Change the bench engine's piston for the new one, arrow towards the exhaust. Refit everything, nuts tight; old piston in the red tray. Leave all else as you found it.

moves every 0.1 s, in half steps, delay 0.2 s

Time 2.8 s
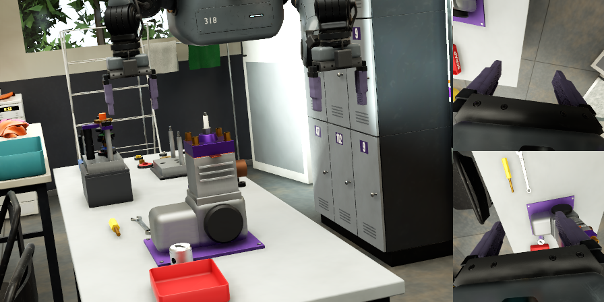C510 R443554688500600500596500527094e392440722 L560557648500600500596500527094e562530734

hold
L500498500
L500494496498502498500
L503486492495506494500
L505478486491508489500
L506470482489512487500
L504460478485516483500
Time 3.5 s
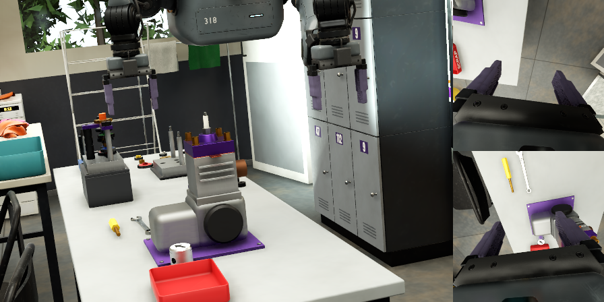C510 R443554688500600500596500527094e392440722 L561555647503600497597497525094e562530734

L502452476482518478500
L500444474480522474500
L496438472480526470500
L490432471479530466500
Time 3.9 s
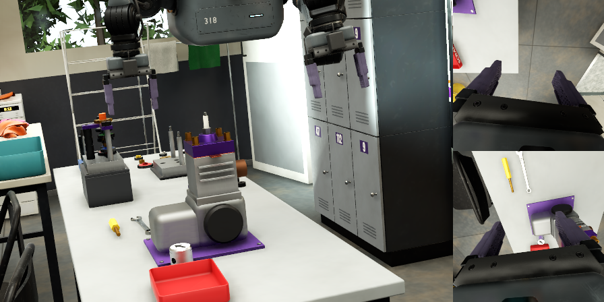C510 R443554688500600500596500527094e392440722 L561544641519596482598483511094e565528732

L484428473477534462500
L476426478478536458500
L468426481478540456500
L459432486480544452500e521478490
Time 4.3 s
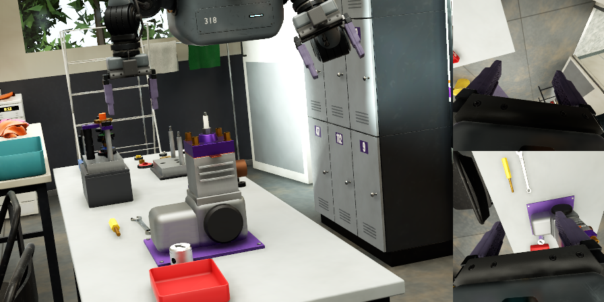C510 R443554688500600500596500527094e392440722 L559531636536585462591459495094e570524730

L451440492482546448500e521474490
L444450499485548444500e527474490
L442460503492554435500
L446472501505564422500
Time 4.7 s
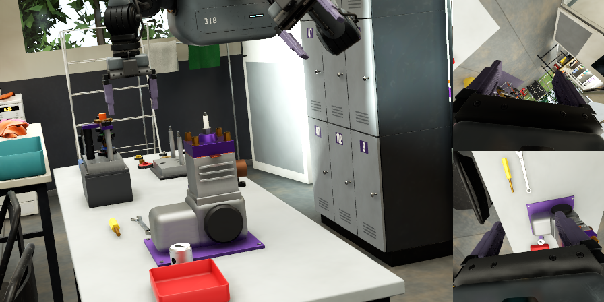C510 R443554688500600500596500527094e392440722 L549516634547561436563426476094e576518728

L456484496518570409500
L468494497524568404500e545454494
L476502502527564402500e550454498
L481510506529562402500e548450500
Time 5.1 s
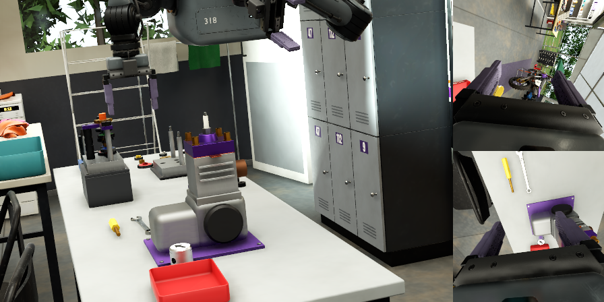C510 R443554688500600500596500527094e392440722 L538511634540537416491411456094e584509726

L489518509531560402500e546446502
L499528516533560402500e547446508
L502536524534560407500e547444508
L499540530534560413500e543442510
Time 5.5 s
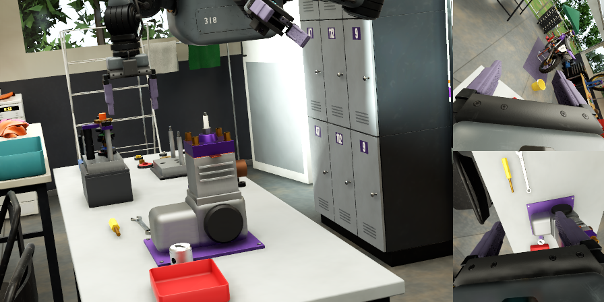C510 R443554688500600500596500527094e392440722 L534514635524532408417459463094e595497727

L497542538535562421500e539444515
L500544546535562425500
L511548553534562427500
L521552562536562431500e534444521
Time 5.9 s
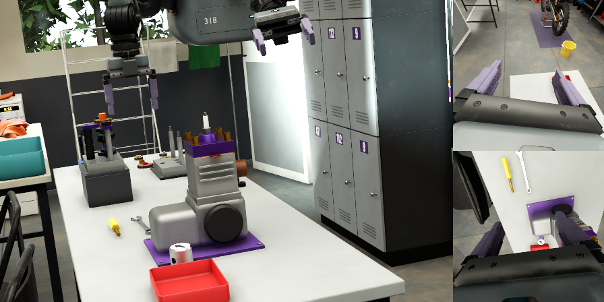C510 R443554688500600500596500527094e392440722 L534523643506546411404526507094e604484730

L530554569536562435500e534446523
L538552574535562439500e534452527
L543550578535560445500e532452529
L547546582534558451500e528454528
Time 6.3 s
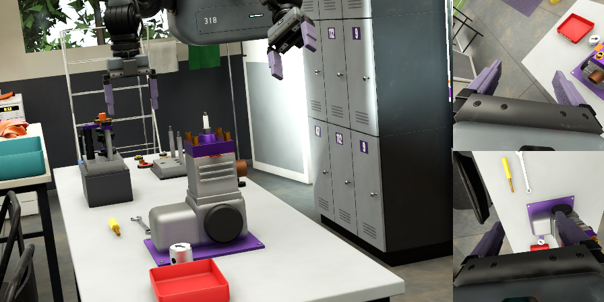C510 R443554688500600500596500527094e392440722 L540535657497567426443560557094e612473735

L549540585536558457500e527458530
L551536587535556463500e523462530
L551530585535552469500e521466530
L547524584532548473500e518468528
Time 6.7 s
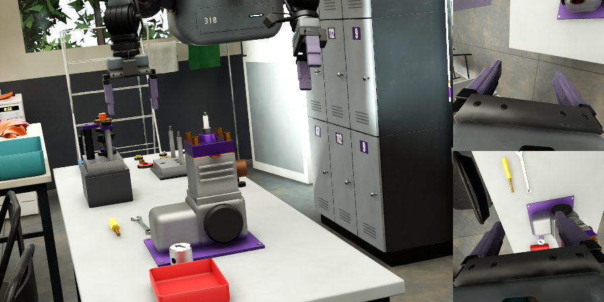C510 R443554688500600500596500527094e392440722 L550544676496586448498551586094e618464742

L543518582530544479500e516472525
L539514578529540484500e516476525
L536512571529538488500e512478523
L530510567525534490500e512482521
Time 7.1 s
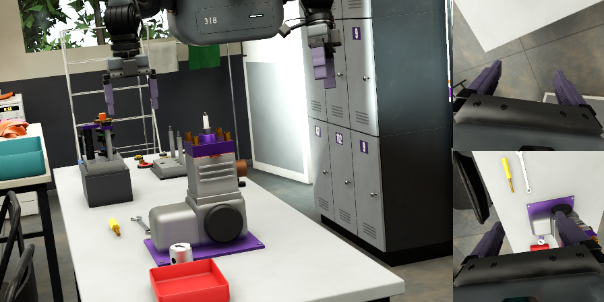C510 R443553688500600500596500527094e392440722 L561549695499596471537527589094e622457748

L525504560523528494500e510484519
L522502552520524496500e509486517
L518502544516522497500e507488515
L515500537514516499500e505490512
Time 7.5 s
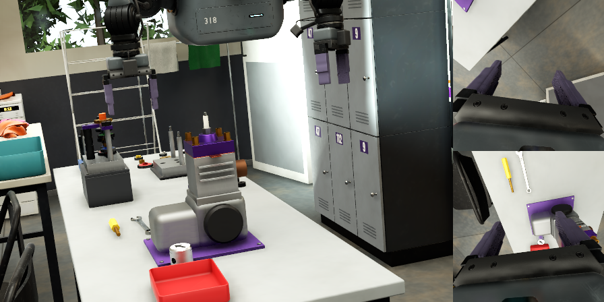C510 R443554688500600500596500527094e392440722 L567551709500599490560508580094e625454753

L512500527510512499500
L507500517506508501500
L503500510504504500500
hold
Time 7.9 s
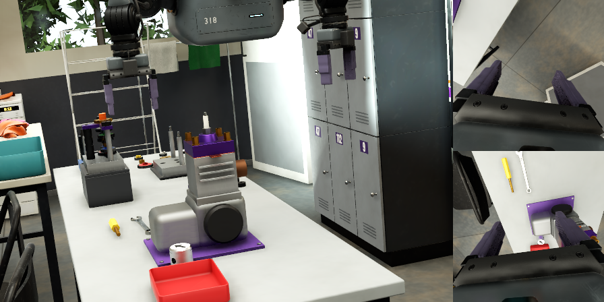C510 R443554688500600500596500527094e392440722 L570551716500600499569501572094e626452755

hold
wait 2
R498498500
R494498499500502500500
R490498497498502498500
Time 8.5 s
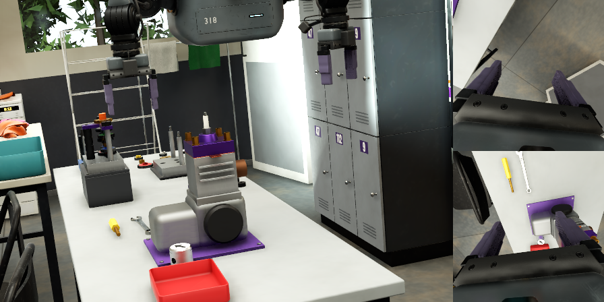C510 R443554688500600500596500527094e392440722 L570551717500600500570500572094e626452755

R486496497498504498500
R482494498498504498500
R480494498498506498500e484500521
R478496500498506498500
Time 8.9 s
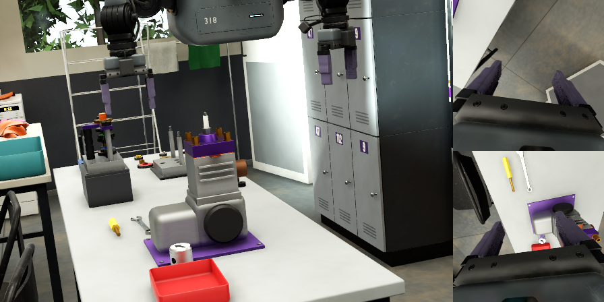C510 R440553687501600499597499525094e389441725 L570551717500600500570500572094e626452755

R478494500498506498500
R478494500498506496500
R478496502499506494500
R480498504497506492500
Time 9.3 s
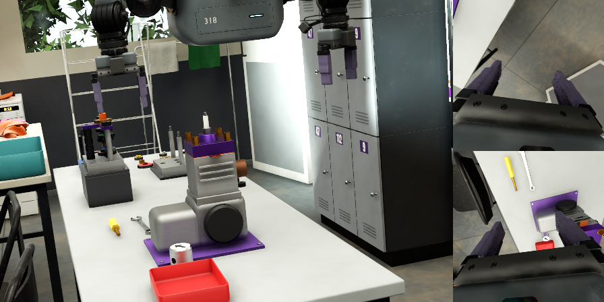C510 R435551687503600497598497521094e384443731 L570551717500600500570500572094e626452755

R482500504497506492500
R483504507499506492500
R489506507501506490500
R495506510499504488500e473532530
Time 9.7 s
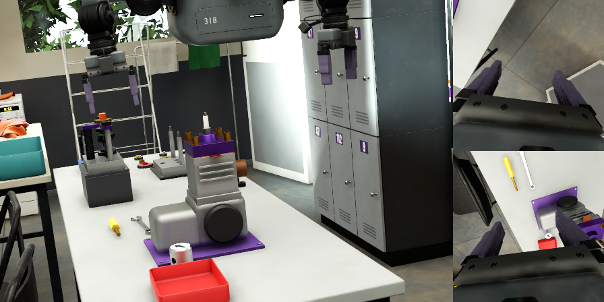C510 R431551688510599495598491516094e376449738 L570551717500600500570500572094e626452755

R501508510499502488500e472542528
R511512511501500486500e474548522
R519514512501496486500e477554516
R525514512499494484500e481558514
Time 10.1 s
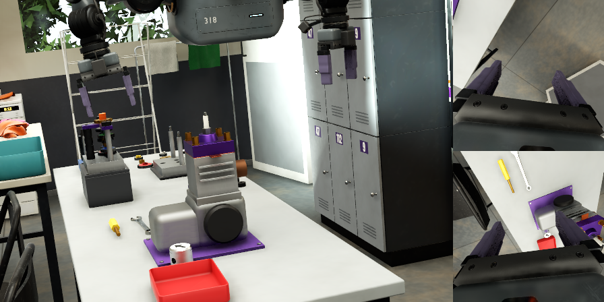C510 R431553690519598495597482514094e370457744 L570551717500600500570500572094e626452755

R533516511499494484500e483560509
R541516512501490484500e488560499
R551514510501486484500e493558491
R557510509499484484500e495560488
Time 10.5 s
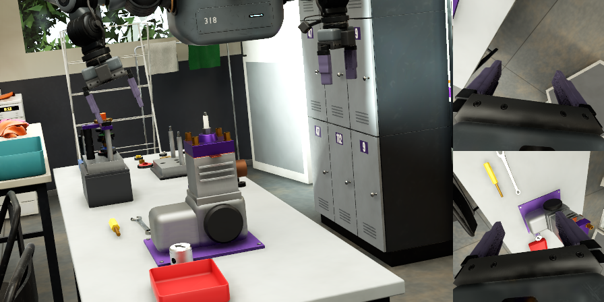C510 R437556693531595496594470518094e366470746 L570551717500600500570500572094e626452755

R561508511499482484500e500558482
R565504512497480484500
R569504512497476486500e511550469
R571500512497474490500e518548457 Le500496498
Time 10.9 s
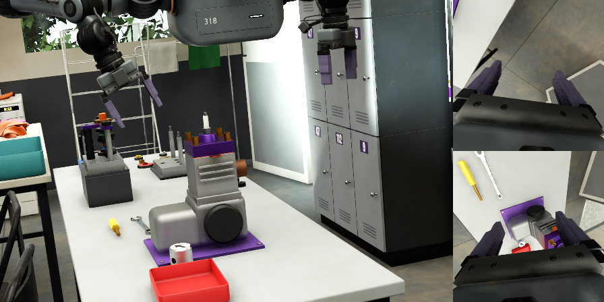C510 R450558695542591501586459530094e366482742 L570551717500600500570500572094e626453755

R571498512497472490500e522538452
R573494516495468492500e527528446
R567492516492468495500e531522444
R559490515492468497500e533516447
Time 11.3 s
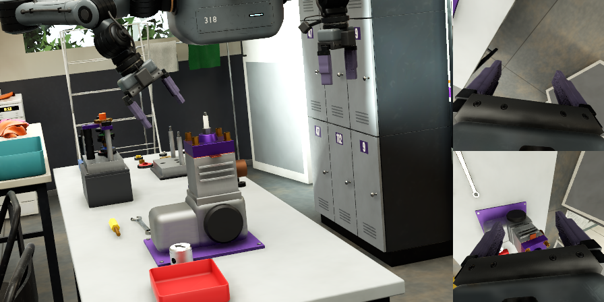C510 R465558698549587509574453548094e371491732 L570551717500600500570500572094e626452755

R553492515492468499500e535506447
R547492514492468501500e537496447
R539492513492468503500e539486447
R531492513490468505500e539476449
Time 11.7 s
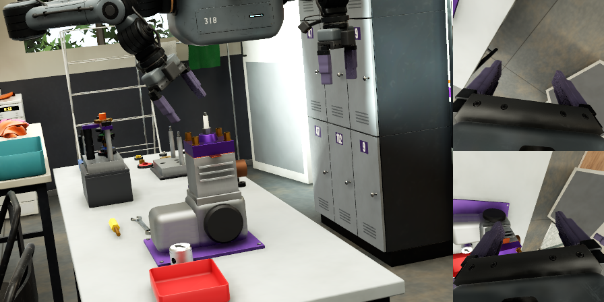C510 R479556702547587516557457570094e379493720 L570551717500600500570500572094e626452755

R523492510487468507500e538472453
R517494508487470509500e538468457
R512494503489474511500e537462461
R504496500489474513500e537458465
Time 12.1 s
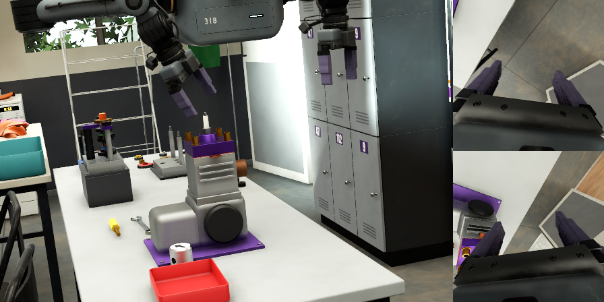C510 R484555704539590518542465584094e388487710 L570551717500600500570500572094e626452755

R498494498487476515500e535460469
R497494494487478515500e534460473
R493496491489480515500e530454479
R487494489489482515500e529454484
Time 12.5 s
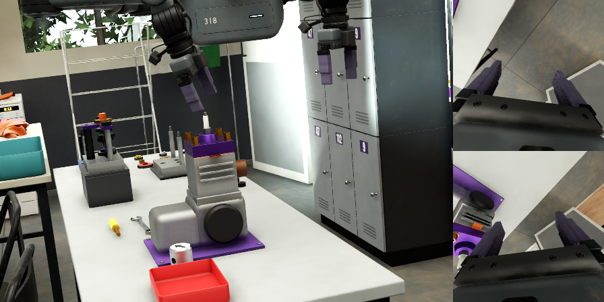C510 R485554704525596515527479594094e396478703 L570551717500600500570500572094e626452755

R485492489489484513500e527456490
R485494489489486513500e525458492
R483494486489488513500e523462494
R483492486491490511500e520466498
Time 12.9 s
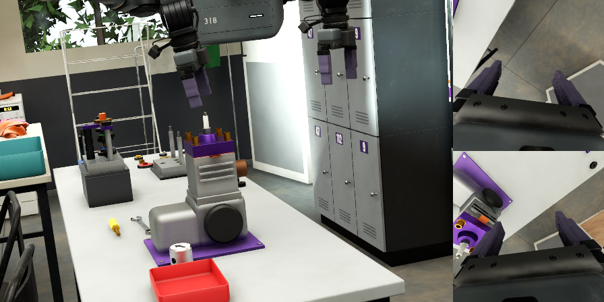C510 R482553702514599509517488598094e402468701 L570551717500600500570500572094e626452755

R485492487493492511500e518468498
R487494489493492509500e518470500
R489494491493494507500e512476501
R489494491495496508500e512484499
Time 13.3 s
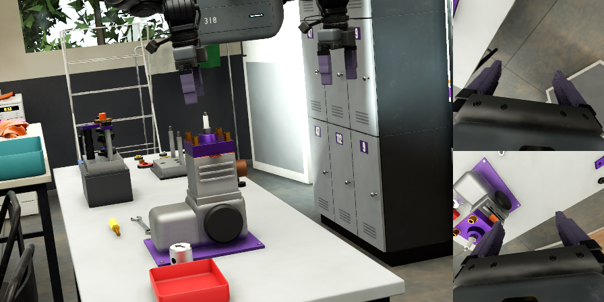C510 R479551698504600503510497599094e406461700 L570551717500600500570500572094e626452755

R493496493497498506500e508488499
R496496496498498502500
hold
hold
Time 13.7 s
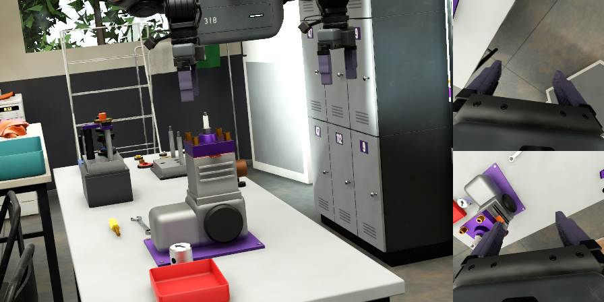C510 R477550697500600500508500600094e407458700 L570551717500600500570500572094e626452755

hold
B501499500
B506495500
B514487500
B524478500
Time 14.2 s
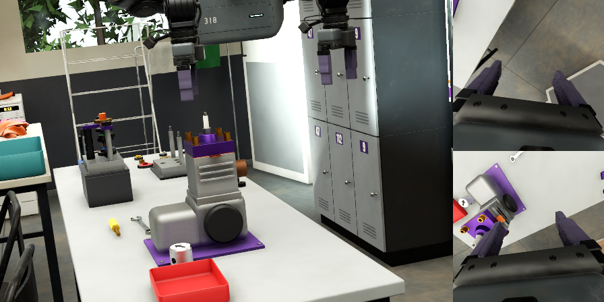C510 R477550697500600500507500600094e407458699 L570551717500600500570500572094e626452754

B533471500
B539466500
B543461500
B546459500
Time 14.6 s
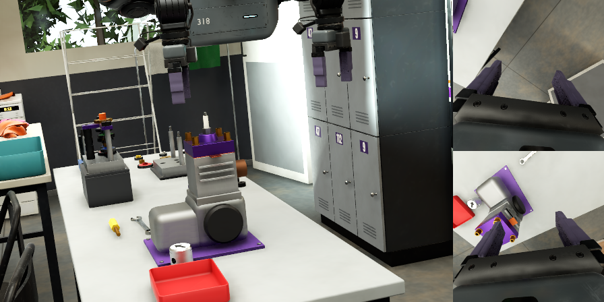C510 R470550683500600500507500600094e399458683 L563551703500600500570500572094e618452738

B546459500
B544461500
B540465500
B534470500
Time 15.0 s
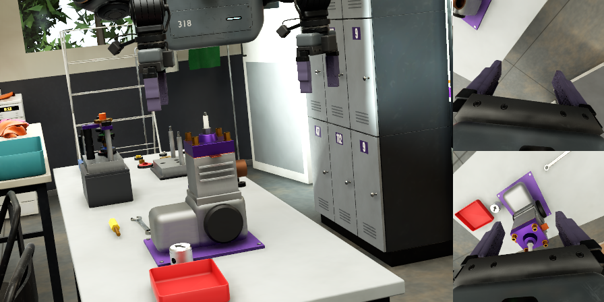C510 R458550658500600500507500600094e387458659 L551551678500600500570500572094e606452714

B526477500
B517485500
R502502504 B507493500
hold
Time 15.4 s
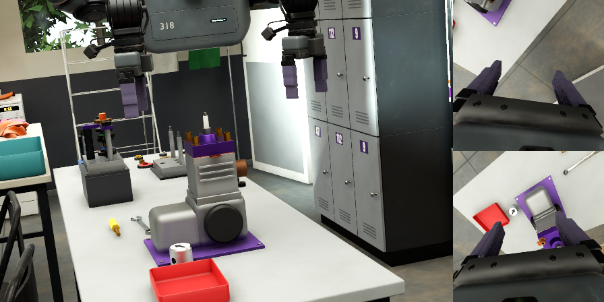C510 R450550641500600500507500600094e380458644 L543551661500600500570500572094e599452699

hold
hold
hold
hold
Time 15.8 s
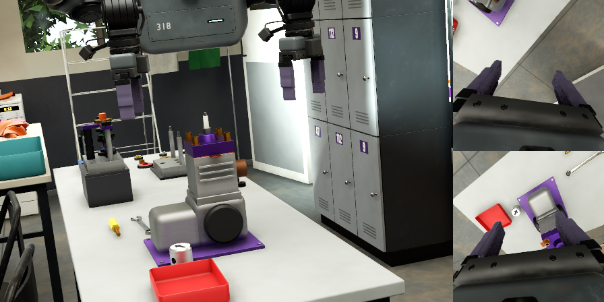C510 R449550641500600500507500600094e380458644 L543551661500600500570500572094e599452699

hold
R524500506500492500500e527482492
R549498512500484500500e556468485
R569496518500478500500e576470478
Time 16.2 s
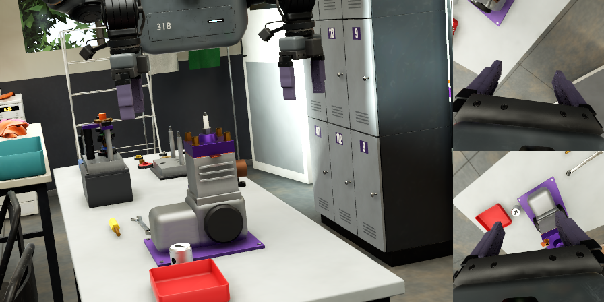C510 R451550641500600500505500600094e382456643 L543551661500600500570500572094e599452699

R580496521500474500500e588478476
R588496522500472500500
R586496522500472500500
R571498520500476500500
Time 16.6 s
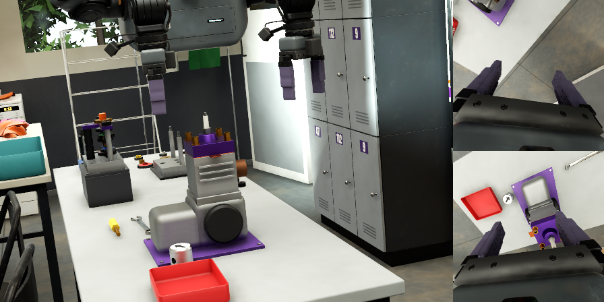C510 R468549645500600500486500599094e401451638 L543551661500600500570500572094e599452699

R549498514500484500500
R526498506500492498500
hold
R500500500
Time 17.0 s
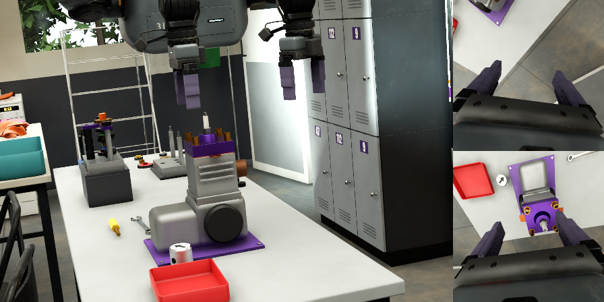C510 R480549649500600500473500596094e413451637 L543551661500600500570500572094e599452699

R500500500500500500500
R500504500500500500460
R500520498500500500460
R500540496500500500460e513518493
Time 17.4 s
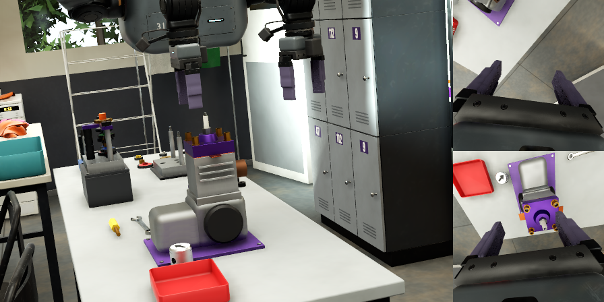C510 R480549649500600500473500596094e413451637 L543551661500600500570500572094e599452699

R502552496
R502552496500498500460
R500550498500498500460
R500546498500500500460
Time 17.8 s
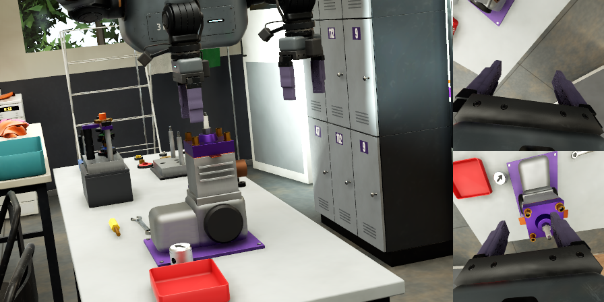C510 R480560648500600500472500596056e416456634 L543551661500600500570500572094e599452699

R500542500500500500474
R500536500
R500522500
R500506500
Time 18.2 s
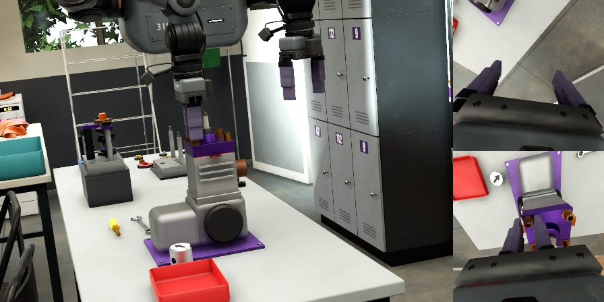C510 R480569648500600500472500596022e418463632 L543551661500600500570500572094e599452699

hold
R500498500500500500478
hold
R500500500
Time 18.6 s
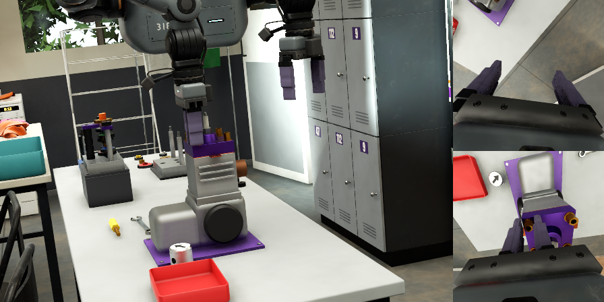C510 R480569648500600500472500596013e418463632 L543551661500600500570500572094e599452699

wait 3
R498500500500464500500e502488502
R498500500500426500500
R498500500500412500500
R496498500500412500500e505480506
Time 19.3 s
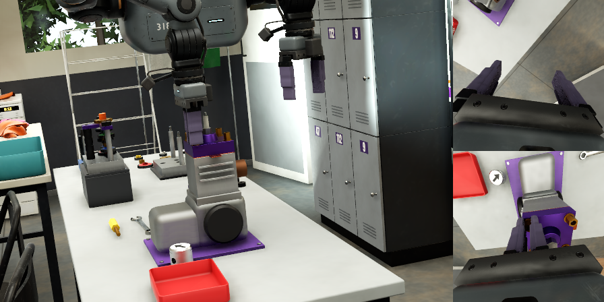C510 R480569647500600500447500585012e419462633 L543551661500600500570500572094e599452699

R496498500500412500500
R494498499500412500500e505478506
R494498499500412500500
R492498499500412500500
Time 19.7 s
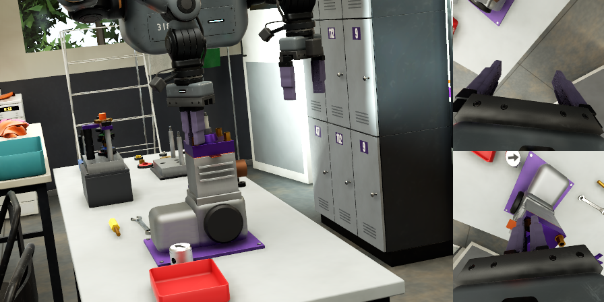C510 R480569647500600500409500541012e421458634 L543551661500600500570500572094e599452699

R492498499500412500500e507480509
R490498499500412502500e507476509
R488498499500412502500e507480509
R488498499500412502500e503480506
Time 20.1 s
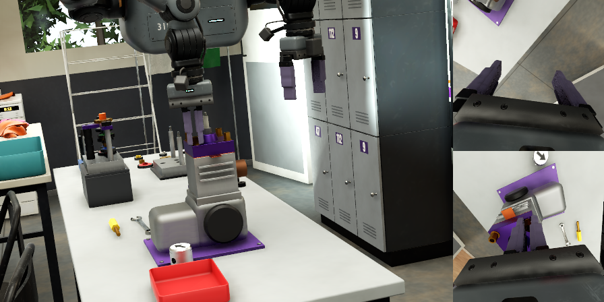C510 R481569647501600500403501476012e422454635 L543551661500600500570500572094e599452699

R486498499500412502500e507478509
R486498497500412502500e503484506
R484498497500412502500e490502499
R482498496498412502500e490500499
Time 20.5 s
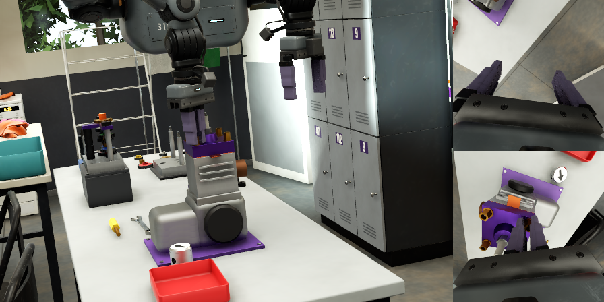C510 R481569647501600500439501420012e424450637 L543551661500600500570500572094e599452699

R482498496498412502500
R482498494500412504500e498494502
R480498494499414506500e496500500
R480496494498414504500e500494504
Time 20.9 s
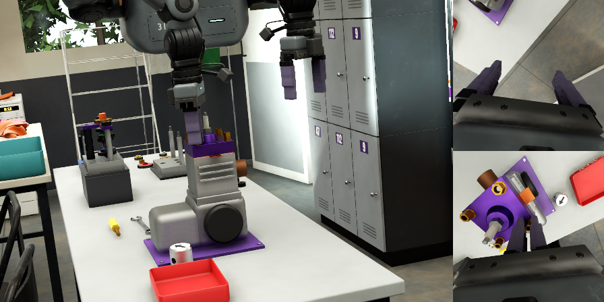C510 R481569648502600500503500400012e423451637 L543551661500600500570500572094e599452699

R478496494498412504500e500494504
R479496492497412506500e492504497
R479496492497414506500e496498500
R479496492498422504510e503486506
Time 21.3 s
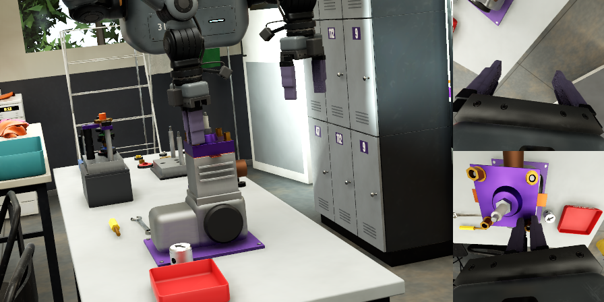C510 R481569648502600501564499423012e422451636 L544551661500600500570500572094e599452699

R479496492496450504509
R479496492495482506500
R479496492497496506500
hold
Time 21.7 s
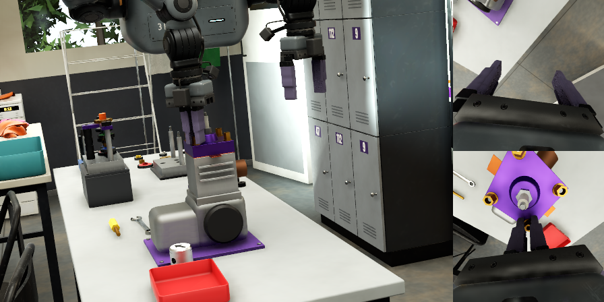C510 R481569648502600501592498461012e423450637 L544551661500600500570500572094e599452699

hold
hold
hold
R492502501
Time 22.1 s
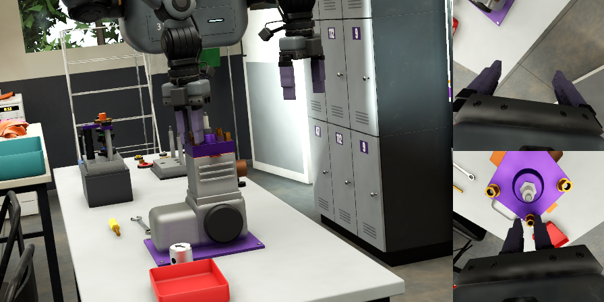C510 R479569647501600500592499462022e423449637 L543551661500600500570500572094e599452699

hold
hold
R492502501500544502500
R492502501500586502500
R494500501500600502500
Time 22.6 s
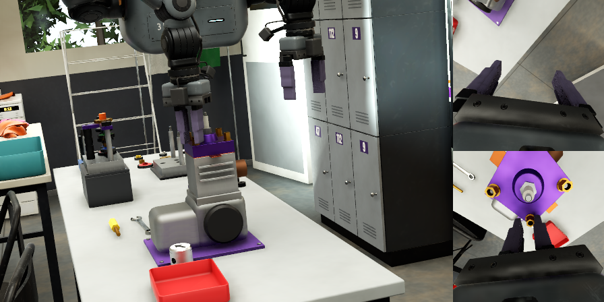C510 R479569647501600500587499450022e422450637 L543551661500600500570500572094e599452699

R496500502500602502500e491516493
R500500500500600500500
R502500500500600500500
R500500500500600500500
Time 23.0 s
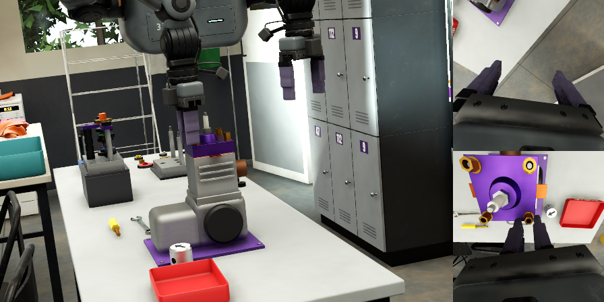C510 R478569647500600500519500402021e420454635 L543551661500600500570500572094e599452699

R500500500500600500500e490516495
R500500498500600500500
R502500496500600500500
R501500492498600500500e492514495
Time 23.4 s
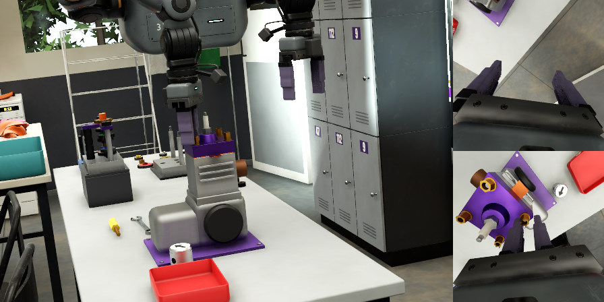C510 R478569648500600501454501411022e417459634 L543551661500600500570500572094e599452699

R497498490498600502500
R495498490498600502500
R493500491498602502500
R491500493498602502500e492514497
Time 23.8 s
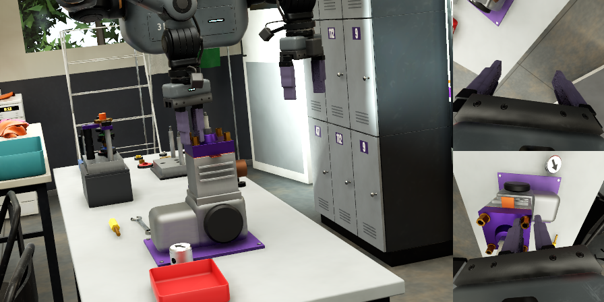C510 R479569648501600501406501467023e416463632 L543551661500600500570500572094e599452699

R489500493500600504500e494512497
R488500495500600504500e496512498
R490502497500600502500
R492502499500600502500
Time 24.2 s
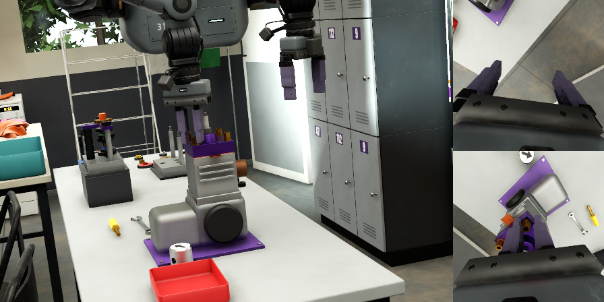C510 R479568647501600500409501542022e414466632 L543551661500600500570500572094e599452699

R496502502500600502500
R498500500500598502500e498512498
R500500500500590500479
R500500500500558500500
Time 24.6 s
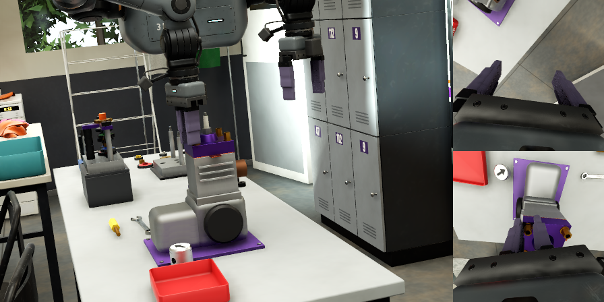C510 R478569647500600500462500593021e413470631 L543551661500600500570500572094e599452699

R500500500500522500500
hold
hold
hold
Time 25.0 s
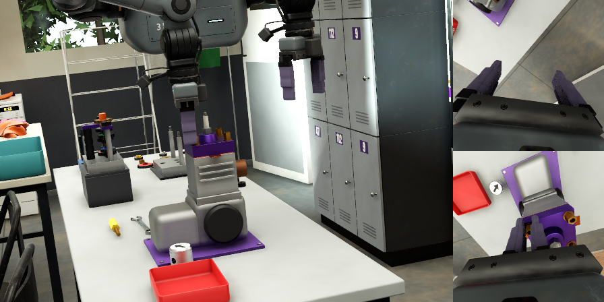C510 R478569647500600500488500599014e412471631 L543551661500600500570500572094e599452699

hold
R502500496500454500500
R502500496500410500500e508480503
R502500498500394500500
R500500502500392500500
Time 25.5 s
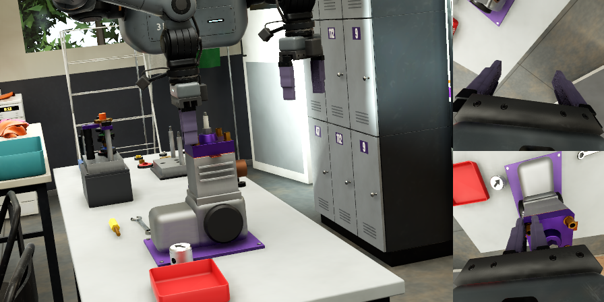C510 R478569646500600500456500590014e413470631 L543551660500600500570500572094e599452699

R497500506500392500500
R495500510502392500500e508476505
R491500513502392502500
R487500513502392502500
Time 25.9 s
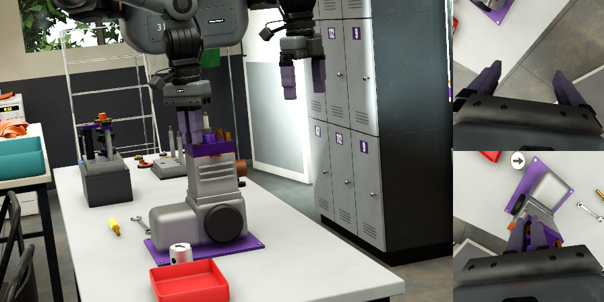C510 R480569645501600499405501530014e415466632 L543551660500600500570500572094e599452699

R483500511504390504500
R479500510501390506500e506480505
R475500510501392506500e505472506
R471500510501392506500e501476506
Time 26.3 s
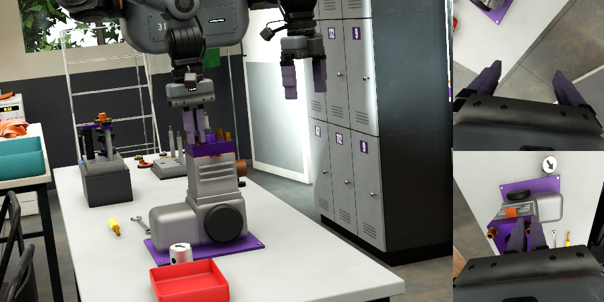C510 R482569646503600498418502443012e417462633 L544551661500600500570500572094e599452699

R467500507501392508500e503478506
R470500501501392508500e507476507
R476500494499394506500e505480506
R478500494499394506500e511476509
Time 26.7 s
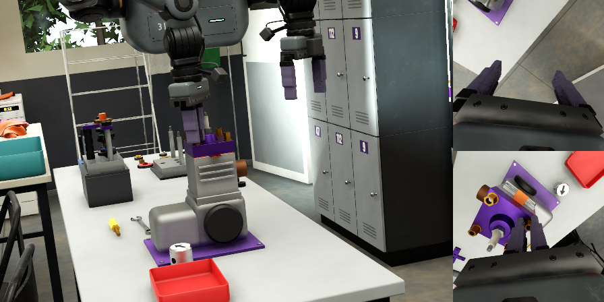C510 R481568648503600501486501401012e418457634 L543551661500600500570500572094e599452699

R478500494497394506500
R478500494497394506500
R479500492497394506500
R479500492497394506500e517472512
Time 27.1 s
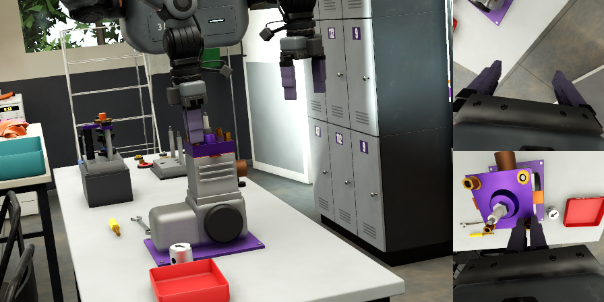C510 R481568648502600501553500415012e420453635 L543551661500600500570500572094e599452699

R479500492496394504500
R479500492496402504510
R479500492495440506509
R479500492497478506500
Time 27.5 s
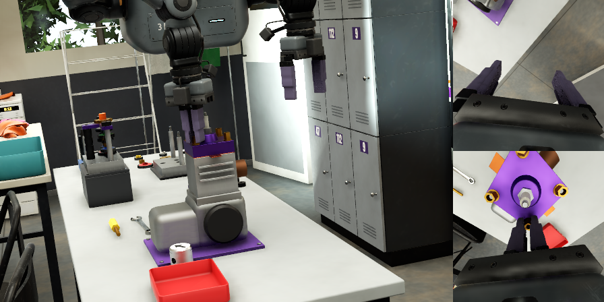C510 R481568648503600501598498478012e423449637 L543551661500600500570500572094e599452699

hold
hold
hold
hold
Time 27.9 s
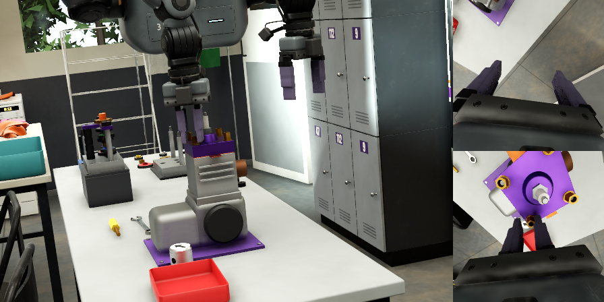C510 R479568647501600501599499488022e423448638 L543551661500600500570500572094e599452699

hold
hold
R490502501500544504500
R490502501500590504500
R490502499500606502500e485520491
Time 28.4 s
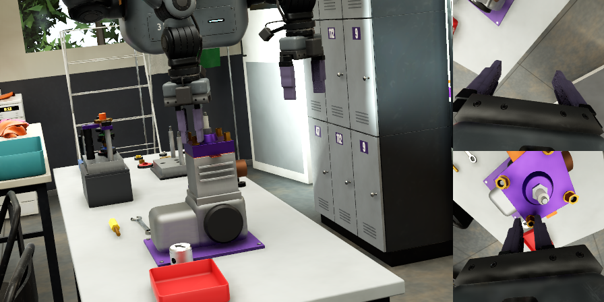C510 R479568647501600500597499475022e423449637 L543551661500600500570500572094e599452699

R492502499500608502500e489516493
R494500499500608502500e489518493
R498500500500606500500
R500500500500606500500
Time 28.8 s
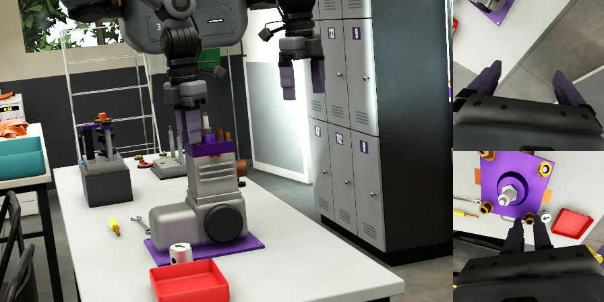C510 R478568647500600500549500413021e420453636 L543551661500600500570500572094e599452699

R500500500500606500500e491520493
R502500500500606500500
R502500498500606500500
R500500496498606500500e494516495
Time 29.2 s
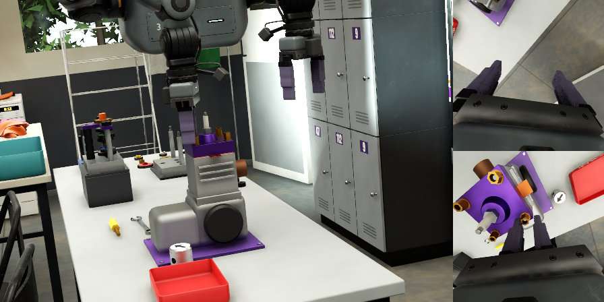C510 R478568647500600501471501404022e417458634 L543551661500600500570500572094e599452699

R499500492498606502500
R497500490498606502500
R495498490498606502500e492514497
R491500491500606502500
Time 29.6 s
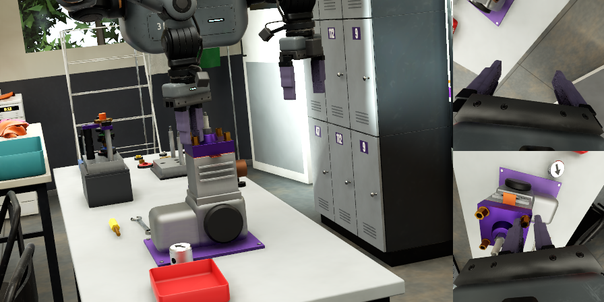C510 R479569648501600501411501454023e416462633 L543551661500600500570500572094e599452699

R491500491500606502500
R488500495500606504500
R490500497500606504500e496514498
R490502499500606504500e496510498
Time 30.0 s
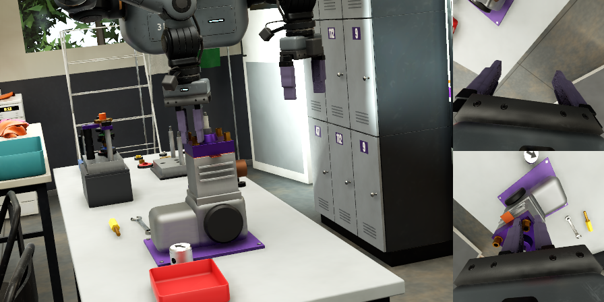C510 R479568647501600501405501532022e414466632 L543551661500600500570500572094e599452699

R494502499500606502500e496514498
R496500500500606502500
R500500500500606500500
R500500500500604500500e506494503
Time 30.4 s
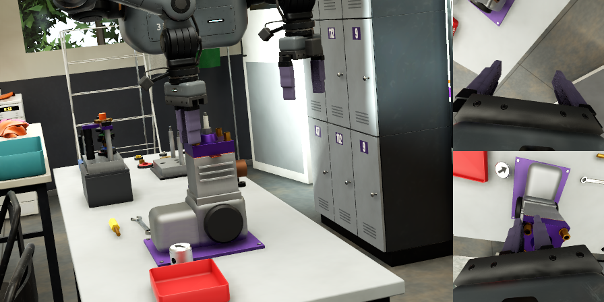C510 R478568647500600500458500591021e412470631 L543551661500600500570500572094e599452699

R500500500500604502500e506484501
R500500500500604500500
R502500496498598500478e496512498
R501500494498562500500
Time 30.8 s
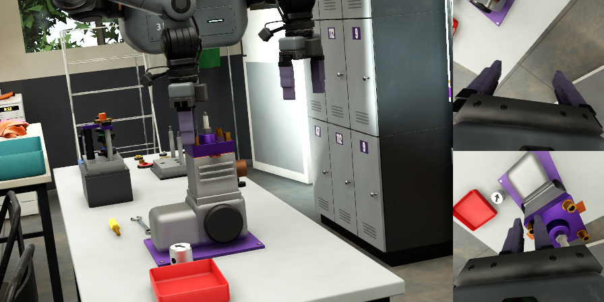C510 R478569648500600501544499590022e412470631 L543551661500600500570500572094e599452699

R499498492498524500500
hold
hold
R491498483
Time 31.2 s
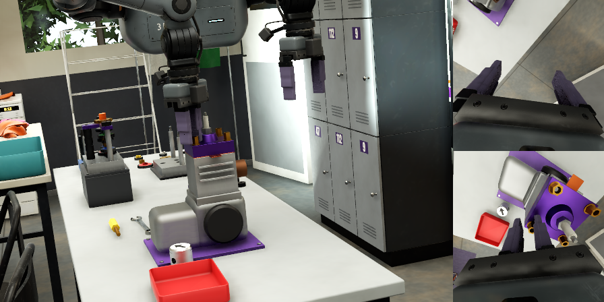C510 R479569649501600501560499580012e412471631 L543551661500600500570500572094e599452699

hold
hold
hold
R491498483498456502500
R491498483498412502500
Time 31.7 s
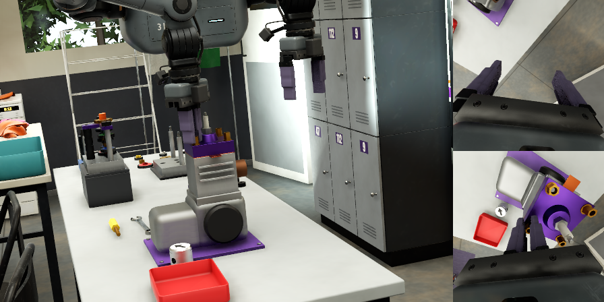C510 R479569649501600501560498580012e413471631 L543551661500600500570500572094e599452699

R493498485496396502500e506478503
R493498487496394500500e506474505
R495498492498394500500e504478504
R495498494498394502500e504480502
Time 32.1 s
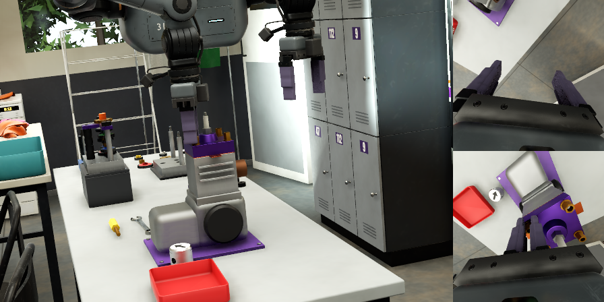C510 R479569647501600501492499600012e414468631 L543551661500600500570500572094e599452699

R494498497498392502500
R492498499500392502500e506478505
R492498503500390502500e506476505
R490498505500390502500e504478504
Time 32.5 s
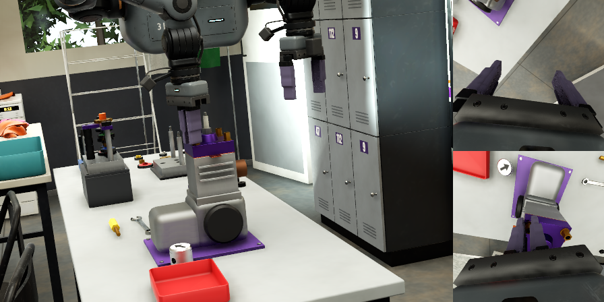C510 R479569646501600500423501564012e415464632 L543551660500600500570500572094e599452699

R487498507502390502500e505476506
R483498509502390504500
R481498508500390504500
R477498508501390506500
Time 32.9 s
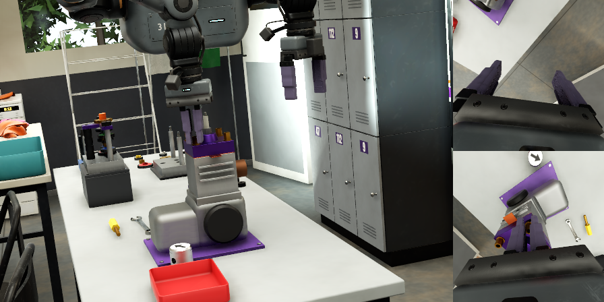C510 R481569646502600499401502489012e417460633 L544551660500600500570500572094e599452699

R475498508501392506500e507474509
R471498508501392506500e509470511
R469498505501390508500
R470500501499390508500
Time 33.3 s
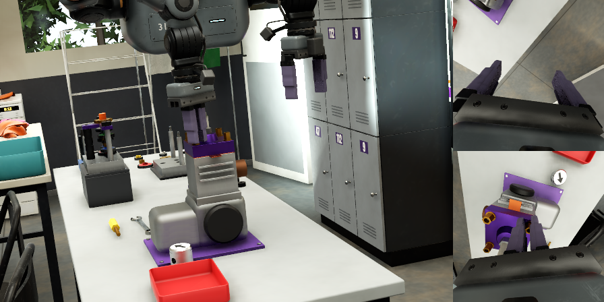C510 R482568647504600499439502421013e419455635 L544551661500600500570500572094e599452699

R476500494499392506500
R476500494497392506500e515474511
R476500494497392506500e513478509
R476500494497394506500e502498502
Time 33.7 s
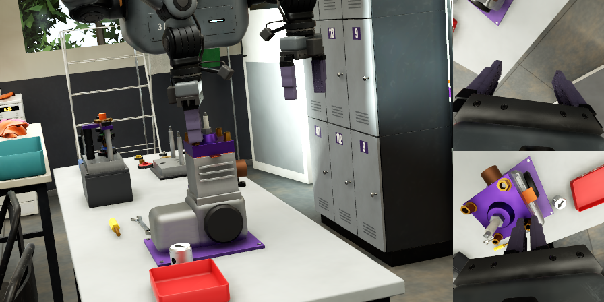C510 R481568648503600501516500401012e421451636 L543551661500600500570500572094e599452699

R477500492497394506500e502498502
R479500492495392506500e506492505
R479500492495394506500e502500500
R479500492495402506510
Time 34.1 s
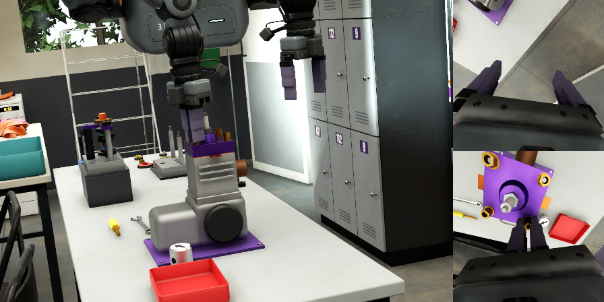C510 R481568648503600501582498443012e422450637 L543551661500600500570500572094e599452699

R479500492497438506509
R479500492497476506500
hold
hold
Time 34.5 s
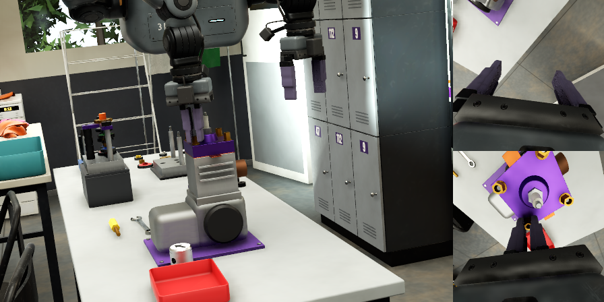C510 R481568648502600501599498487012e423450637 L543551661500600500570500572094e599452699

hold
R488502499500498504500
hold
hold
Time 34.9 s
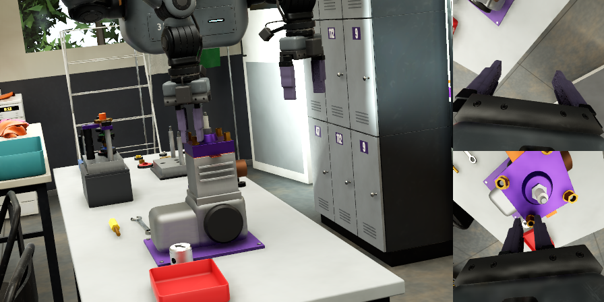C510 R479568647501600500599499487023e422449637 L543551661500600500570500572094e599452699

R490502501500542502500
R490502501500588502500
R490502499500604504500
R492502499502606504500
R496502502502606502500
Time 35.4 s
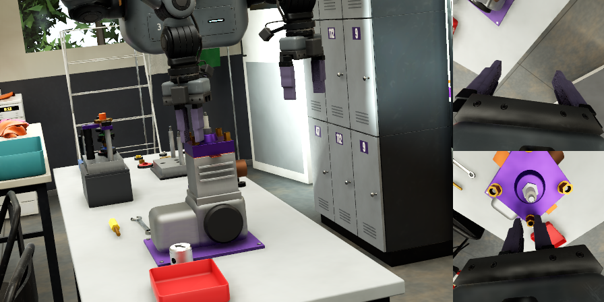C510 R479568647501600500585499447022e420453636 L543551661500600500570500572094e599452699

R498500500500606500500e490516495
R500500500498606500500
R500500500500604500500
R500500500500604500500
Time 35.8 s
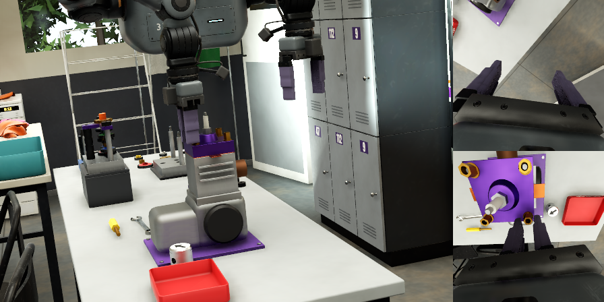C510 R478568647500600500521500402021e418457634 L543551661500600500570500572094e599452699

R500500498500606500500e492518495
R500500496498606500500
R501498492498606502500
R497498490498606502500e492518495
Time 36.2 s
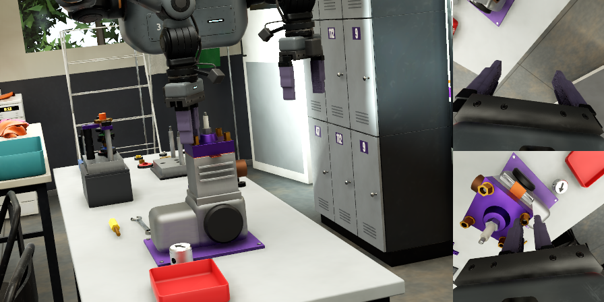C510 R478568648501600501444501417023e415462633 L543551661500600500570500572094e599452699

R495498490498606502500e494514497
R493500489498608502500e492514497
R491500491500608502500e490518497
R488500495500606504500e494514497
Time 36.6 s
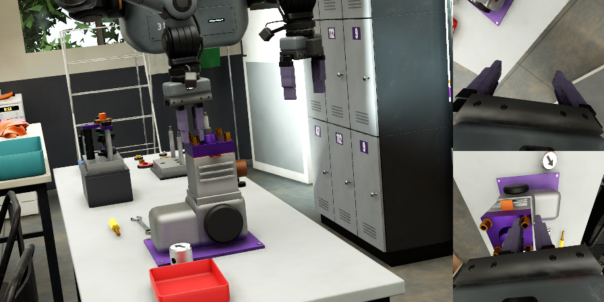C510 R479568648501600501402501482023e414466632 L543551661500600500570500572094e599452699

R490502497500606504500e498512498
R490502499500606502500
R494500499500606502500
R496500500500604502500e504494500
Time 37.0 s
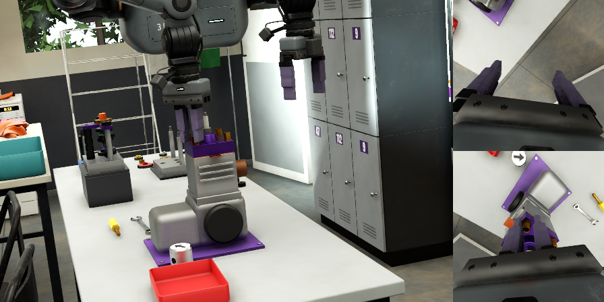C510 R478568647501600500420500560022e412469631 L543551661500600500570500572094e599452699

R500500500500604500500e508486503
R502500500500606500500
R500502500500606500500
R500500500500604500500e506490503
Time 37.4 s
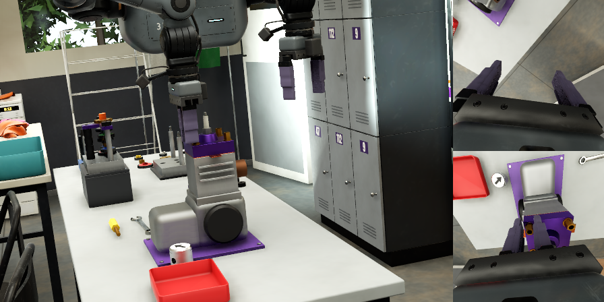C510 R478568647500600500487500599021e413469631 L543551661500600500570500572094e599452699

R502500496500596500478
R501498494500560500500
R499498494498524500500
R497498492e504492502
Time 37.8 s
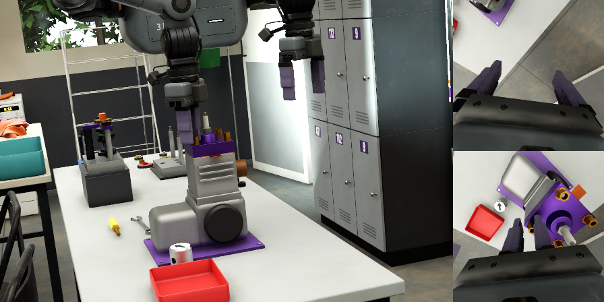C510 R478568648500600501556499583022e413470631 L543551661500600500570500572094e599452699

hold
R491498483498500502500
hold
hold
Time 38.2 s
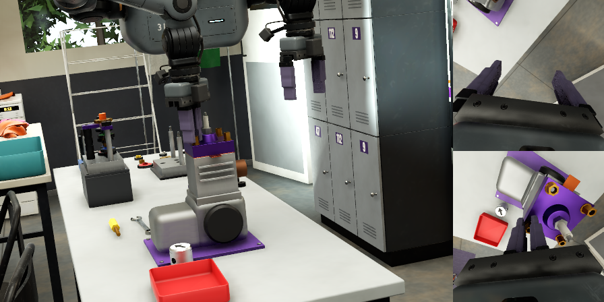C510 R479568649501600501560498580012e413469631 L543551661500600500570500572094e599452699

hold
R491498483496456502500
R491498483496412502500
R491498485496396502500e504478502
R493498487496394500500e506476505
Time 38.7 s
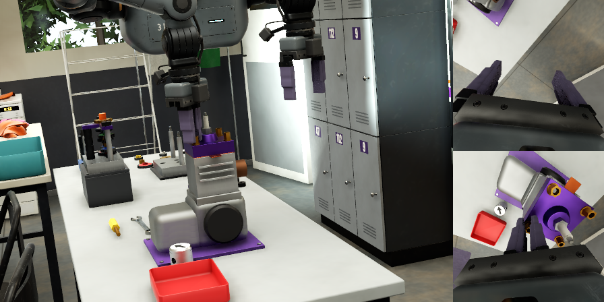C510 R479568648501600501540498592012e413468631 L543551661500600500570500572094e599452699

R493498491498394500500e504478504
R495498494498394502500e508478505
R492498497498392502500
R492498499498390502500
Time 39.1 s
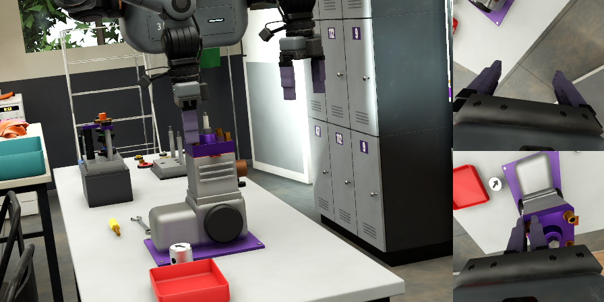C510 R479568647501600501463500593012e415464632 L543551661500600500570500572094e599452699

R490498501500392502500e509474507
R490498505500392502500e509472507
R488498505500390504500e511474507
R483498507502390504500e507476507
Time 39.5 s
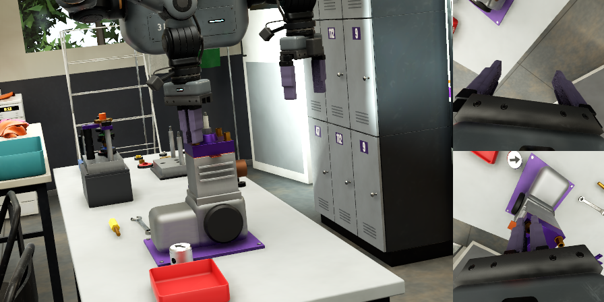C510 R480568646501600500408501538012e417459633 L543551660500600500570500572094e599452699

R481498508502390504500e503478506
R477498508502390504500e507476509
R475498508501390506500
R471498506499390508500
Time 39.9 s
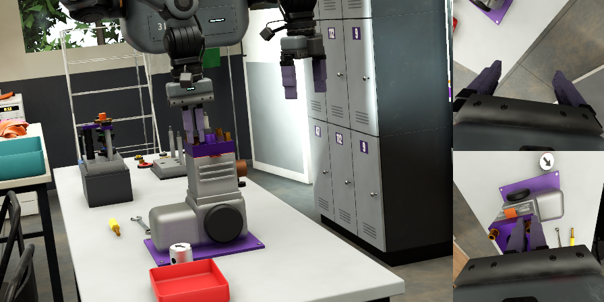C510 R481568646503600499409502460012e420455635 L544551660500600500570500572094e599452699

R470498503499392508500
R470500499499392508500e511474511
R474500496499392506500e513472513
R476500494499392506500e502494504
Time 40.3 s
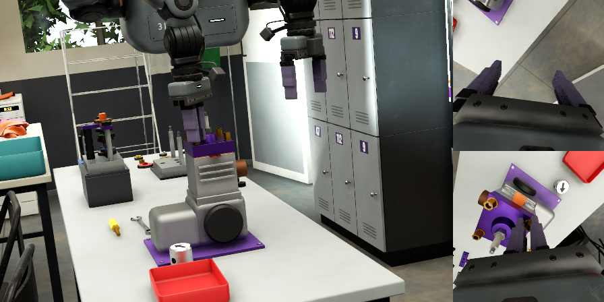C510 R481568648503600500466500406013e422451636 L544551661500600500570500572094e599452699

R476500494497392508500
R478500494497392506500
R480500494497392506500e498502498
R480500494497394506500e496504498
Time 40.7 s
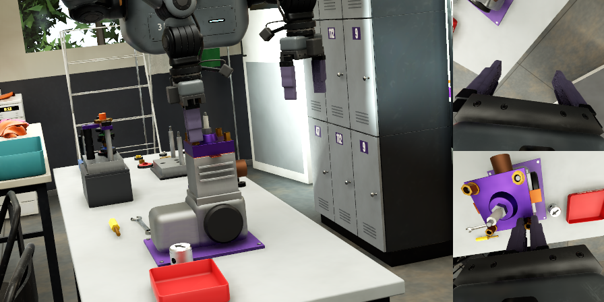C510 R480568648502600501545499411012e423449637 L543551661500600500570500572094e599452699

R480500494497394506500
R480500494498402504510
R478500494498438504509
R478500494497474506500
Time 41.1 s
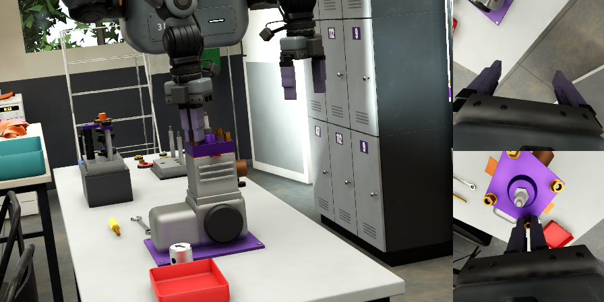C510 R480568647502600501595498469012e423448638 L543551661500600500570500572094e599452699

hold
hold
hold
hold
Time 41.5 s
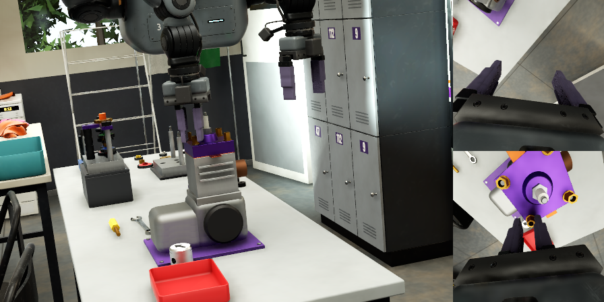C510 R479568647501600500599499487022e423448638 L543551661500600500570500572094e599452699

hold
hold
R490500499500544502500
R490500499500588502500
R490502499500604504500e491516491
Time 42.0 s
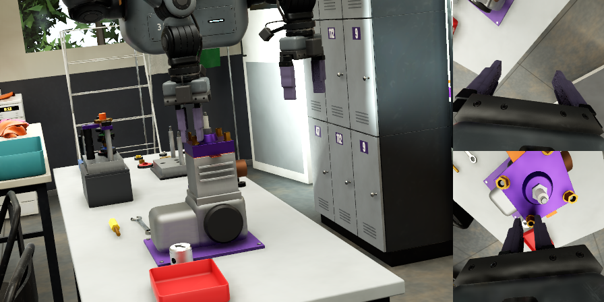C510 R479568647501600500597499474022e423448638 L543551661500600500570500572094e599452699

R492502499502606502500e493514493
R496500502500606502500
R498500500500606502500
R500500500500604500500
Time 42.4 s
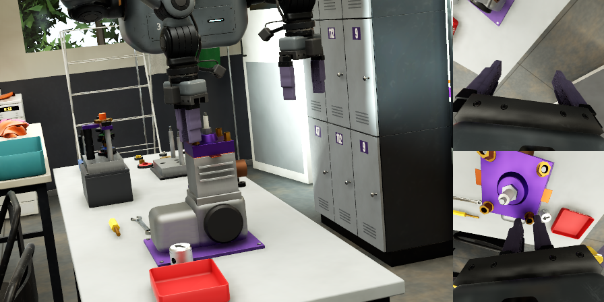C510 R478568647500600500549500413021e420452636 L543551661500600500570500572094e599452699

R500500500500604500500
R500500502500606500500e492516495
R502500498498606500500
R500500496498606500500
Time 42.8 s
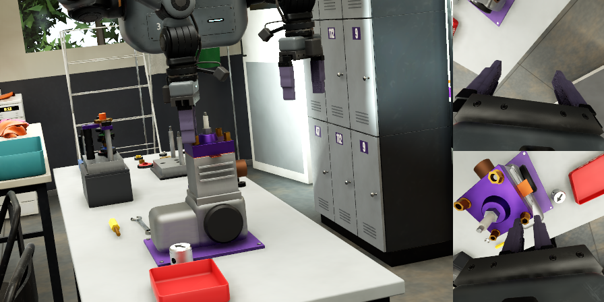C510 R478568647500600501471501404022e417457634 L543551661500600500570500572094e599452699

R499500492500606500500
R497500492500606502500e490516495
R495498490498606502500e496512498
R493498489498606504500e496512498
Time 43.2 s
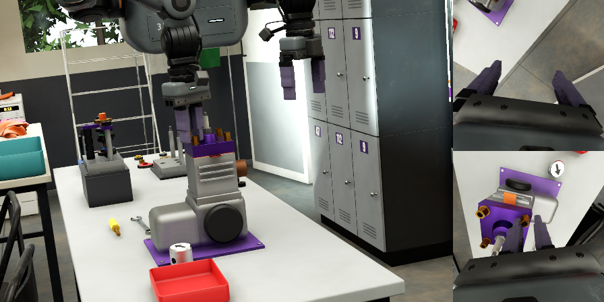C510 R479568648501600501407501463023e416462633 L543551661500600500570500572094e599452699

R491500491498606504500e492518495
R488500495500606502500e490518497
R490502497500606502500e494514497
R490502499500606504500
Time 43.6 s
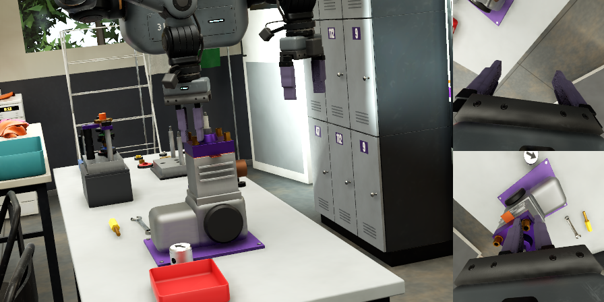C510 R479568647501600500405501532022e414465632 L543551661500600500570500572094e599452699

R494502501500606502500
R496500500500606502500
R500500500500606500500e496512498
R502500500500606500500e508486503
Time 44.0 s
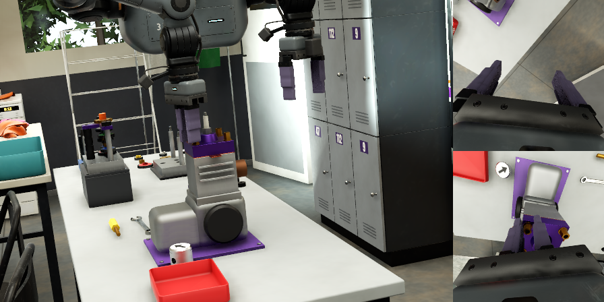C510 R478568647500600500458500591021e412470631 L543551661500600500570500572094e599452699

R500500500500604500500
R500500500500604500500e500502500
R500500498500598500478
R501498494500560500500
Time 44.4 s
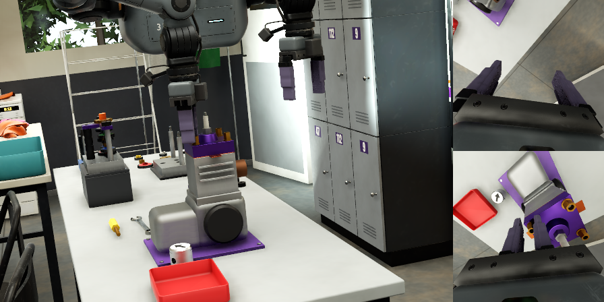C510 R478568647500600500536500593022e413469631 L543551661500600500570500572094e599452699

R499498492498522500500
R499498492498506500500
hold
hold
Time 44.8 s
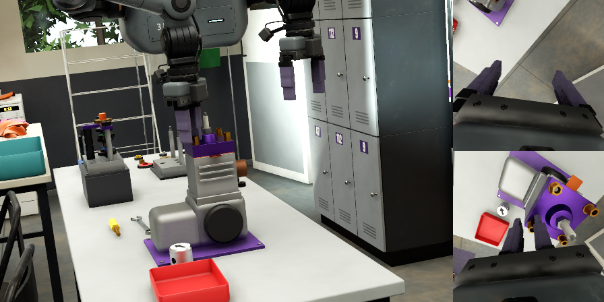C510 R479568649501600501560498580014e412470631 L543551661500600500570500572094e599452699

hold
hold
hold
R491498483496494502500
R491496483496488502500
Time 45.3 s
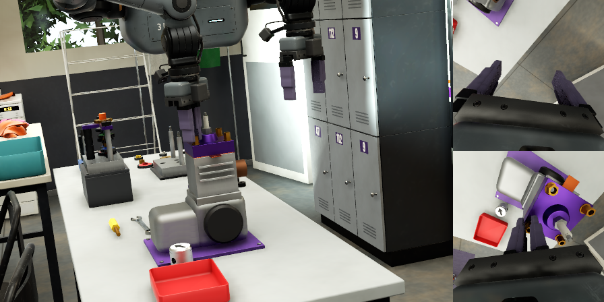C510 R479568649501600502560498580012e412470631 L543551661500600500570500572094e599452699

R491496483496486502500
R493496483496486502500
R493494483496486502500
R493494485496486502500
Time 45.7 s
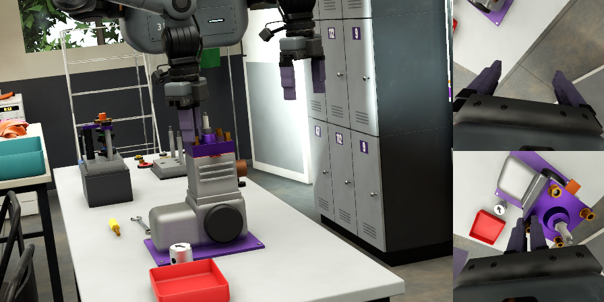C510 R479568649501600502551498586012e412470631 L543551661500600500570500572094e599452699

R493492485496486502500
R493492485496486502500
hold
hold
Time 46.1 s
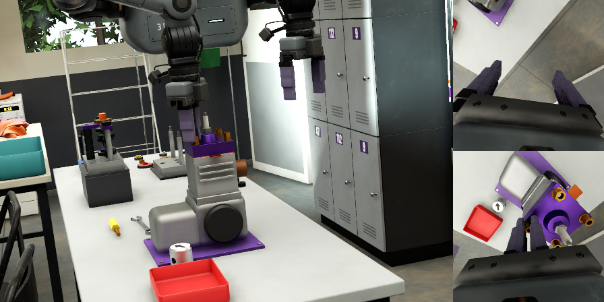C510 R479568648501600501542499591012e413470631 L543551661500600500570500572094e599452699

R493492485498454502500
R493492485498408500500e500478504
R495492488498394500500e502472504
R495492492498392500500e504476504
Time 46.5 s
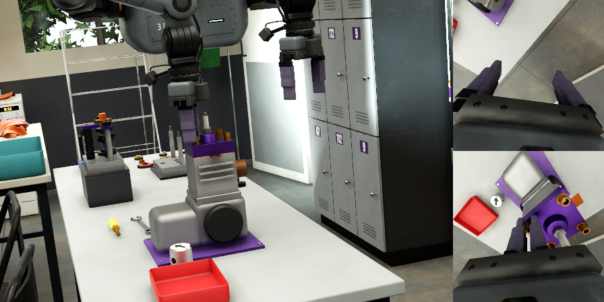C510 R478568648500600501509499600012e413468631 L543551661500600500570500572094e599452699

R495492494498392500500e507476507
R494492497498398500500e507476507
R494492501500436502500e500484502
R492492503500476502500e500490502
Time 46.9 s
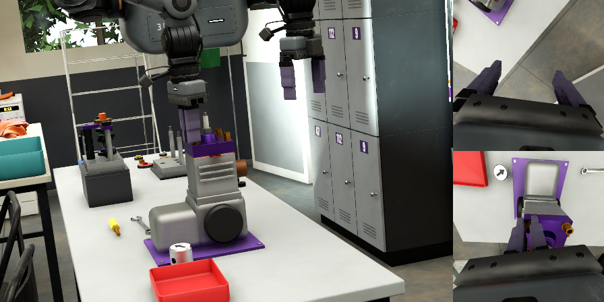C510 R479568646501600500432501573012e415464632 L543551661500600500570500572094e599452699

Re496494502
hold
R492492505502490502500
R492492505502454502500
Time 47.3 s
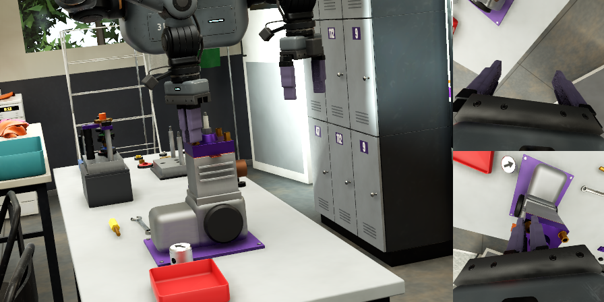C510 R479568646501600499429501570012e415464632 L543551661500600500570500572094e599452699

R490492505502416502500
R489492507502400502500e503474506
R487492507502396504500e505470506
R483492509502394504500e507474509
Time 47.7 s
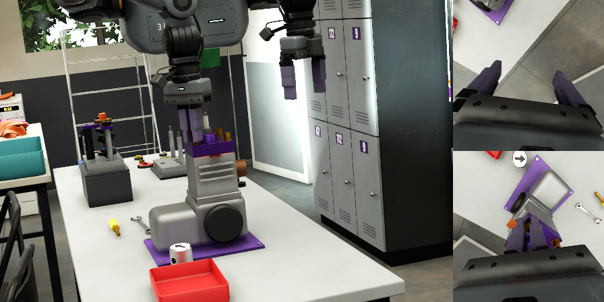C510 R480568646502600499404502528012e416461633 L543551660500600500570500572094e599452699

R481494510502396504500e503476508
R477494510503396506500e505474508
R475494508503394508500
R474496504501396508500
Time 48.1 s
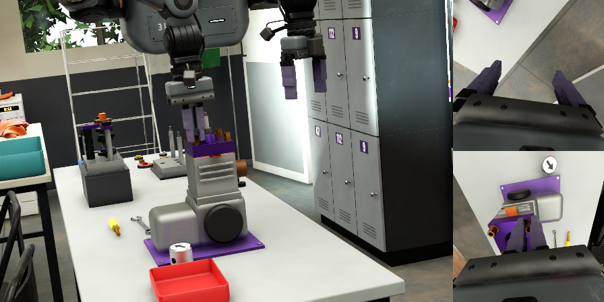C510 R481567646503600499417502444013e418457634 L544551661500600500570500572094e599452699

R474498502499404506500
R474500498499440506500
R474500496499478508500
R476500494499494508500
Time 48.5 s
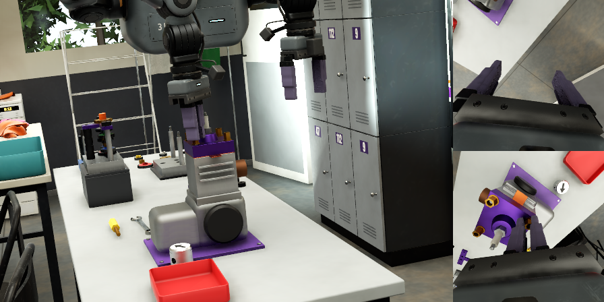C510 R481567647503600500457502410013e419454635 L543551661500600500570500572094e599452699

hold
hold
R482500494
R488500497
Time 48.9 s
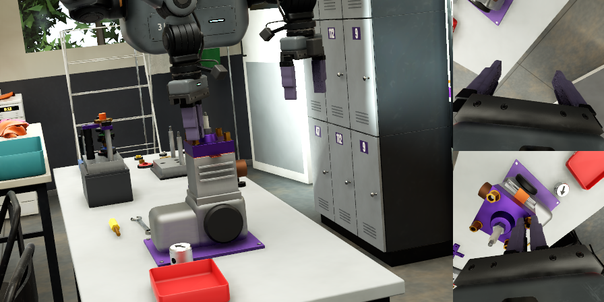C510 R481567648503600501459502409012e419454635 L543551661500600500570500572094e599452699

R492500499
R496500500
R498500500
hold
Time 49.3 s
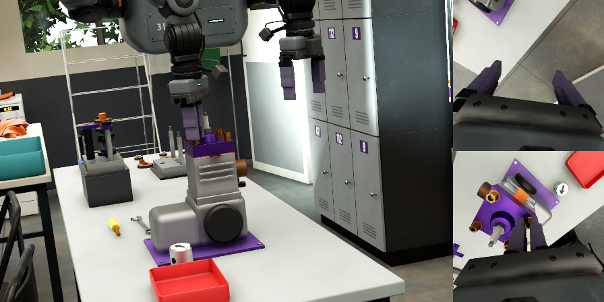C510 R481567648501600500459501409012e421454635 L543551661500600500570500572094e599452699

hold
R498500500500500500510
R498500500500500500509
hold
hold
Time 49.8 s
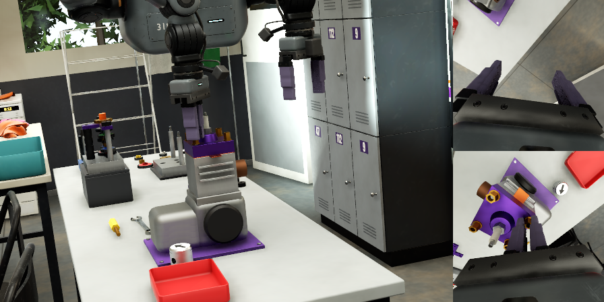C510 R481567648501600500459500409012e421454635 L543551661500600500570500572094e599452699

hold
R500500500
hold
hold
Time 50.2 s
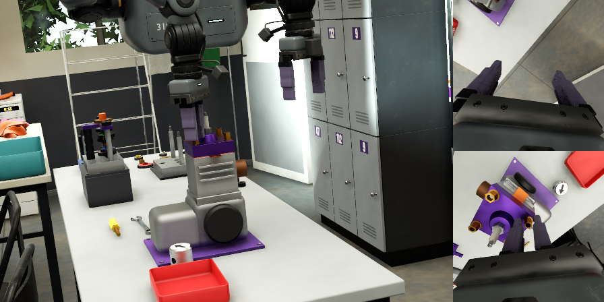C510 R480567648500600500459500409021e421454635 L543551661500600500570500572094e599452699

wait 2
R500500500500544500500e502502500
R500502500500586500500
R500502500500600500500
R500502500500602500500
R500502500500604500500e493520493
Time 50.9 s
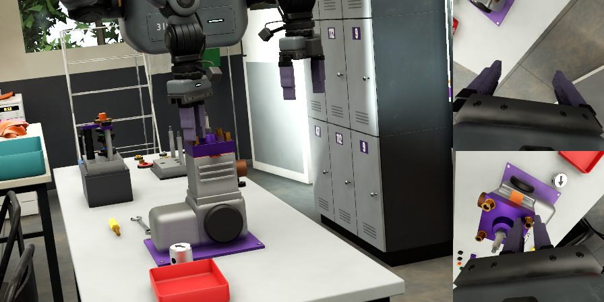C510 R480567648500600500426500433021e420457634 L543551661500600500570500572094e599452699

R500502500500604500500
R500500500500602502500
R500500500500602500500e498516498
R500502500500604500500
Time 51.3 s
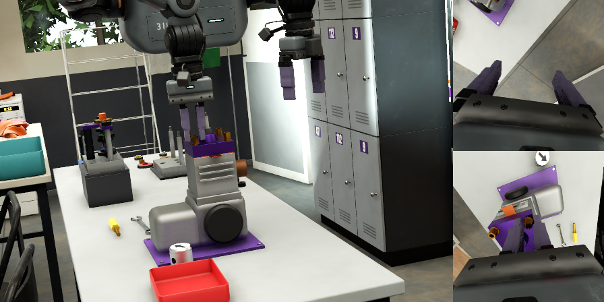C510 R480568648500600500400500506021e418461633 L543551661500600500570500572094e599452699

R500502500500602500500
R500502500500602500500e494518495
R500502500500602500500
R500502500500602500500
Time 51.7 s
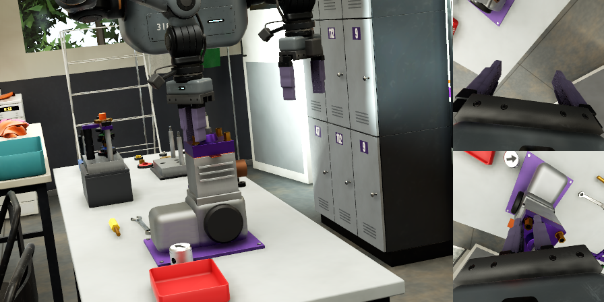C510 R480568648500600500433500574021e417465632 L543551661500600500570500572094e599452699

R500502500500602500500e496518498
R500502500500602500500
R500500500500594500479
R500500500500560500500
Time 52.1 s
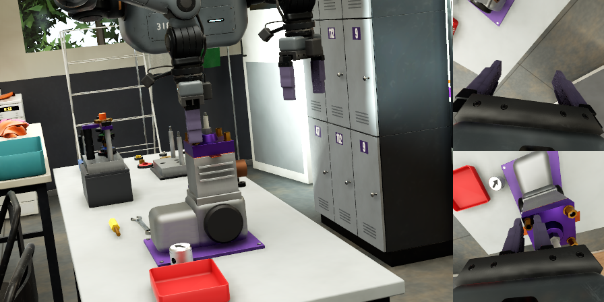C510 R480568647500600500505500600021e415470631 L543551661500600500570500572094e599452699

R500500500500522500500
hold
hold
hold
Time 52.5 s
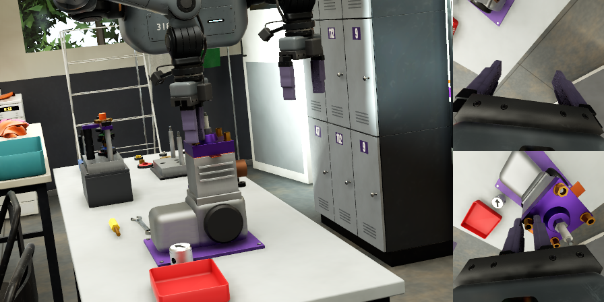C510 R480568648500600500541500591012e415471631 L543551661500600500570500572094e599452699

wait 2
R500500500500458500500e506486503
R500500500500414500500
R500500500500400500500
R500500500500400500500e506482503
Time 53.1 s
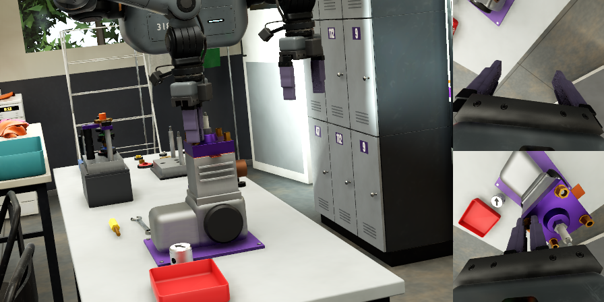C510 R480568648500600500519500598012e416469631 L543551661500600500570500572094e599452699

R500500500500398500500
R500500500500398500500
R500500500500400500500e508480505
R500500500500400500500
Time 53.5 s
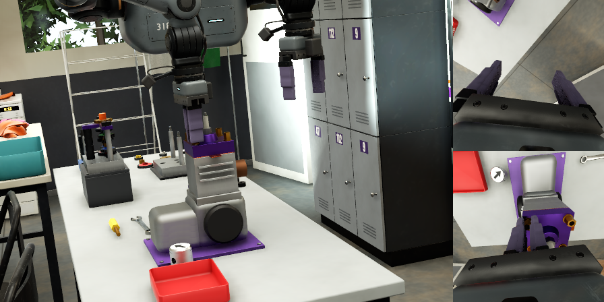C510 R480568648500600500445500584012e417466632 L543551661500600500570500572094e599452699

R500500500500398500500
R500500500500398500500e510480505
R500500500500400500500
R500500500500400500500
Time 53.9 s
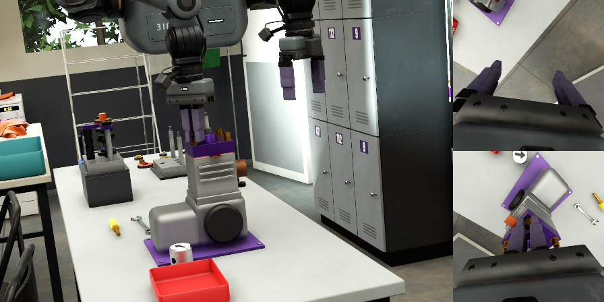C510 R481568648500600500402500522012e419461633 L543551661500600500570500572094e599452699

R500500500500398500500e509478507
R500500500500398500500
R500500500500400500500
R500500500500400500500e511478507
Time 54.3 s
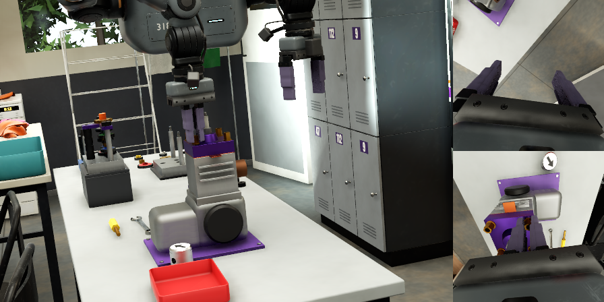C510 R481568648500600500420500440012e421457634 L543551661500600500570500572094e599452699

R500500500500400500500
R500500500500400500500
R500500500500398500500
R500500500500398500500e513476511
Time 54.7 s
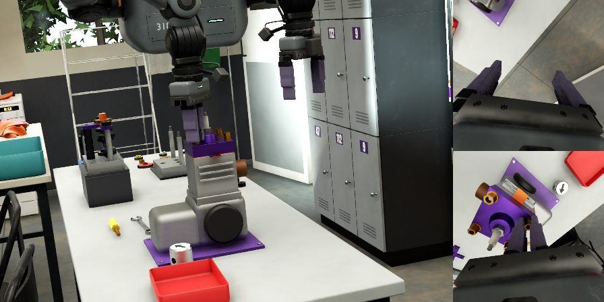C510 R481568648500600500475500403012e423453636 L543551661500600500570500572094e599452699

R500500500500400500500
R500500500500400500500
R500500500500398500500e502498500
R500500500500398500500
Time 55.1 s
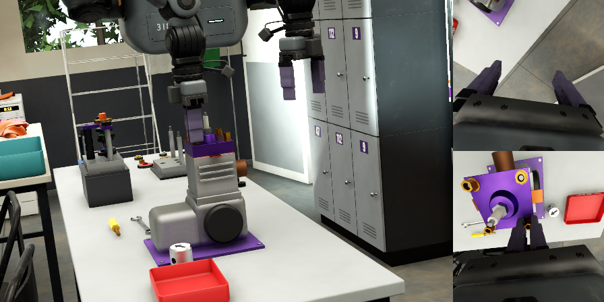C510 R481568648500600500558500418012e426448638 L543551661500600500570500572094e599452699

R500500500500400500500
R500500500500408500510
R500500500500442500509
R500500500500480500500
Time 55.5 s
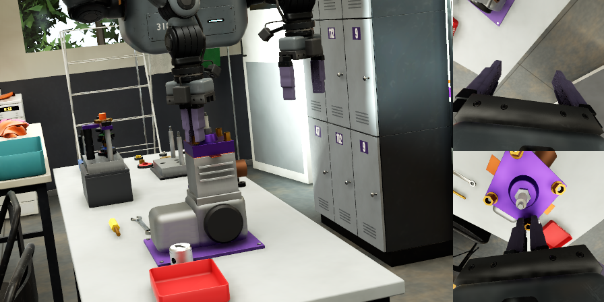C510 R481568648500600500596500472012e427447639 L543551661500600500570500572094e599452699

R500500500500496500500
hold
hold
hold
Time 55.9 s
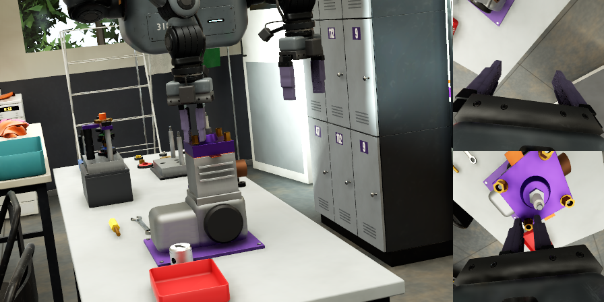C510 R481568648500600500599500489021e427446639 L543551661500600500570500572094e599452699

hold
R500500500500546500500
R500500500500590500500
R500500500500604500500
R500500500500604500500
R500500500500606500500e489518491
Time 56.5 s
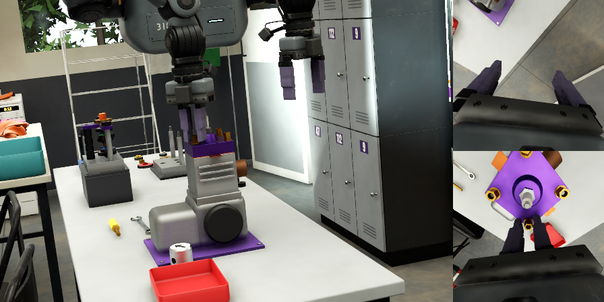C510 R481568648500600500585500448021e425450637 L543551661500600500570500572094e599452699

R498500500500606500500
R500500500500606500500
R500502500500606500500e491520493
R500500500500604500500
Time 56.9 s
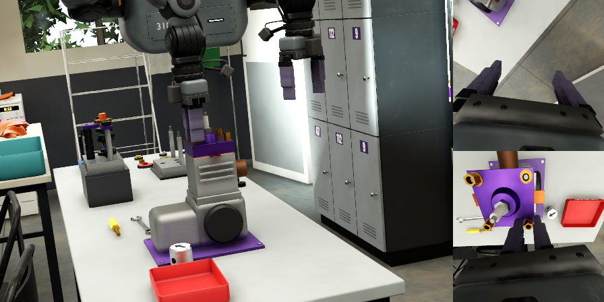C510 R480568648500600500521500402021e422454635 L543551661500600500570500572094e599452699

R500500500500604500500
R500500500500606500500
R500500500500606500500e494516495
R500500500500604500500
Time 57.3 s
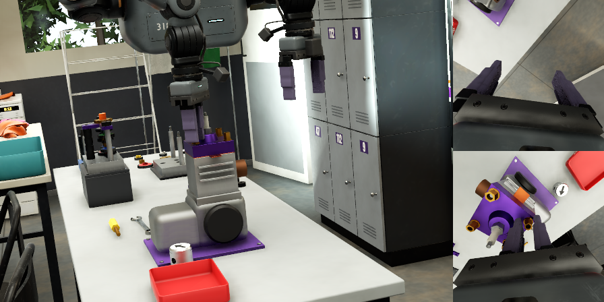C510 R480568648500600500445500417021e419459633 L543551661500600500570500572094e599452699

R502500498500604500500
R500500500500606500500
R500500500500606500500e496516498
R500500500500606502500
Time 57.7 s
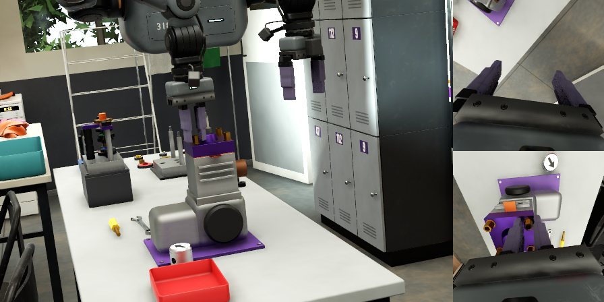C510 R481568647500600500402500482021e417464632 L543551661500600500570500572094e599452699

R500500500500606500500
R500500500500604500500e490518495
R500500502500604500500
R500500500500606500500e496514498
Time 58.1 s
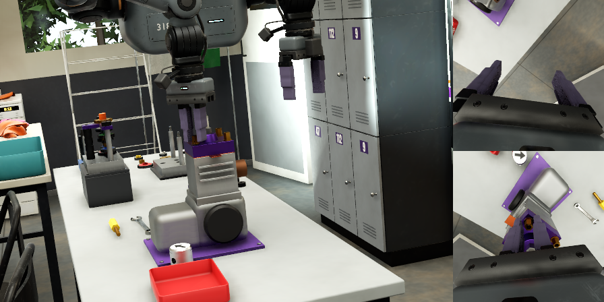C510 R480568648500600500419500559021e416467631 L543551661500600500570500572094e599452699

R500502500500606500500
R500500500500606500500e506494503
R500500500500606500500e504488502
R500500500500604500500
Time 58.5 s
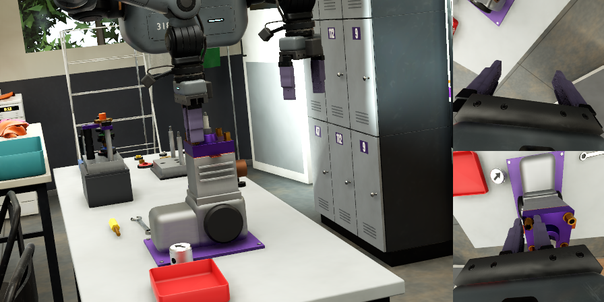C510 R480568648500600500486500599021e416469631 L543551661500600500570500572094e599452699

R500500500502596500479
R500500500500560500500e500504500
R500500500500522500500
hold
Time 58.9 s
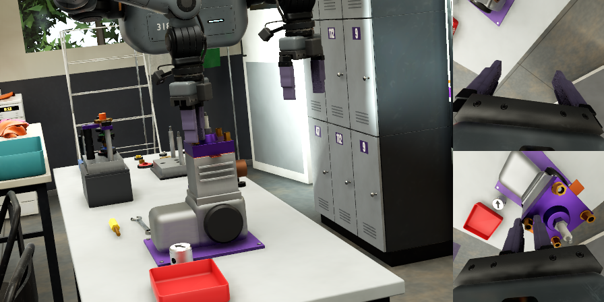C510 R481568648500600500556500583021e415470631 L543551661500600500570500572094e599452699

hold
hold
hold
R500500500500456500500
R500498500500412500500
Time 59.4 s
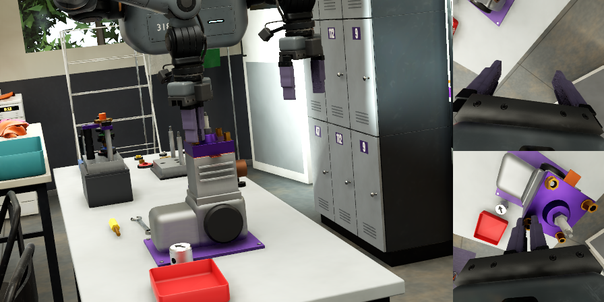C510 R481568648500600500560500580012e415470631 L543551661500600500570500572094e599452699

R500498500500398500500
R500498500500398500500e506478503
R500498500500398500500
R500498500500398500500
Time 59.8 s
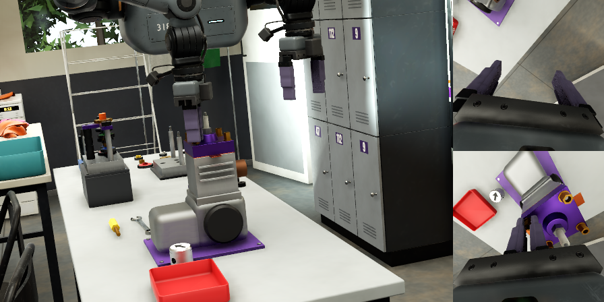C510 R481568648500600500502500600012e416467631 L543551661500600500570500572094e599452699

R500498500500396500500e506478505
R500498500500396500500
R500498500500398500500
R500498500500398500500e506478505
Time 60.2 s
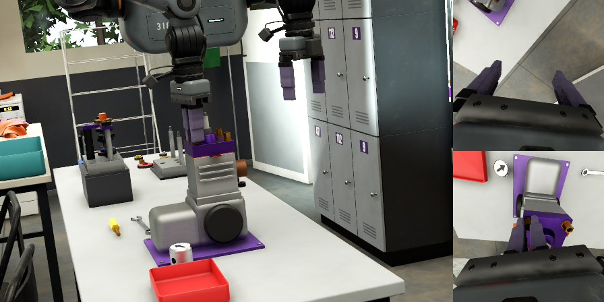C510 R481568648500600500430500572012e418463632 L543551661500600500570500572094e599452699

R500496500500396500500
R500496500500398500500
R500496500500398500500e507476507
R500496500500396500500
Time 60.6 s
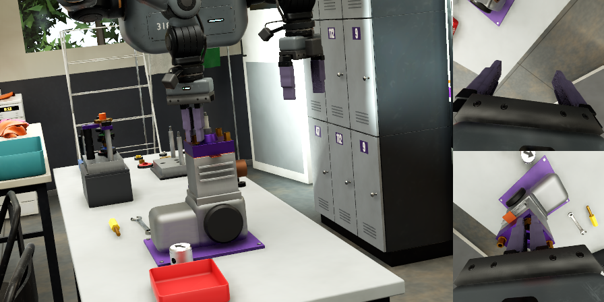C510 R481568648500600500400500492012e419459633 L543551661500600500570500572094e599452699

R500496500500398500500
R500496500500398500500e509476509
R500496500500396500500
R500496500500396500500
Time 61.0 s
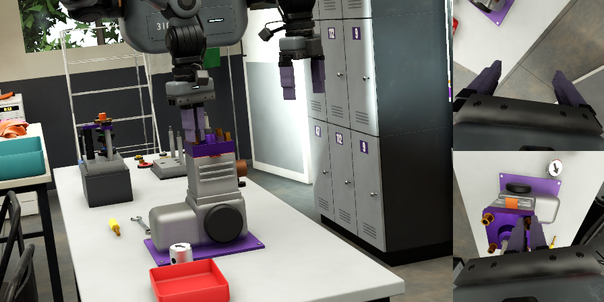C510 R481568648500600500428500431012e422455635 L543551661500600500570500572094e599452699

R498498500502398500500e509480509
R500500500502398500500
R500500500500398500500e515476511
R500498500500398500500
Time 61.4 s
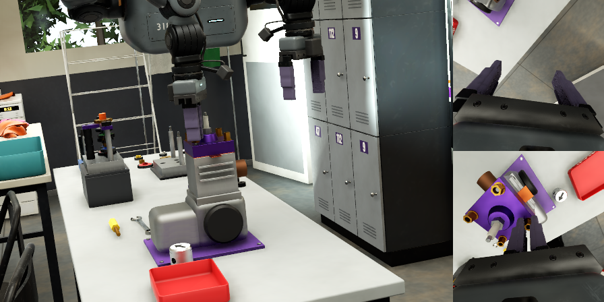C510 R480567648500600500498500400012e424450637 L543551661500600500570500572094e599452699

R500498500500398500500e502496502
R500500500500396500500
R500500500500396500500
R500500500500404500500
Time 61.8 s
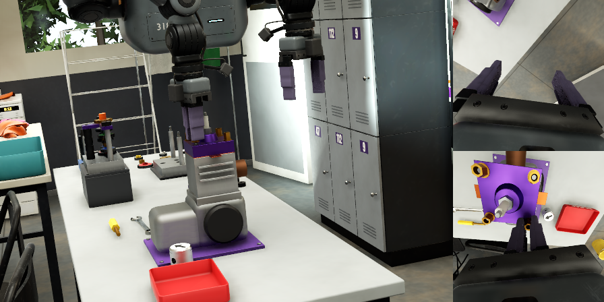C510 R481567648500600500569500428012e426447638 L543551661500600500570500572094e599452699

R500500500500442500500
R500500500500480500500
hold
hold
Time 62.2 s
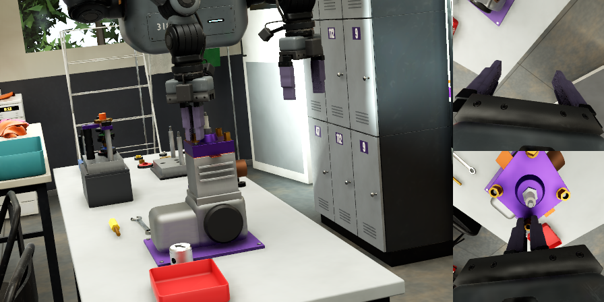C510 R481567648500600500597500476012e427445639 L543551661500600500570500572094e599452699

R500490500500506500500
R498480500500512500500
R496470496502518500500
R497466488502526500500
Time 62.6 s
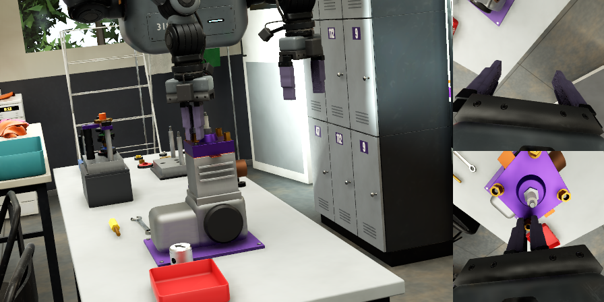C510 R481566648500600500596500473012e426444640 L543551661500600500570500572094e599452699

R490478471500532500500e466504495
R482494458500534500500e459526486
R476508450500536500500e459532484
R474516448498536500500e461536485
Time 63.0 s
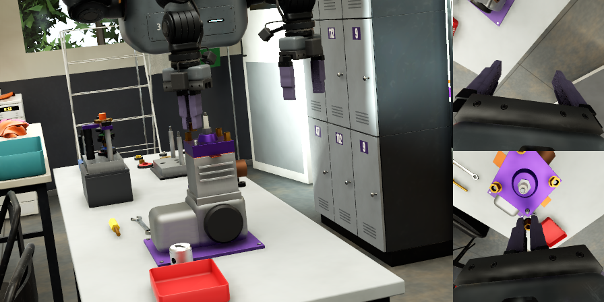C510 R479560643500600500589500454012e419445639 L543551661500600500570500572094e599452699

R470520453498536500500e459542484
R465524459500536500500e463536489
R463528465500536500500e466528493
R460530470500536500500e462536493 L496500502500500500460
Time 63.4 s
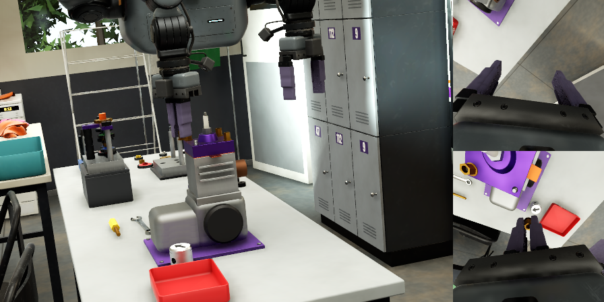C510 R473564632500600500573500431012e410453636 L543551661500600500570500572094e599452699

R458534478500536500500e457548492 L473504506500500500460
R453538484500536500500e448552496 L447508509500500500460
R449540488500536502500e450546500 L423512513
R449540492498536500500e455540504 L406512518500500500460
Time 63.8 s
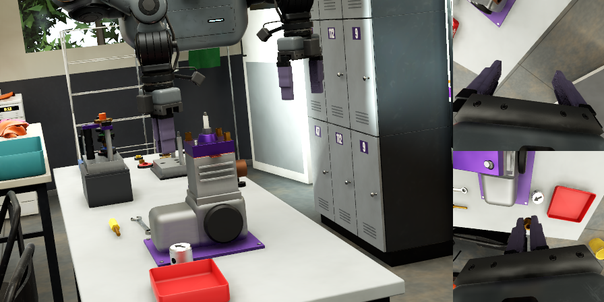C510 R464571626500600501551500414012e400463635 L539552661500600500570500572086e595452695

R451540492498536500500e451548506 L400514521500500500460
R448542494500536500500e447548509 L398514519500500500472
R448542494500536500500e453544512 L398514517
R451542492500536500500e455548514 L400514519
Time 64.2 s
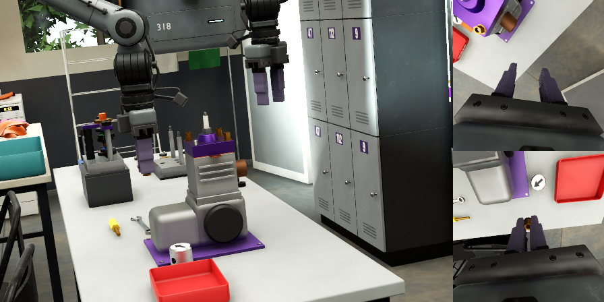C510 R452580624500600500525500403012e389473636 L518554665501600500570500572028e579453681

R451542492500536500500e456540516 L412516518
R448542494500534500500e458534518 L427522514
R450540494498534500500e466528517 L453532508
R452542494498536500500 L478542504
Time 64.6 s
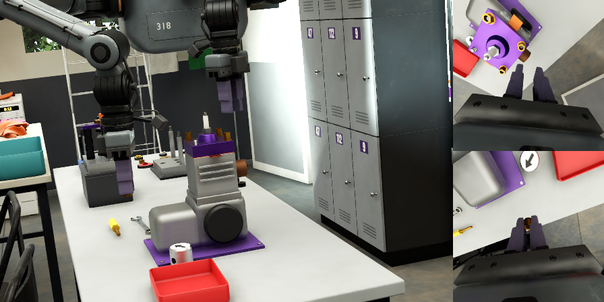C510 R439591622500600500494500400012e380482639 L496559670501600500569499572022e561456672

R458546494500536500500 L494546501
R464550495500536500500 L498542500
R472552496500536500500 L500524498
R478554496500536500500 L502508500500500500478
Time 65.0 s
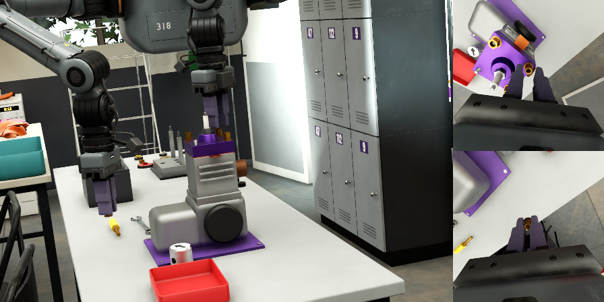C510 R431600621500600500470500405012e375487642 L493567670501600500570500572022e556462668

R486558499500536500500
R492560499498536500500
R496560500498534500500
R498558500500530500500
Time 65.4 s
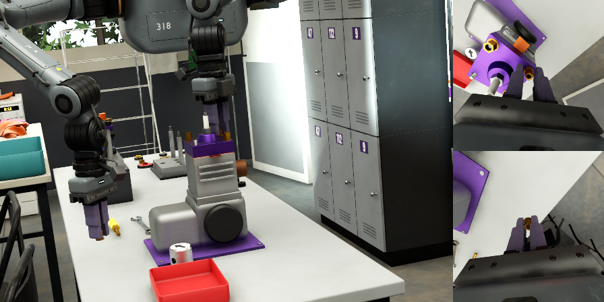C510 R426612621500600501445500417012e375495643 L493569670501600500569500572015e556463668

R500548500500518500500
R500538500
R500532500e514514495
R500530500500500500516e514512495
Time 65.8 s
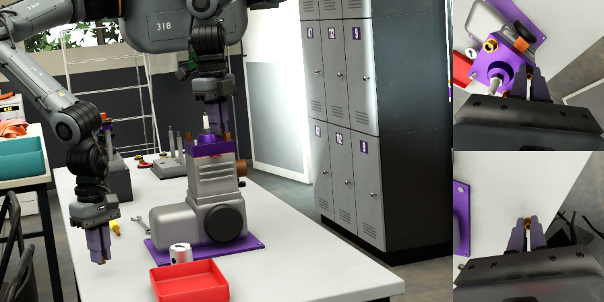C510 R426624621500600500430500428012e378502642 L493569670501600500570500572012e556463668

R502518500
hold
hold
hold
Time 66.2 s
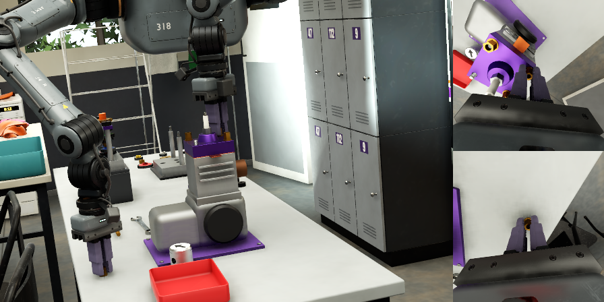C510 R426629621500600500430500428027e381504642 L493569670500600500570500572012e556463668

hold
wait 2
R500474500 L500498500500456500500
R500450500500502500494 L500498500500412502500
R504442500500514500500 L500498500500398502500
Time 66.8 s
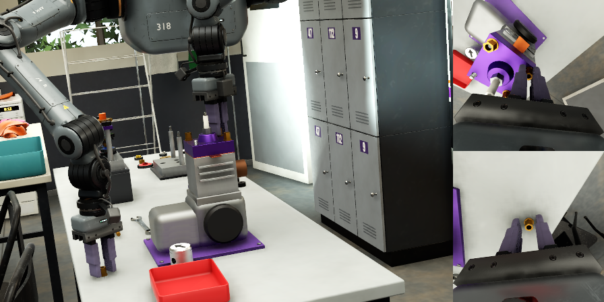C510 R426627621500600500431500428028e380503642 L493569670500600500559500581012e557464668

R510444505500526500500 L500498500500398500500
R511446507500534500500 L500498500500396500500
R511448507500538500500 L500498500500396500500e508516499
R511448507500538500500 L500498500500398500500e496488502
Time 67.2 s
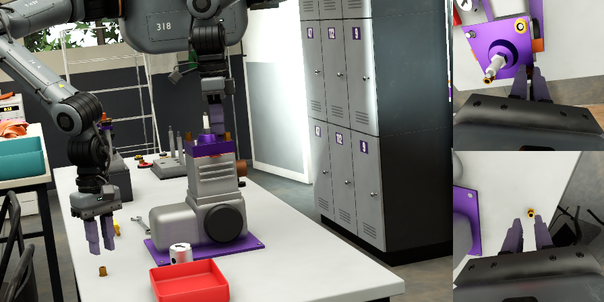C510 R428614622500600500419500441022e375497643 L493569670500600500485500599012e559470668

R511448507502536500500 L500500500500396500500
R511448507502536500500 L500500500500396500500e502504500
R513446507500538500500 L500500498500396500500
R513448507500538500500e496476500 L500500498500396500500e498492500
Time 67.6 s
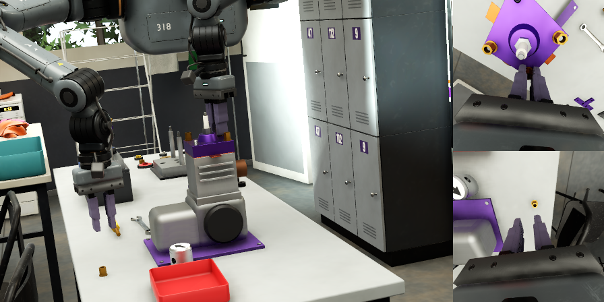C510 R430603623500600500406500467022e372493645 L493569670500600500419500559012e559469668

R511448507500538500500 L500500498500396500500
R511446507500538502500 L500500498500398500500e500506500
R511448507502538502500 L500500498500396500500e494490501
R514448505502536500500 L500500498500396500500
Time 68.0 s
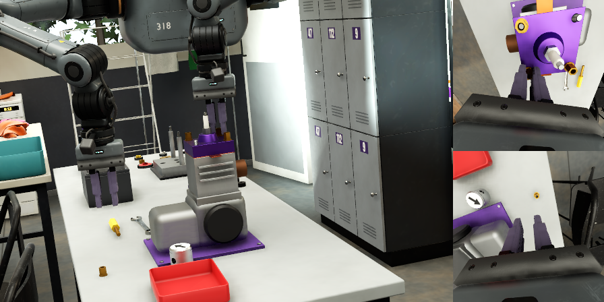C510 R433591625500600499400500496022e370489645 L493569670500600500401500484012e560470668

R511448507500536500500 L500500498500396500500e500508500
R511446507500538500500e500474500 L500500500500396500500e500500500
R511446507500538500500e505458494 L500500500500396500500e494490501
R513446507500538500500e506450497 L500500500500396500500
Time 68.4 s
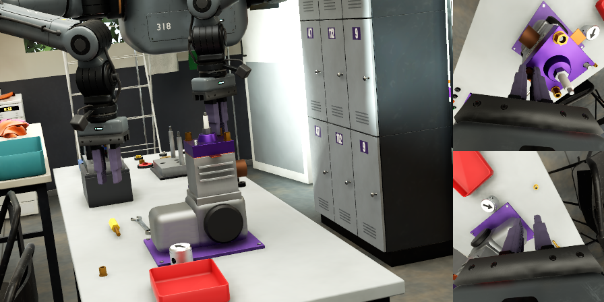C510 R436579627500600500403500524022e370484645 L493569670500600500442500418012e559469668

R513448509502538500500e510452497 L500500500500396500500
R511448507502538500500e508450499 L500500500500396500500e494496501
R511448507500536500500e510446503 L500500500500398500500e494490499
R511450509500536500500e512452503 L500500500500398500500
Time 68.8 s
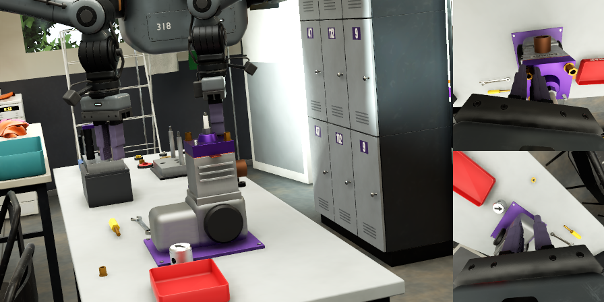C510 R438567628500600500414500551022e372473645 L493569670500600500518500402012e559469668

R511454507500534500500e506464505 L500500500500406500510
R506472505500520500500 L500500500500440500509
R502490500 L500500500500478500500
hold
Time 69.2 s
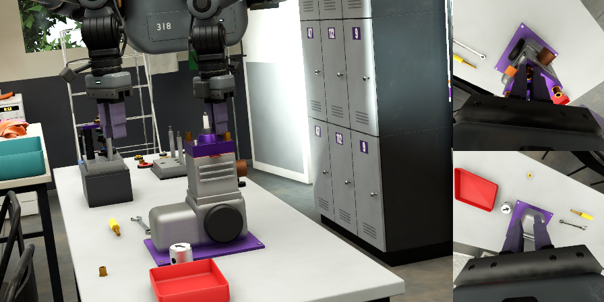C510 R440558630500600499428501569022e373465646 L493569670500600500573500432016e560471668

hold
hold
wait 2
L500500500500544500500
L500500500500588500500e492480501
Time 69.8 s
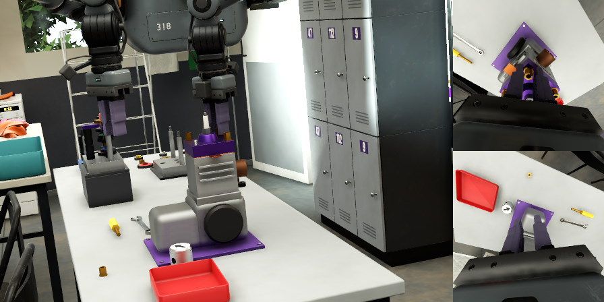C510 R440558630500600500428500569022e373465646 L493569670500600500574500433021e560471668

L500500500500604500500
L500500500500606500500
L500500500500606500500e490476503
L502500500500604500500
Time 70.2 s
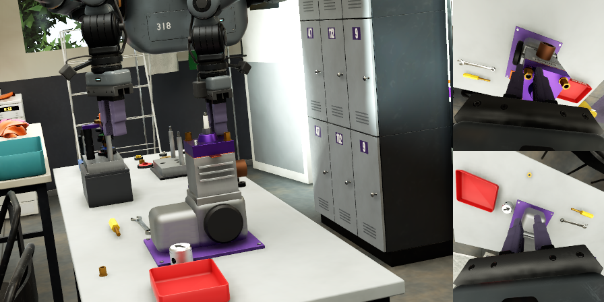C510 R440558630500600500428500569022e373465646 L493569670500600500520500402021e559467668

L500500500500604500500
L500500500500606500500e486474503
L500500500500606500500
L500500500500606500500
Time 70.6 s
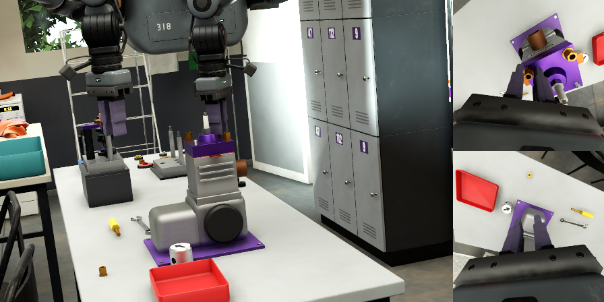C510 R440558630500600500428500569022e373465646 L493569670500600500443500418021e556462668

L500500500500606500500
L500500500500604500500e483472507
L500500500500604500500
L500498500500606500500
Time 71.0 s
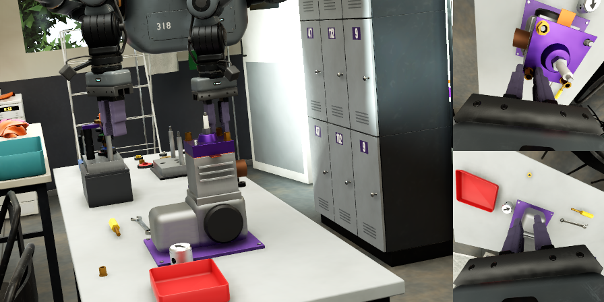C510 R440558630500600500428500569022e373465646 L493569670500600500400500494021e553457669

L498498500500606500500
L500500500500604500500e483476507
L500500500500604500500
L500500500500606500500
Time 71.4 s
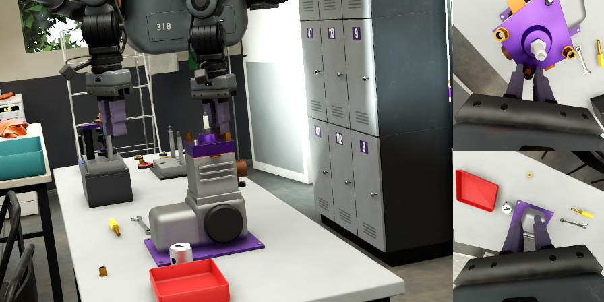C510 R440558630500600500428500569022e373465646 L493569670500600500420500560021e549452671

L500500500500606500500e483476509
L500500500500606500500
L500500500502606500500e479476510
L500500500502604500500
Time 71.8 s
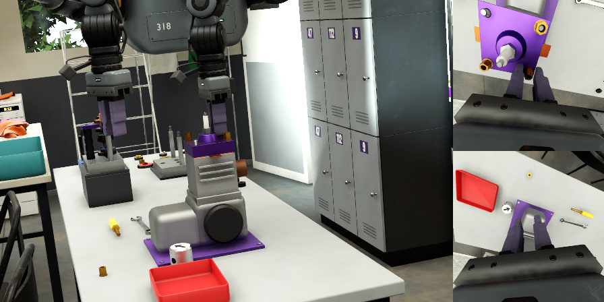C510 R440558630500600500428500569022e373465646 L493569670500600499488501599021e545446672

L500500500500604500500
L500500502500606500500
L500500500500604500500e475476512
L500500500500596500479
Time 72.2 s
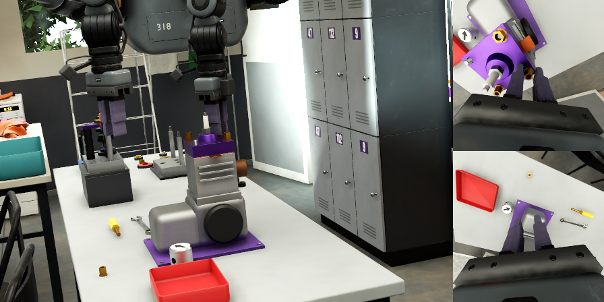C510 R440558630500600500428500569022e373465646 L493569670500600500563500577021e541442675

L500500498500560500500
L500500500500522500500
hold
hold
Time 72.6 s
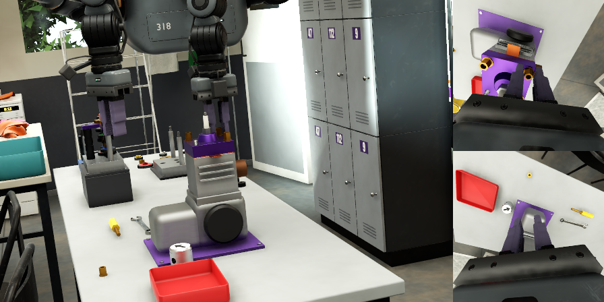C510 R440558630500600500428500569022e373465646 L493569670500600500595500531019e537439676

hold
hold
L500500500500456500500
L500500500500412500500
L500498500500396500500e523518490
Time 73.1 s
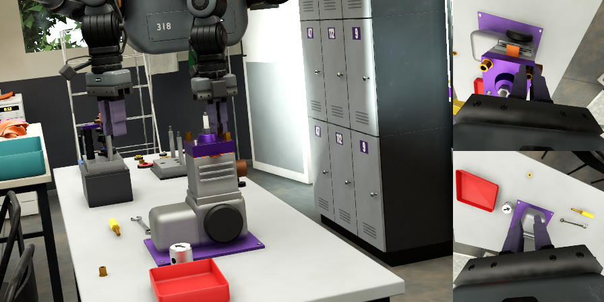C510 R440558630500600500428500569022e373465646 L493569670500600500594500535012e538440676

L500498500500394502500
L500498500500394502500
L500498500500394500500e519518492
L500498500500394500500
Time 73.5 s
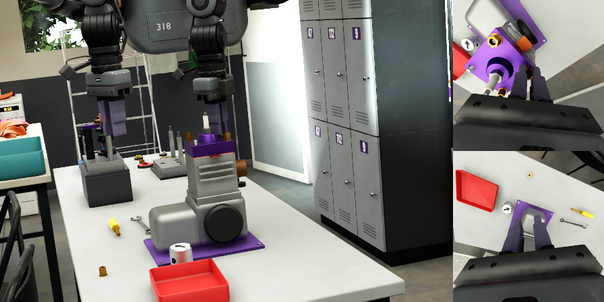C510 R440558630500600500428500569022e373465646 L493569670500600500541500591012e544445673

L500498500500396500500
L500498500500396500500
L500498500500394500500e519520494
L500498500500394500500
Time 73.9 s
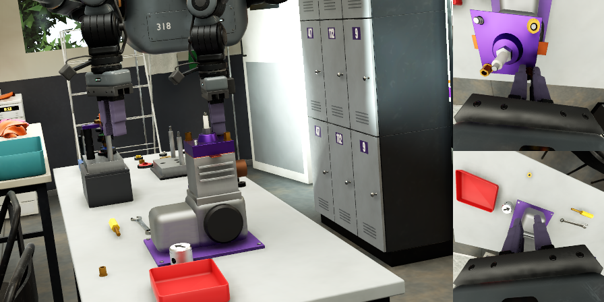C510 R440558630500600500428500569022e373465646 L493569670500600500463500593012e548450671

L500498500500394500500
L500498500500394500500e514520495
L500498500500396500500
L500498500500396500500
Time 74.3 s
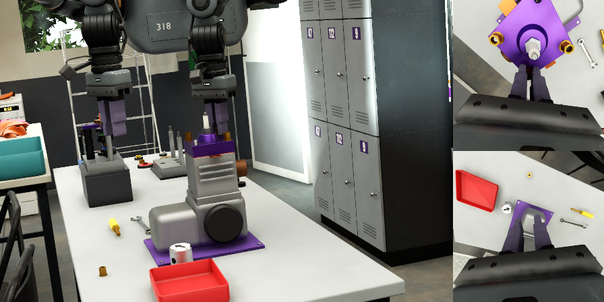C510 R440558630500600500428500569022e373465646 L493569670500600500407500537012e552455670

L500498500500394500500e512520495
L500498500500394500500
L500498500500394500500
L500498500500394500500
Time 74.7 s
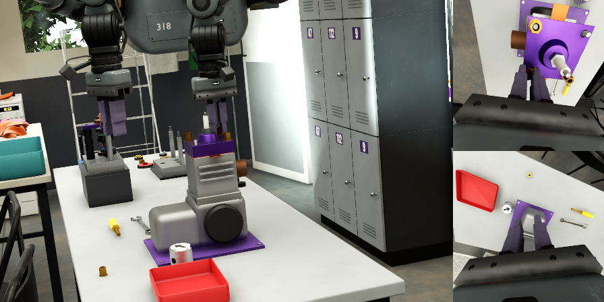C510 R440557630500600500428500569022e373465646 L493569670500600500409500459012e555460669

L500498500498394500500e506516499
L500498500500396500500
L500498500500396500500
L500498500500394500500
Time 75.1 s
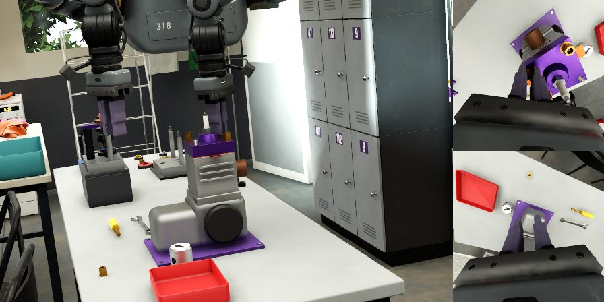C510 R440558630500600500428500569022e373465646 L493569670500600500466500406012e558465668

L500498500500394500500e504516498
L500498500500396500500
L500498500500404500510
L500498500500440500509
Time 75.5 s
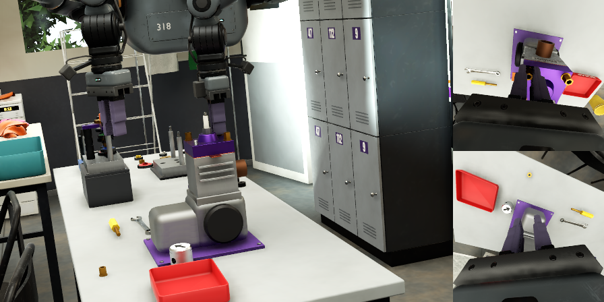C510 R440557630500600500428500569022e373465646 L493569670500600500545500411012e559469668

L500498500500478500500
hold
hold
hold
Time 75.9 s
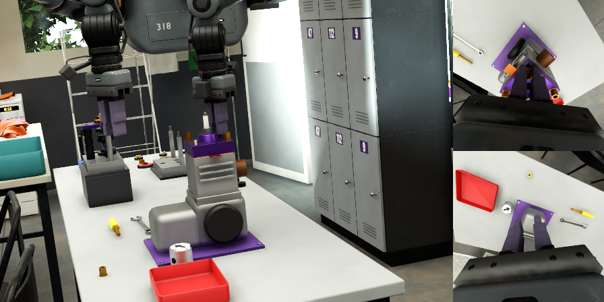C510 R440558630500600500428500569022e373465646 L493569670500600500574500433016e560471668

hold
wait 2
L500500500500544500500
L500500500500588500500e492478501
L500500500500604500500
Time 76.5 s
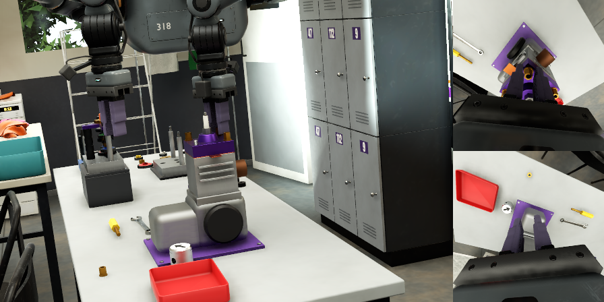C510 R440558630500600500428500569022e373465646 L493569670500600500564500423021e560471668

L500500500500606500500
L500500500500606500500e490476503
L500500500500606500500
L500500500500606500500
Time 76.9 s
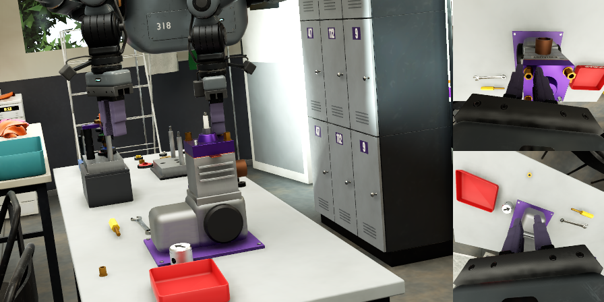C510 R440558630500600500428500569022e373465646 L493569670500600500490500401021e558465668

L500500500500604500500e490478503
L500500500500604500500
L500500500500606500500
L500500500500606500500e486474505
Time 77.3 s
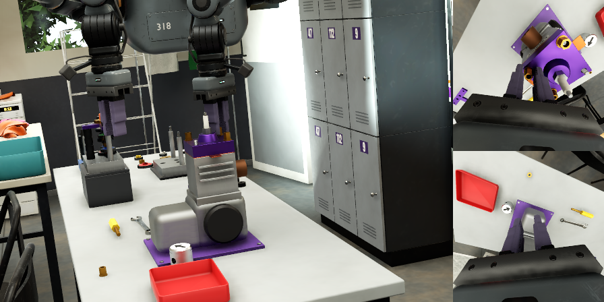C510 R440558630500600500428500569022e373465646 L493569670500600500421500438021e556461669

L500500500500606500500
L500500500500604500500
L500498500500604500500e485474507
L500498500500606500500
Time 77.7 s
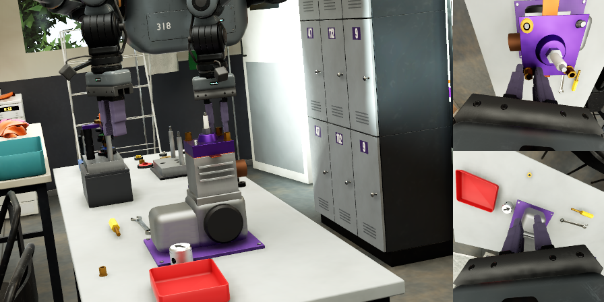C510 R440558630500600500428500569022e373465646 L493569670500600500401500514021e553456670

L500500500500606500500
L500500500500606500500e483476507
L500500500500606500500
L500500500500604500500
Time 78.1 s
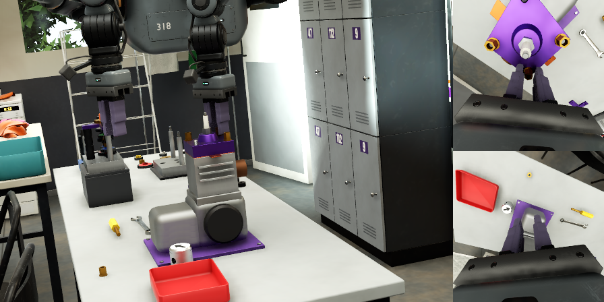C510 R440558630500600500428500569022e373465646 L493569670500600500442500581021e549450671

L500500500500604500500e481476510
L500500500500606500500
L500500500500606500500
L500500500502606500500e477476510
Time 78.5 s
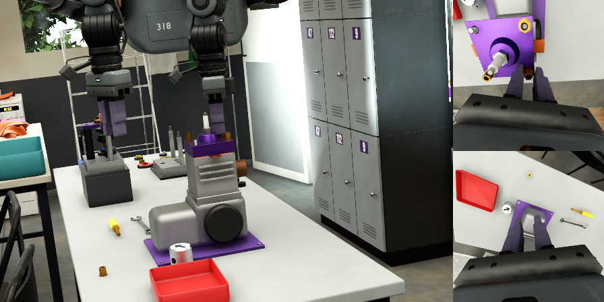C510 R440558630500600500428500569022e373465646 L493569670500600500518500598021e545445673

L500500500502604500500
L498498498500604500500
L500500500500596500479
L500500500500560500500
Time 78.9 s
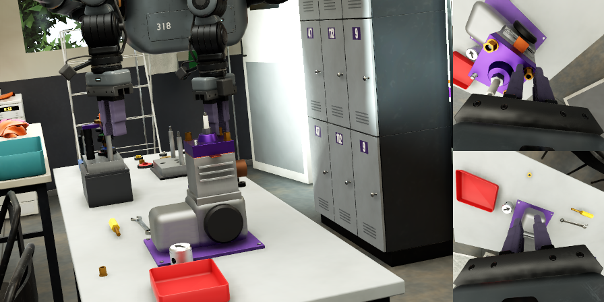C510 R440558630500600500428500569022e373465646 L493569670500600500588500547021e540440675

L500500500500522500500
hold
hold
hold
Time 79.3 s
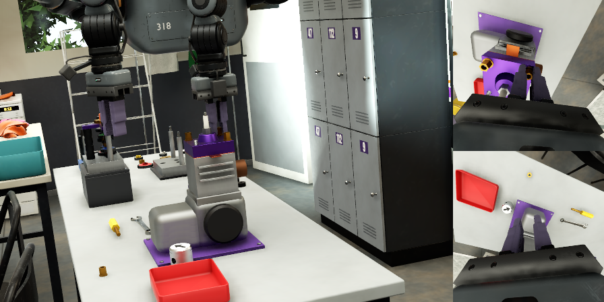C510 R440558630500600500428500569022e373465646 L493569670500600500595500531012e538439676

hold
L500500500500456500500
L500500500500410500500e517514491
L500500500500396500500
L500500500500396500500
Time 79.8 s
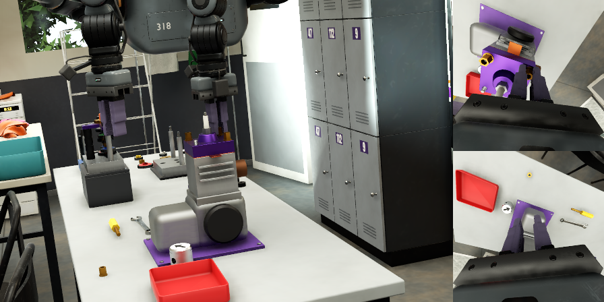C510 R440558630500600500428500569022e373465646 L493569670500600500580500560012e540441675

L500500500500394500500
L500500500500394500500e519520492
L500500500500394500500
L500500500500394500500
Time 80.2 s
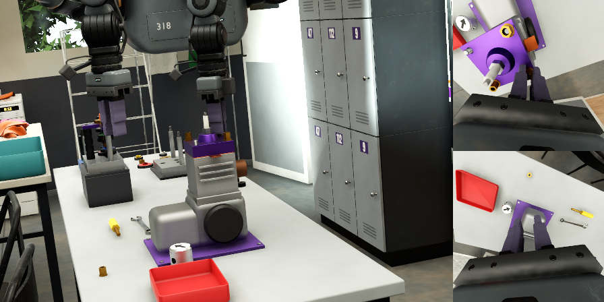C510 R440558630500600500428500569022e373465646 L493569670500600500512500599012e545445673

L500500500498396500500
L500500500498396500500e515520493
L500500500500394500500
L500500500500394500500
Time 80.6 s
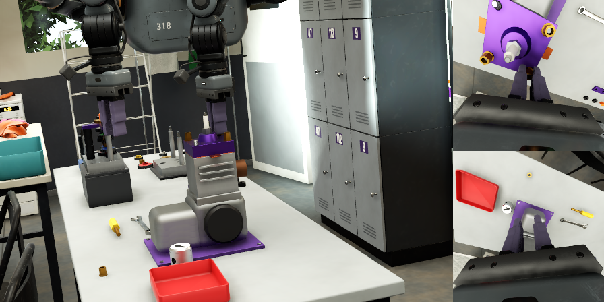C510 R440558630500600500428500569022e373465646 L493569670500600500437500578012e549451671

L500500500500394500500e514522495
L500500500500394500500
L500500500500394500500
L500500500500394500500e512520495
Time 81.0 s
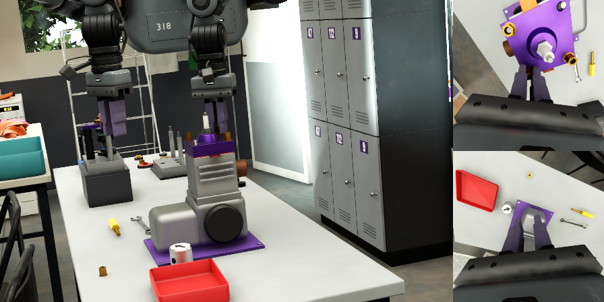C510 R440558630500600500428500569022e373465646 L493569670500600500400500508012e553456670

L500500500500396500500
L500500500500396500500
L500500500500394500500
L500500500500394500500e508518497
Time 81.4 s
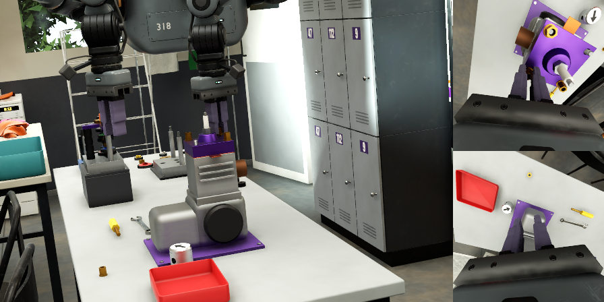C510 R440558630500600500428500569022e373465646 L493569670500600500425500434012e556461669

L500500500500394500500
L500500500500394500500
L500500500500394500500
L500500500500396500500e506518499
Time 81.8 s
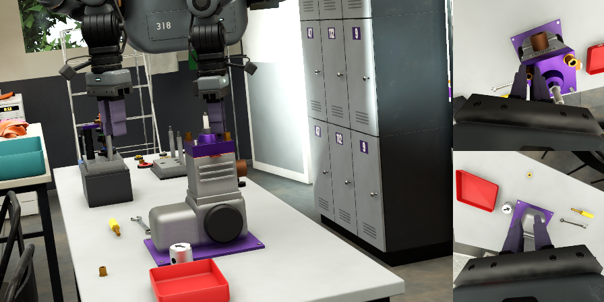C510 R440558630500600500428500569022e373465646 L493569670500600500496500400012e558466668

L500500500500396500500
L500500500500404500510
L500500500500440500509
L500500500500478500500
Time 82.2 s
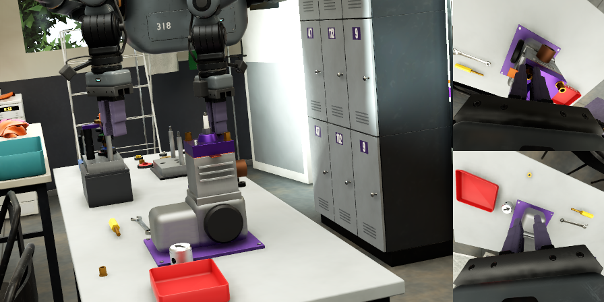C510 R440558630500600500428500569022e373465646 L493569670500600500567500426012e560471668

hold
L500500500500500500500
hold
hold
hold
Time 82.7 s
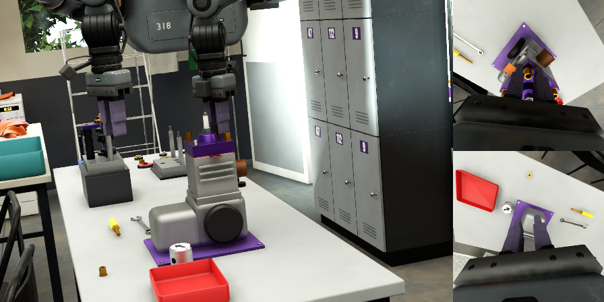C510 R440558630500600500428500569022e373465646 L493569670500600500574500433021e560472668

hold
L500500502500544500500e494484501
L500500500500590500500
L500498500500604500500
L500500500500604500500
L500500500500606500500e488472503
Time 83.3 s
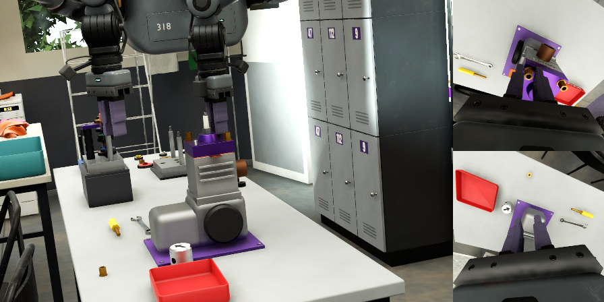C510 R440558630500600500428500569022e373465646 L493568670500600500530500405021e559468668

L500500500500606500500
L500500500500606500500
L500500500500604500500
L500498498500604500500e490478503
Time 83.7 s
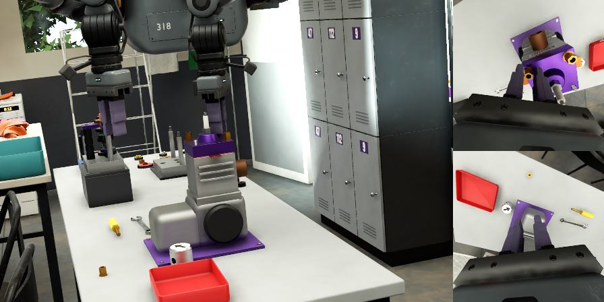C510 R440558630500600500428500569022e373465646 L493569670500600500451500413021e557463668

L500500500500606500500
L500500500500606500500e486474505
L500500500500606500500
L500500500500606500500
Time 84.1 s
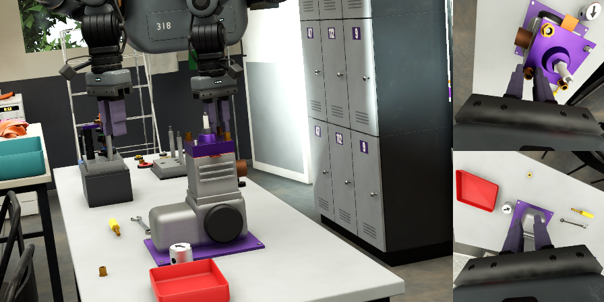C510 R440558630500600500428500569022e373465646 L493569670500600500403500474021e554458669

L500500500500604500500e485474507
L500500500500604500500
L500500500500606500500
L500500500500606500500e485476507
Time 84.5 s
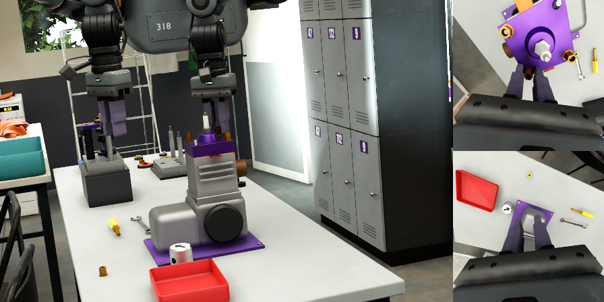C510 R440558630500600500428500569022e373465646 L493569670500600500414501552021e551453670

L500500500500606500500
L500500500500606500500
L500498500500604500500e481474510
L500498500502604500500
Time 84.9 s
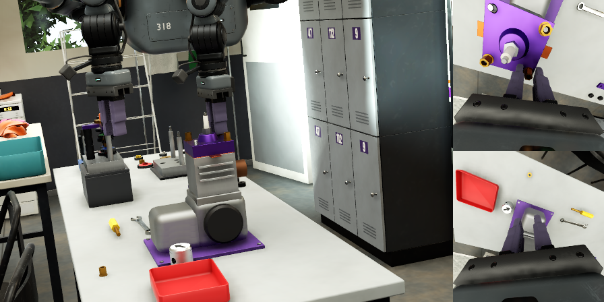C510 R440558630500600500428500569022e373465646 L493569670500600499479501598021e547448672

L500500500502606500500
L500500500500606500500
L500500500500604500500e475476512
L500500500500604500500
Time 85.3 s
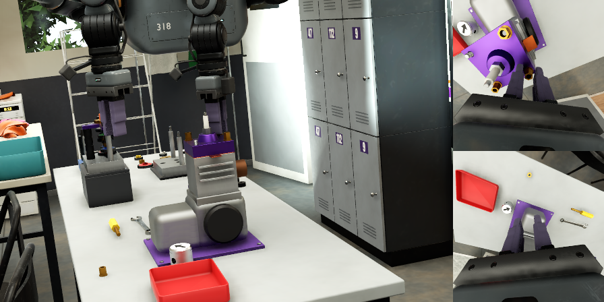C510 R440558630500600500428500569022e373465646 L493568670500600500555500583021e543443674

L500500500500596500479
L500500500500560500500
L500500500500522500500
L500500500
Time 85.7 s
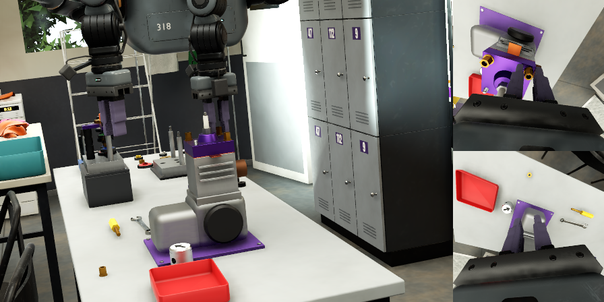C510 R440558630500600500428500569022e373465646 L493569670500600500595500533019e539439676

hold
hold
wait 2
L500500500500456500500
L500498500500412500500e517514491
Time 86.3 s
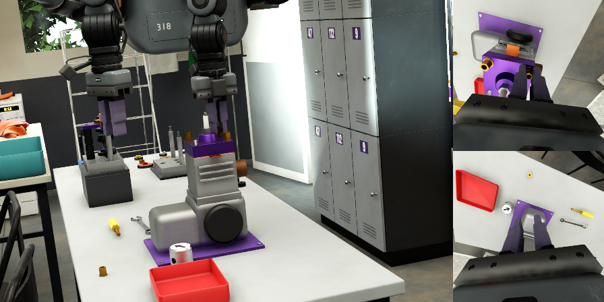C510 R440558630500600500428500569022e373465646 L493569670500600500595500531012e539439676

L500498500500398500500
L500498500500396500500
L500498500500396500500e523518492
L500498500500396500500
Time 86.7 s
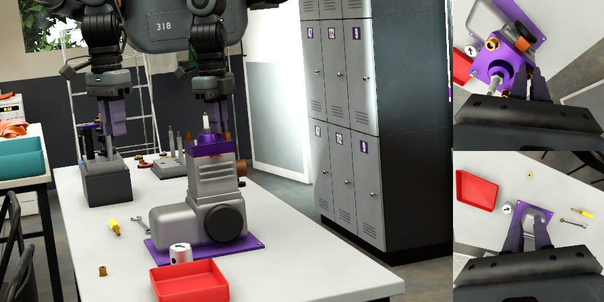C510 R440558630500600500428500569022e373465646 L493568670500600500542500591012e543443674

L500498500500396500500
L500498500500396502500e521516494
L500496500500396502500
L500496500500396500500
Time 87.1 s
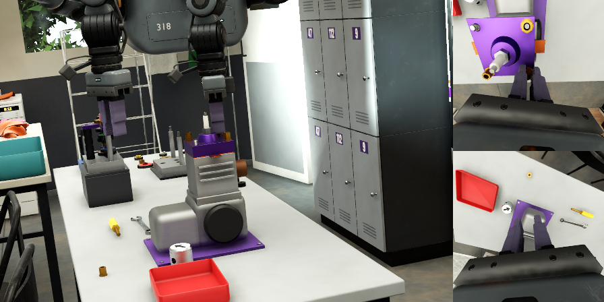C510 R440557630500600500428500569022e373465646 L493568670500600500474500597012e547448672

L500496500500396500500
L500496500500396500500
L500496500500396500500e514518495
L500496500500396500500
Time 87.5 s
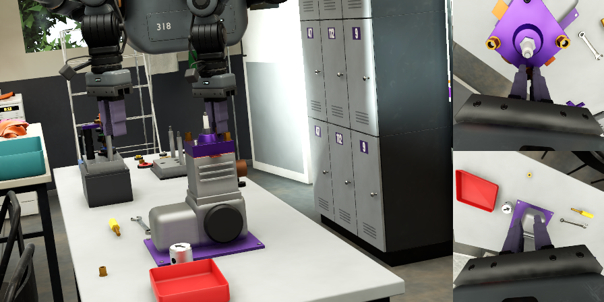C510 R440558630500600500428500569022e373465646 L493568670500600500413500549012e552453670

L500494500500396500500
L500494500500396500500e512518497
L500494500500396500500
L500494500500396500500
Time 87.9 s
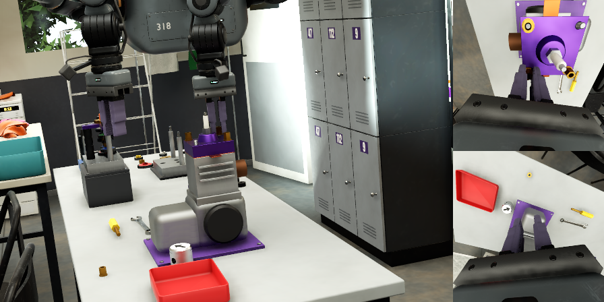C510 R440558630500600500428500569022e373465646 L493568670500600500404500472012e554458669

L500494500500396500500e510516497
L500494500500404500500
L500494500500440500500
hold
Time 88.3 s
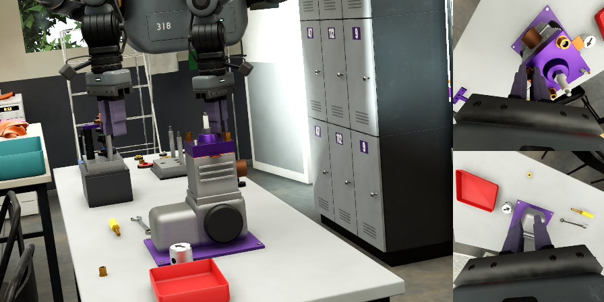C510 R440557630500600500428500569022e373465646 L493567670500600500451500413012e557462668

hold
L500500500500500500500
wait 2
L500492500
L500480500500502500500
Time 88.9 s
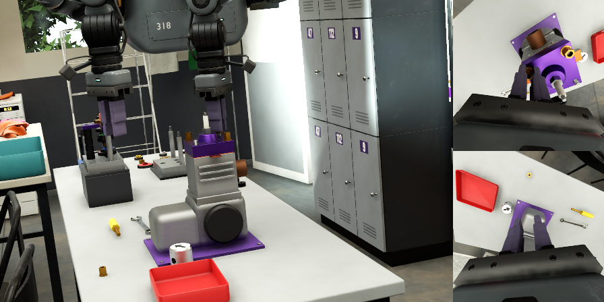C510 R440558630500600500428500569022e373465646 L493567670500600500459500409012e557463668

L506468497500504500500
L517464493500506500500
L546480478500508500500
R504500504500502500500 L575498464502510500500e566488528
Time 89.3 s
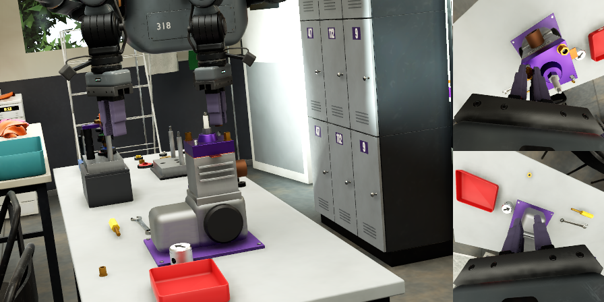C510 R440558630500600500428500569022e373465646 L494561669500600500456500410012e560459670

R521500518500508500500 L590510456500510500500
R539500535500516500500e535476485 L592516454500510500500
R553500555502524500500e554468479 L588532457500510500500
R565498566502528500500 L580548463500512500500
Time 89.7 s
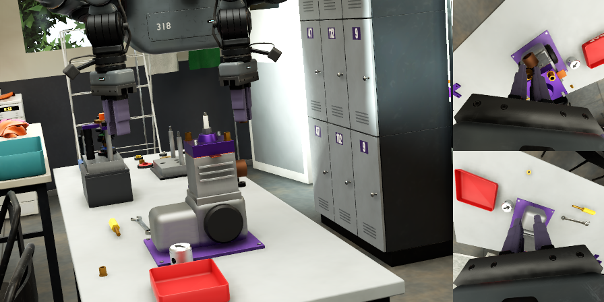C510 R445558634500600500432500574022e377463644 L513563660500600500449500414012e575458677

R570500570500530500500 L561570473498512500500
R572502570500530500500 L540588481498512498500
R570500570500532500500 L519600490500512500500e492558481
R568500570500532500500 L504604496500510500500e490572481
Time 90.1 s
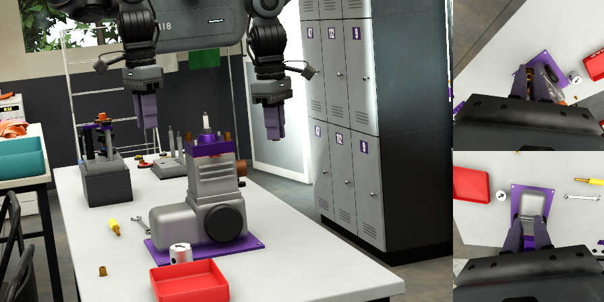C510 R460558649500600500450500587022e393460637 L526578654500600500442500419012e583467679

R565506564500528500500 L500604500498510500500e495590488
R554514553502526500500 L500606502498510500500e496600496
R533526533502516498500 L500604500498510500500e492596499
R515538513 L498600500500510500500e492592505
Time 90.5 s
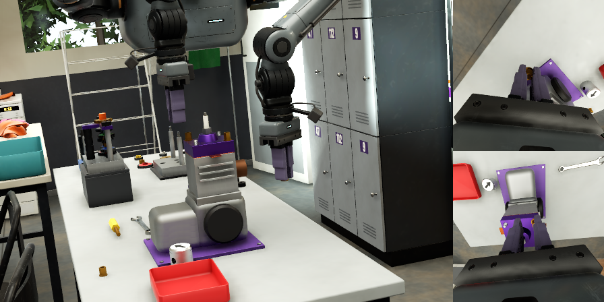C510 R474559663499600500470500595022e414461633 L527601653500600500435500424012e581486676

R504544504 L498588500500508500500e493580509
R500542502500500500500 L500574502498506500500
R500524500 L500552500
L498538498
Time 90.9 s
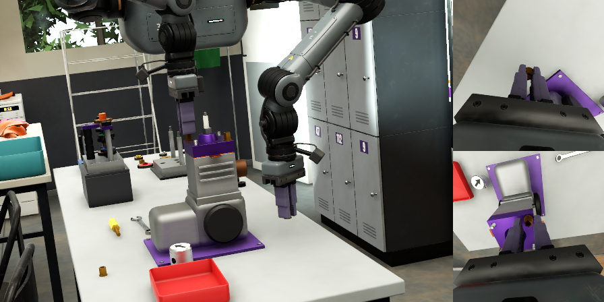C510 R475568665500600500472500596022e418467631 L527621654501600500431501428012e578503677

L498532498
L500530502
L502518500
hold
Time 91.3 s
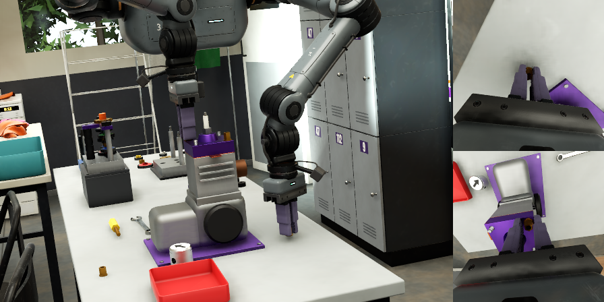C510 R475569665500600500472500596022e419468631 L527629654500600500431500428012e576509677

hold
R500500500500500500478 L500502500500500500516
hold
hold
hold
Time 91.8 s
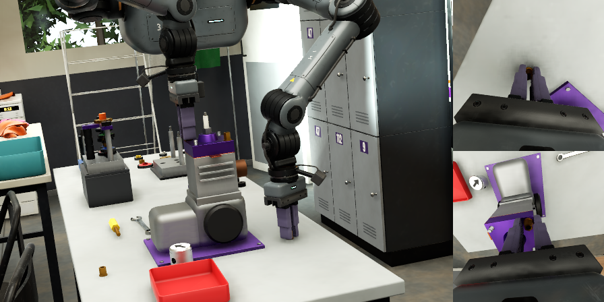C510 R476569665500600500472500596022e419468631 L527629653500600500431500428012e576509677

hold
hold
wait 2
R500500500500458500500 L500474500
R500500500500416500500e506484503 L500448500500502500494
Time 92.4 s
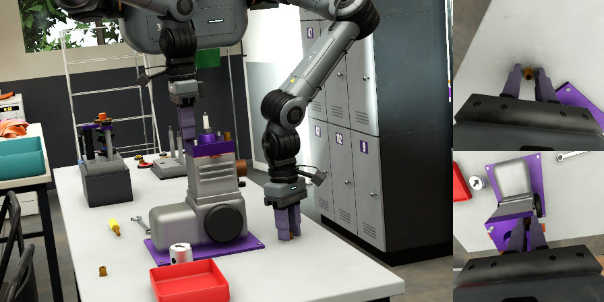C510 R476569665500600500472500596012e419468631 L527630653500600500431500428028e576509677

R500500500500402500500 L506440501500514500500
R500500500500402500500 L510446505502528500500
R500500500500400500500e506486503 L510448505502534500500
R500500500500400500500 L510446505500536500500e524460506
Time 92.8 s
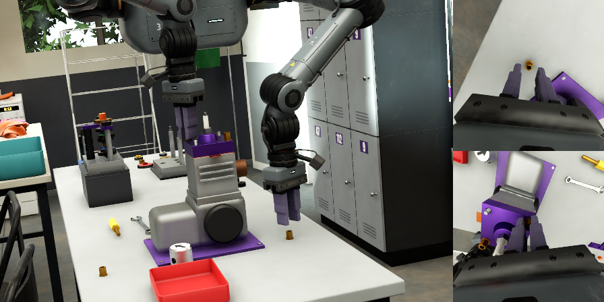C510 R476569665500600500418500557012e420465632 L528618654500600500423500436028e580500677

R500500500500402500500 L512446505500538500500e529470513
R500500500500402500500 L512448505500538500500
R500500500500400500500 L512448503500538500500
R500500500500400500500e508482505 L512448503502538500500
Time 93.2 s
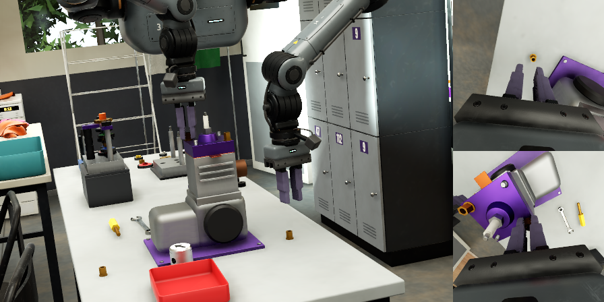C510 R476569665500600500401500484012e421462633 L530606655500600500408500461022e585492679

R500500500500400500500 L512448505502536500500
R498500500500402500500 L512446505500536500500
R498500500500402500500 L512446505500538500500
R498500500500400500500e506484505 L512448503500538500500
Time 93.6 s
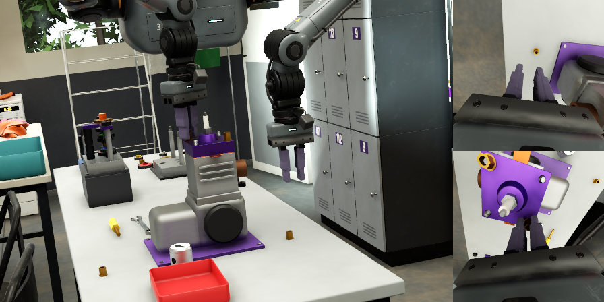C510 R476569665500600500439500421012e422459633 L533594656500600500401500488022e589483681

R498500500500400500500 L512448503500536500500
R498500500500402500500 L512448505500536500500
R498500500500402500500e505484506 L510448505500538500500
R498500500500400500500 L510448503502538500500e509452517
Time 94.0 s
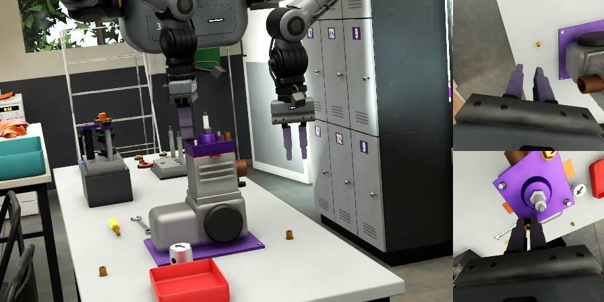C510 R476569665500600500510500401012e424456634 L536582657500600499401500517022e592473684

R498500500500400500500 L512446503502538500500
R498500500500402500500 L512446505500536500500
R498500500500402500500 L510448505500536500500
R498500500500400500500e507484507 L510448505500538500500
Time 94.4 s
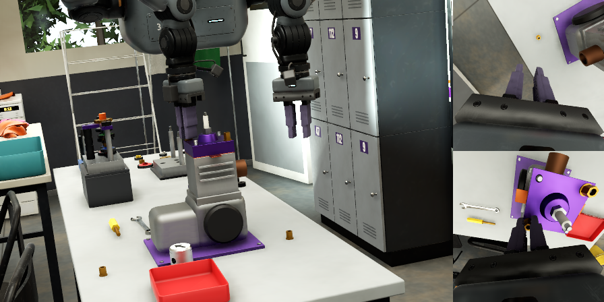C510 R476569665500600500576500435012e425453636 L539570658500600500411500545022e594463689

R498500498500402500500 L512448503500536500500
R498500498500410500510 L510454503500532498500
R500500498500444500509 L506472501500520498500
R500500498500478500500
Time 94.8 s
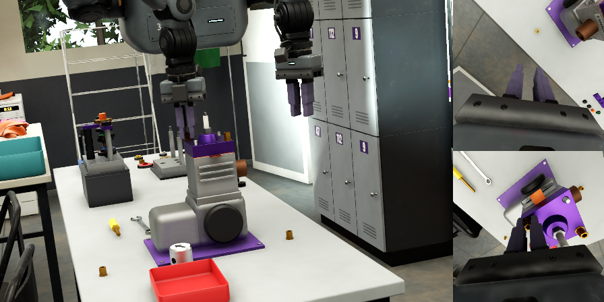C510 R476569665500600500600500502012e427450637 L541559659500600500426500567022e596456694

hold
hold
hold
R500500502
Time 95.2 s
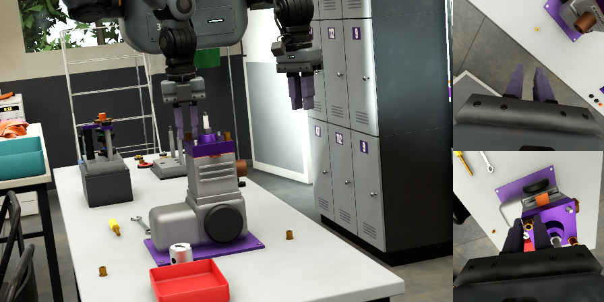C510 R476569665500600500599500512021e427450637 L541558659500600500428501570022e596455694

hold
hold
hold
R500500500500544500500e500500500
R500500500500590500500
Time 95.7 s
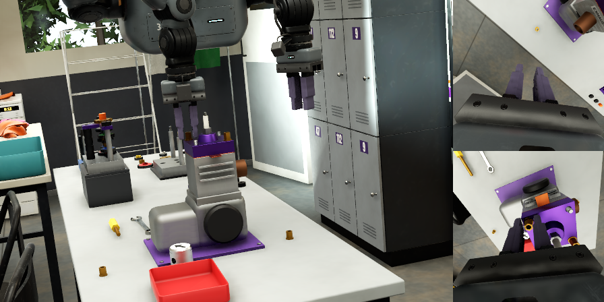C510 R476569665500600500600500507021e427450637 L541558659501600500428501569022e596455694

R500500500500604502500
R500500500500606500500
R500500500500606500500e492512495
R500500500500604500500
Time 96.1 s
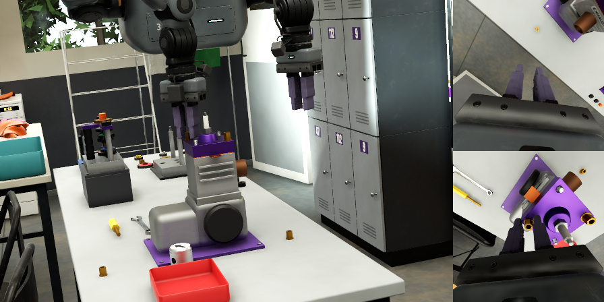C510 R476569665500600500581500442021e425453636 L541558659501600500428501569022e596455694

R500500500500606500500
R500500500500606500500
R500500500500604500500e494514495
R500500500500604500500
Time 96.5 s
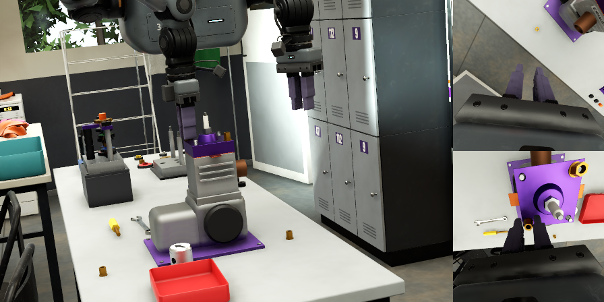C510 R475569665500600500514500401021e423456634 L541558659501600500428501569022e596455694

R500500500500606502500
R500500500500606502500e496510496
R500500500500606500500
R500500500498606500500
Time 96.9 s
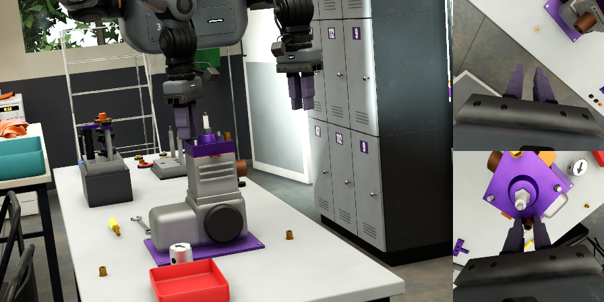C510 R476569665500600501439500421021e422459633 L541558659501600500428501569022e596455694

R500500500498604500500e500512498
R500500500500604500500
R500500500500606500500
R500500500500606500500e496512498
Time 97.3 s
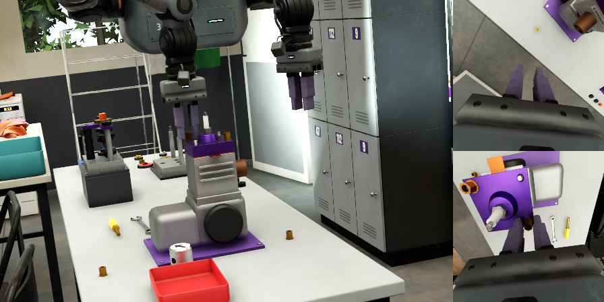C510 R476569665500600500401500489021e420462633 L541558659501600500428501569022e596455694

R500500500500606500500
R500500500500606500500
R500500500500606500500e498512498
R500500500500604500500
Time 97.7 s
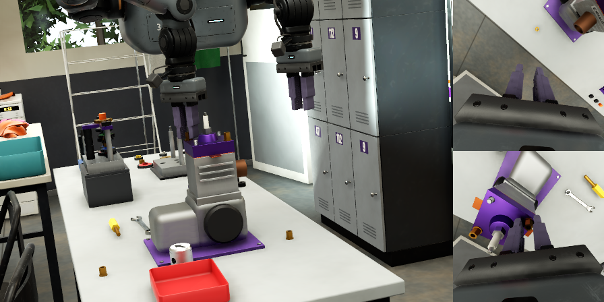C510 R475569665500600500424500565021e419466632 L541558659501600500428501569022e596455694

R500500500500604500500
R500500500500606500500e496510498
R500500500500604500500
R500500500500596500479
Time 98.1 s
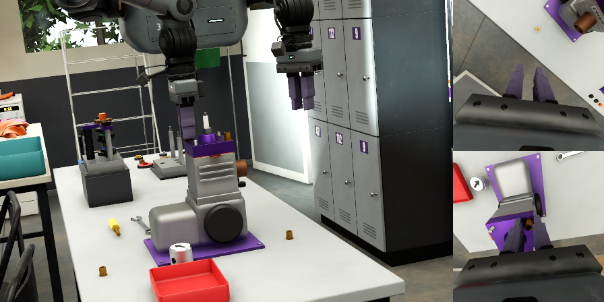C510 R475568665500600500494500600021e418468631 L541558659501600500428501569022e596455694

R500500500500562500500
R500500500500522500500
hold
hold
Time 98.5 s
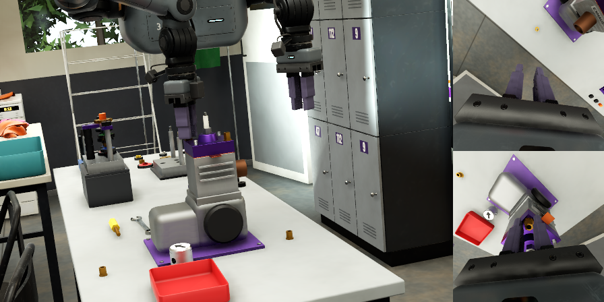C510 R475568665500600500540500592017e418470631 L541558659501600500428501569022e596455694

R500500500500500500500
hold
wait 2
R500500500500456500500e504490502
R500500500500410500500
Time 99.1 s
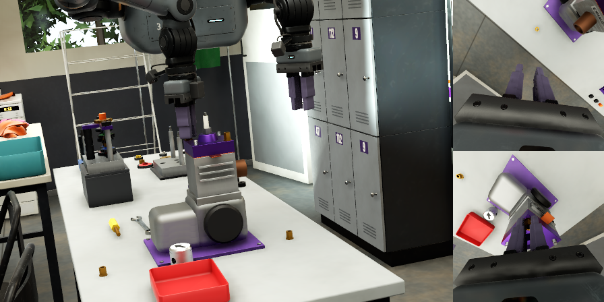C510 R476568665500600500540500592012e418470631 L541558659501600500428501569022e596455694

R500500500500396500500
R500500500500396500500e504484502
R500500500500394500500
R500500500500394500500
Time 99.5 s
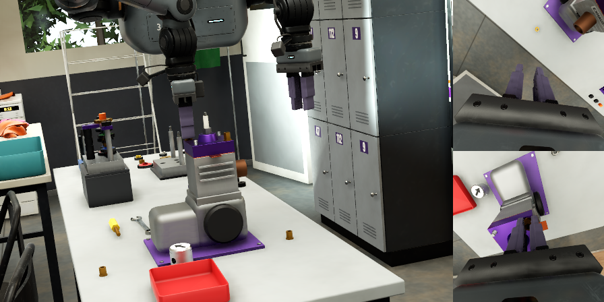C510 R476568665500600500469500595012e419467631 L541558659501600500428501569022e596455694

R500500500500394500500e504484502
R500500500500394500500
R500500500500394500500
R500500500500394500500e506484505
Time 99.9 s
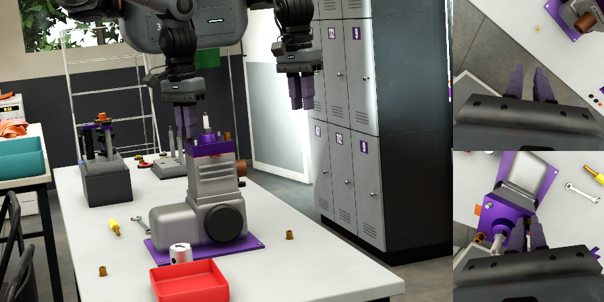C510 R476568665500600500410500543012e420464632 L541558659501600500428501569022e596455694

R500500500500396500500
R500500500500396500500
R500500500500394500500e508486505
R500500500500394500500
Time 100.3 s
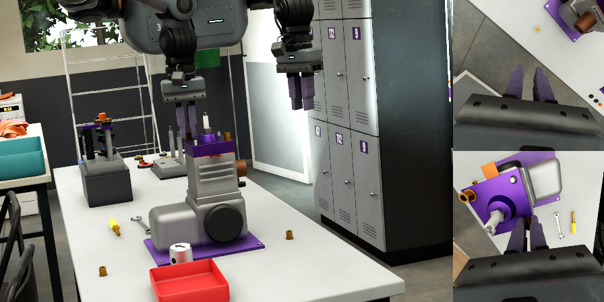C510 R476568665500600500406500465012e421461633 L541558659501600500428501569022e596455694

R500500500500394500500
R498500500500394500500e508484505
R498500500500394500500
R498500500500394500500
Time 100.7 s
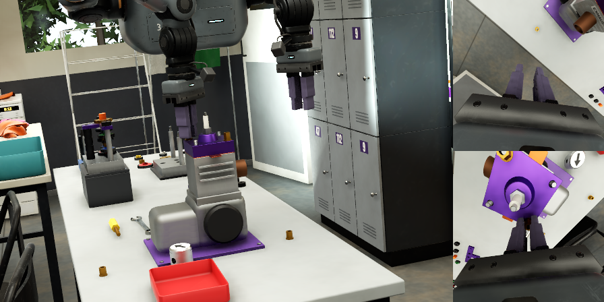C510 R476568665500600500461500408012e422458634 L541558659501600500428501569022e596455694

R498500500500394500500e507484507
R498500500500396500500
R498500500500396500500
R498500500500394500500e509484507
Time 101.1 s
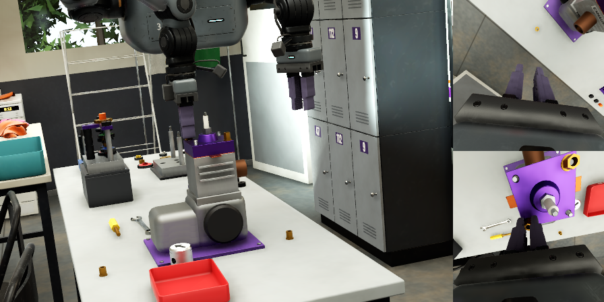C510 R476568665500600500539500408012e424455635 L541558659501600500428501569022e596455694

R498500500500394500500
R498500500500394500500
R500500500500396500500e509484509
R500500500500404500510
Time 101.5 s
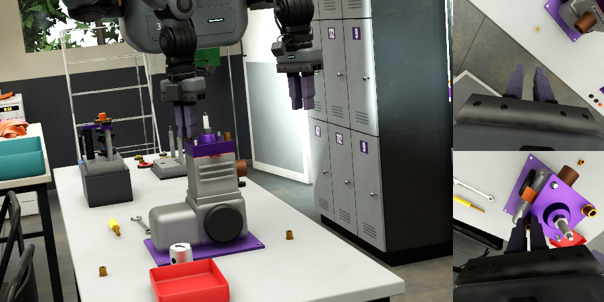C510 R476568665500600500594500465012e426452636 L541558659501600500428501569022e596455694

R500500500500440500509
R500500500500478500500
hold
hold
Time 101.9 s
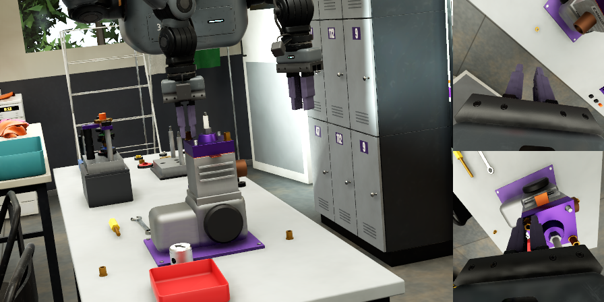C510 R476568665500600500599500511012e427450637 L541558659501600500428501569022e596455694

R500500498500500500500
hold
hold
hold
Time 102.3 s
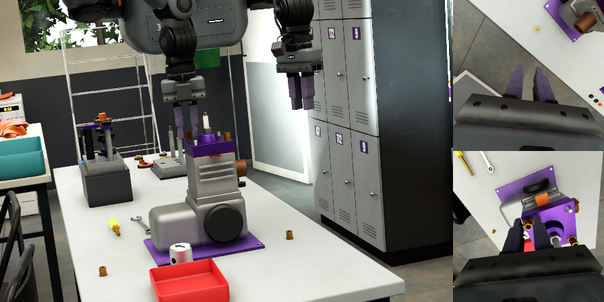C510 R476568665500600500599500511021e427450637 L541558659501600500428501569022e596455694

R500500500500546500500
R500500500500590500500e493510493
R500500500500604500500
R500500500500604500500
R500500502500604500500e494514495
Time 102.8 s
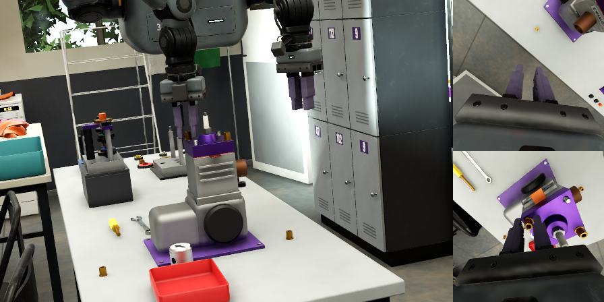C510 R476568665500600500595500468021e425452636 L541558659501600500428501569022e596455694

R500500502500606500500
R500500500500606500500
R500500500500606500500e494512495
R500500500500604500500
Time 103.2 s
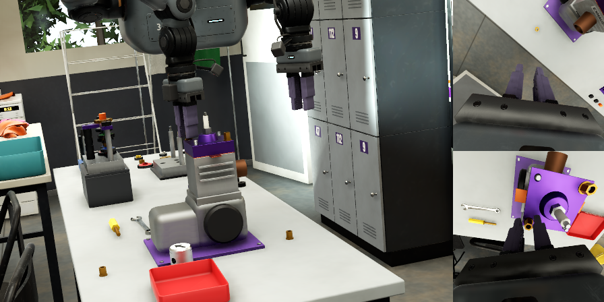C510 R476568665500600500543500410021e423455635 L541558659501600500428501569022e596455694

R500500500500604500500
R500500500500606502500
R500500500500606502500e498512496
R500500500500606500500
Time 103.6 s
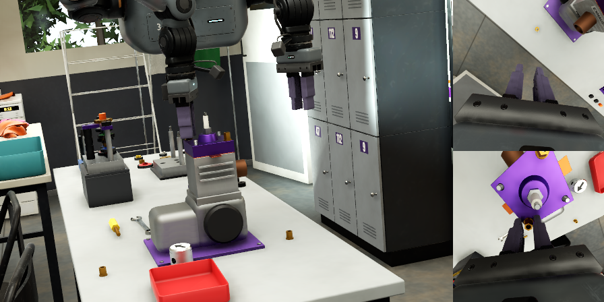C510 R475568665500600500465500406021e422459634 L541558659501600500428501569022e596455694

R500500500500606500500
R500500500500604500500e496510498
R500502500498604500500
R500500500498606500500
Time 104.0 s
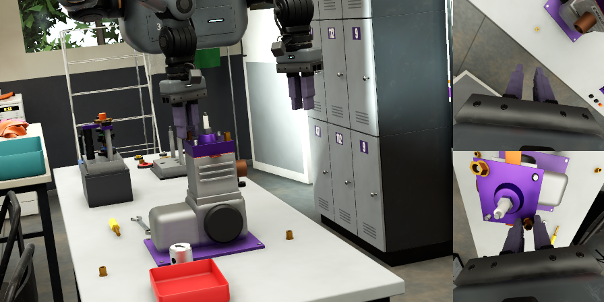C510 R476568665500600501405500470021e421461633 L541558659501600500428501569022e596455694

R500500500500606500500
R500500500500606500500e496510498
R500500500500606500500
R500500500500604500500
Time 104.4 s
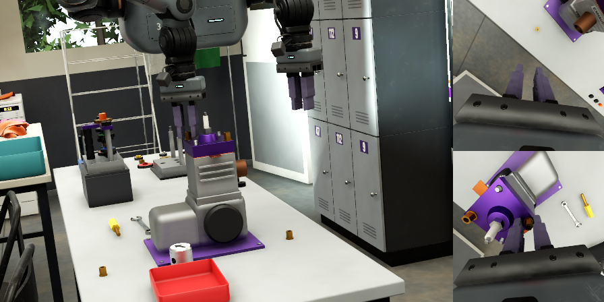C510 R476568665500600500408500539021e420465632 L541558659501600500428501569022e596455694

R500500500500604500500e496510498
R500500500500606500500
R500500500500606500500
R500500500502604500500e498510500
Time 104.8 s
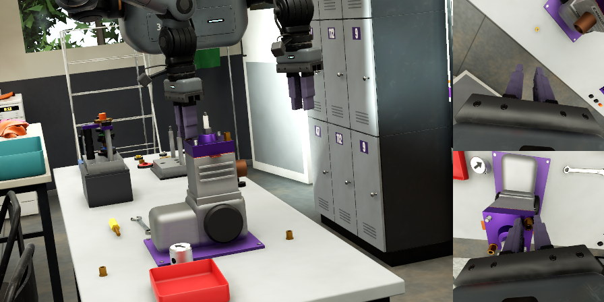C510 R476568665500600500464500593021e419467631 L541558659501600500428501569022e596455694

R500500500502596500479
R500500500500560500500
R500500500500522500500
R500500500
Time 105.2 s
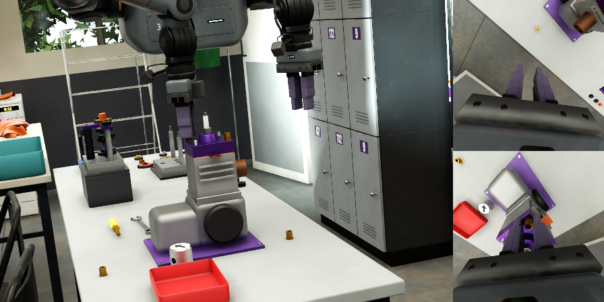C510 R475568665500600500536500593021e418469631 L541558659501600500428501569022e596455694

hold
hold
hold
hold
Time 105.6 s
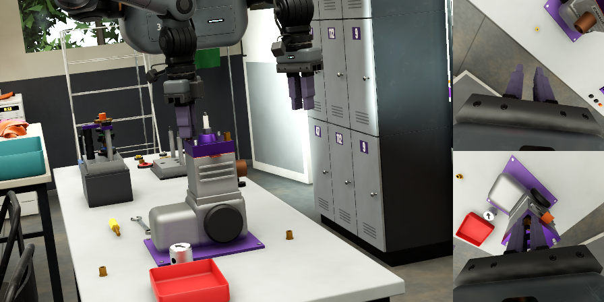C510 R476568665500600500540499592012e417470631 L541558659501600500428501569022e596455694

R500500500500456500500
R500500500500410500500
R500500500500396500500e508484503
R500500500500396500500
R500500500500394500500
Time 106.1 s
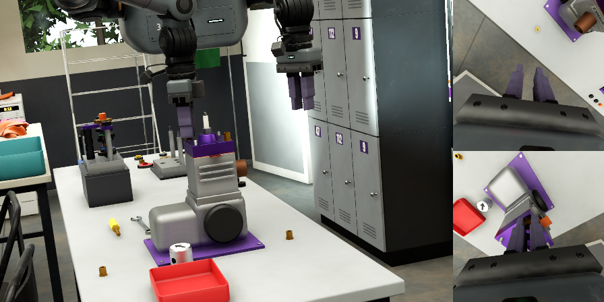C510 R476568665500600500498500600012e418468631 L541558659501600500428501569022e596455694

R500500500500394500500e506486503
R500500500500394500500
R500500500500394500500
R500500500500396500500e508482505
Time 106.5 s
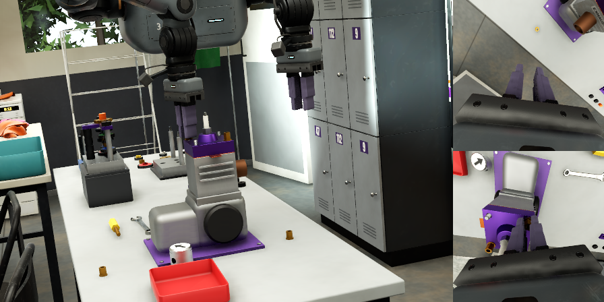C510 R476568665500600500426500568012e420465632 L541558659501600500428501569022e596455694

R500500500500396500500
R500500500500394500500
R500500500500394500500
R500500500502394500500e504484504
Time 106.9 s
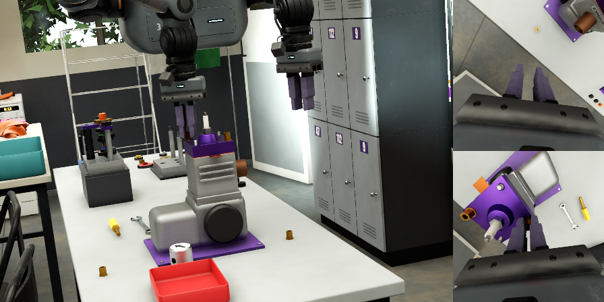C510 R476568665500600500400500494012e421462633 L541558659501600500428501569022e596455694

R500500500502394500500
R500500500500394500500
R500500500500396500500e504484502
R500500500500396500500
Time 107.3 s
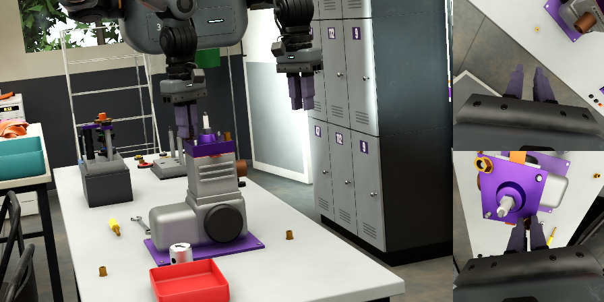C510 R476568665500600500436500424012e422459634 L541558659501600500428501569022e596455694

R498500500500394500500e504482504
R498500500500394500500
R498500500500394500500
R498500500500394500500e507482507
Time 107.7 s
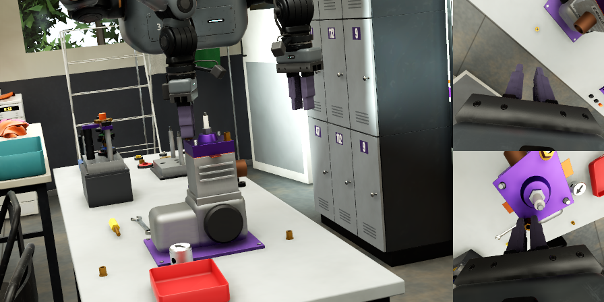C510 R476568665500600500510500401012e424456635 L541558659501600500428501569022e596455694

R500500500500394500500
R500500500500394500500
R500500500500396500500e507484507
R498500500500396500500
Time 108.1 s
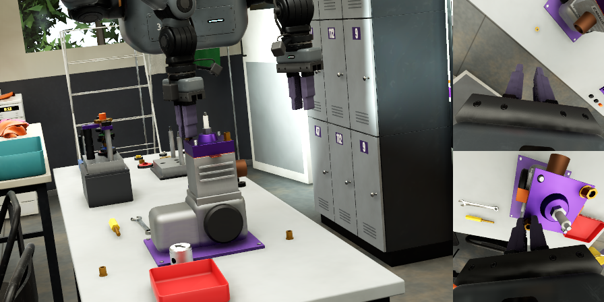C510 R476568665500600500579500439012e425452636 L541558659501600500428501569022e596455694

R500500500500404500510
R500500500500440500509
R500500500500478500500
hold
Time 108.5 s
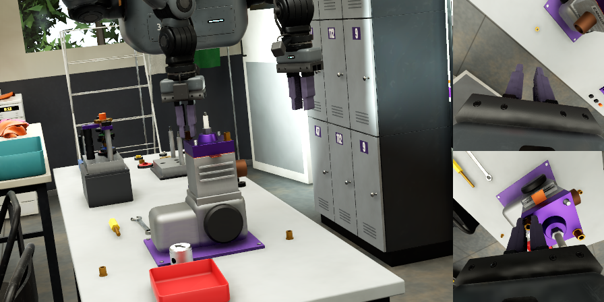C510 R476568665500600500600500509014e427450637 L541558659501600500428501569022e596455694

R500500498500500500500
hold
hold
hold
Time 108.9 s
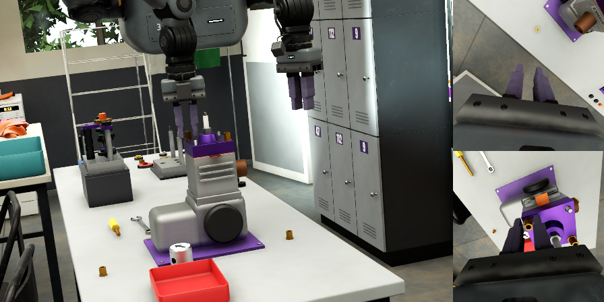C510 R476568665500600500599500511021e426450637 L541558659501600500428501569022e596455694

hold
R500500500500544500500e502502500
R500500500500588500500
R500500500500604500500
R500500500500606500500
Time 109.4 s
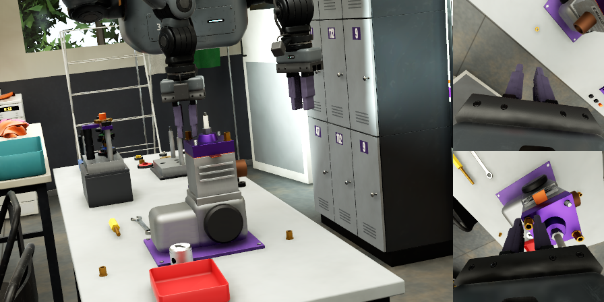C510 R476568665500600500598500478021e426451637 L541558659501600500428501569022e596455694

R500500500500606500500e494512495
R500500500500606500500
R500500500500606500500
R500500502500604500500
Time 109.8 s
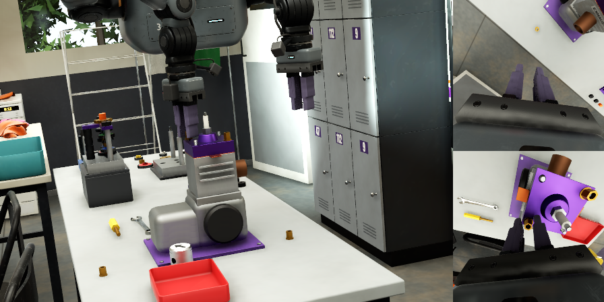C510 R476568665500600500552500414021e424454635 L541558659501600500428501569022e596455694

R500500500500604500500e498510498
R500500500500606500500
R500500500500606500500
R500500500500606500500
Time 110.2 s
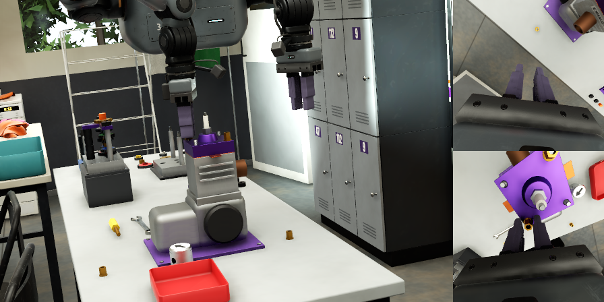C510 R476568665500600500474500403021e422457634 L541558659501600500428501569022e596455694

R500500500500606500500e496510498
R500500500500604500500
R500500500500604502500
R500500500500606502500
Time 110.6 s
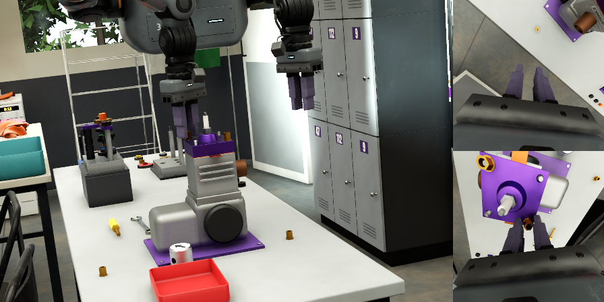C510 R476568665500600500413500452021e421460633 L541558659501600500428501569022e596455694

R500500500500606500500e496512498
R500500500500606500500
R500500500500604500500
R500500500500604500500e500512500
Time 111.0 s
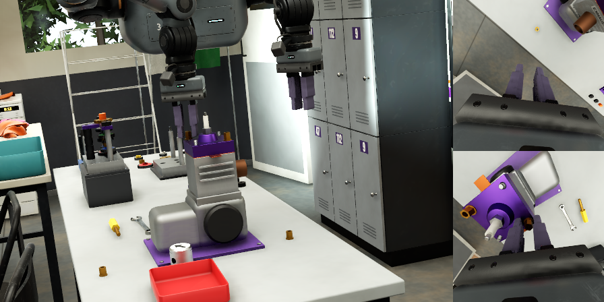C510 R476568665500600500405500530021e420463632 L541558659501600500428501569022e596455694

R500500500500606500500
R500500500500606500500
R500500502500606502500e498512496
R500500500500606502500
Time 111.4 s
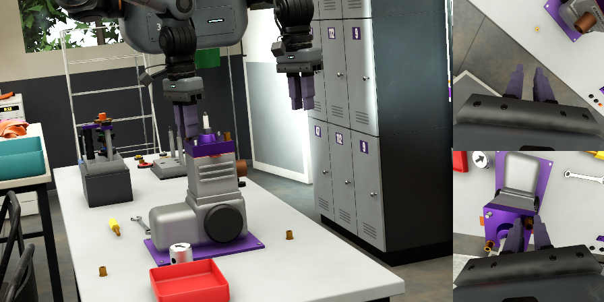C510 R476568665500600500455500589021e418467631 L541558659501600500428501569022e596455694

R500500500500604500500e498510500
R498502500500596500479
R500500500500560500500
R502500500500522500500
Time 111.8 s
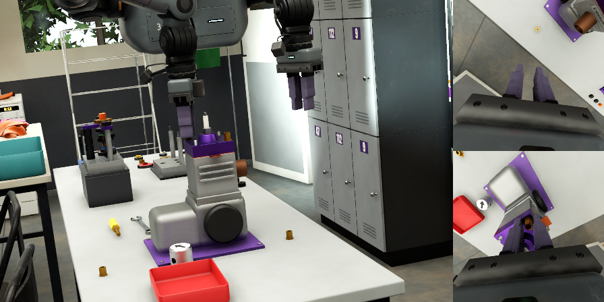C510 R475568665500600500531500595021e418469631 L541558659501600500428501569022e596455694

hold
hold
hold
hold
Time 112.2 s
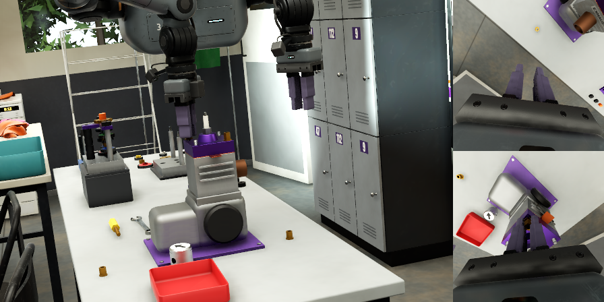C510 R476568665500600500540500592012e418470631 L541558659501600500428501569022e596455694

R500500500500458500500
R500500500500416500500e506484503
R500498500500402500500
R500498500500400500500
R500498500500400500500
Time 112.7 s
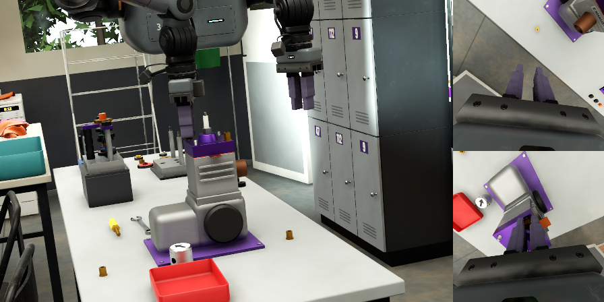C510 R476568665500600500491500600012e419467631 L541558659501600500428501569022e596455694

R500498500500400500500e504484502
R500498500500400500500
R500498500500400500500
R500496500500402500500e500484502
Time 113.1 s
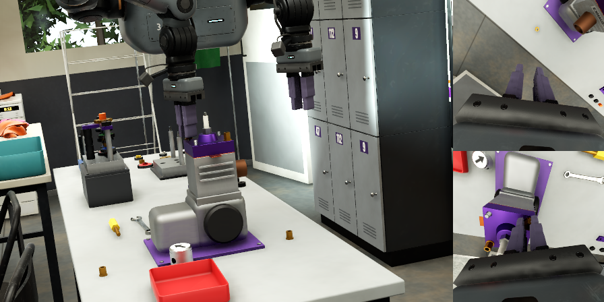C510 R476568665500600500424500565012e420465632 L541558659501600500428501569022e596455694

R500496500500402500500
R500496500500400500500e504482504
R500496500502400500500
R500496500502400500500
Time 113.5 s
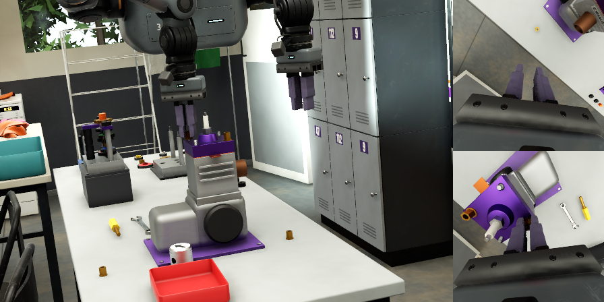C510 R476568665500600500400500496012e421462633 L541558659501600500428501569022e596455694

R500496500500400500500e504482504
R500494500500400500500
R500494500500400500500
R500494500500400500500e504482504
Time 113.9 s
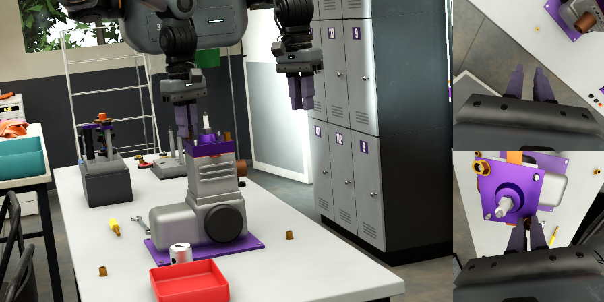C510 R476568665500600500431500428012e422459633 L541558659501600500428501569022e596455694

R500494500502402500500
R500494500502402500500e503478506
R500494500500400500500
R500494500500400500500
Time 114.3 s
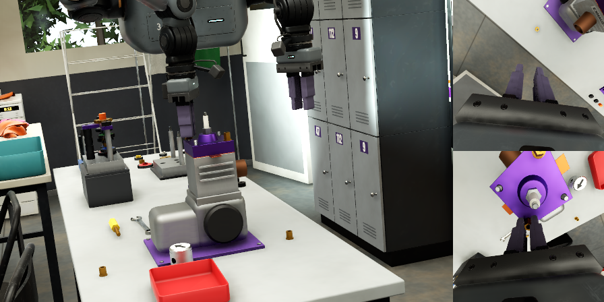C510 R476568665500600500509500400012e423456634 L541558659501600500428501569022e596455694

R500492500500408500500
R498494500500442500500
hold
hold
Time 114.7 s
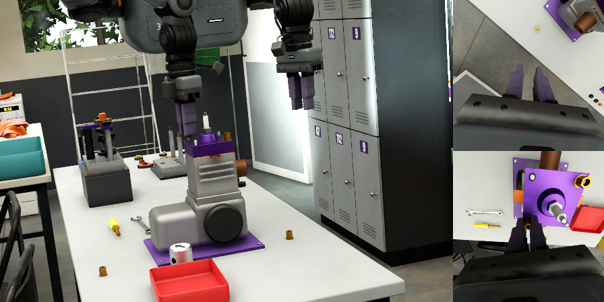C510 R476567665500600500558500419012e424453635 L541558659501600500428501569022e596455694

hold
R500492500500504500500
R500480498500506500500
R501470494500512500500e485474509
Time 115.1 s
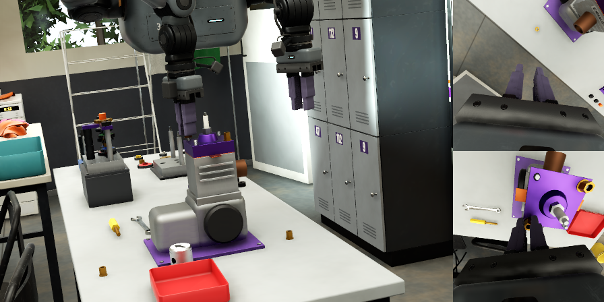C510 R475566665500600500558500419012e423453635 L541558659501600500428501569022e596455694

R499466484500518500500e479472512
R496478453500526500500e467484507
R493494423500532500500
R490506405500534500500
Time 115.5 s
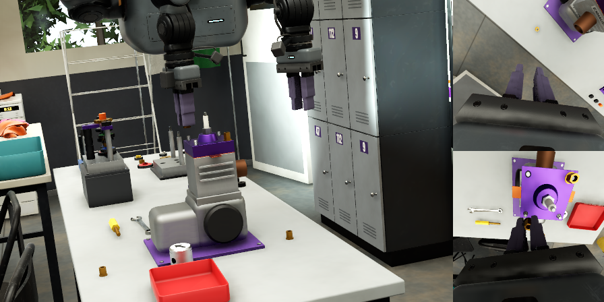C510 R475560660500600500546500411013e418449637 L541558659500600500428501569022e596455694

R490512403500534500500
R486518406500536500500 L500500502
R479526414500536500500
R468536431498534500500
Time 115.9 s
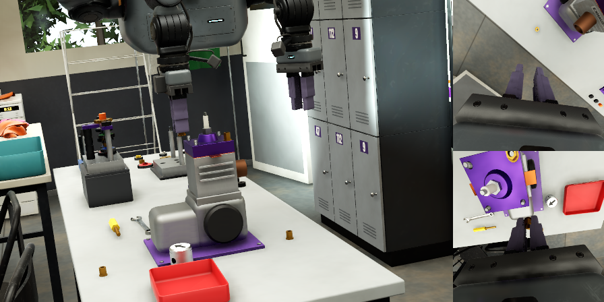C510 R473563639500600501521501402012e410453636 L541558659501600500428501569022e596455694

R458546450498534500500 L496500500500502500500
R447558467500536500500e455554492 L484500499500516500500
R437568481500536500500e444566495 L470500495500530500500
R431572490498534500500e432580502 L464500495502536500500
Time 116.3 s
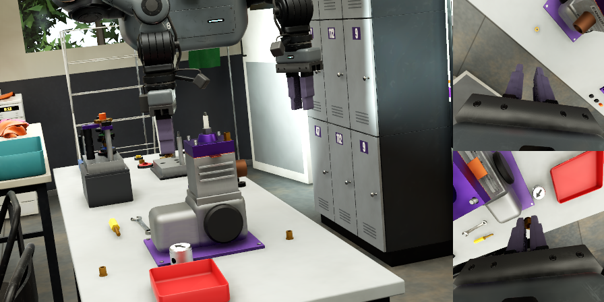C510 R464573627500600501494501400012e403462634 L540558659501600500432501573022e595455693

R430574494498534500500e425588510 L464500495502538500500
R430574494500536500500e437576515 L464500495500538502500
R432576494500534500500e446564517 L464500495500536502500
R442580495498534500500e458562518 L464500495500536500500
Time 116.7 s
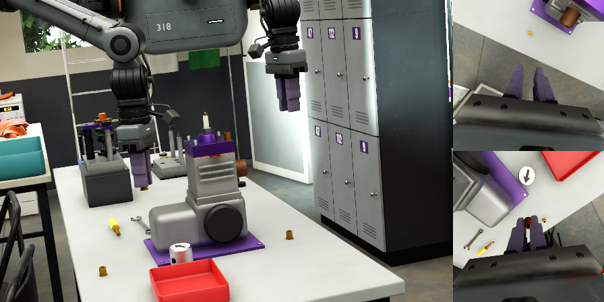C510 R448589625500600501467501405012e388479636 L532558658500600500455500589022e589454688

R452584496500536500500e473564516 L464500495500538500500
R468588497500536500500e495558508 L464500495500538500500
R482590498498534500500 L466500495500536500500
R492580499498528500500 L466500495500536500500
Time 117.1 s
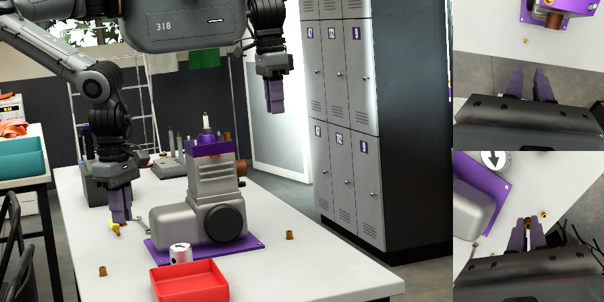C510 R438608624500600501443501418012e382493639 L524558656500600500482500598022e582452684

R498564500500520500500 L464500495500536500500
R502548498500510500500 L464500495500536500500
R502538498 L464500495500536500500e465492485
R500532502 L464498495500536500500e465490487
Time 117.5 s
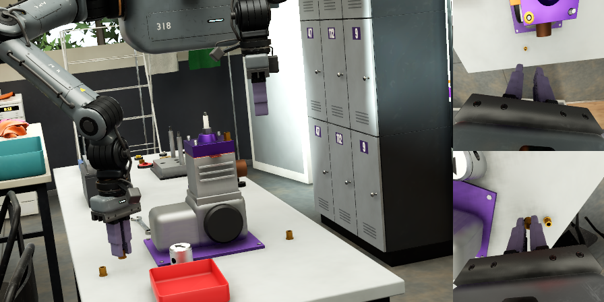C510 R437623624500600500431500428012e385502639 L516558655500600500510500599022e575451680

R500528502 L464498495500536500500e467490489
R500518500 L464500495500538502500e467494489
R500506498500500500516 L464500495500538502500
L466500495500536500500
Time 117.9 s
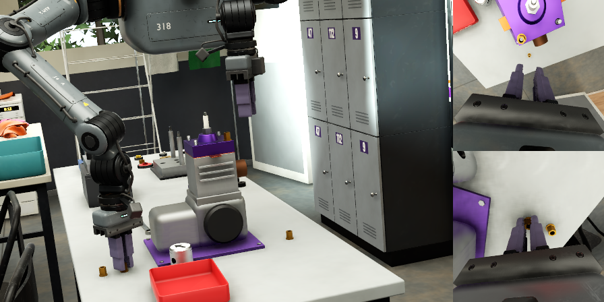C510 R437628624500600501431500428012e387505639 L508558654500600500538500592022e568449677

L466502495500536500500
L468504495500536500500
L474510498500534500500
R502502500 L482524498500520500500
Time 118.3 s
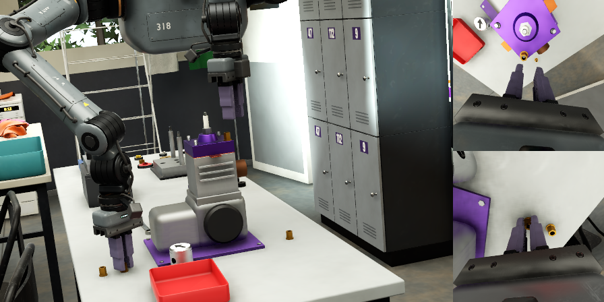C510 R437629624500600501431500428023e387506639 L501559653500600500562500578022e560449674

L488538499
L494544499
L498542498
L500526500
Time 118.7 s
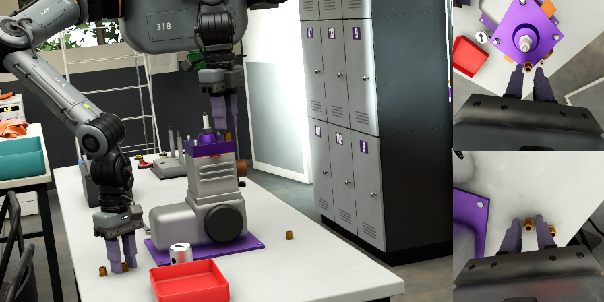C510 R437629624500600501431500428028e388506639 L498566653500600500569500572022e556454671

hold
hold
L500500500500502500478
hold
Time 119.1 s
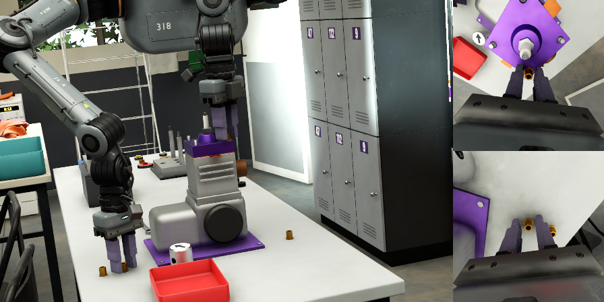C510 R437629624500600500431500428028e388506639 L498569653500600500569500572022e555456670

hold
hold
hold
hold
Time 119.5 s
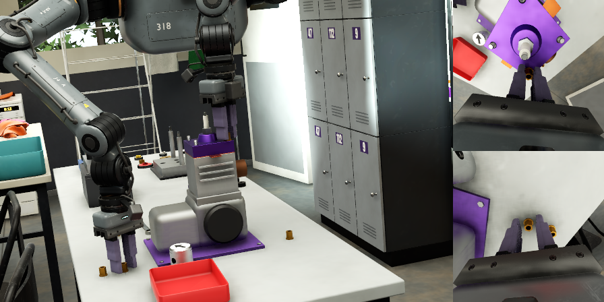C510 R437629624500600500431500428028e388506639 L498569653500600500570500572012e555456670

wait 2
R500476500 L500500498500456500500
R500448500500500500506 L500500498500414500500
R502424502 L500500498498400500500
R503410506 L500500500500400500500e512522497
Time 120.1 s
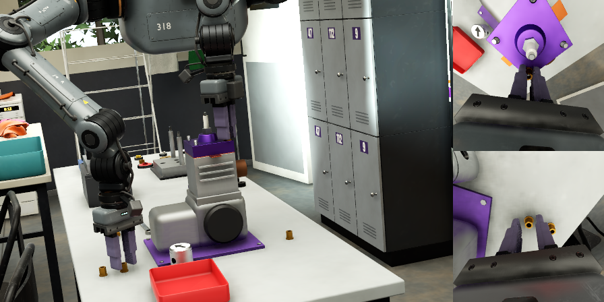C510 R437624624500600500431500428028e385503639 L498569653500600500544500590012e557458670

R503402508e472440504 L500500500500400500500
R505400508 L500500500500400500500
R505402508 L500500500500400500500
R505402508 L500500500500400500500
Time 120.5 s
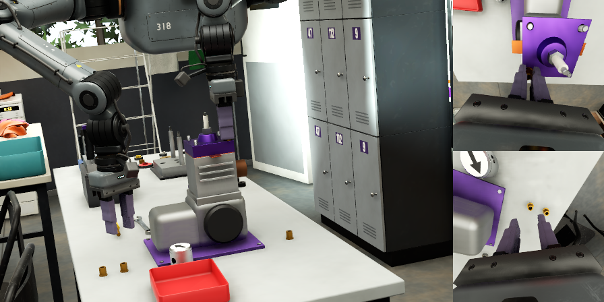C510 R438602625500600500431500428034e379491640 L498569653500600500469500595012e560464669

R505400508 L500500500500400500500
R505400508 L500500500500400500500
R505400506e487448511 L500500500500400500500e506518499
R505400508500500500500e493436511 L500500500500400500500e500500500
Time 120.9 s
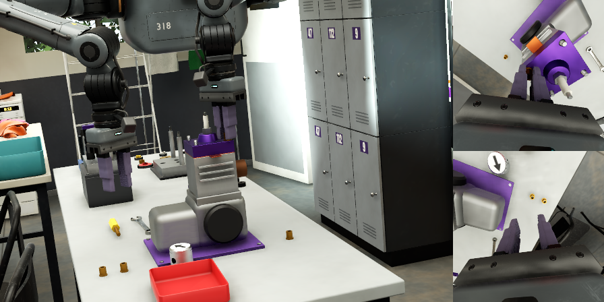C510 R439580627500600500431500428034e374480643 L498569653500600500412500547012e563470669

R505402508e497428514 L500500500500400500500e498494500
R505406508e499424516 L500500500500400500500
R503420506e503434516 L500500500500400500500e498496500
R504440504e505444514 L500500500500400500500
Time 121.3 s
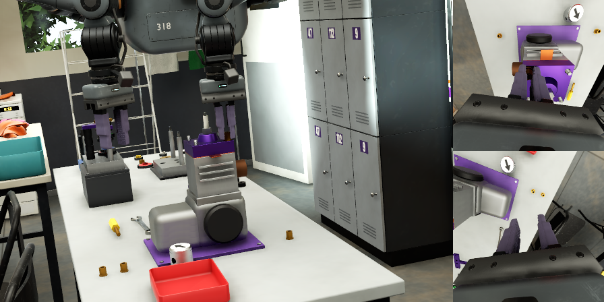C510 R440558629500600499431500428034e373465646 L498569653500600500404500473012e563471669

R502468504e505466508 L500500500500400500500e502508500
L500500500500400500500e498498500
L498500500500400500500e498494500
L498500500500400500500e498500500
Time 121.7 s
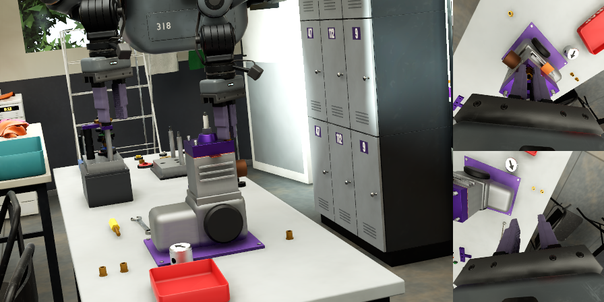C510 R440550630500600500431500428034e373457648 L498569653500600500449500414012e563470669

L498500500500400500500e498496500
L498500500500400500500
L498500500500400500500e500498500
R500500500 L498500500500400500500e498492500
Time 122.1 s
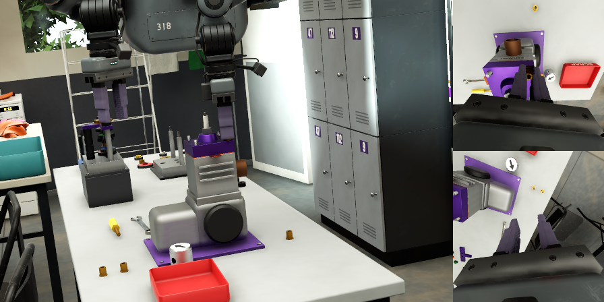C510 R440550630500600500431500428034e373457648 L498569653500600500523500403012e563471668

L498500500500400500500
L498500500500408500510e506518499
L498500500500442500509
L500500498500478500500
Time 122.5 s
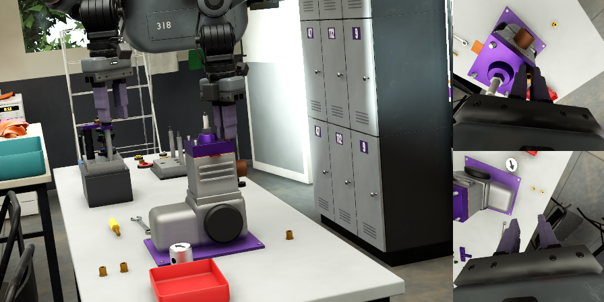C510 R440550630500600500431500428034e373457648 L498569653500600500583500444012e563472668

hold
L500500500
hold
hold
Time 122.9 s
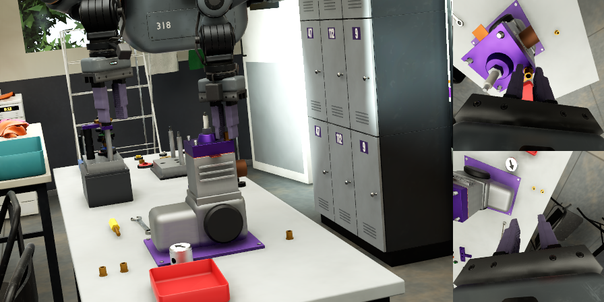C510 R440550630500600500431500428034e373457648 L498569653500600500588500452021e563472668

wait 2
L500500500500544500500
L500500500500590500500e494478501
L500500500500604500500
L500500500500606500500e490470503
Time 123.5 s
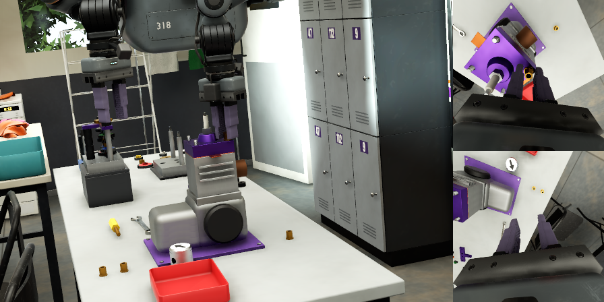C510 R440550630500600500431500428034e373457648 L498569653500600500567500426021e563470668

L500500500500606500500
L500498500500604500500
L500498500500606500500e488472503
L500500500500606500500
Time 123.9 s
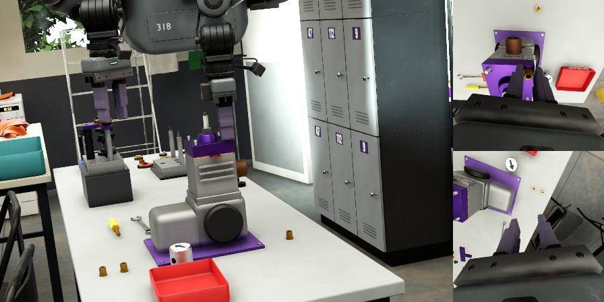C510 R440550630500600500431500428034e373458648 L498569653500600500493500400021e560464669

L500500500500604500500e486470505
L500500500500606500500
L500500500500606500500
L500500500500604500500e484472505
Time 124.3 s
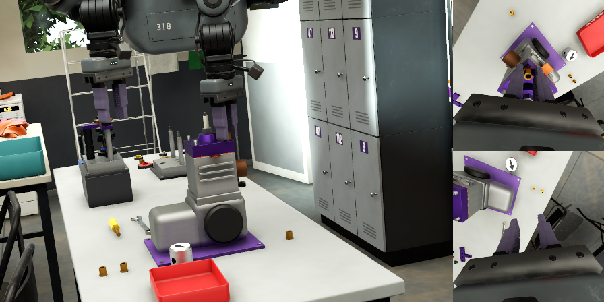C510 R440550630500600500431500428034e373458648 L498569653500600500423500436021e557458670

L500500500500604500500
L500500500500606500500
L500500500500606500500e479470508
L500500500500606500500
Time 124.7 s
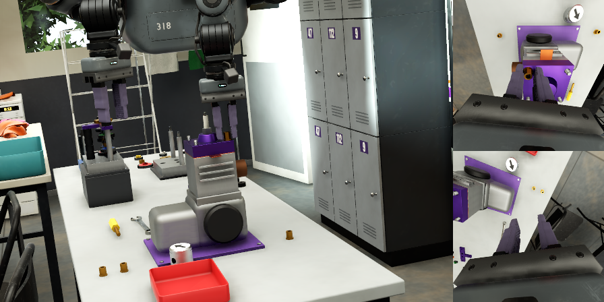C510 R440550630500600500431500428034e373457648 L498569653500600500401500511021e553452671

L500500500500606500500
L500500500500604500500e475472510
L500500500500604500500
L500498500500606500500e488486505
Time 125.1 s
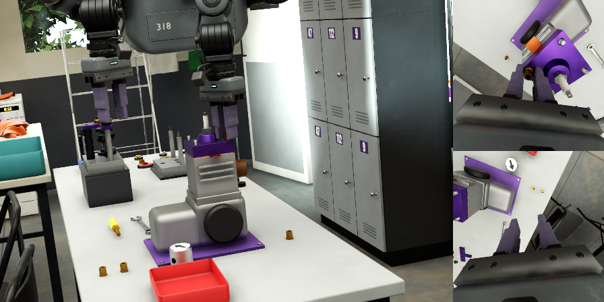C510 R440550630500600500431500428034e373458648 L498569653500600500439500579021e547446673

L500498500500606500500
L500500500500604500500e500498500
L500500500500604500500e502502500
L500500500500604500500e502502500
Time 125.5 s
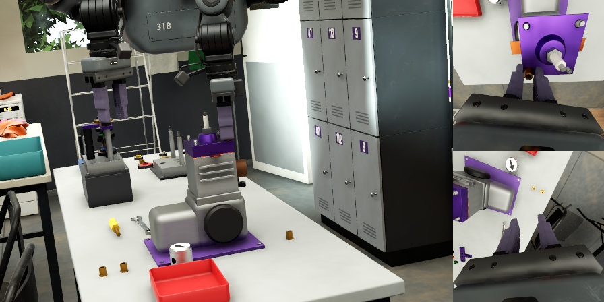C510 R440550630500600500431500428034e373457648 L498569653500600500515500599021e545444674

L500500500500604500500e498498500
L500500500500596500479
L500500500500562500500
hold
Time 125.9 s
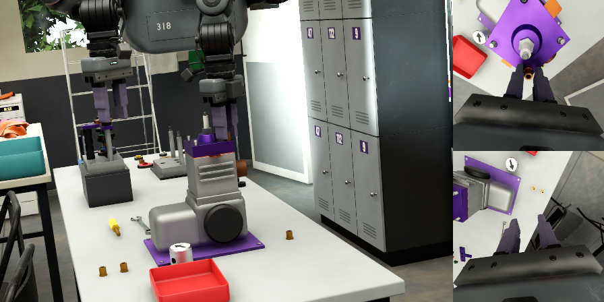C510 R440550630500600500431500428034e373457648 L498569653500600500580500560021e544443674

L500500500500504500500
hold
hold
hold
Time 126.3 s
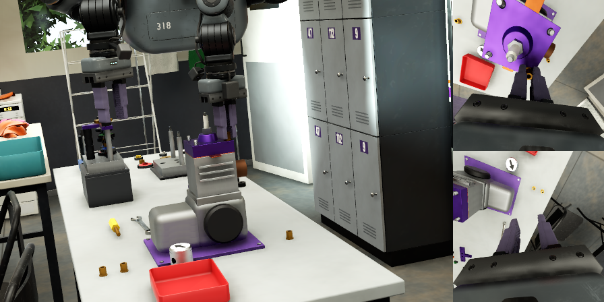C510 R440550630500600500431500428034e373457648 L498569653500600500586500552012e543442674

hold
L500500500500456500500
L500500500500410500500
L500500500500396500500
L500500500500394500500
L500500500500394500500
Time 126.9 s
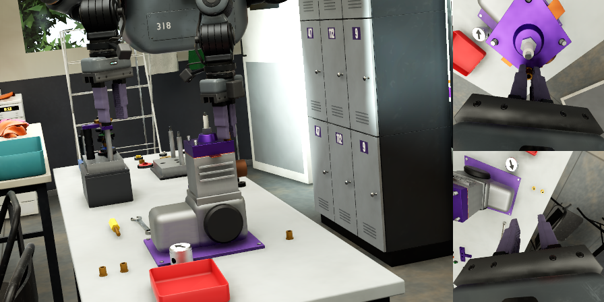C510 R440550630500600500431500428034e373457648 L498569653500600500548500588012e548446673

L500500500500396502500e523524494
L500500500500394502500
L500500500500394500500
L500500500500396500500
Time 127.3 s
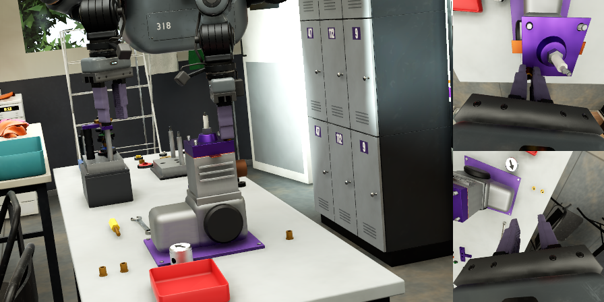C510 R440550630500600500431500428034e373457648 L498569653500600500469500595012e553452671

L500500500500396502500e518526496
L500500500500394500500
L500500500500394500500
L500500500500394500500
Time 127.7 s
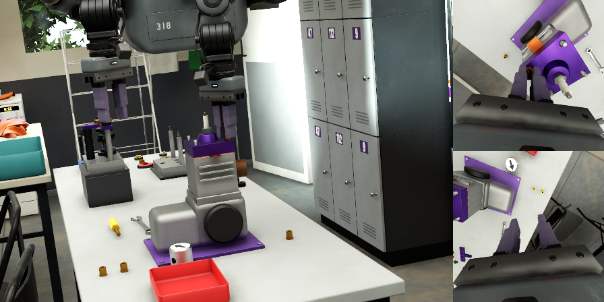C510 R440550630500600500431500428034e373457648 L498569653500600500410500544012e557458670

L500500500500394500500e514524497
L500500500500394500500
L500500500500394500500
L500500500500396500500e512526497
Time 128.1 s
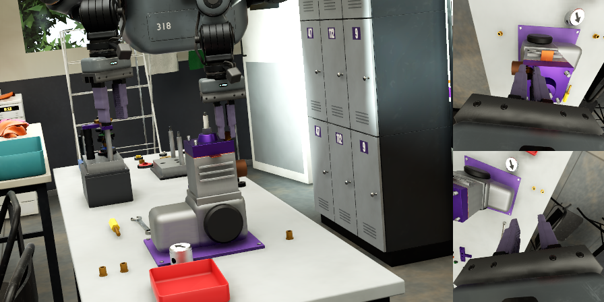C510 R440550630500600500431500428034e373458648 L498569653500600500406500465012e560464669

L500500500500396500500
L500500500500394500500e508522499
L500500500500394500500e502506500
L500500500500394500500e498498500
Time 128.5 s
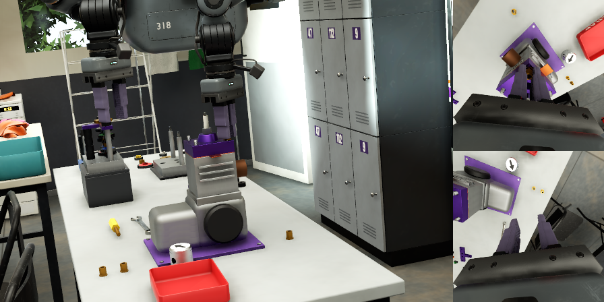C510 R440550630500600500431500428034e373457648 L498569653500600500460500408012e563470669

L500500500500396500500
L500500500500396500500e498498500
L500500500500394500500e496488502
L500500500500396500500
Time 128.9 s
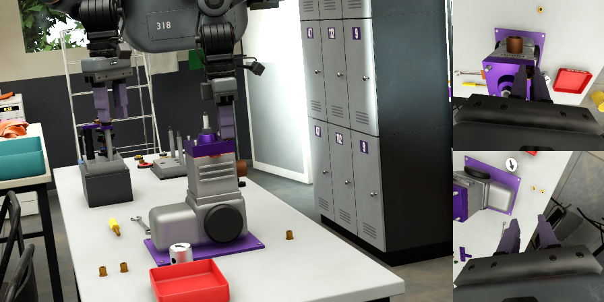C510 R440550630500600500431500428034e373457648 L498569653500600500538500407012e563470669

L500500500500404500510e504510500
L500500500500438500509
L500500500500476500500
hold
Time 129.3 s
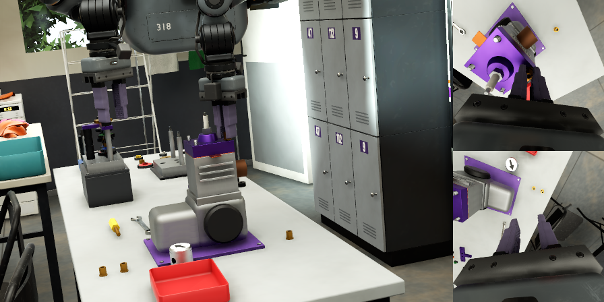C510 R440550630500600500431500428034e373458648 L498569653500600500587500450018e563471669

hold
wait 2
L500500500500546500500
L500500500500590500500e490474501
L498500500500604500500
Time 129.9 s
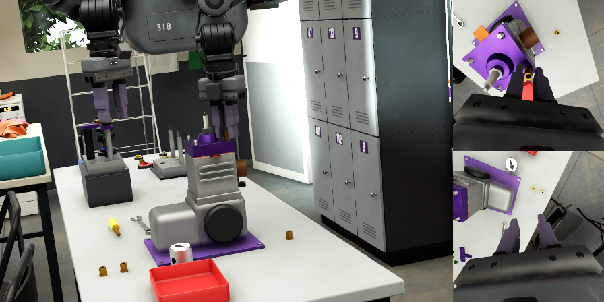C510 R440550630500600500431500428034e373458648 L498569653500600500585500448021e563470669

L500500500500606500500
L500500500500606500500e490472503
L500498500500604500500
L500500500500604500500
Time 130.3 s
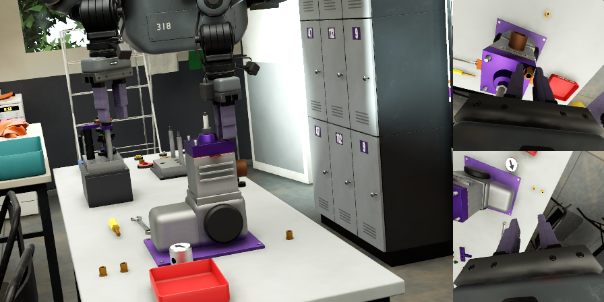C510 R440550630500600500431500428034e373458648 L498569653500600500523500403021e560464669

L500500500500606500500e486474503
L500500500500606500500
L500500500500606500500e483466507
L500500500500606500500
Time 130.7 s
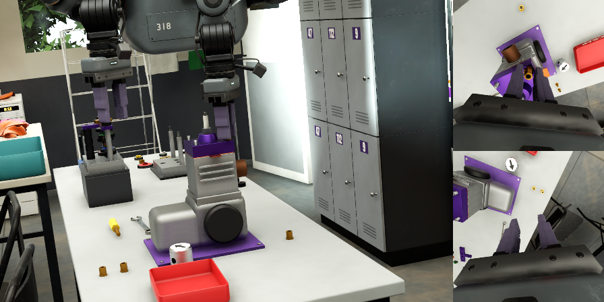C510 R440550630500600500431500428034e373457648 L498568653500600500445500416021e557458670

L500498500500604500500
L500500500500604500500
L500500500500606500500e479468508
L500500500500606500500
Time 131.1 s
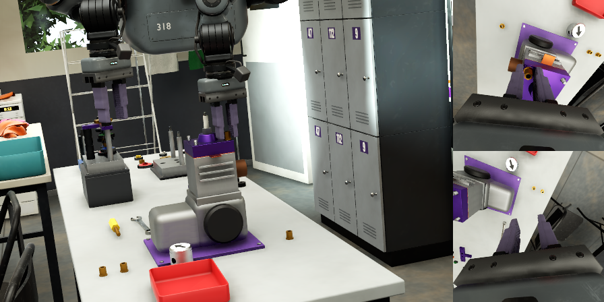C510 R440550630500600500431500428034e373458648 L497568653500600500402500481021e553453671

L500500500500604500500
L500500500500604500500e477474508
L500500500500606500500
L500500500500606500500
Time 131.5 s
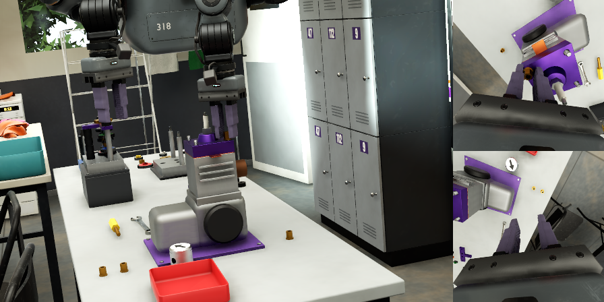C510 R440550630500600500431500428034e373457648 L498569653500600500418500558021e548446673

L500500500500604500500e494492503
L500500500500604500500
L500500500502606500500e502500500
L500498500500606500500e510506497
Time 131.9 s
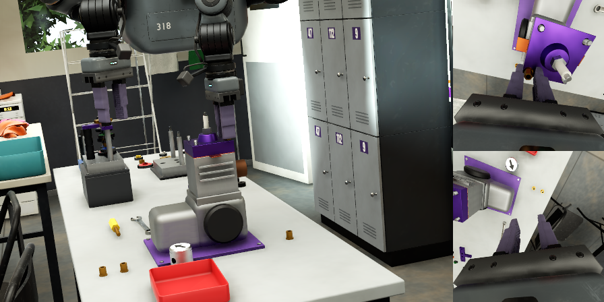C510 R440550630500600500431500428034e373457648 L497569653500600500485500599021e544443674

L502500500500604500500e506502499
L500500500500604500500e500500500
L498500500500596500479e500500500
L500500500500560500500
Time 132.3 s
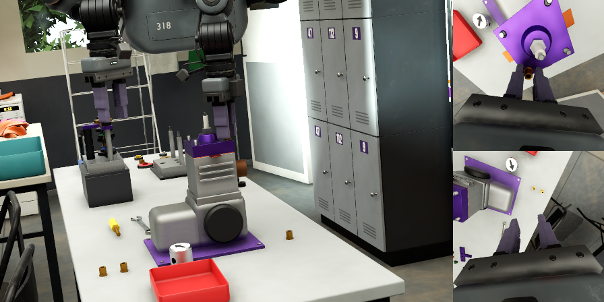C510 R440550630500600500431500428034e373457648 L498569653500600500561500579021e545444674

L500500500500522500500
L500500500
L500500498500502500500
hold
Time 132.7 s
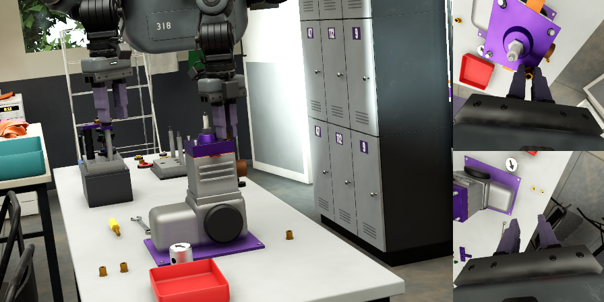C510 R440550630500600500431500428034e373457648 L498569653500600500586500552013e545443674

hold
hold
hold
L500500498500454500500
L500500498500410500500
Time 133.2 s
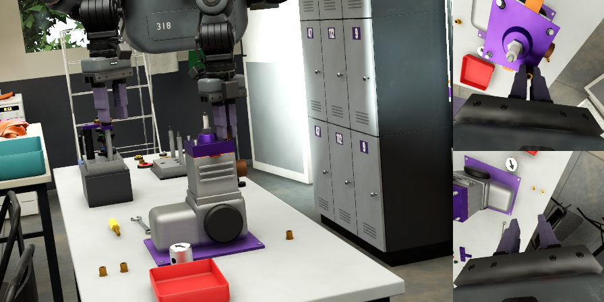C510 R440550630500600500431500428034e373457648 L498569653500600500586500551012e545443674

L500500498500396500500
L500500500500394500500
L500500500500394500500
L500500500500394500500e521524494
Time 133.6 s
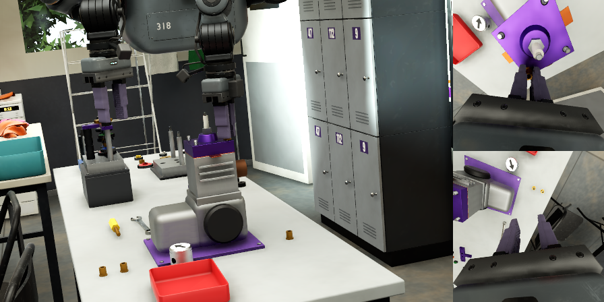C510 R440550630500600500431500428034e373457648 L498569653500600500519500598012e551449672

L500500500500396500500
L500500500500396500500
L500500500500394500500
L500500500500394500500e516524495
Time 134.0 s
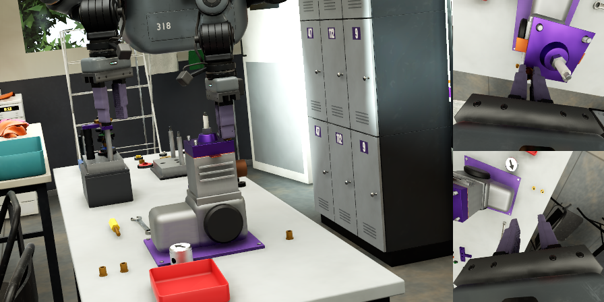C510 R440550630500600500431500428034e373457648 L498569653500600500451500587012e555455670

L500500500500394500500
L500500500500394500500
L500500500500396500500
L500500500500396500500e512524497
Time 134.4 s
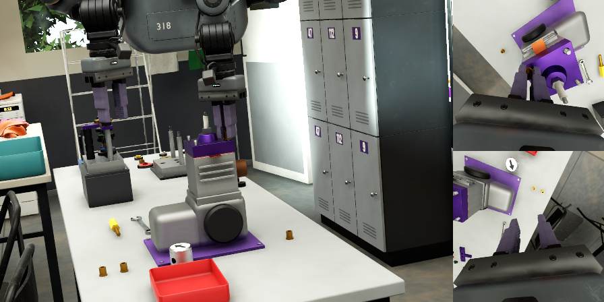C510 R440550630500600500431500428034e373457648 L498569653500600500403500525012e559461669

L500500500500394500500
L500500500500394500500
L500500500500394500500e510522499
L500500500500394500500
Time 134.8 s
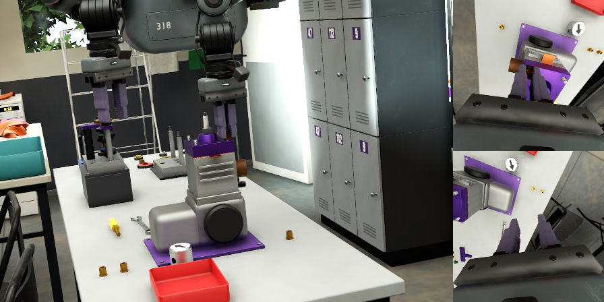C510 R440550630500600500431500428034e373457648 L498568653500600500415500447012e562467669

L500500500500396500500e502506500
L498500500500396500500e498496500
L498500500500394500500
L498500500500394500500e498496500
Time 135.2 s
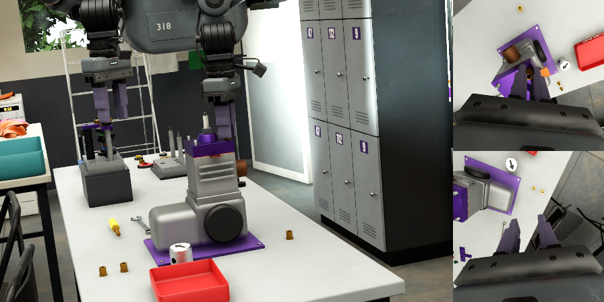C510 R440550630500600500431500428034e373457648 L498568653500600500479500402012e563469669

L498500500500394500500e496494500
L498500500500394500500e500502500
L498498500500396500500e498498500
L498498500500404500510e500498500
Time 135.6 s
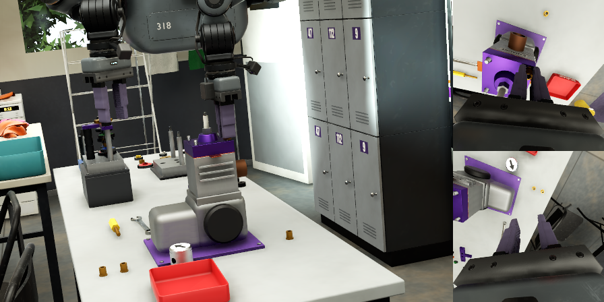C510 R440550630500600500431500428034e373457648 L498568653500600500556500417012e563470669

L500500500500440500509
L500500500500478500500
hold
hold
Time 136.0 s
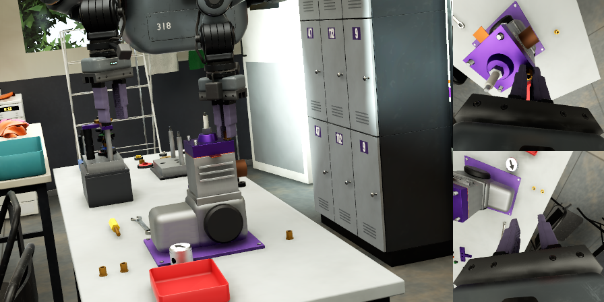C510 R440550630500600500431500428034e373457648 L498568653500600500587500451013e563470669

L500500500500500500500
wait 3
L500500500500544500500
L500500500500590500500
L500500500500604500500e488468503
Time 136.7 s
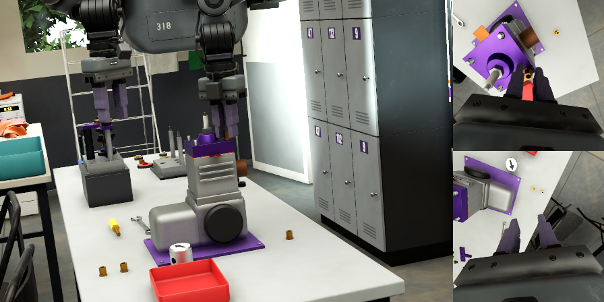C510 R440550630500600500431500428034e373457648 L498568653500600500580500440021e563469669

L500500500500604500500
L500498500500606500500
L500500500500606500500
L500500500500606500500e486472503
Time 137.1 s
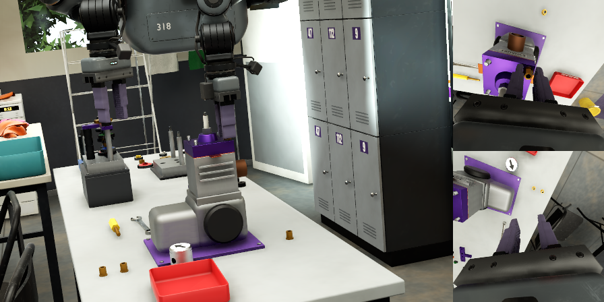C510 R440550630500600500431500428034e373458648 L498568653500600500513500401021e560463669

L500500500500606500500
L500498498500606500500
L500500500500604500500e481472506
L500500500500604500500
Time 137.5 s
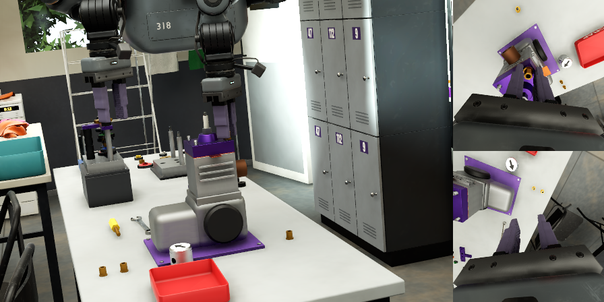C510 R440550630500600500431500428034e373457648 L498568653500600500437500422021e557458670

L500500500500606500500
L500500500500606500500e479470506
L500500500500604500500
L500498500500604500500
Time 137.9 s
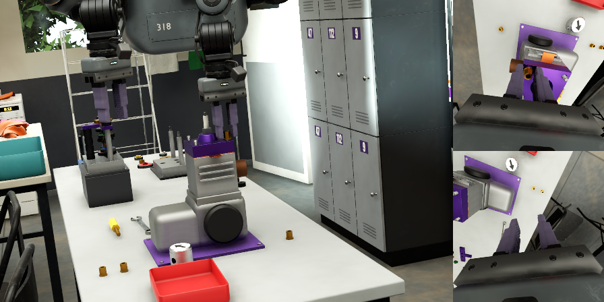C510 R440550630500600500431500428034e373457648 L498568653500600500400500491021e553451671

L500500500500606500500e477472510
L500500500500606500500
L500500500500606502500
L500500500500604502500e488484505
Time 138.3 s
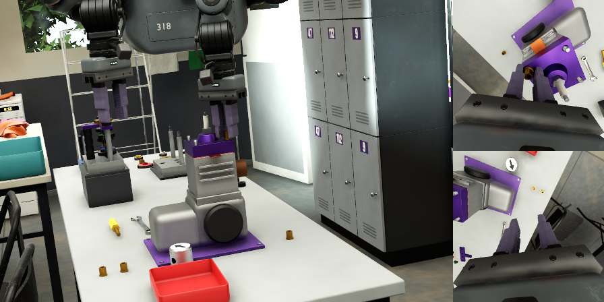C510 R440550630500600500431500428034e373458648 L498568653501600500425500566021e547446673

L500500500500604500500e490492503
L498500500500606500500e498498500
L500500500500606500500e498496502
L500498498500604500500e500500500
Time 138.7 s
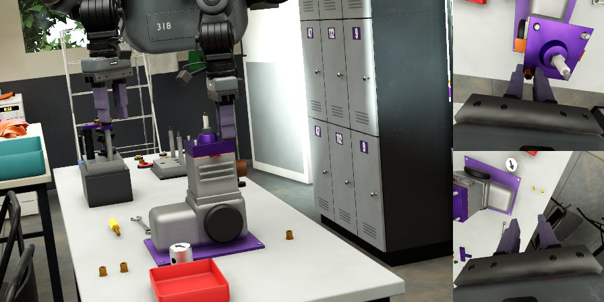C510 R440550630500600500431500428034e373457648 L498568653500600500495500600021e545443674

L500500500500604500500e500500500
L500500500500604500500e500500500
L500500500500596500479e500500500
L500500500500560500500
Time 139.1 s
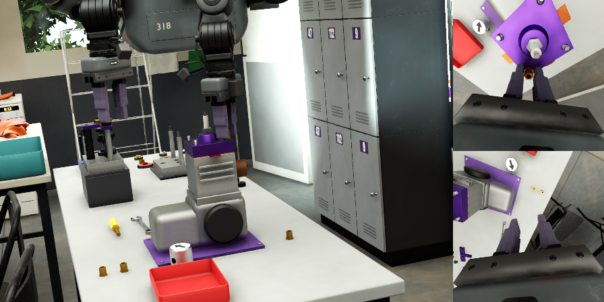C510 R440550630500600500431500428034e373457648 L498568653500600500568500573021e545443674

L500500500500522500500
L500500500500506500500
hold
hold
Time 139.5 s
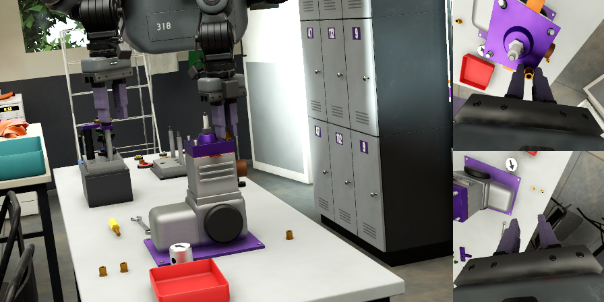C510 R440550630500600500431500428034e373457648 L498568653500600500586500551013e545443674

hold
hold
L500500498500458500500
L500498500500416500500
L500498500500402500500
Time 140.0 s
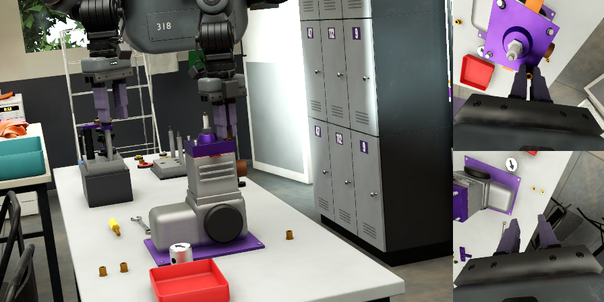C510 R440550630500600500431500428034e373457648 L498568653500600500579500562012e546444674

L500498500500402500500
L500498500500402500500
L500498500500402500500
L500498500500402500500e516520495
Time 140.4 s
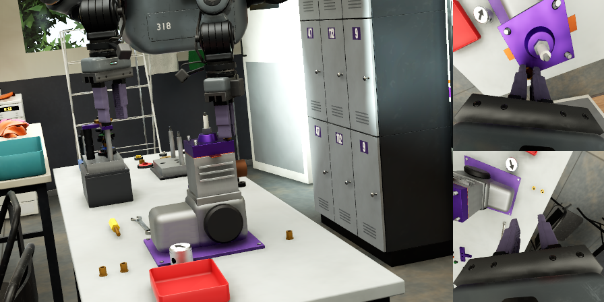C510 R440550630500600500431500428034e373457648 L498568653500600500516500599012e551450672

L500498500500402500500
L500496500500402500500
L500496500500402500500
L500496500500402500500
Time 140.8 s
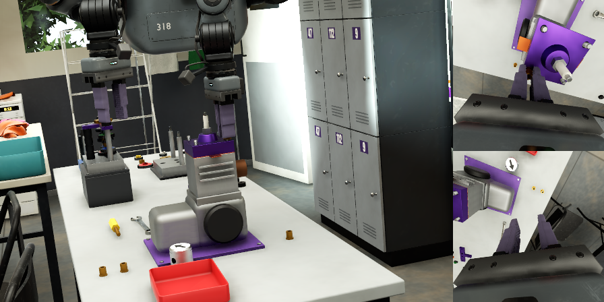C510 R440550630500600500431500428034e373458648 L498568653500600500444500583012e556455671

L500496500500402500500e512518497
L500496500500402500500
L500496500500402500500
L500494500500402500500
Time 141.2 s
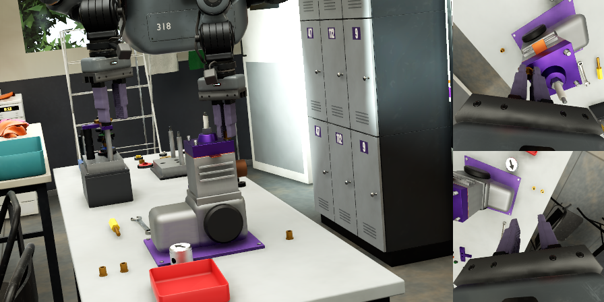C510 R440550630500600500431500428034e373457648 L498568653500600500403500523012e559460670

L500494500500402500500e512516499
L500494500500402500500
L500494500500402500500
L500494500500402500500
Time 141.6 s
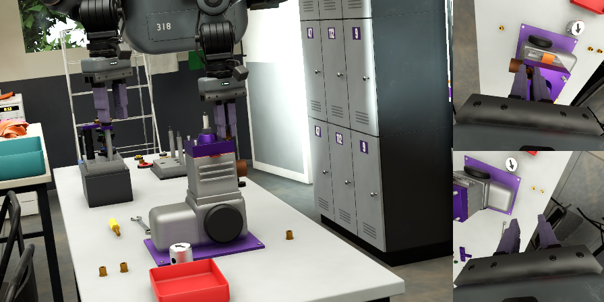C510 R440550630500600500431500428034e373458648 L498568653500600500413500450012e561466669

L500494500500408500500
L500496500500444500500e504504500
L500500502500480500500
hold
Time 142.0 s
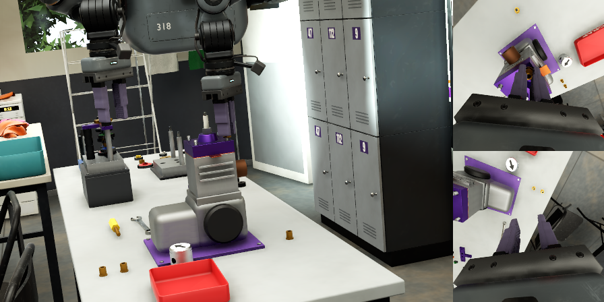C510 R440550630500600500431500428034e373458648 L498567653500600500458500409012e563469669

hold
L500492500500502500500
L500480498500504500500
L506468497500506500500e505466508
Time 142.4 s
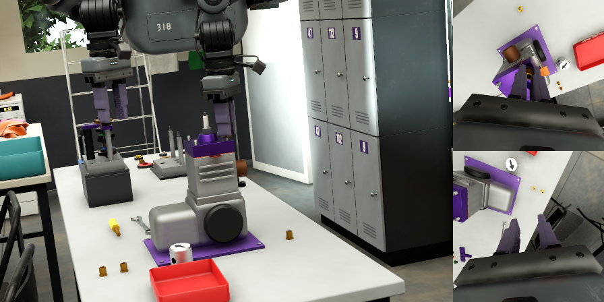C510 R440550630500600500431500428034e373458648 L498566653500600500459500409012e563469669

L519464492502506500500e511450515
L548482476502508500500e531468519
L576506462500510500500e552488523
L586530459500512500500
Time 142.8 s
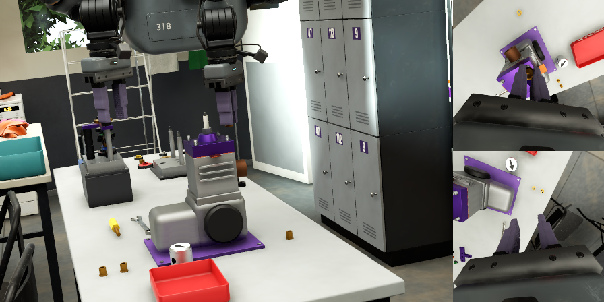C510 R440550630500600500431500428034e373458648 L503561650500600500455500411012e566461672

R504500502 L582548461500514500500e549532514
R521500514 L563572469498514500500e536550505
R544498528 L544590480498514500500
R565498540 L523600490500514500500
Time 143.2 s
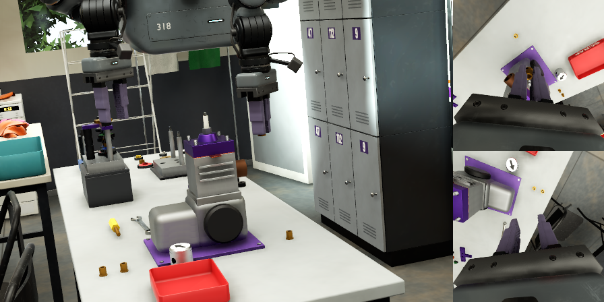C510 R442550631500600500431500428034e375457647 L520571642500600500446500416012e576467675

R578498547 L508604497500512500500
R582500551e583482469 L500606500498510500500
R584500551 L498606502498510500500
R584498551 L498606500498512500500
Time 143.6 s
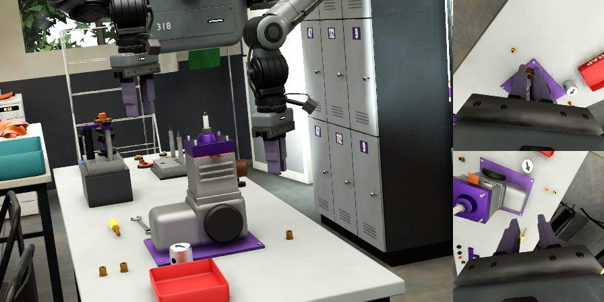C510 R458550641500600500431500428034e390454640 L523594641500600501438500421012e574482672

R584498551 L500604500498512500500e484580501
R584498551 L500590500500510500500e487584507
R580502549 L500574500500508500500
R561516537 L500556500e489548507
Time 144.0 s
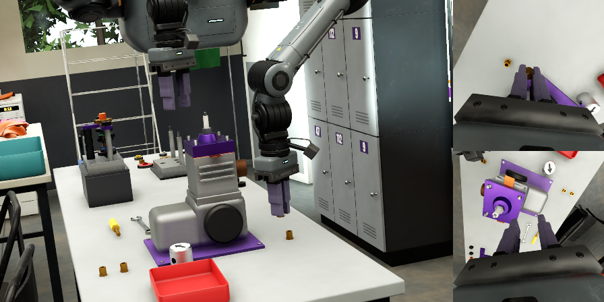C510 R477549653500600500431500428034e411452636 L523617641500600501432501427012e570499672

R538534523 L500542500e495544510
R519546512 L498534500e497534510
R506552503 L500530500
R500552500 L498518500
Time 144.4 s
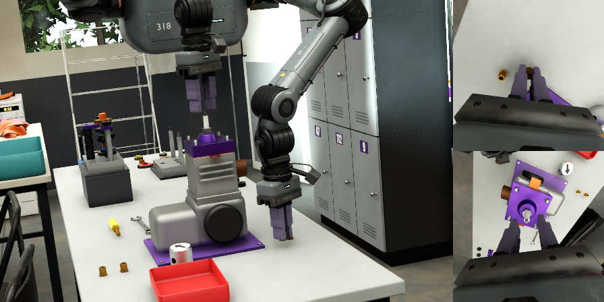C510 R487556659500600500431500428034e424456635 L523627641500600500430500428012e568509673

R498544500
R500526500e504510496
hold
hold
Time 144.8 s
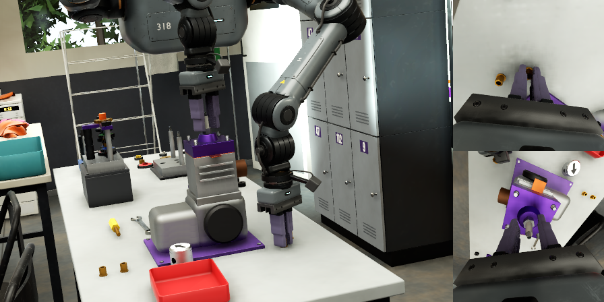C510 R487565659500600500431500428034e427462633 L523629641500600500430500428012e567510674

R498498500500500500466 L500502500500500500516
hold
hold
R500500500
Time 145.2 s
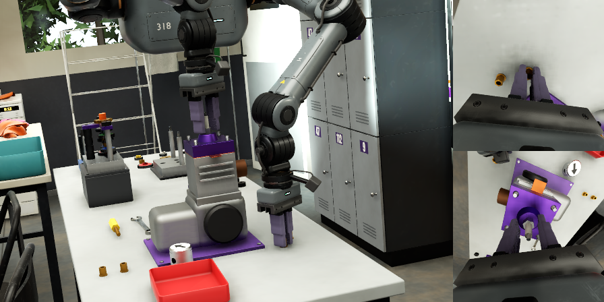C510 R487565659500600500431500428034e427461633 L523629641500600500430500428012e567510674

hold
hold
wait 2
R500480500 L500474500
R500458498 L500444500
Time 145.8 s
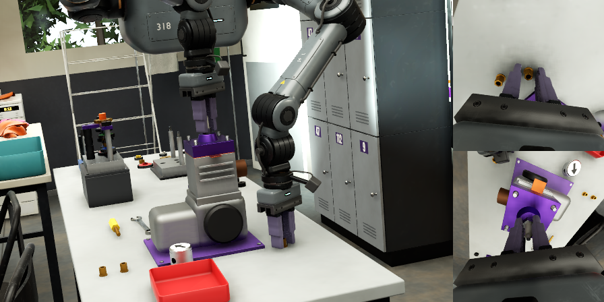C510 R487565659500600500431500428018e427462633 L523629641500600500430500428028e567510674

R498436496 L500418498500504500500
R485428493 L496406502500510500500
R451452482 L492398503500514500500e522430496
R421484467 L492396503500514500500e516426495
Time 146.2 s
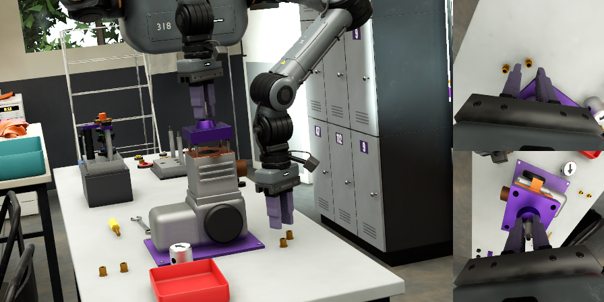C510 R485553658500600500431500428018e421454635 L523613641500600500428500431028e573500673

R405502462 L492396501502516500500
R405510464e398508515 L494396503502516500500
R408522470e406514518 L494394503500516500500
R412534476e412526520 L492396503500516500500
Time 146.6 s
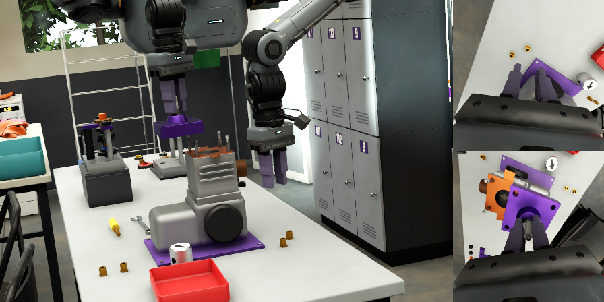C510 R466553651500600500431500428018e399455637 L521590642500600500420500440028e577484673

R417552489e424542518 L489398507502516500500
R426564500e437548515 L481402510502518500485e493430507
R431572506e445550513 L460416519502520500500e472432502
R435574506e442562519 L437436531502520498500e452432494
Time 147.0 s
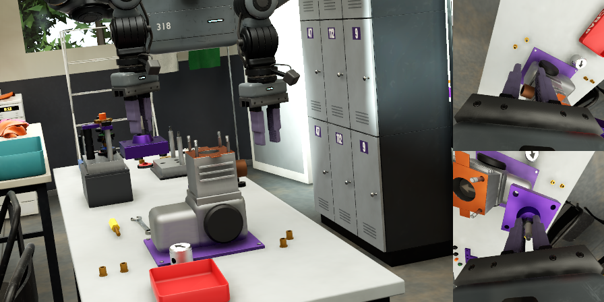C510 R448564648500600500431500428018e382463641 L518567643499600499413499451028e578469675

R435576506e440572525 L418466539500520500500e439454485
R439578507e441574529 L410494544500518500500e434486476
R447584505e453572530 L408510548500516500500e428506472
R457590504e466572527 L412524547500516500500e428516474
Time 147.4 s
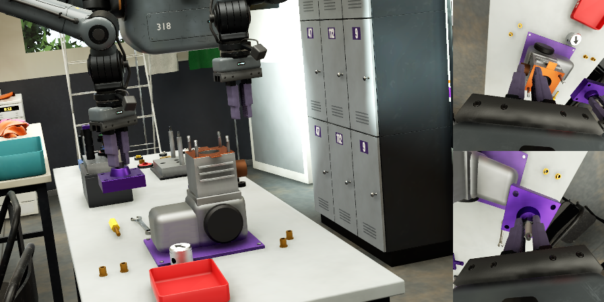C510 R434582649500600500431500428018e369478646 L502558651500600500407500464013e566459672

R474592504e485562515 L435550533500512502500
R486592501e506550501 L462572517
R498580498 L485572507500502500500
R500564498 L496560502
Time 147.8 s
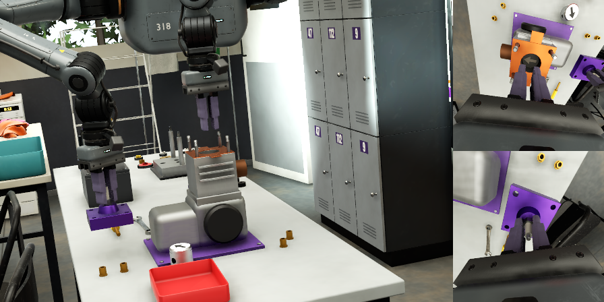C510 R427603650500600500431500428018e365493649 L487568659500600500404500472013e552466667

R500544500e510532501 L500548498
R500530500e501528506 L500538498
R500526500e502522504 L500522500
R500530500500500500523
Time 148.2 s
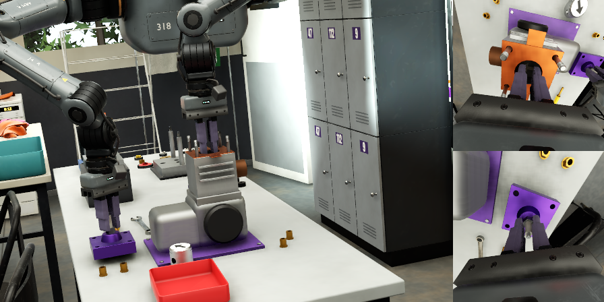C510 R427615650500600500431500428011e368500649 L487580659500600500404500473013e550473665

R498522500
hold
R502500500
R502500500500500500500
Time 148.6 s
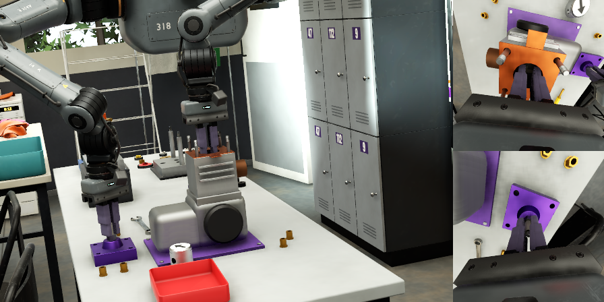C510 R427617650500600500431500428014e368501649 L486581659500600500404500473013e550474665

R500500500500500500482
L498500500
hold
hold
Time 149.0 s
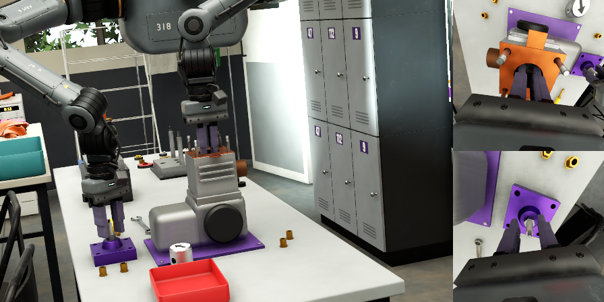C510 R427617650500600500431500428027e368501649 L486581659500600500404500473013e550474665

R502500500
R502490500500500500516 L502500500500500500527
R502468500 L502502500
R499448508500502498500
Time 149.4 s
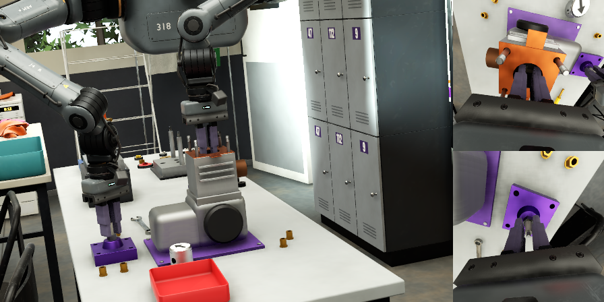C510 R427616650500600500431500428012e368501649 L486581659500600500404500473013e550474665

R494442526500508500500 L500502500
R490456551500514500500
R487488577500520500500
R484512597502526500504e484518521
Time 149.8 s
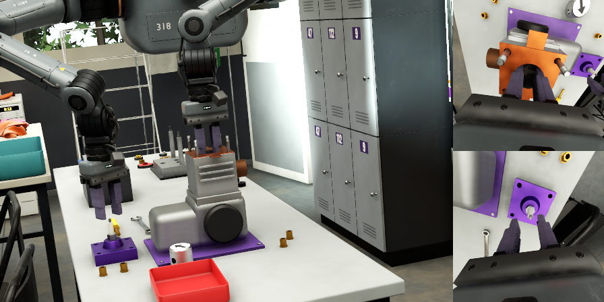C510 R427605655501600500427500432034e363497652 L487581659500600500404500473022e550474665

R485522603500528500500e488526519
R485526599500528500500e485538529
R487530599500526500500e481546536
R488532597500526500500e483542535 L500492500
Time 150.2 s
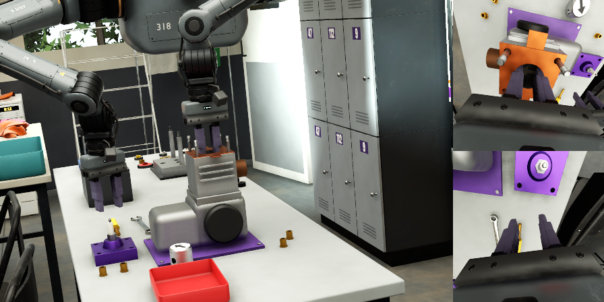C510 R423609677500600500414500448038e359503657 L487581659500600500404500473022e550474665

R488532595500526500500e478542544 L500470500
R488528587500524500500 L498446500
R492522572500520498500 L500428498
R494516546500514498500e485512533 L500422498
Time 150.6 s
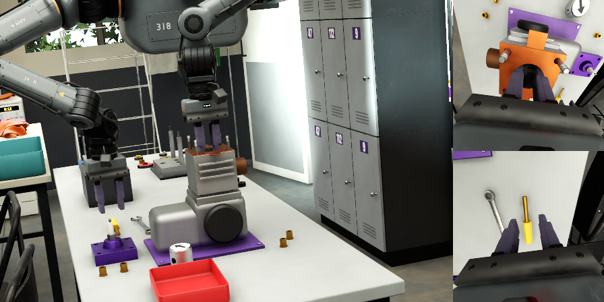C510 R420616698500600500406500466038e355512666 L487577659500600500404500472022e551472665

R496508520500506500500e490508519 L500420498
R502502502500502500500 L500416498
L498406498
L504402498
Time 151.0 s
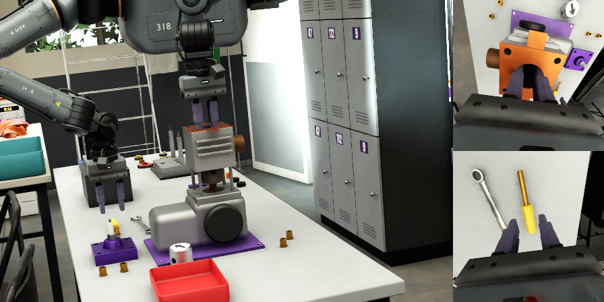C510 R419618705500600500404500472038e353514671 L487563659500600500404500473022e553463668

L516416503e520430530
L539436509e533428537
L577464519e563454540
L598492525e587486540
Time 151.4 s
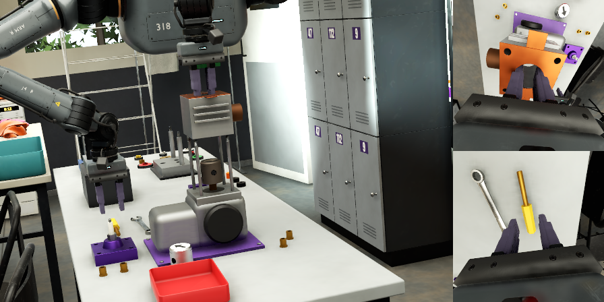C510 R419618705500600500404500472038e353514671 L490545660499600500404499473022e559449674

L604502529e595498544
L594512530e585506541
L573542534e564524526
L551568539
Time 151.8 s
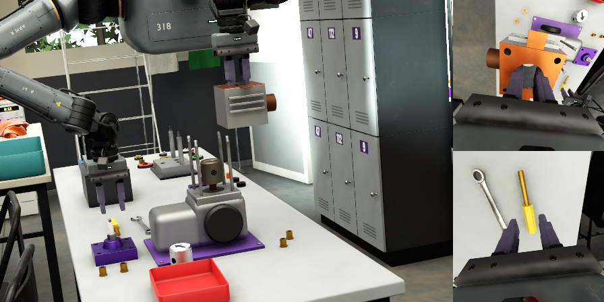C510 R419618705500600500404500472038e353514671 L512547667500600500404500473022e578449683

L535584539
L523590532e519570486
L516592523e510578483
R500500498 L511594515e500576482
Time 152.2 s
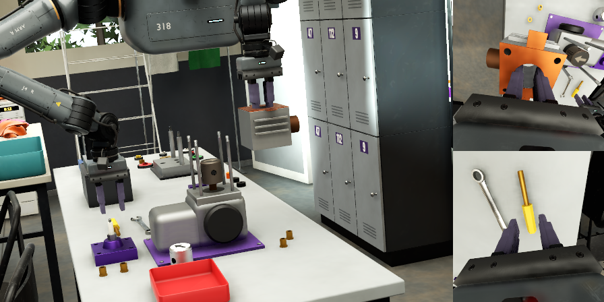C510 R419618705500600500404500472038e353514671 L521569675500600499404500473022e585462682

L505596506e490570481
L500596502
L500594500
L500584500
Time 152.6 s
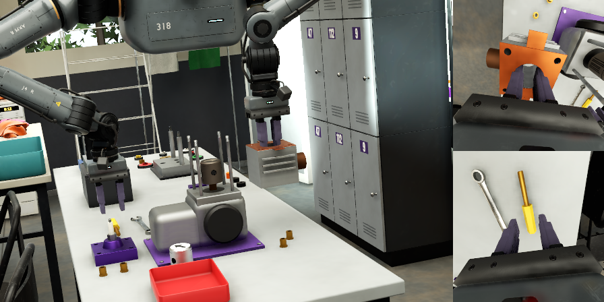C510 R419618704500600500404500472038e353514671 L522590677500600499404500473022e584480678

L500564500
L500544498
L500530498
L500522498
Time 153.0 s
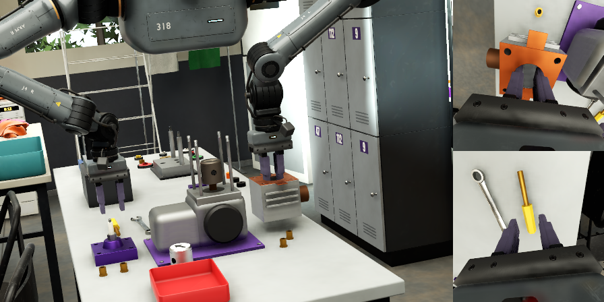C510 R419618705500600500404500472038e353514671 L522607677500600500404500473022e582493677

L500520500e500522504
L500516500500500500490
L502504500
L502502498
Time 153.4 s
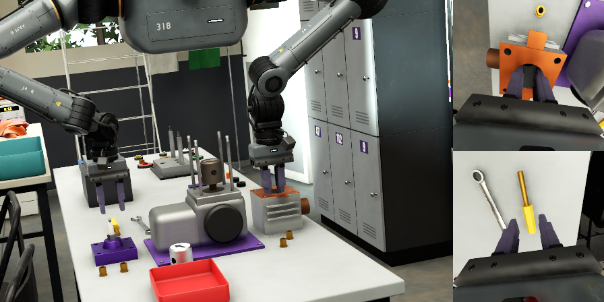C510 R419618704500600500404500472038e353514671 L522612677500600500404500473022e582498678

hold
hold
hold
hold
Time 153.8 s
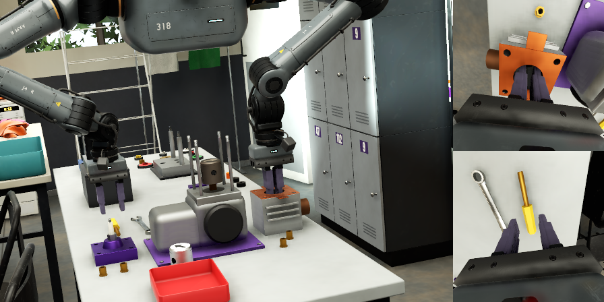C510 R419618704500600500404500472038e353514671 L522612677500600500404500473012e582498678

hold
R500514498
R500530496
R502538498
R502536498
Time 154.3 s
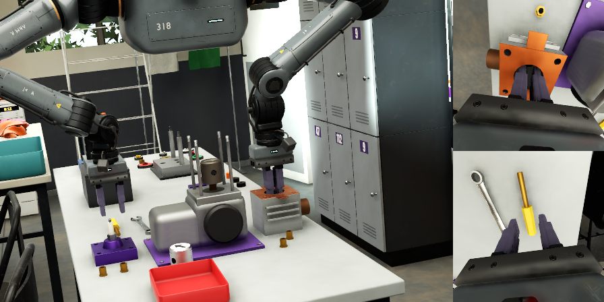C510 R419621704500600500404500473038e354515670 L522612677500600500404500473012e582498678

R500534500
R500530500
R500516500
R500504500
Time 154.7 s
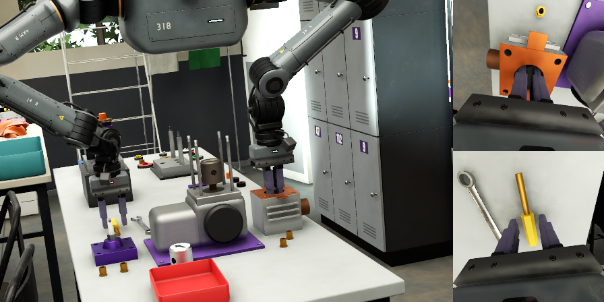C510 R419629704500600500404500472038e357520670 L522612677500600500404500473012e582498678

hold
R500500500500500500462
hold
hold
hold
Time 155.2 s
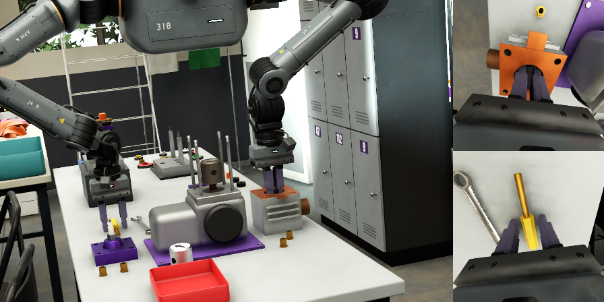C510 R419630704500600500404500472038e357520669 L522612677500600500404500473012e582498678

hold
hold
hold
hold
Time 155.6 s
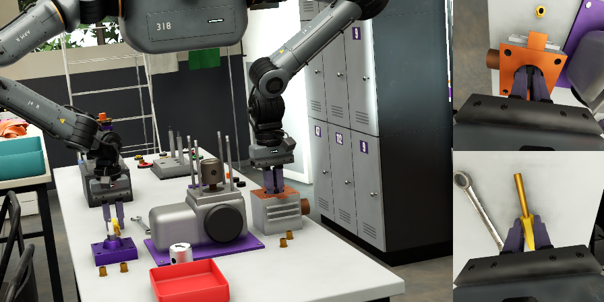C510 R419630704500600500404500472021e357520669 L522612677500600500404500473012e582498678

R502476498 L500474500
R510454497 L500448496502500500500
R531444493502500500500e521496470 L500440474506500501500
R551442486506500501500e564516437 L504442452512500503500
R566444480506500503500e597534420 L506448430516500505500
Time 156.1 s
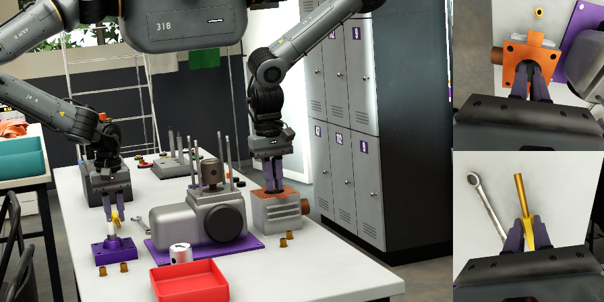C510 R422621704501600501404501473021e357518667 L522604675500600502404500473012e583492677

R572446478506500505500e620540418 L505460416520500506512
R576448478506500505500e640518408 L491468413524500506500
R576446476506500505500e655478401 L473470413526500506500
R576444474506500505500e654442409 L448476425526500506500
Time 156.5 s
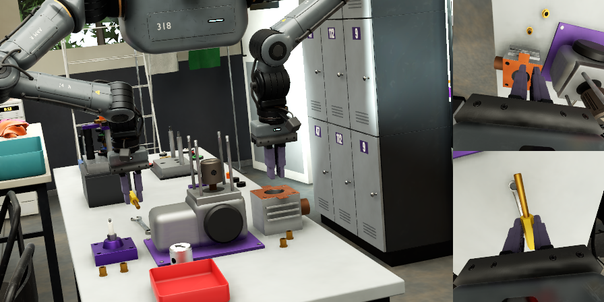C510 R438609699500600505404501473021e381524650 L522594658495599516404500473012e580485675

R578446477506500503500e643418426 L423488443525500508500
R580448483506500503500e633408445 L407498464525500508500
R582452485e613422468 L402500475522500506500
R587460487498500500500e614430486 L415502483518500504500
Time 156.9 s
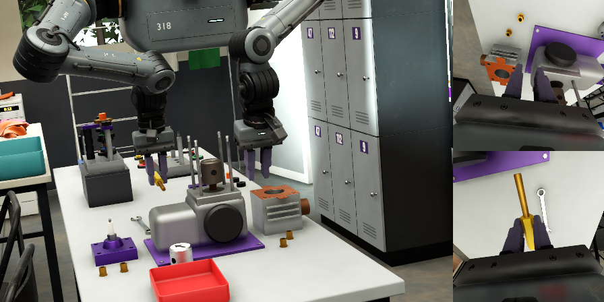C510 R456597695497600509404500473021e413508633 L507591644490593536404500473024e558488666

R587468491488500495500e620440500 L433504486514500503500
R575478488484500495500e600452507 L463502491508500503500
R554488483488500497500e566456506 L486500497
R534494473494500497500e524462500
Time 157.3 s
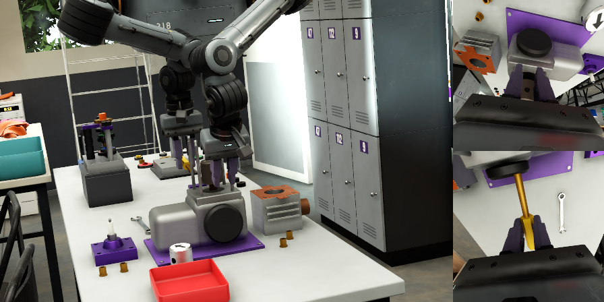C510 R474590692499600503404500473021e438494633 L492591641487588546404500473024e538492664

R521496468
R508498475
R503500490
hold
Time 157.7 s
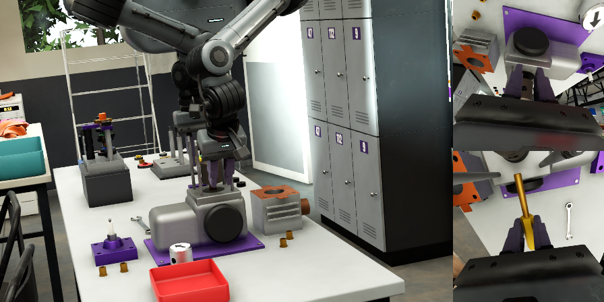C510 R479589686500600500404500473021e440489633 L492591641487588545404500473024e537492664

hold
R501500494
R503500488
R505500484
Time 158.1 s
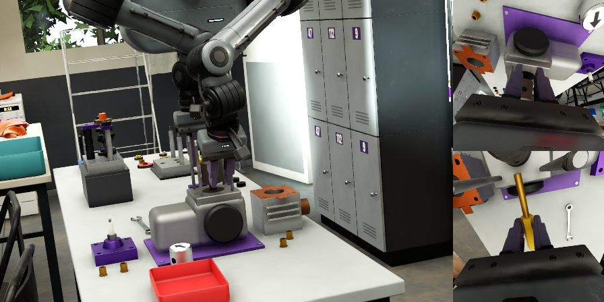C510 R479589685500600500404500473021e439489632 L492591641487588545404500473024e538492664

R506498482
R506498480
R506500478
R506500476
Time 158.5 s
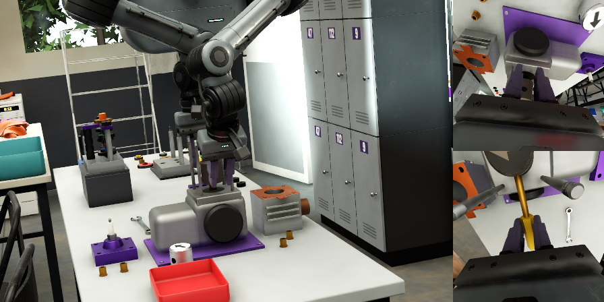C510 R480589681500600500404500473021e437488632 L492591641487588545404500473024e538492664

R506498478
R503498486
hold
hold
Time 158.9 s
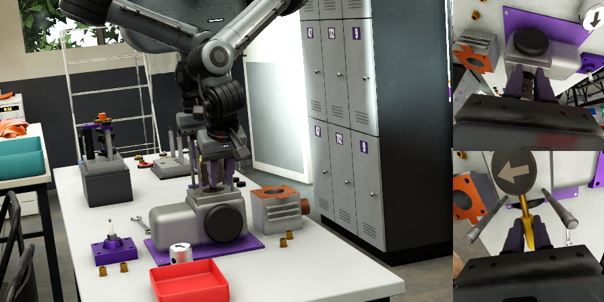C510 R481589677500600500404500473021e435487631 L492591641487588545404500473024e538492664

hold
R494500520
R489500539
R486500551
R481500553 L500500502
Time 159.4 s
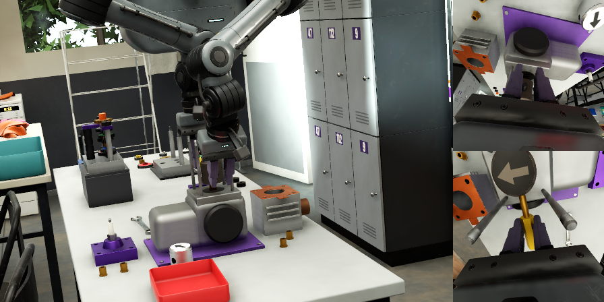C510 R481589680500600500404500473021e436488632 L492591641487588545404500473024e538492664

R458506549506500503500e500516500 L497500510
R430514540514500505500e459518492 L494500522
R413524527516500503500e421524489 L492500525500498500500
R408534516514500503500 L492500525
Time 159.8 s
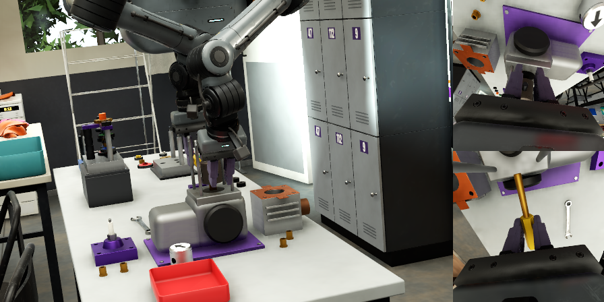C510 R473590691499600503404500473021e436492632 L492591643488588545404500473024e540492664

R410542516506500503500e400554501 L492500525
R414546519498500500500e398572515 L494500524
R416552521494500497500e383584534 L497500516
R418552521492500497500e363586552 L497500506500500500476
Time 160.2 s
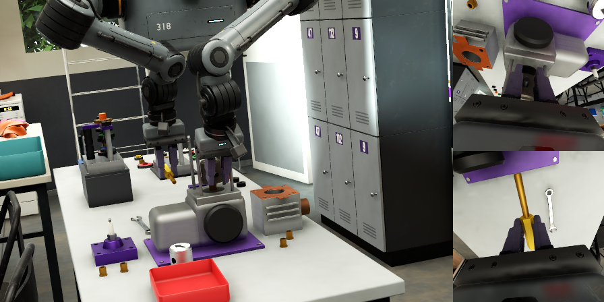C510 R453599695497599510404500473021e414503632 L490591648487588545404500472024e544492664

R420552521492500497500e343574577
R422552523494500497500e327550599 L500500500
R424550522494500497500e332518614
R428546518494500497500e358484604
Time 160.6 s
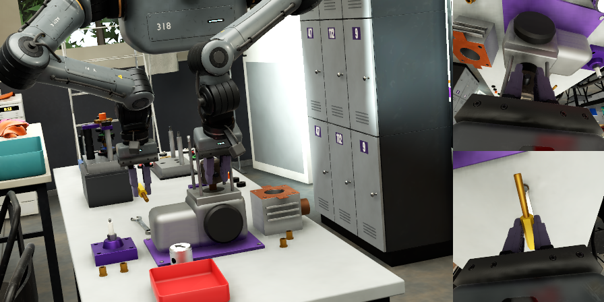C510 R436610700499600505404501473021e380519648 L489591650487588545404500472024e545492664

R445542511494500497500e403474580
R465538505494500497500e441484559
R482534500e468498541
R494532499e486510527
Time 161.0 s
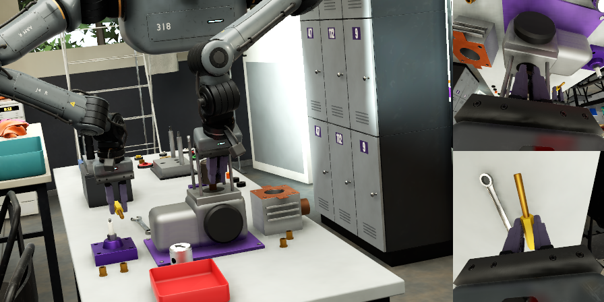C510 R421621704499600501404500473021e357516666 L489591650487588545404500472011e545492664

R500532498e499516514
R502530498500500498517
R502520498
R502506500500500500500
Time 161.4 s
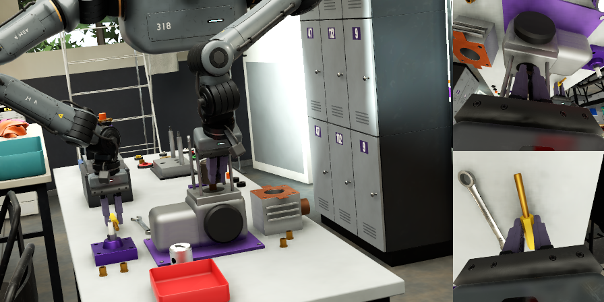C510 R419628704500600500404500473021e356519670 L489591650487588545404500472011e545492664

hold
hold
hold
hold
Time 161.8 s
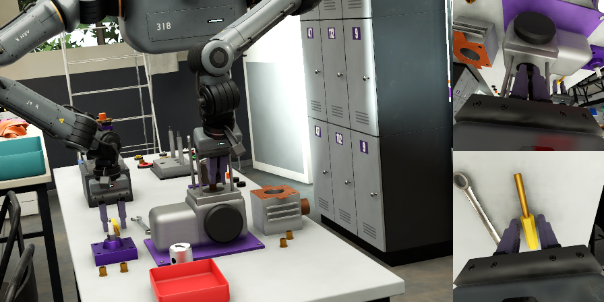C510 R419630704500600500404500473038e356520670 L489591650487588545404500472011e545492664

hold
R502476500 L503500488
R508450501 L506498478
R529442494502500500500e516496473 L506498474
R551442490506500501500e562518437 L506500476
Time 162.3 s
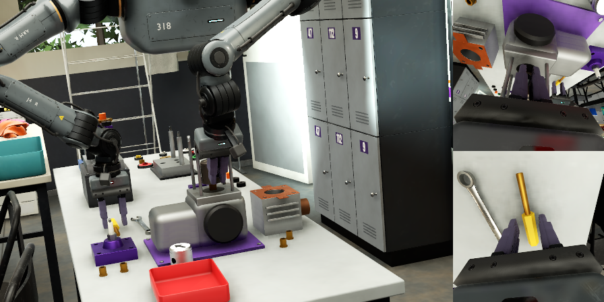C510 R420624704500600500404500473038e355517670 L490591647487588545404500472011e543492664

R566444484508500503500e599536418 L515500471
R572450480508500505500e624540416 L517498465
R578452481508500505500e644522412 L534494473
R582448481508500505500e659486403 L565488492
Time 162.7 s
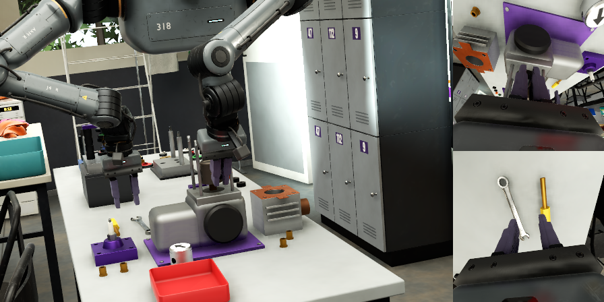C510 R433612701500600505404501473038e373523655 L492591641487588545404500472011e538492664

R586446479508500505500e661450407 L591484510
R588444482508500505500e649424423 L602478525
R582440481508500503522e630398441 L599478541
R574436478508500503500e598398462 L592478550
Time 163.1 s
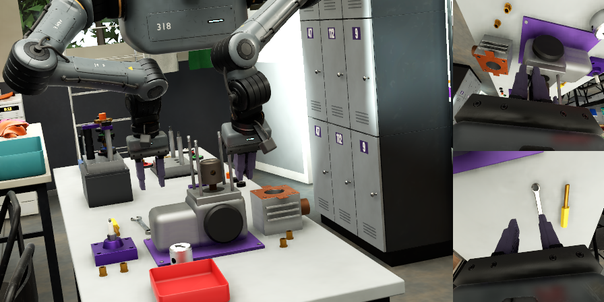C510 R452600697497599511404501473038e406514636 L510587642487588545404500472011e555487665

R567430474506500503500e570400476 L587476558
R563424471e550402484 L583474565
R555420467502498500500e529408492 L576476571
R549416466 L572476574
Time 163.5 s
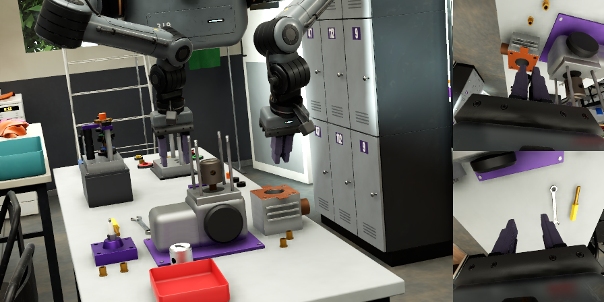C510 R467584691496599514404500473059e424491630 L530582655487588545404500472011e578481674

R546418460e508414505 L562478570
R544422454e501406508 L549484556
R542436437496500500500e497426510 L531490535
R537460417486500497500e493454507 L511496515
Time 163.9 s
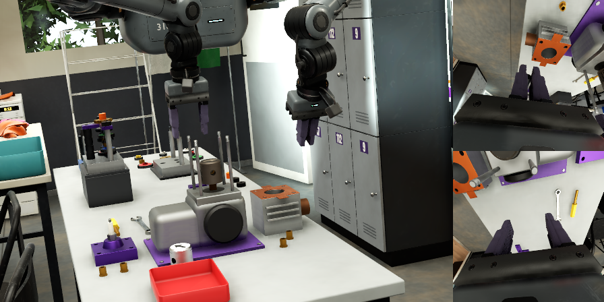C510 R478566683496599515404500472060e426472631 L544578670487589545404500472011e595477686

R532488406482500494500e494474505 L502498502
R530512406480500494500
R522542428484500495500
R511576465
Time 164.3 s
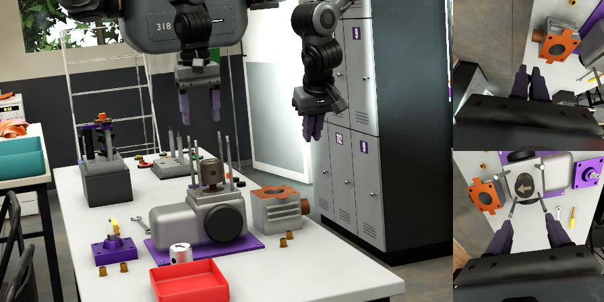C510 R485562663499600503404500472060e425465632 L545577672487588545404500472011e596476688

R501586492498500500500
R498576502
R500560502
R500550500e506544499
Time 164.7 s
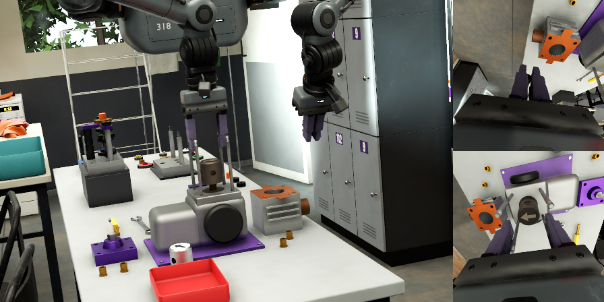C510 R487578659500600500404500472060e428476631 L545577672487588545404500472011e596477688

R500534500
hold
R500502500
R500500500
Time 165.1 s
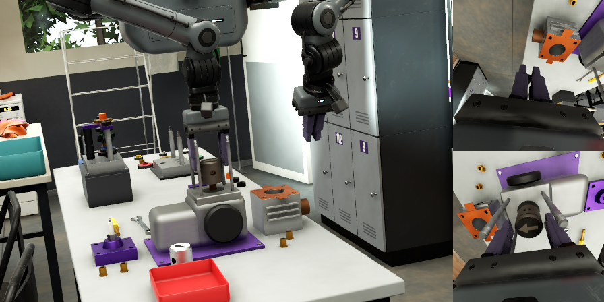C510 R487586659500600500404500472060e428482630 L545577672487588545404500472011e596476688

R500500500500500500460
R500500500500500500460
R500500500500500500460
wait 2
R500500500500500500460
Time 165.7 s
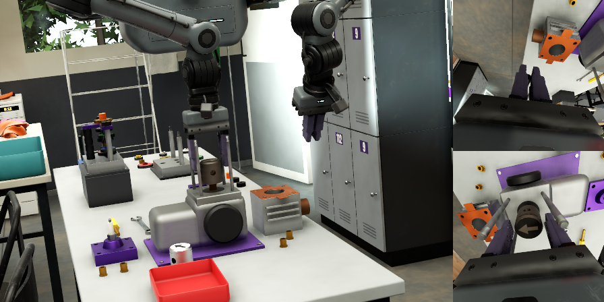C510 R487586659500600500404500472052e428482630 L545577672487588545404500472011e596476688

R500500500500500500490
R500500500500500500490
R500500500500500500490
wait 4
R500478500
R500456500
R500442500
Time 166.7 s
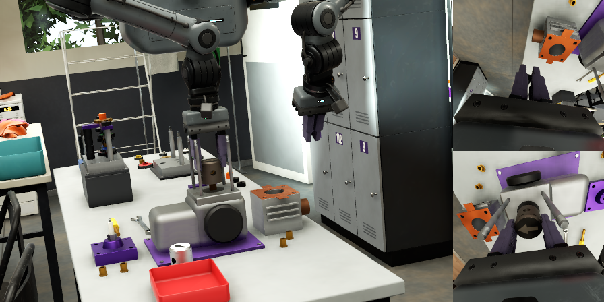C510 R487586659500600500404500472046e428481630 L545577672487588545404500472011e596476688

R500432500
R500414500e491428509
R498402496e488402517
R496410478500496500500e473422516
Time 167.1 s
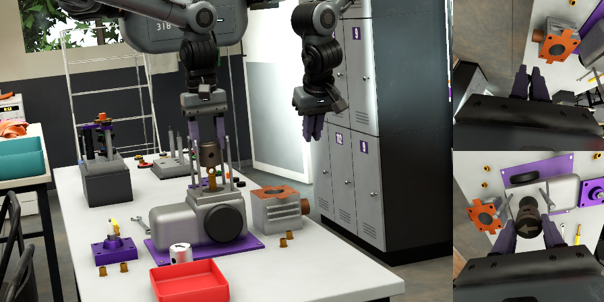C510 R487572659500600500404500472046e425470631 L545577672487588545404500472011e596477688

R492432455500492500500e463452513
R486470427500488500500e461478507
R484508406500484500500e466502499 L500500500
R484538404500480500500e476520494
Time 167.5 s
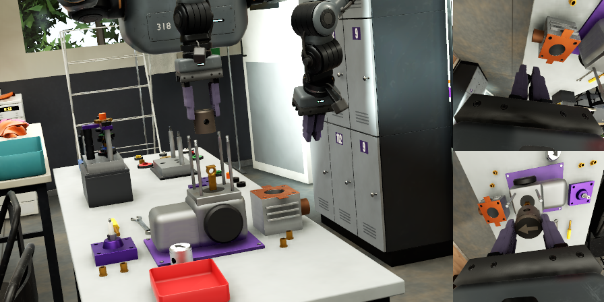C510 R485554652500600500405500468046e418458634 L545577672487588545404500472011e596477688

R484556410500480500500e491528493
R485566416500482500500e495540490
R485572418498482500500e499552488
R487576421498482500500
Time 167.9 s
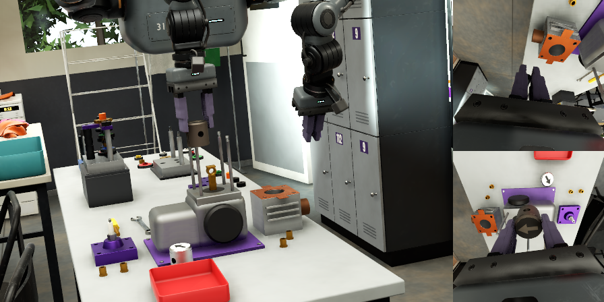C510 R482563631500600501411500455046e415464632 L545577672487588545404500472011e596476688

R487576423498482500500
R487574423498480500500
R487574423498480498500
R489576423498482498500
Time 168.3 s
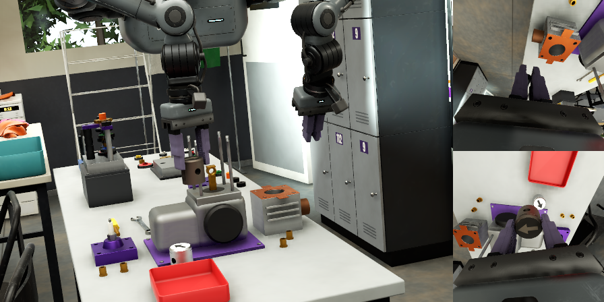C510 R479580614500600500418500443046e418474630 L545577672487588545404500472011e596476688

R489576423500482500500
R489574423498480500500e536568501
R488572425498482500500e540574507
R489562439498486500500e539572509
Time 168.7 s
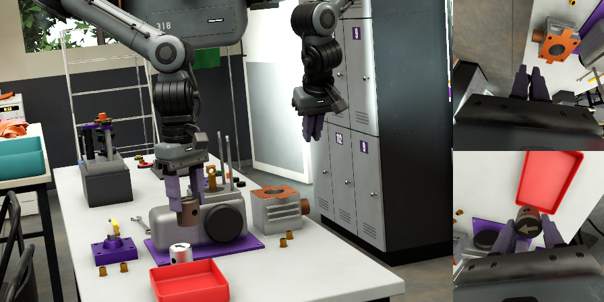C510 R476596596500600501427500431046e425487630 L545577672487588545404500472011e596477688

R494548451498488500500e541560512
R496528474
R501508492500498500500
hold
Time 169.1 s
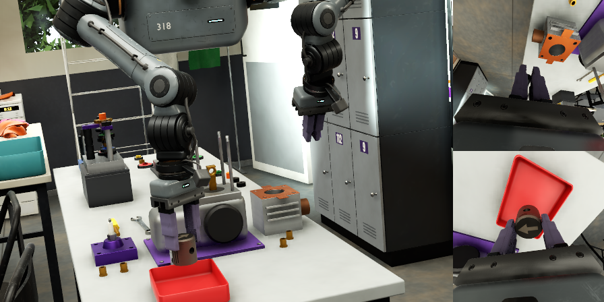C510 R473609584500600500435500424046e433499632 L545577672487588545404500472011e596477688

hold
R502516502
R502532500
R502538502
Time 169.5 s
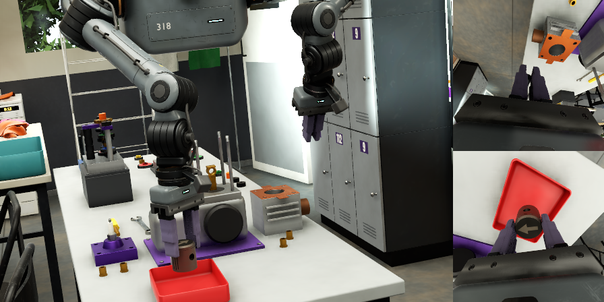C510 R473610583500600500435500424046e434500633 L545577672487588545404500472011e596477688

R502536500
R500536498e519540516
R502534500500500500517e520538520
R502520500e513522513
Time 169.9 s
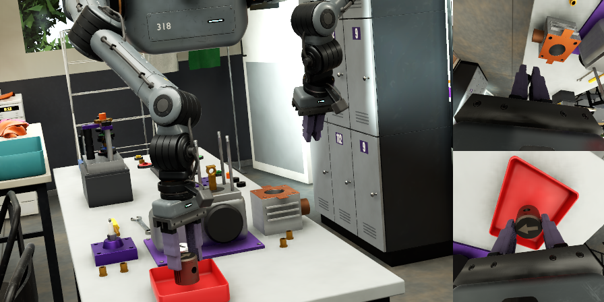C510 R474617583500600500435500424046e439508636 L545577672487588545404500472011e596477688

R502504498e504504504
Re498500502
hold
hold
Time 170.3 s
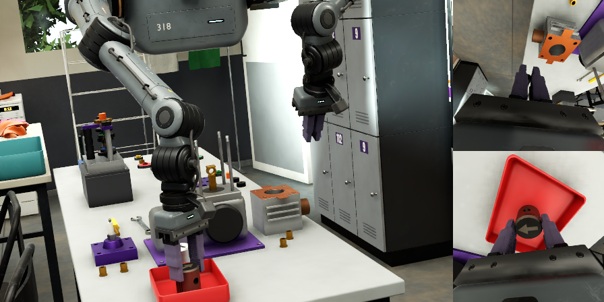C510 R474621583500600500435500424053e440511637 L545577672487588545404500472011e596477688

hold
R500500500
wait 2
R500474500
R498448504
R492434521
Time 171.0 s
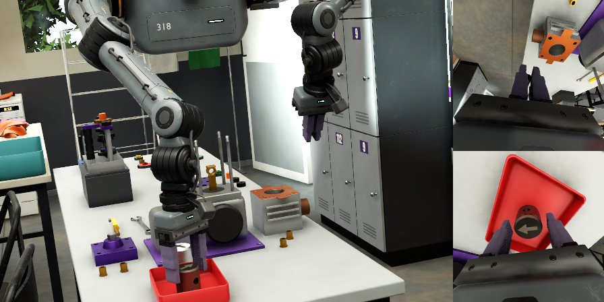C510 R474621584500600501435500424063e439509636 L545577672487588545404500472011e596477688

R492440551
R489464579
R486494597
R483508603
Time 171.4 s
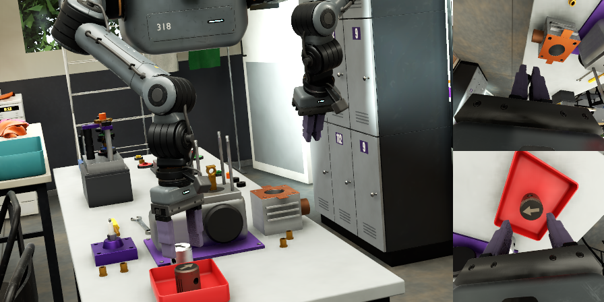C510 R473607591500600500435500424063e422498631 L545577672487588545404500472011e596477688

R485510599
R489508583
R491506561
R495504532
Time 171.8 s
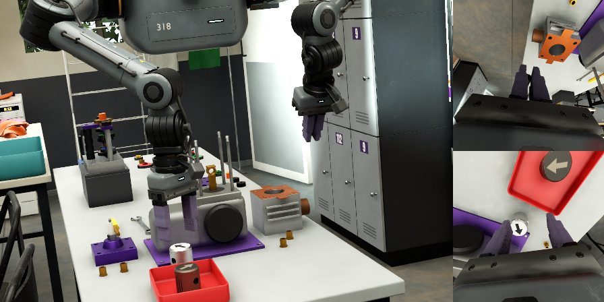C510 R469609613500600500435500424063e410498631 L545577672487588545404500472011e596477688

hold
hold
hold
R502516502e506502501
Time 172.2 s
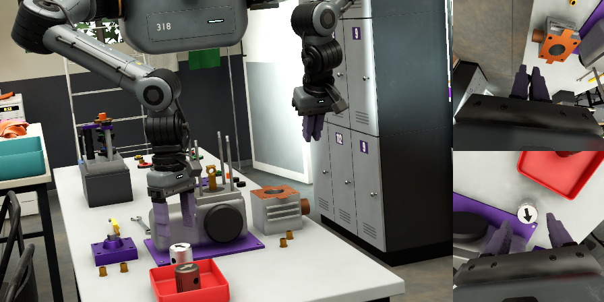C510 R468609619500600500435500424063e409498632 L545577672487588545404500472011e596477688

R502534502
R502542502
R502540500
R500536500
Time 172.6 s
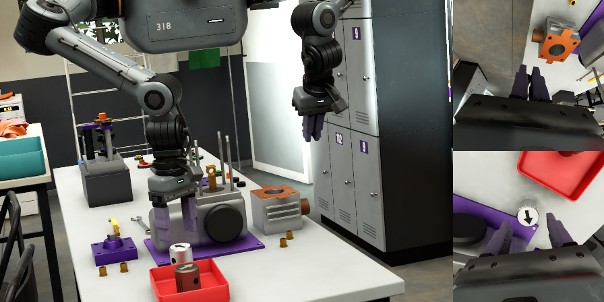C510 R468614619500600500435500424063e411501632 L545577672487588545404500472011e596477688

R500534500
R500520500
hold
hold
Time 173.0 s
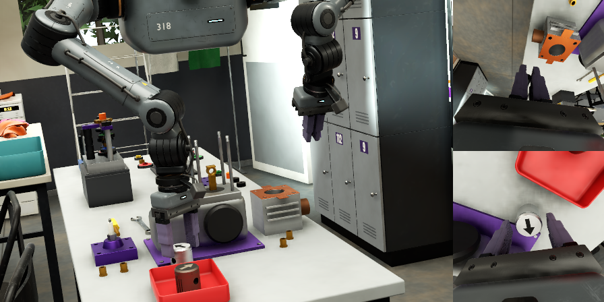C510 R468622619500600501435500424063e413506633 L545577672487588545404500472011e596477688

R500498498498500500460
R500500500500500500460
R500500500500500500460
R500500500
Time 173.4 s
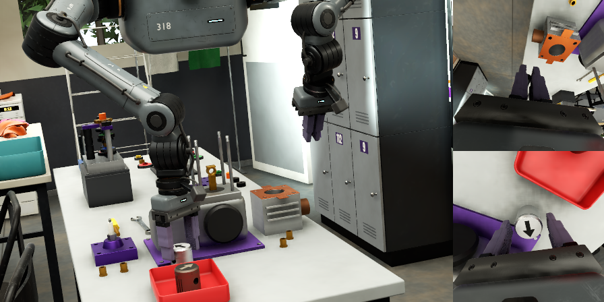C510 R468622619500600500435500424063e413505633 L545577672487588545404500472011e596477688

hold
R500500500500500500460
R500500500500500500490
R500500500500500500490
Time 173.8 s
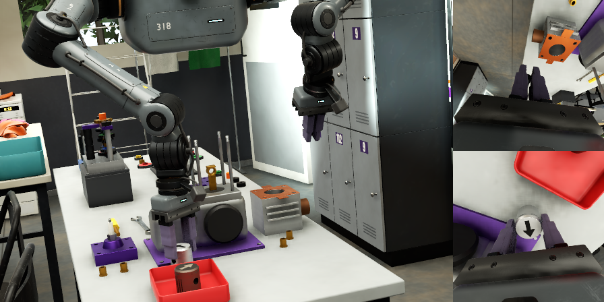C510 R468622619500600500435500424046e413505633 L545577672487588545404500472011e596477688

R500500500500500500490
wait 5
R500474500500514500500
R500448502500528500500
R500436502500534500500
R502432504500536500500
R503428506500536500500
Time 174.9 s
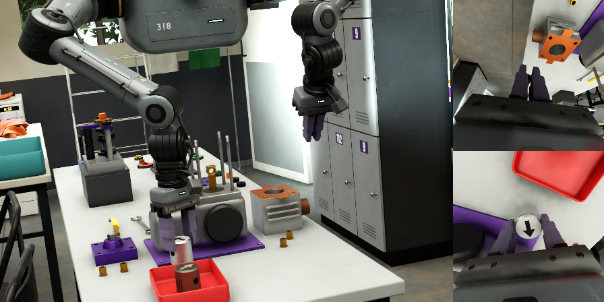C510 R468615619500600500425500434046e409502632 L545577672487588545404500472011e596477688

R503430506502536500500
R505432508502536500500e488466497
R505432510500538500500
R507432513500538500500
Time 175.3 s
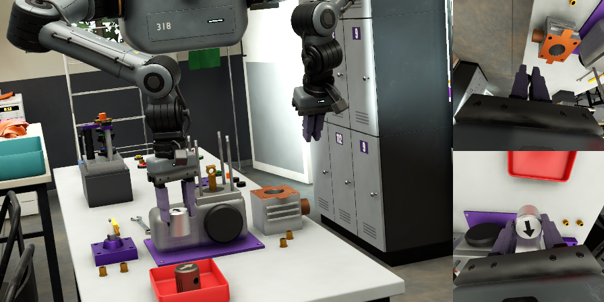C510 R469599621501600500410500457046e405495632 L545577672487588545404500472011e596477688

R509434517502536500500e500462496
R510436521502536500500e506442495
R512438523500536502500e512438497
R514442529500538502500e514446499
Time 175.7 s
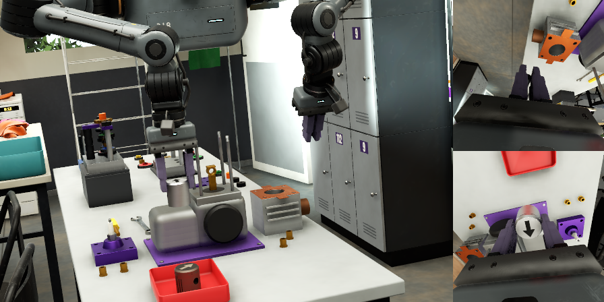C510 R471584624501600500401501484046e404485631 L545577672487588545404500472011e596477688

R515444535500538500500e514444501 Le500498500
R517442538500538500500e518434504
R519444536502538500500e518444504
R519448540502536500500e521444508
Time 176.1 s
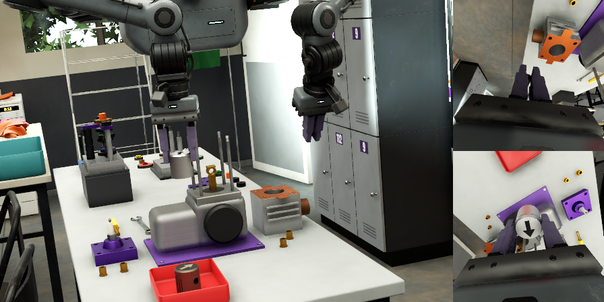C510 R474571631500600499401500513046e407472631 L545577672487588545404500472011e596476688

R518448542500536500500e521446510
R520454544500538500500e519460508
R524462548500538500500e525460508
R526474552502536500500e534468507
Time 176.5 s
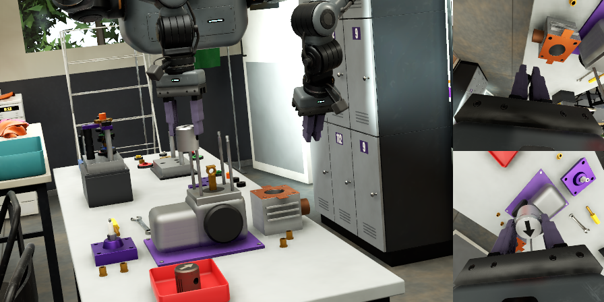C510 R478560640500600499408500540046e411461633 L545577672487588545404500472011e596476688

R525482556502536500500
R527492559500538500500
R525504554500538500500
R517528538500538500500
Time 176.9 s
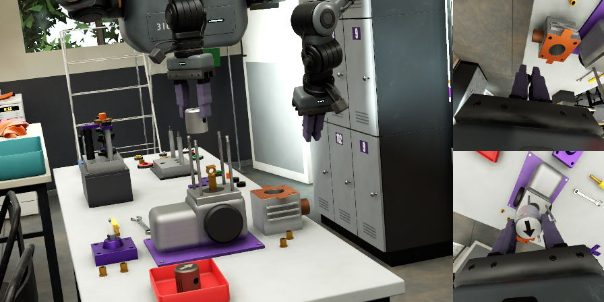C510 R483554652500600500423500564046e419457634 L545577672487588545404500472011e596476688

R509550517500538500500
R504562504500538498500
R500566500500536498500e515546493
R500564502500532500500
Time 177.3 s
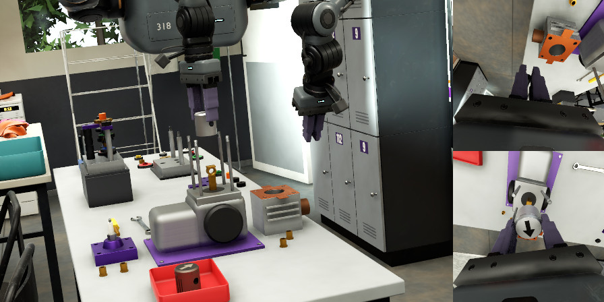C510 R487564659500600500448500586046e425465632 L545577672487588545404500472011e596476688

R500556500500528500500
R500544500500524500500
R500530498500518500500
R500516500
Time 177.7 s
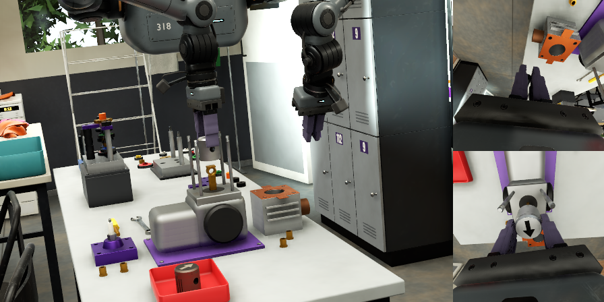C510 R487575659500600500467500594046e427474631 L545577672487588545404500472011e596476688

R500504500500502500500
hold
hold
R500510500
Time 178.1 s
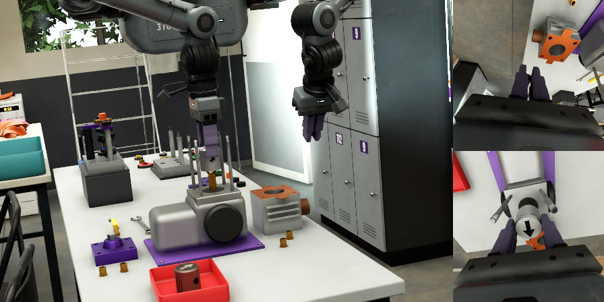C510 R487579659500600500473500596046e428476631 L545577672487588545404500472011e596476688

R498520500
R500524500
R500522500
R500522500
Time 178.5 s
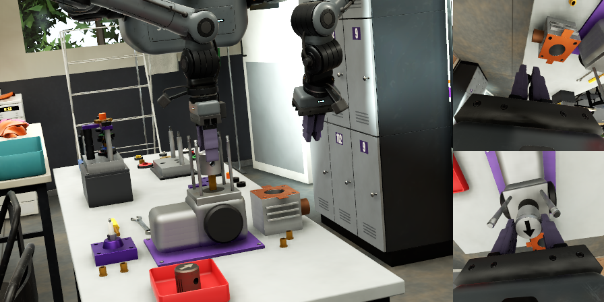C510 R487582659500600500472500596046e428479631 L545577672487588545404500472011e596476688

R500520500
R500512500
hold
hold
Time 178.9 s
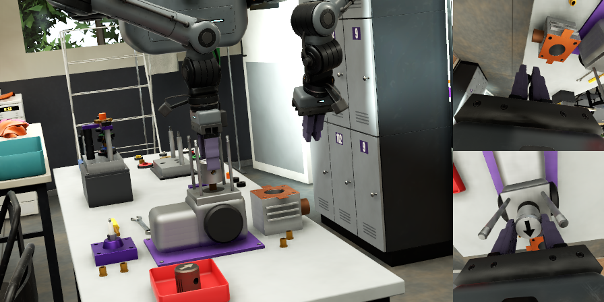C510 R487586659500600500472500596046e429482630 L545577672487588545404500472011e596476688

R500502500500500500514
hold
hold
hold
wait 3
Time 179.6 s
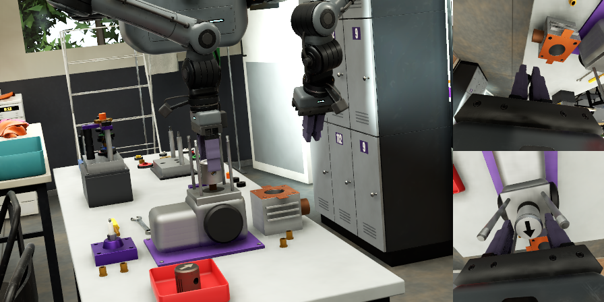C510 R487586659500600500472500596060e429482630 L545577672487588545404500472011e596476688

hold
R500472500e494478499
R500442500e492454501
R500416498e484438503
R498404500500498500476e479434506 L498500496
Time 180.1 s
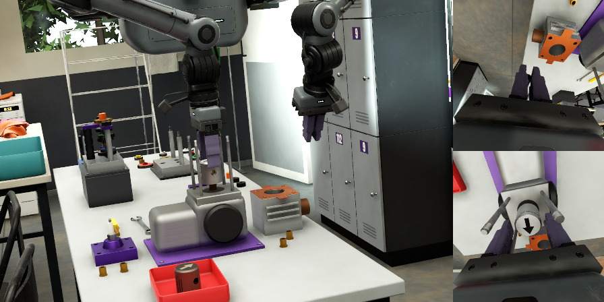C510 R487580659500600500472500596060e428477631 L545577672487588545404500472011e596476688

R482414494500488500500e463442507 L484506481
R465434485500474500500e447452507 L467512461
R436468472500466502500e423472505 L453516442498500500500
R415498465500464500500e407492510 L444520429496500500500
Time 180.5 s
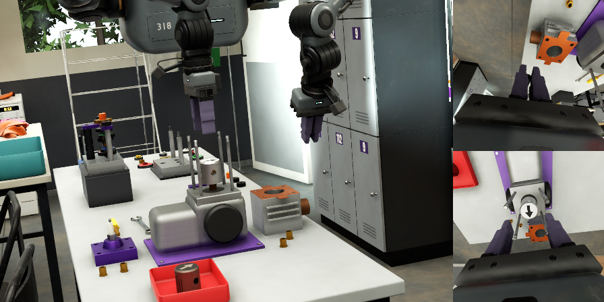C510 R483562657501600500463501593055e420464632 L542578667487588545404500472011e592477684

R405514464502464500500e394504513 L438522424
R404520468500464500500e396508519 L432522428498500500500
R408534476500464500500 L427522434496500500500
R413546488500462502500 L423522443
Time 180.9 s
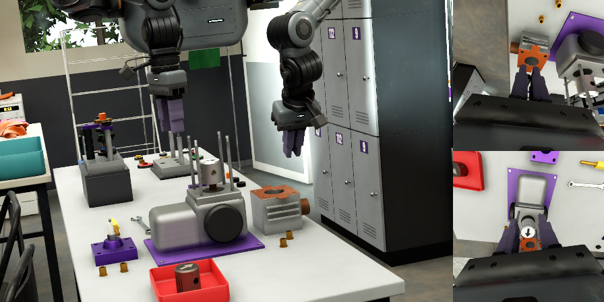C510 R463563649501600500439501579036e398464635 L529583651487589544404500472011e575482672

R416558499500462500500 L416520455
R419568503500462500500 L409520462496500498500
R419572507500462500500e425562534 L406520468
R423572507498462500500e424564540 L412518476
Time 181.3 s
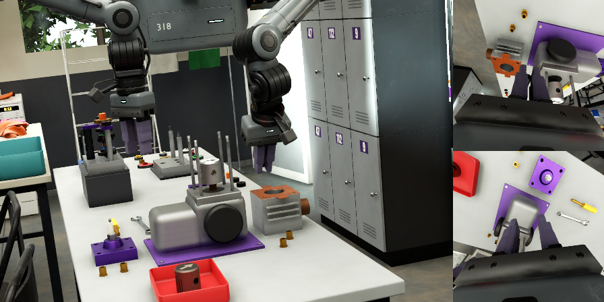C510 R444576648500600500419500559036e380472640 L510587640488590542404500472011e554487665

R429576508498462500500 L426514492498500500500
R443576505500464500500e448560540 L445510507
R468568503500470500500e467562529 L470506520
R488554503500478500500 L487500529
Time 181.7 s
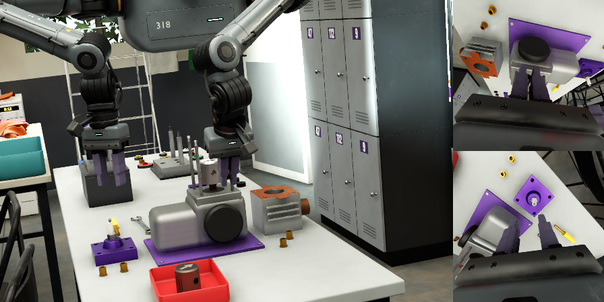C510 R429593649500600500406500534036e365486649 L493591638489590541404500472011e539491664

R498530498498488500500 L494498524
L496500518
L495500516
L495500516
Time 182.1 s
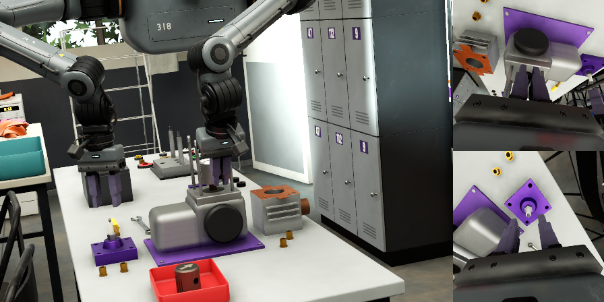C510 R427600650500600500403500523036e364492650 L491591643489591541404500472011e543492664

L497500510
hold
R500500500
hold
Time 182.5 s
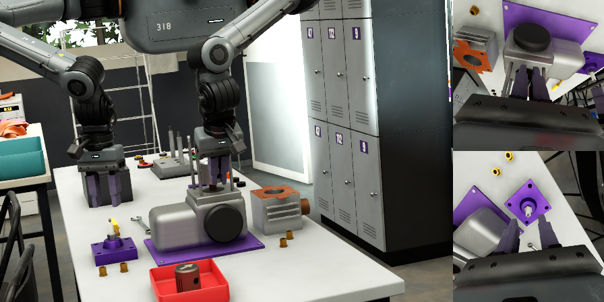C510 R427600650500600500403500524036e364491650 L490591645489590541404500472011e544492664

L500500502
L499500510
L496500518
L494500522
L494500520500500502510
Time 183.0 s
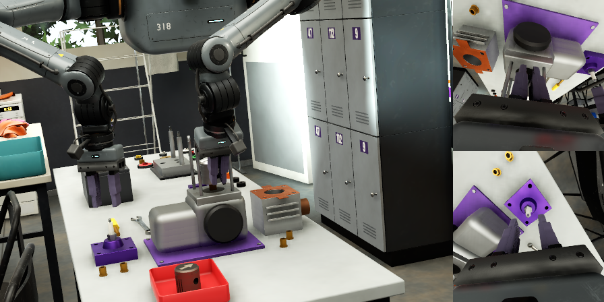C510 R427600650500600500403500524036e364491650 L490591647489590541404500472011e545492664

L497500512500500502508
L500500504500500500500
hold
hold
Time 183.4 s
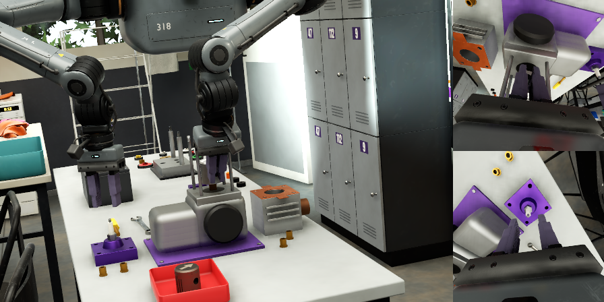C510 R427600650500600500403500524036e364491650 L489591650488590541404500472011e547493665

hold
hold
hold
L503500488
L506500474
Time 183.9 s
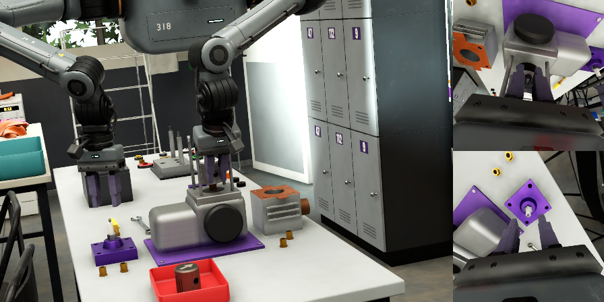C510 R427600650500600500403500524036e364491650 L489591650488590541404500472019e547492665

L509500471
L508500477500500500491
L507498489502500500500
L508496499506500501500
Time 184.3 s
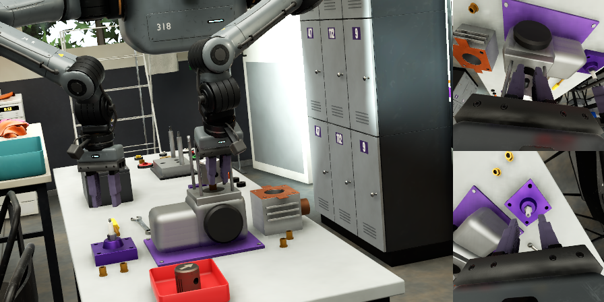C510 R427600650500600500403500524036e364491650 L491591645488590541404500472019e544492664

L510496505506500501500
L507496507506500503500
L503498514
L496500522
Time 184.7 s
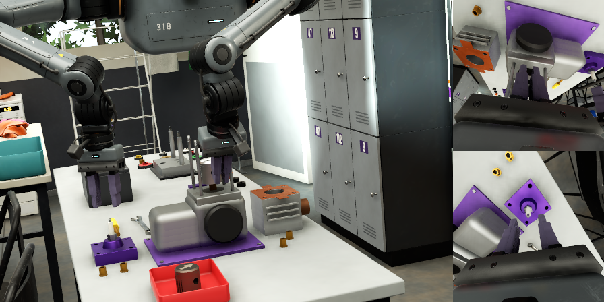C510 R427600650500600500403500524036e364491650 L492590645487589544404500472009e544492664

L494500524
L494500520
L494500518
L495500514e504496498
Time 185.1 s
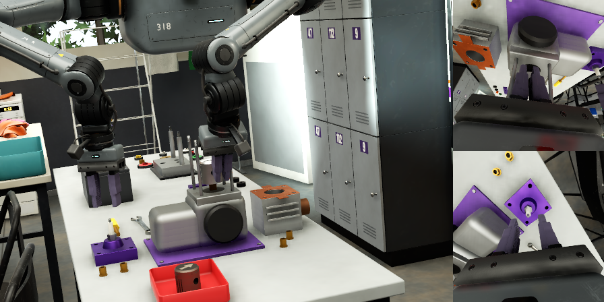C510 R427600650500600500403500524036e364491650 L492590649487588545404500472009e547493665

L497500508
hold
hold
hold
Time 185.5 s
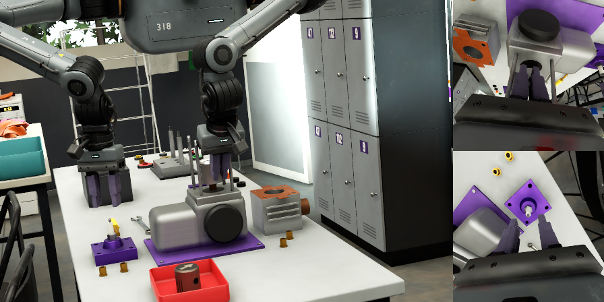C510 R427600650500600500403500524036e364491650 L491590652487588545404500472009e548492665

L506500476
L518500453
L545500450494500497500
L574500462486500495500
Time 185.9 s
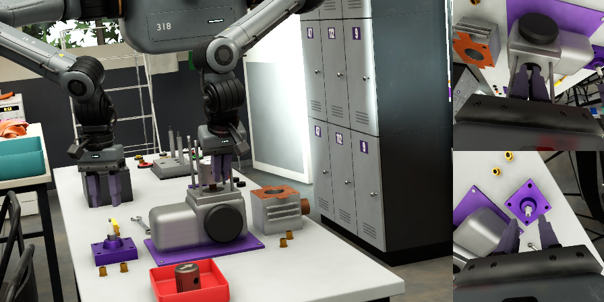C510 R427600650500600500403500524036e364491650 L493590646487588545404500472009e545492664

L593502488482500494500
L599504515478500494503
L591508540474500494500
L577512557472500494500e611480542
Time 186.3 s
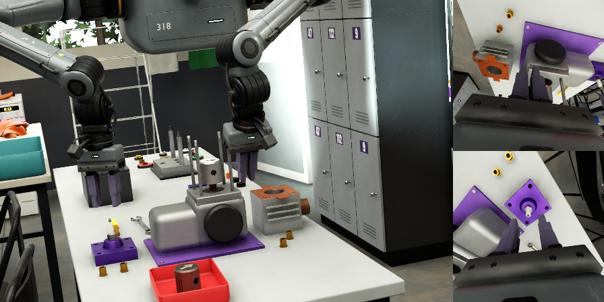C510 R427600649500600500403500524036e364491650 L512591643491594533404500472009e562488667

Re502502500 L548520576475500492500
L518524588477500492500
L502528597478502494500
L494524590478502494500e523516514
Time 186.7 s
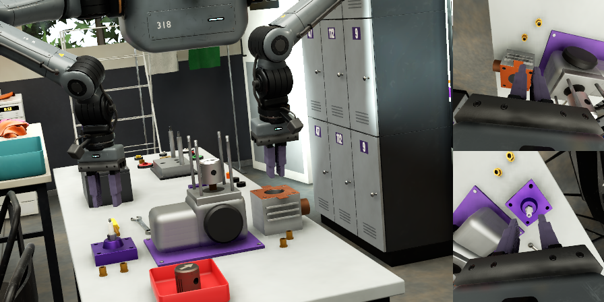C510 R427600650500600500403500524036e364492650 L523595659496599514404500472012e582487676

L494522574482500494500e506518505
L495516554488500497500e500516502
L498510528494500499500e500506500
Le500502500
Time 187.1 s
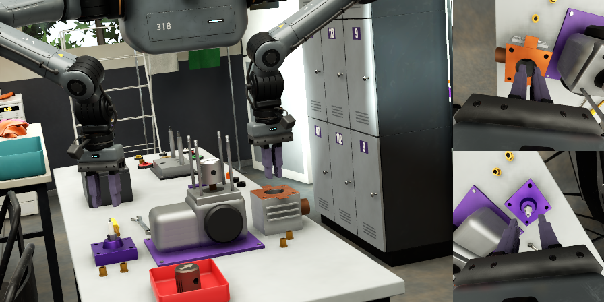C510 R427600650500600500403500524036e364491650 L522599676500600501404500473012e584490678

hold
hold
L500518500
L500534500
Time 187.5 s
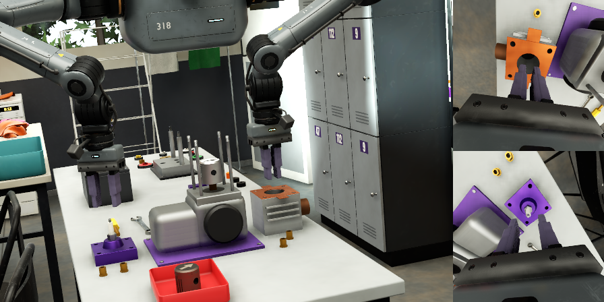C510 R427600650500600500403500524036e364491650 L522600677500600500404499473012e584491678

L500540502
L500540500
L500536500500500498500
L500530500
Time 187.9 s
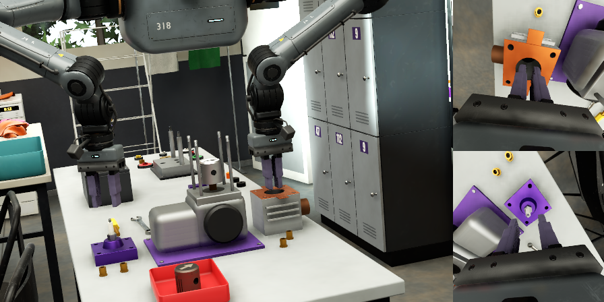C510 R427600650500600500403500524036e364491650 L522608677500600500404500473012e583497678

L500518500
hold
hold
L500500500
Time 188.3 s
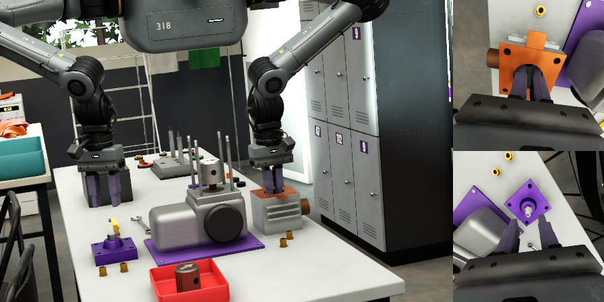C510 R427600650500600500403500524036e364491650 L522612677500600500404500473012e582500678

R500504500 L500500500500500500528
R502518500 L500502500
R504536502
R502544502
R500544500
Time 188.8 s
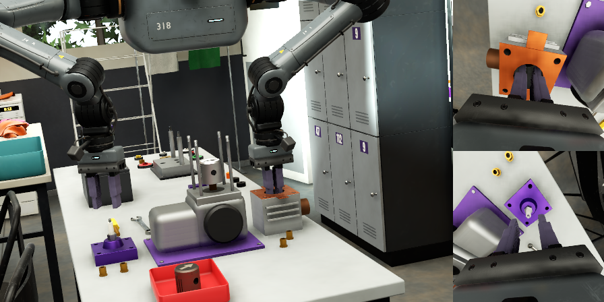C510 R427603650500600500403500524036e365494649 L522612677500600500404500473019e582500678

R500542498
R500542500
R500540500
R500536500
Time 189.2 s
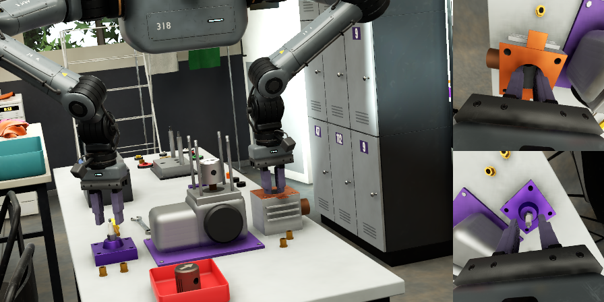C510 R428613650500600500403500523036e368499648 L522612677500600500404500473022e582500678

R500520500
R500506500500500500464 L500496500
L500480500
L500456500
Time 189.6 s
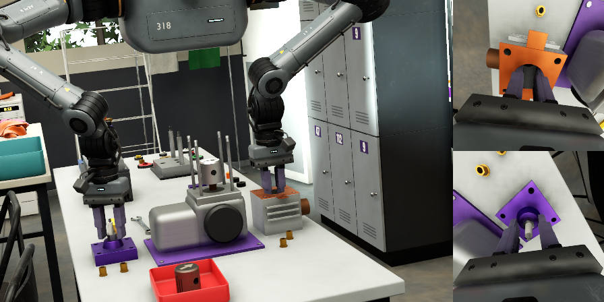C510 R428619650500600500403500524036e369502648 L522612677500600500404500472022e582500678

L500434496e510452497
L500424496e508444497
Re504496496 L498410498e512436499
Re504496496 L500394500e514426505
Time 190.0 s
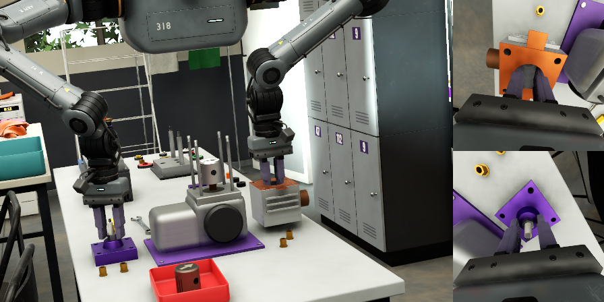C510 R427619650500600500403500524018e369502648 L522603677500600500404501472022e584492678

L500386496e513420509
L499386494e515418513
L495386490e511416517
L492388481e503418516
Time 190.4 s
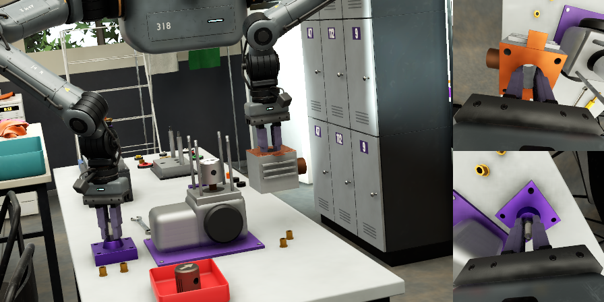C510 R427619650500600500403500524018e370501648 L522581677501600500404501472022e586476680

L486390473e498416518
L477394464e483406517
L461406459e463416507
L442422455e449440492
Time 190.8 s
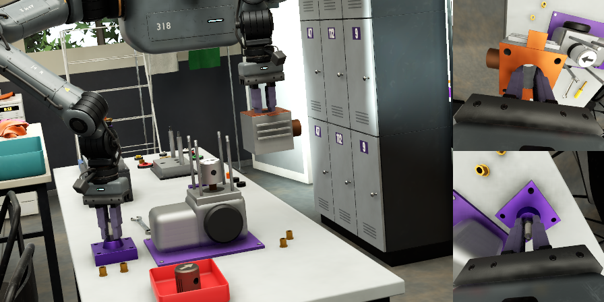C510 R427619650500600500403500524018e370501648 L519558673500600501404501472022e585458683

L419454459e428468472
L403482465e413490458
L402496471e411498460
L416496475e422498471
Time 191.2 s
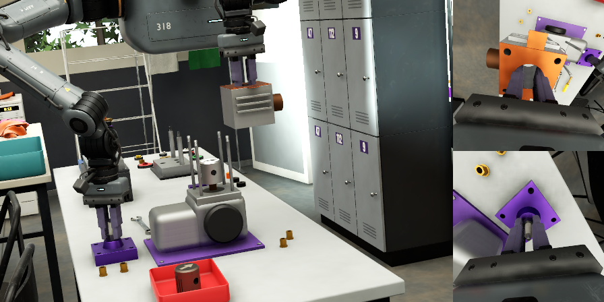C510 R427619650500600500403500524018e370501648 L505546664501600501404501473022e569450677

L437496481
L455496486
L477496492
hold
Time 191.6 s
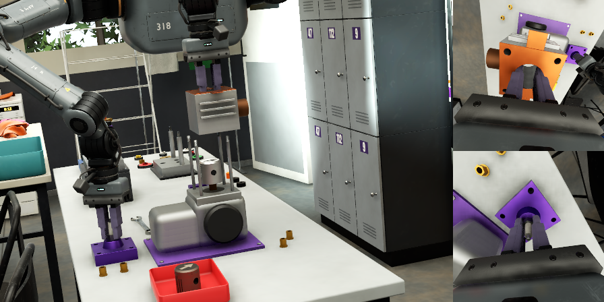C510 R427619650500600500403500524018e370501648 L488547660501600500404501473022e555451672

L502492498
hold
hold
hold
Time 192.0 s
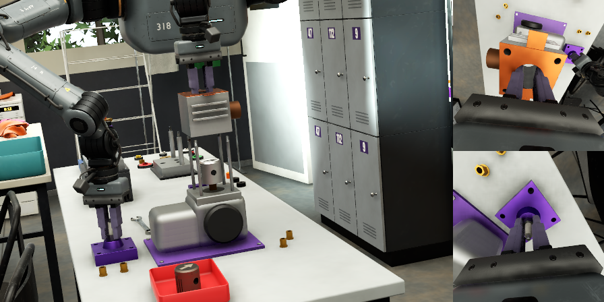C510 R427619650500600500403500524018e370501648 L486547659500600500404501473022e554451672

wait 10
L500502498
L500512500
L500520500
L500524498
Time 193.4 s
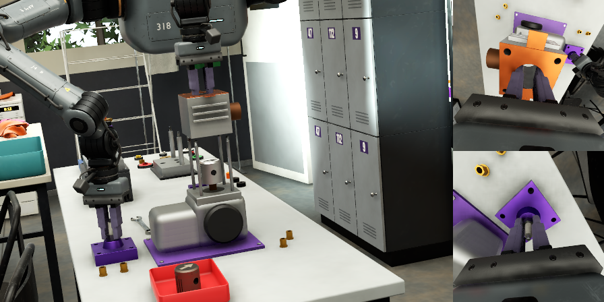C510 R427619650500600500403500524018e370501648 L486549659500600500404500473022e554453671

L500532500
L500538498
L500542500
L500540500
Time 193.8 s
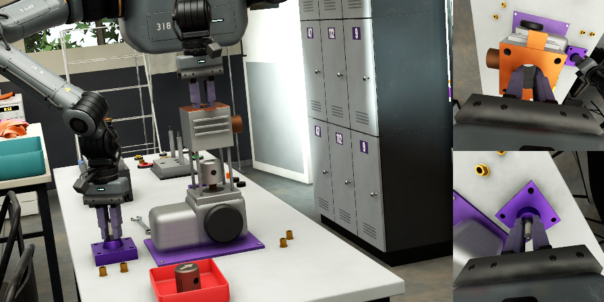C510 R427619650500600500403500524018e370501648 L486558659500600500404500473022e553458669

L500540500
L500540498e495520494
L500544500e493522493
L500550500e497530492
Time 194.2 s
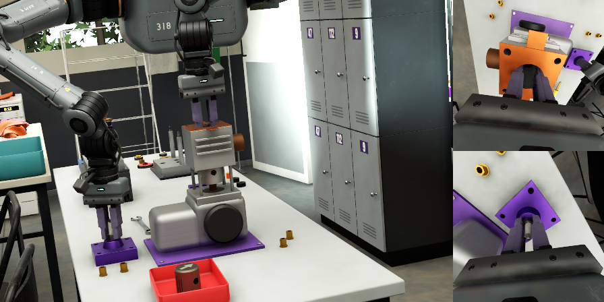C510 R428619650500600500403500524018e370501648 L486568659501600500404501473022e551464667

L500548500e493530493
L500542500
L500534500
L500526500
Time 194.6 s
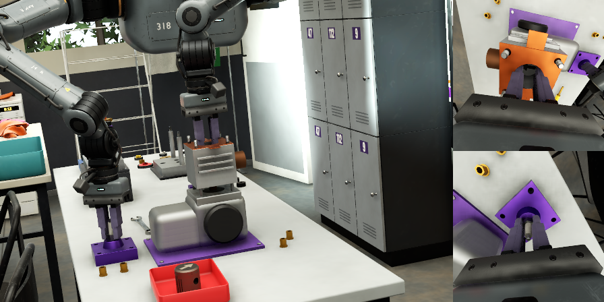C510 R428619650500600500403500524018e370501648 L486578659501600500404501473022e549471665

L500514500
hold
hold
hold
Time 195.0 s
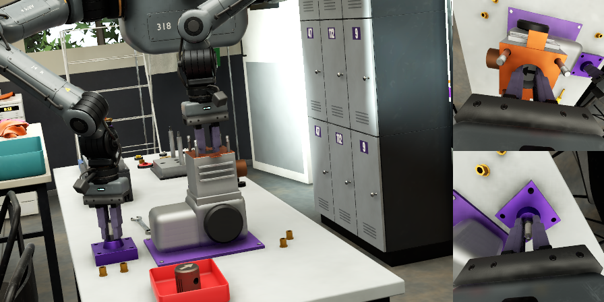C510 R428619650500600500403500524018e370501648 L487581659500600500404500473022e549473665

hold
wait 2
L500506500500498500500
hold
hold
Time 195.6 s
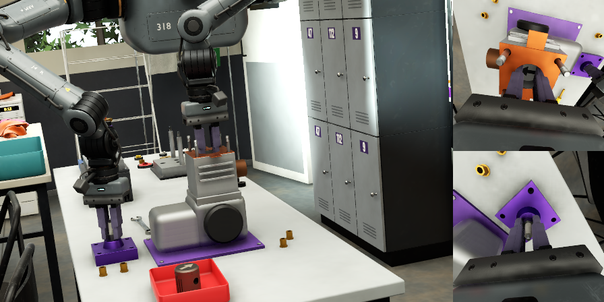C510 R428619650500600500403500524018e370501648 L486581659500600500404500472022e549473665

hold
L500504500500500500490
hold
hold
hold
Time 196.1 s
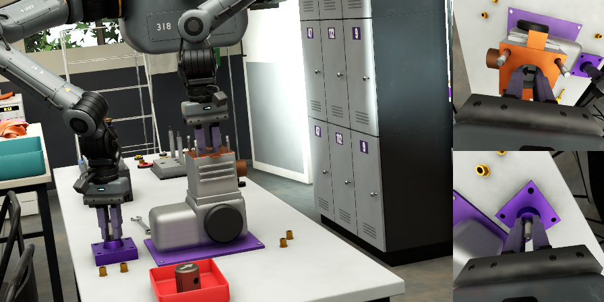C510 R428619650500600500403500524018e370501648 L486581659500600500404500472022e549473665

hold
hold
L500472500
L500444500
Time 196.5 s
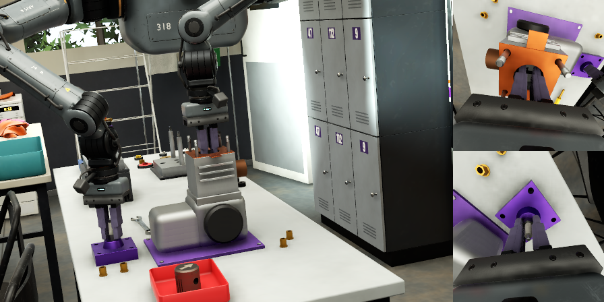C510 R428619650500600500403500524018e370501648 L487582659500600500404500472012e549473665

L500420498
R500496500 L506414497500498500516
R500480500 L536440481500494500500
R500458498 L567474466500488500500e557478519
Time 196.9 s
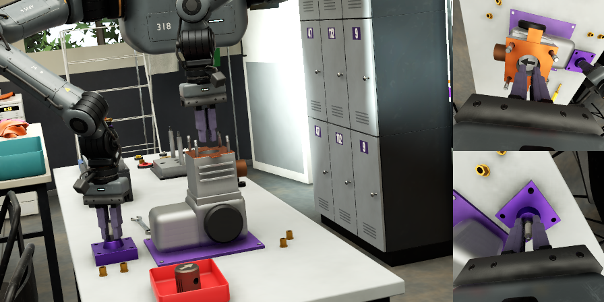C510 R427619650500600500403500524018e370501648 L487566659500600500404500472012e552463667

R500436496 L586500457502484500500e564488522
R502418498 L590512454502484500500e564500522
R504406500 L590522454500482500500e561514519
R510400499 L586532455498480498500
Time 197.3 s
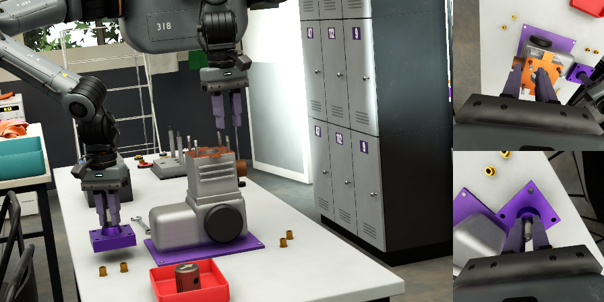C510 R428606650500600500403500524018e366495649 L504564650500600501408500462028e566460672

R522400496 L574554462500480498500
R535402495e516450481 L557574469500480500500
R549408494 L536588481498480500500
R557414491 L517598491498480500500
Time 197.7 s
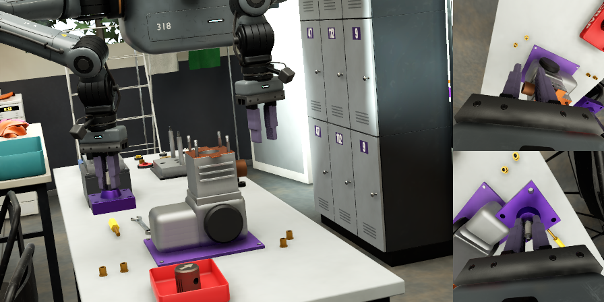C510 R432584649500600500403500524018e366485649 L520575642500600501415500448028e575468674

R563416491e559440465 L504604496500482500500
R565418494e563424469 L500602498500484500500
R567420492e566414478 L500600500498484500500
R569424496e566426484 L500598502498484500500
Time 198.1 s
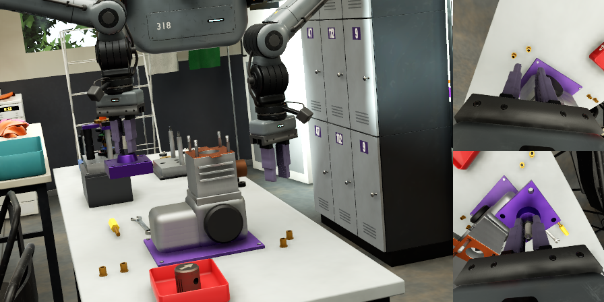C510 R445566648500600500403500524018e378471641 L523598640500600501423501436028e573484671

R578440507e578442483 L498582500498486500500e492576505
R587460518e596444484 L498560498500490500500
R594480528e608454485 L502532500
R594492532e608478485
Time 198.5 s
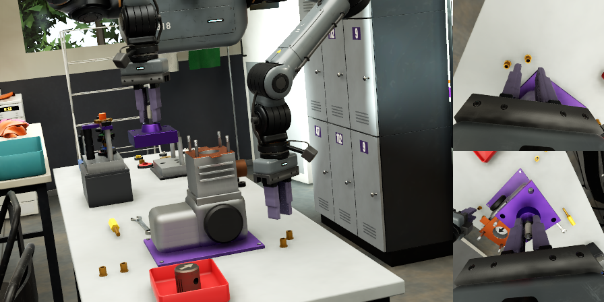C510 R462553650500600500403500524018e396457638 L523616641500600501430501429028e570499672

R585498533e597496488
R574500530e581502493
R556500521e560504497
R541502514e544500500 L500500500
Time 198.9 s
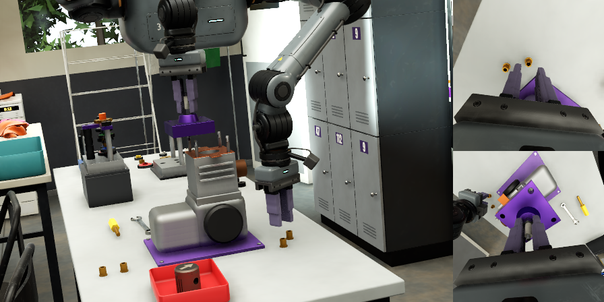C510 R481553657500600500403500524018e417454635 L523617641500600501430501429028e570500672

R522500506
hold
hold
hold
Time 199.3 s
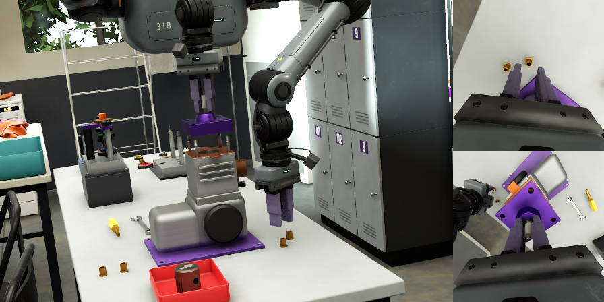C510 R487554659500600500403500524018e424455635 L523617641500600500430500429028e570500672

R500506500500502500500
R500516500
R498522500
R498524500
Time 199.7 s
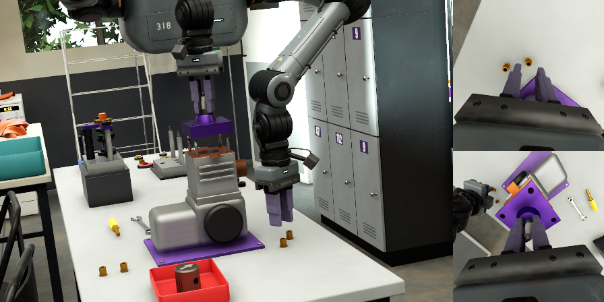C510 R487556659500600500403500524018e424456634 L523617641500600500430500429028e570500672

R500528500
R500530500
R500526500
R500520500
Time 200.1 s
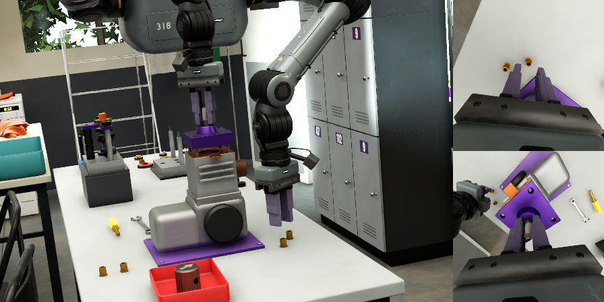C510 R487562659500600500403500524018e426461633 L523617641500600500430500429028e570500672

R500510498
hold
R500500500
hold
R500502500500500500516 L500502500
L500516500
L500532500
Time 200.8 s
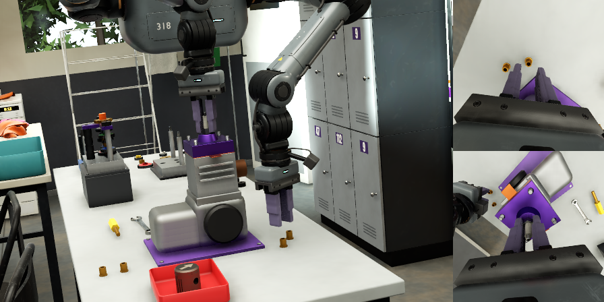C510 R487565659500600500403500524018e426463633 L523617641500600500430500429028e570500672

L500540500
L500538498498500500500e495536508
L500536500e499542512
L502532500
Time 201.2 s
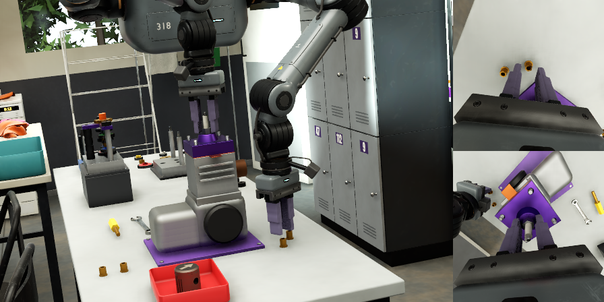C510 R487566659500600500403500524034e426463633 L523624641500600500430501429028e568506673

R500500500 L500518500
hold
L500500500
L500500500500500500472
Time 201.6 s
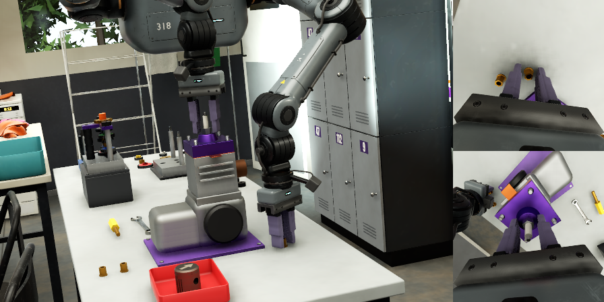C510 R487566659500600500403500524034e426463633 L523629641500600500430500429028e567510674

hold
hold
hold
hold
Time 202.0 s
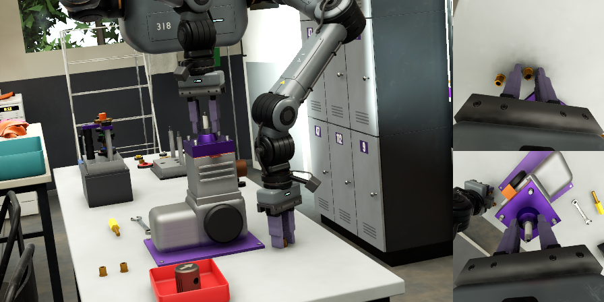C510 R487566659500600500403500524034e426463633 L523629641500600500430500429013e567510674

hold
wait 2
R500474500 L500474500
R498446498500500500494e485460511 L500444500500498500500
R487432489e467452513 L500422498500488500500
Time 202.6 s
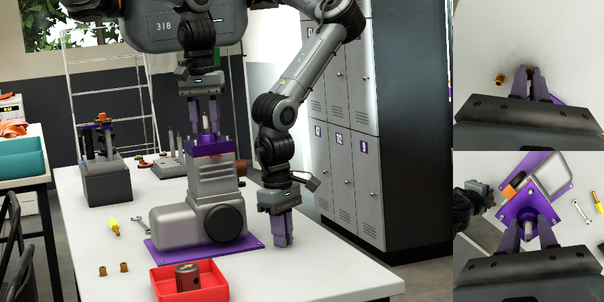C510 R487563659500600500403500524034e426462633 L523627641500600500430500429012e568509674

R472432479e447454513 L496412502502478500500
R445462463 L494406503502470500500
R424496447 L494406503500466500500
R415510442 L494406503500464500500
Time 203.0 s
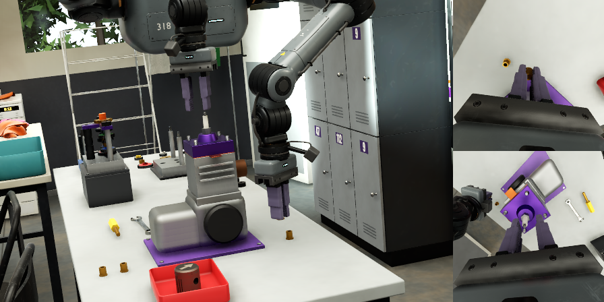C510 R478551653500600500403500524028e414453636 L522606641500600500444500417012e575499674

R413510440 L492406503502464500500
R413512440e410510522 L494406501502464500500e510448501
R413512440e415510527 L494406503500464500500e504428498
R415514440e421516527 L492406503500464500500e498416500
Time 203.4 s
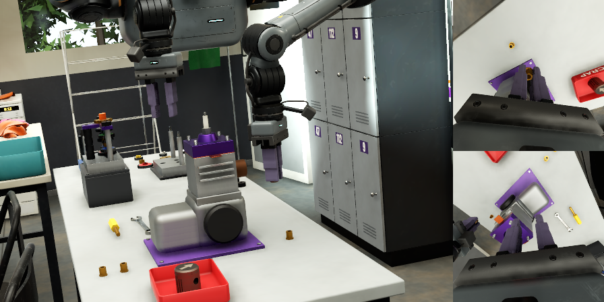C510 R461553641500600500403500524028e393456639 L521587641500600500466500406012e579489675

R417522443e429522528 L492410503502464500500e492408499
R426540447e446530521 L485420509502464500500e486418501
R438562456e463536511 L477430512502464500500e482432502
R458584472e484542497 L464444517500462500500e476446500
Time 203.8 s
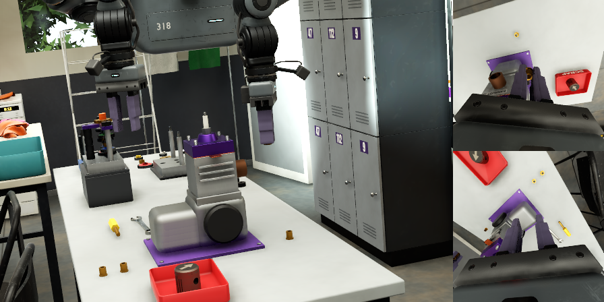C510 R443559628500600500403500524028e377461644 L518567643500600500493500400012e578470675

R477596484e497558488 L454460522500462500500e468468493
R493602493e503572484 L441480529502464500500e459472488
R498604500e507580487 L435496533502466500500e451482484
R502604500e513574487 L439510529500470500500e456504480
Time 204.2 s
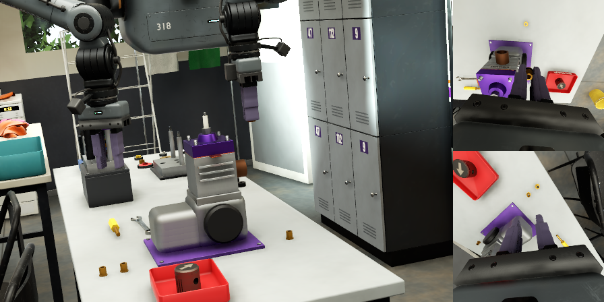C510 R437579624500600500403500524028e375474642 L508558647500600500522500402012e571461674

R502606502e521562488 L452522524500476502500e465516483
R502604500e525556486 L473532514e477524486
R502600500e521562494 L490534505500496500500
R500584500e512562501 L498522500
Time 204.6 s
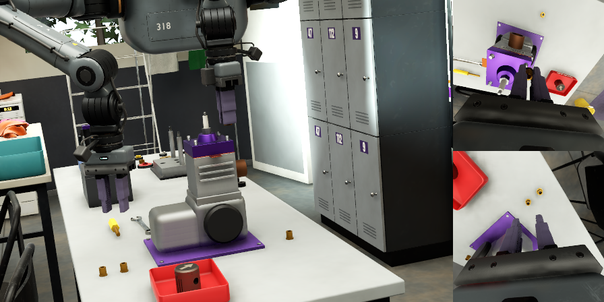C510 R437603624500600500403500524028e380489639 L498563653500600500538500407012e563463670

R500562500
R500534500
hold
hold
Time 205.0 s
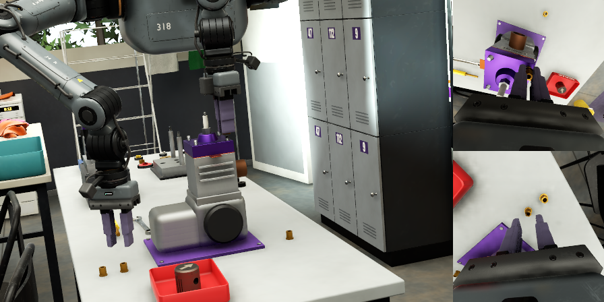C510 R437617624500600500403500524028e383499639 L498565653500600500538500408012e562465669

hold
L500502500
L500504502
L500508502
L500512500
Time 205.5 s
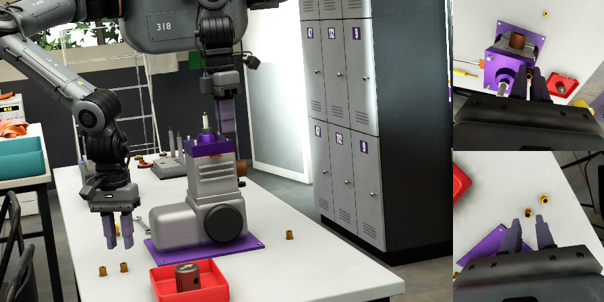C510 R437617624500600500403500524028e383498639 L498566653500600500538500408012e562465669

L500514498
L500512500
L500508500
hold
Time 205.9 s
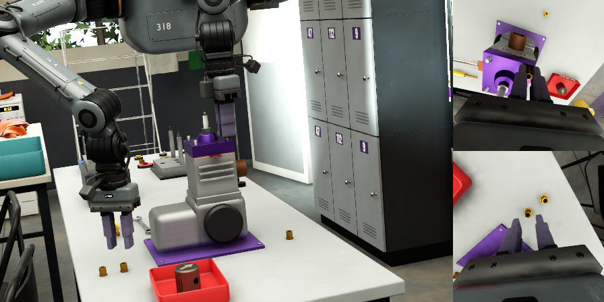C510 R437617624500600500403500524028e383498639 L498568653500600500538500408012e562467669

hold
R500516500 L500504500500542500500
R500534500 L500504500500586500500e492480501
R500540500 L500504500500600500500
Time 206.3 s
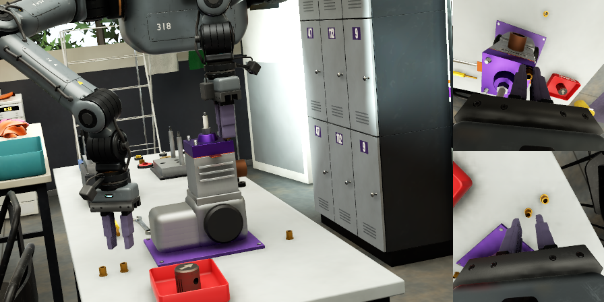C510 R437618624500600500403500524028e383499639 L498568653500600500526500404012e561466669

R500540500 L500504500500600500500
R500536500 L500504500500602500500e486474503
R500530500 L500504500500602500500
R498518500 L500504500500602500500
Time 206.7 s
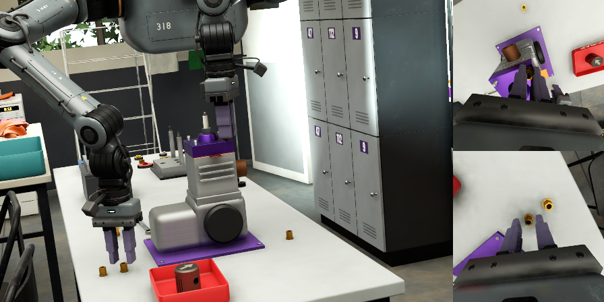C510 R437627624500600500403500524028e386504639 L498568653500600500453500412012e559461669

R500506500500498500472 L500504500500602500500e482474504
L500504500500602500500
L500506500500602500500
L500506500500602500500e479472506
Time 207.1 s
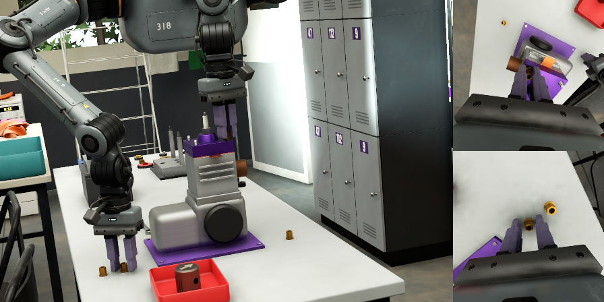C510 R437629624500600500403500524028e387506639 L498568653500600500405500469012e555455670

L500506500500602500500
L500506500500600500500
L500506500500600500500
L500506500500602500500e473478506
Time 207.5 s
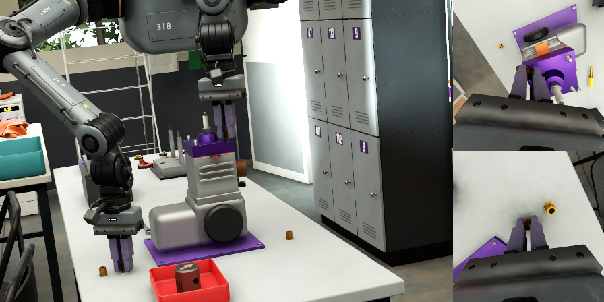C510 R437629624500600500403500524012e387506639 L498569653500600500410500544012e551449672

L500506500500602500500
L500506500500602500500
L500506500500602500500e488496501
L500506500500602500500e494500499
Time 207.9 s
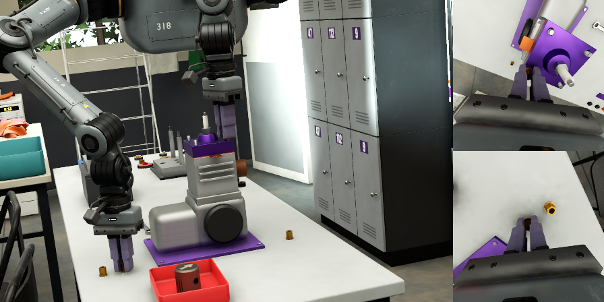C510 R437629624500600500403500524012e387506639 L498569653500600500466500594012e546444674

L500506500500602500500e500506498
L500506500500602500500e498504498
L500506500500600500500e500506496
L500506498500600500500
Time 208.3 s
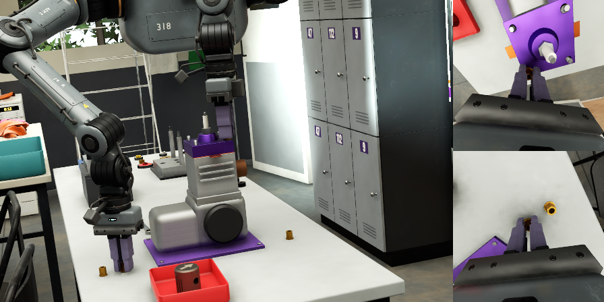C510 R437629624500600500403500524012e387506639 L498569653500600500541500591012e546444674

L500506498500592500510
L500506498498558500509
L500506498498524500500
hold
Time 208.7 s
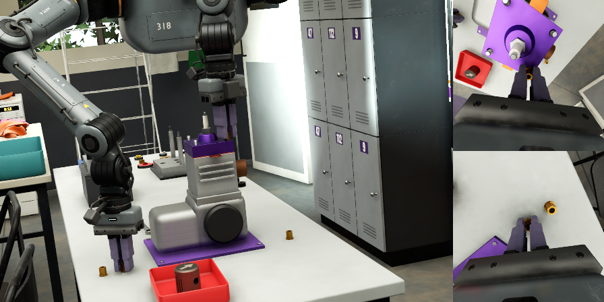C510 R437629624500600500403500524012e387506639 L498569653500600500586500551012e543442674

hold
hold
hold
L500500500
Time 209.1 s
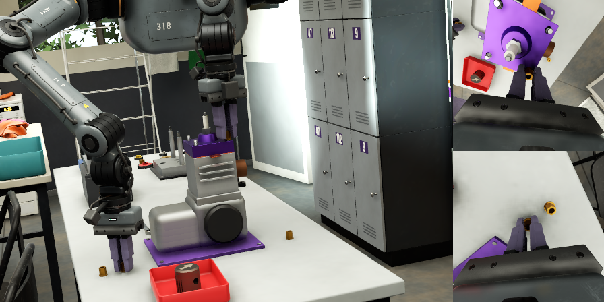C510 R437629624500600500403500524012e387506639 L498569653500600500587500549021e543442674

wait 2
R500478500500498500500 L500500500500456500500
R500454500500494500500 L500500500500410500500
R502444500500482500500 L498498500500396500500
R502446502500470500500 L500500500500394500500
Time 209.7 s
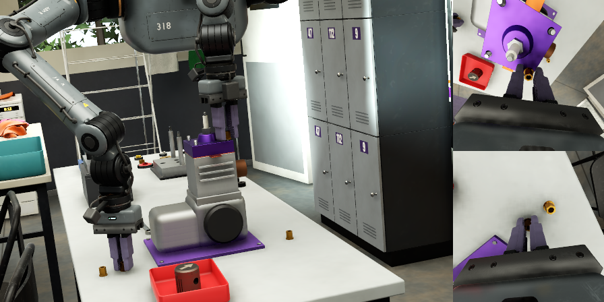C510 R437626624500600500403500522012e385503639 L498569653500600500574500567021e546445673

R502448502500464500500 L502500500500394500500
R502448502500462500500 L500500500500394500500e523524494
R504446502502464500500 L498500500500396500500
R504446502502464500500e484474505 L500500500500396500500
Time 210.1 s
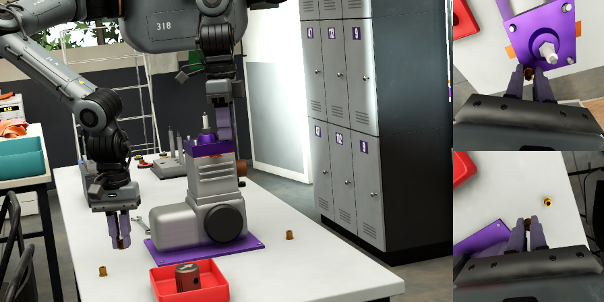C510 R437614624500600499400500499012e382495639 L498569653500600500502500600021e552451671

R504446500500464500500e483480507 L500500500500394500500
R502448500500464500500e492476503 L500500500500394500500
R502448500500464500500e490468503 L500500500500396500500
R504446500500462500500e494464501 L500500500500396500500
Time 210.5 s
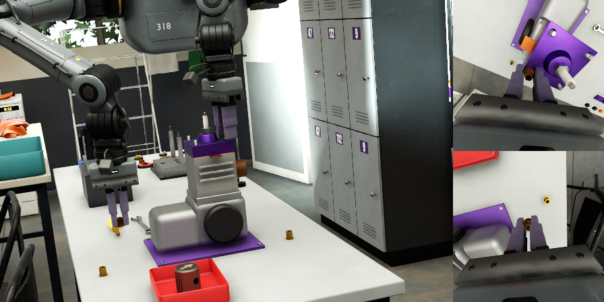C510 R438602625500600500404500472012e379489640 L498569653500600500429500571021e556457670

R504448502500462500500 L500500500500394500500
R504448502500464500500 L500500500500394500500e512524497
R502446500500464500500 L500500500500394500500
R504446500502464500500 L500500500500394500500
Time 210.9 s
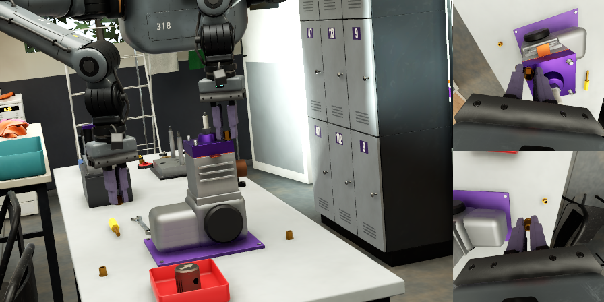C510 R439588625500600499418500443012e377482641 L498569653500600500401500489021e560463669

R504446500502464502500 L500500500500394500500
R504446502500464500500 L500500500500396500500e506520499
R504448502500464500500 L500500500500396500500
R502448502500464500500e501460506 L500500500500394500500e504518498
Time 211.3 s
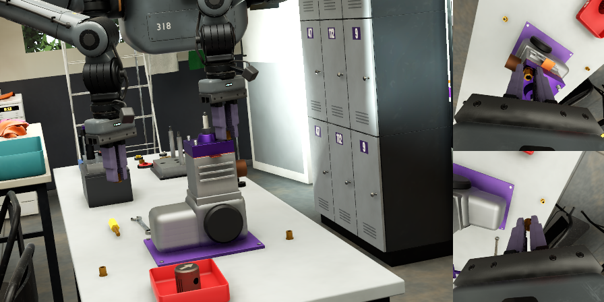C510 R440577625500600500435500424012e375475642 L498569653500600500432500427021e562468669

R502446500500464500500e499456508 L500500500500394500500e498498500
R502446500500464500500e495464510 L500500500500396500500
R502450502502464500500 L500500500500396500500e498498500
R504454502500468500500 L500500500500394500500e496496500
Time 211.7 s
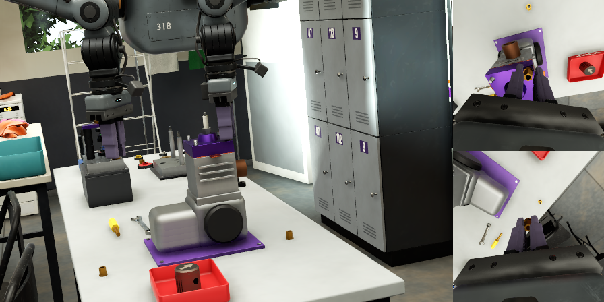C510 R440566625500600500458500409012e375467644 L498569652500600500506500400021e563470669

R502470500500480500500 L500498500500394500500
L500500502502404500479e506520499
L500500500502440500500
L500500500500478500500
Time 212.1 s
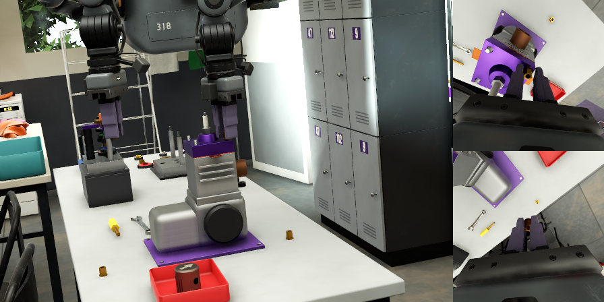C510 R440557626500600500477500403012e374463645 L498569653500600500575500434021e564472668

hold
L500500500
hold
hold
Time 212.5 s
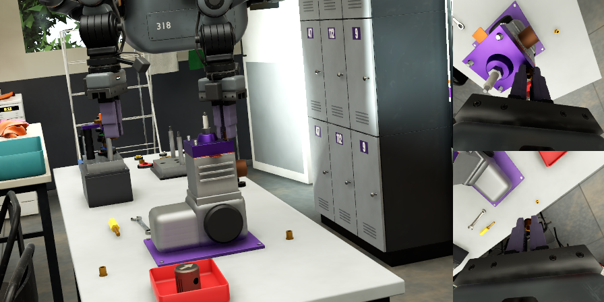C510 R440558626500600500476500403012e374463645 L498569653500600500586500449012e564472668

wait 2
L500500500500544500500
L500500500500588500500e492476501
L500500500500604500500
L500500500500606500500
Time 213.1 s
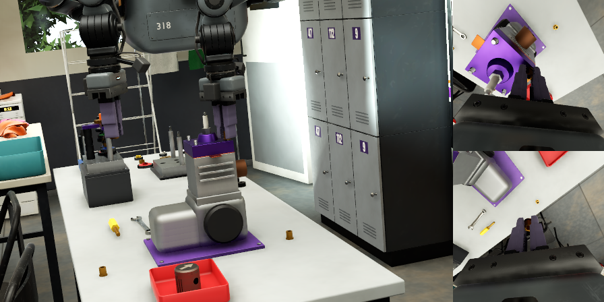C510 R440558626500600500476500403012e374464645 L498569653500600500564500424012e563470669

L500500500500606500500e490470503
L500500500500606500500
L500500500500606500500
L500500500500604500500
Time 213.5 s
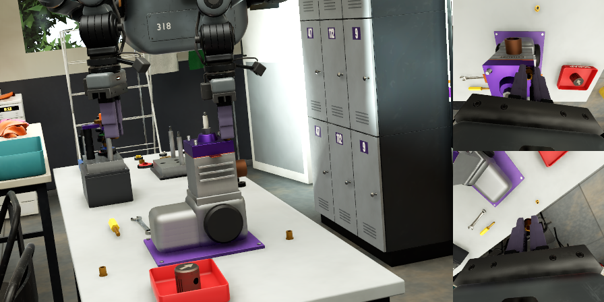C510 R440558626500600500476500403012e374464645 L498569653500600500489500401012e560464669

L500500500500604500500e486468505
L500500500500606500500
L500500498500606500500
L500500498500606500500
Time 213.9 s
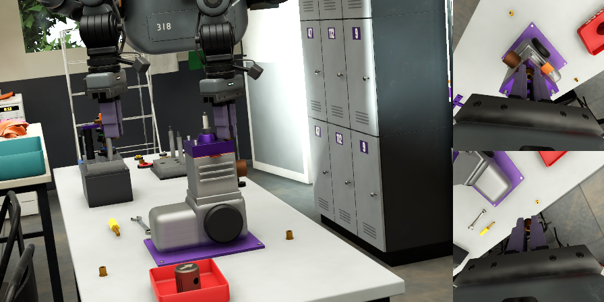C510 R440558626500600500476500403012e374464645 L498569653500600500421500439012e557458670

L500500498500606500500e479468506
L500500498500604500500
L500500498500604500500
L500500498500606500500
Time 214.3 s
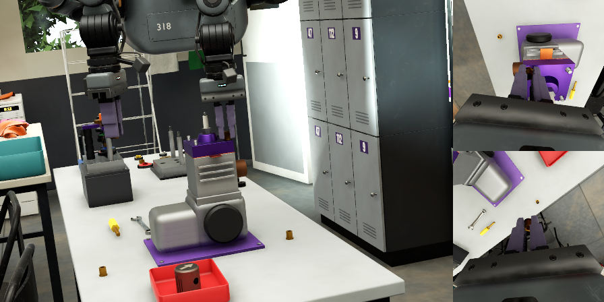C510 R440558626500600500476500403012e374464645 L498569653500600500401500515012e553452671

L500500498500606500500e475472508
L500500498500606500500
L500500498500606500500
L500500500500604500500
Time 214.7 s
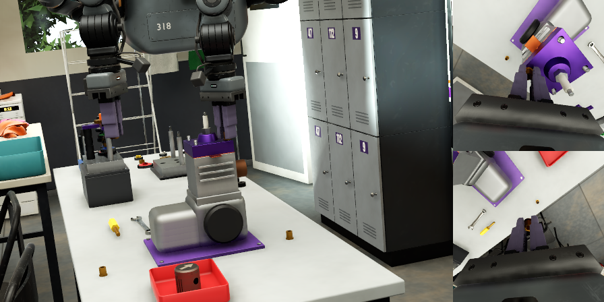C510 R440558626500600500476500403012e374464645 L498569653500600500442500582012e548447673

L500500500500604500500e490490503
L500500500500606500500e496496502
L500500500500606500500e500500500
L500500500500606500500e498498502
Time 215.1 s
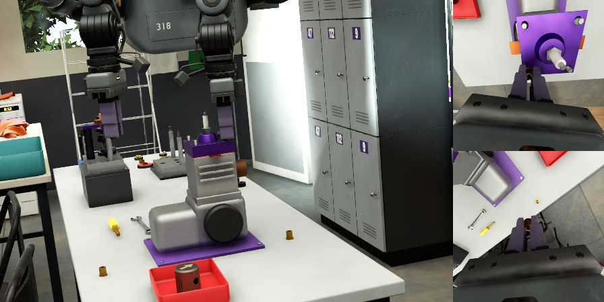C510 R440558626500600500476500403012e374464645 L498569653500600500519500598012e545444674

L500500500500604500500e500500500
L500500500500596500510
L500500500500560500509
L500500500500522500500
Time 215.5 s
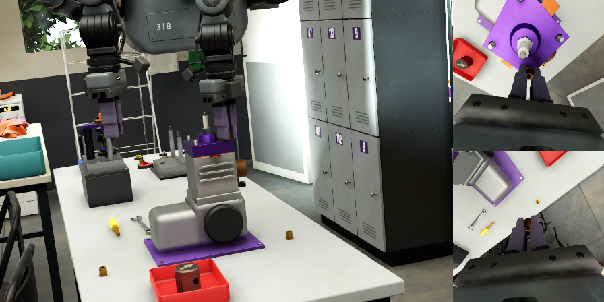C510 R440558626500600500476500403012e374464645 L498569653500600500582500557012e544443674

hold
hold
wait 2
L500500500500456500500
L500500500500412500500
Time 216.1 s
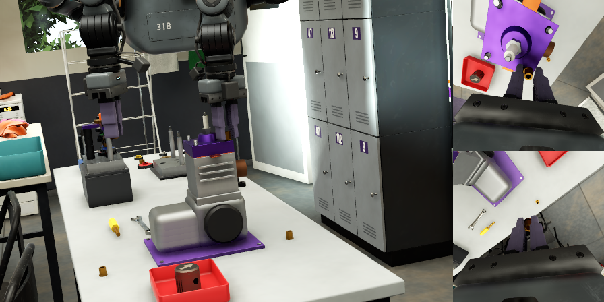C510 R440558626500600500476500403012e374464645 L498569653500600500587500549021e544443674

L500500500500396500500
L500500500500394500500
L500500500500394500500
L500500500500394500500e521522494
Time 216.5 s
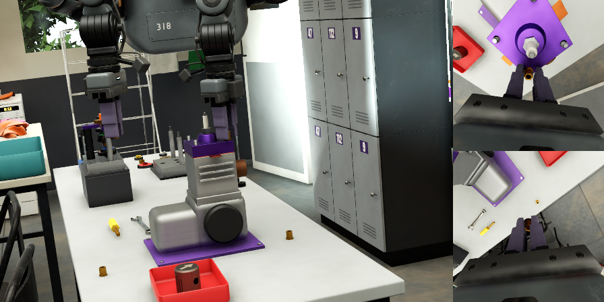C510 R440558626500600500476500403012e374464645 L498569653500600500542500591021e550448672

L500500500500394500500
L500500500500396500500
L500500500500396500500
L500500500500394500500
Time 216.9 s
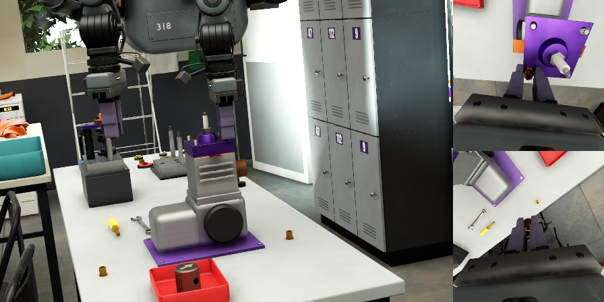C510 R440558626500600500476500403012e374464645 L498569653500600500463500593021e555454671

L500500500500394500500e512524495
L500500498500394500500
L500500500500396500500
L500500500500396500500
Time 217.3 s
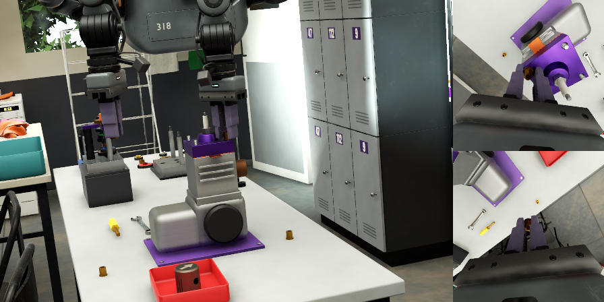C510 R440558626500600500476500403012e374463645 L498569653500600500404500528021e559460670

L500500500500394500500e508520499
L500500500500394500500
L500500500500396498500
L500500500500394500500
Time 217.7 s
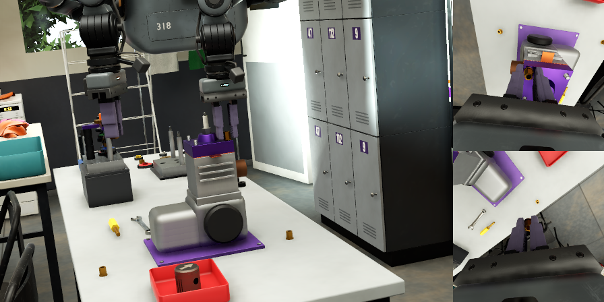C510 R440558626500600500476500403012e374464645 L498569653500600500409500459021e561466669

L500500500500394500500
L500500500500396500500e498498500
L498500500500396500500
L500500500500394500500e500500500
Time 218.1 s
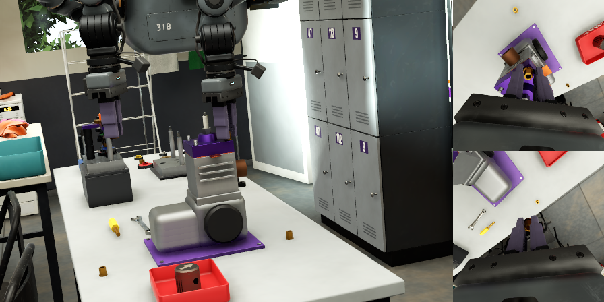C510 R440558626500600500476500403012e374464645 L498569653500600500466500406021e563470669

L502500500500394500500e498494500
L500498500500396500500e500498500
L500500500500396500500e504506500
L500502502500404500479e500498500
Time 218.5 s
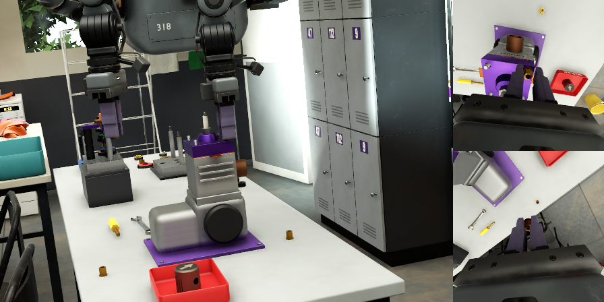C510 R440557626500600500476500403012e374464645 L498568653500600500544500410021e563469669

L500500500500440500500
L500500498500476500500
L500500500
hold
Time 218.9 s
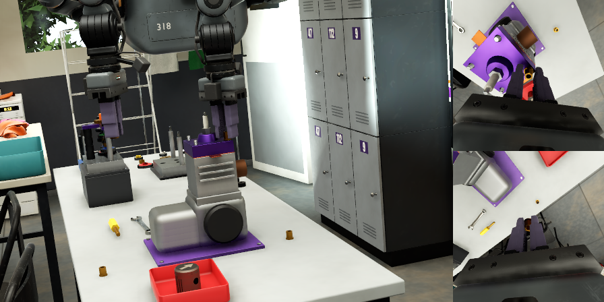C510 R440558626500600500476500403012e374464645 L498569653500600500585500448017e563470669

hold
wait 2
L500500500500546500500e496482502
L500500500500590500500
L500500500500604500500
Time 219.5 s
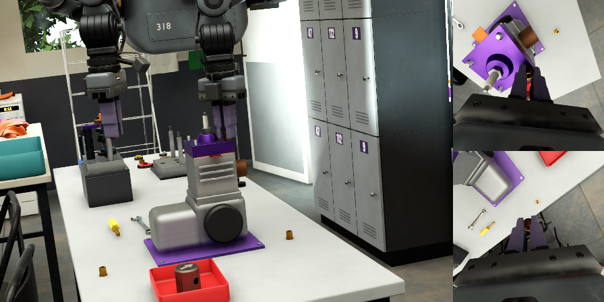C510 R440558626500600500476500403012e374464645 L498569653500600500584500445012e562468669

L500500500500604500500e488472503
L502500500500606500500
L502500500500606500500
L502500500500606500500e484470505
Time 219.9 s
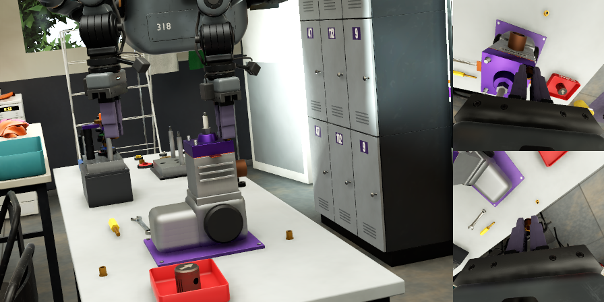C510 R440558626500600500476500403012e374464645 L498569653500600500520500402012e560463669

L500500500500606500500
L500500498500604500500
L500500498500604500500
L500500498498606500500e479470506
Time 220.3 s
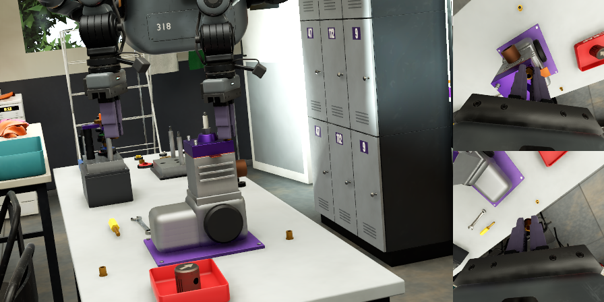C510 R440558626500600500476500403012e374464645 L498569653500600500442500418012e556457670

L500500498498606500500
L500500498498604500500
L500500498498606500500e475472508
L500500498500606500500
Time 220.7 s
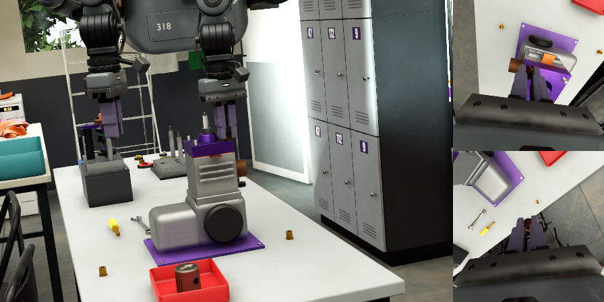C510 R440558626500600500476500403012e374464645 L498569653500600500401500485012e552451671

L500500498500606500500
L500500498498604500500e471472510
L500500498498604500500e481482506
L500500498500606500500e492494501
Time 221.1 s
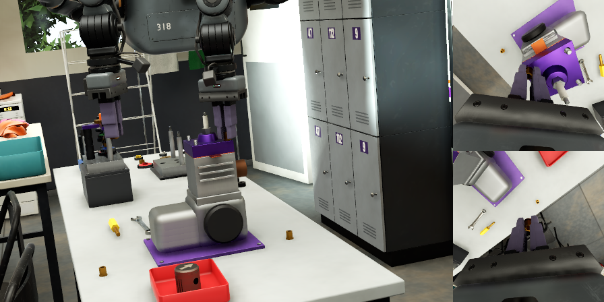C510 R440558626500600500476500403012e374464645 L498569653500600500421500561012e546445673

L498500498500606500500e498500500
L498500498500606500500e498498500
L498500500500604500500e500500500
L498500500500606500500e498498500
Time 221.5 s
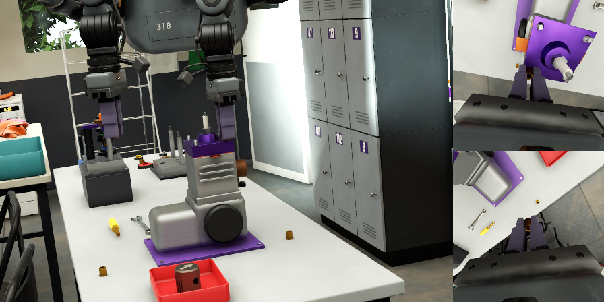C510 R440558626500600500476500403012e374464645 L498569653500600500489500599012e545444674

L498500500500606500500e500500500
L500500500500604500500e498498502
L500500500500596500510
L500500500500560500509
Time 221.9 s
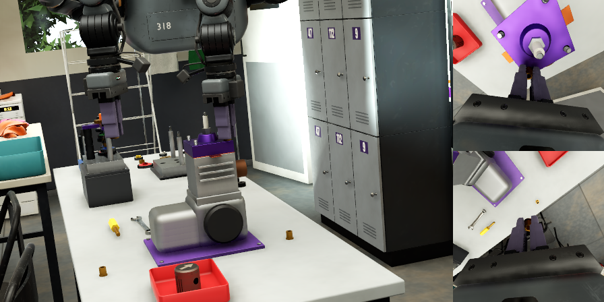C510 R440558626500600500476500403012e374464645 L498569653500600500564500577012e545444674

L500500500500522500500
hold
hold
L500500500500500500500
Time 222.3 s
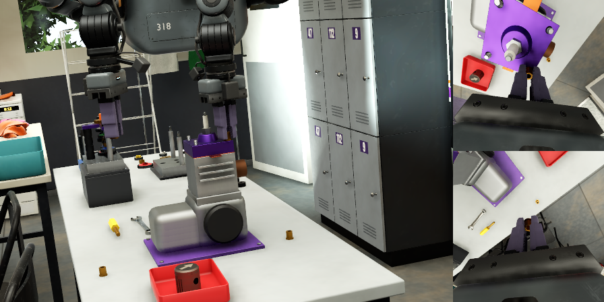C510 R440558626500600500476500403012e374464645 L498569653500600500587500549014e543442674

hold
hold
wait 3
L500500500500456500500
L500500500500410500500
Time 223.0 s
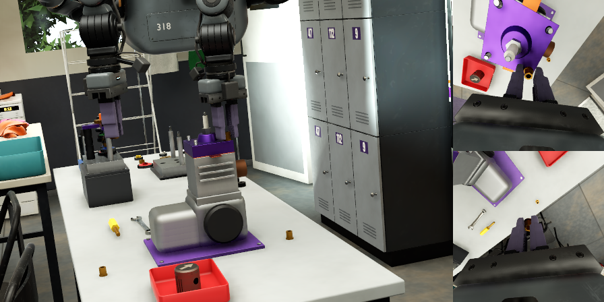C510 R440558626500600500476500403012e374464645 L498569653500600500587500549021e543442674

L500500500500396500500
L500500500500396500500
L500500500500394500500e523524492
L500500500500394500500
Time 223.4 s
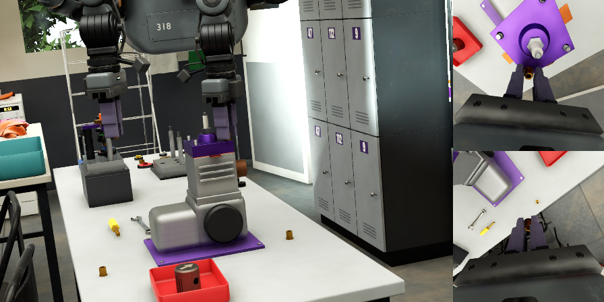C510 R440558626500600500476500403012e374464645 L498569653500600500532500595021e549448672

L498500500500396500500
L500500500500396500500
L500500500500394500500e518522496
L500500500500394500500
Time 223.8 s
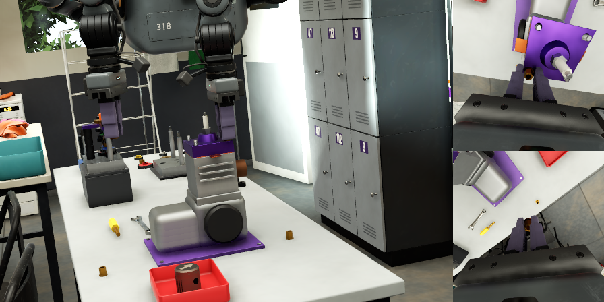C510 R440558626500600500476500403012e374464645 L498569653500600500454500589021e554454671

L500500500500396500500
L500502500500394500500
L500502500500394500500
L500500500500396500500e510522497
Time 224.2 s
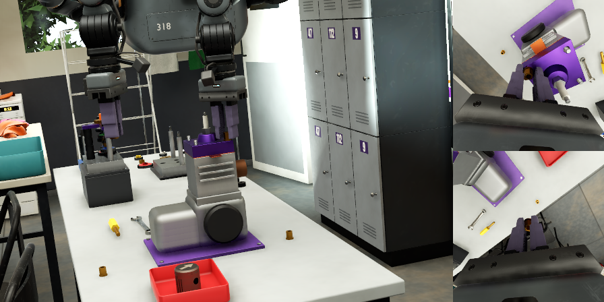C510 R440558626500600500476500403012e374464645 L498569653500600500404500528021e559460670

L500500500500396500500
L500500500500394498500
L500500500500394500500
L500500500500394500500e508520499
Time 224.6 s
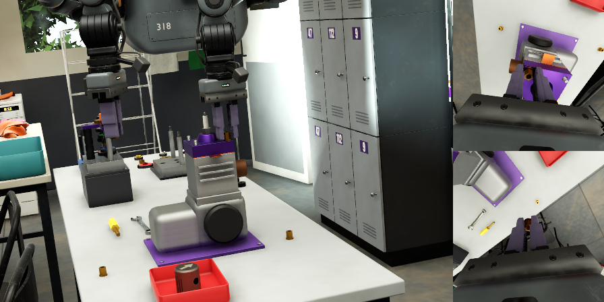C510 R440558626500600500476500403012e374464645 L498569653500600500413500450021e561466669

L500500502500394500500
L498500500500396500500e500510498
L500500500500396500500e498498500
L500500500500394500500
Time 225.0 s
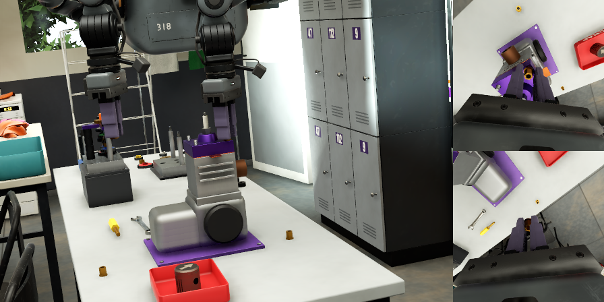C510 R440558626500600500476500403012e374464645 L498569653500600500476500403021e563470669

L500500500500394500500e498498500
L500500500500396500500e498492500
L500500498500396500500
L502502500500404500479e504512500
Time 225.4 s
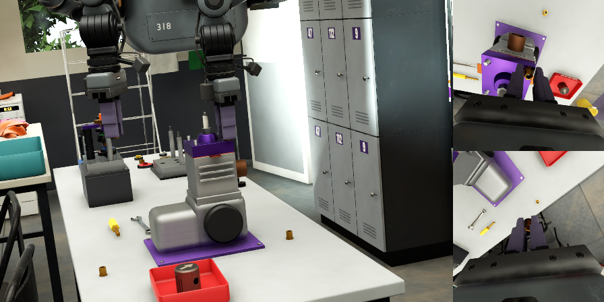C510 R440558626500600500476500403012e374464645 L498569653500600500553500415021e563469669

L500500500500440500500
L500498500500478500500
hold
L500500500
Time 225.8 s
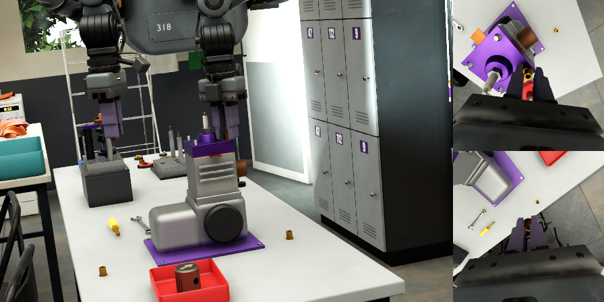C510 R440558626500600500476500403012e374464645 L498569653500600500586500448021e563471669

L500502502500500500500
hold
hold
hold
L500502500500544500500e494486499
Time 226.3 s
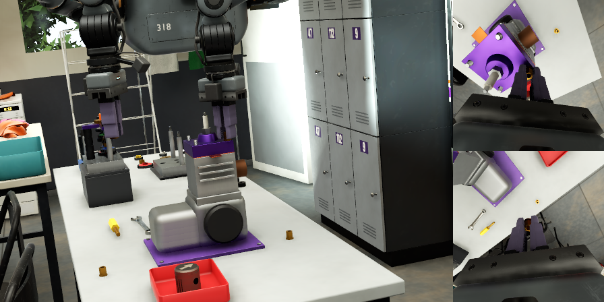C510 R440558626500600500476500403012e374464645 L498569653500600500586500449012e563471669

L500502500500590500500
L500504500500604500500e488474501
L502504500500604500500
L502506500500606500500
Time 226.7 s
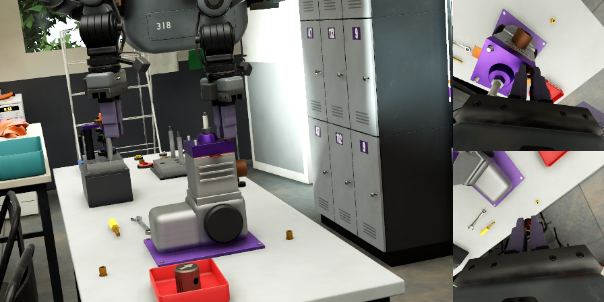C510 R440558626500600500476500403012e374464645 L498569653500600500548500412012e562467669

L502506500500606498500e484472503
L502508500500606498500
L502508500500606500500
L502508498500604500500e482476502
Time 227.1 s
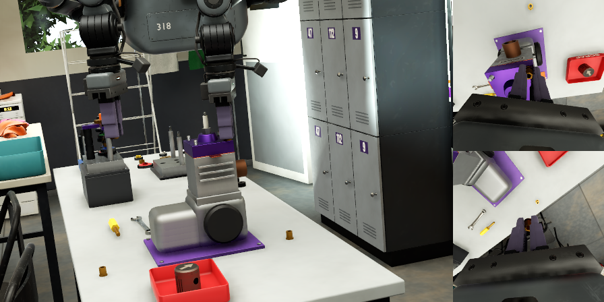C510 R440558626500600500476500403012e374464645 L498569653500600500469500405012e559461669

L500510498498604500500e478474502
L500510498498606500500e478476502
L500510498498606500500e478480502
L500512498498606500500e478478504
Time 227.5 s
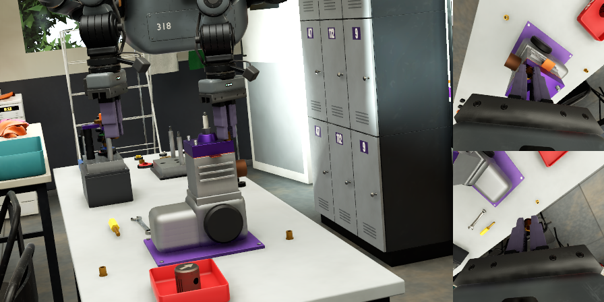C510 R441558626500600500476500403012e374464645 L498569653500600500410500456012e555455670

L500512498498606500500
L500514498498604500500
L500514498500604500500
L500514498500606500500e470482503
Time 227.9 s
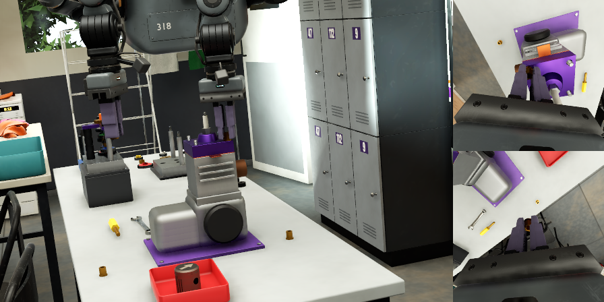C510 R441558626500600500476500403012e374464645 L498569653500600500406500534012e551449672

L500514498498602500500
L500516498498578500500e490504497
L500518498500552500500e503518492
L500518500500540500500
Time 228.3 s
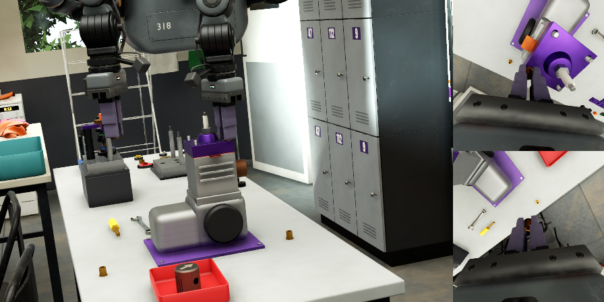C510 R440558626500600500476500403012e374464645 L498569653500600500451500587013e546446673

L500516500498538500500
L500516500500538500500
L500516500500540500500e499512494
L500516500500540500500e507520491
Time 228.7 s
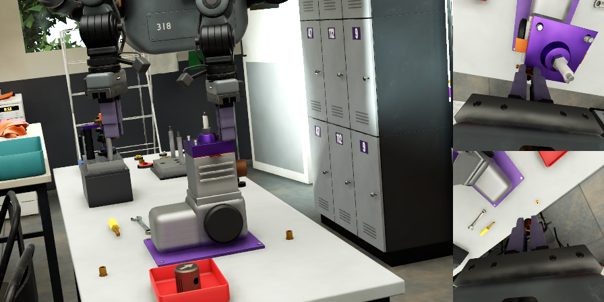C510 R441558626500600500476500403012e374464645 L498570653500600500477500597013e546445673

L500516500500538500500
L502516500500524500500
hold
hold
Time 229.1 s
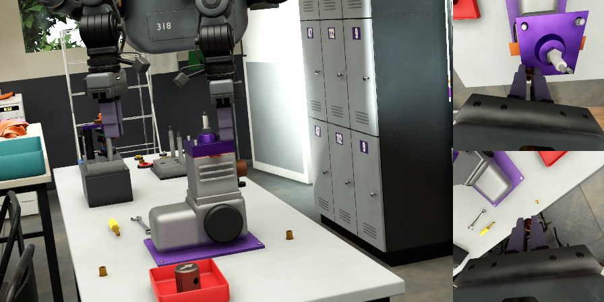C510 R440558626500600500476500403012e374464645 L497570653500600500502500600014e546446673

L500508500
L500500500500500500510
hold
L500498498
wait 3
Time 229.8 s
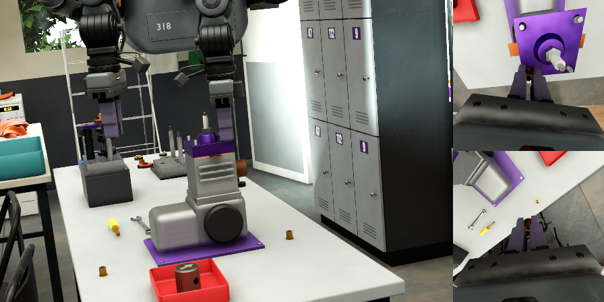C510 R440558626500600500476500403012e374464645 L497570653500600500503500600014e546446673

hold
hold
L502478502
L508458501500498500504
L528466500500486500500
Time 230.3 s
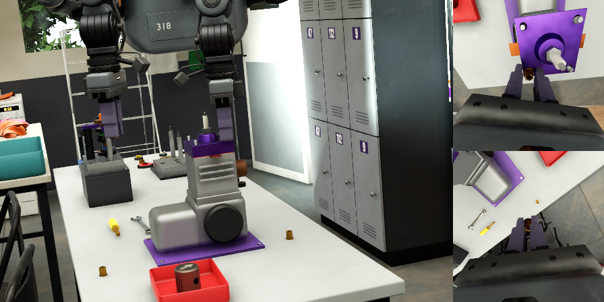C510 R440558626500600500476500403012e374464645 L498569653500600500503500600024e547444674

L548486500500474500500
L564502502500468500500
R504500502500498500500 L568512502500466500500e566518508
R518500520500486500500 L566522502500464500500e570534504
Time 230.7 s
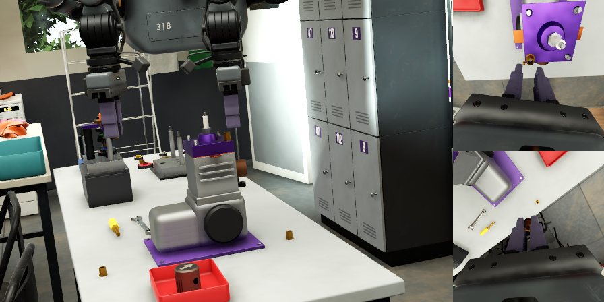C510 R440558626501600500476500403012e374464645 L505563653500600500489500599027e557441677

R535502539500474500500 L560528501500462500500e562536505
R544504548500466500500 L554534503500464500500e558546503
R546502552500464500500 L544538502500464500500e556554501
R548500552500462500500 L534546499500464500500e547566496
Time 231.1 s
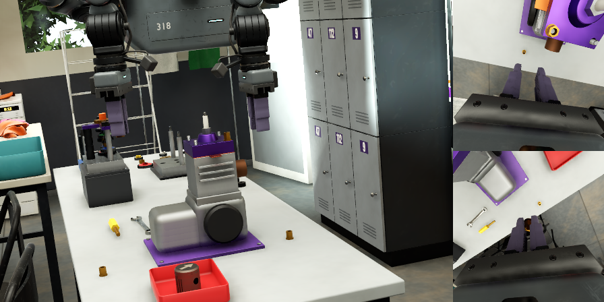C510 R446558631500600500490500401012e379463643 L519568653500600500462500593028e571450678

R548502552500462500500 L526554500500464498500e533568493
R548502552500464500500 L518562500500464498500
R548502552500464500500 L508566501498464500500e515566491
R548502552502462500500 L504570500498464500500e517578493
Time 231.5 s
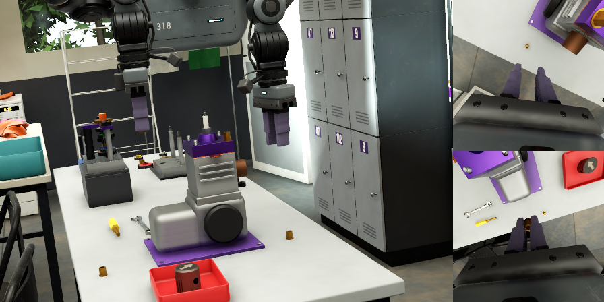C510 R456558643500600500519500402012e390460638 L526579653500600500438500578028e579464677

R548502554502462500500 L502574500500464500500e512586495
R548502554500464500500 L500574500500464500500e510588499
R546504550500464500500 L498574500500464500500
R542508546500466500500 L500574500500464500500
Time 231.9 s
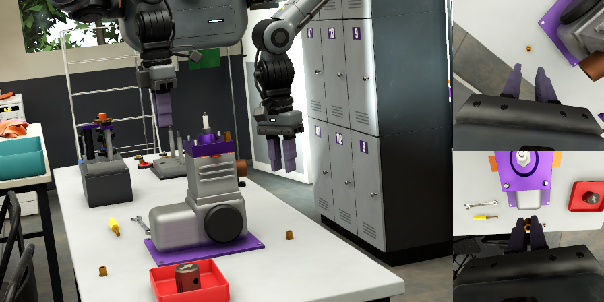C510 R467558655500600500546500411012e405459635 L527595653500600500419500558028e581482676

R535514539500472498500 L500572498498464500500
R522528524500484498500 L500566500498468500500
R507534509500494500500 L500556502500474500500
R502522502 L498532500500484500500
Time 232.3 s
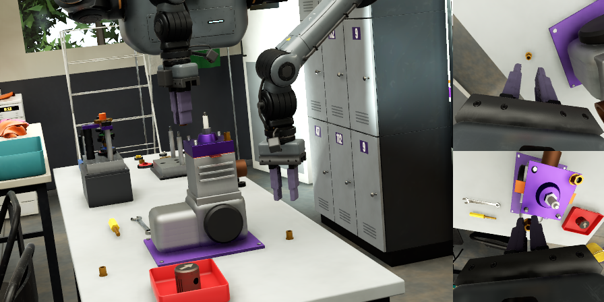C510 R475561665500600500565500424012e417461633 L527611653500600500406500534028e580496676

L498510498
R500500498 L500500498
hold
hold
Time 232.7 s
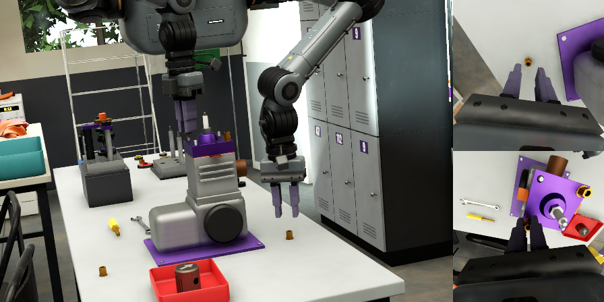C510 R476565665500600500566500425012e419463632 L527617653500600500403500524028e579500676

hold
R500502500
R500504502
R500508502
R500512500
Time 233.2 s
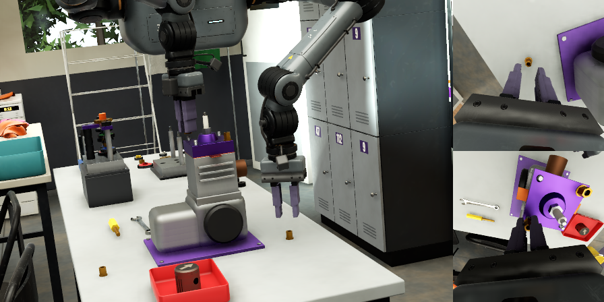C510 R476565665500600500566500425012e419464632 L527617653500600500403500524028e579499676

R500514500
R500512500
hold
R500502502
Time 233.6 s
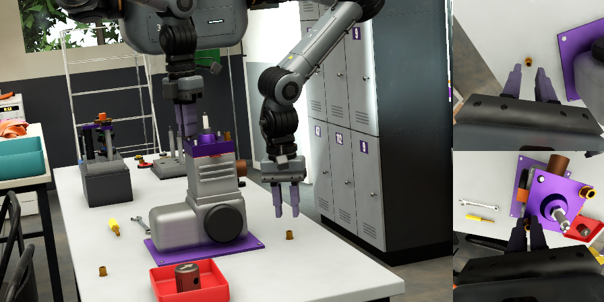C510 R476568665500600500566500425012e419466632 L527617653500600500403500524028e579499676

hold
hold
R500502502500544500500e500500498 L500518500
R500502500500586500500 L500534500
R500502500500600500500 L500540502
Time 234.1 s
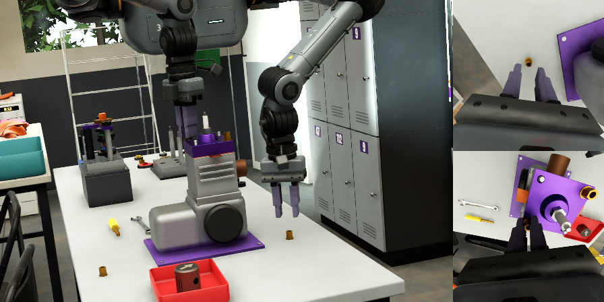C510 R476568665500600500555500416012e420466632 L527618653500600500403500524028e578500676

R500502500500602500500 L500540502
R500502500500602500500e496512498 L500536502e495532508
R500502502500602500500 L498532500e501536512
R500502502500604500500 L500520500e503524510
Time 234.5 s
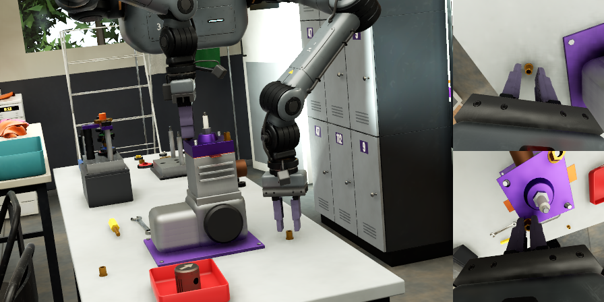C510 R476568665500600500481500402012e419468631 L527627653500600500403500524028e576507677

R500502502500602500500 L500506500500500500472e504506504
R500504502500602500500
R500504502500602500500e506486503
R500504502500602500500
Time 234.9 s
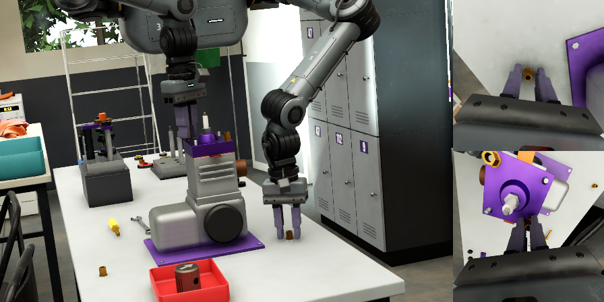C510 R476568665500600500412500452012e418471631 L527629653500600500403500524028e576510678

R500504500500602500500e500500500 L502500502
R500504500500602500500
R500504500500604500500
R500504500500604500500e496512498
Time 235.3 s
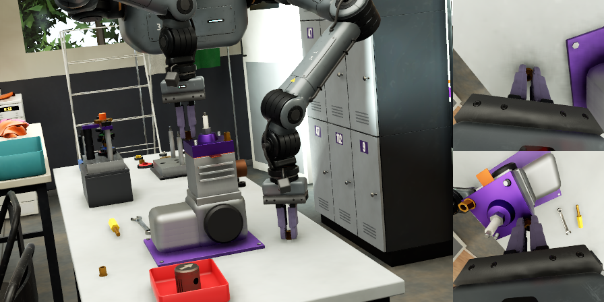C510 R476568665500600500402500518012e418470631 L527629653500600500403500524012e576510678

R500504500500602500500e508486503
R500504500500602500500e512482505
R500504500500602500500
R500504500500602500500
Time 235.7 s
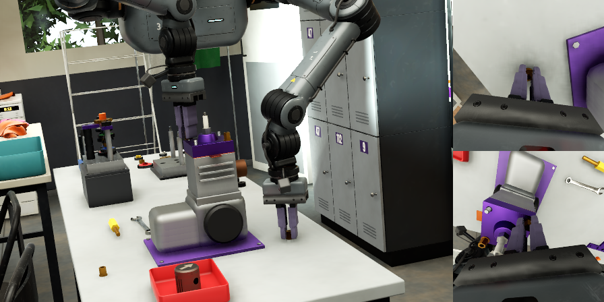C510 R476568665500600500443500582012e418468631 L527629653500600500403500524012e576510678

R500504500500602500500
R500504500500602500500e498510498
R500504500500594500510
R500504500500558500509
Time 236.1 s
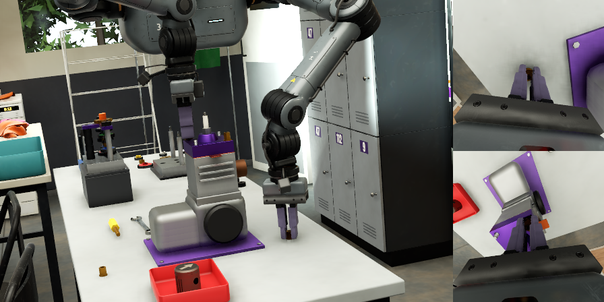C510 R476568665500600500517500599012e417471631 L527629653500600500403500524012e576510678

R500504500500522500500
hold
hold
hold
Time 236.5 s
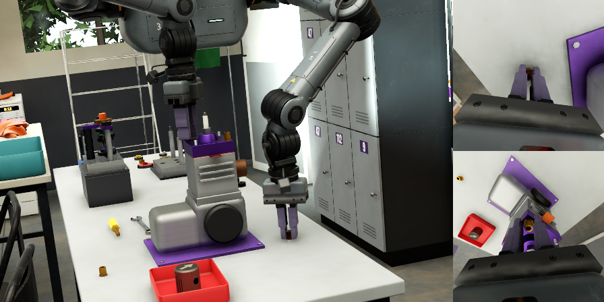C510 R475569665500600500543500590021e417472631 L527629653500600500403500524012e576510678

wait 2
R500498500500456500500 L500478500500498500500
R500498500500410500500 L502454500500492500500
R500500498500396500500e508484505 L506444499500480500500
R500500498500394500500 L506446499500470500500
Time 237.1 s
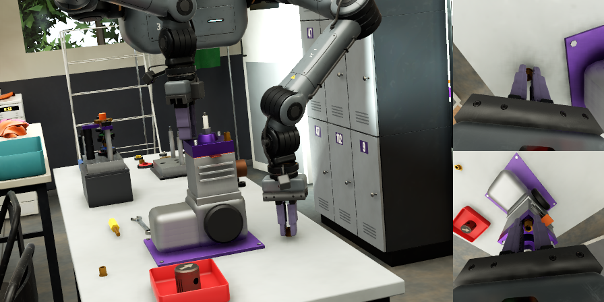C510 R475569665500600500510500599021e417472631 L527624653500600500402500522012e578507678

R500500500500394500500 L506446499500464500500
R500500500500396500500 L506446499500464500500
R500500500500394500500e506484503 L508446497500464500500
R500500500500394500500 L508448497500464500500
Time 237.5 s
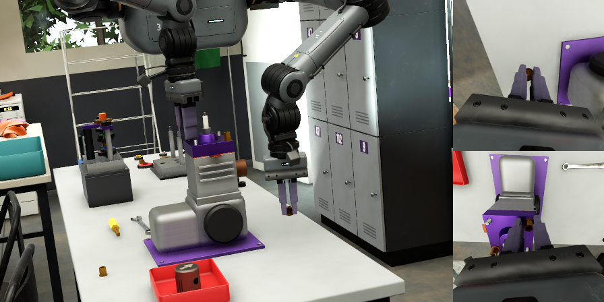C510 R476569665500600500436500577021e418469631 L529612653500600500400500496012e584502680

R500500500500394500500 L508448499500464500500
R500500500500396500500e510484505 L508446499500462500500
R500500500500396500500 L508446499502462500500
R500498500500394500500 L510448497502464500500e514468505
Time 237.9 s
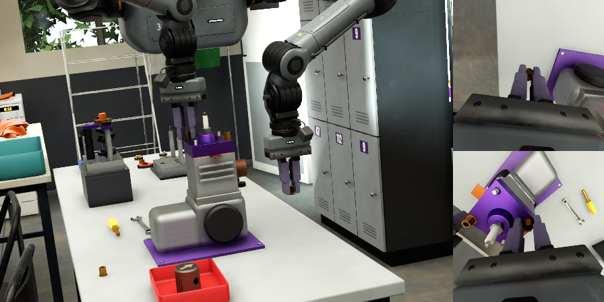C510 R476569665500600500400500507021e420465632 L531600653500600499405500468012e589497682

R500498500500394500500 L508448499500464500500e512470505
R500500500500394500500 L508446499500464500500e513470507
R500500500500394500500 L508446499500464500500e508458503
R500500500500396500500 L508446499500464500500e508450501
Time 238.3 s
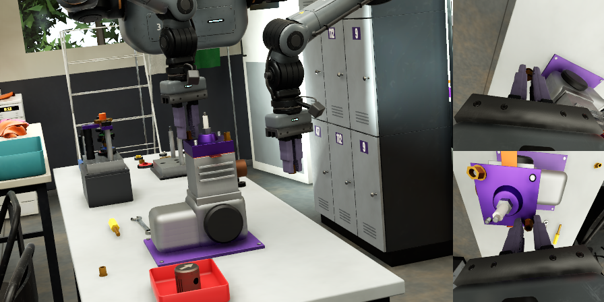C510 R476569665500600500426500432021e421462633 L533588652500600500418500443012e592490684

R500500500500396500500 L508446497500464500500e506444505
R500500500500394498500 L508448497502464500500e504448504
R500500500500394500500 L508448499502464500500e507456509
R500500500500394500500 L508446497500462500500e505448510
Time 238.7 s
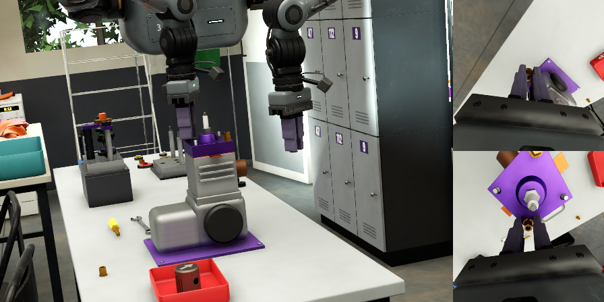C510 R476569665500600500498500400021e422459633 L534576652500600500437500423012e593478685

R500500502502394500500 L508448499500462500500e501448510
R500498500500396500500 L508446499500464500500e499444512
R500500498500396500500 L508448499500466500500e501452514
R502500500500394500500 L508452499502468500500e501460514
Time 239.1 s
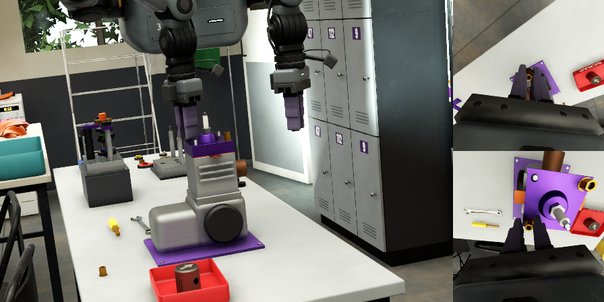C510 R475569665500600500577500436021e424456635 L536563651500600499464499407012e594467687

R500500500500396500500 L504472500502480500500e499474508
R498500500500404500479
R498500500500440500500
R500500500500478500500
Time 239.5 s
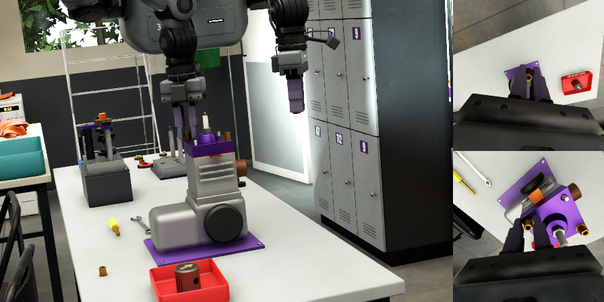C510 R476569665500600500600500499021e425453636 L537558651500600500476500403012e594461689

hold
hold
R500500500500500500500
hold
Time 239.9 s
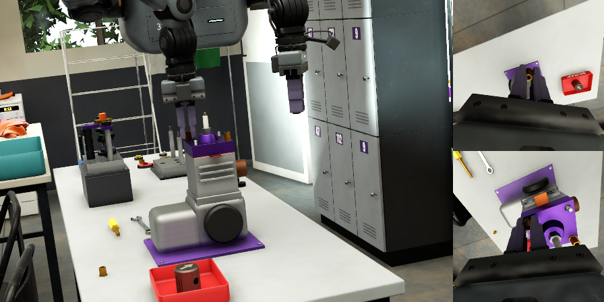C510 R476569665500600500600500508012e425453636 L537558651500600500476500403012e594461689

hold
R500500500500544500500
R500500500500590500500e494510495
R500500500500604500500
R500500500500604500500
R500500500500606500500e492512495
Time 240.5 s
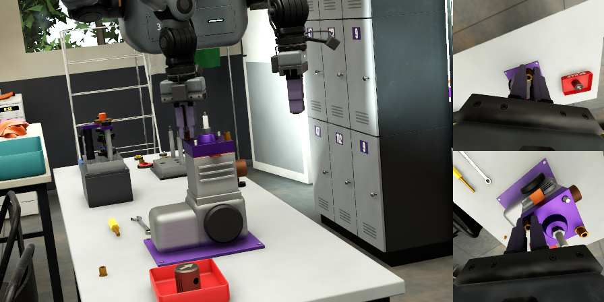C510 R476569665500600500594500466012e424455635 L537558651500600500476500403012e594461689

R500500500500606500500
R500500500500606500500
R500500500500606500500 L500498498
R500500500500606500500e492510495
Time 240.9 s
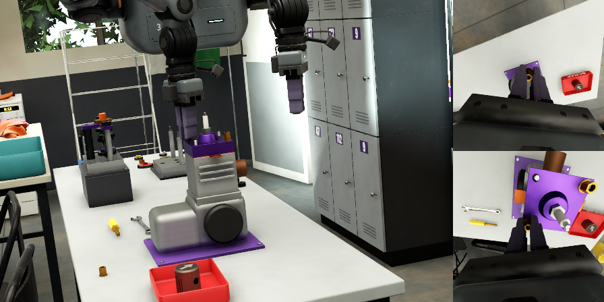C510 R476569665500600500541500409012e423458634 L537558651500600500476500403012e594461689

R500500500500604500500 L500500500
R500500500500604500500
R500500500500606500500e492512495
R500500500500606500500
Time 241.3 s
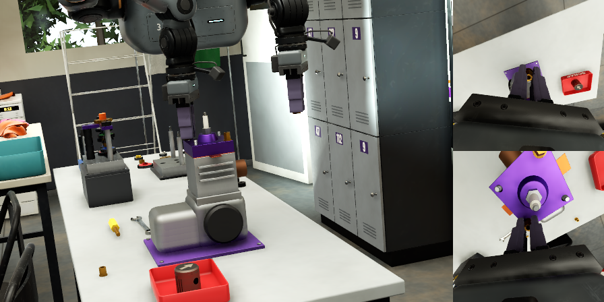C510 R476569665500600500463500407012e421462633 L537558651500600500476500403012e594461689

R500500500500606500500
R500500500500606500500e494512497
R500500500500606500500
R500500500500606500500
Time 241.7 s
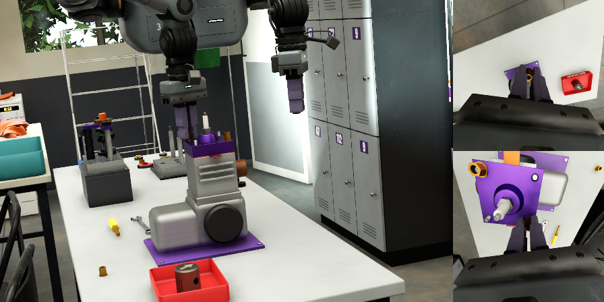C510 R476569665500600500407500463012e420464632 L537558651500600500476500403012e594461689

R500500500500604500500e496510498
R500500500500604500500
R500500500500606500500
R500500500500606500500
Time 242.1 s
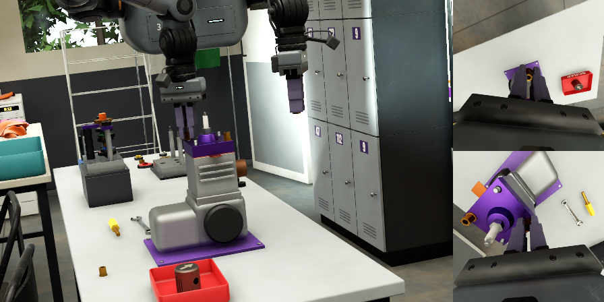C510 R476569665500600500409500541012e419467631 L537558651500600500476500403012e594461689

R500500500500606500500e500510500
R500500500500606500500
R500500500500604500500
R500500500500604500500e496510498
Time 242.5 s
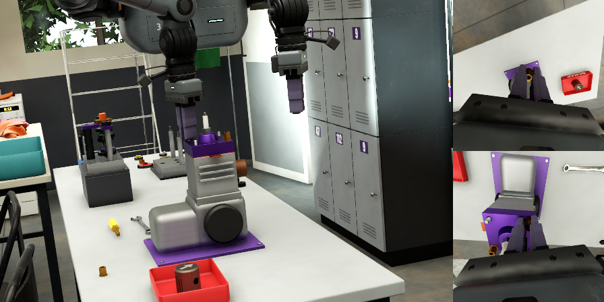C510 R476569665500600500467500594012e418470631 L537558651500600500476500403012e594461689

R500500500500596500510
R500500500500560500509
R500500500500524500500
hold
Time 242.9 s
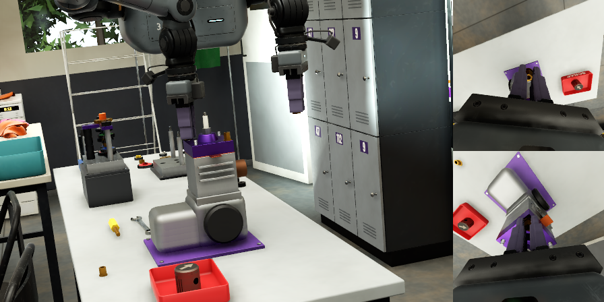C510 R476569665500600500538500593012e417472631 L537558651500600500476500403012e594461689

hold
hold
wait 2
R500500500500454500500
R500500500500410500500e504486502
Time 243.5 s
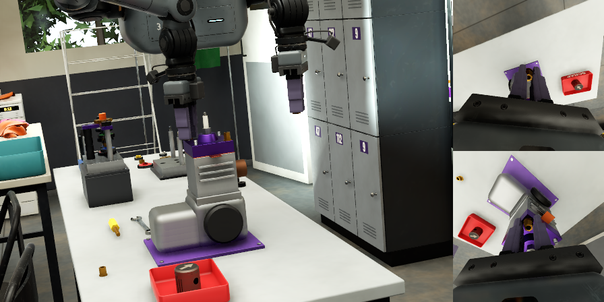C510 R476569665500600500543500590021e417473631 L537558651500600500476500403012e594461689

R500500500500396500500
R498500500500396500500
R500500500500394500500e506486503
R500498500500394500500
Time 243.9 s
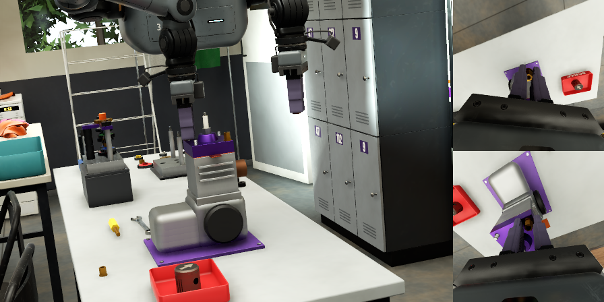C510 R476569665500600500481500598021e418470631 L537558651500600500476500403012e594461689

R500498500500394500500
R500500500500396500500e506486503
R500500500500394500500
R500500498500394500500
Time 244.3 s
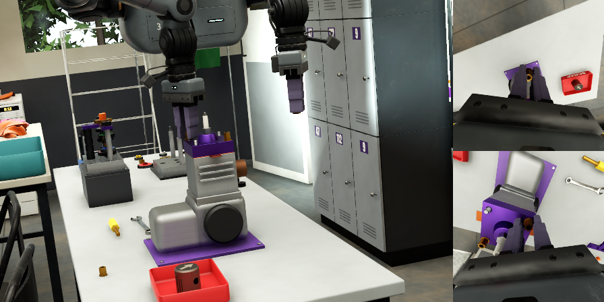C510 R476569665500600500416500554021e419467631 L537558651500600500476500403012e594461689

R500500500500394500500e504486502
R500500500500396500500
R500500500500394500500
R500500500500394500500e504482502
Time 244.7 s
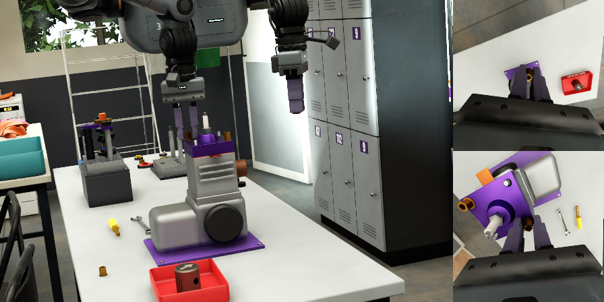C510 R476569665500600500403500477021e420464632 L537558651500600500476500403012e594461689

R500498500500394500500
R500498500500394500500
R500500500500396500500e502484502
R500500500500396500500
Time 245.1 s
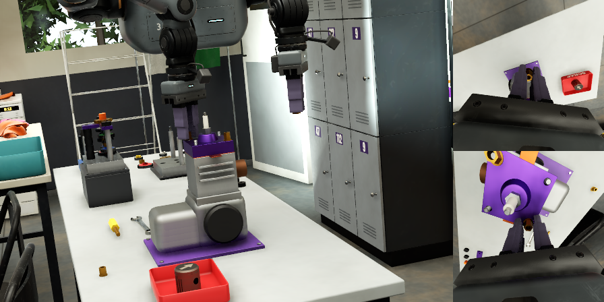C510 R476569665500600500450500414021e421461633 L537558651500600500476500403012e594461689

R500500500500394500500
R500500500500394500500e506484505
R500500500500394500500
R500500500502394500500e505482506
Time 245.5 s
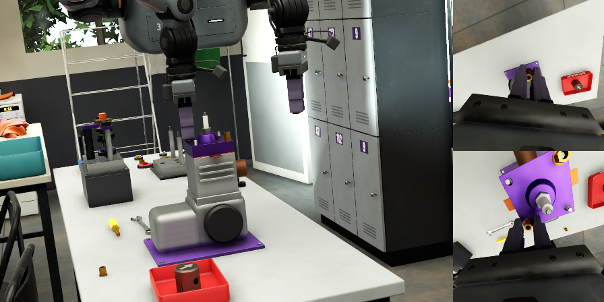C510 R476569665500600500527500404021e423458634 L537558651500600500476500403012e594461689

R500500500502396500500
R500498500500396500500
R500498500500396500500
R500500500500404500479e508486505
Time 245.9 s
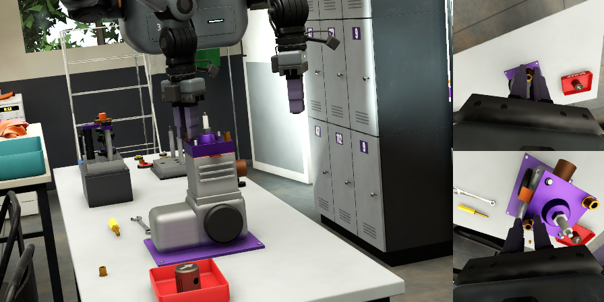C510 R476569665500600500588500453021e424455635 L537558651500600500476500403012e594461689

R500500500500440500500
R500500500500476500500
hold
hold
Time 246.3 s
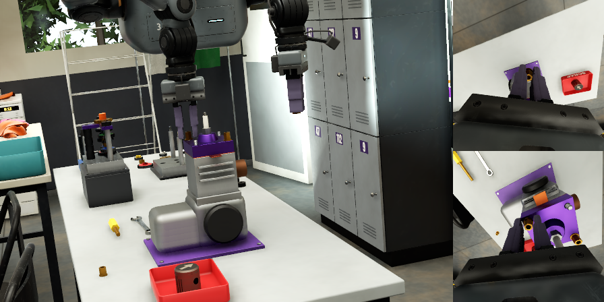C510 R476568665500600500600500508014e425453636 L537558651500600500476500403012e594461689

hold
hold
R500500500500546500500
R500500500500590500500e492510495
R500500500500604500500
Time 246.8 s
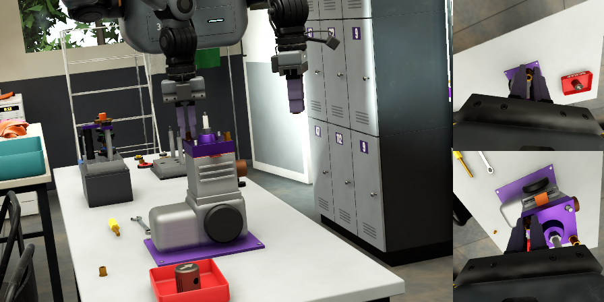C510 R476568665500600500600500495012e425453636 L537558651500600500476500403012e594461689

R500500500500604500500
R500500500500606500500e494512495
R500500500500606500500
R500500500500606500500
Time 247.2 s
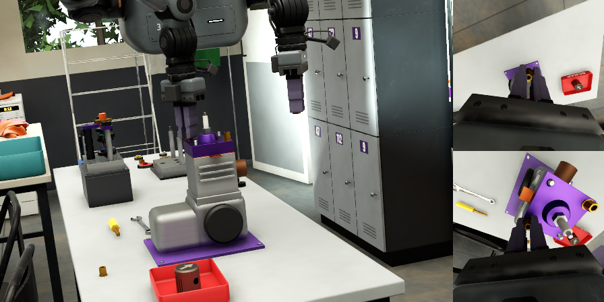C510 R476568665500600500566500425012e423456634 L537558651500600500476500403012e594461689

R500500500500604500500
R500500500500604500500e492512495
R500500500500606500500
R500502500500606500500
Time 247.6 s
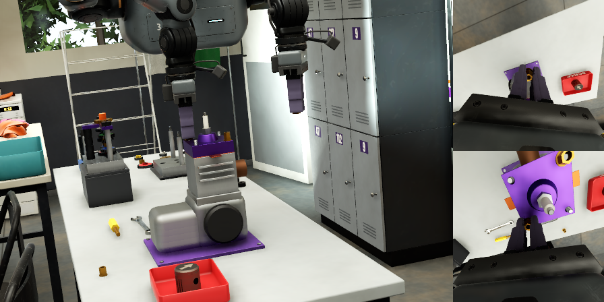C510 R476569665500600500492500400012e422460633 L537558651500600500476500403012e594461689

R500502500500606500500e496512498
R500502500500606500500
R500502498500606500500
R500502498500606500500
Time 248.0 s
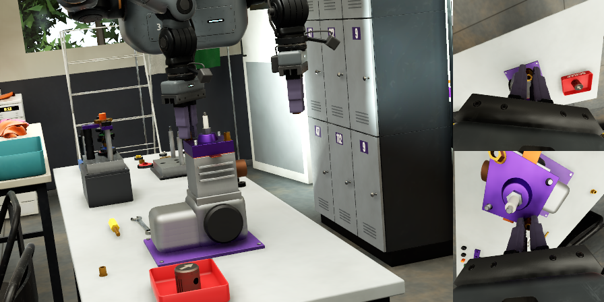C510 R476569665500600500422500437012e420463632 L537558651500600500476500403012e594461689

R500502498500606500500e498510498
R500502498500606500500
R500502498500604500500
R500502498500604500500
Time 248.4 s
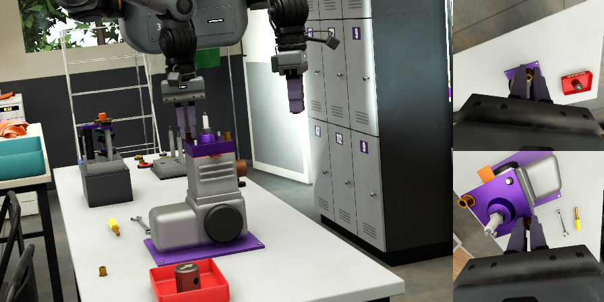C510 R476569665500600500401500513012e419466632 L537558651500600500476500403012e594461689

R500502498500606500500e496510498
R500502498500606502500
R500502500500606502500
R500502500500606500500
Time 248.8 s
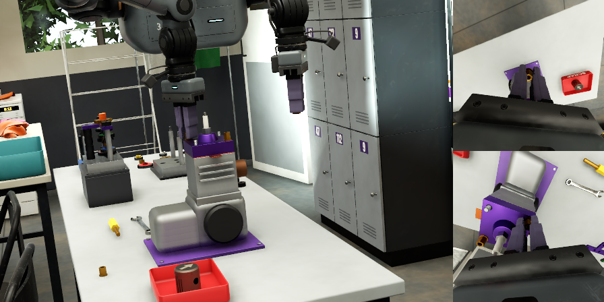C510 R476569665500600500440500580012e418468631 L537558651500600500476500403012e594461689

R498502500500606500500e498510500
R498502500500604500500
R498502500500596500510
R500502500500560500509
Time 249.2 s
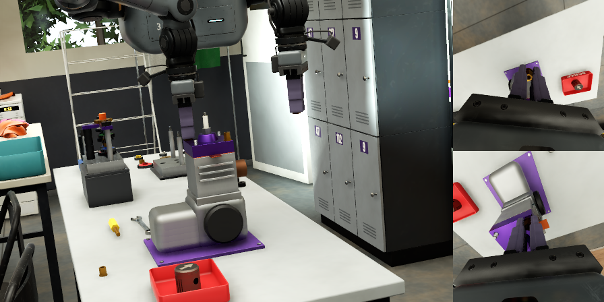C510 R476569665500600500516500599012e418471631 L537558651500600500476500403012e594461689

R500502500500522500500
hold
R500500500500500500500
hold
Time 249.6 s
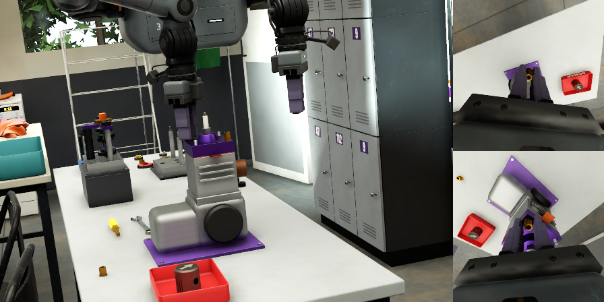C510 R476569665500600500542500591021e417473630 L537558651500600500476500403012e594461689

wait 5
R500500500500456500500
R500500500500412500500e506482503
R500500500500396500500
R500500500500394500500
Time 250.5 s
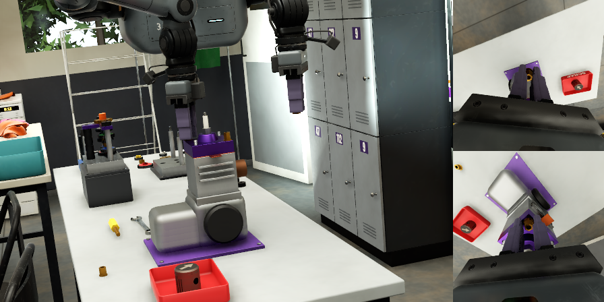C510 R476569665500600500511500599021e418471631 L537558651500600500476500403012e594461689

R500500500500394500500
R500500500500394500500e506486503
R500500500500394500500
R500500500500396500500
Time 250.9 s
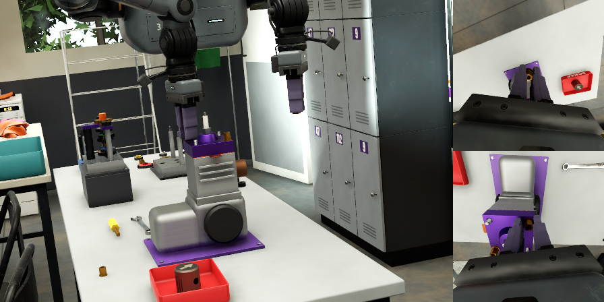C510 R476569665500600500435500576021e419469631 L537558651500600500476500403012e594461689

R500500500500396500500e504486502
R500498500500394500500
R500498500500394500500
R500500500500394500500e504484502
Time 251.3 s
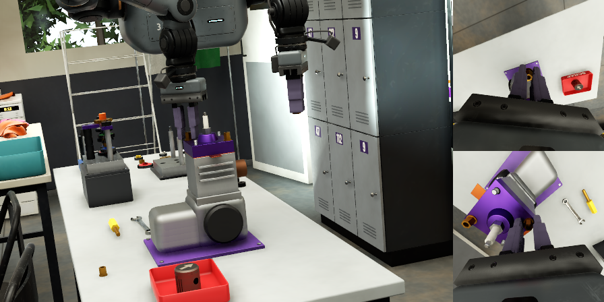C510 R476569665500600500400500507021e420466632 L537558651500600500476500403012e594461689

R500500500500394500500
R500500500500396500500
R500500500500396500500e502484502
R498500500500394500500
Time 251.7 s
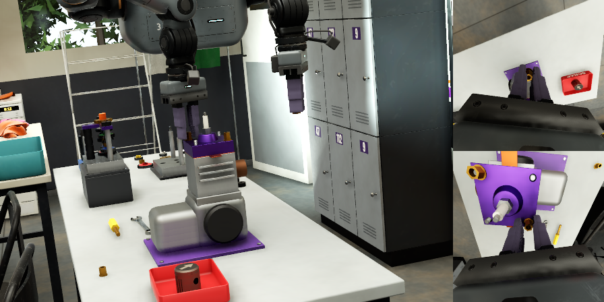C510 R476569665500600500426500433021e421463632 L537558651500600500476500403012e594461689

R500500500500394500500
R500500500500394500500e506484505
R500500500500394500500
R500500500500396500500
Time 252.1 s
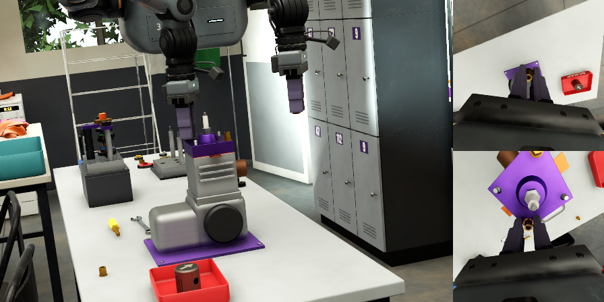C510 R476569665500600500498500400021e422460633 L537558651500600500476500403012e594461689

R500500500500396500500e509484507
R500500500502394500500
R500500500500394500500
R500500500500394500500
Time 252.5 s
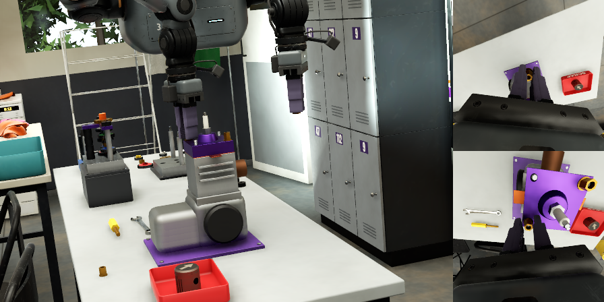C510 R476569665500600500570500429021e424456634 L537558651500600500476500403012e594461689

R500500500500396500500e509482507
R500500498500404500479
R500500500500440500500
R500500500500478500500
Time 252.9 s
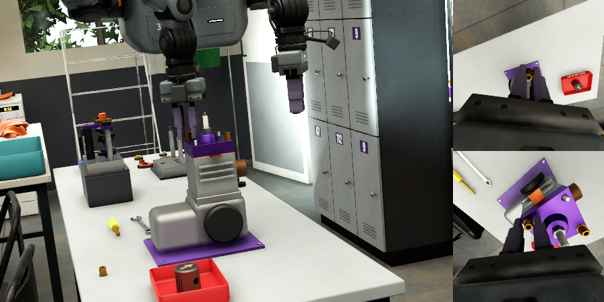C510 R476569665500600500600500499021e425453636 L537558651500600500476500403012e594461689

hold
hold
hold
hold
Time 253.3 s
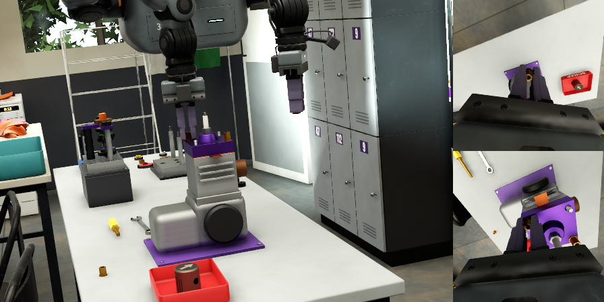C510 R476569665500600500600500509012e425453636 L537558651500600500476500403012e594461689

hold
R500500500500544500500
R500502500500588500500
R500502500500602500500e494514495
R500502500500602500500
R500504500500602500500
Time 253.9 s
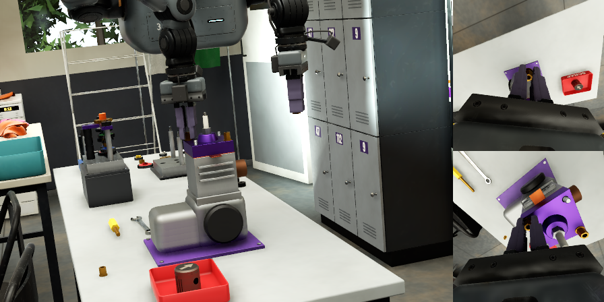C510 R476569665500600500594500467012e424455635 L537558651500600500476500403012e594461689

R500504500500602500500e495516494
R500506500500602500500
R500506500500604500500
R500508500500604500500e495518494
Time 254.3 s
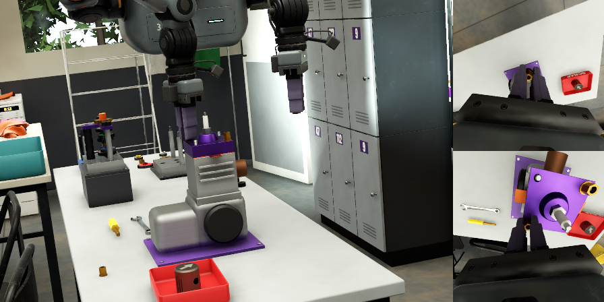C510 R476569665500600500544500410012e423458634 L537558651500600500476500403012e594461689

R500508500500602500500e498514496
R500508500500602500500e496518496
R500510500500604500500e495522494
R500510500500604500500e495522494
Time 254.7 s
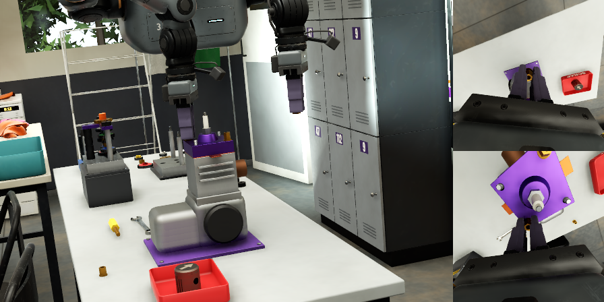C510 R476569665500600500468500405012e421461633 L537558651500600500476500403012e594461689

R500512500500604500500e495522494
R500512498500604500500e496522496
R500512498500604500500e496522496
R500514498500602500500e498524496
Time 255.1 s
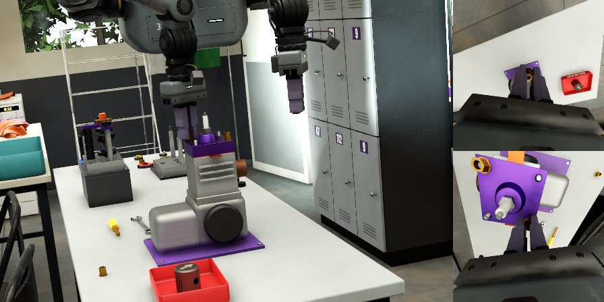C510 R476569665500600500410500456012e420464632 L537558651500600500476500403012e594461689

R500514498500602500500e498524496
R500516498500604502500e502524496
R500516498498598502500
R500516500498576500500
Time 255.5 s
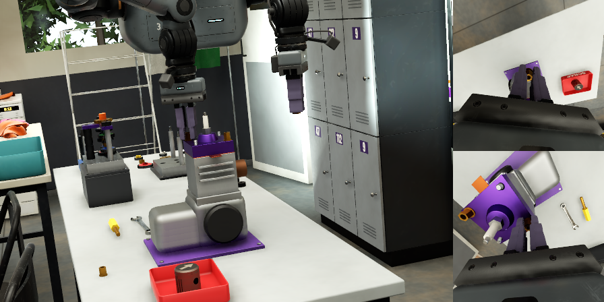C510 R476569665500600501405500532012e419467631 L537558651500600500476500403012e594461689

R500518500500552500500
R500518500500542500500
R500516500500540500500
R500516500500540500500
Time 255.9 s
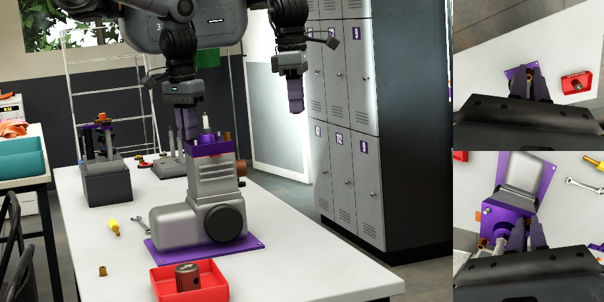C510 R476570665500600500434500575013e419470631 L537558651500600500476500403012e594461689

R500516500500540500500
R500516500500540500500e502510498
R500516500500538500500
R500516500500524500500
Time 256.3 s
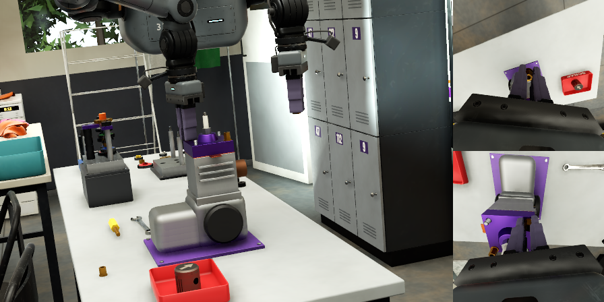C510 R476570665500600500457500590013e418471631 L537558651500600500476500403012e594461689

hold
hold
R500508500
R500500500500502500510
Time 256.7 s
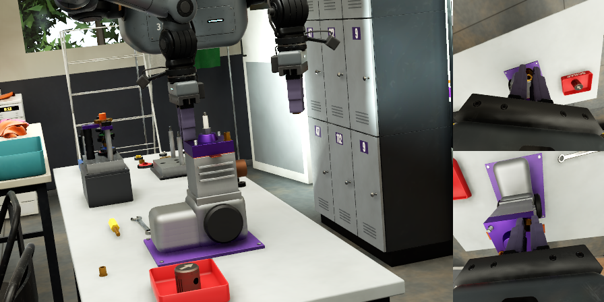C510 R475570665500600500470500595014e418471631 L537558651500600500476500403012e594461689

hold
R500498500
hold
hold
hold
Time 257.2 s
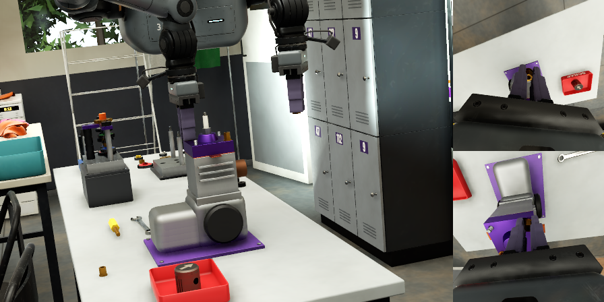C510 R475570665500600500470500595017e418471631 L537558651500600500476500403012e594461689

hold
hold
R496476498
R489456491500498500504e479454510
R465464467500488500500e445456513
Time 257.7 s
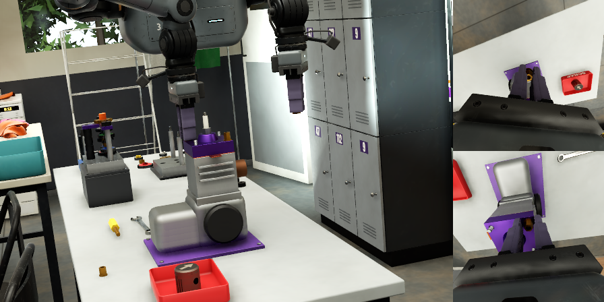C510 R475569665500600500471500596024e417469631 L537558651500600500476500403012e594461689

R439484445500478500500e412480517
R425500435500474500500e396498519
R421508433500474500500e397504525 L494500501500498500500
R422510431500474500500 L473500512500488500500
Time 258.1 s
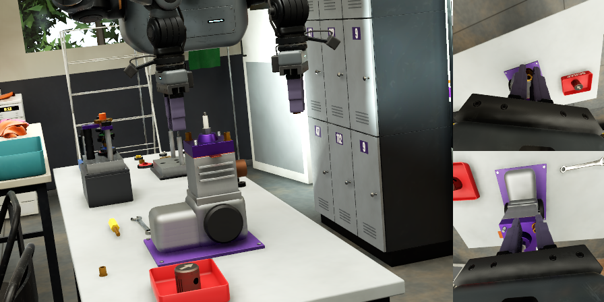C510 R466562656500600500460500592028e400464634 L537558651500600500476500403012e594461689

R422510431500472500500 L446502523500478500500
R422510431500472502500 L425504532500470500500e457500464
R424512431498474502500 L413504537500464500500e439482459
R426516431498472500500 L408504540500462500500e431482458
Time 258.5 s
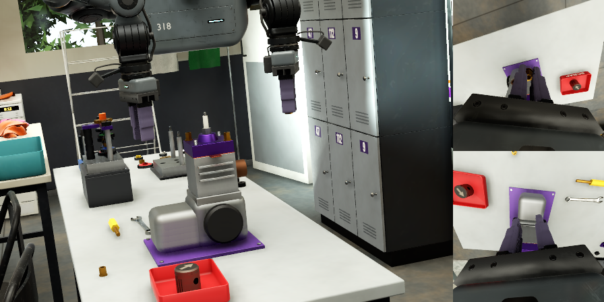C510 R449564641501600501442500582028e379466642 L529558655500600500487500401012e588461684

R425524435500470500500 L408502540502462500500e431498458
R435544444500468500500 L408502540502462500500e429510458
R450566454498466500500e479544508 L413504537500464500500e427512462
R468588471498468500500e494558495 L423510533500468502500e432514470
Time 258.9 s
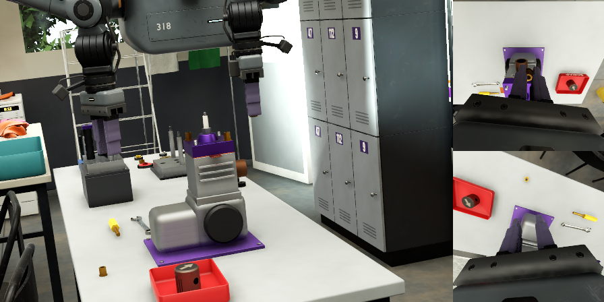C510 R432569626500600501426500567028e368470648 L509558663500600500516500401012e572460675

R485600487500470500500e503564490 L439516527500474502500
R496602496500470500500 L467526515500484500500
R500604500498472500500 L488534505
R504602500498474500500e521560488 L498524502
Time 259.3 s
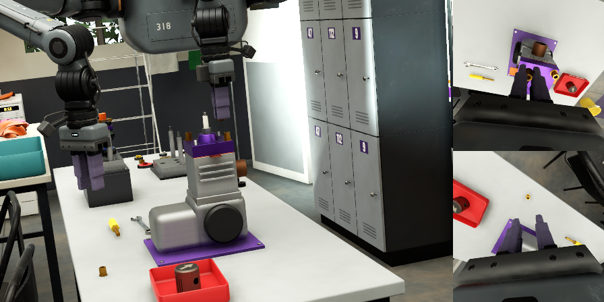C510 R426589620500600501412500548028e369483646 L493561670500600500537500407012e560464669

R504600502498476500500e523562490
R502582500498480500500
R500560500500484500500
R500532500
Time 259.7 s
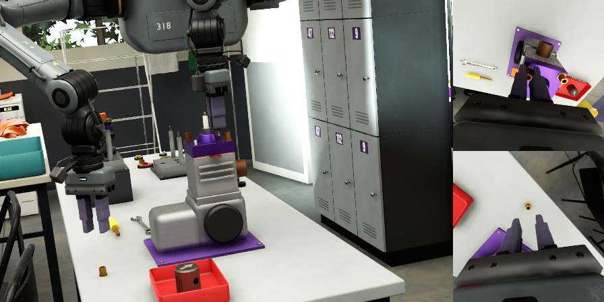C510 R426611621500600500405500530028e375495643 L493565670500600500538500408012e559466668

hold
hold
hold
hold
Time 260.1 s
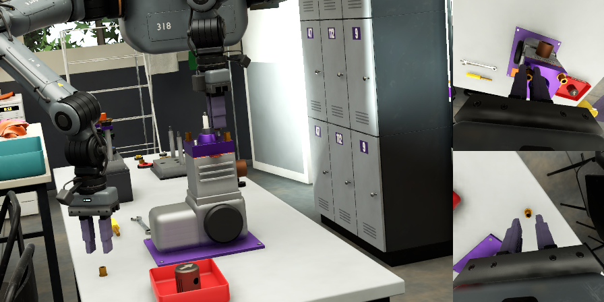C510 R426617621500600500403500525028e376497642 L493565670500600500538500408012e559466668

L502502500
L502508500
R500500500500498500500 L502512500
L500514500
L500514500
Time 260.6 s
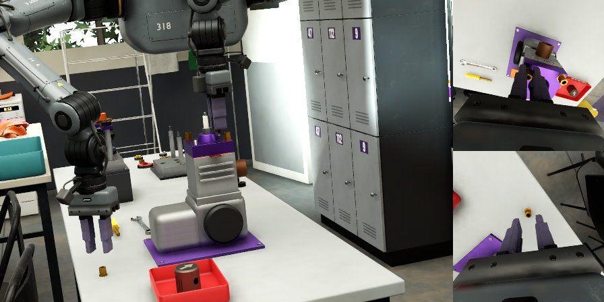C510 R426617621500600500403500524028e376497642 L493567670500600500538500408012e560467668

L500510500
hold
hold
R500518500 L500504500500544500500
R502534498 L498504500500588500500
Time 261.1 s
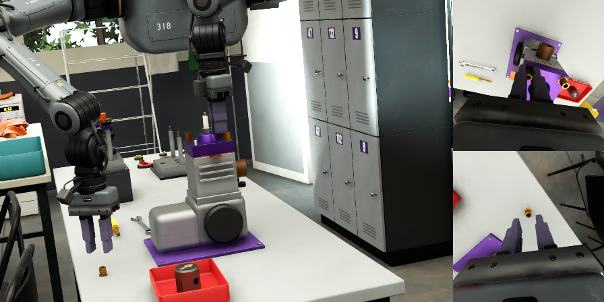C510 R426617621500600500403500524028e376497642 L493568670500600500538500408012e559468668

R502540500 L498504500500604500500e490478501
R500538500e508528503 L498504500500606500500
R498536500e501532508 L498504502500608500500
R498530502 L498504502500608500500
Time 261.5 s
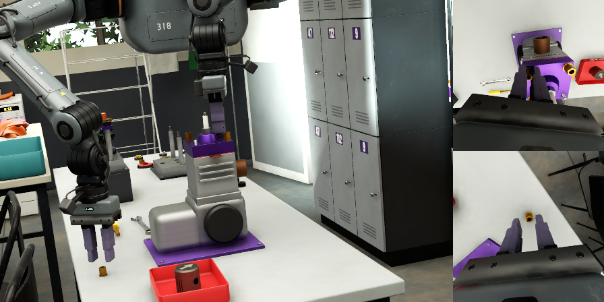C510 R426624620500600500403500524028e379502642 L493568670500600500477500403012e558464668

R498518502 L498504502500608500500
R500506500498500500472 L500504502500606500500e486476505
R500500500 L500504504500606500500
L500504504500608500500
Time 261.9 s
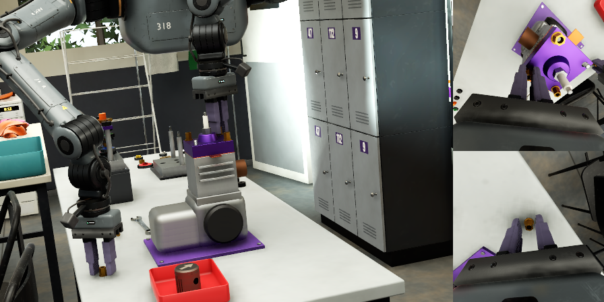C510 R426629620500600500403500524028e380506643 L493568670500600500414500449012e555459669

L500504504500608500500
L500504504500608500500e482474504
L502504504500606500500
L502504502500606500500
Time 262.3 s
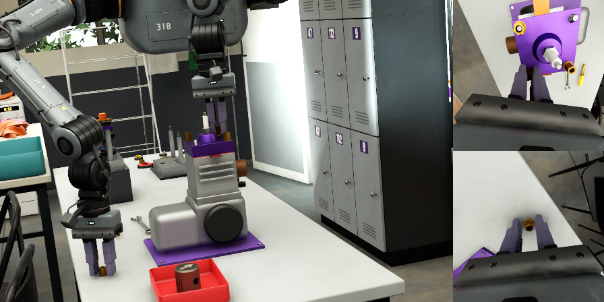C510 R426629620500600499403500524028e380506643 L493568670500600500404500527012e552454670

L502504502500608500500
L504504502500608500500e475474510
L504504502500606500500
L504504500498606500500
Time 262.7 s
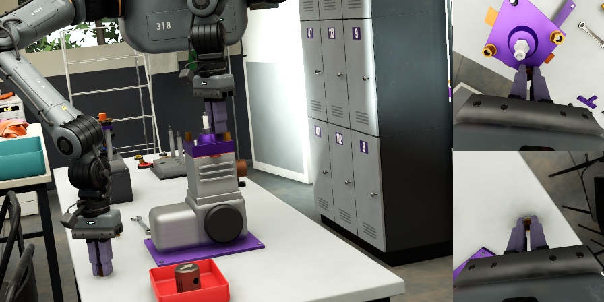C510 R426629620500600499403500524012e380506643 L492569670500600500453500588012e548448672

L504504500498608500500
L504504500500608498500
L504504498500606498500e473478510
L502504498498606500500
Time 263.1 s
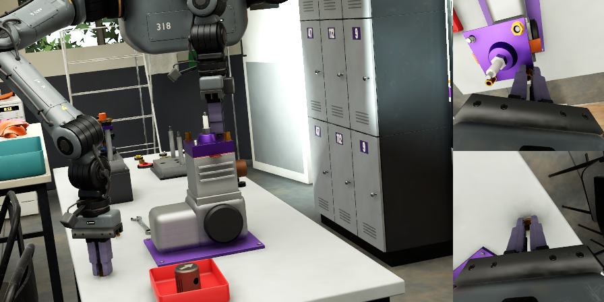C510 R426629620500600499403500524012e380506643 L492569670499600500531500595012e544444674

L502504498498606500500
L502504496498598500510
L502504496498562500509
L500504496498524498500
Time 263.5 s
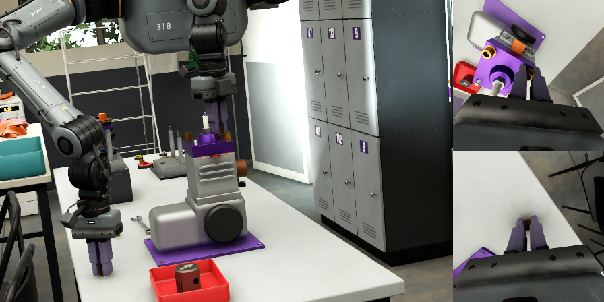C510 R426629620500600499403500524012e379506643 L493569670499600500593500537012e539439676

hold
hold
hold
hold
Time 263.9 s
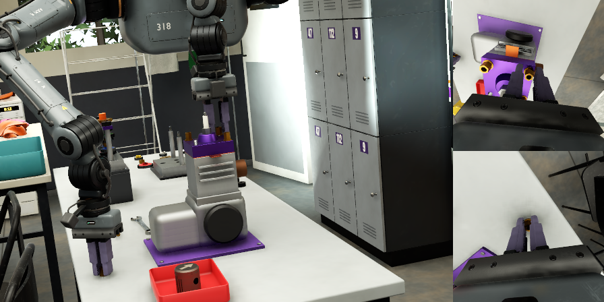C510 R426629620500600499403500524012e379506643 L493569670500600500596500527021e538439676

hold
R500478500500498500500 L500500500500456502500e508504497
R502454502500492500500 L500500500500410502500
R506446503500480500500 L500500500500396500500
R511448509502470500500 L500500500500394500500
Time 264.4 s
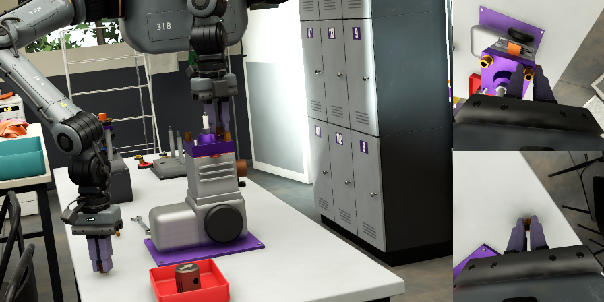C510 R426624621500600499402500522012e378503643 L493569670500600500582500557021e540441675

R513446511502464500500 L500500500500394500500e523522490
R513446509500462500500 L502500498500394500500
R513446509500464500500 L500500500500394500500e519520492
R513448509502464500500 L500500500500396500500
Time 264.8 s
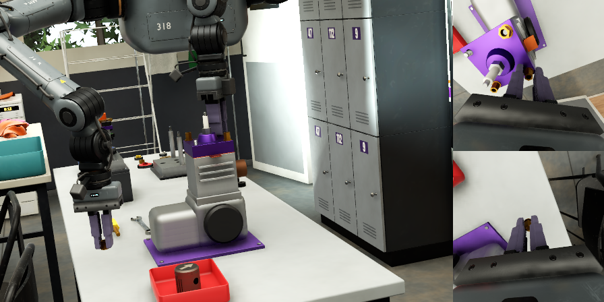C510 R429611623500600499400500492012e375496643 L493569670500600500505500600021e545446673

R511448509502464500500 L500500500500396500500
R513446509500464500500 L500500500500394500500e519520494
R513446511500464500500 L500498500500394500500
R513448509500464500500e500466498 L500500500500394500500
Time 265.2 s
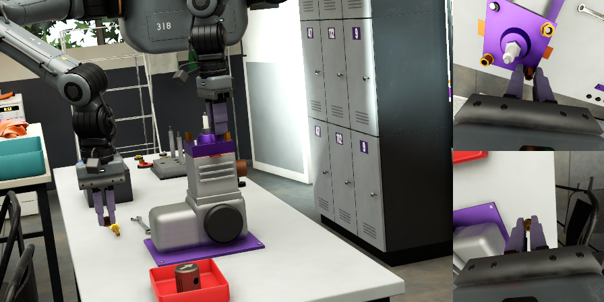C510 R432600625500600500405500468012e373489643 L493569670500600500440500580021e549451671

R513448509500464500500 L500500500500396500500
R513446509500462500500 L500500500500396500500e512520495
R513446511502462500500 L500500500500394500500
R513446509502464500500 L500500500500394500500
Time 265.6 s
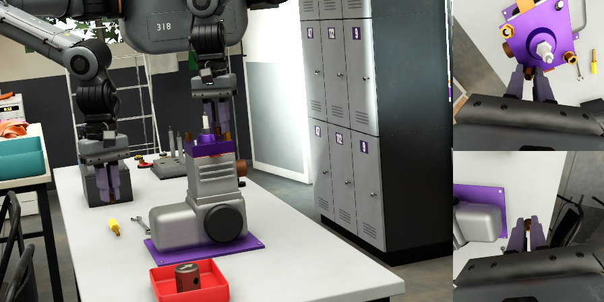C510 R435588627500600499418500443012e373482643 L493569670500600500401500512021e553456670

R513448509500464500500 L500500500500394500500
R511448509500464500500 L500500500500394500500e506518497
R513446509500464500500 L500500502500396500500
R513446509500464500500 L500500500500396500500
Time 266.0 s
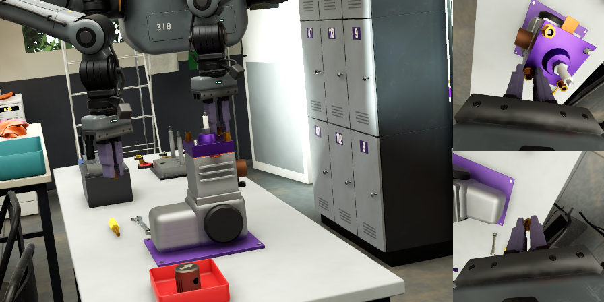C510 R437576629500600500437500422012e373476644 L493569670500600500423500436021e556461669

R513448509502464500500 L500500500500394500500
R513448509502464500500 L500498500500394500500e504518498
R513448509500464500500e508464503 L500500500500394500500
R511454509500468502500e508456503 L500500500500396500500
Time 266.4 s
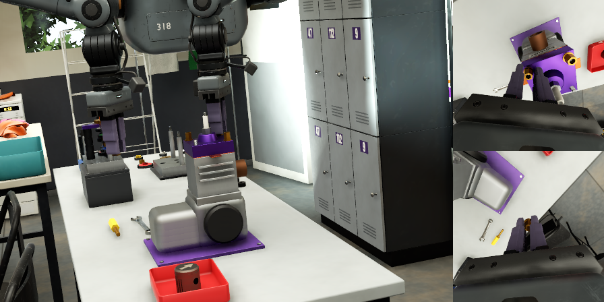C510 R440564631501600500462500408012e373470645 L493569670500600500493500400021e558466668

R506472505500482500500 L500500500500396500500
R502490500500494500500 L500500500500404500479
L500500500500440500500
L500500500500478500500
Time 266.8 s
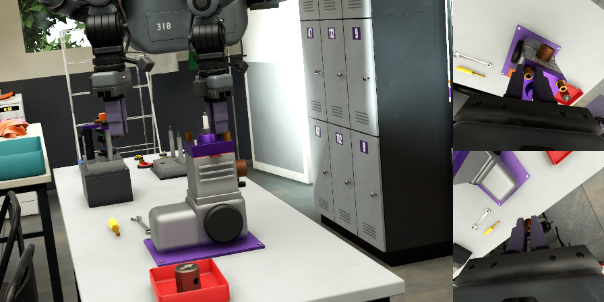C510 R442558632500600500476500403012e374464645 L493568670500600500564500424021e560470668

hold
hold
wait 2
L500500500500544500500
L500500500500590500500e496480502
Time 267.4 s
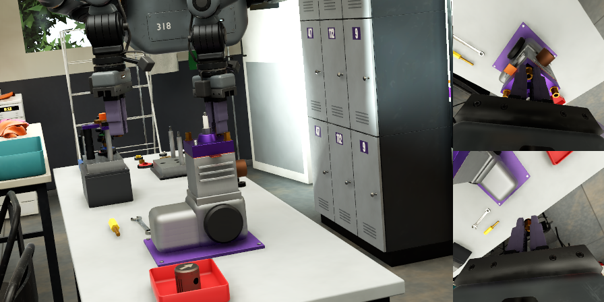C510 R442558632500600500476500403012e374464645 L493568670500600500572500430012e560471668

L500500500500604500500
L500500500500604500500e490474503
L500500500500606498500
L500500500500606498500
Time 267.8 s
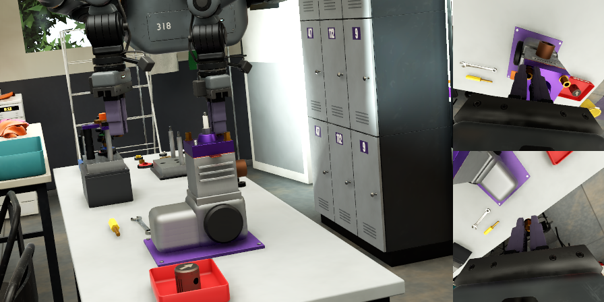C510 R442558632500600500476500403012e374464645 L493568670500600500517500401012e559467668

R500500500 L500500500500606500500
L500500500500606500500e488474503
L500500498500606500500
L500500498500604500500
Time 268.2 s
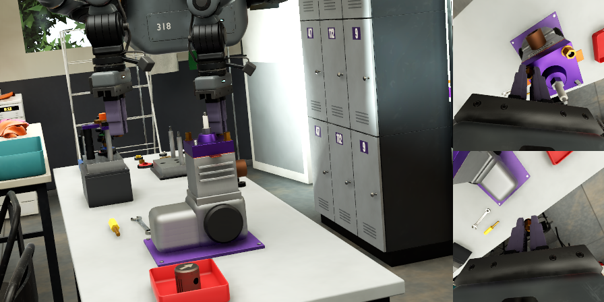C510 R442558632500600500476500403012e374464645 L493569670500600500440500420012e556462669

L500500498498604500500e486476505
L500500498500606500500
L500500498500606500500
L500500498498606500500e483476507
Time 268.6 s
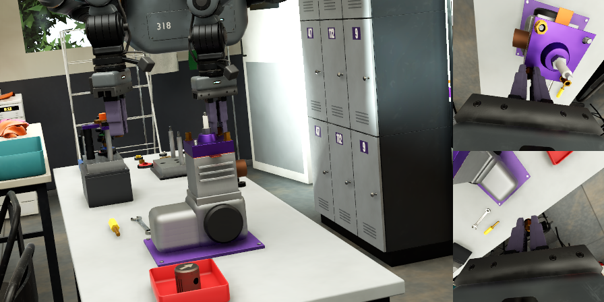C510 R442558632500600500476500403012e374464645 L493569670500600500401500488012e554457669

L500500498498606500500
L500500498500604500500
L500500498500604500500e483476507
L500500498500606500500
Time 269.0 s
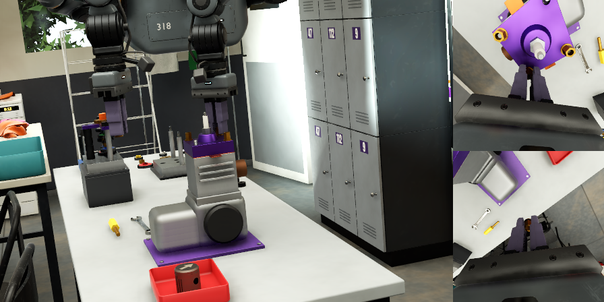C510 R442558632500600500476500403012e374464645 L493569670500600500429500570012e550452671

L500500500500606500500e479474508
R500500500 L498500500500606500500
L498500500500606500500
L498500500500606500500e479476510
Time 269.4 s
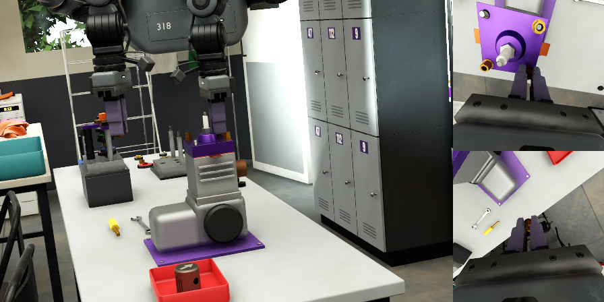C510 R442558632500600500476500403012e374464645 L493569670500600500492500600012e546446672

L500500500500606500500
L500500500500604500500
L500500500500604500500e475478512
L500500500500596500510
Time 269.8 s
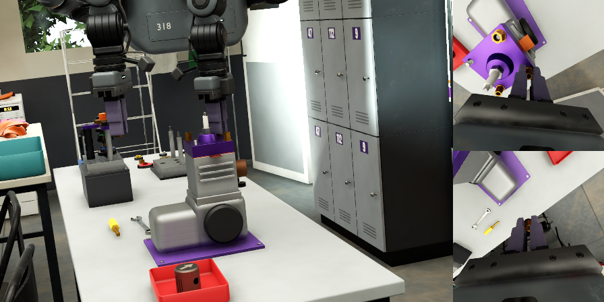C510 R442558632500600500476500403012e374464645 L493569670500600500566500575012e541442675

L500500500500560500509
L500500500500522500500
L500500500500504500500
hold
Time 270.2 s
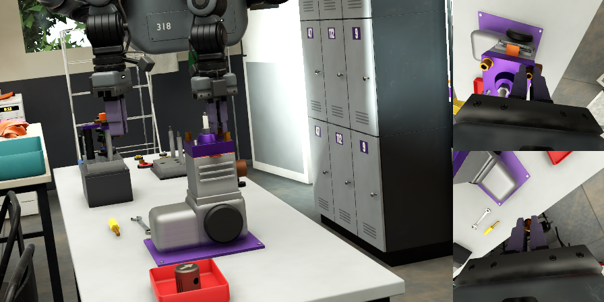C510 R442558632500600500476500403012e374464645 L493569670500600500596500528012e538439676

hold
hold
hold
L498500500500456500500
L500500500500410500500
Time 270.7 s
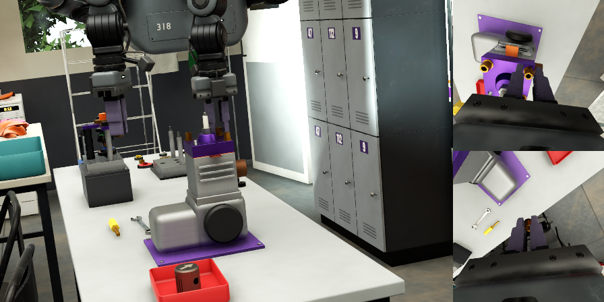C510 R442558632500600500476500403012e374464645 L493569670500600500596500527021e538439676

L502500498500396500500e521518490
L500500500500396500500
L498500500500394500500
L500500500500394500500
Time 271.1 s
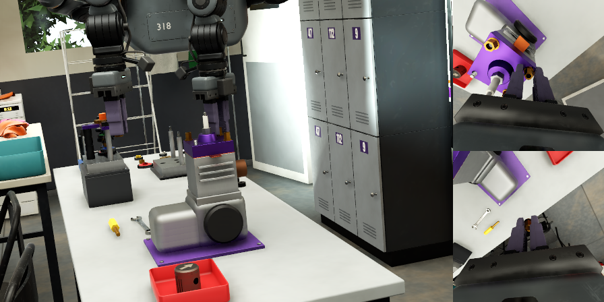C510 R442558632500600500476500403012e374464645 L493569670500600500553500585021e543443674

L500500500500394500500e519520492
L500500500500394500500
L500500500500396500500
L502500500500396500500
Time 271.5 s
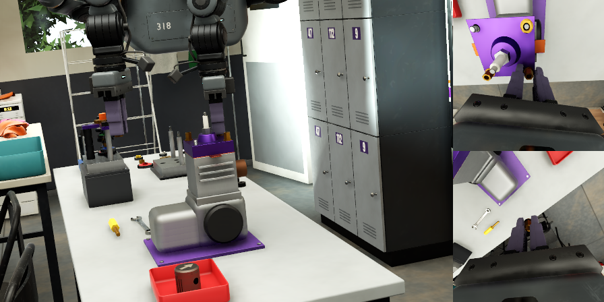C510 R442558632500600500476500403012e374464645 L493569670500600500475500597021e548448672

L500500500498394500500e512518495
L500500500500394500500
L500500502500396500500
L502500500500394500500
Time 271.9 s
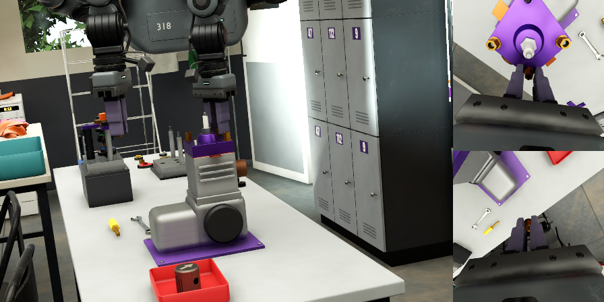C510 R442558632500600500476500403012e374464645 L493569670500600500413500550021e552453670

L500500500500394500500e510520495
L500500500500394500500
L498500500500396500500
L500500500500396500500
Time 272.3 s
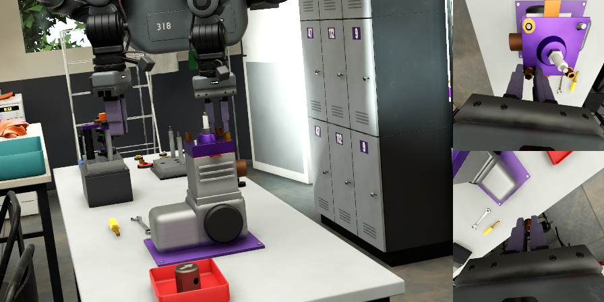C510 R442558632500600500476500403012e374464645 L493568670500600500404500471021e555458669

L500500500500394500500e508520497
L500500500500394500500
L500500500500394500500
L500500500500394500500e508520497
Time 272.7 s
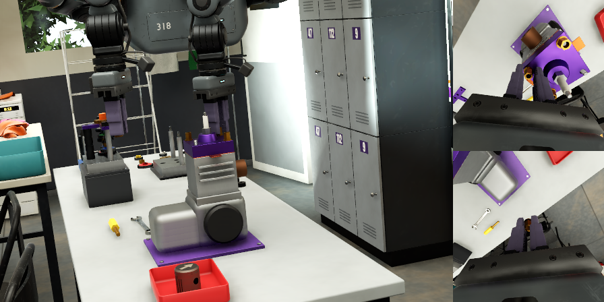C510 R442558632500600500476500403012e374464645 L493568670500600500454500411021e557464668

L500500500502396500500
L500500500500396500500
L500500500500396500500e506518499
L500500500500404500479
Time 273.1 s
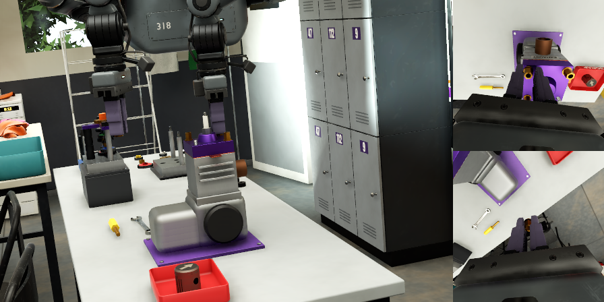C510 R442558632500600500476500403012e374464645 L493568670500600500532500405021e559469668

L500500500500440500500
L500500500500478500500
hold
hold
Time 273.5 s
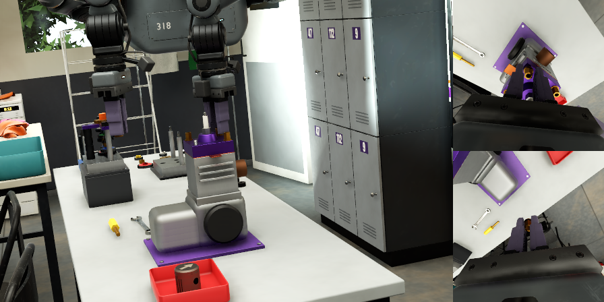C510 R442558632500600500476500403012e374464645 L493568670500600500571500430013e560471667

L500500500500500500500
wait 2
L500500500500544500500
L500500500500590500500e494480501
L500500500500604500500
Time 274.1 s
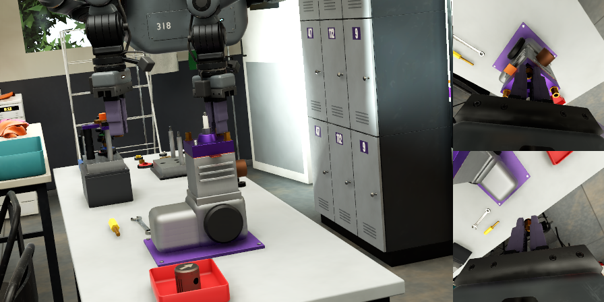C510 R442558632500600500476500403012e374464645 L493568670500600500562500421012e560471668

L500500500500604500500
L500500500500606500500e490476503
L500500500500606500500
L500500500500606500500
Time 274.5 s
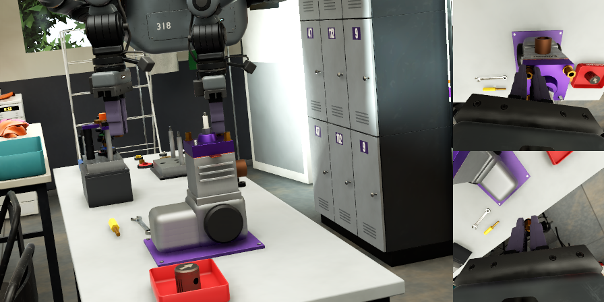C510 R442558632500600500476500403012e374464645 L493568670500600500486500401012e558466668

L500500498500606500500e488476503
L500500498500606500500
L500500498498604500500
L500500498498604500500e486476505
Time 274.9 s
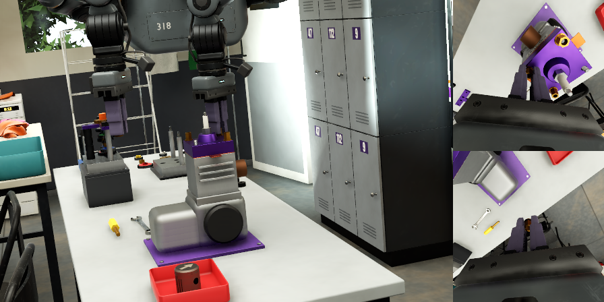C510 R442558632500600500476500403012e374464645 L493569670500600500413500450012e556461669

L500500498500606500500
L500500498500606500500
L500500498498606500500e483474507
L500500498498606500500
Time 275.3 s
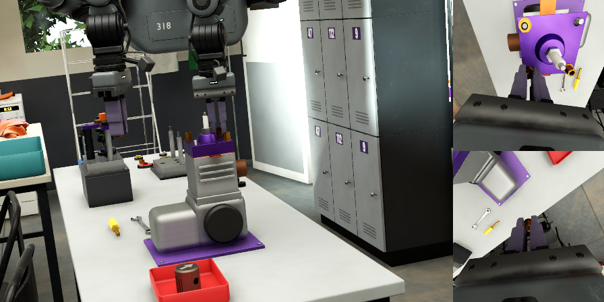C510 R442558632500600500476500403012e374464645 L493569670500600500402500518012e553456670

L500500498500606500500
L498500498500604500500e481476506
L498500498500604500500
L498500498500606500500
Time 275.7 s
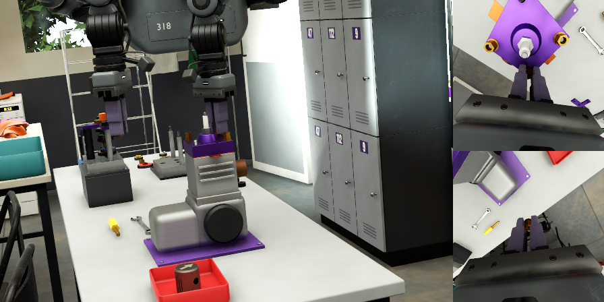C510 R442558632500600500476500403012e374464645 L493569670500600500453500588012e549450671

L498500500500606500500e479476508
L498500500500606500500
L498500500500606500500
L498500500500606500500e477478510
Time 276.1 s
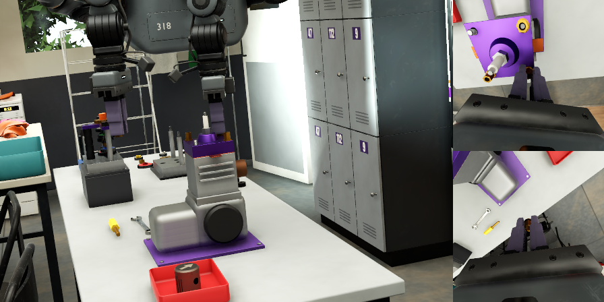C510 R442558632500600500476500403012e374464645 L493569670500600500522500598012e545445673

L498500500500604500500
L498500500500604500500e475476512
L498500500500596500510
L500500500500560500509
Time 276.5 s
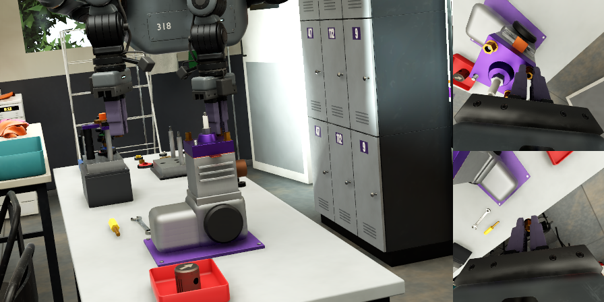C510 R442558632500600500476500403012e374464645 L493569670500600500585500552012e540441675

L500500500500522500500
hold
hold
L500500500500500500500
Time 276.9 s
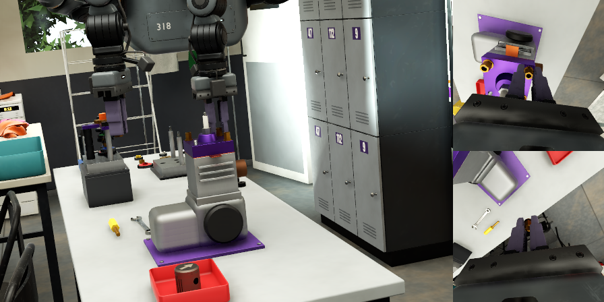C510 R442558632500600500476500403012e374464645 L493569670500600500596500527021e538439676

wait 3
L500500500500456500500
L500500500500410500500e519516492
L500500500500396500500
L500500500500394500500
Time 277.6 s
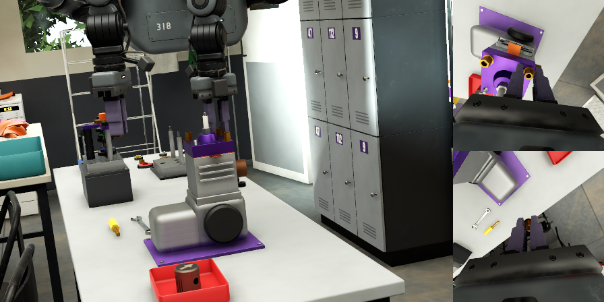C510 R442558632500600500476500403012e374464645 L493569670500600500582500557021e540441675

L500500500500394500500
L500500498500394500500e519520492
L500502500500396500500
L500500500498396500500
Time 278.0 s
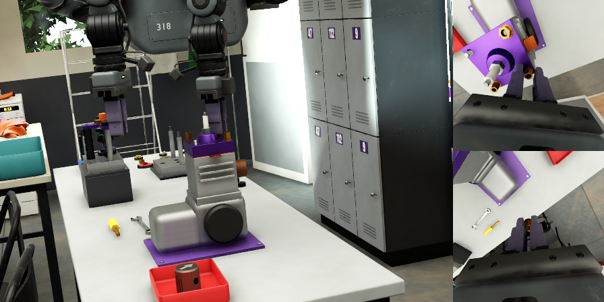C510 R442558632500600500476500403012e374464645 L493569670500600500515500599021e546446673

L500500500500394500500
L500500500500394500500e517520493
L500500500500396500500
L500500502500396500500
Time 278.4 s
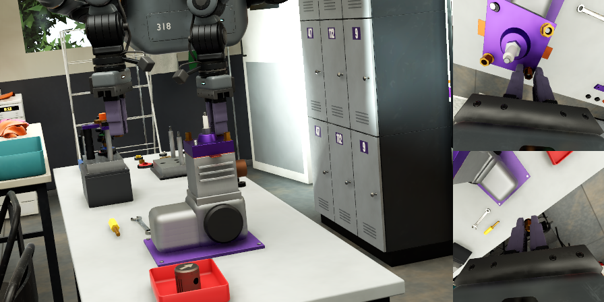C510 R442558632500600500476500403012e374464645 L493569670500600500439500580021e550451671

L500500500500394500500e513522493
L500502500500394500500
L500500500500394500500
L500500500500394500500e510522497
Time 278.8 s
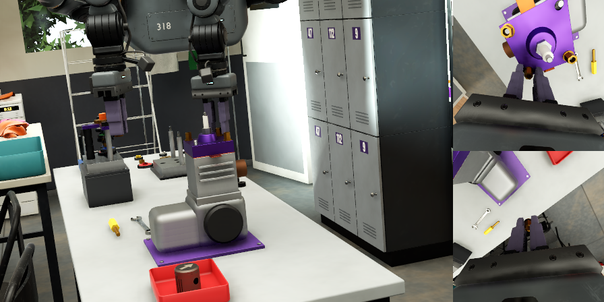C510 R442558632500600500476500403012e374464645 L493569670500600500401500512021e553456669

L500500500500396500500
L500500500500396500500
L500500500500394500500
L500500500500394500500e506518497
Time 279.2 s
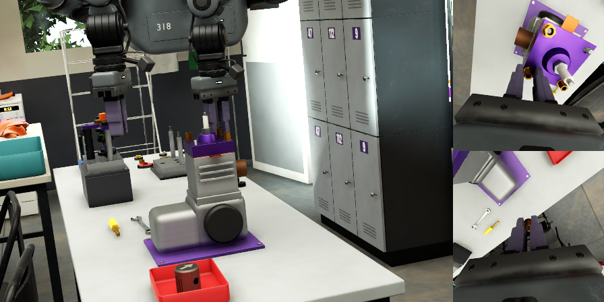C510 R442558632500600500476500403012e374464645 L493569670500600500423500437021e556462669

L500500500500394500500
L500500498500396500500
L500502500500396500500
L500500500500394500500e506518499
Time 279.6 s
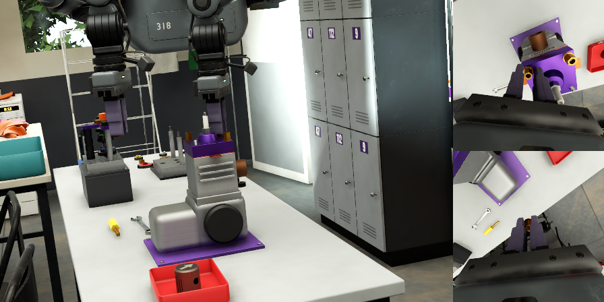C510 R442558632500600500476500403012e374464645 L493569670500600500492500400021e559467668

L500500500500396500500
L500500500500404500479e504506498
L500500500502440500500
L500500500500478500500
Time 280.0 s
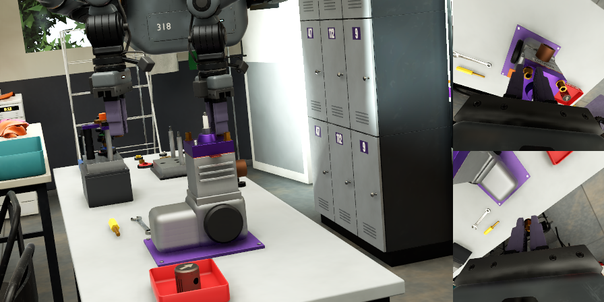C510 R442558632500600500476500403012e374464645 L493569670500600500564500424021e560470668

hold
L500500500500500500500
hold
hold
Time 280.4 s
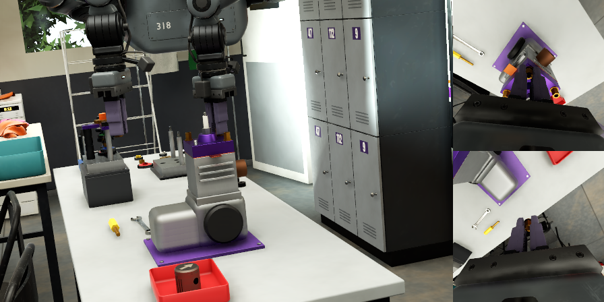C510 R442558632500600500476500403012e374464645 L493569670500600500572500430012e560470668

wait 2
L500500500500542500500e494484501
L500502500500584500500
L500502500500598500500
L500504500500598500500e492482501
L500504500500598500500
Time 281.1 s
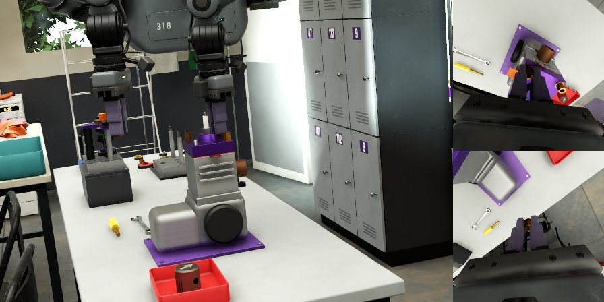C510 R442558632500600500476500403012e374464645 L493569670500600500538500408012e558467668

L500506500500598500500
L500506500500598500500e488478503
L500506498500598500500
L500508498498598500500
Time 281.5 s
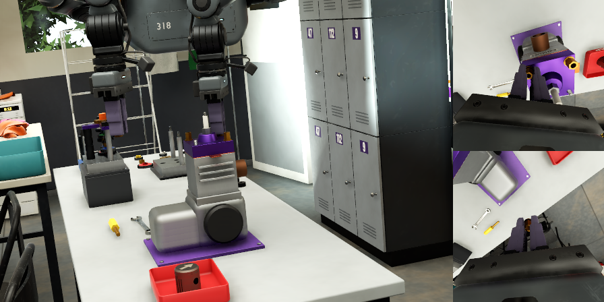C510 R442558632500600500476500403012e374464645 L493569670500600500465500406012e556462668

L500508498498598500500
L500510498500600500500e484480503
L500510498500600500500e484480503
L500510498498598500500e482484502
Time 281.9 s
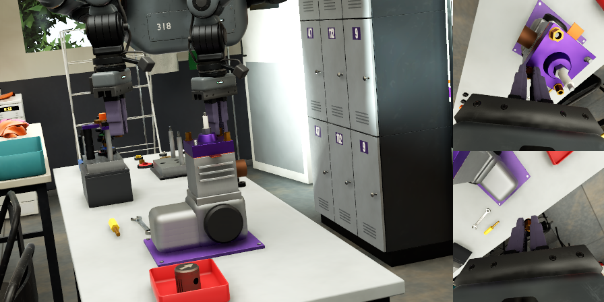C510 R442558632500600500476500403012e374464645 L493569670500600500410500456012e554457669

L500512498498598500500e482484502
L500512498498598500500e480484502
L500512498500598500500e480486502
L500514498500598500500e480488502
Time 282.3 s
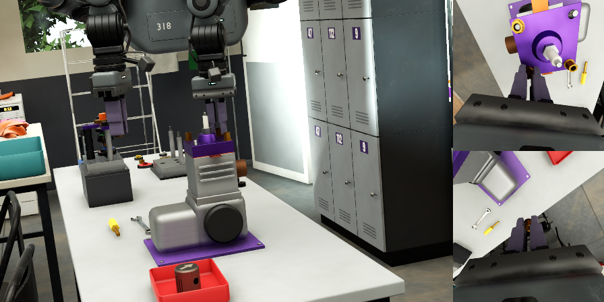C510 R442558632500600500476500403012e374464645 L493569670500600500404500529012e550452671

L498514498498594500500e480490502
L498516498498574500500e482494500
L498516498500550500500e486500499
L500516500500540500500e488502497
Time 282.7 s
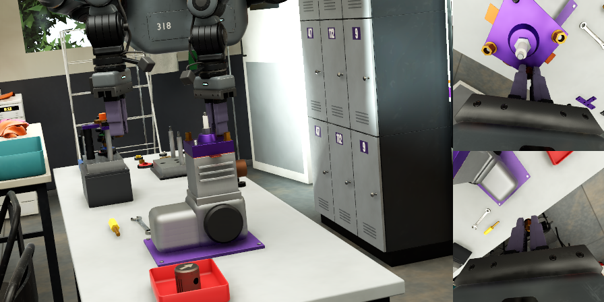C510 R442558632500600500476500403012e374464645 L493569670500600500447500585012e547448672

L500516500500538500500e488502497
L500514500500538500500e488502499
L500514500500538500500e488502499
L500514500500540500500
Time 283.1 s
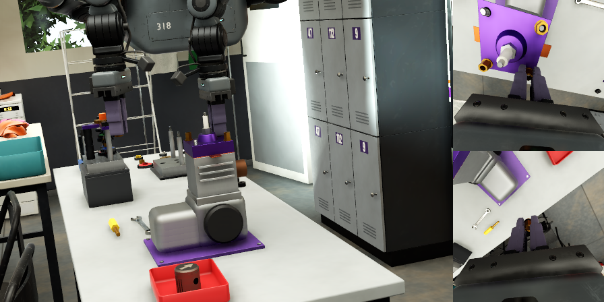C510 R442558632500600500476500403012e374464645 L493570670500600500478500597013e545446672

L500514500500538500500
L500514500500524500500
hold
hold
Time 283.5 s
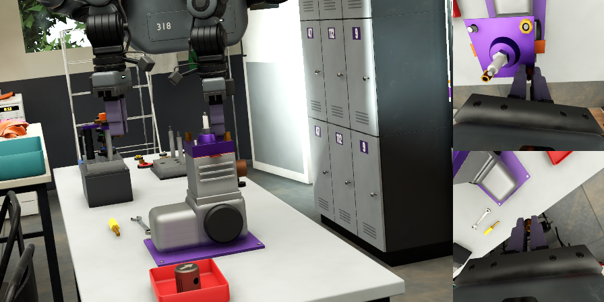C510 R442558632500600500476500403012e374464645 L493570670500600500500500600014e544445673

L500506500
L500500500500500500510
L500498500
L500496500
hold
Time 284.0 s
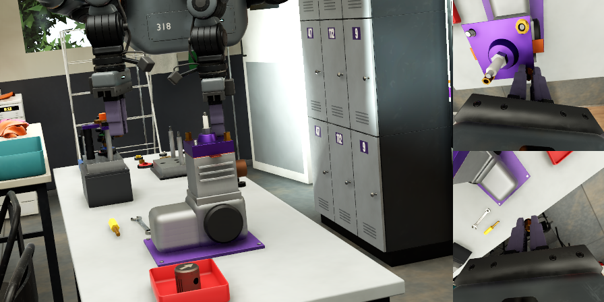C510 R442558632500600500476500403012e374464645 L493570670500600500502500600016e544445673

hold
hold
L502474496
L513450491
L544450476
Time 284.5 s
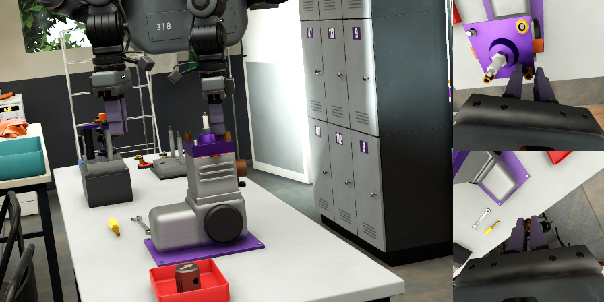C510 R442558632500600500476500403012e374464645 L493569670500600500502500600024e545443674

L574462460
L589474451e569474534
R504500500500498500500 L594480452500500500540e569482534
R521500508500486500500 L599484464500500500540e592508530
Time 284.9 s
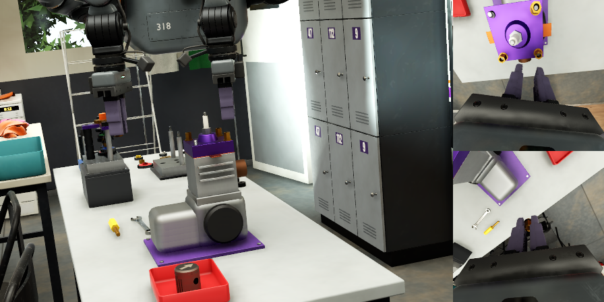C510 R442558632500600500476500403012e374464645 L504558664500600500502500600024e558436681

R541502516500472500500 L604488479500500500540e614532532
R550502520500464500500 L607496497500500500540e621546541
R550502520500462500500 L601500511498500498540e614554548
R550502520500464500500 L583500513500500498538e593554544
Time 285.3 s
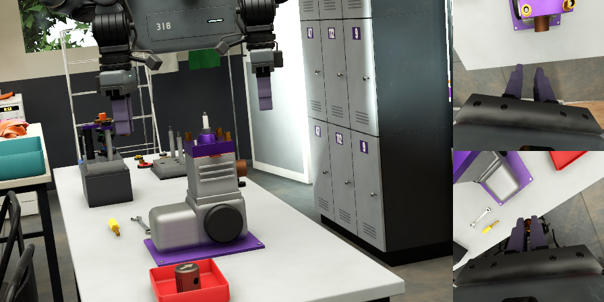C510 R448558635500600500490500400012e381463642 L527555657499600500502500600035e581441689

R552502521502464500500 L561500511e561538535
R552502521502464500500 L534500505e528512521
R550502520500464500500
R551502518498462500500
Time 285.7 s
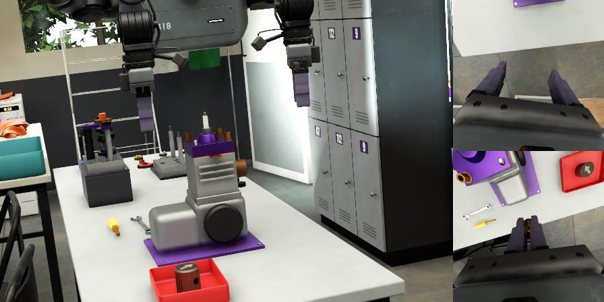C510 R460558639500600500519500402012e393461637 L543555660500600500502500600080e596449698

R553502519500462498500
R552502521500464498500
R548504520500464500500 L500500500
R545508518500468500500
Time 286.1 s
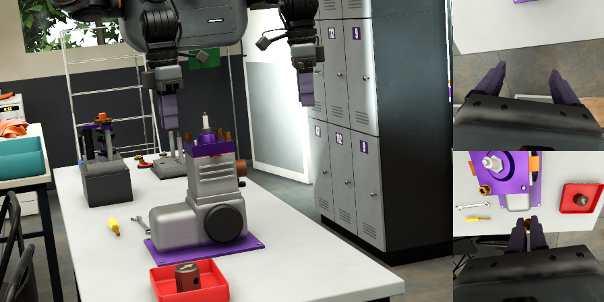C510 R471559644500600500546500411012e405460634 L544555660500600500502500600080e596449697

R539516513500472500500
R523526508500484500500e533510495
R508532505e516514495
R500522500
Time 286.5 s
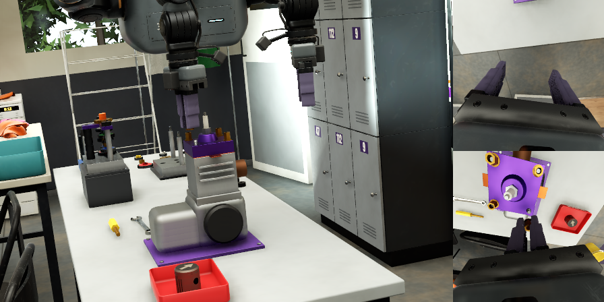C510 R480561647500600500565500424012e416462633 L544555660500600500502500600080e596449697

R500508500
hold
R500500500500498500500
hold
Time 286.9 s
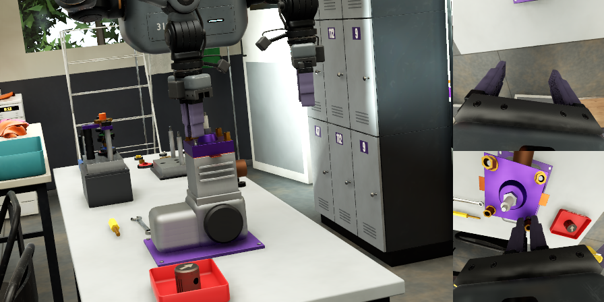C510 R481565648500600500565500424012e416463632 L544555660500600500502500600080e596449697

hold
hold
R502502502
R502508502
R500512502
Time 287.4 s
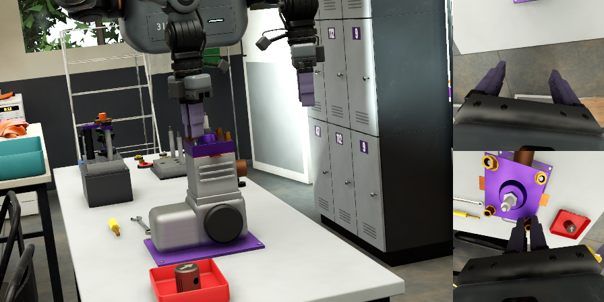C510 R481565648500600500566500425012e417463632 L544555660500600500502500600080e596449697

R500514500
R500514500
hold
hold
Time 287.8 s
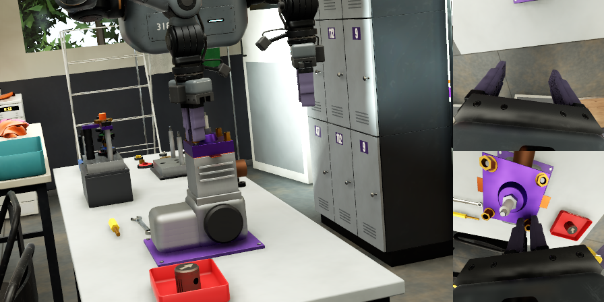C510 R481568648500600500566500425012e417465632 L544555660500600500502500600080e596449697

R500504500500542500500
R500504500500584500500
R500504500500600500500
R500504500500600500500e496516498
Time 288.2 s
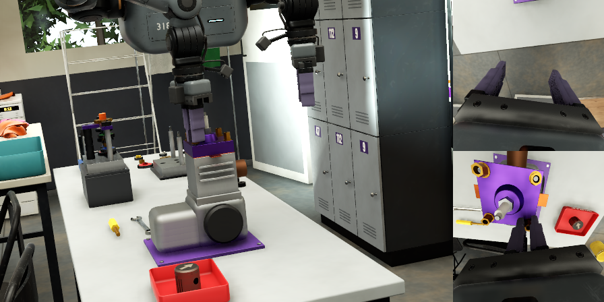C510 R481568648500600500540500408012e417467631 L544555660500600500502500600080e596449697

R500504502500600500500
R498504502500600500500
R498504502500600500500e500496500
R500504502500600500500e508486503
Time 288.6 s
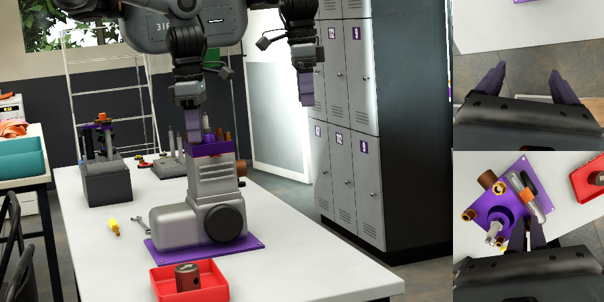C510 R481568648500600500466500406012e415471631 L544555660500600500502500600080e596449697

R500504502500600500500
R500504504500600500500
R500504504500600500500e504496500
R500504504500600500500e504490500
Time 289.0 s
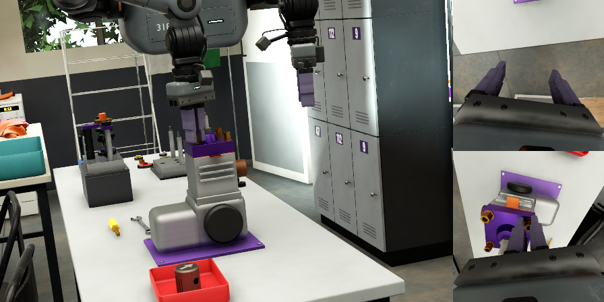C510 R481568647500600500411500454012e415471631 L543555660500600500502500600080e596449698

R500504504500600500500
R500504504500600500500e496514498
R502504504500600500500e504492500
R502504504500600500500e506490501
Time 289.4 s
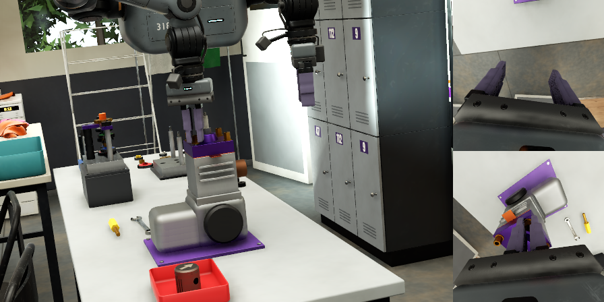C510 R480568647500600499404500528012e415470631 L544555660500600500502500600080e596449697

R502504502500600498500
R502504502500600498500e494518497
R502504502500600500500e504494500
R502504502500600500500e504490500
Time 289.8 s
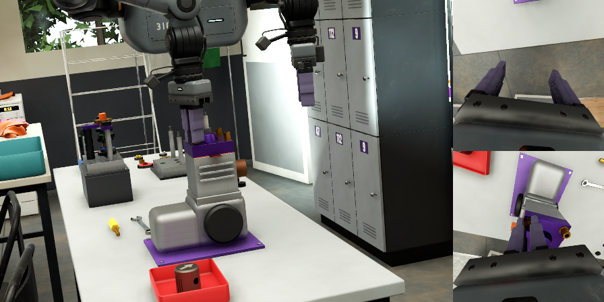C510 R480568647500600499449500586012e415470631 L543555660500600500502500600080e596449697

R504504500500600498500
R504504500500600498500e494516497
R504504500500598498500e504498502
R502504500500590498510e502492502
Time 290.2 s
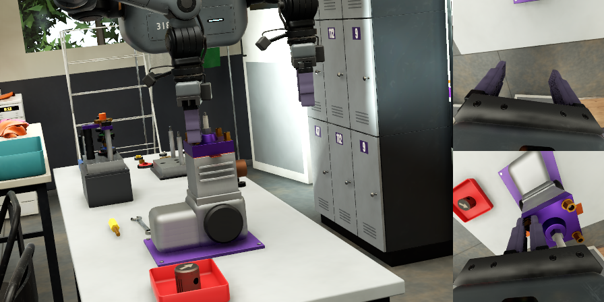C510 R480568648500600500522500598012e415470631 L543555660500600500502500600080e596449697

R502504498500558498509 L502500500
R502504498500524500500
hold
hold
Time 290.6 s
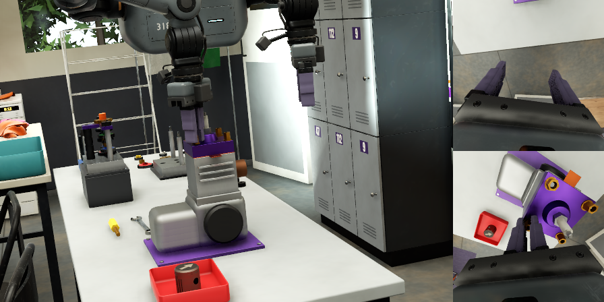C510 R480569648500600500562500579022e416470631 L544555660500600500502500600080e596449697

hold
R500500500
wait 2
R500500500500454500500e504486502
R500500500500410500500
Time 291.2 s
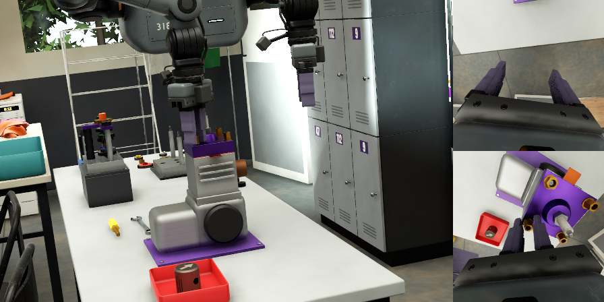C510 R481569648500600500562500578021e416470631 L544555660500600500502500600080e596449697

R500500500500396500500
R500500500500396500500e504480502
R500500500500394500500
R500500500500394500500e508478505
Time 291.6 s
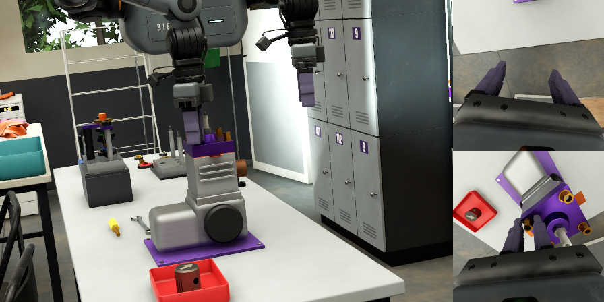C510 R480569648500600500504500600021e417466632 L544555660500600500502500600080e596449698

R500500500500394500500
R500498500500394500500
R500498500500394500500e511476507
R500500500500396500500
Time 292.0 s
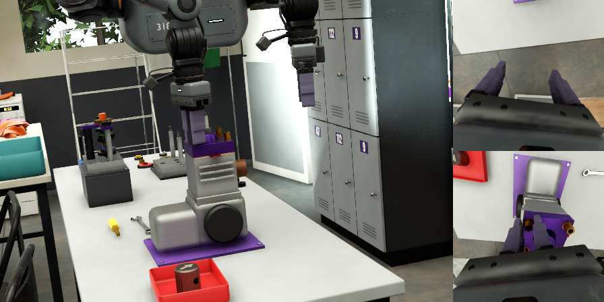C510 R481569648500600500423500564021e419462633 L544555660500600500502500600080e596449697

R500500500500396500500
R500500500500394500500e509480507
R500500500500394500500
R500500500500396500500
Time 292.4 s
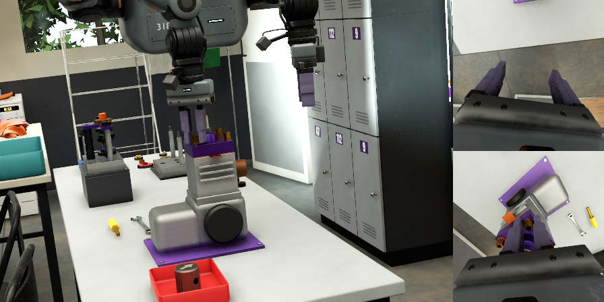C510 R481569648500600500400500499021e421457634 L544555660500600500502500600080e596449697

R500500500500396500500e511476509
R500500500500394500500
R500500500500394500500
R500498500500394500500e513478509
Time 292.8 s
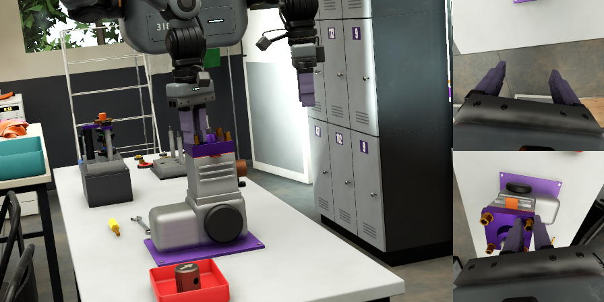C510 R481569648500600500431500428021e424452636 L544555660500600500502500600080e596449698

R500498500500394500500
R502500500500394500500e500500500
R500502500502396500500
R498500500502396500500e498502500
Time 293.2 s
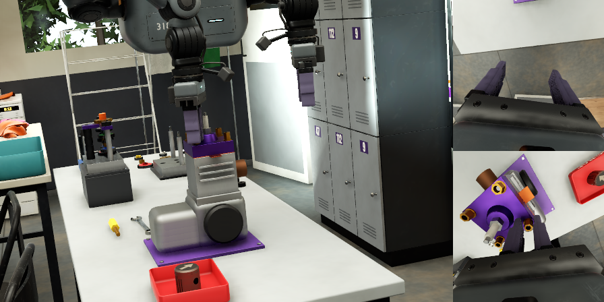C510 R481569648500600499515499401021e426449637 L544555660500600500502500600080e596449697

R500498500500394500500e498502498
R500500500500394500500
R500500500500396500500e502498502
R500500500500404500479e498502500
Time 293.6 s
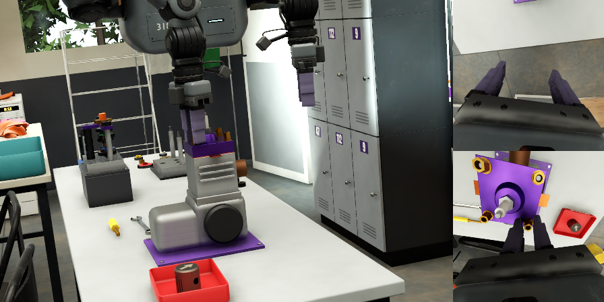C510 R481568648500600500575500434021e426449637 L544555660500600500502500600080e596449697

R500500500500440500500
R500500500500478500500
hold
hold
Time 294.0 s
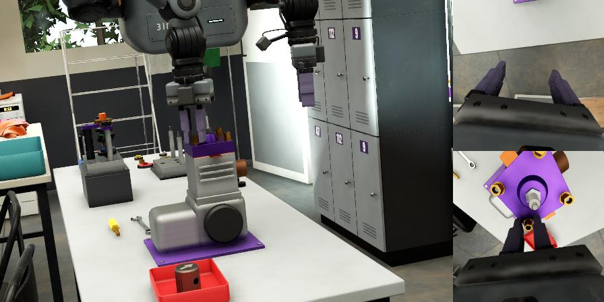C510 R481569648500600500599500485021e426449637 L544555660500600500502500600080e596449697

hold
hold
hold
R500500500500544500500
R500500500500590500500
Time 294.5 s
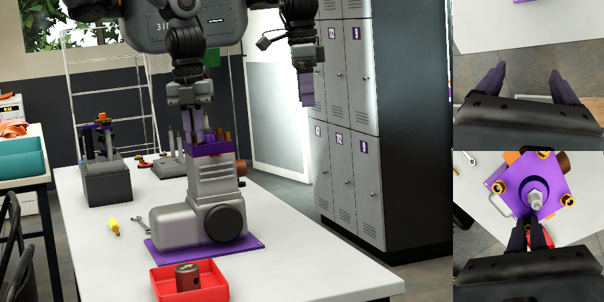C510 R481569648500600500599500485012e426449637 L544555660500600500502500600080e596449697

R500500500500604500500
R500500500500604500500
R500500500500606500500
R500500500500606500500e491518493
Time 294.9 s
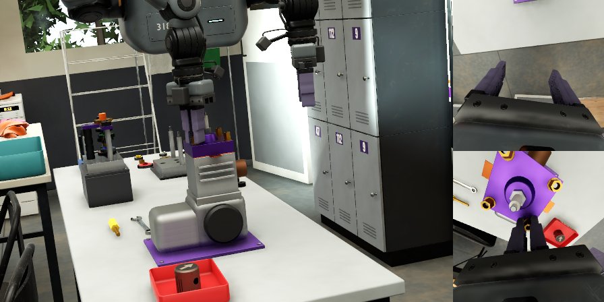C510 R481569648500600500571500430012e423454635 L544555660500600500502500600080e596449697

R500500500500606500500
R500500500500606500500
R500500500500604500500
R500500500500604500500e492518495
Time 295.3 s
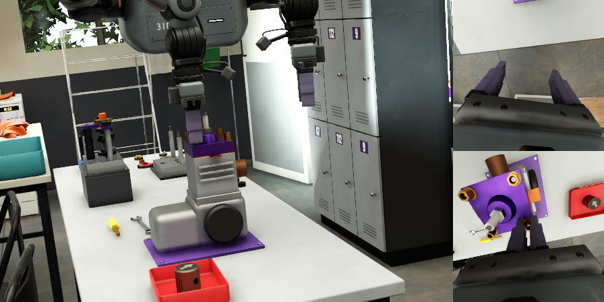C510 R481569648500600500498500400012e420459633 L544555660500600500502500600080e596449697

R500500500500606500500
R500500500500606500500
R500500500500606500500e492518495
R500500500500606500500
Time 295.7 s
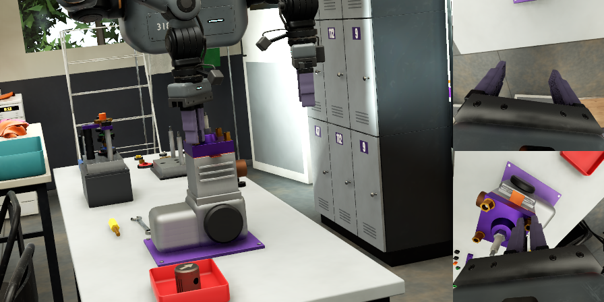C510 R481569648500600500427500432012e418463632 L544555660500600500502500600080e596449697

R500500500500606500500
R500500500500604500500e496514498
R500500500500604500500
R500500500500606500500
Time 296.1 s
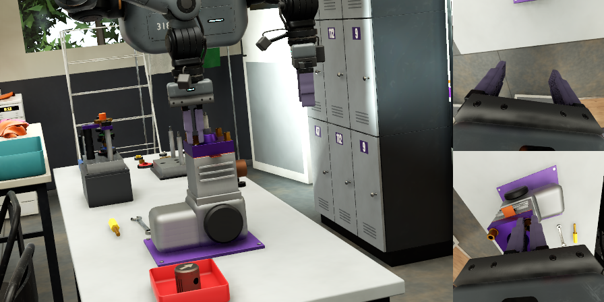C510 R481569648500600500400500506012e416467631 L544555660500600500502500600080e596449697

R500500500500606500500
R500500500500606500500e500506500
R500500500500606500500e506486503
R500500500500604500500
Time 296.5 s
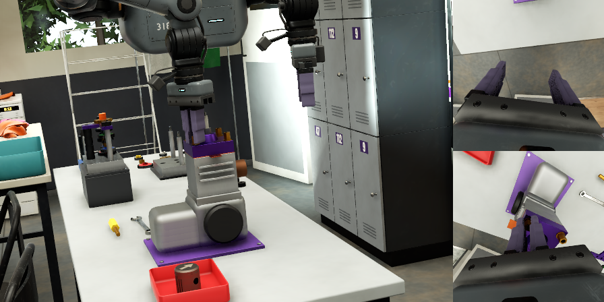C510 R481569648500600500435500576012e415470631 L544555660500600500502500600080e596449697

R500500500500604500500e494508497
R500500500500606500500e500496500
R500500500500606500500e506486503
R500500500500596500510
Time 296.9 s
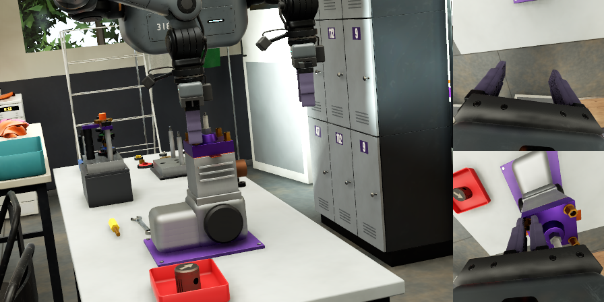C510 R481569648500600500509500600012e416470631 L544555660500600500502500600080e596449697

R500500500500560500509
R500500500500522500500
hold
hold
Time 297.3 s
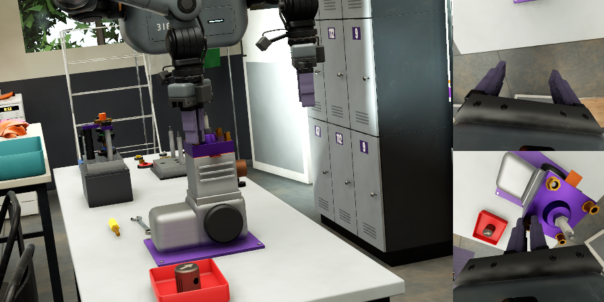C510 R481569648500600500561500579012e416470631 L544555660500600500502500600080e596449698

R500500500500500500500
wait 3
R500500500500456500500
R500500500500410500500e506482503
R500500500500396500500
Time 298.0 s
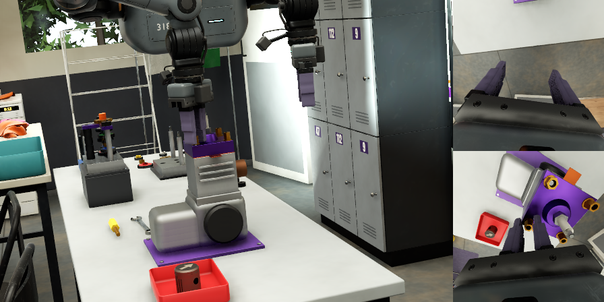C510 R481569648500600500558500581021e416470631 L544555660500600500502500600080e596449698

R500500500500394500500
R500500500500394500500e508478505
R500498500500394500500
R500500500500394500500
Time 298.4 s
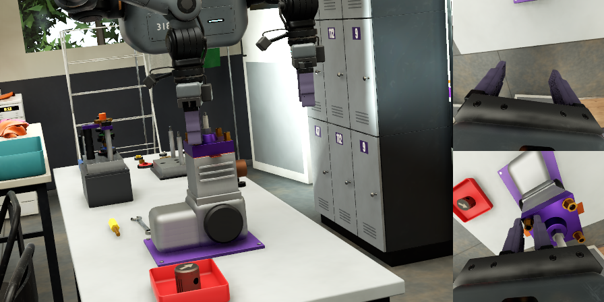C510 R480569648500600500483500599021e417465632 L544555660500600500502500600080e596449697

R500500500500396500500e510480505
R500500500500396500500
R500498500500394500500
R500500502500394500500e511478507
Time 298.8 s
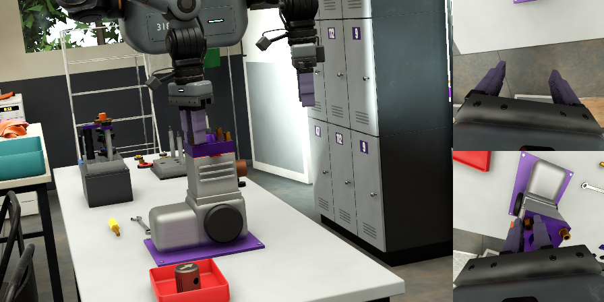C510 R481569648500600500418500557021e419461633 L544555660500600500502500600080e596449697

R500500500500394500500
R500500498500396500500
R500500500500396500500e511478507
R500500500500394500500
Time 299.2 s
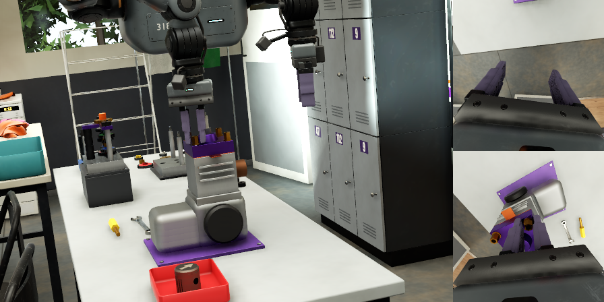C510 R480569648500600500402500479021e421457634 L544555660500600500502500600080e596449697

R500498500500394500500
R500498500500396500500e511478509
R500500500500396500500
R500500500500394500500e513478511
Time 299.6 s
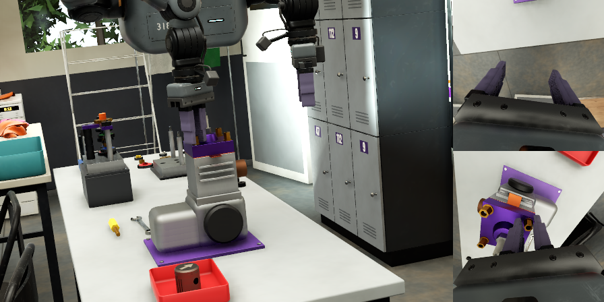C510 R481569648500600500447500415021e424452636 L544555660500600500502500600080e596449697

R500500500500394500500e506490505
R500500500500394500500e498500500
R500500500500396500500
R500500500500396500500e500498500
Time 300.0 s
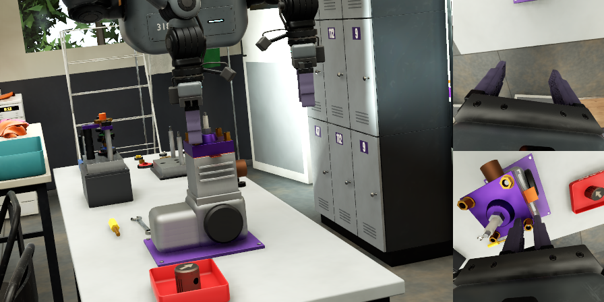C510 R481569648500600500525500403021e426450637 L544555660500600500502500600080e596449697

R500498500502394500500e496504498
R500500500500396500500
R500500500500404500479
R500500500500440500500
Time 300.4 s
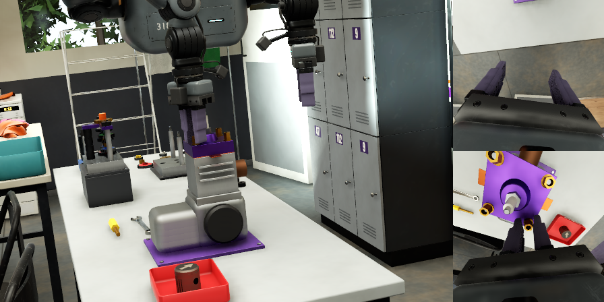C510 R481569648500600500587500450021e426449637 L544555660500600500502500600080e596449697

R500500500500478500500
hold
R500500500
R500500500500500500500
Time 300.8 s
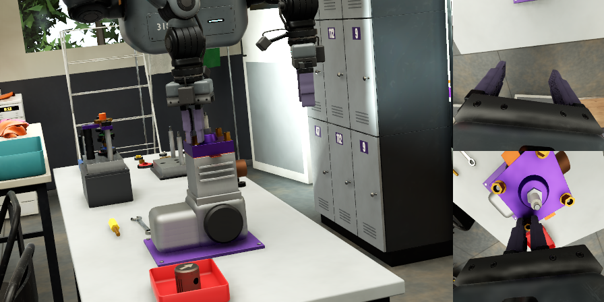C510 R481569648500600500599500486012e427448638 L544555660500600500502500600080e596449697

hold
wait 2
R500500500500544500500
R500500500500590500500e491516493
R500500500500604500500
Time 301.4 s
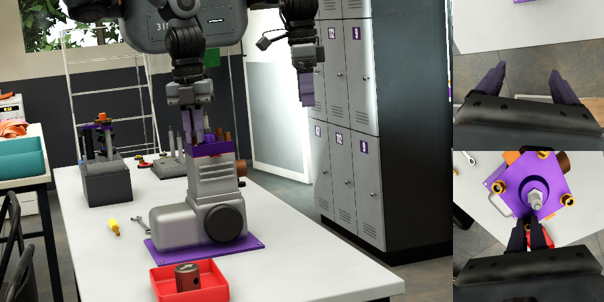C510 R481569648500600500596500473012e426448638 L544555660500600500502500600080e596449697

R500500500500604500500
R500500500500606500500
R500500500500606500500e489518491
R500500500500606500500
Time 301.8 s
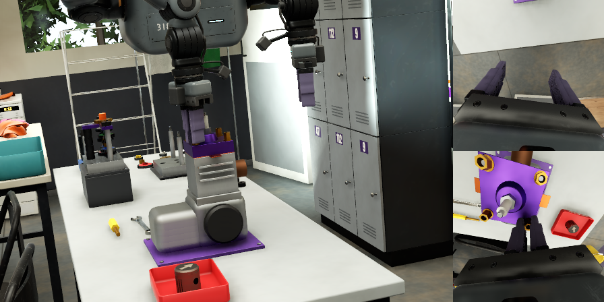C510 R480569648500600500547500412012e423453636 L544555660500600500502500600080e596449698

R500500500500606500500
R502500500500606500500e489520493
R500500500500604500500
R500500500500604500500
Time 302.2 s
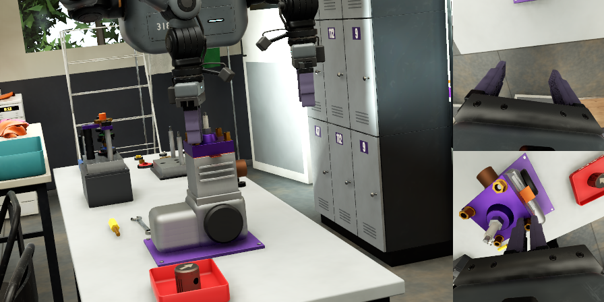C510 R480569648500600500469500405012e421458634 L544555660500600500502500600080e596449697

R500500500500606500500e492514495
R500500500500606500500
R500500500500606500500
R500500500500606500500
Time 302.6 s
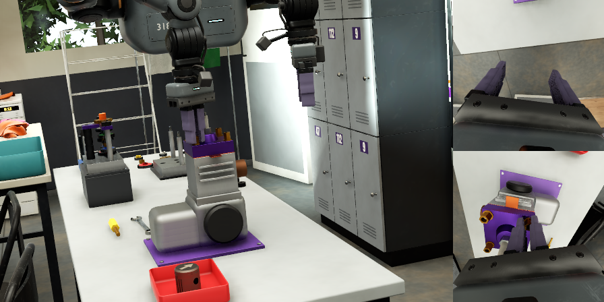C510 R480569648500600500410500457012e419462633 L544555660500600500502500600080e596449697

R500500500500606500500e490520495
R500500500500604500500
R500500500500604500500e494516497
R500500500500606500500
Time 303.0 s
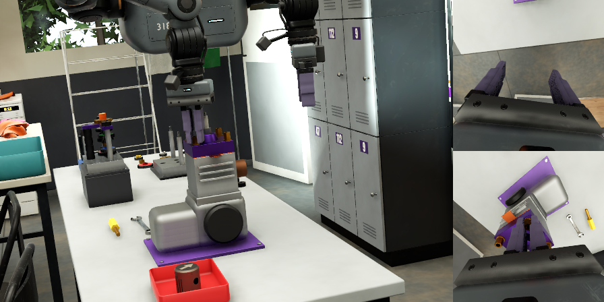C510 R481569648500600500406500535012e417467632 L544555660500600500502500600080e596449697

R500500500500606500500
R500500500500606500500e496514498
R500500500500606500500e502504500
R500500500500606500500e506490503
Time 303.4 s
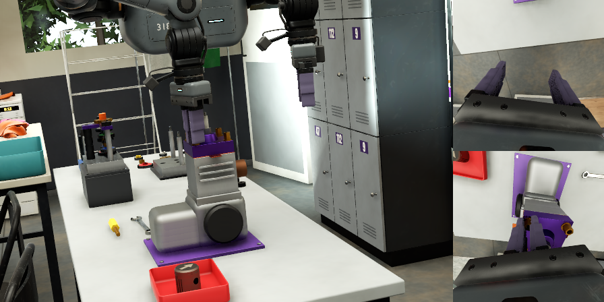C510 R481569648500600500460500592012e415470631 L544555660500600500502500600080e596449697

R500500500500604500500
R500500500500604500500e500510500
R500500500500596500510
R500500500500560500509
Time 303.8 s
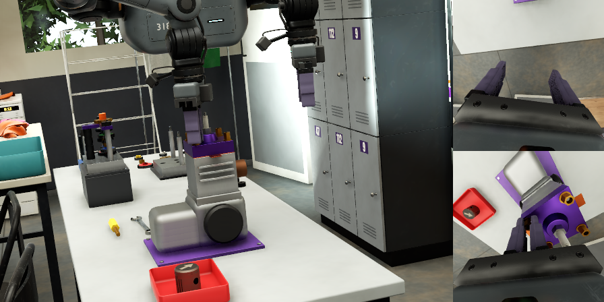C510 R481569648500600500538500592012e415470631 L544555660500600500502500600080e596449697

R500500500500522500500
R500500500500504500500
hold
hold
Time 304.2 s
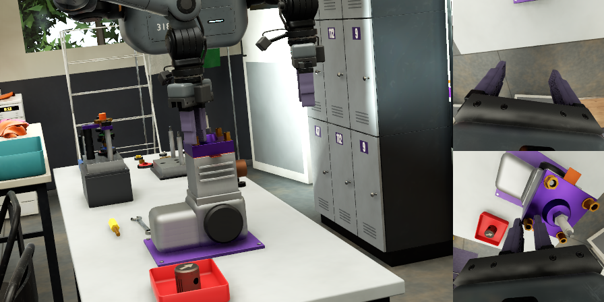C510 R481569648500600500562500579021e415472631 L544555660500600500502500600080e596449698

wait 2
R500500500500456500500
R500500500500412500500e508482503
R500500500500396500500
R500500500500394500500
R500500500500394500500e506482503
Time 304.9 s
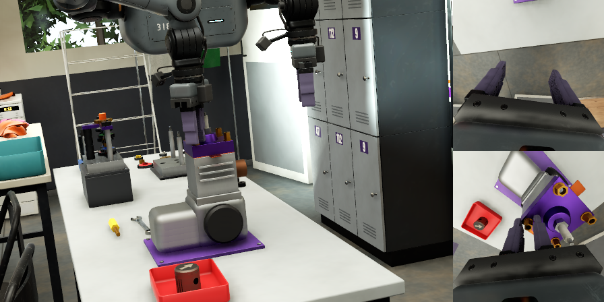C510 R481569648500600500523500597021e416469631 L544555660500600500502500600080e596449697

R500500500500396500500
R500500500500396500500e510478505
R500500502500394500500
R500500500500394500500
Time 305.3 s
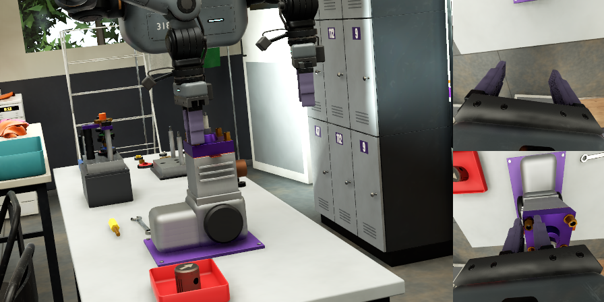C510 R481569648500600500446500584021e417465632 L544555660500600500502500600080e596449697

R500500500500394500500e508480505
R500500500500394500500
R500498500500394500500
R500500500500396500500e511476507
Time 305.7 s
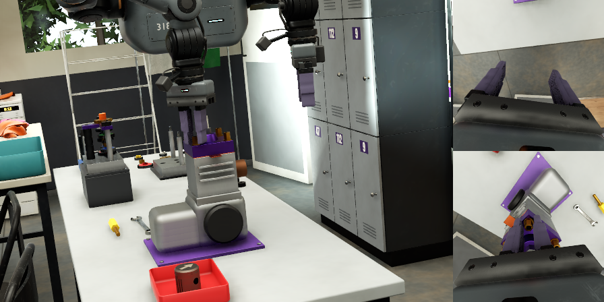C510 R481569648500600500402500519021e419461633 L544555660500600500502500600080e596449697

R500500500500396500500
R500500500500394500500
R500500500500394500500e509478507
R500500500500396498500
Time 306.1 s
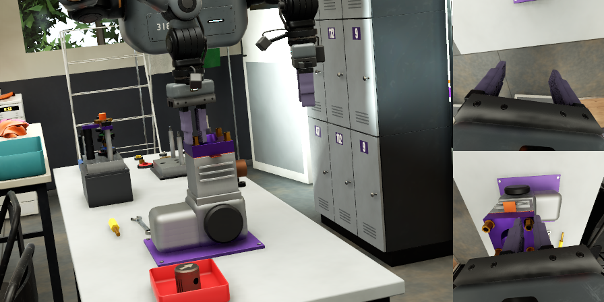C510 R481569648500600500418500443021e422457634 L544555660500600500502500600080e596449697

R500500500500396500500
R500500500500394500500e513478509
R500500500500394500500
R500498498500394500500
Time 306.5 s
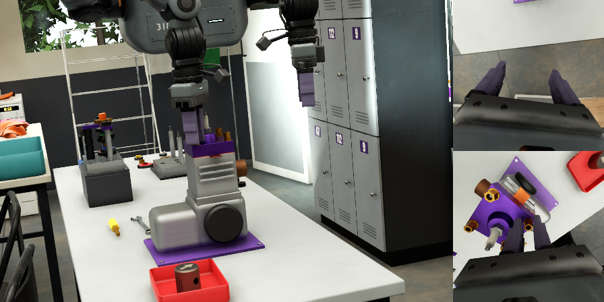C510 R481569648500600500485500401021e424452636 L544555660500600500502500600080e596449697

R500498500500394500500e506490505
R500500500500396500500e500498500
R500502500500396500500
R500500500500396500500e500504500
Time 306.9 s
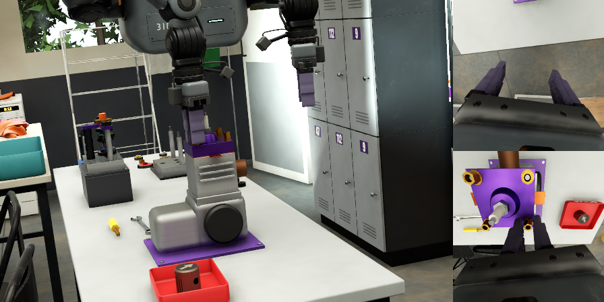C510 R481569648500600500561499421021e426449637 L544555660500600500502500600080e596449697

R500500500500404500479
R500500500500440500500
R500500500500478500500
hold
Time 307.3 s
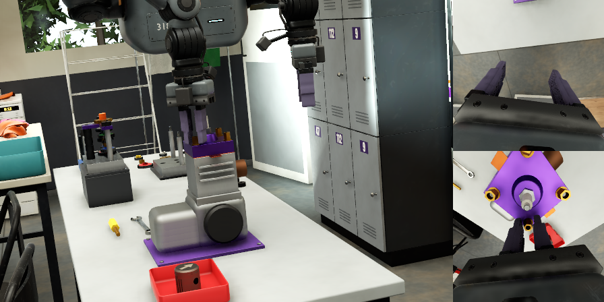C510 R480569648500600500598499481021e426449638 L544555660500600500502500600080e596449697

hold
R500500500500500500500
hold
hold
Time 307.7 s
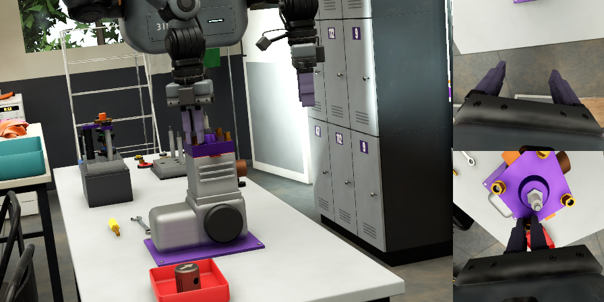C510 R481569648500600500599500485012e426449638 L544555660500600500502500600080e596449697

hold
R500500500500540500500
R500500500500582500500
R500502500500596500500
R500502500500596500500
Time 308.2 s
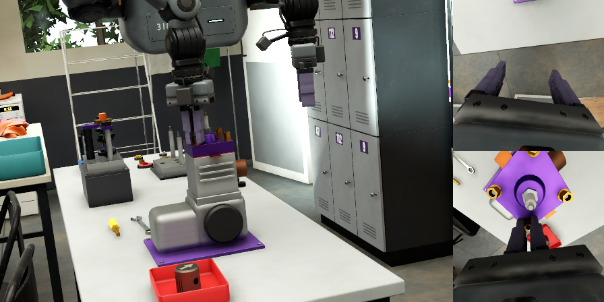C510 R481569648500600500590500456012e425451637 L544555660500600500502500600080e596449697

R500504500500596500500
R500504500500596500500
R500506500500596500500
R500506500500598500500e491520493
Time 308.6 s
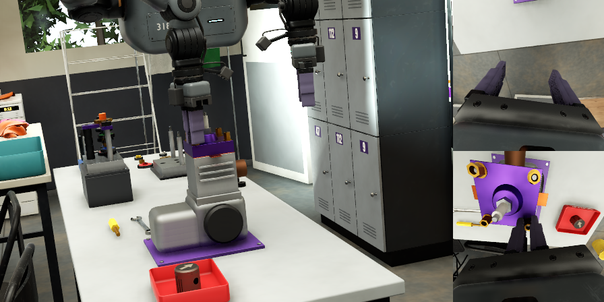C510 R480569648500600500538500407012e422456634 L544555660500600500502500600080e596449697

R500506500500598500500
R500508500500596500500
R500508500500596500500
R500510500500596500500e495520494
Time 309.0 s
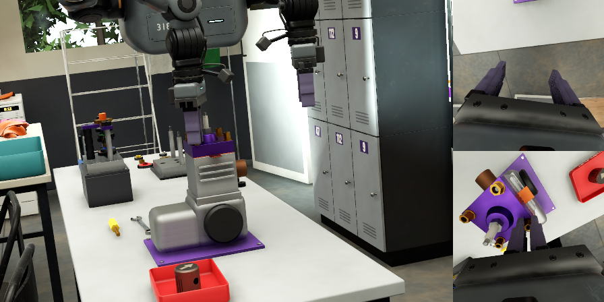C510 R480569648500600500465500406012e420460633 L544555660500600500502500600080e596449698

R500510500500596500500e498516496
R500510500500596500500
R500512500498598500500
R500512500498598500500
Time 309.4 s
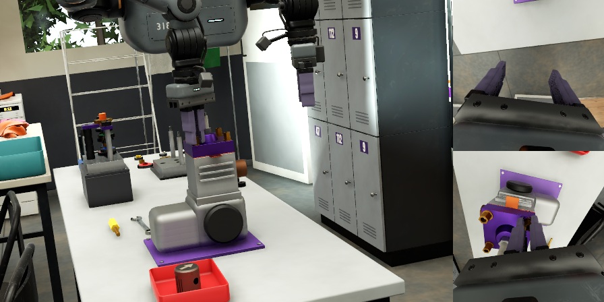C510 R480569648500600500411500454012e418464632 L544555660500600500502500600080e596449697

R500514500500596500500
R500514500500596500500e496524496
R500514500500596500500e496524496
R500516500500594500500e496524496
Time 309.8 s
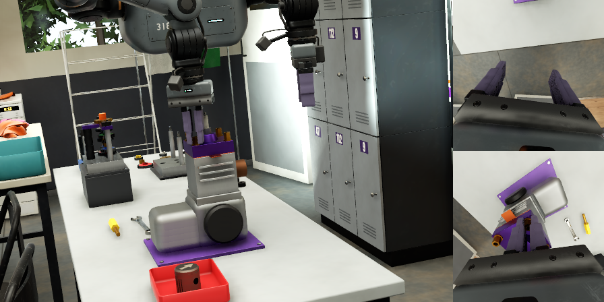C510 R481569648500600500403500526012e416468631 L544555660500600500502500600080e596449697

R500516500500572500500e496520496
R500518500500550500500e502518498
R500518500500540500500
R500518500500538500500
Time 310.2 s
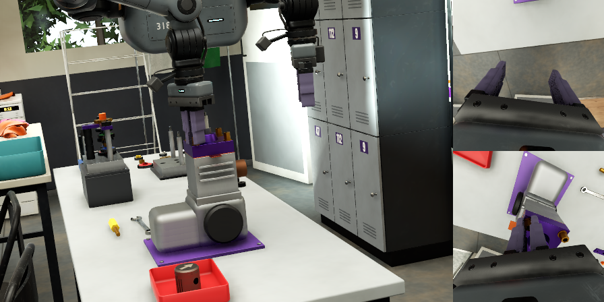C510 R481569648500600500431500572013e416471631 L544555660500600500502500600080e596449697

R500516500500540500500
R500516500500540500500
R500516500500540500500
R500516500500538500500
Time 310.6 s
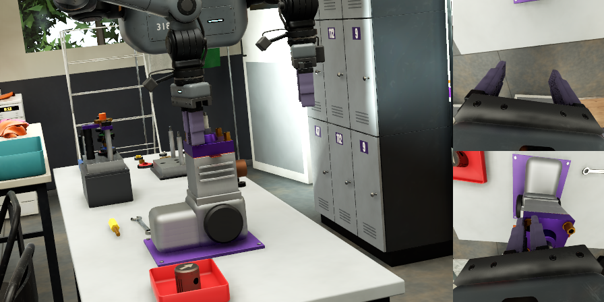C510 R481570648500600500454500589013e415473631 L543555660500600500502500600080e596449697

R500516500500524500500
hold
hold
R500508500e504492500
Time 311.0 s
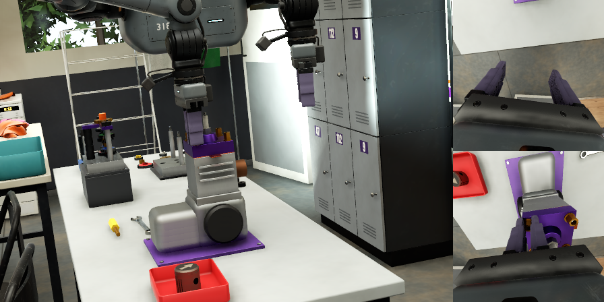C510 R480570648500600500470500595014e415474630 L544555660500600500502500600080e596449697

R500502500500502500510e508482503
R500500500
R500498500
hold
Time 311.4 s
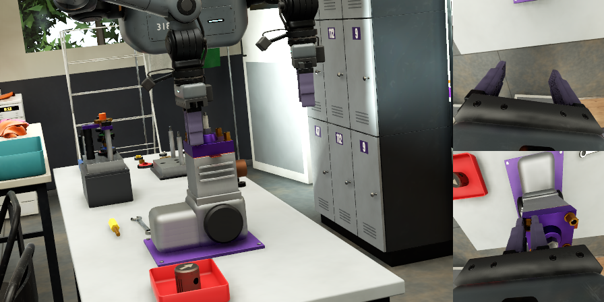C510 R480570648500600500471500596014e415472631 L544555660500600500502500600080e596449697

hold
hold
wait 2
R498478498e501468506
R492456495e491444511
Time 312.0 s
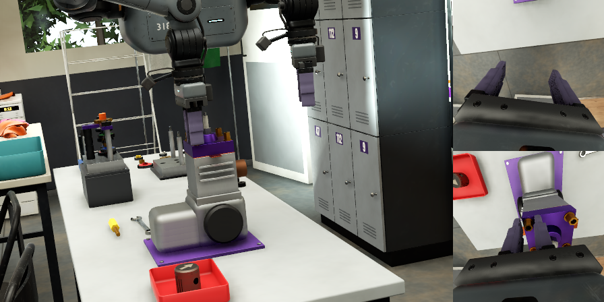C510 R480569648500600500471500596024e415471631 L544555660500600500502500600080e596449697

R465450483e459450514
R438456473
R421468465
R415478463500500500540
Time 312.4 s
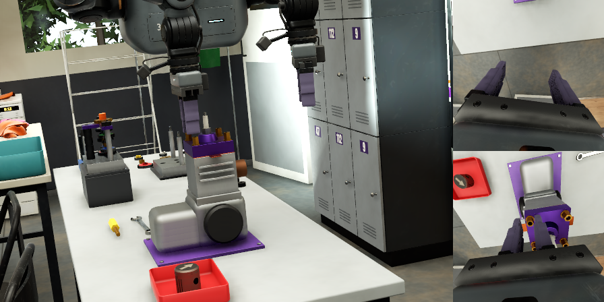C510 R475560645500600500471500596024e406461634 L544555660500600500502500600080e596449698

R413486462500500500540
R411492464500500502540e413500533
R413496464500500502540e421500535
R419498467500500500540e426506538
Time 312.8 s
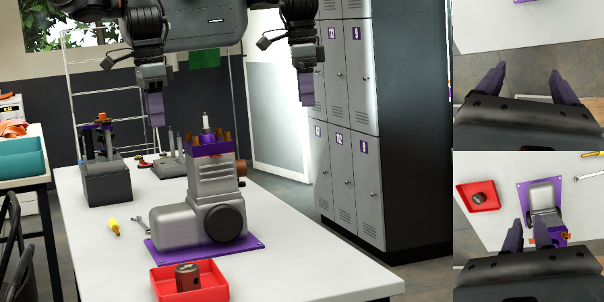C510 R456556637501600500471500596024e385461640 L544555660500600500502500600080e596449698

R432500474500500500540
R449500482500500500527
R473500490
hold
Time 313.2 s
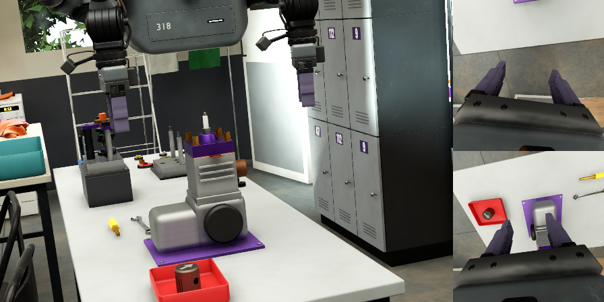C510 R440555630501600500471500596075e371463647 L543555660500600500502500600080e596449698

hold
hold
hold
hold
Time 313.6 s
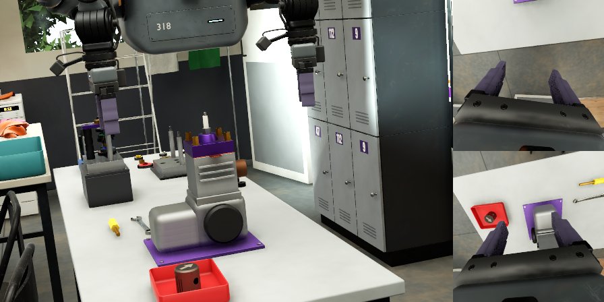C510 R438555629501600500471500596080e371463648 L544555660500600500502500600080e596449698

hold
hold
hold
hold
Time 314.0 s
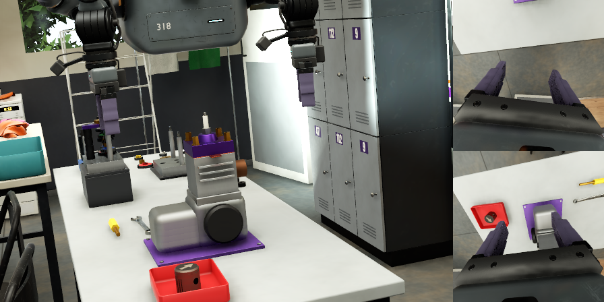C510 R438555629501600500471500596080e371463648 L544555660500600500502500600080e596449697

hold
hold
hold
hold
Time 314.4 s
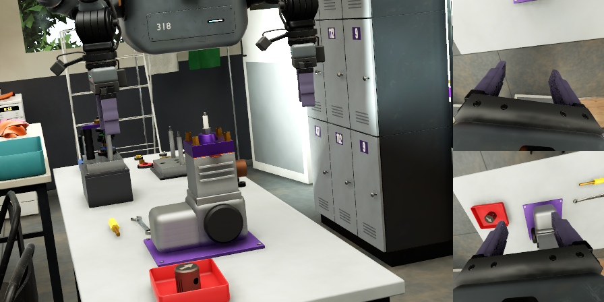C510 R438555629501600500471500596080e371463648 L544555660500600500502500600080e596449697

done
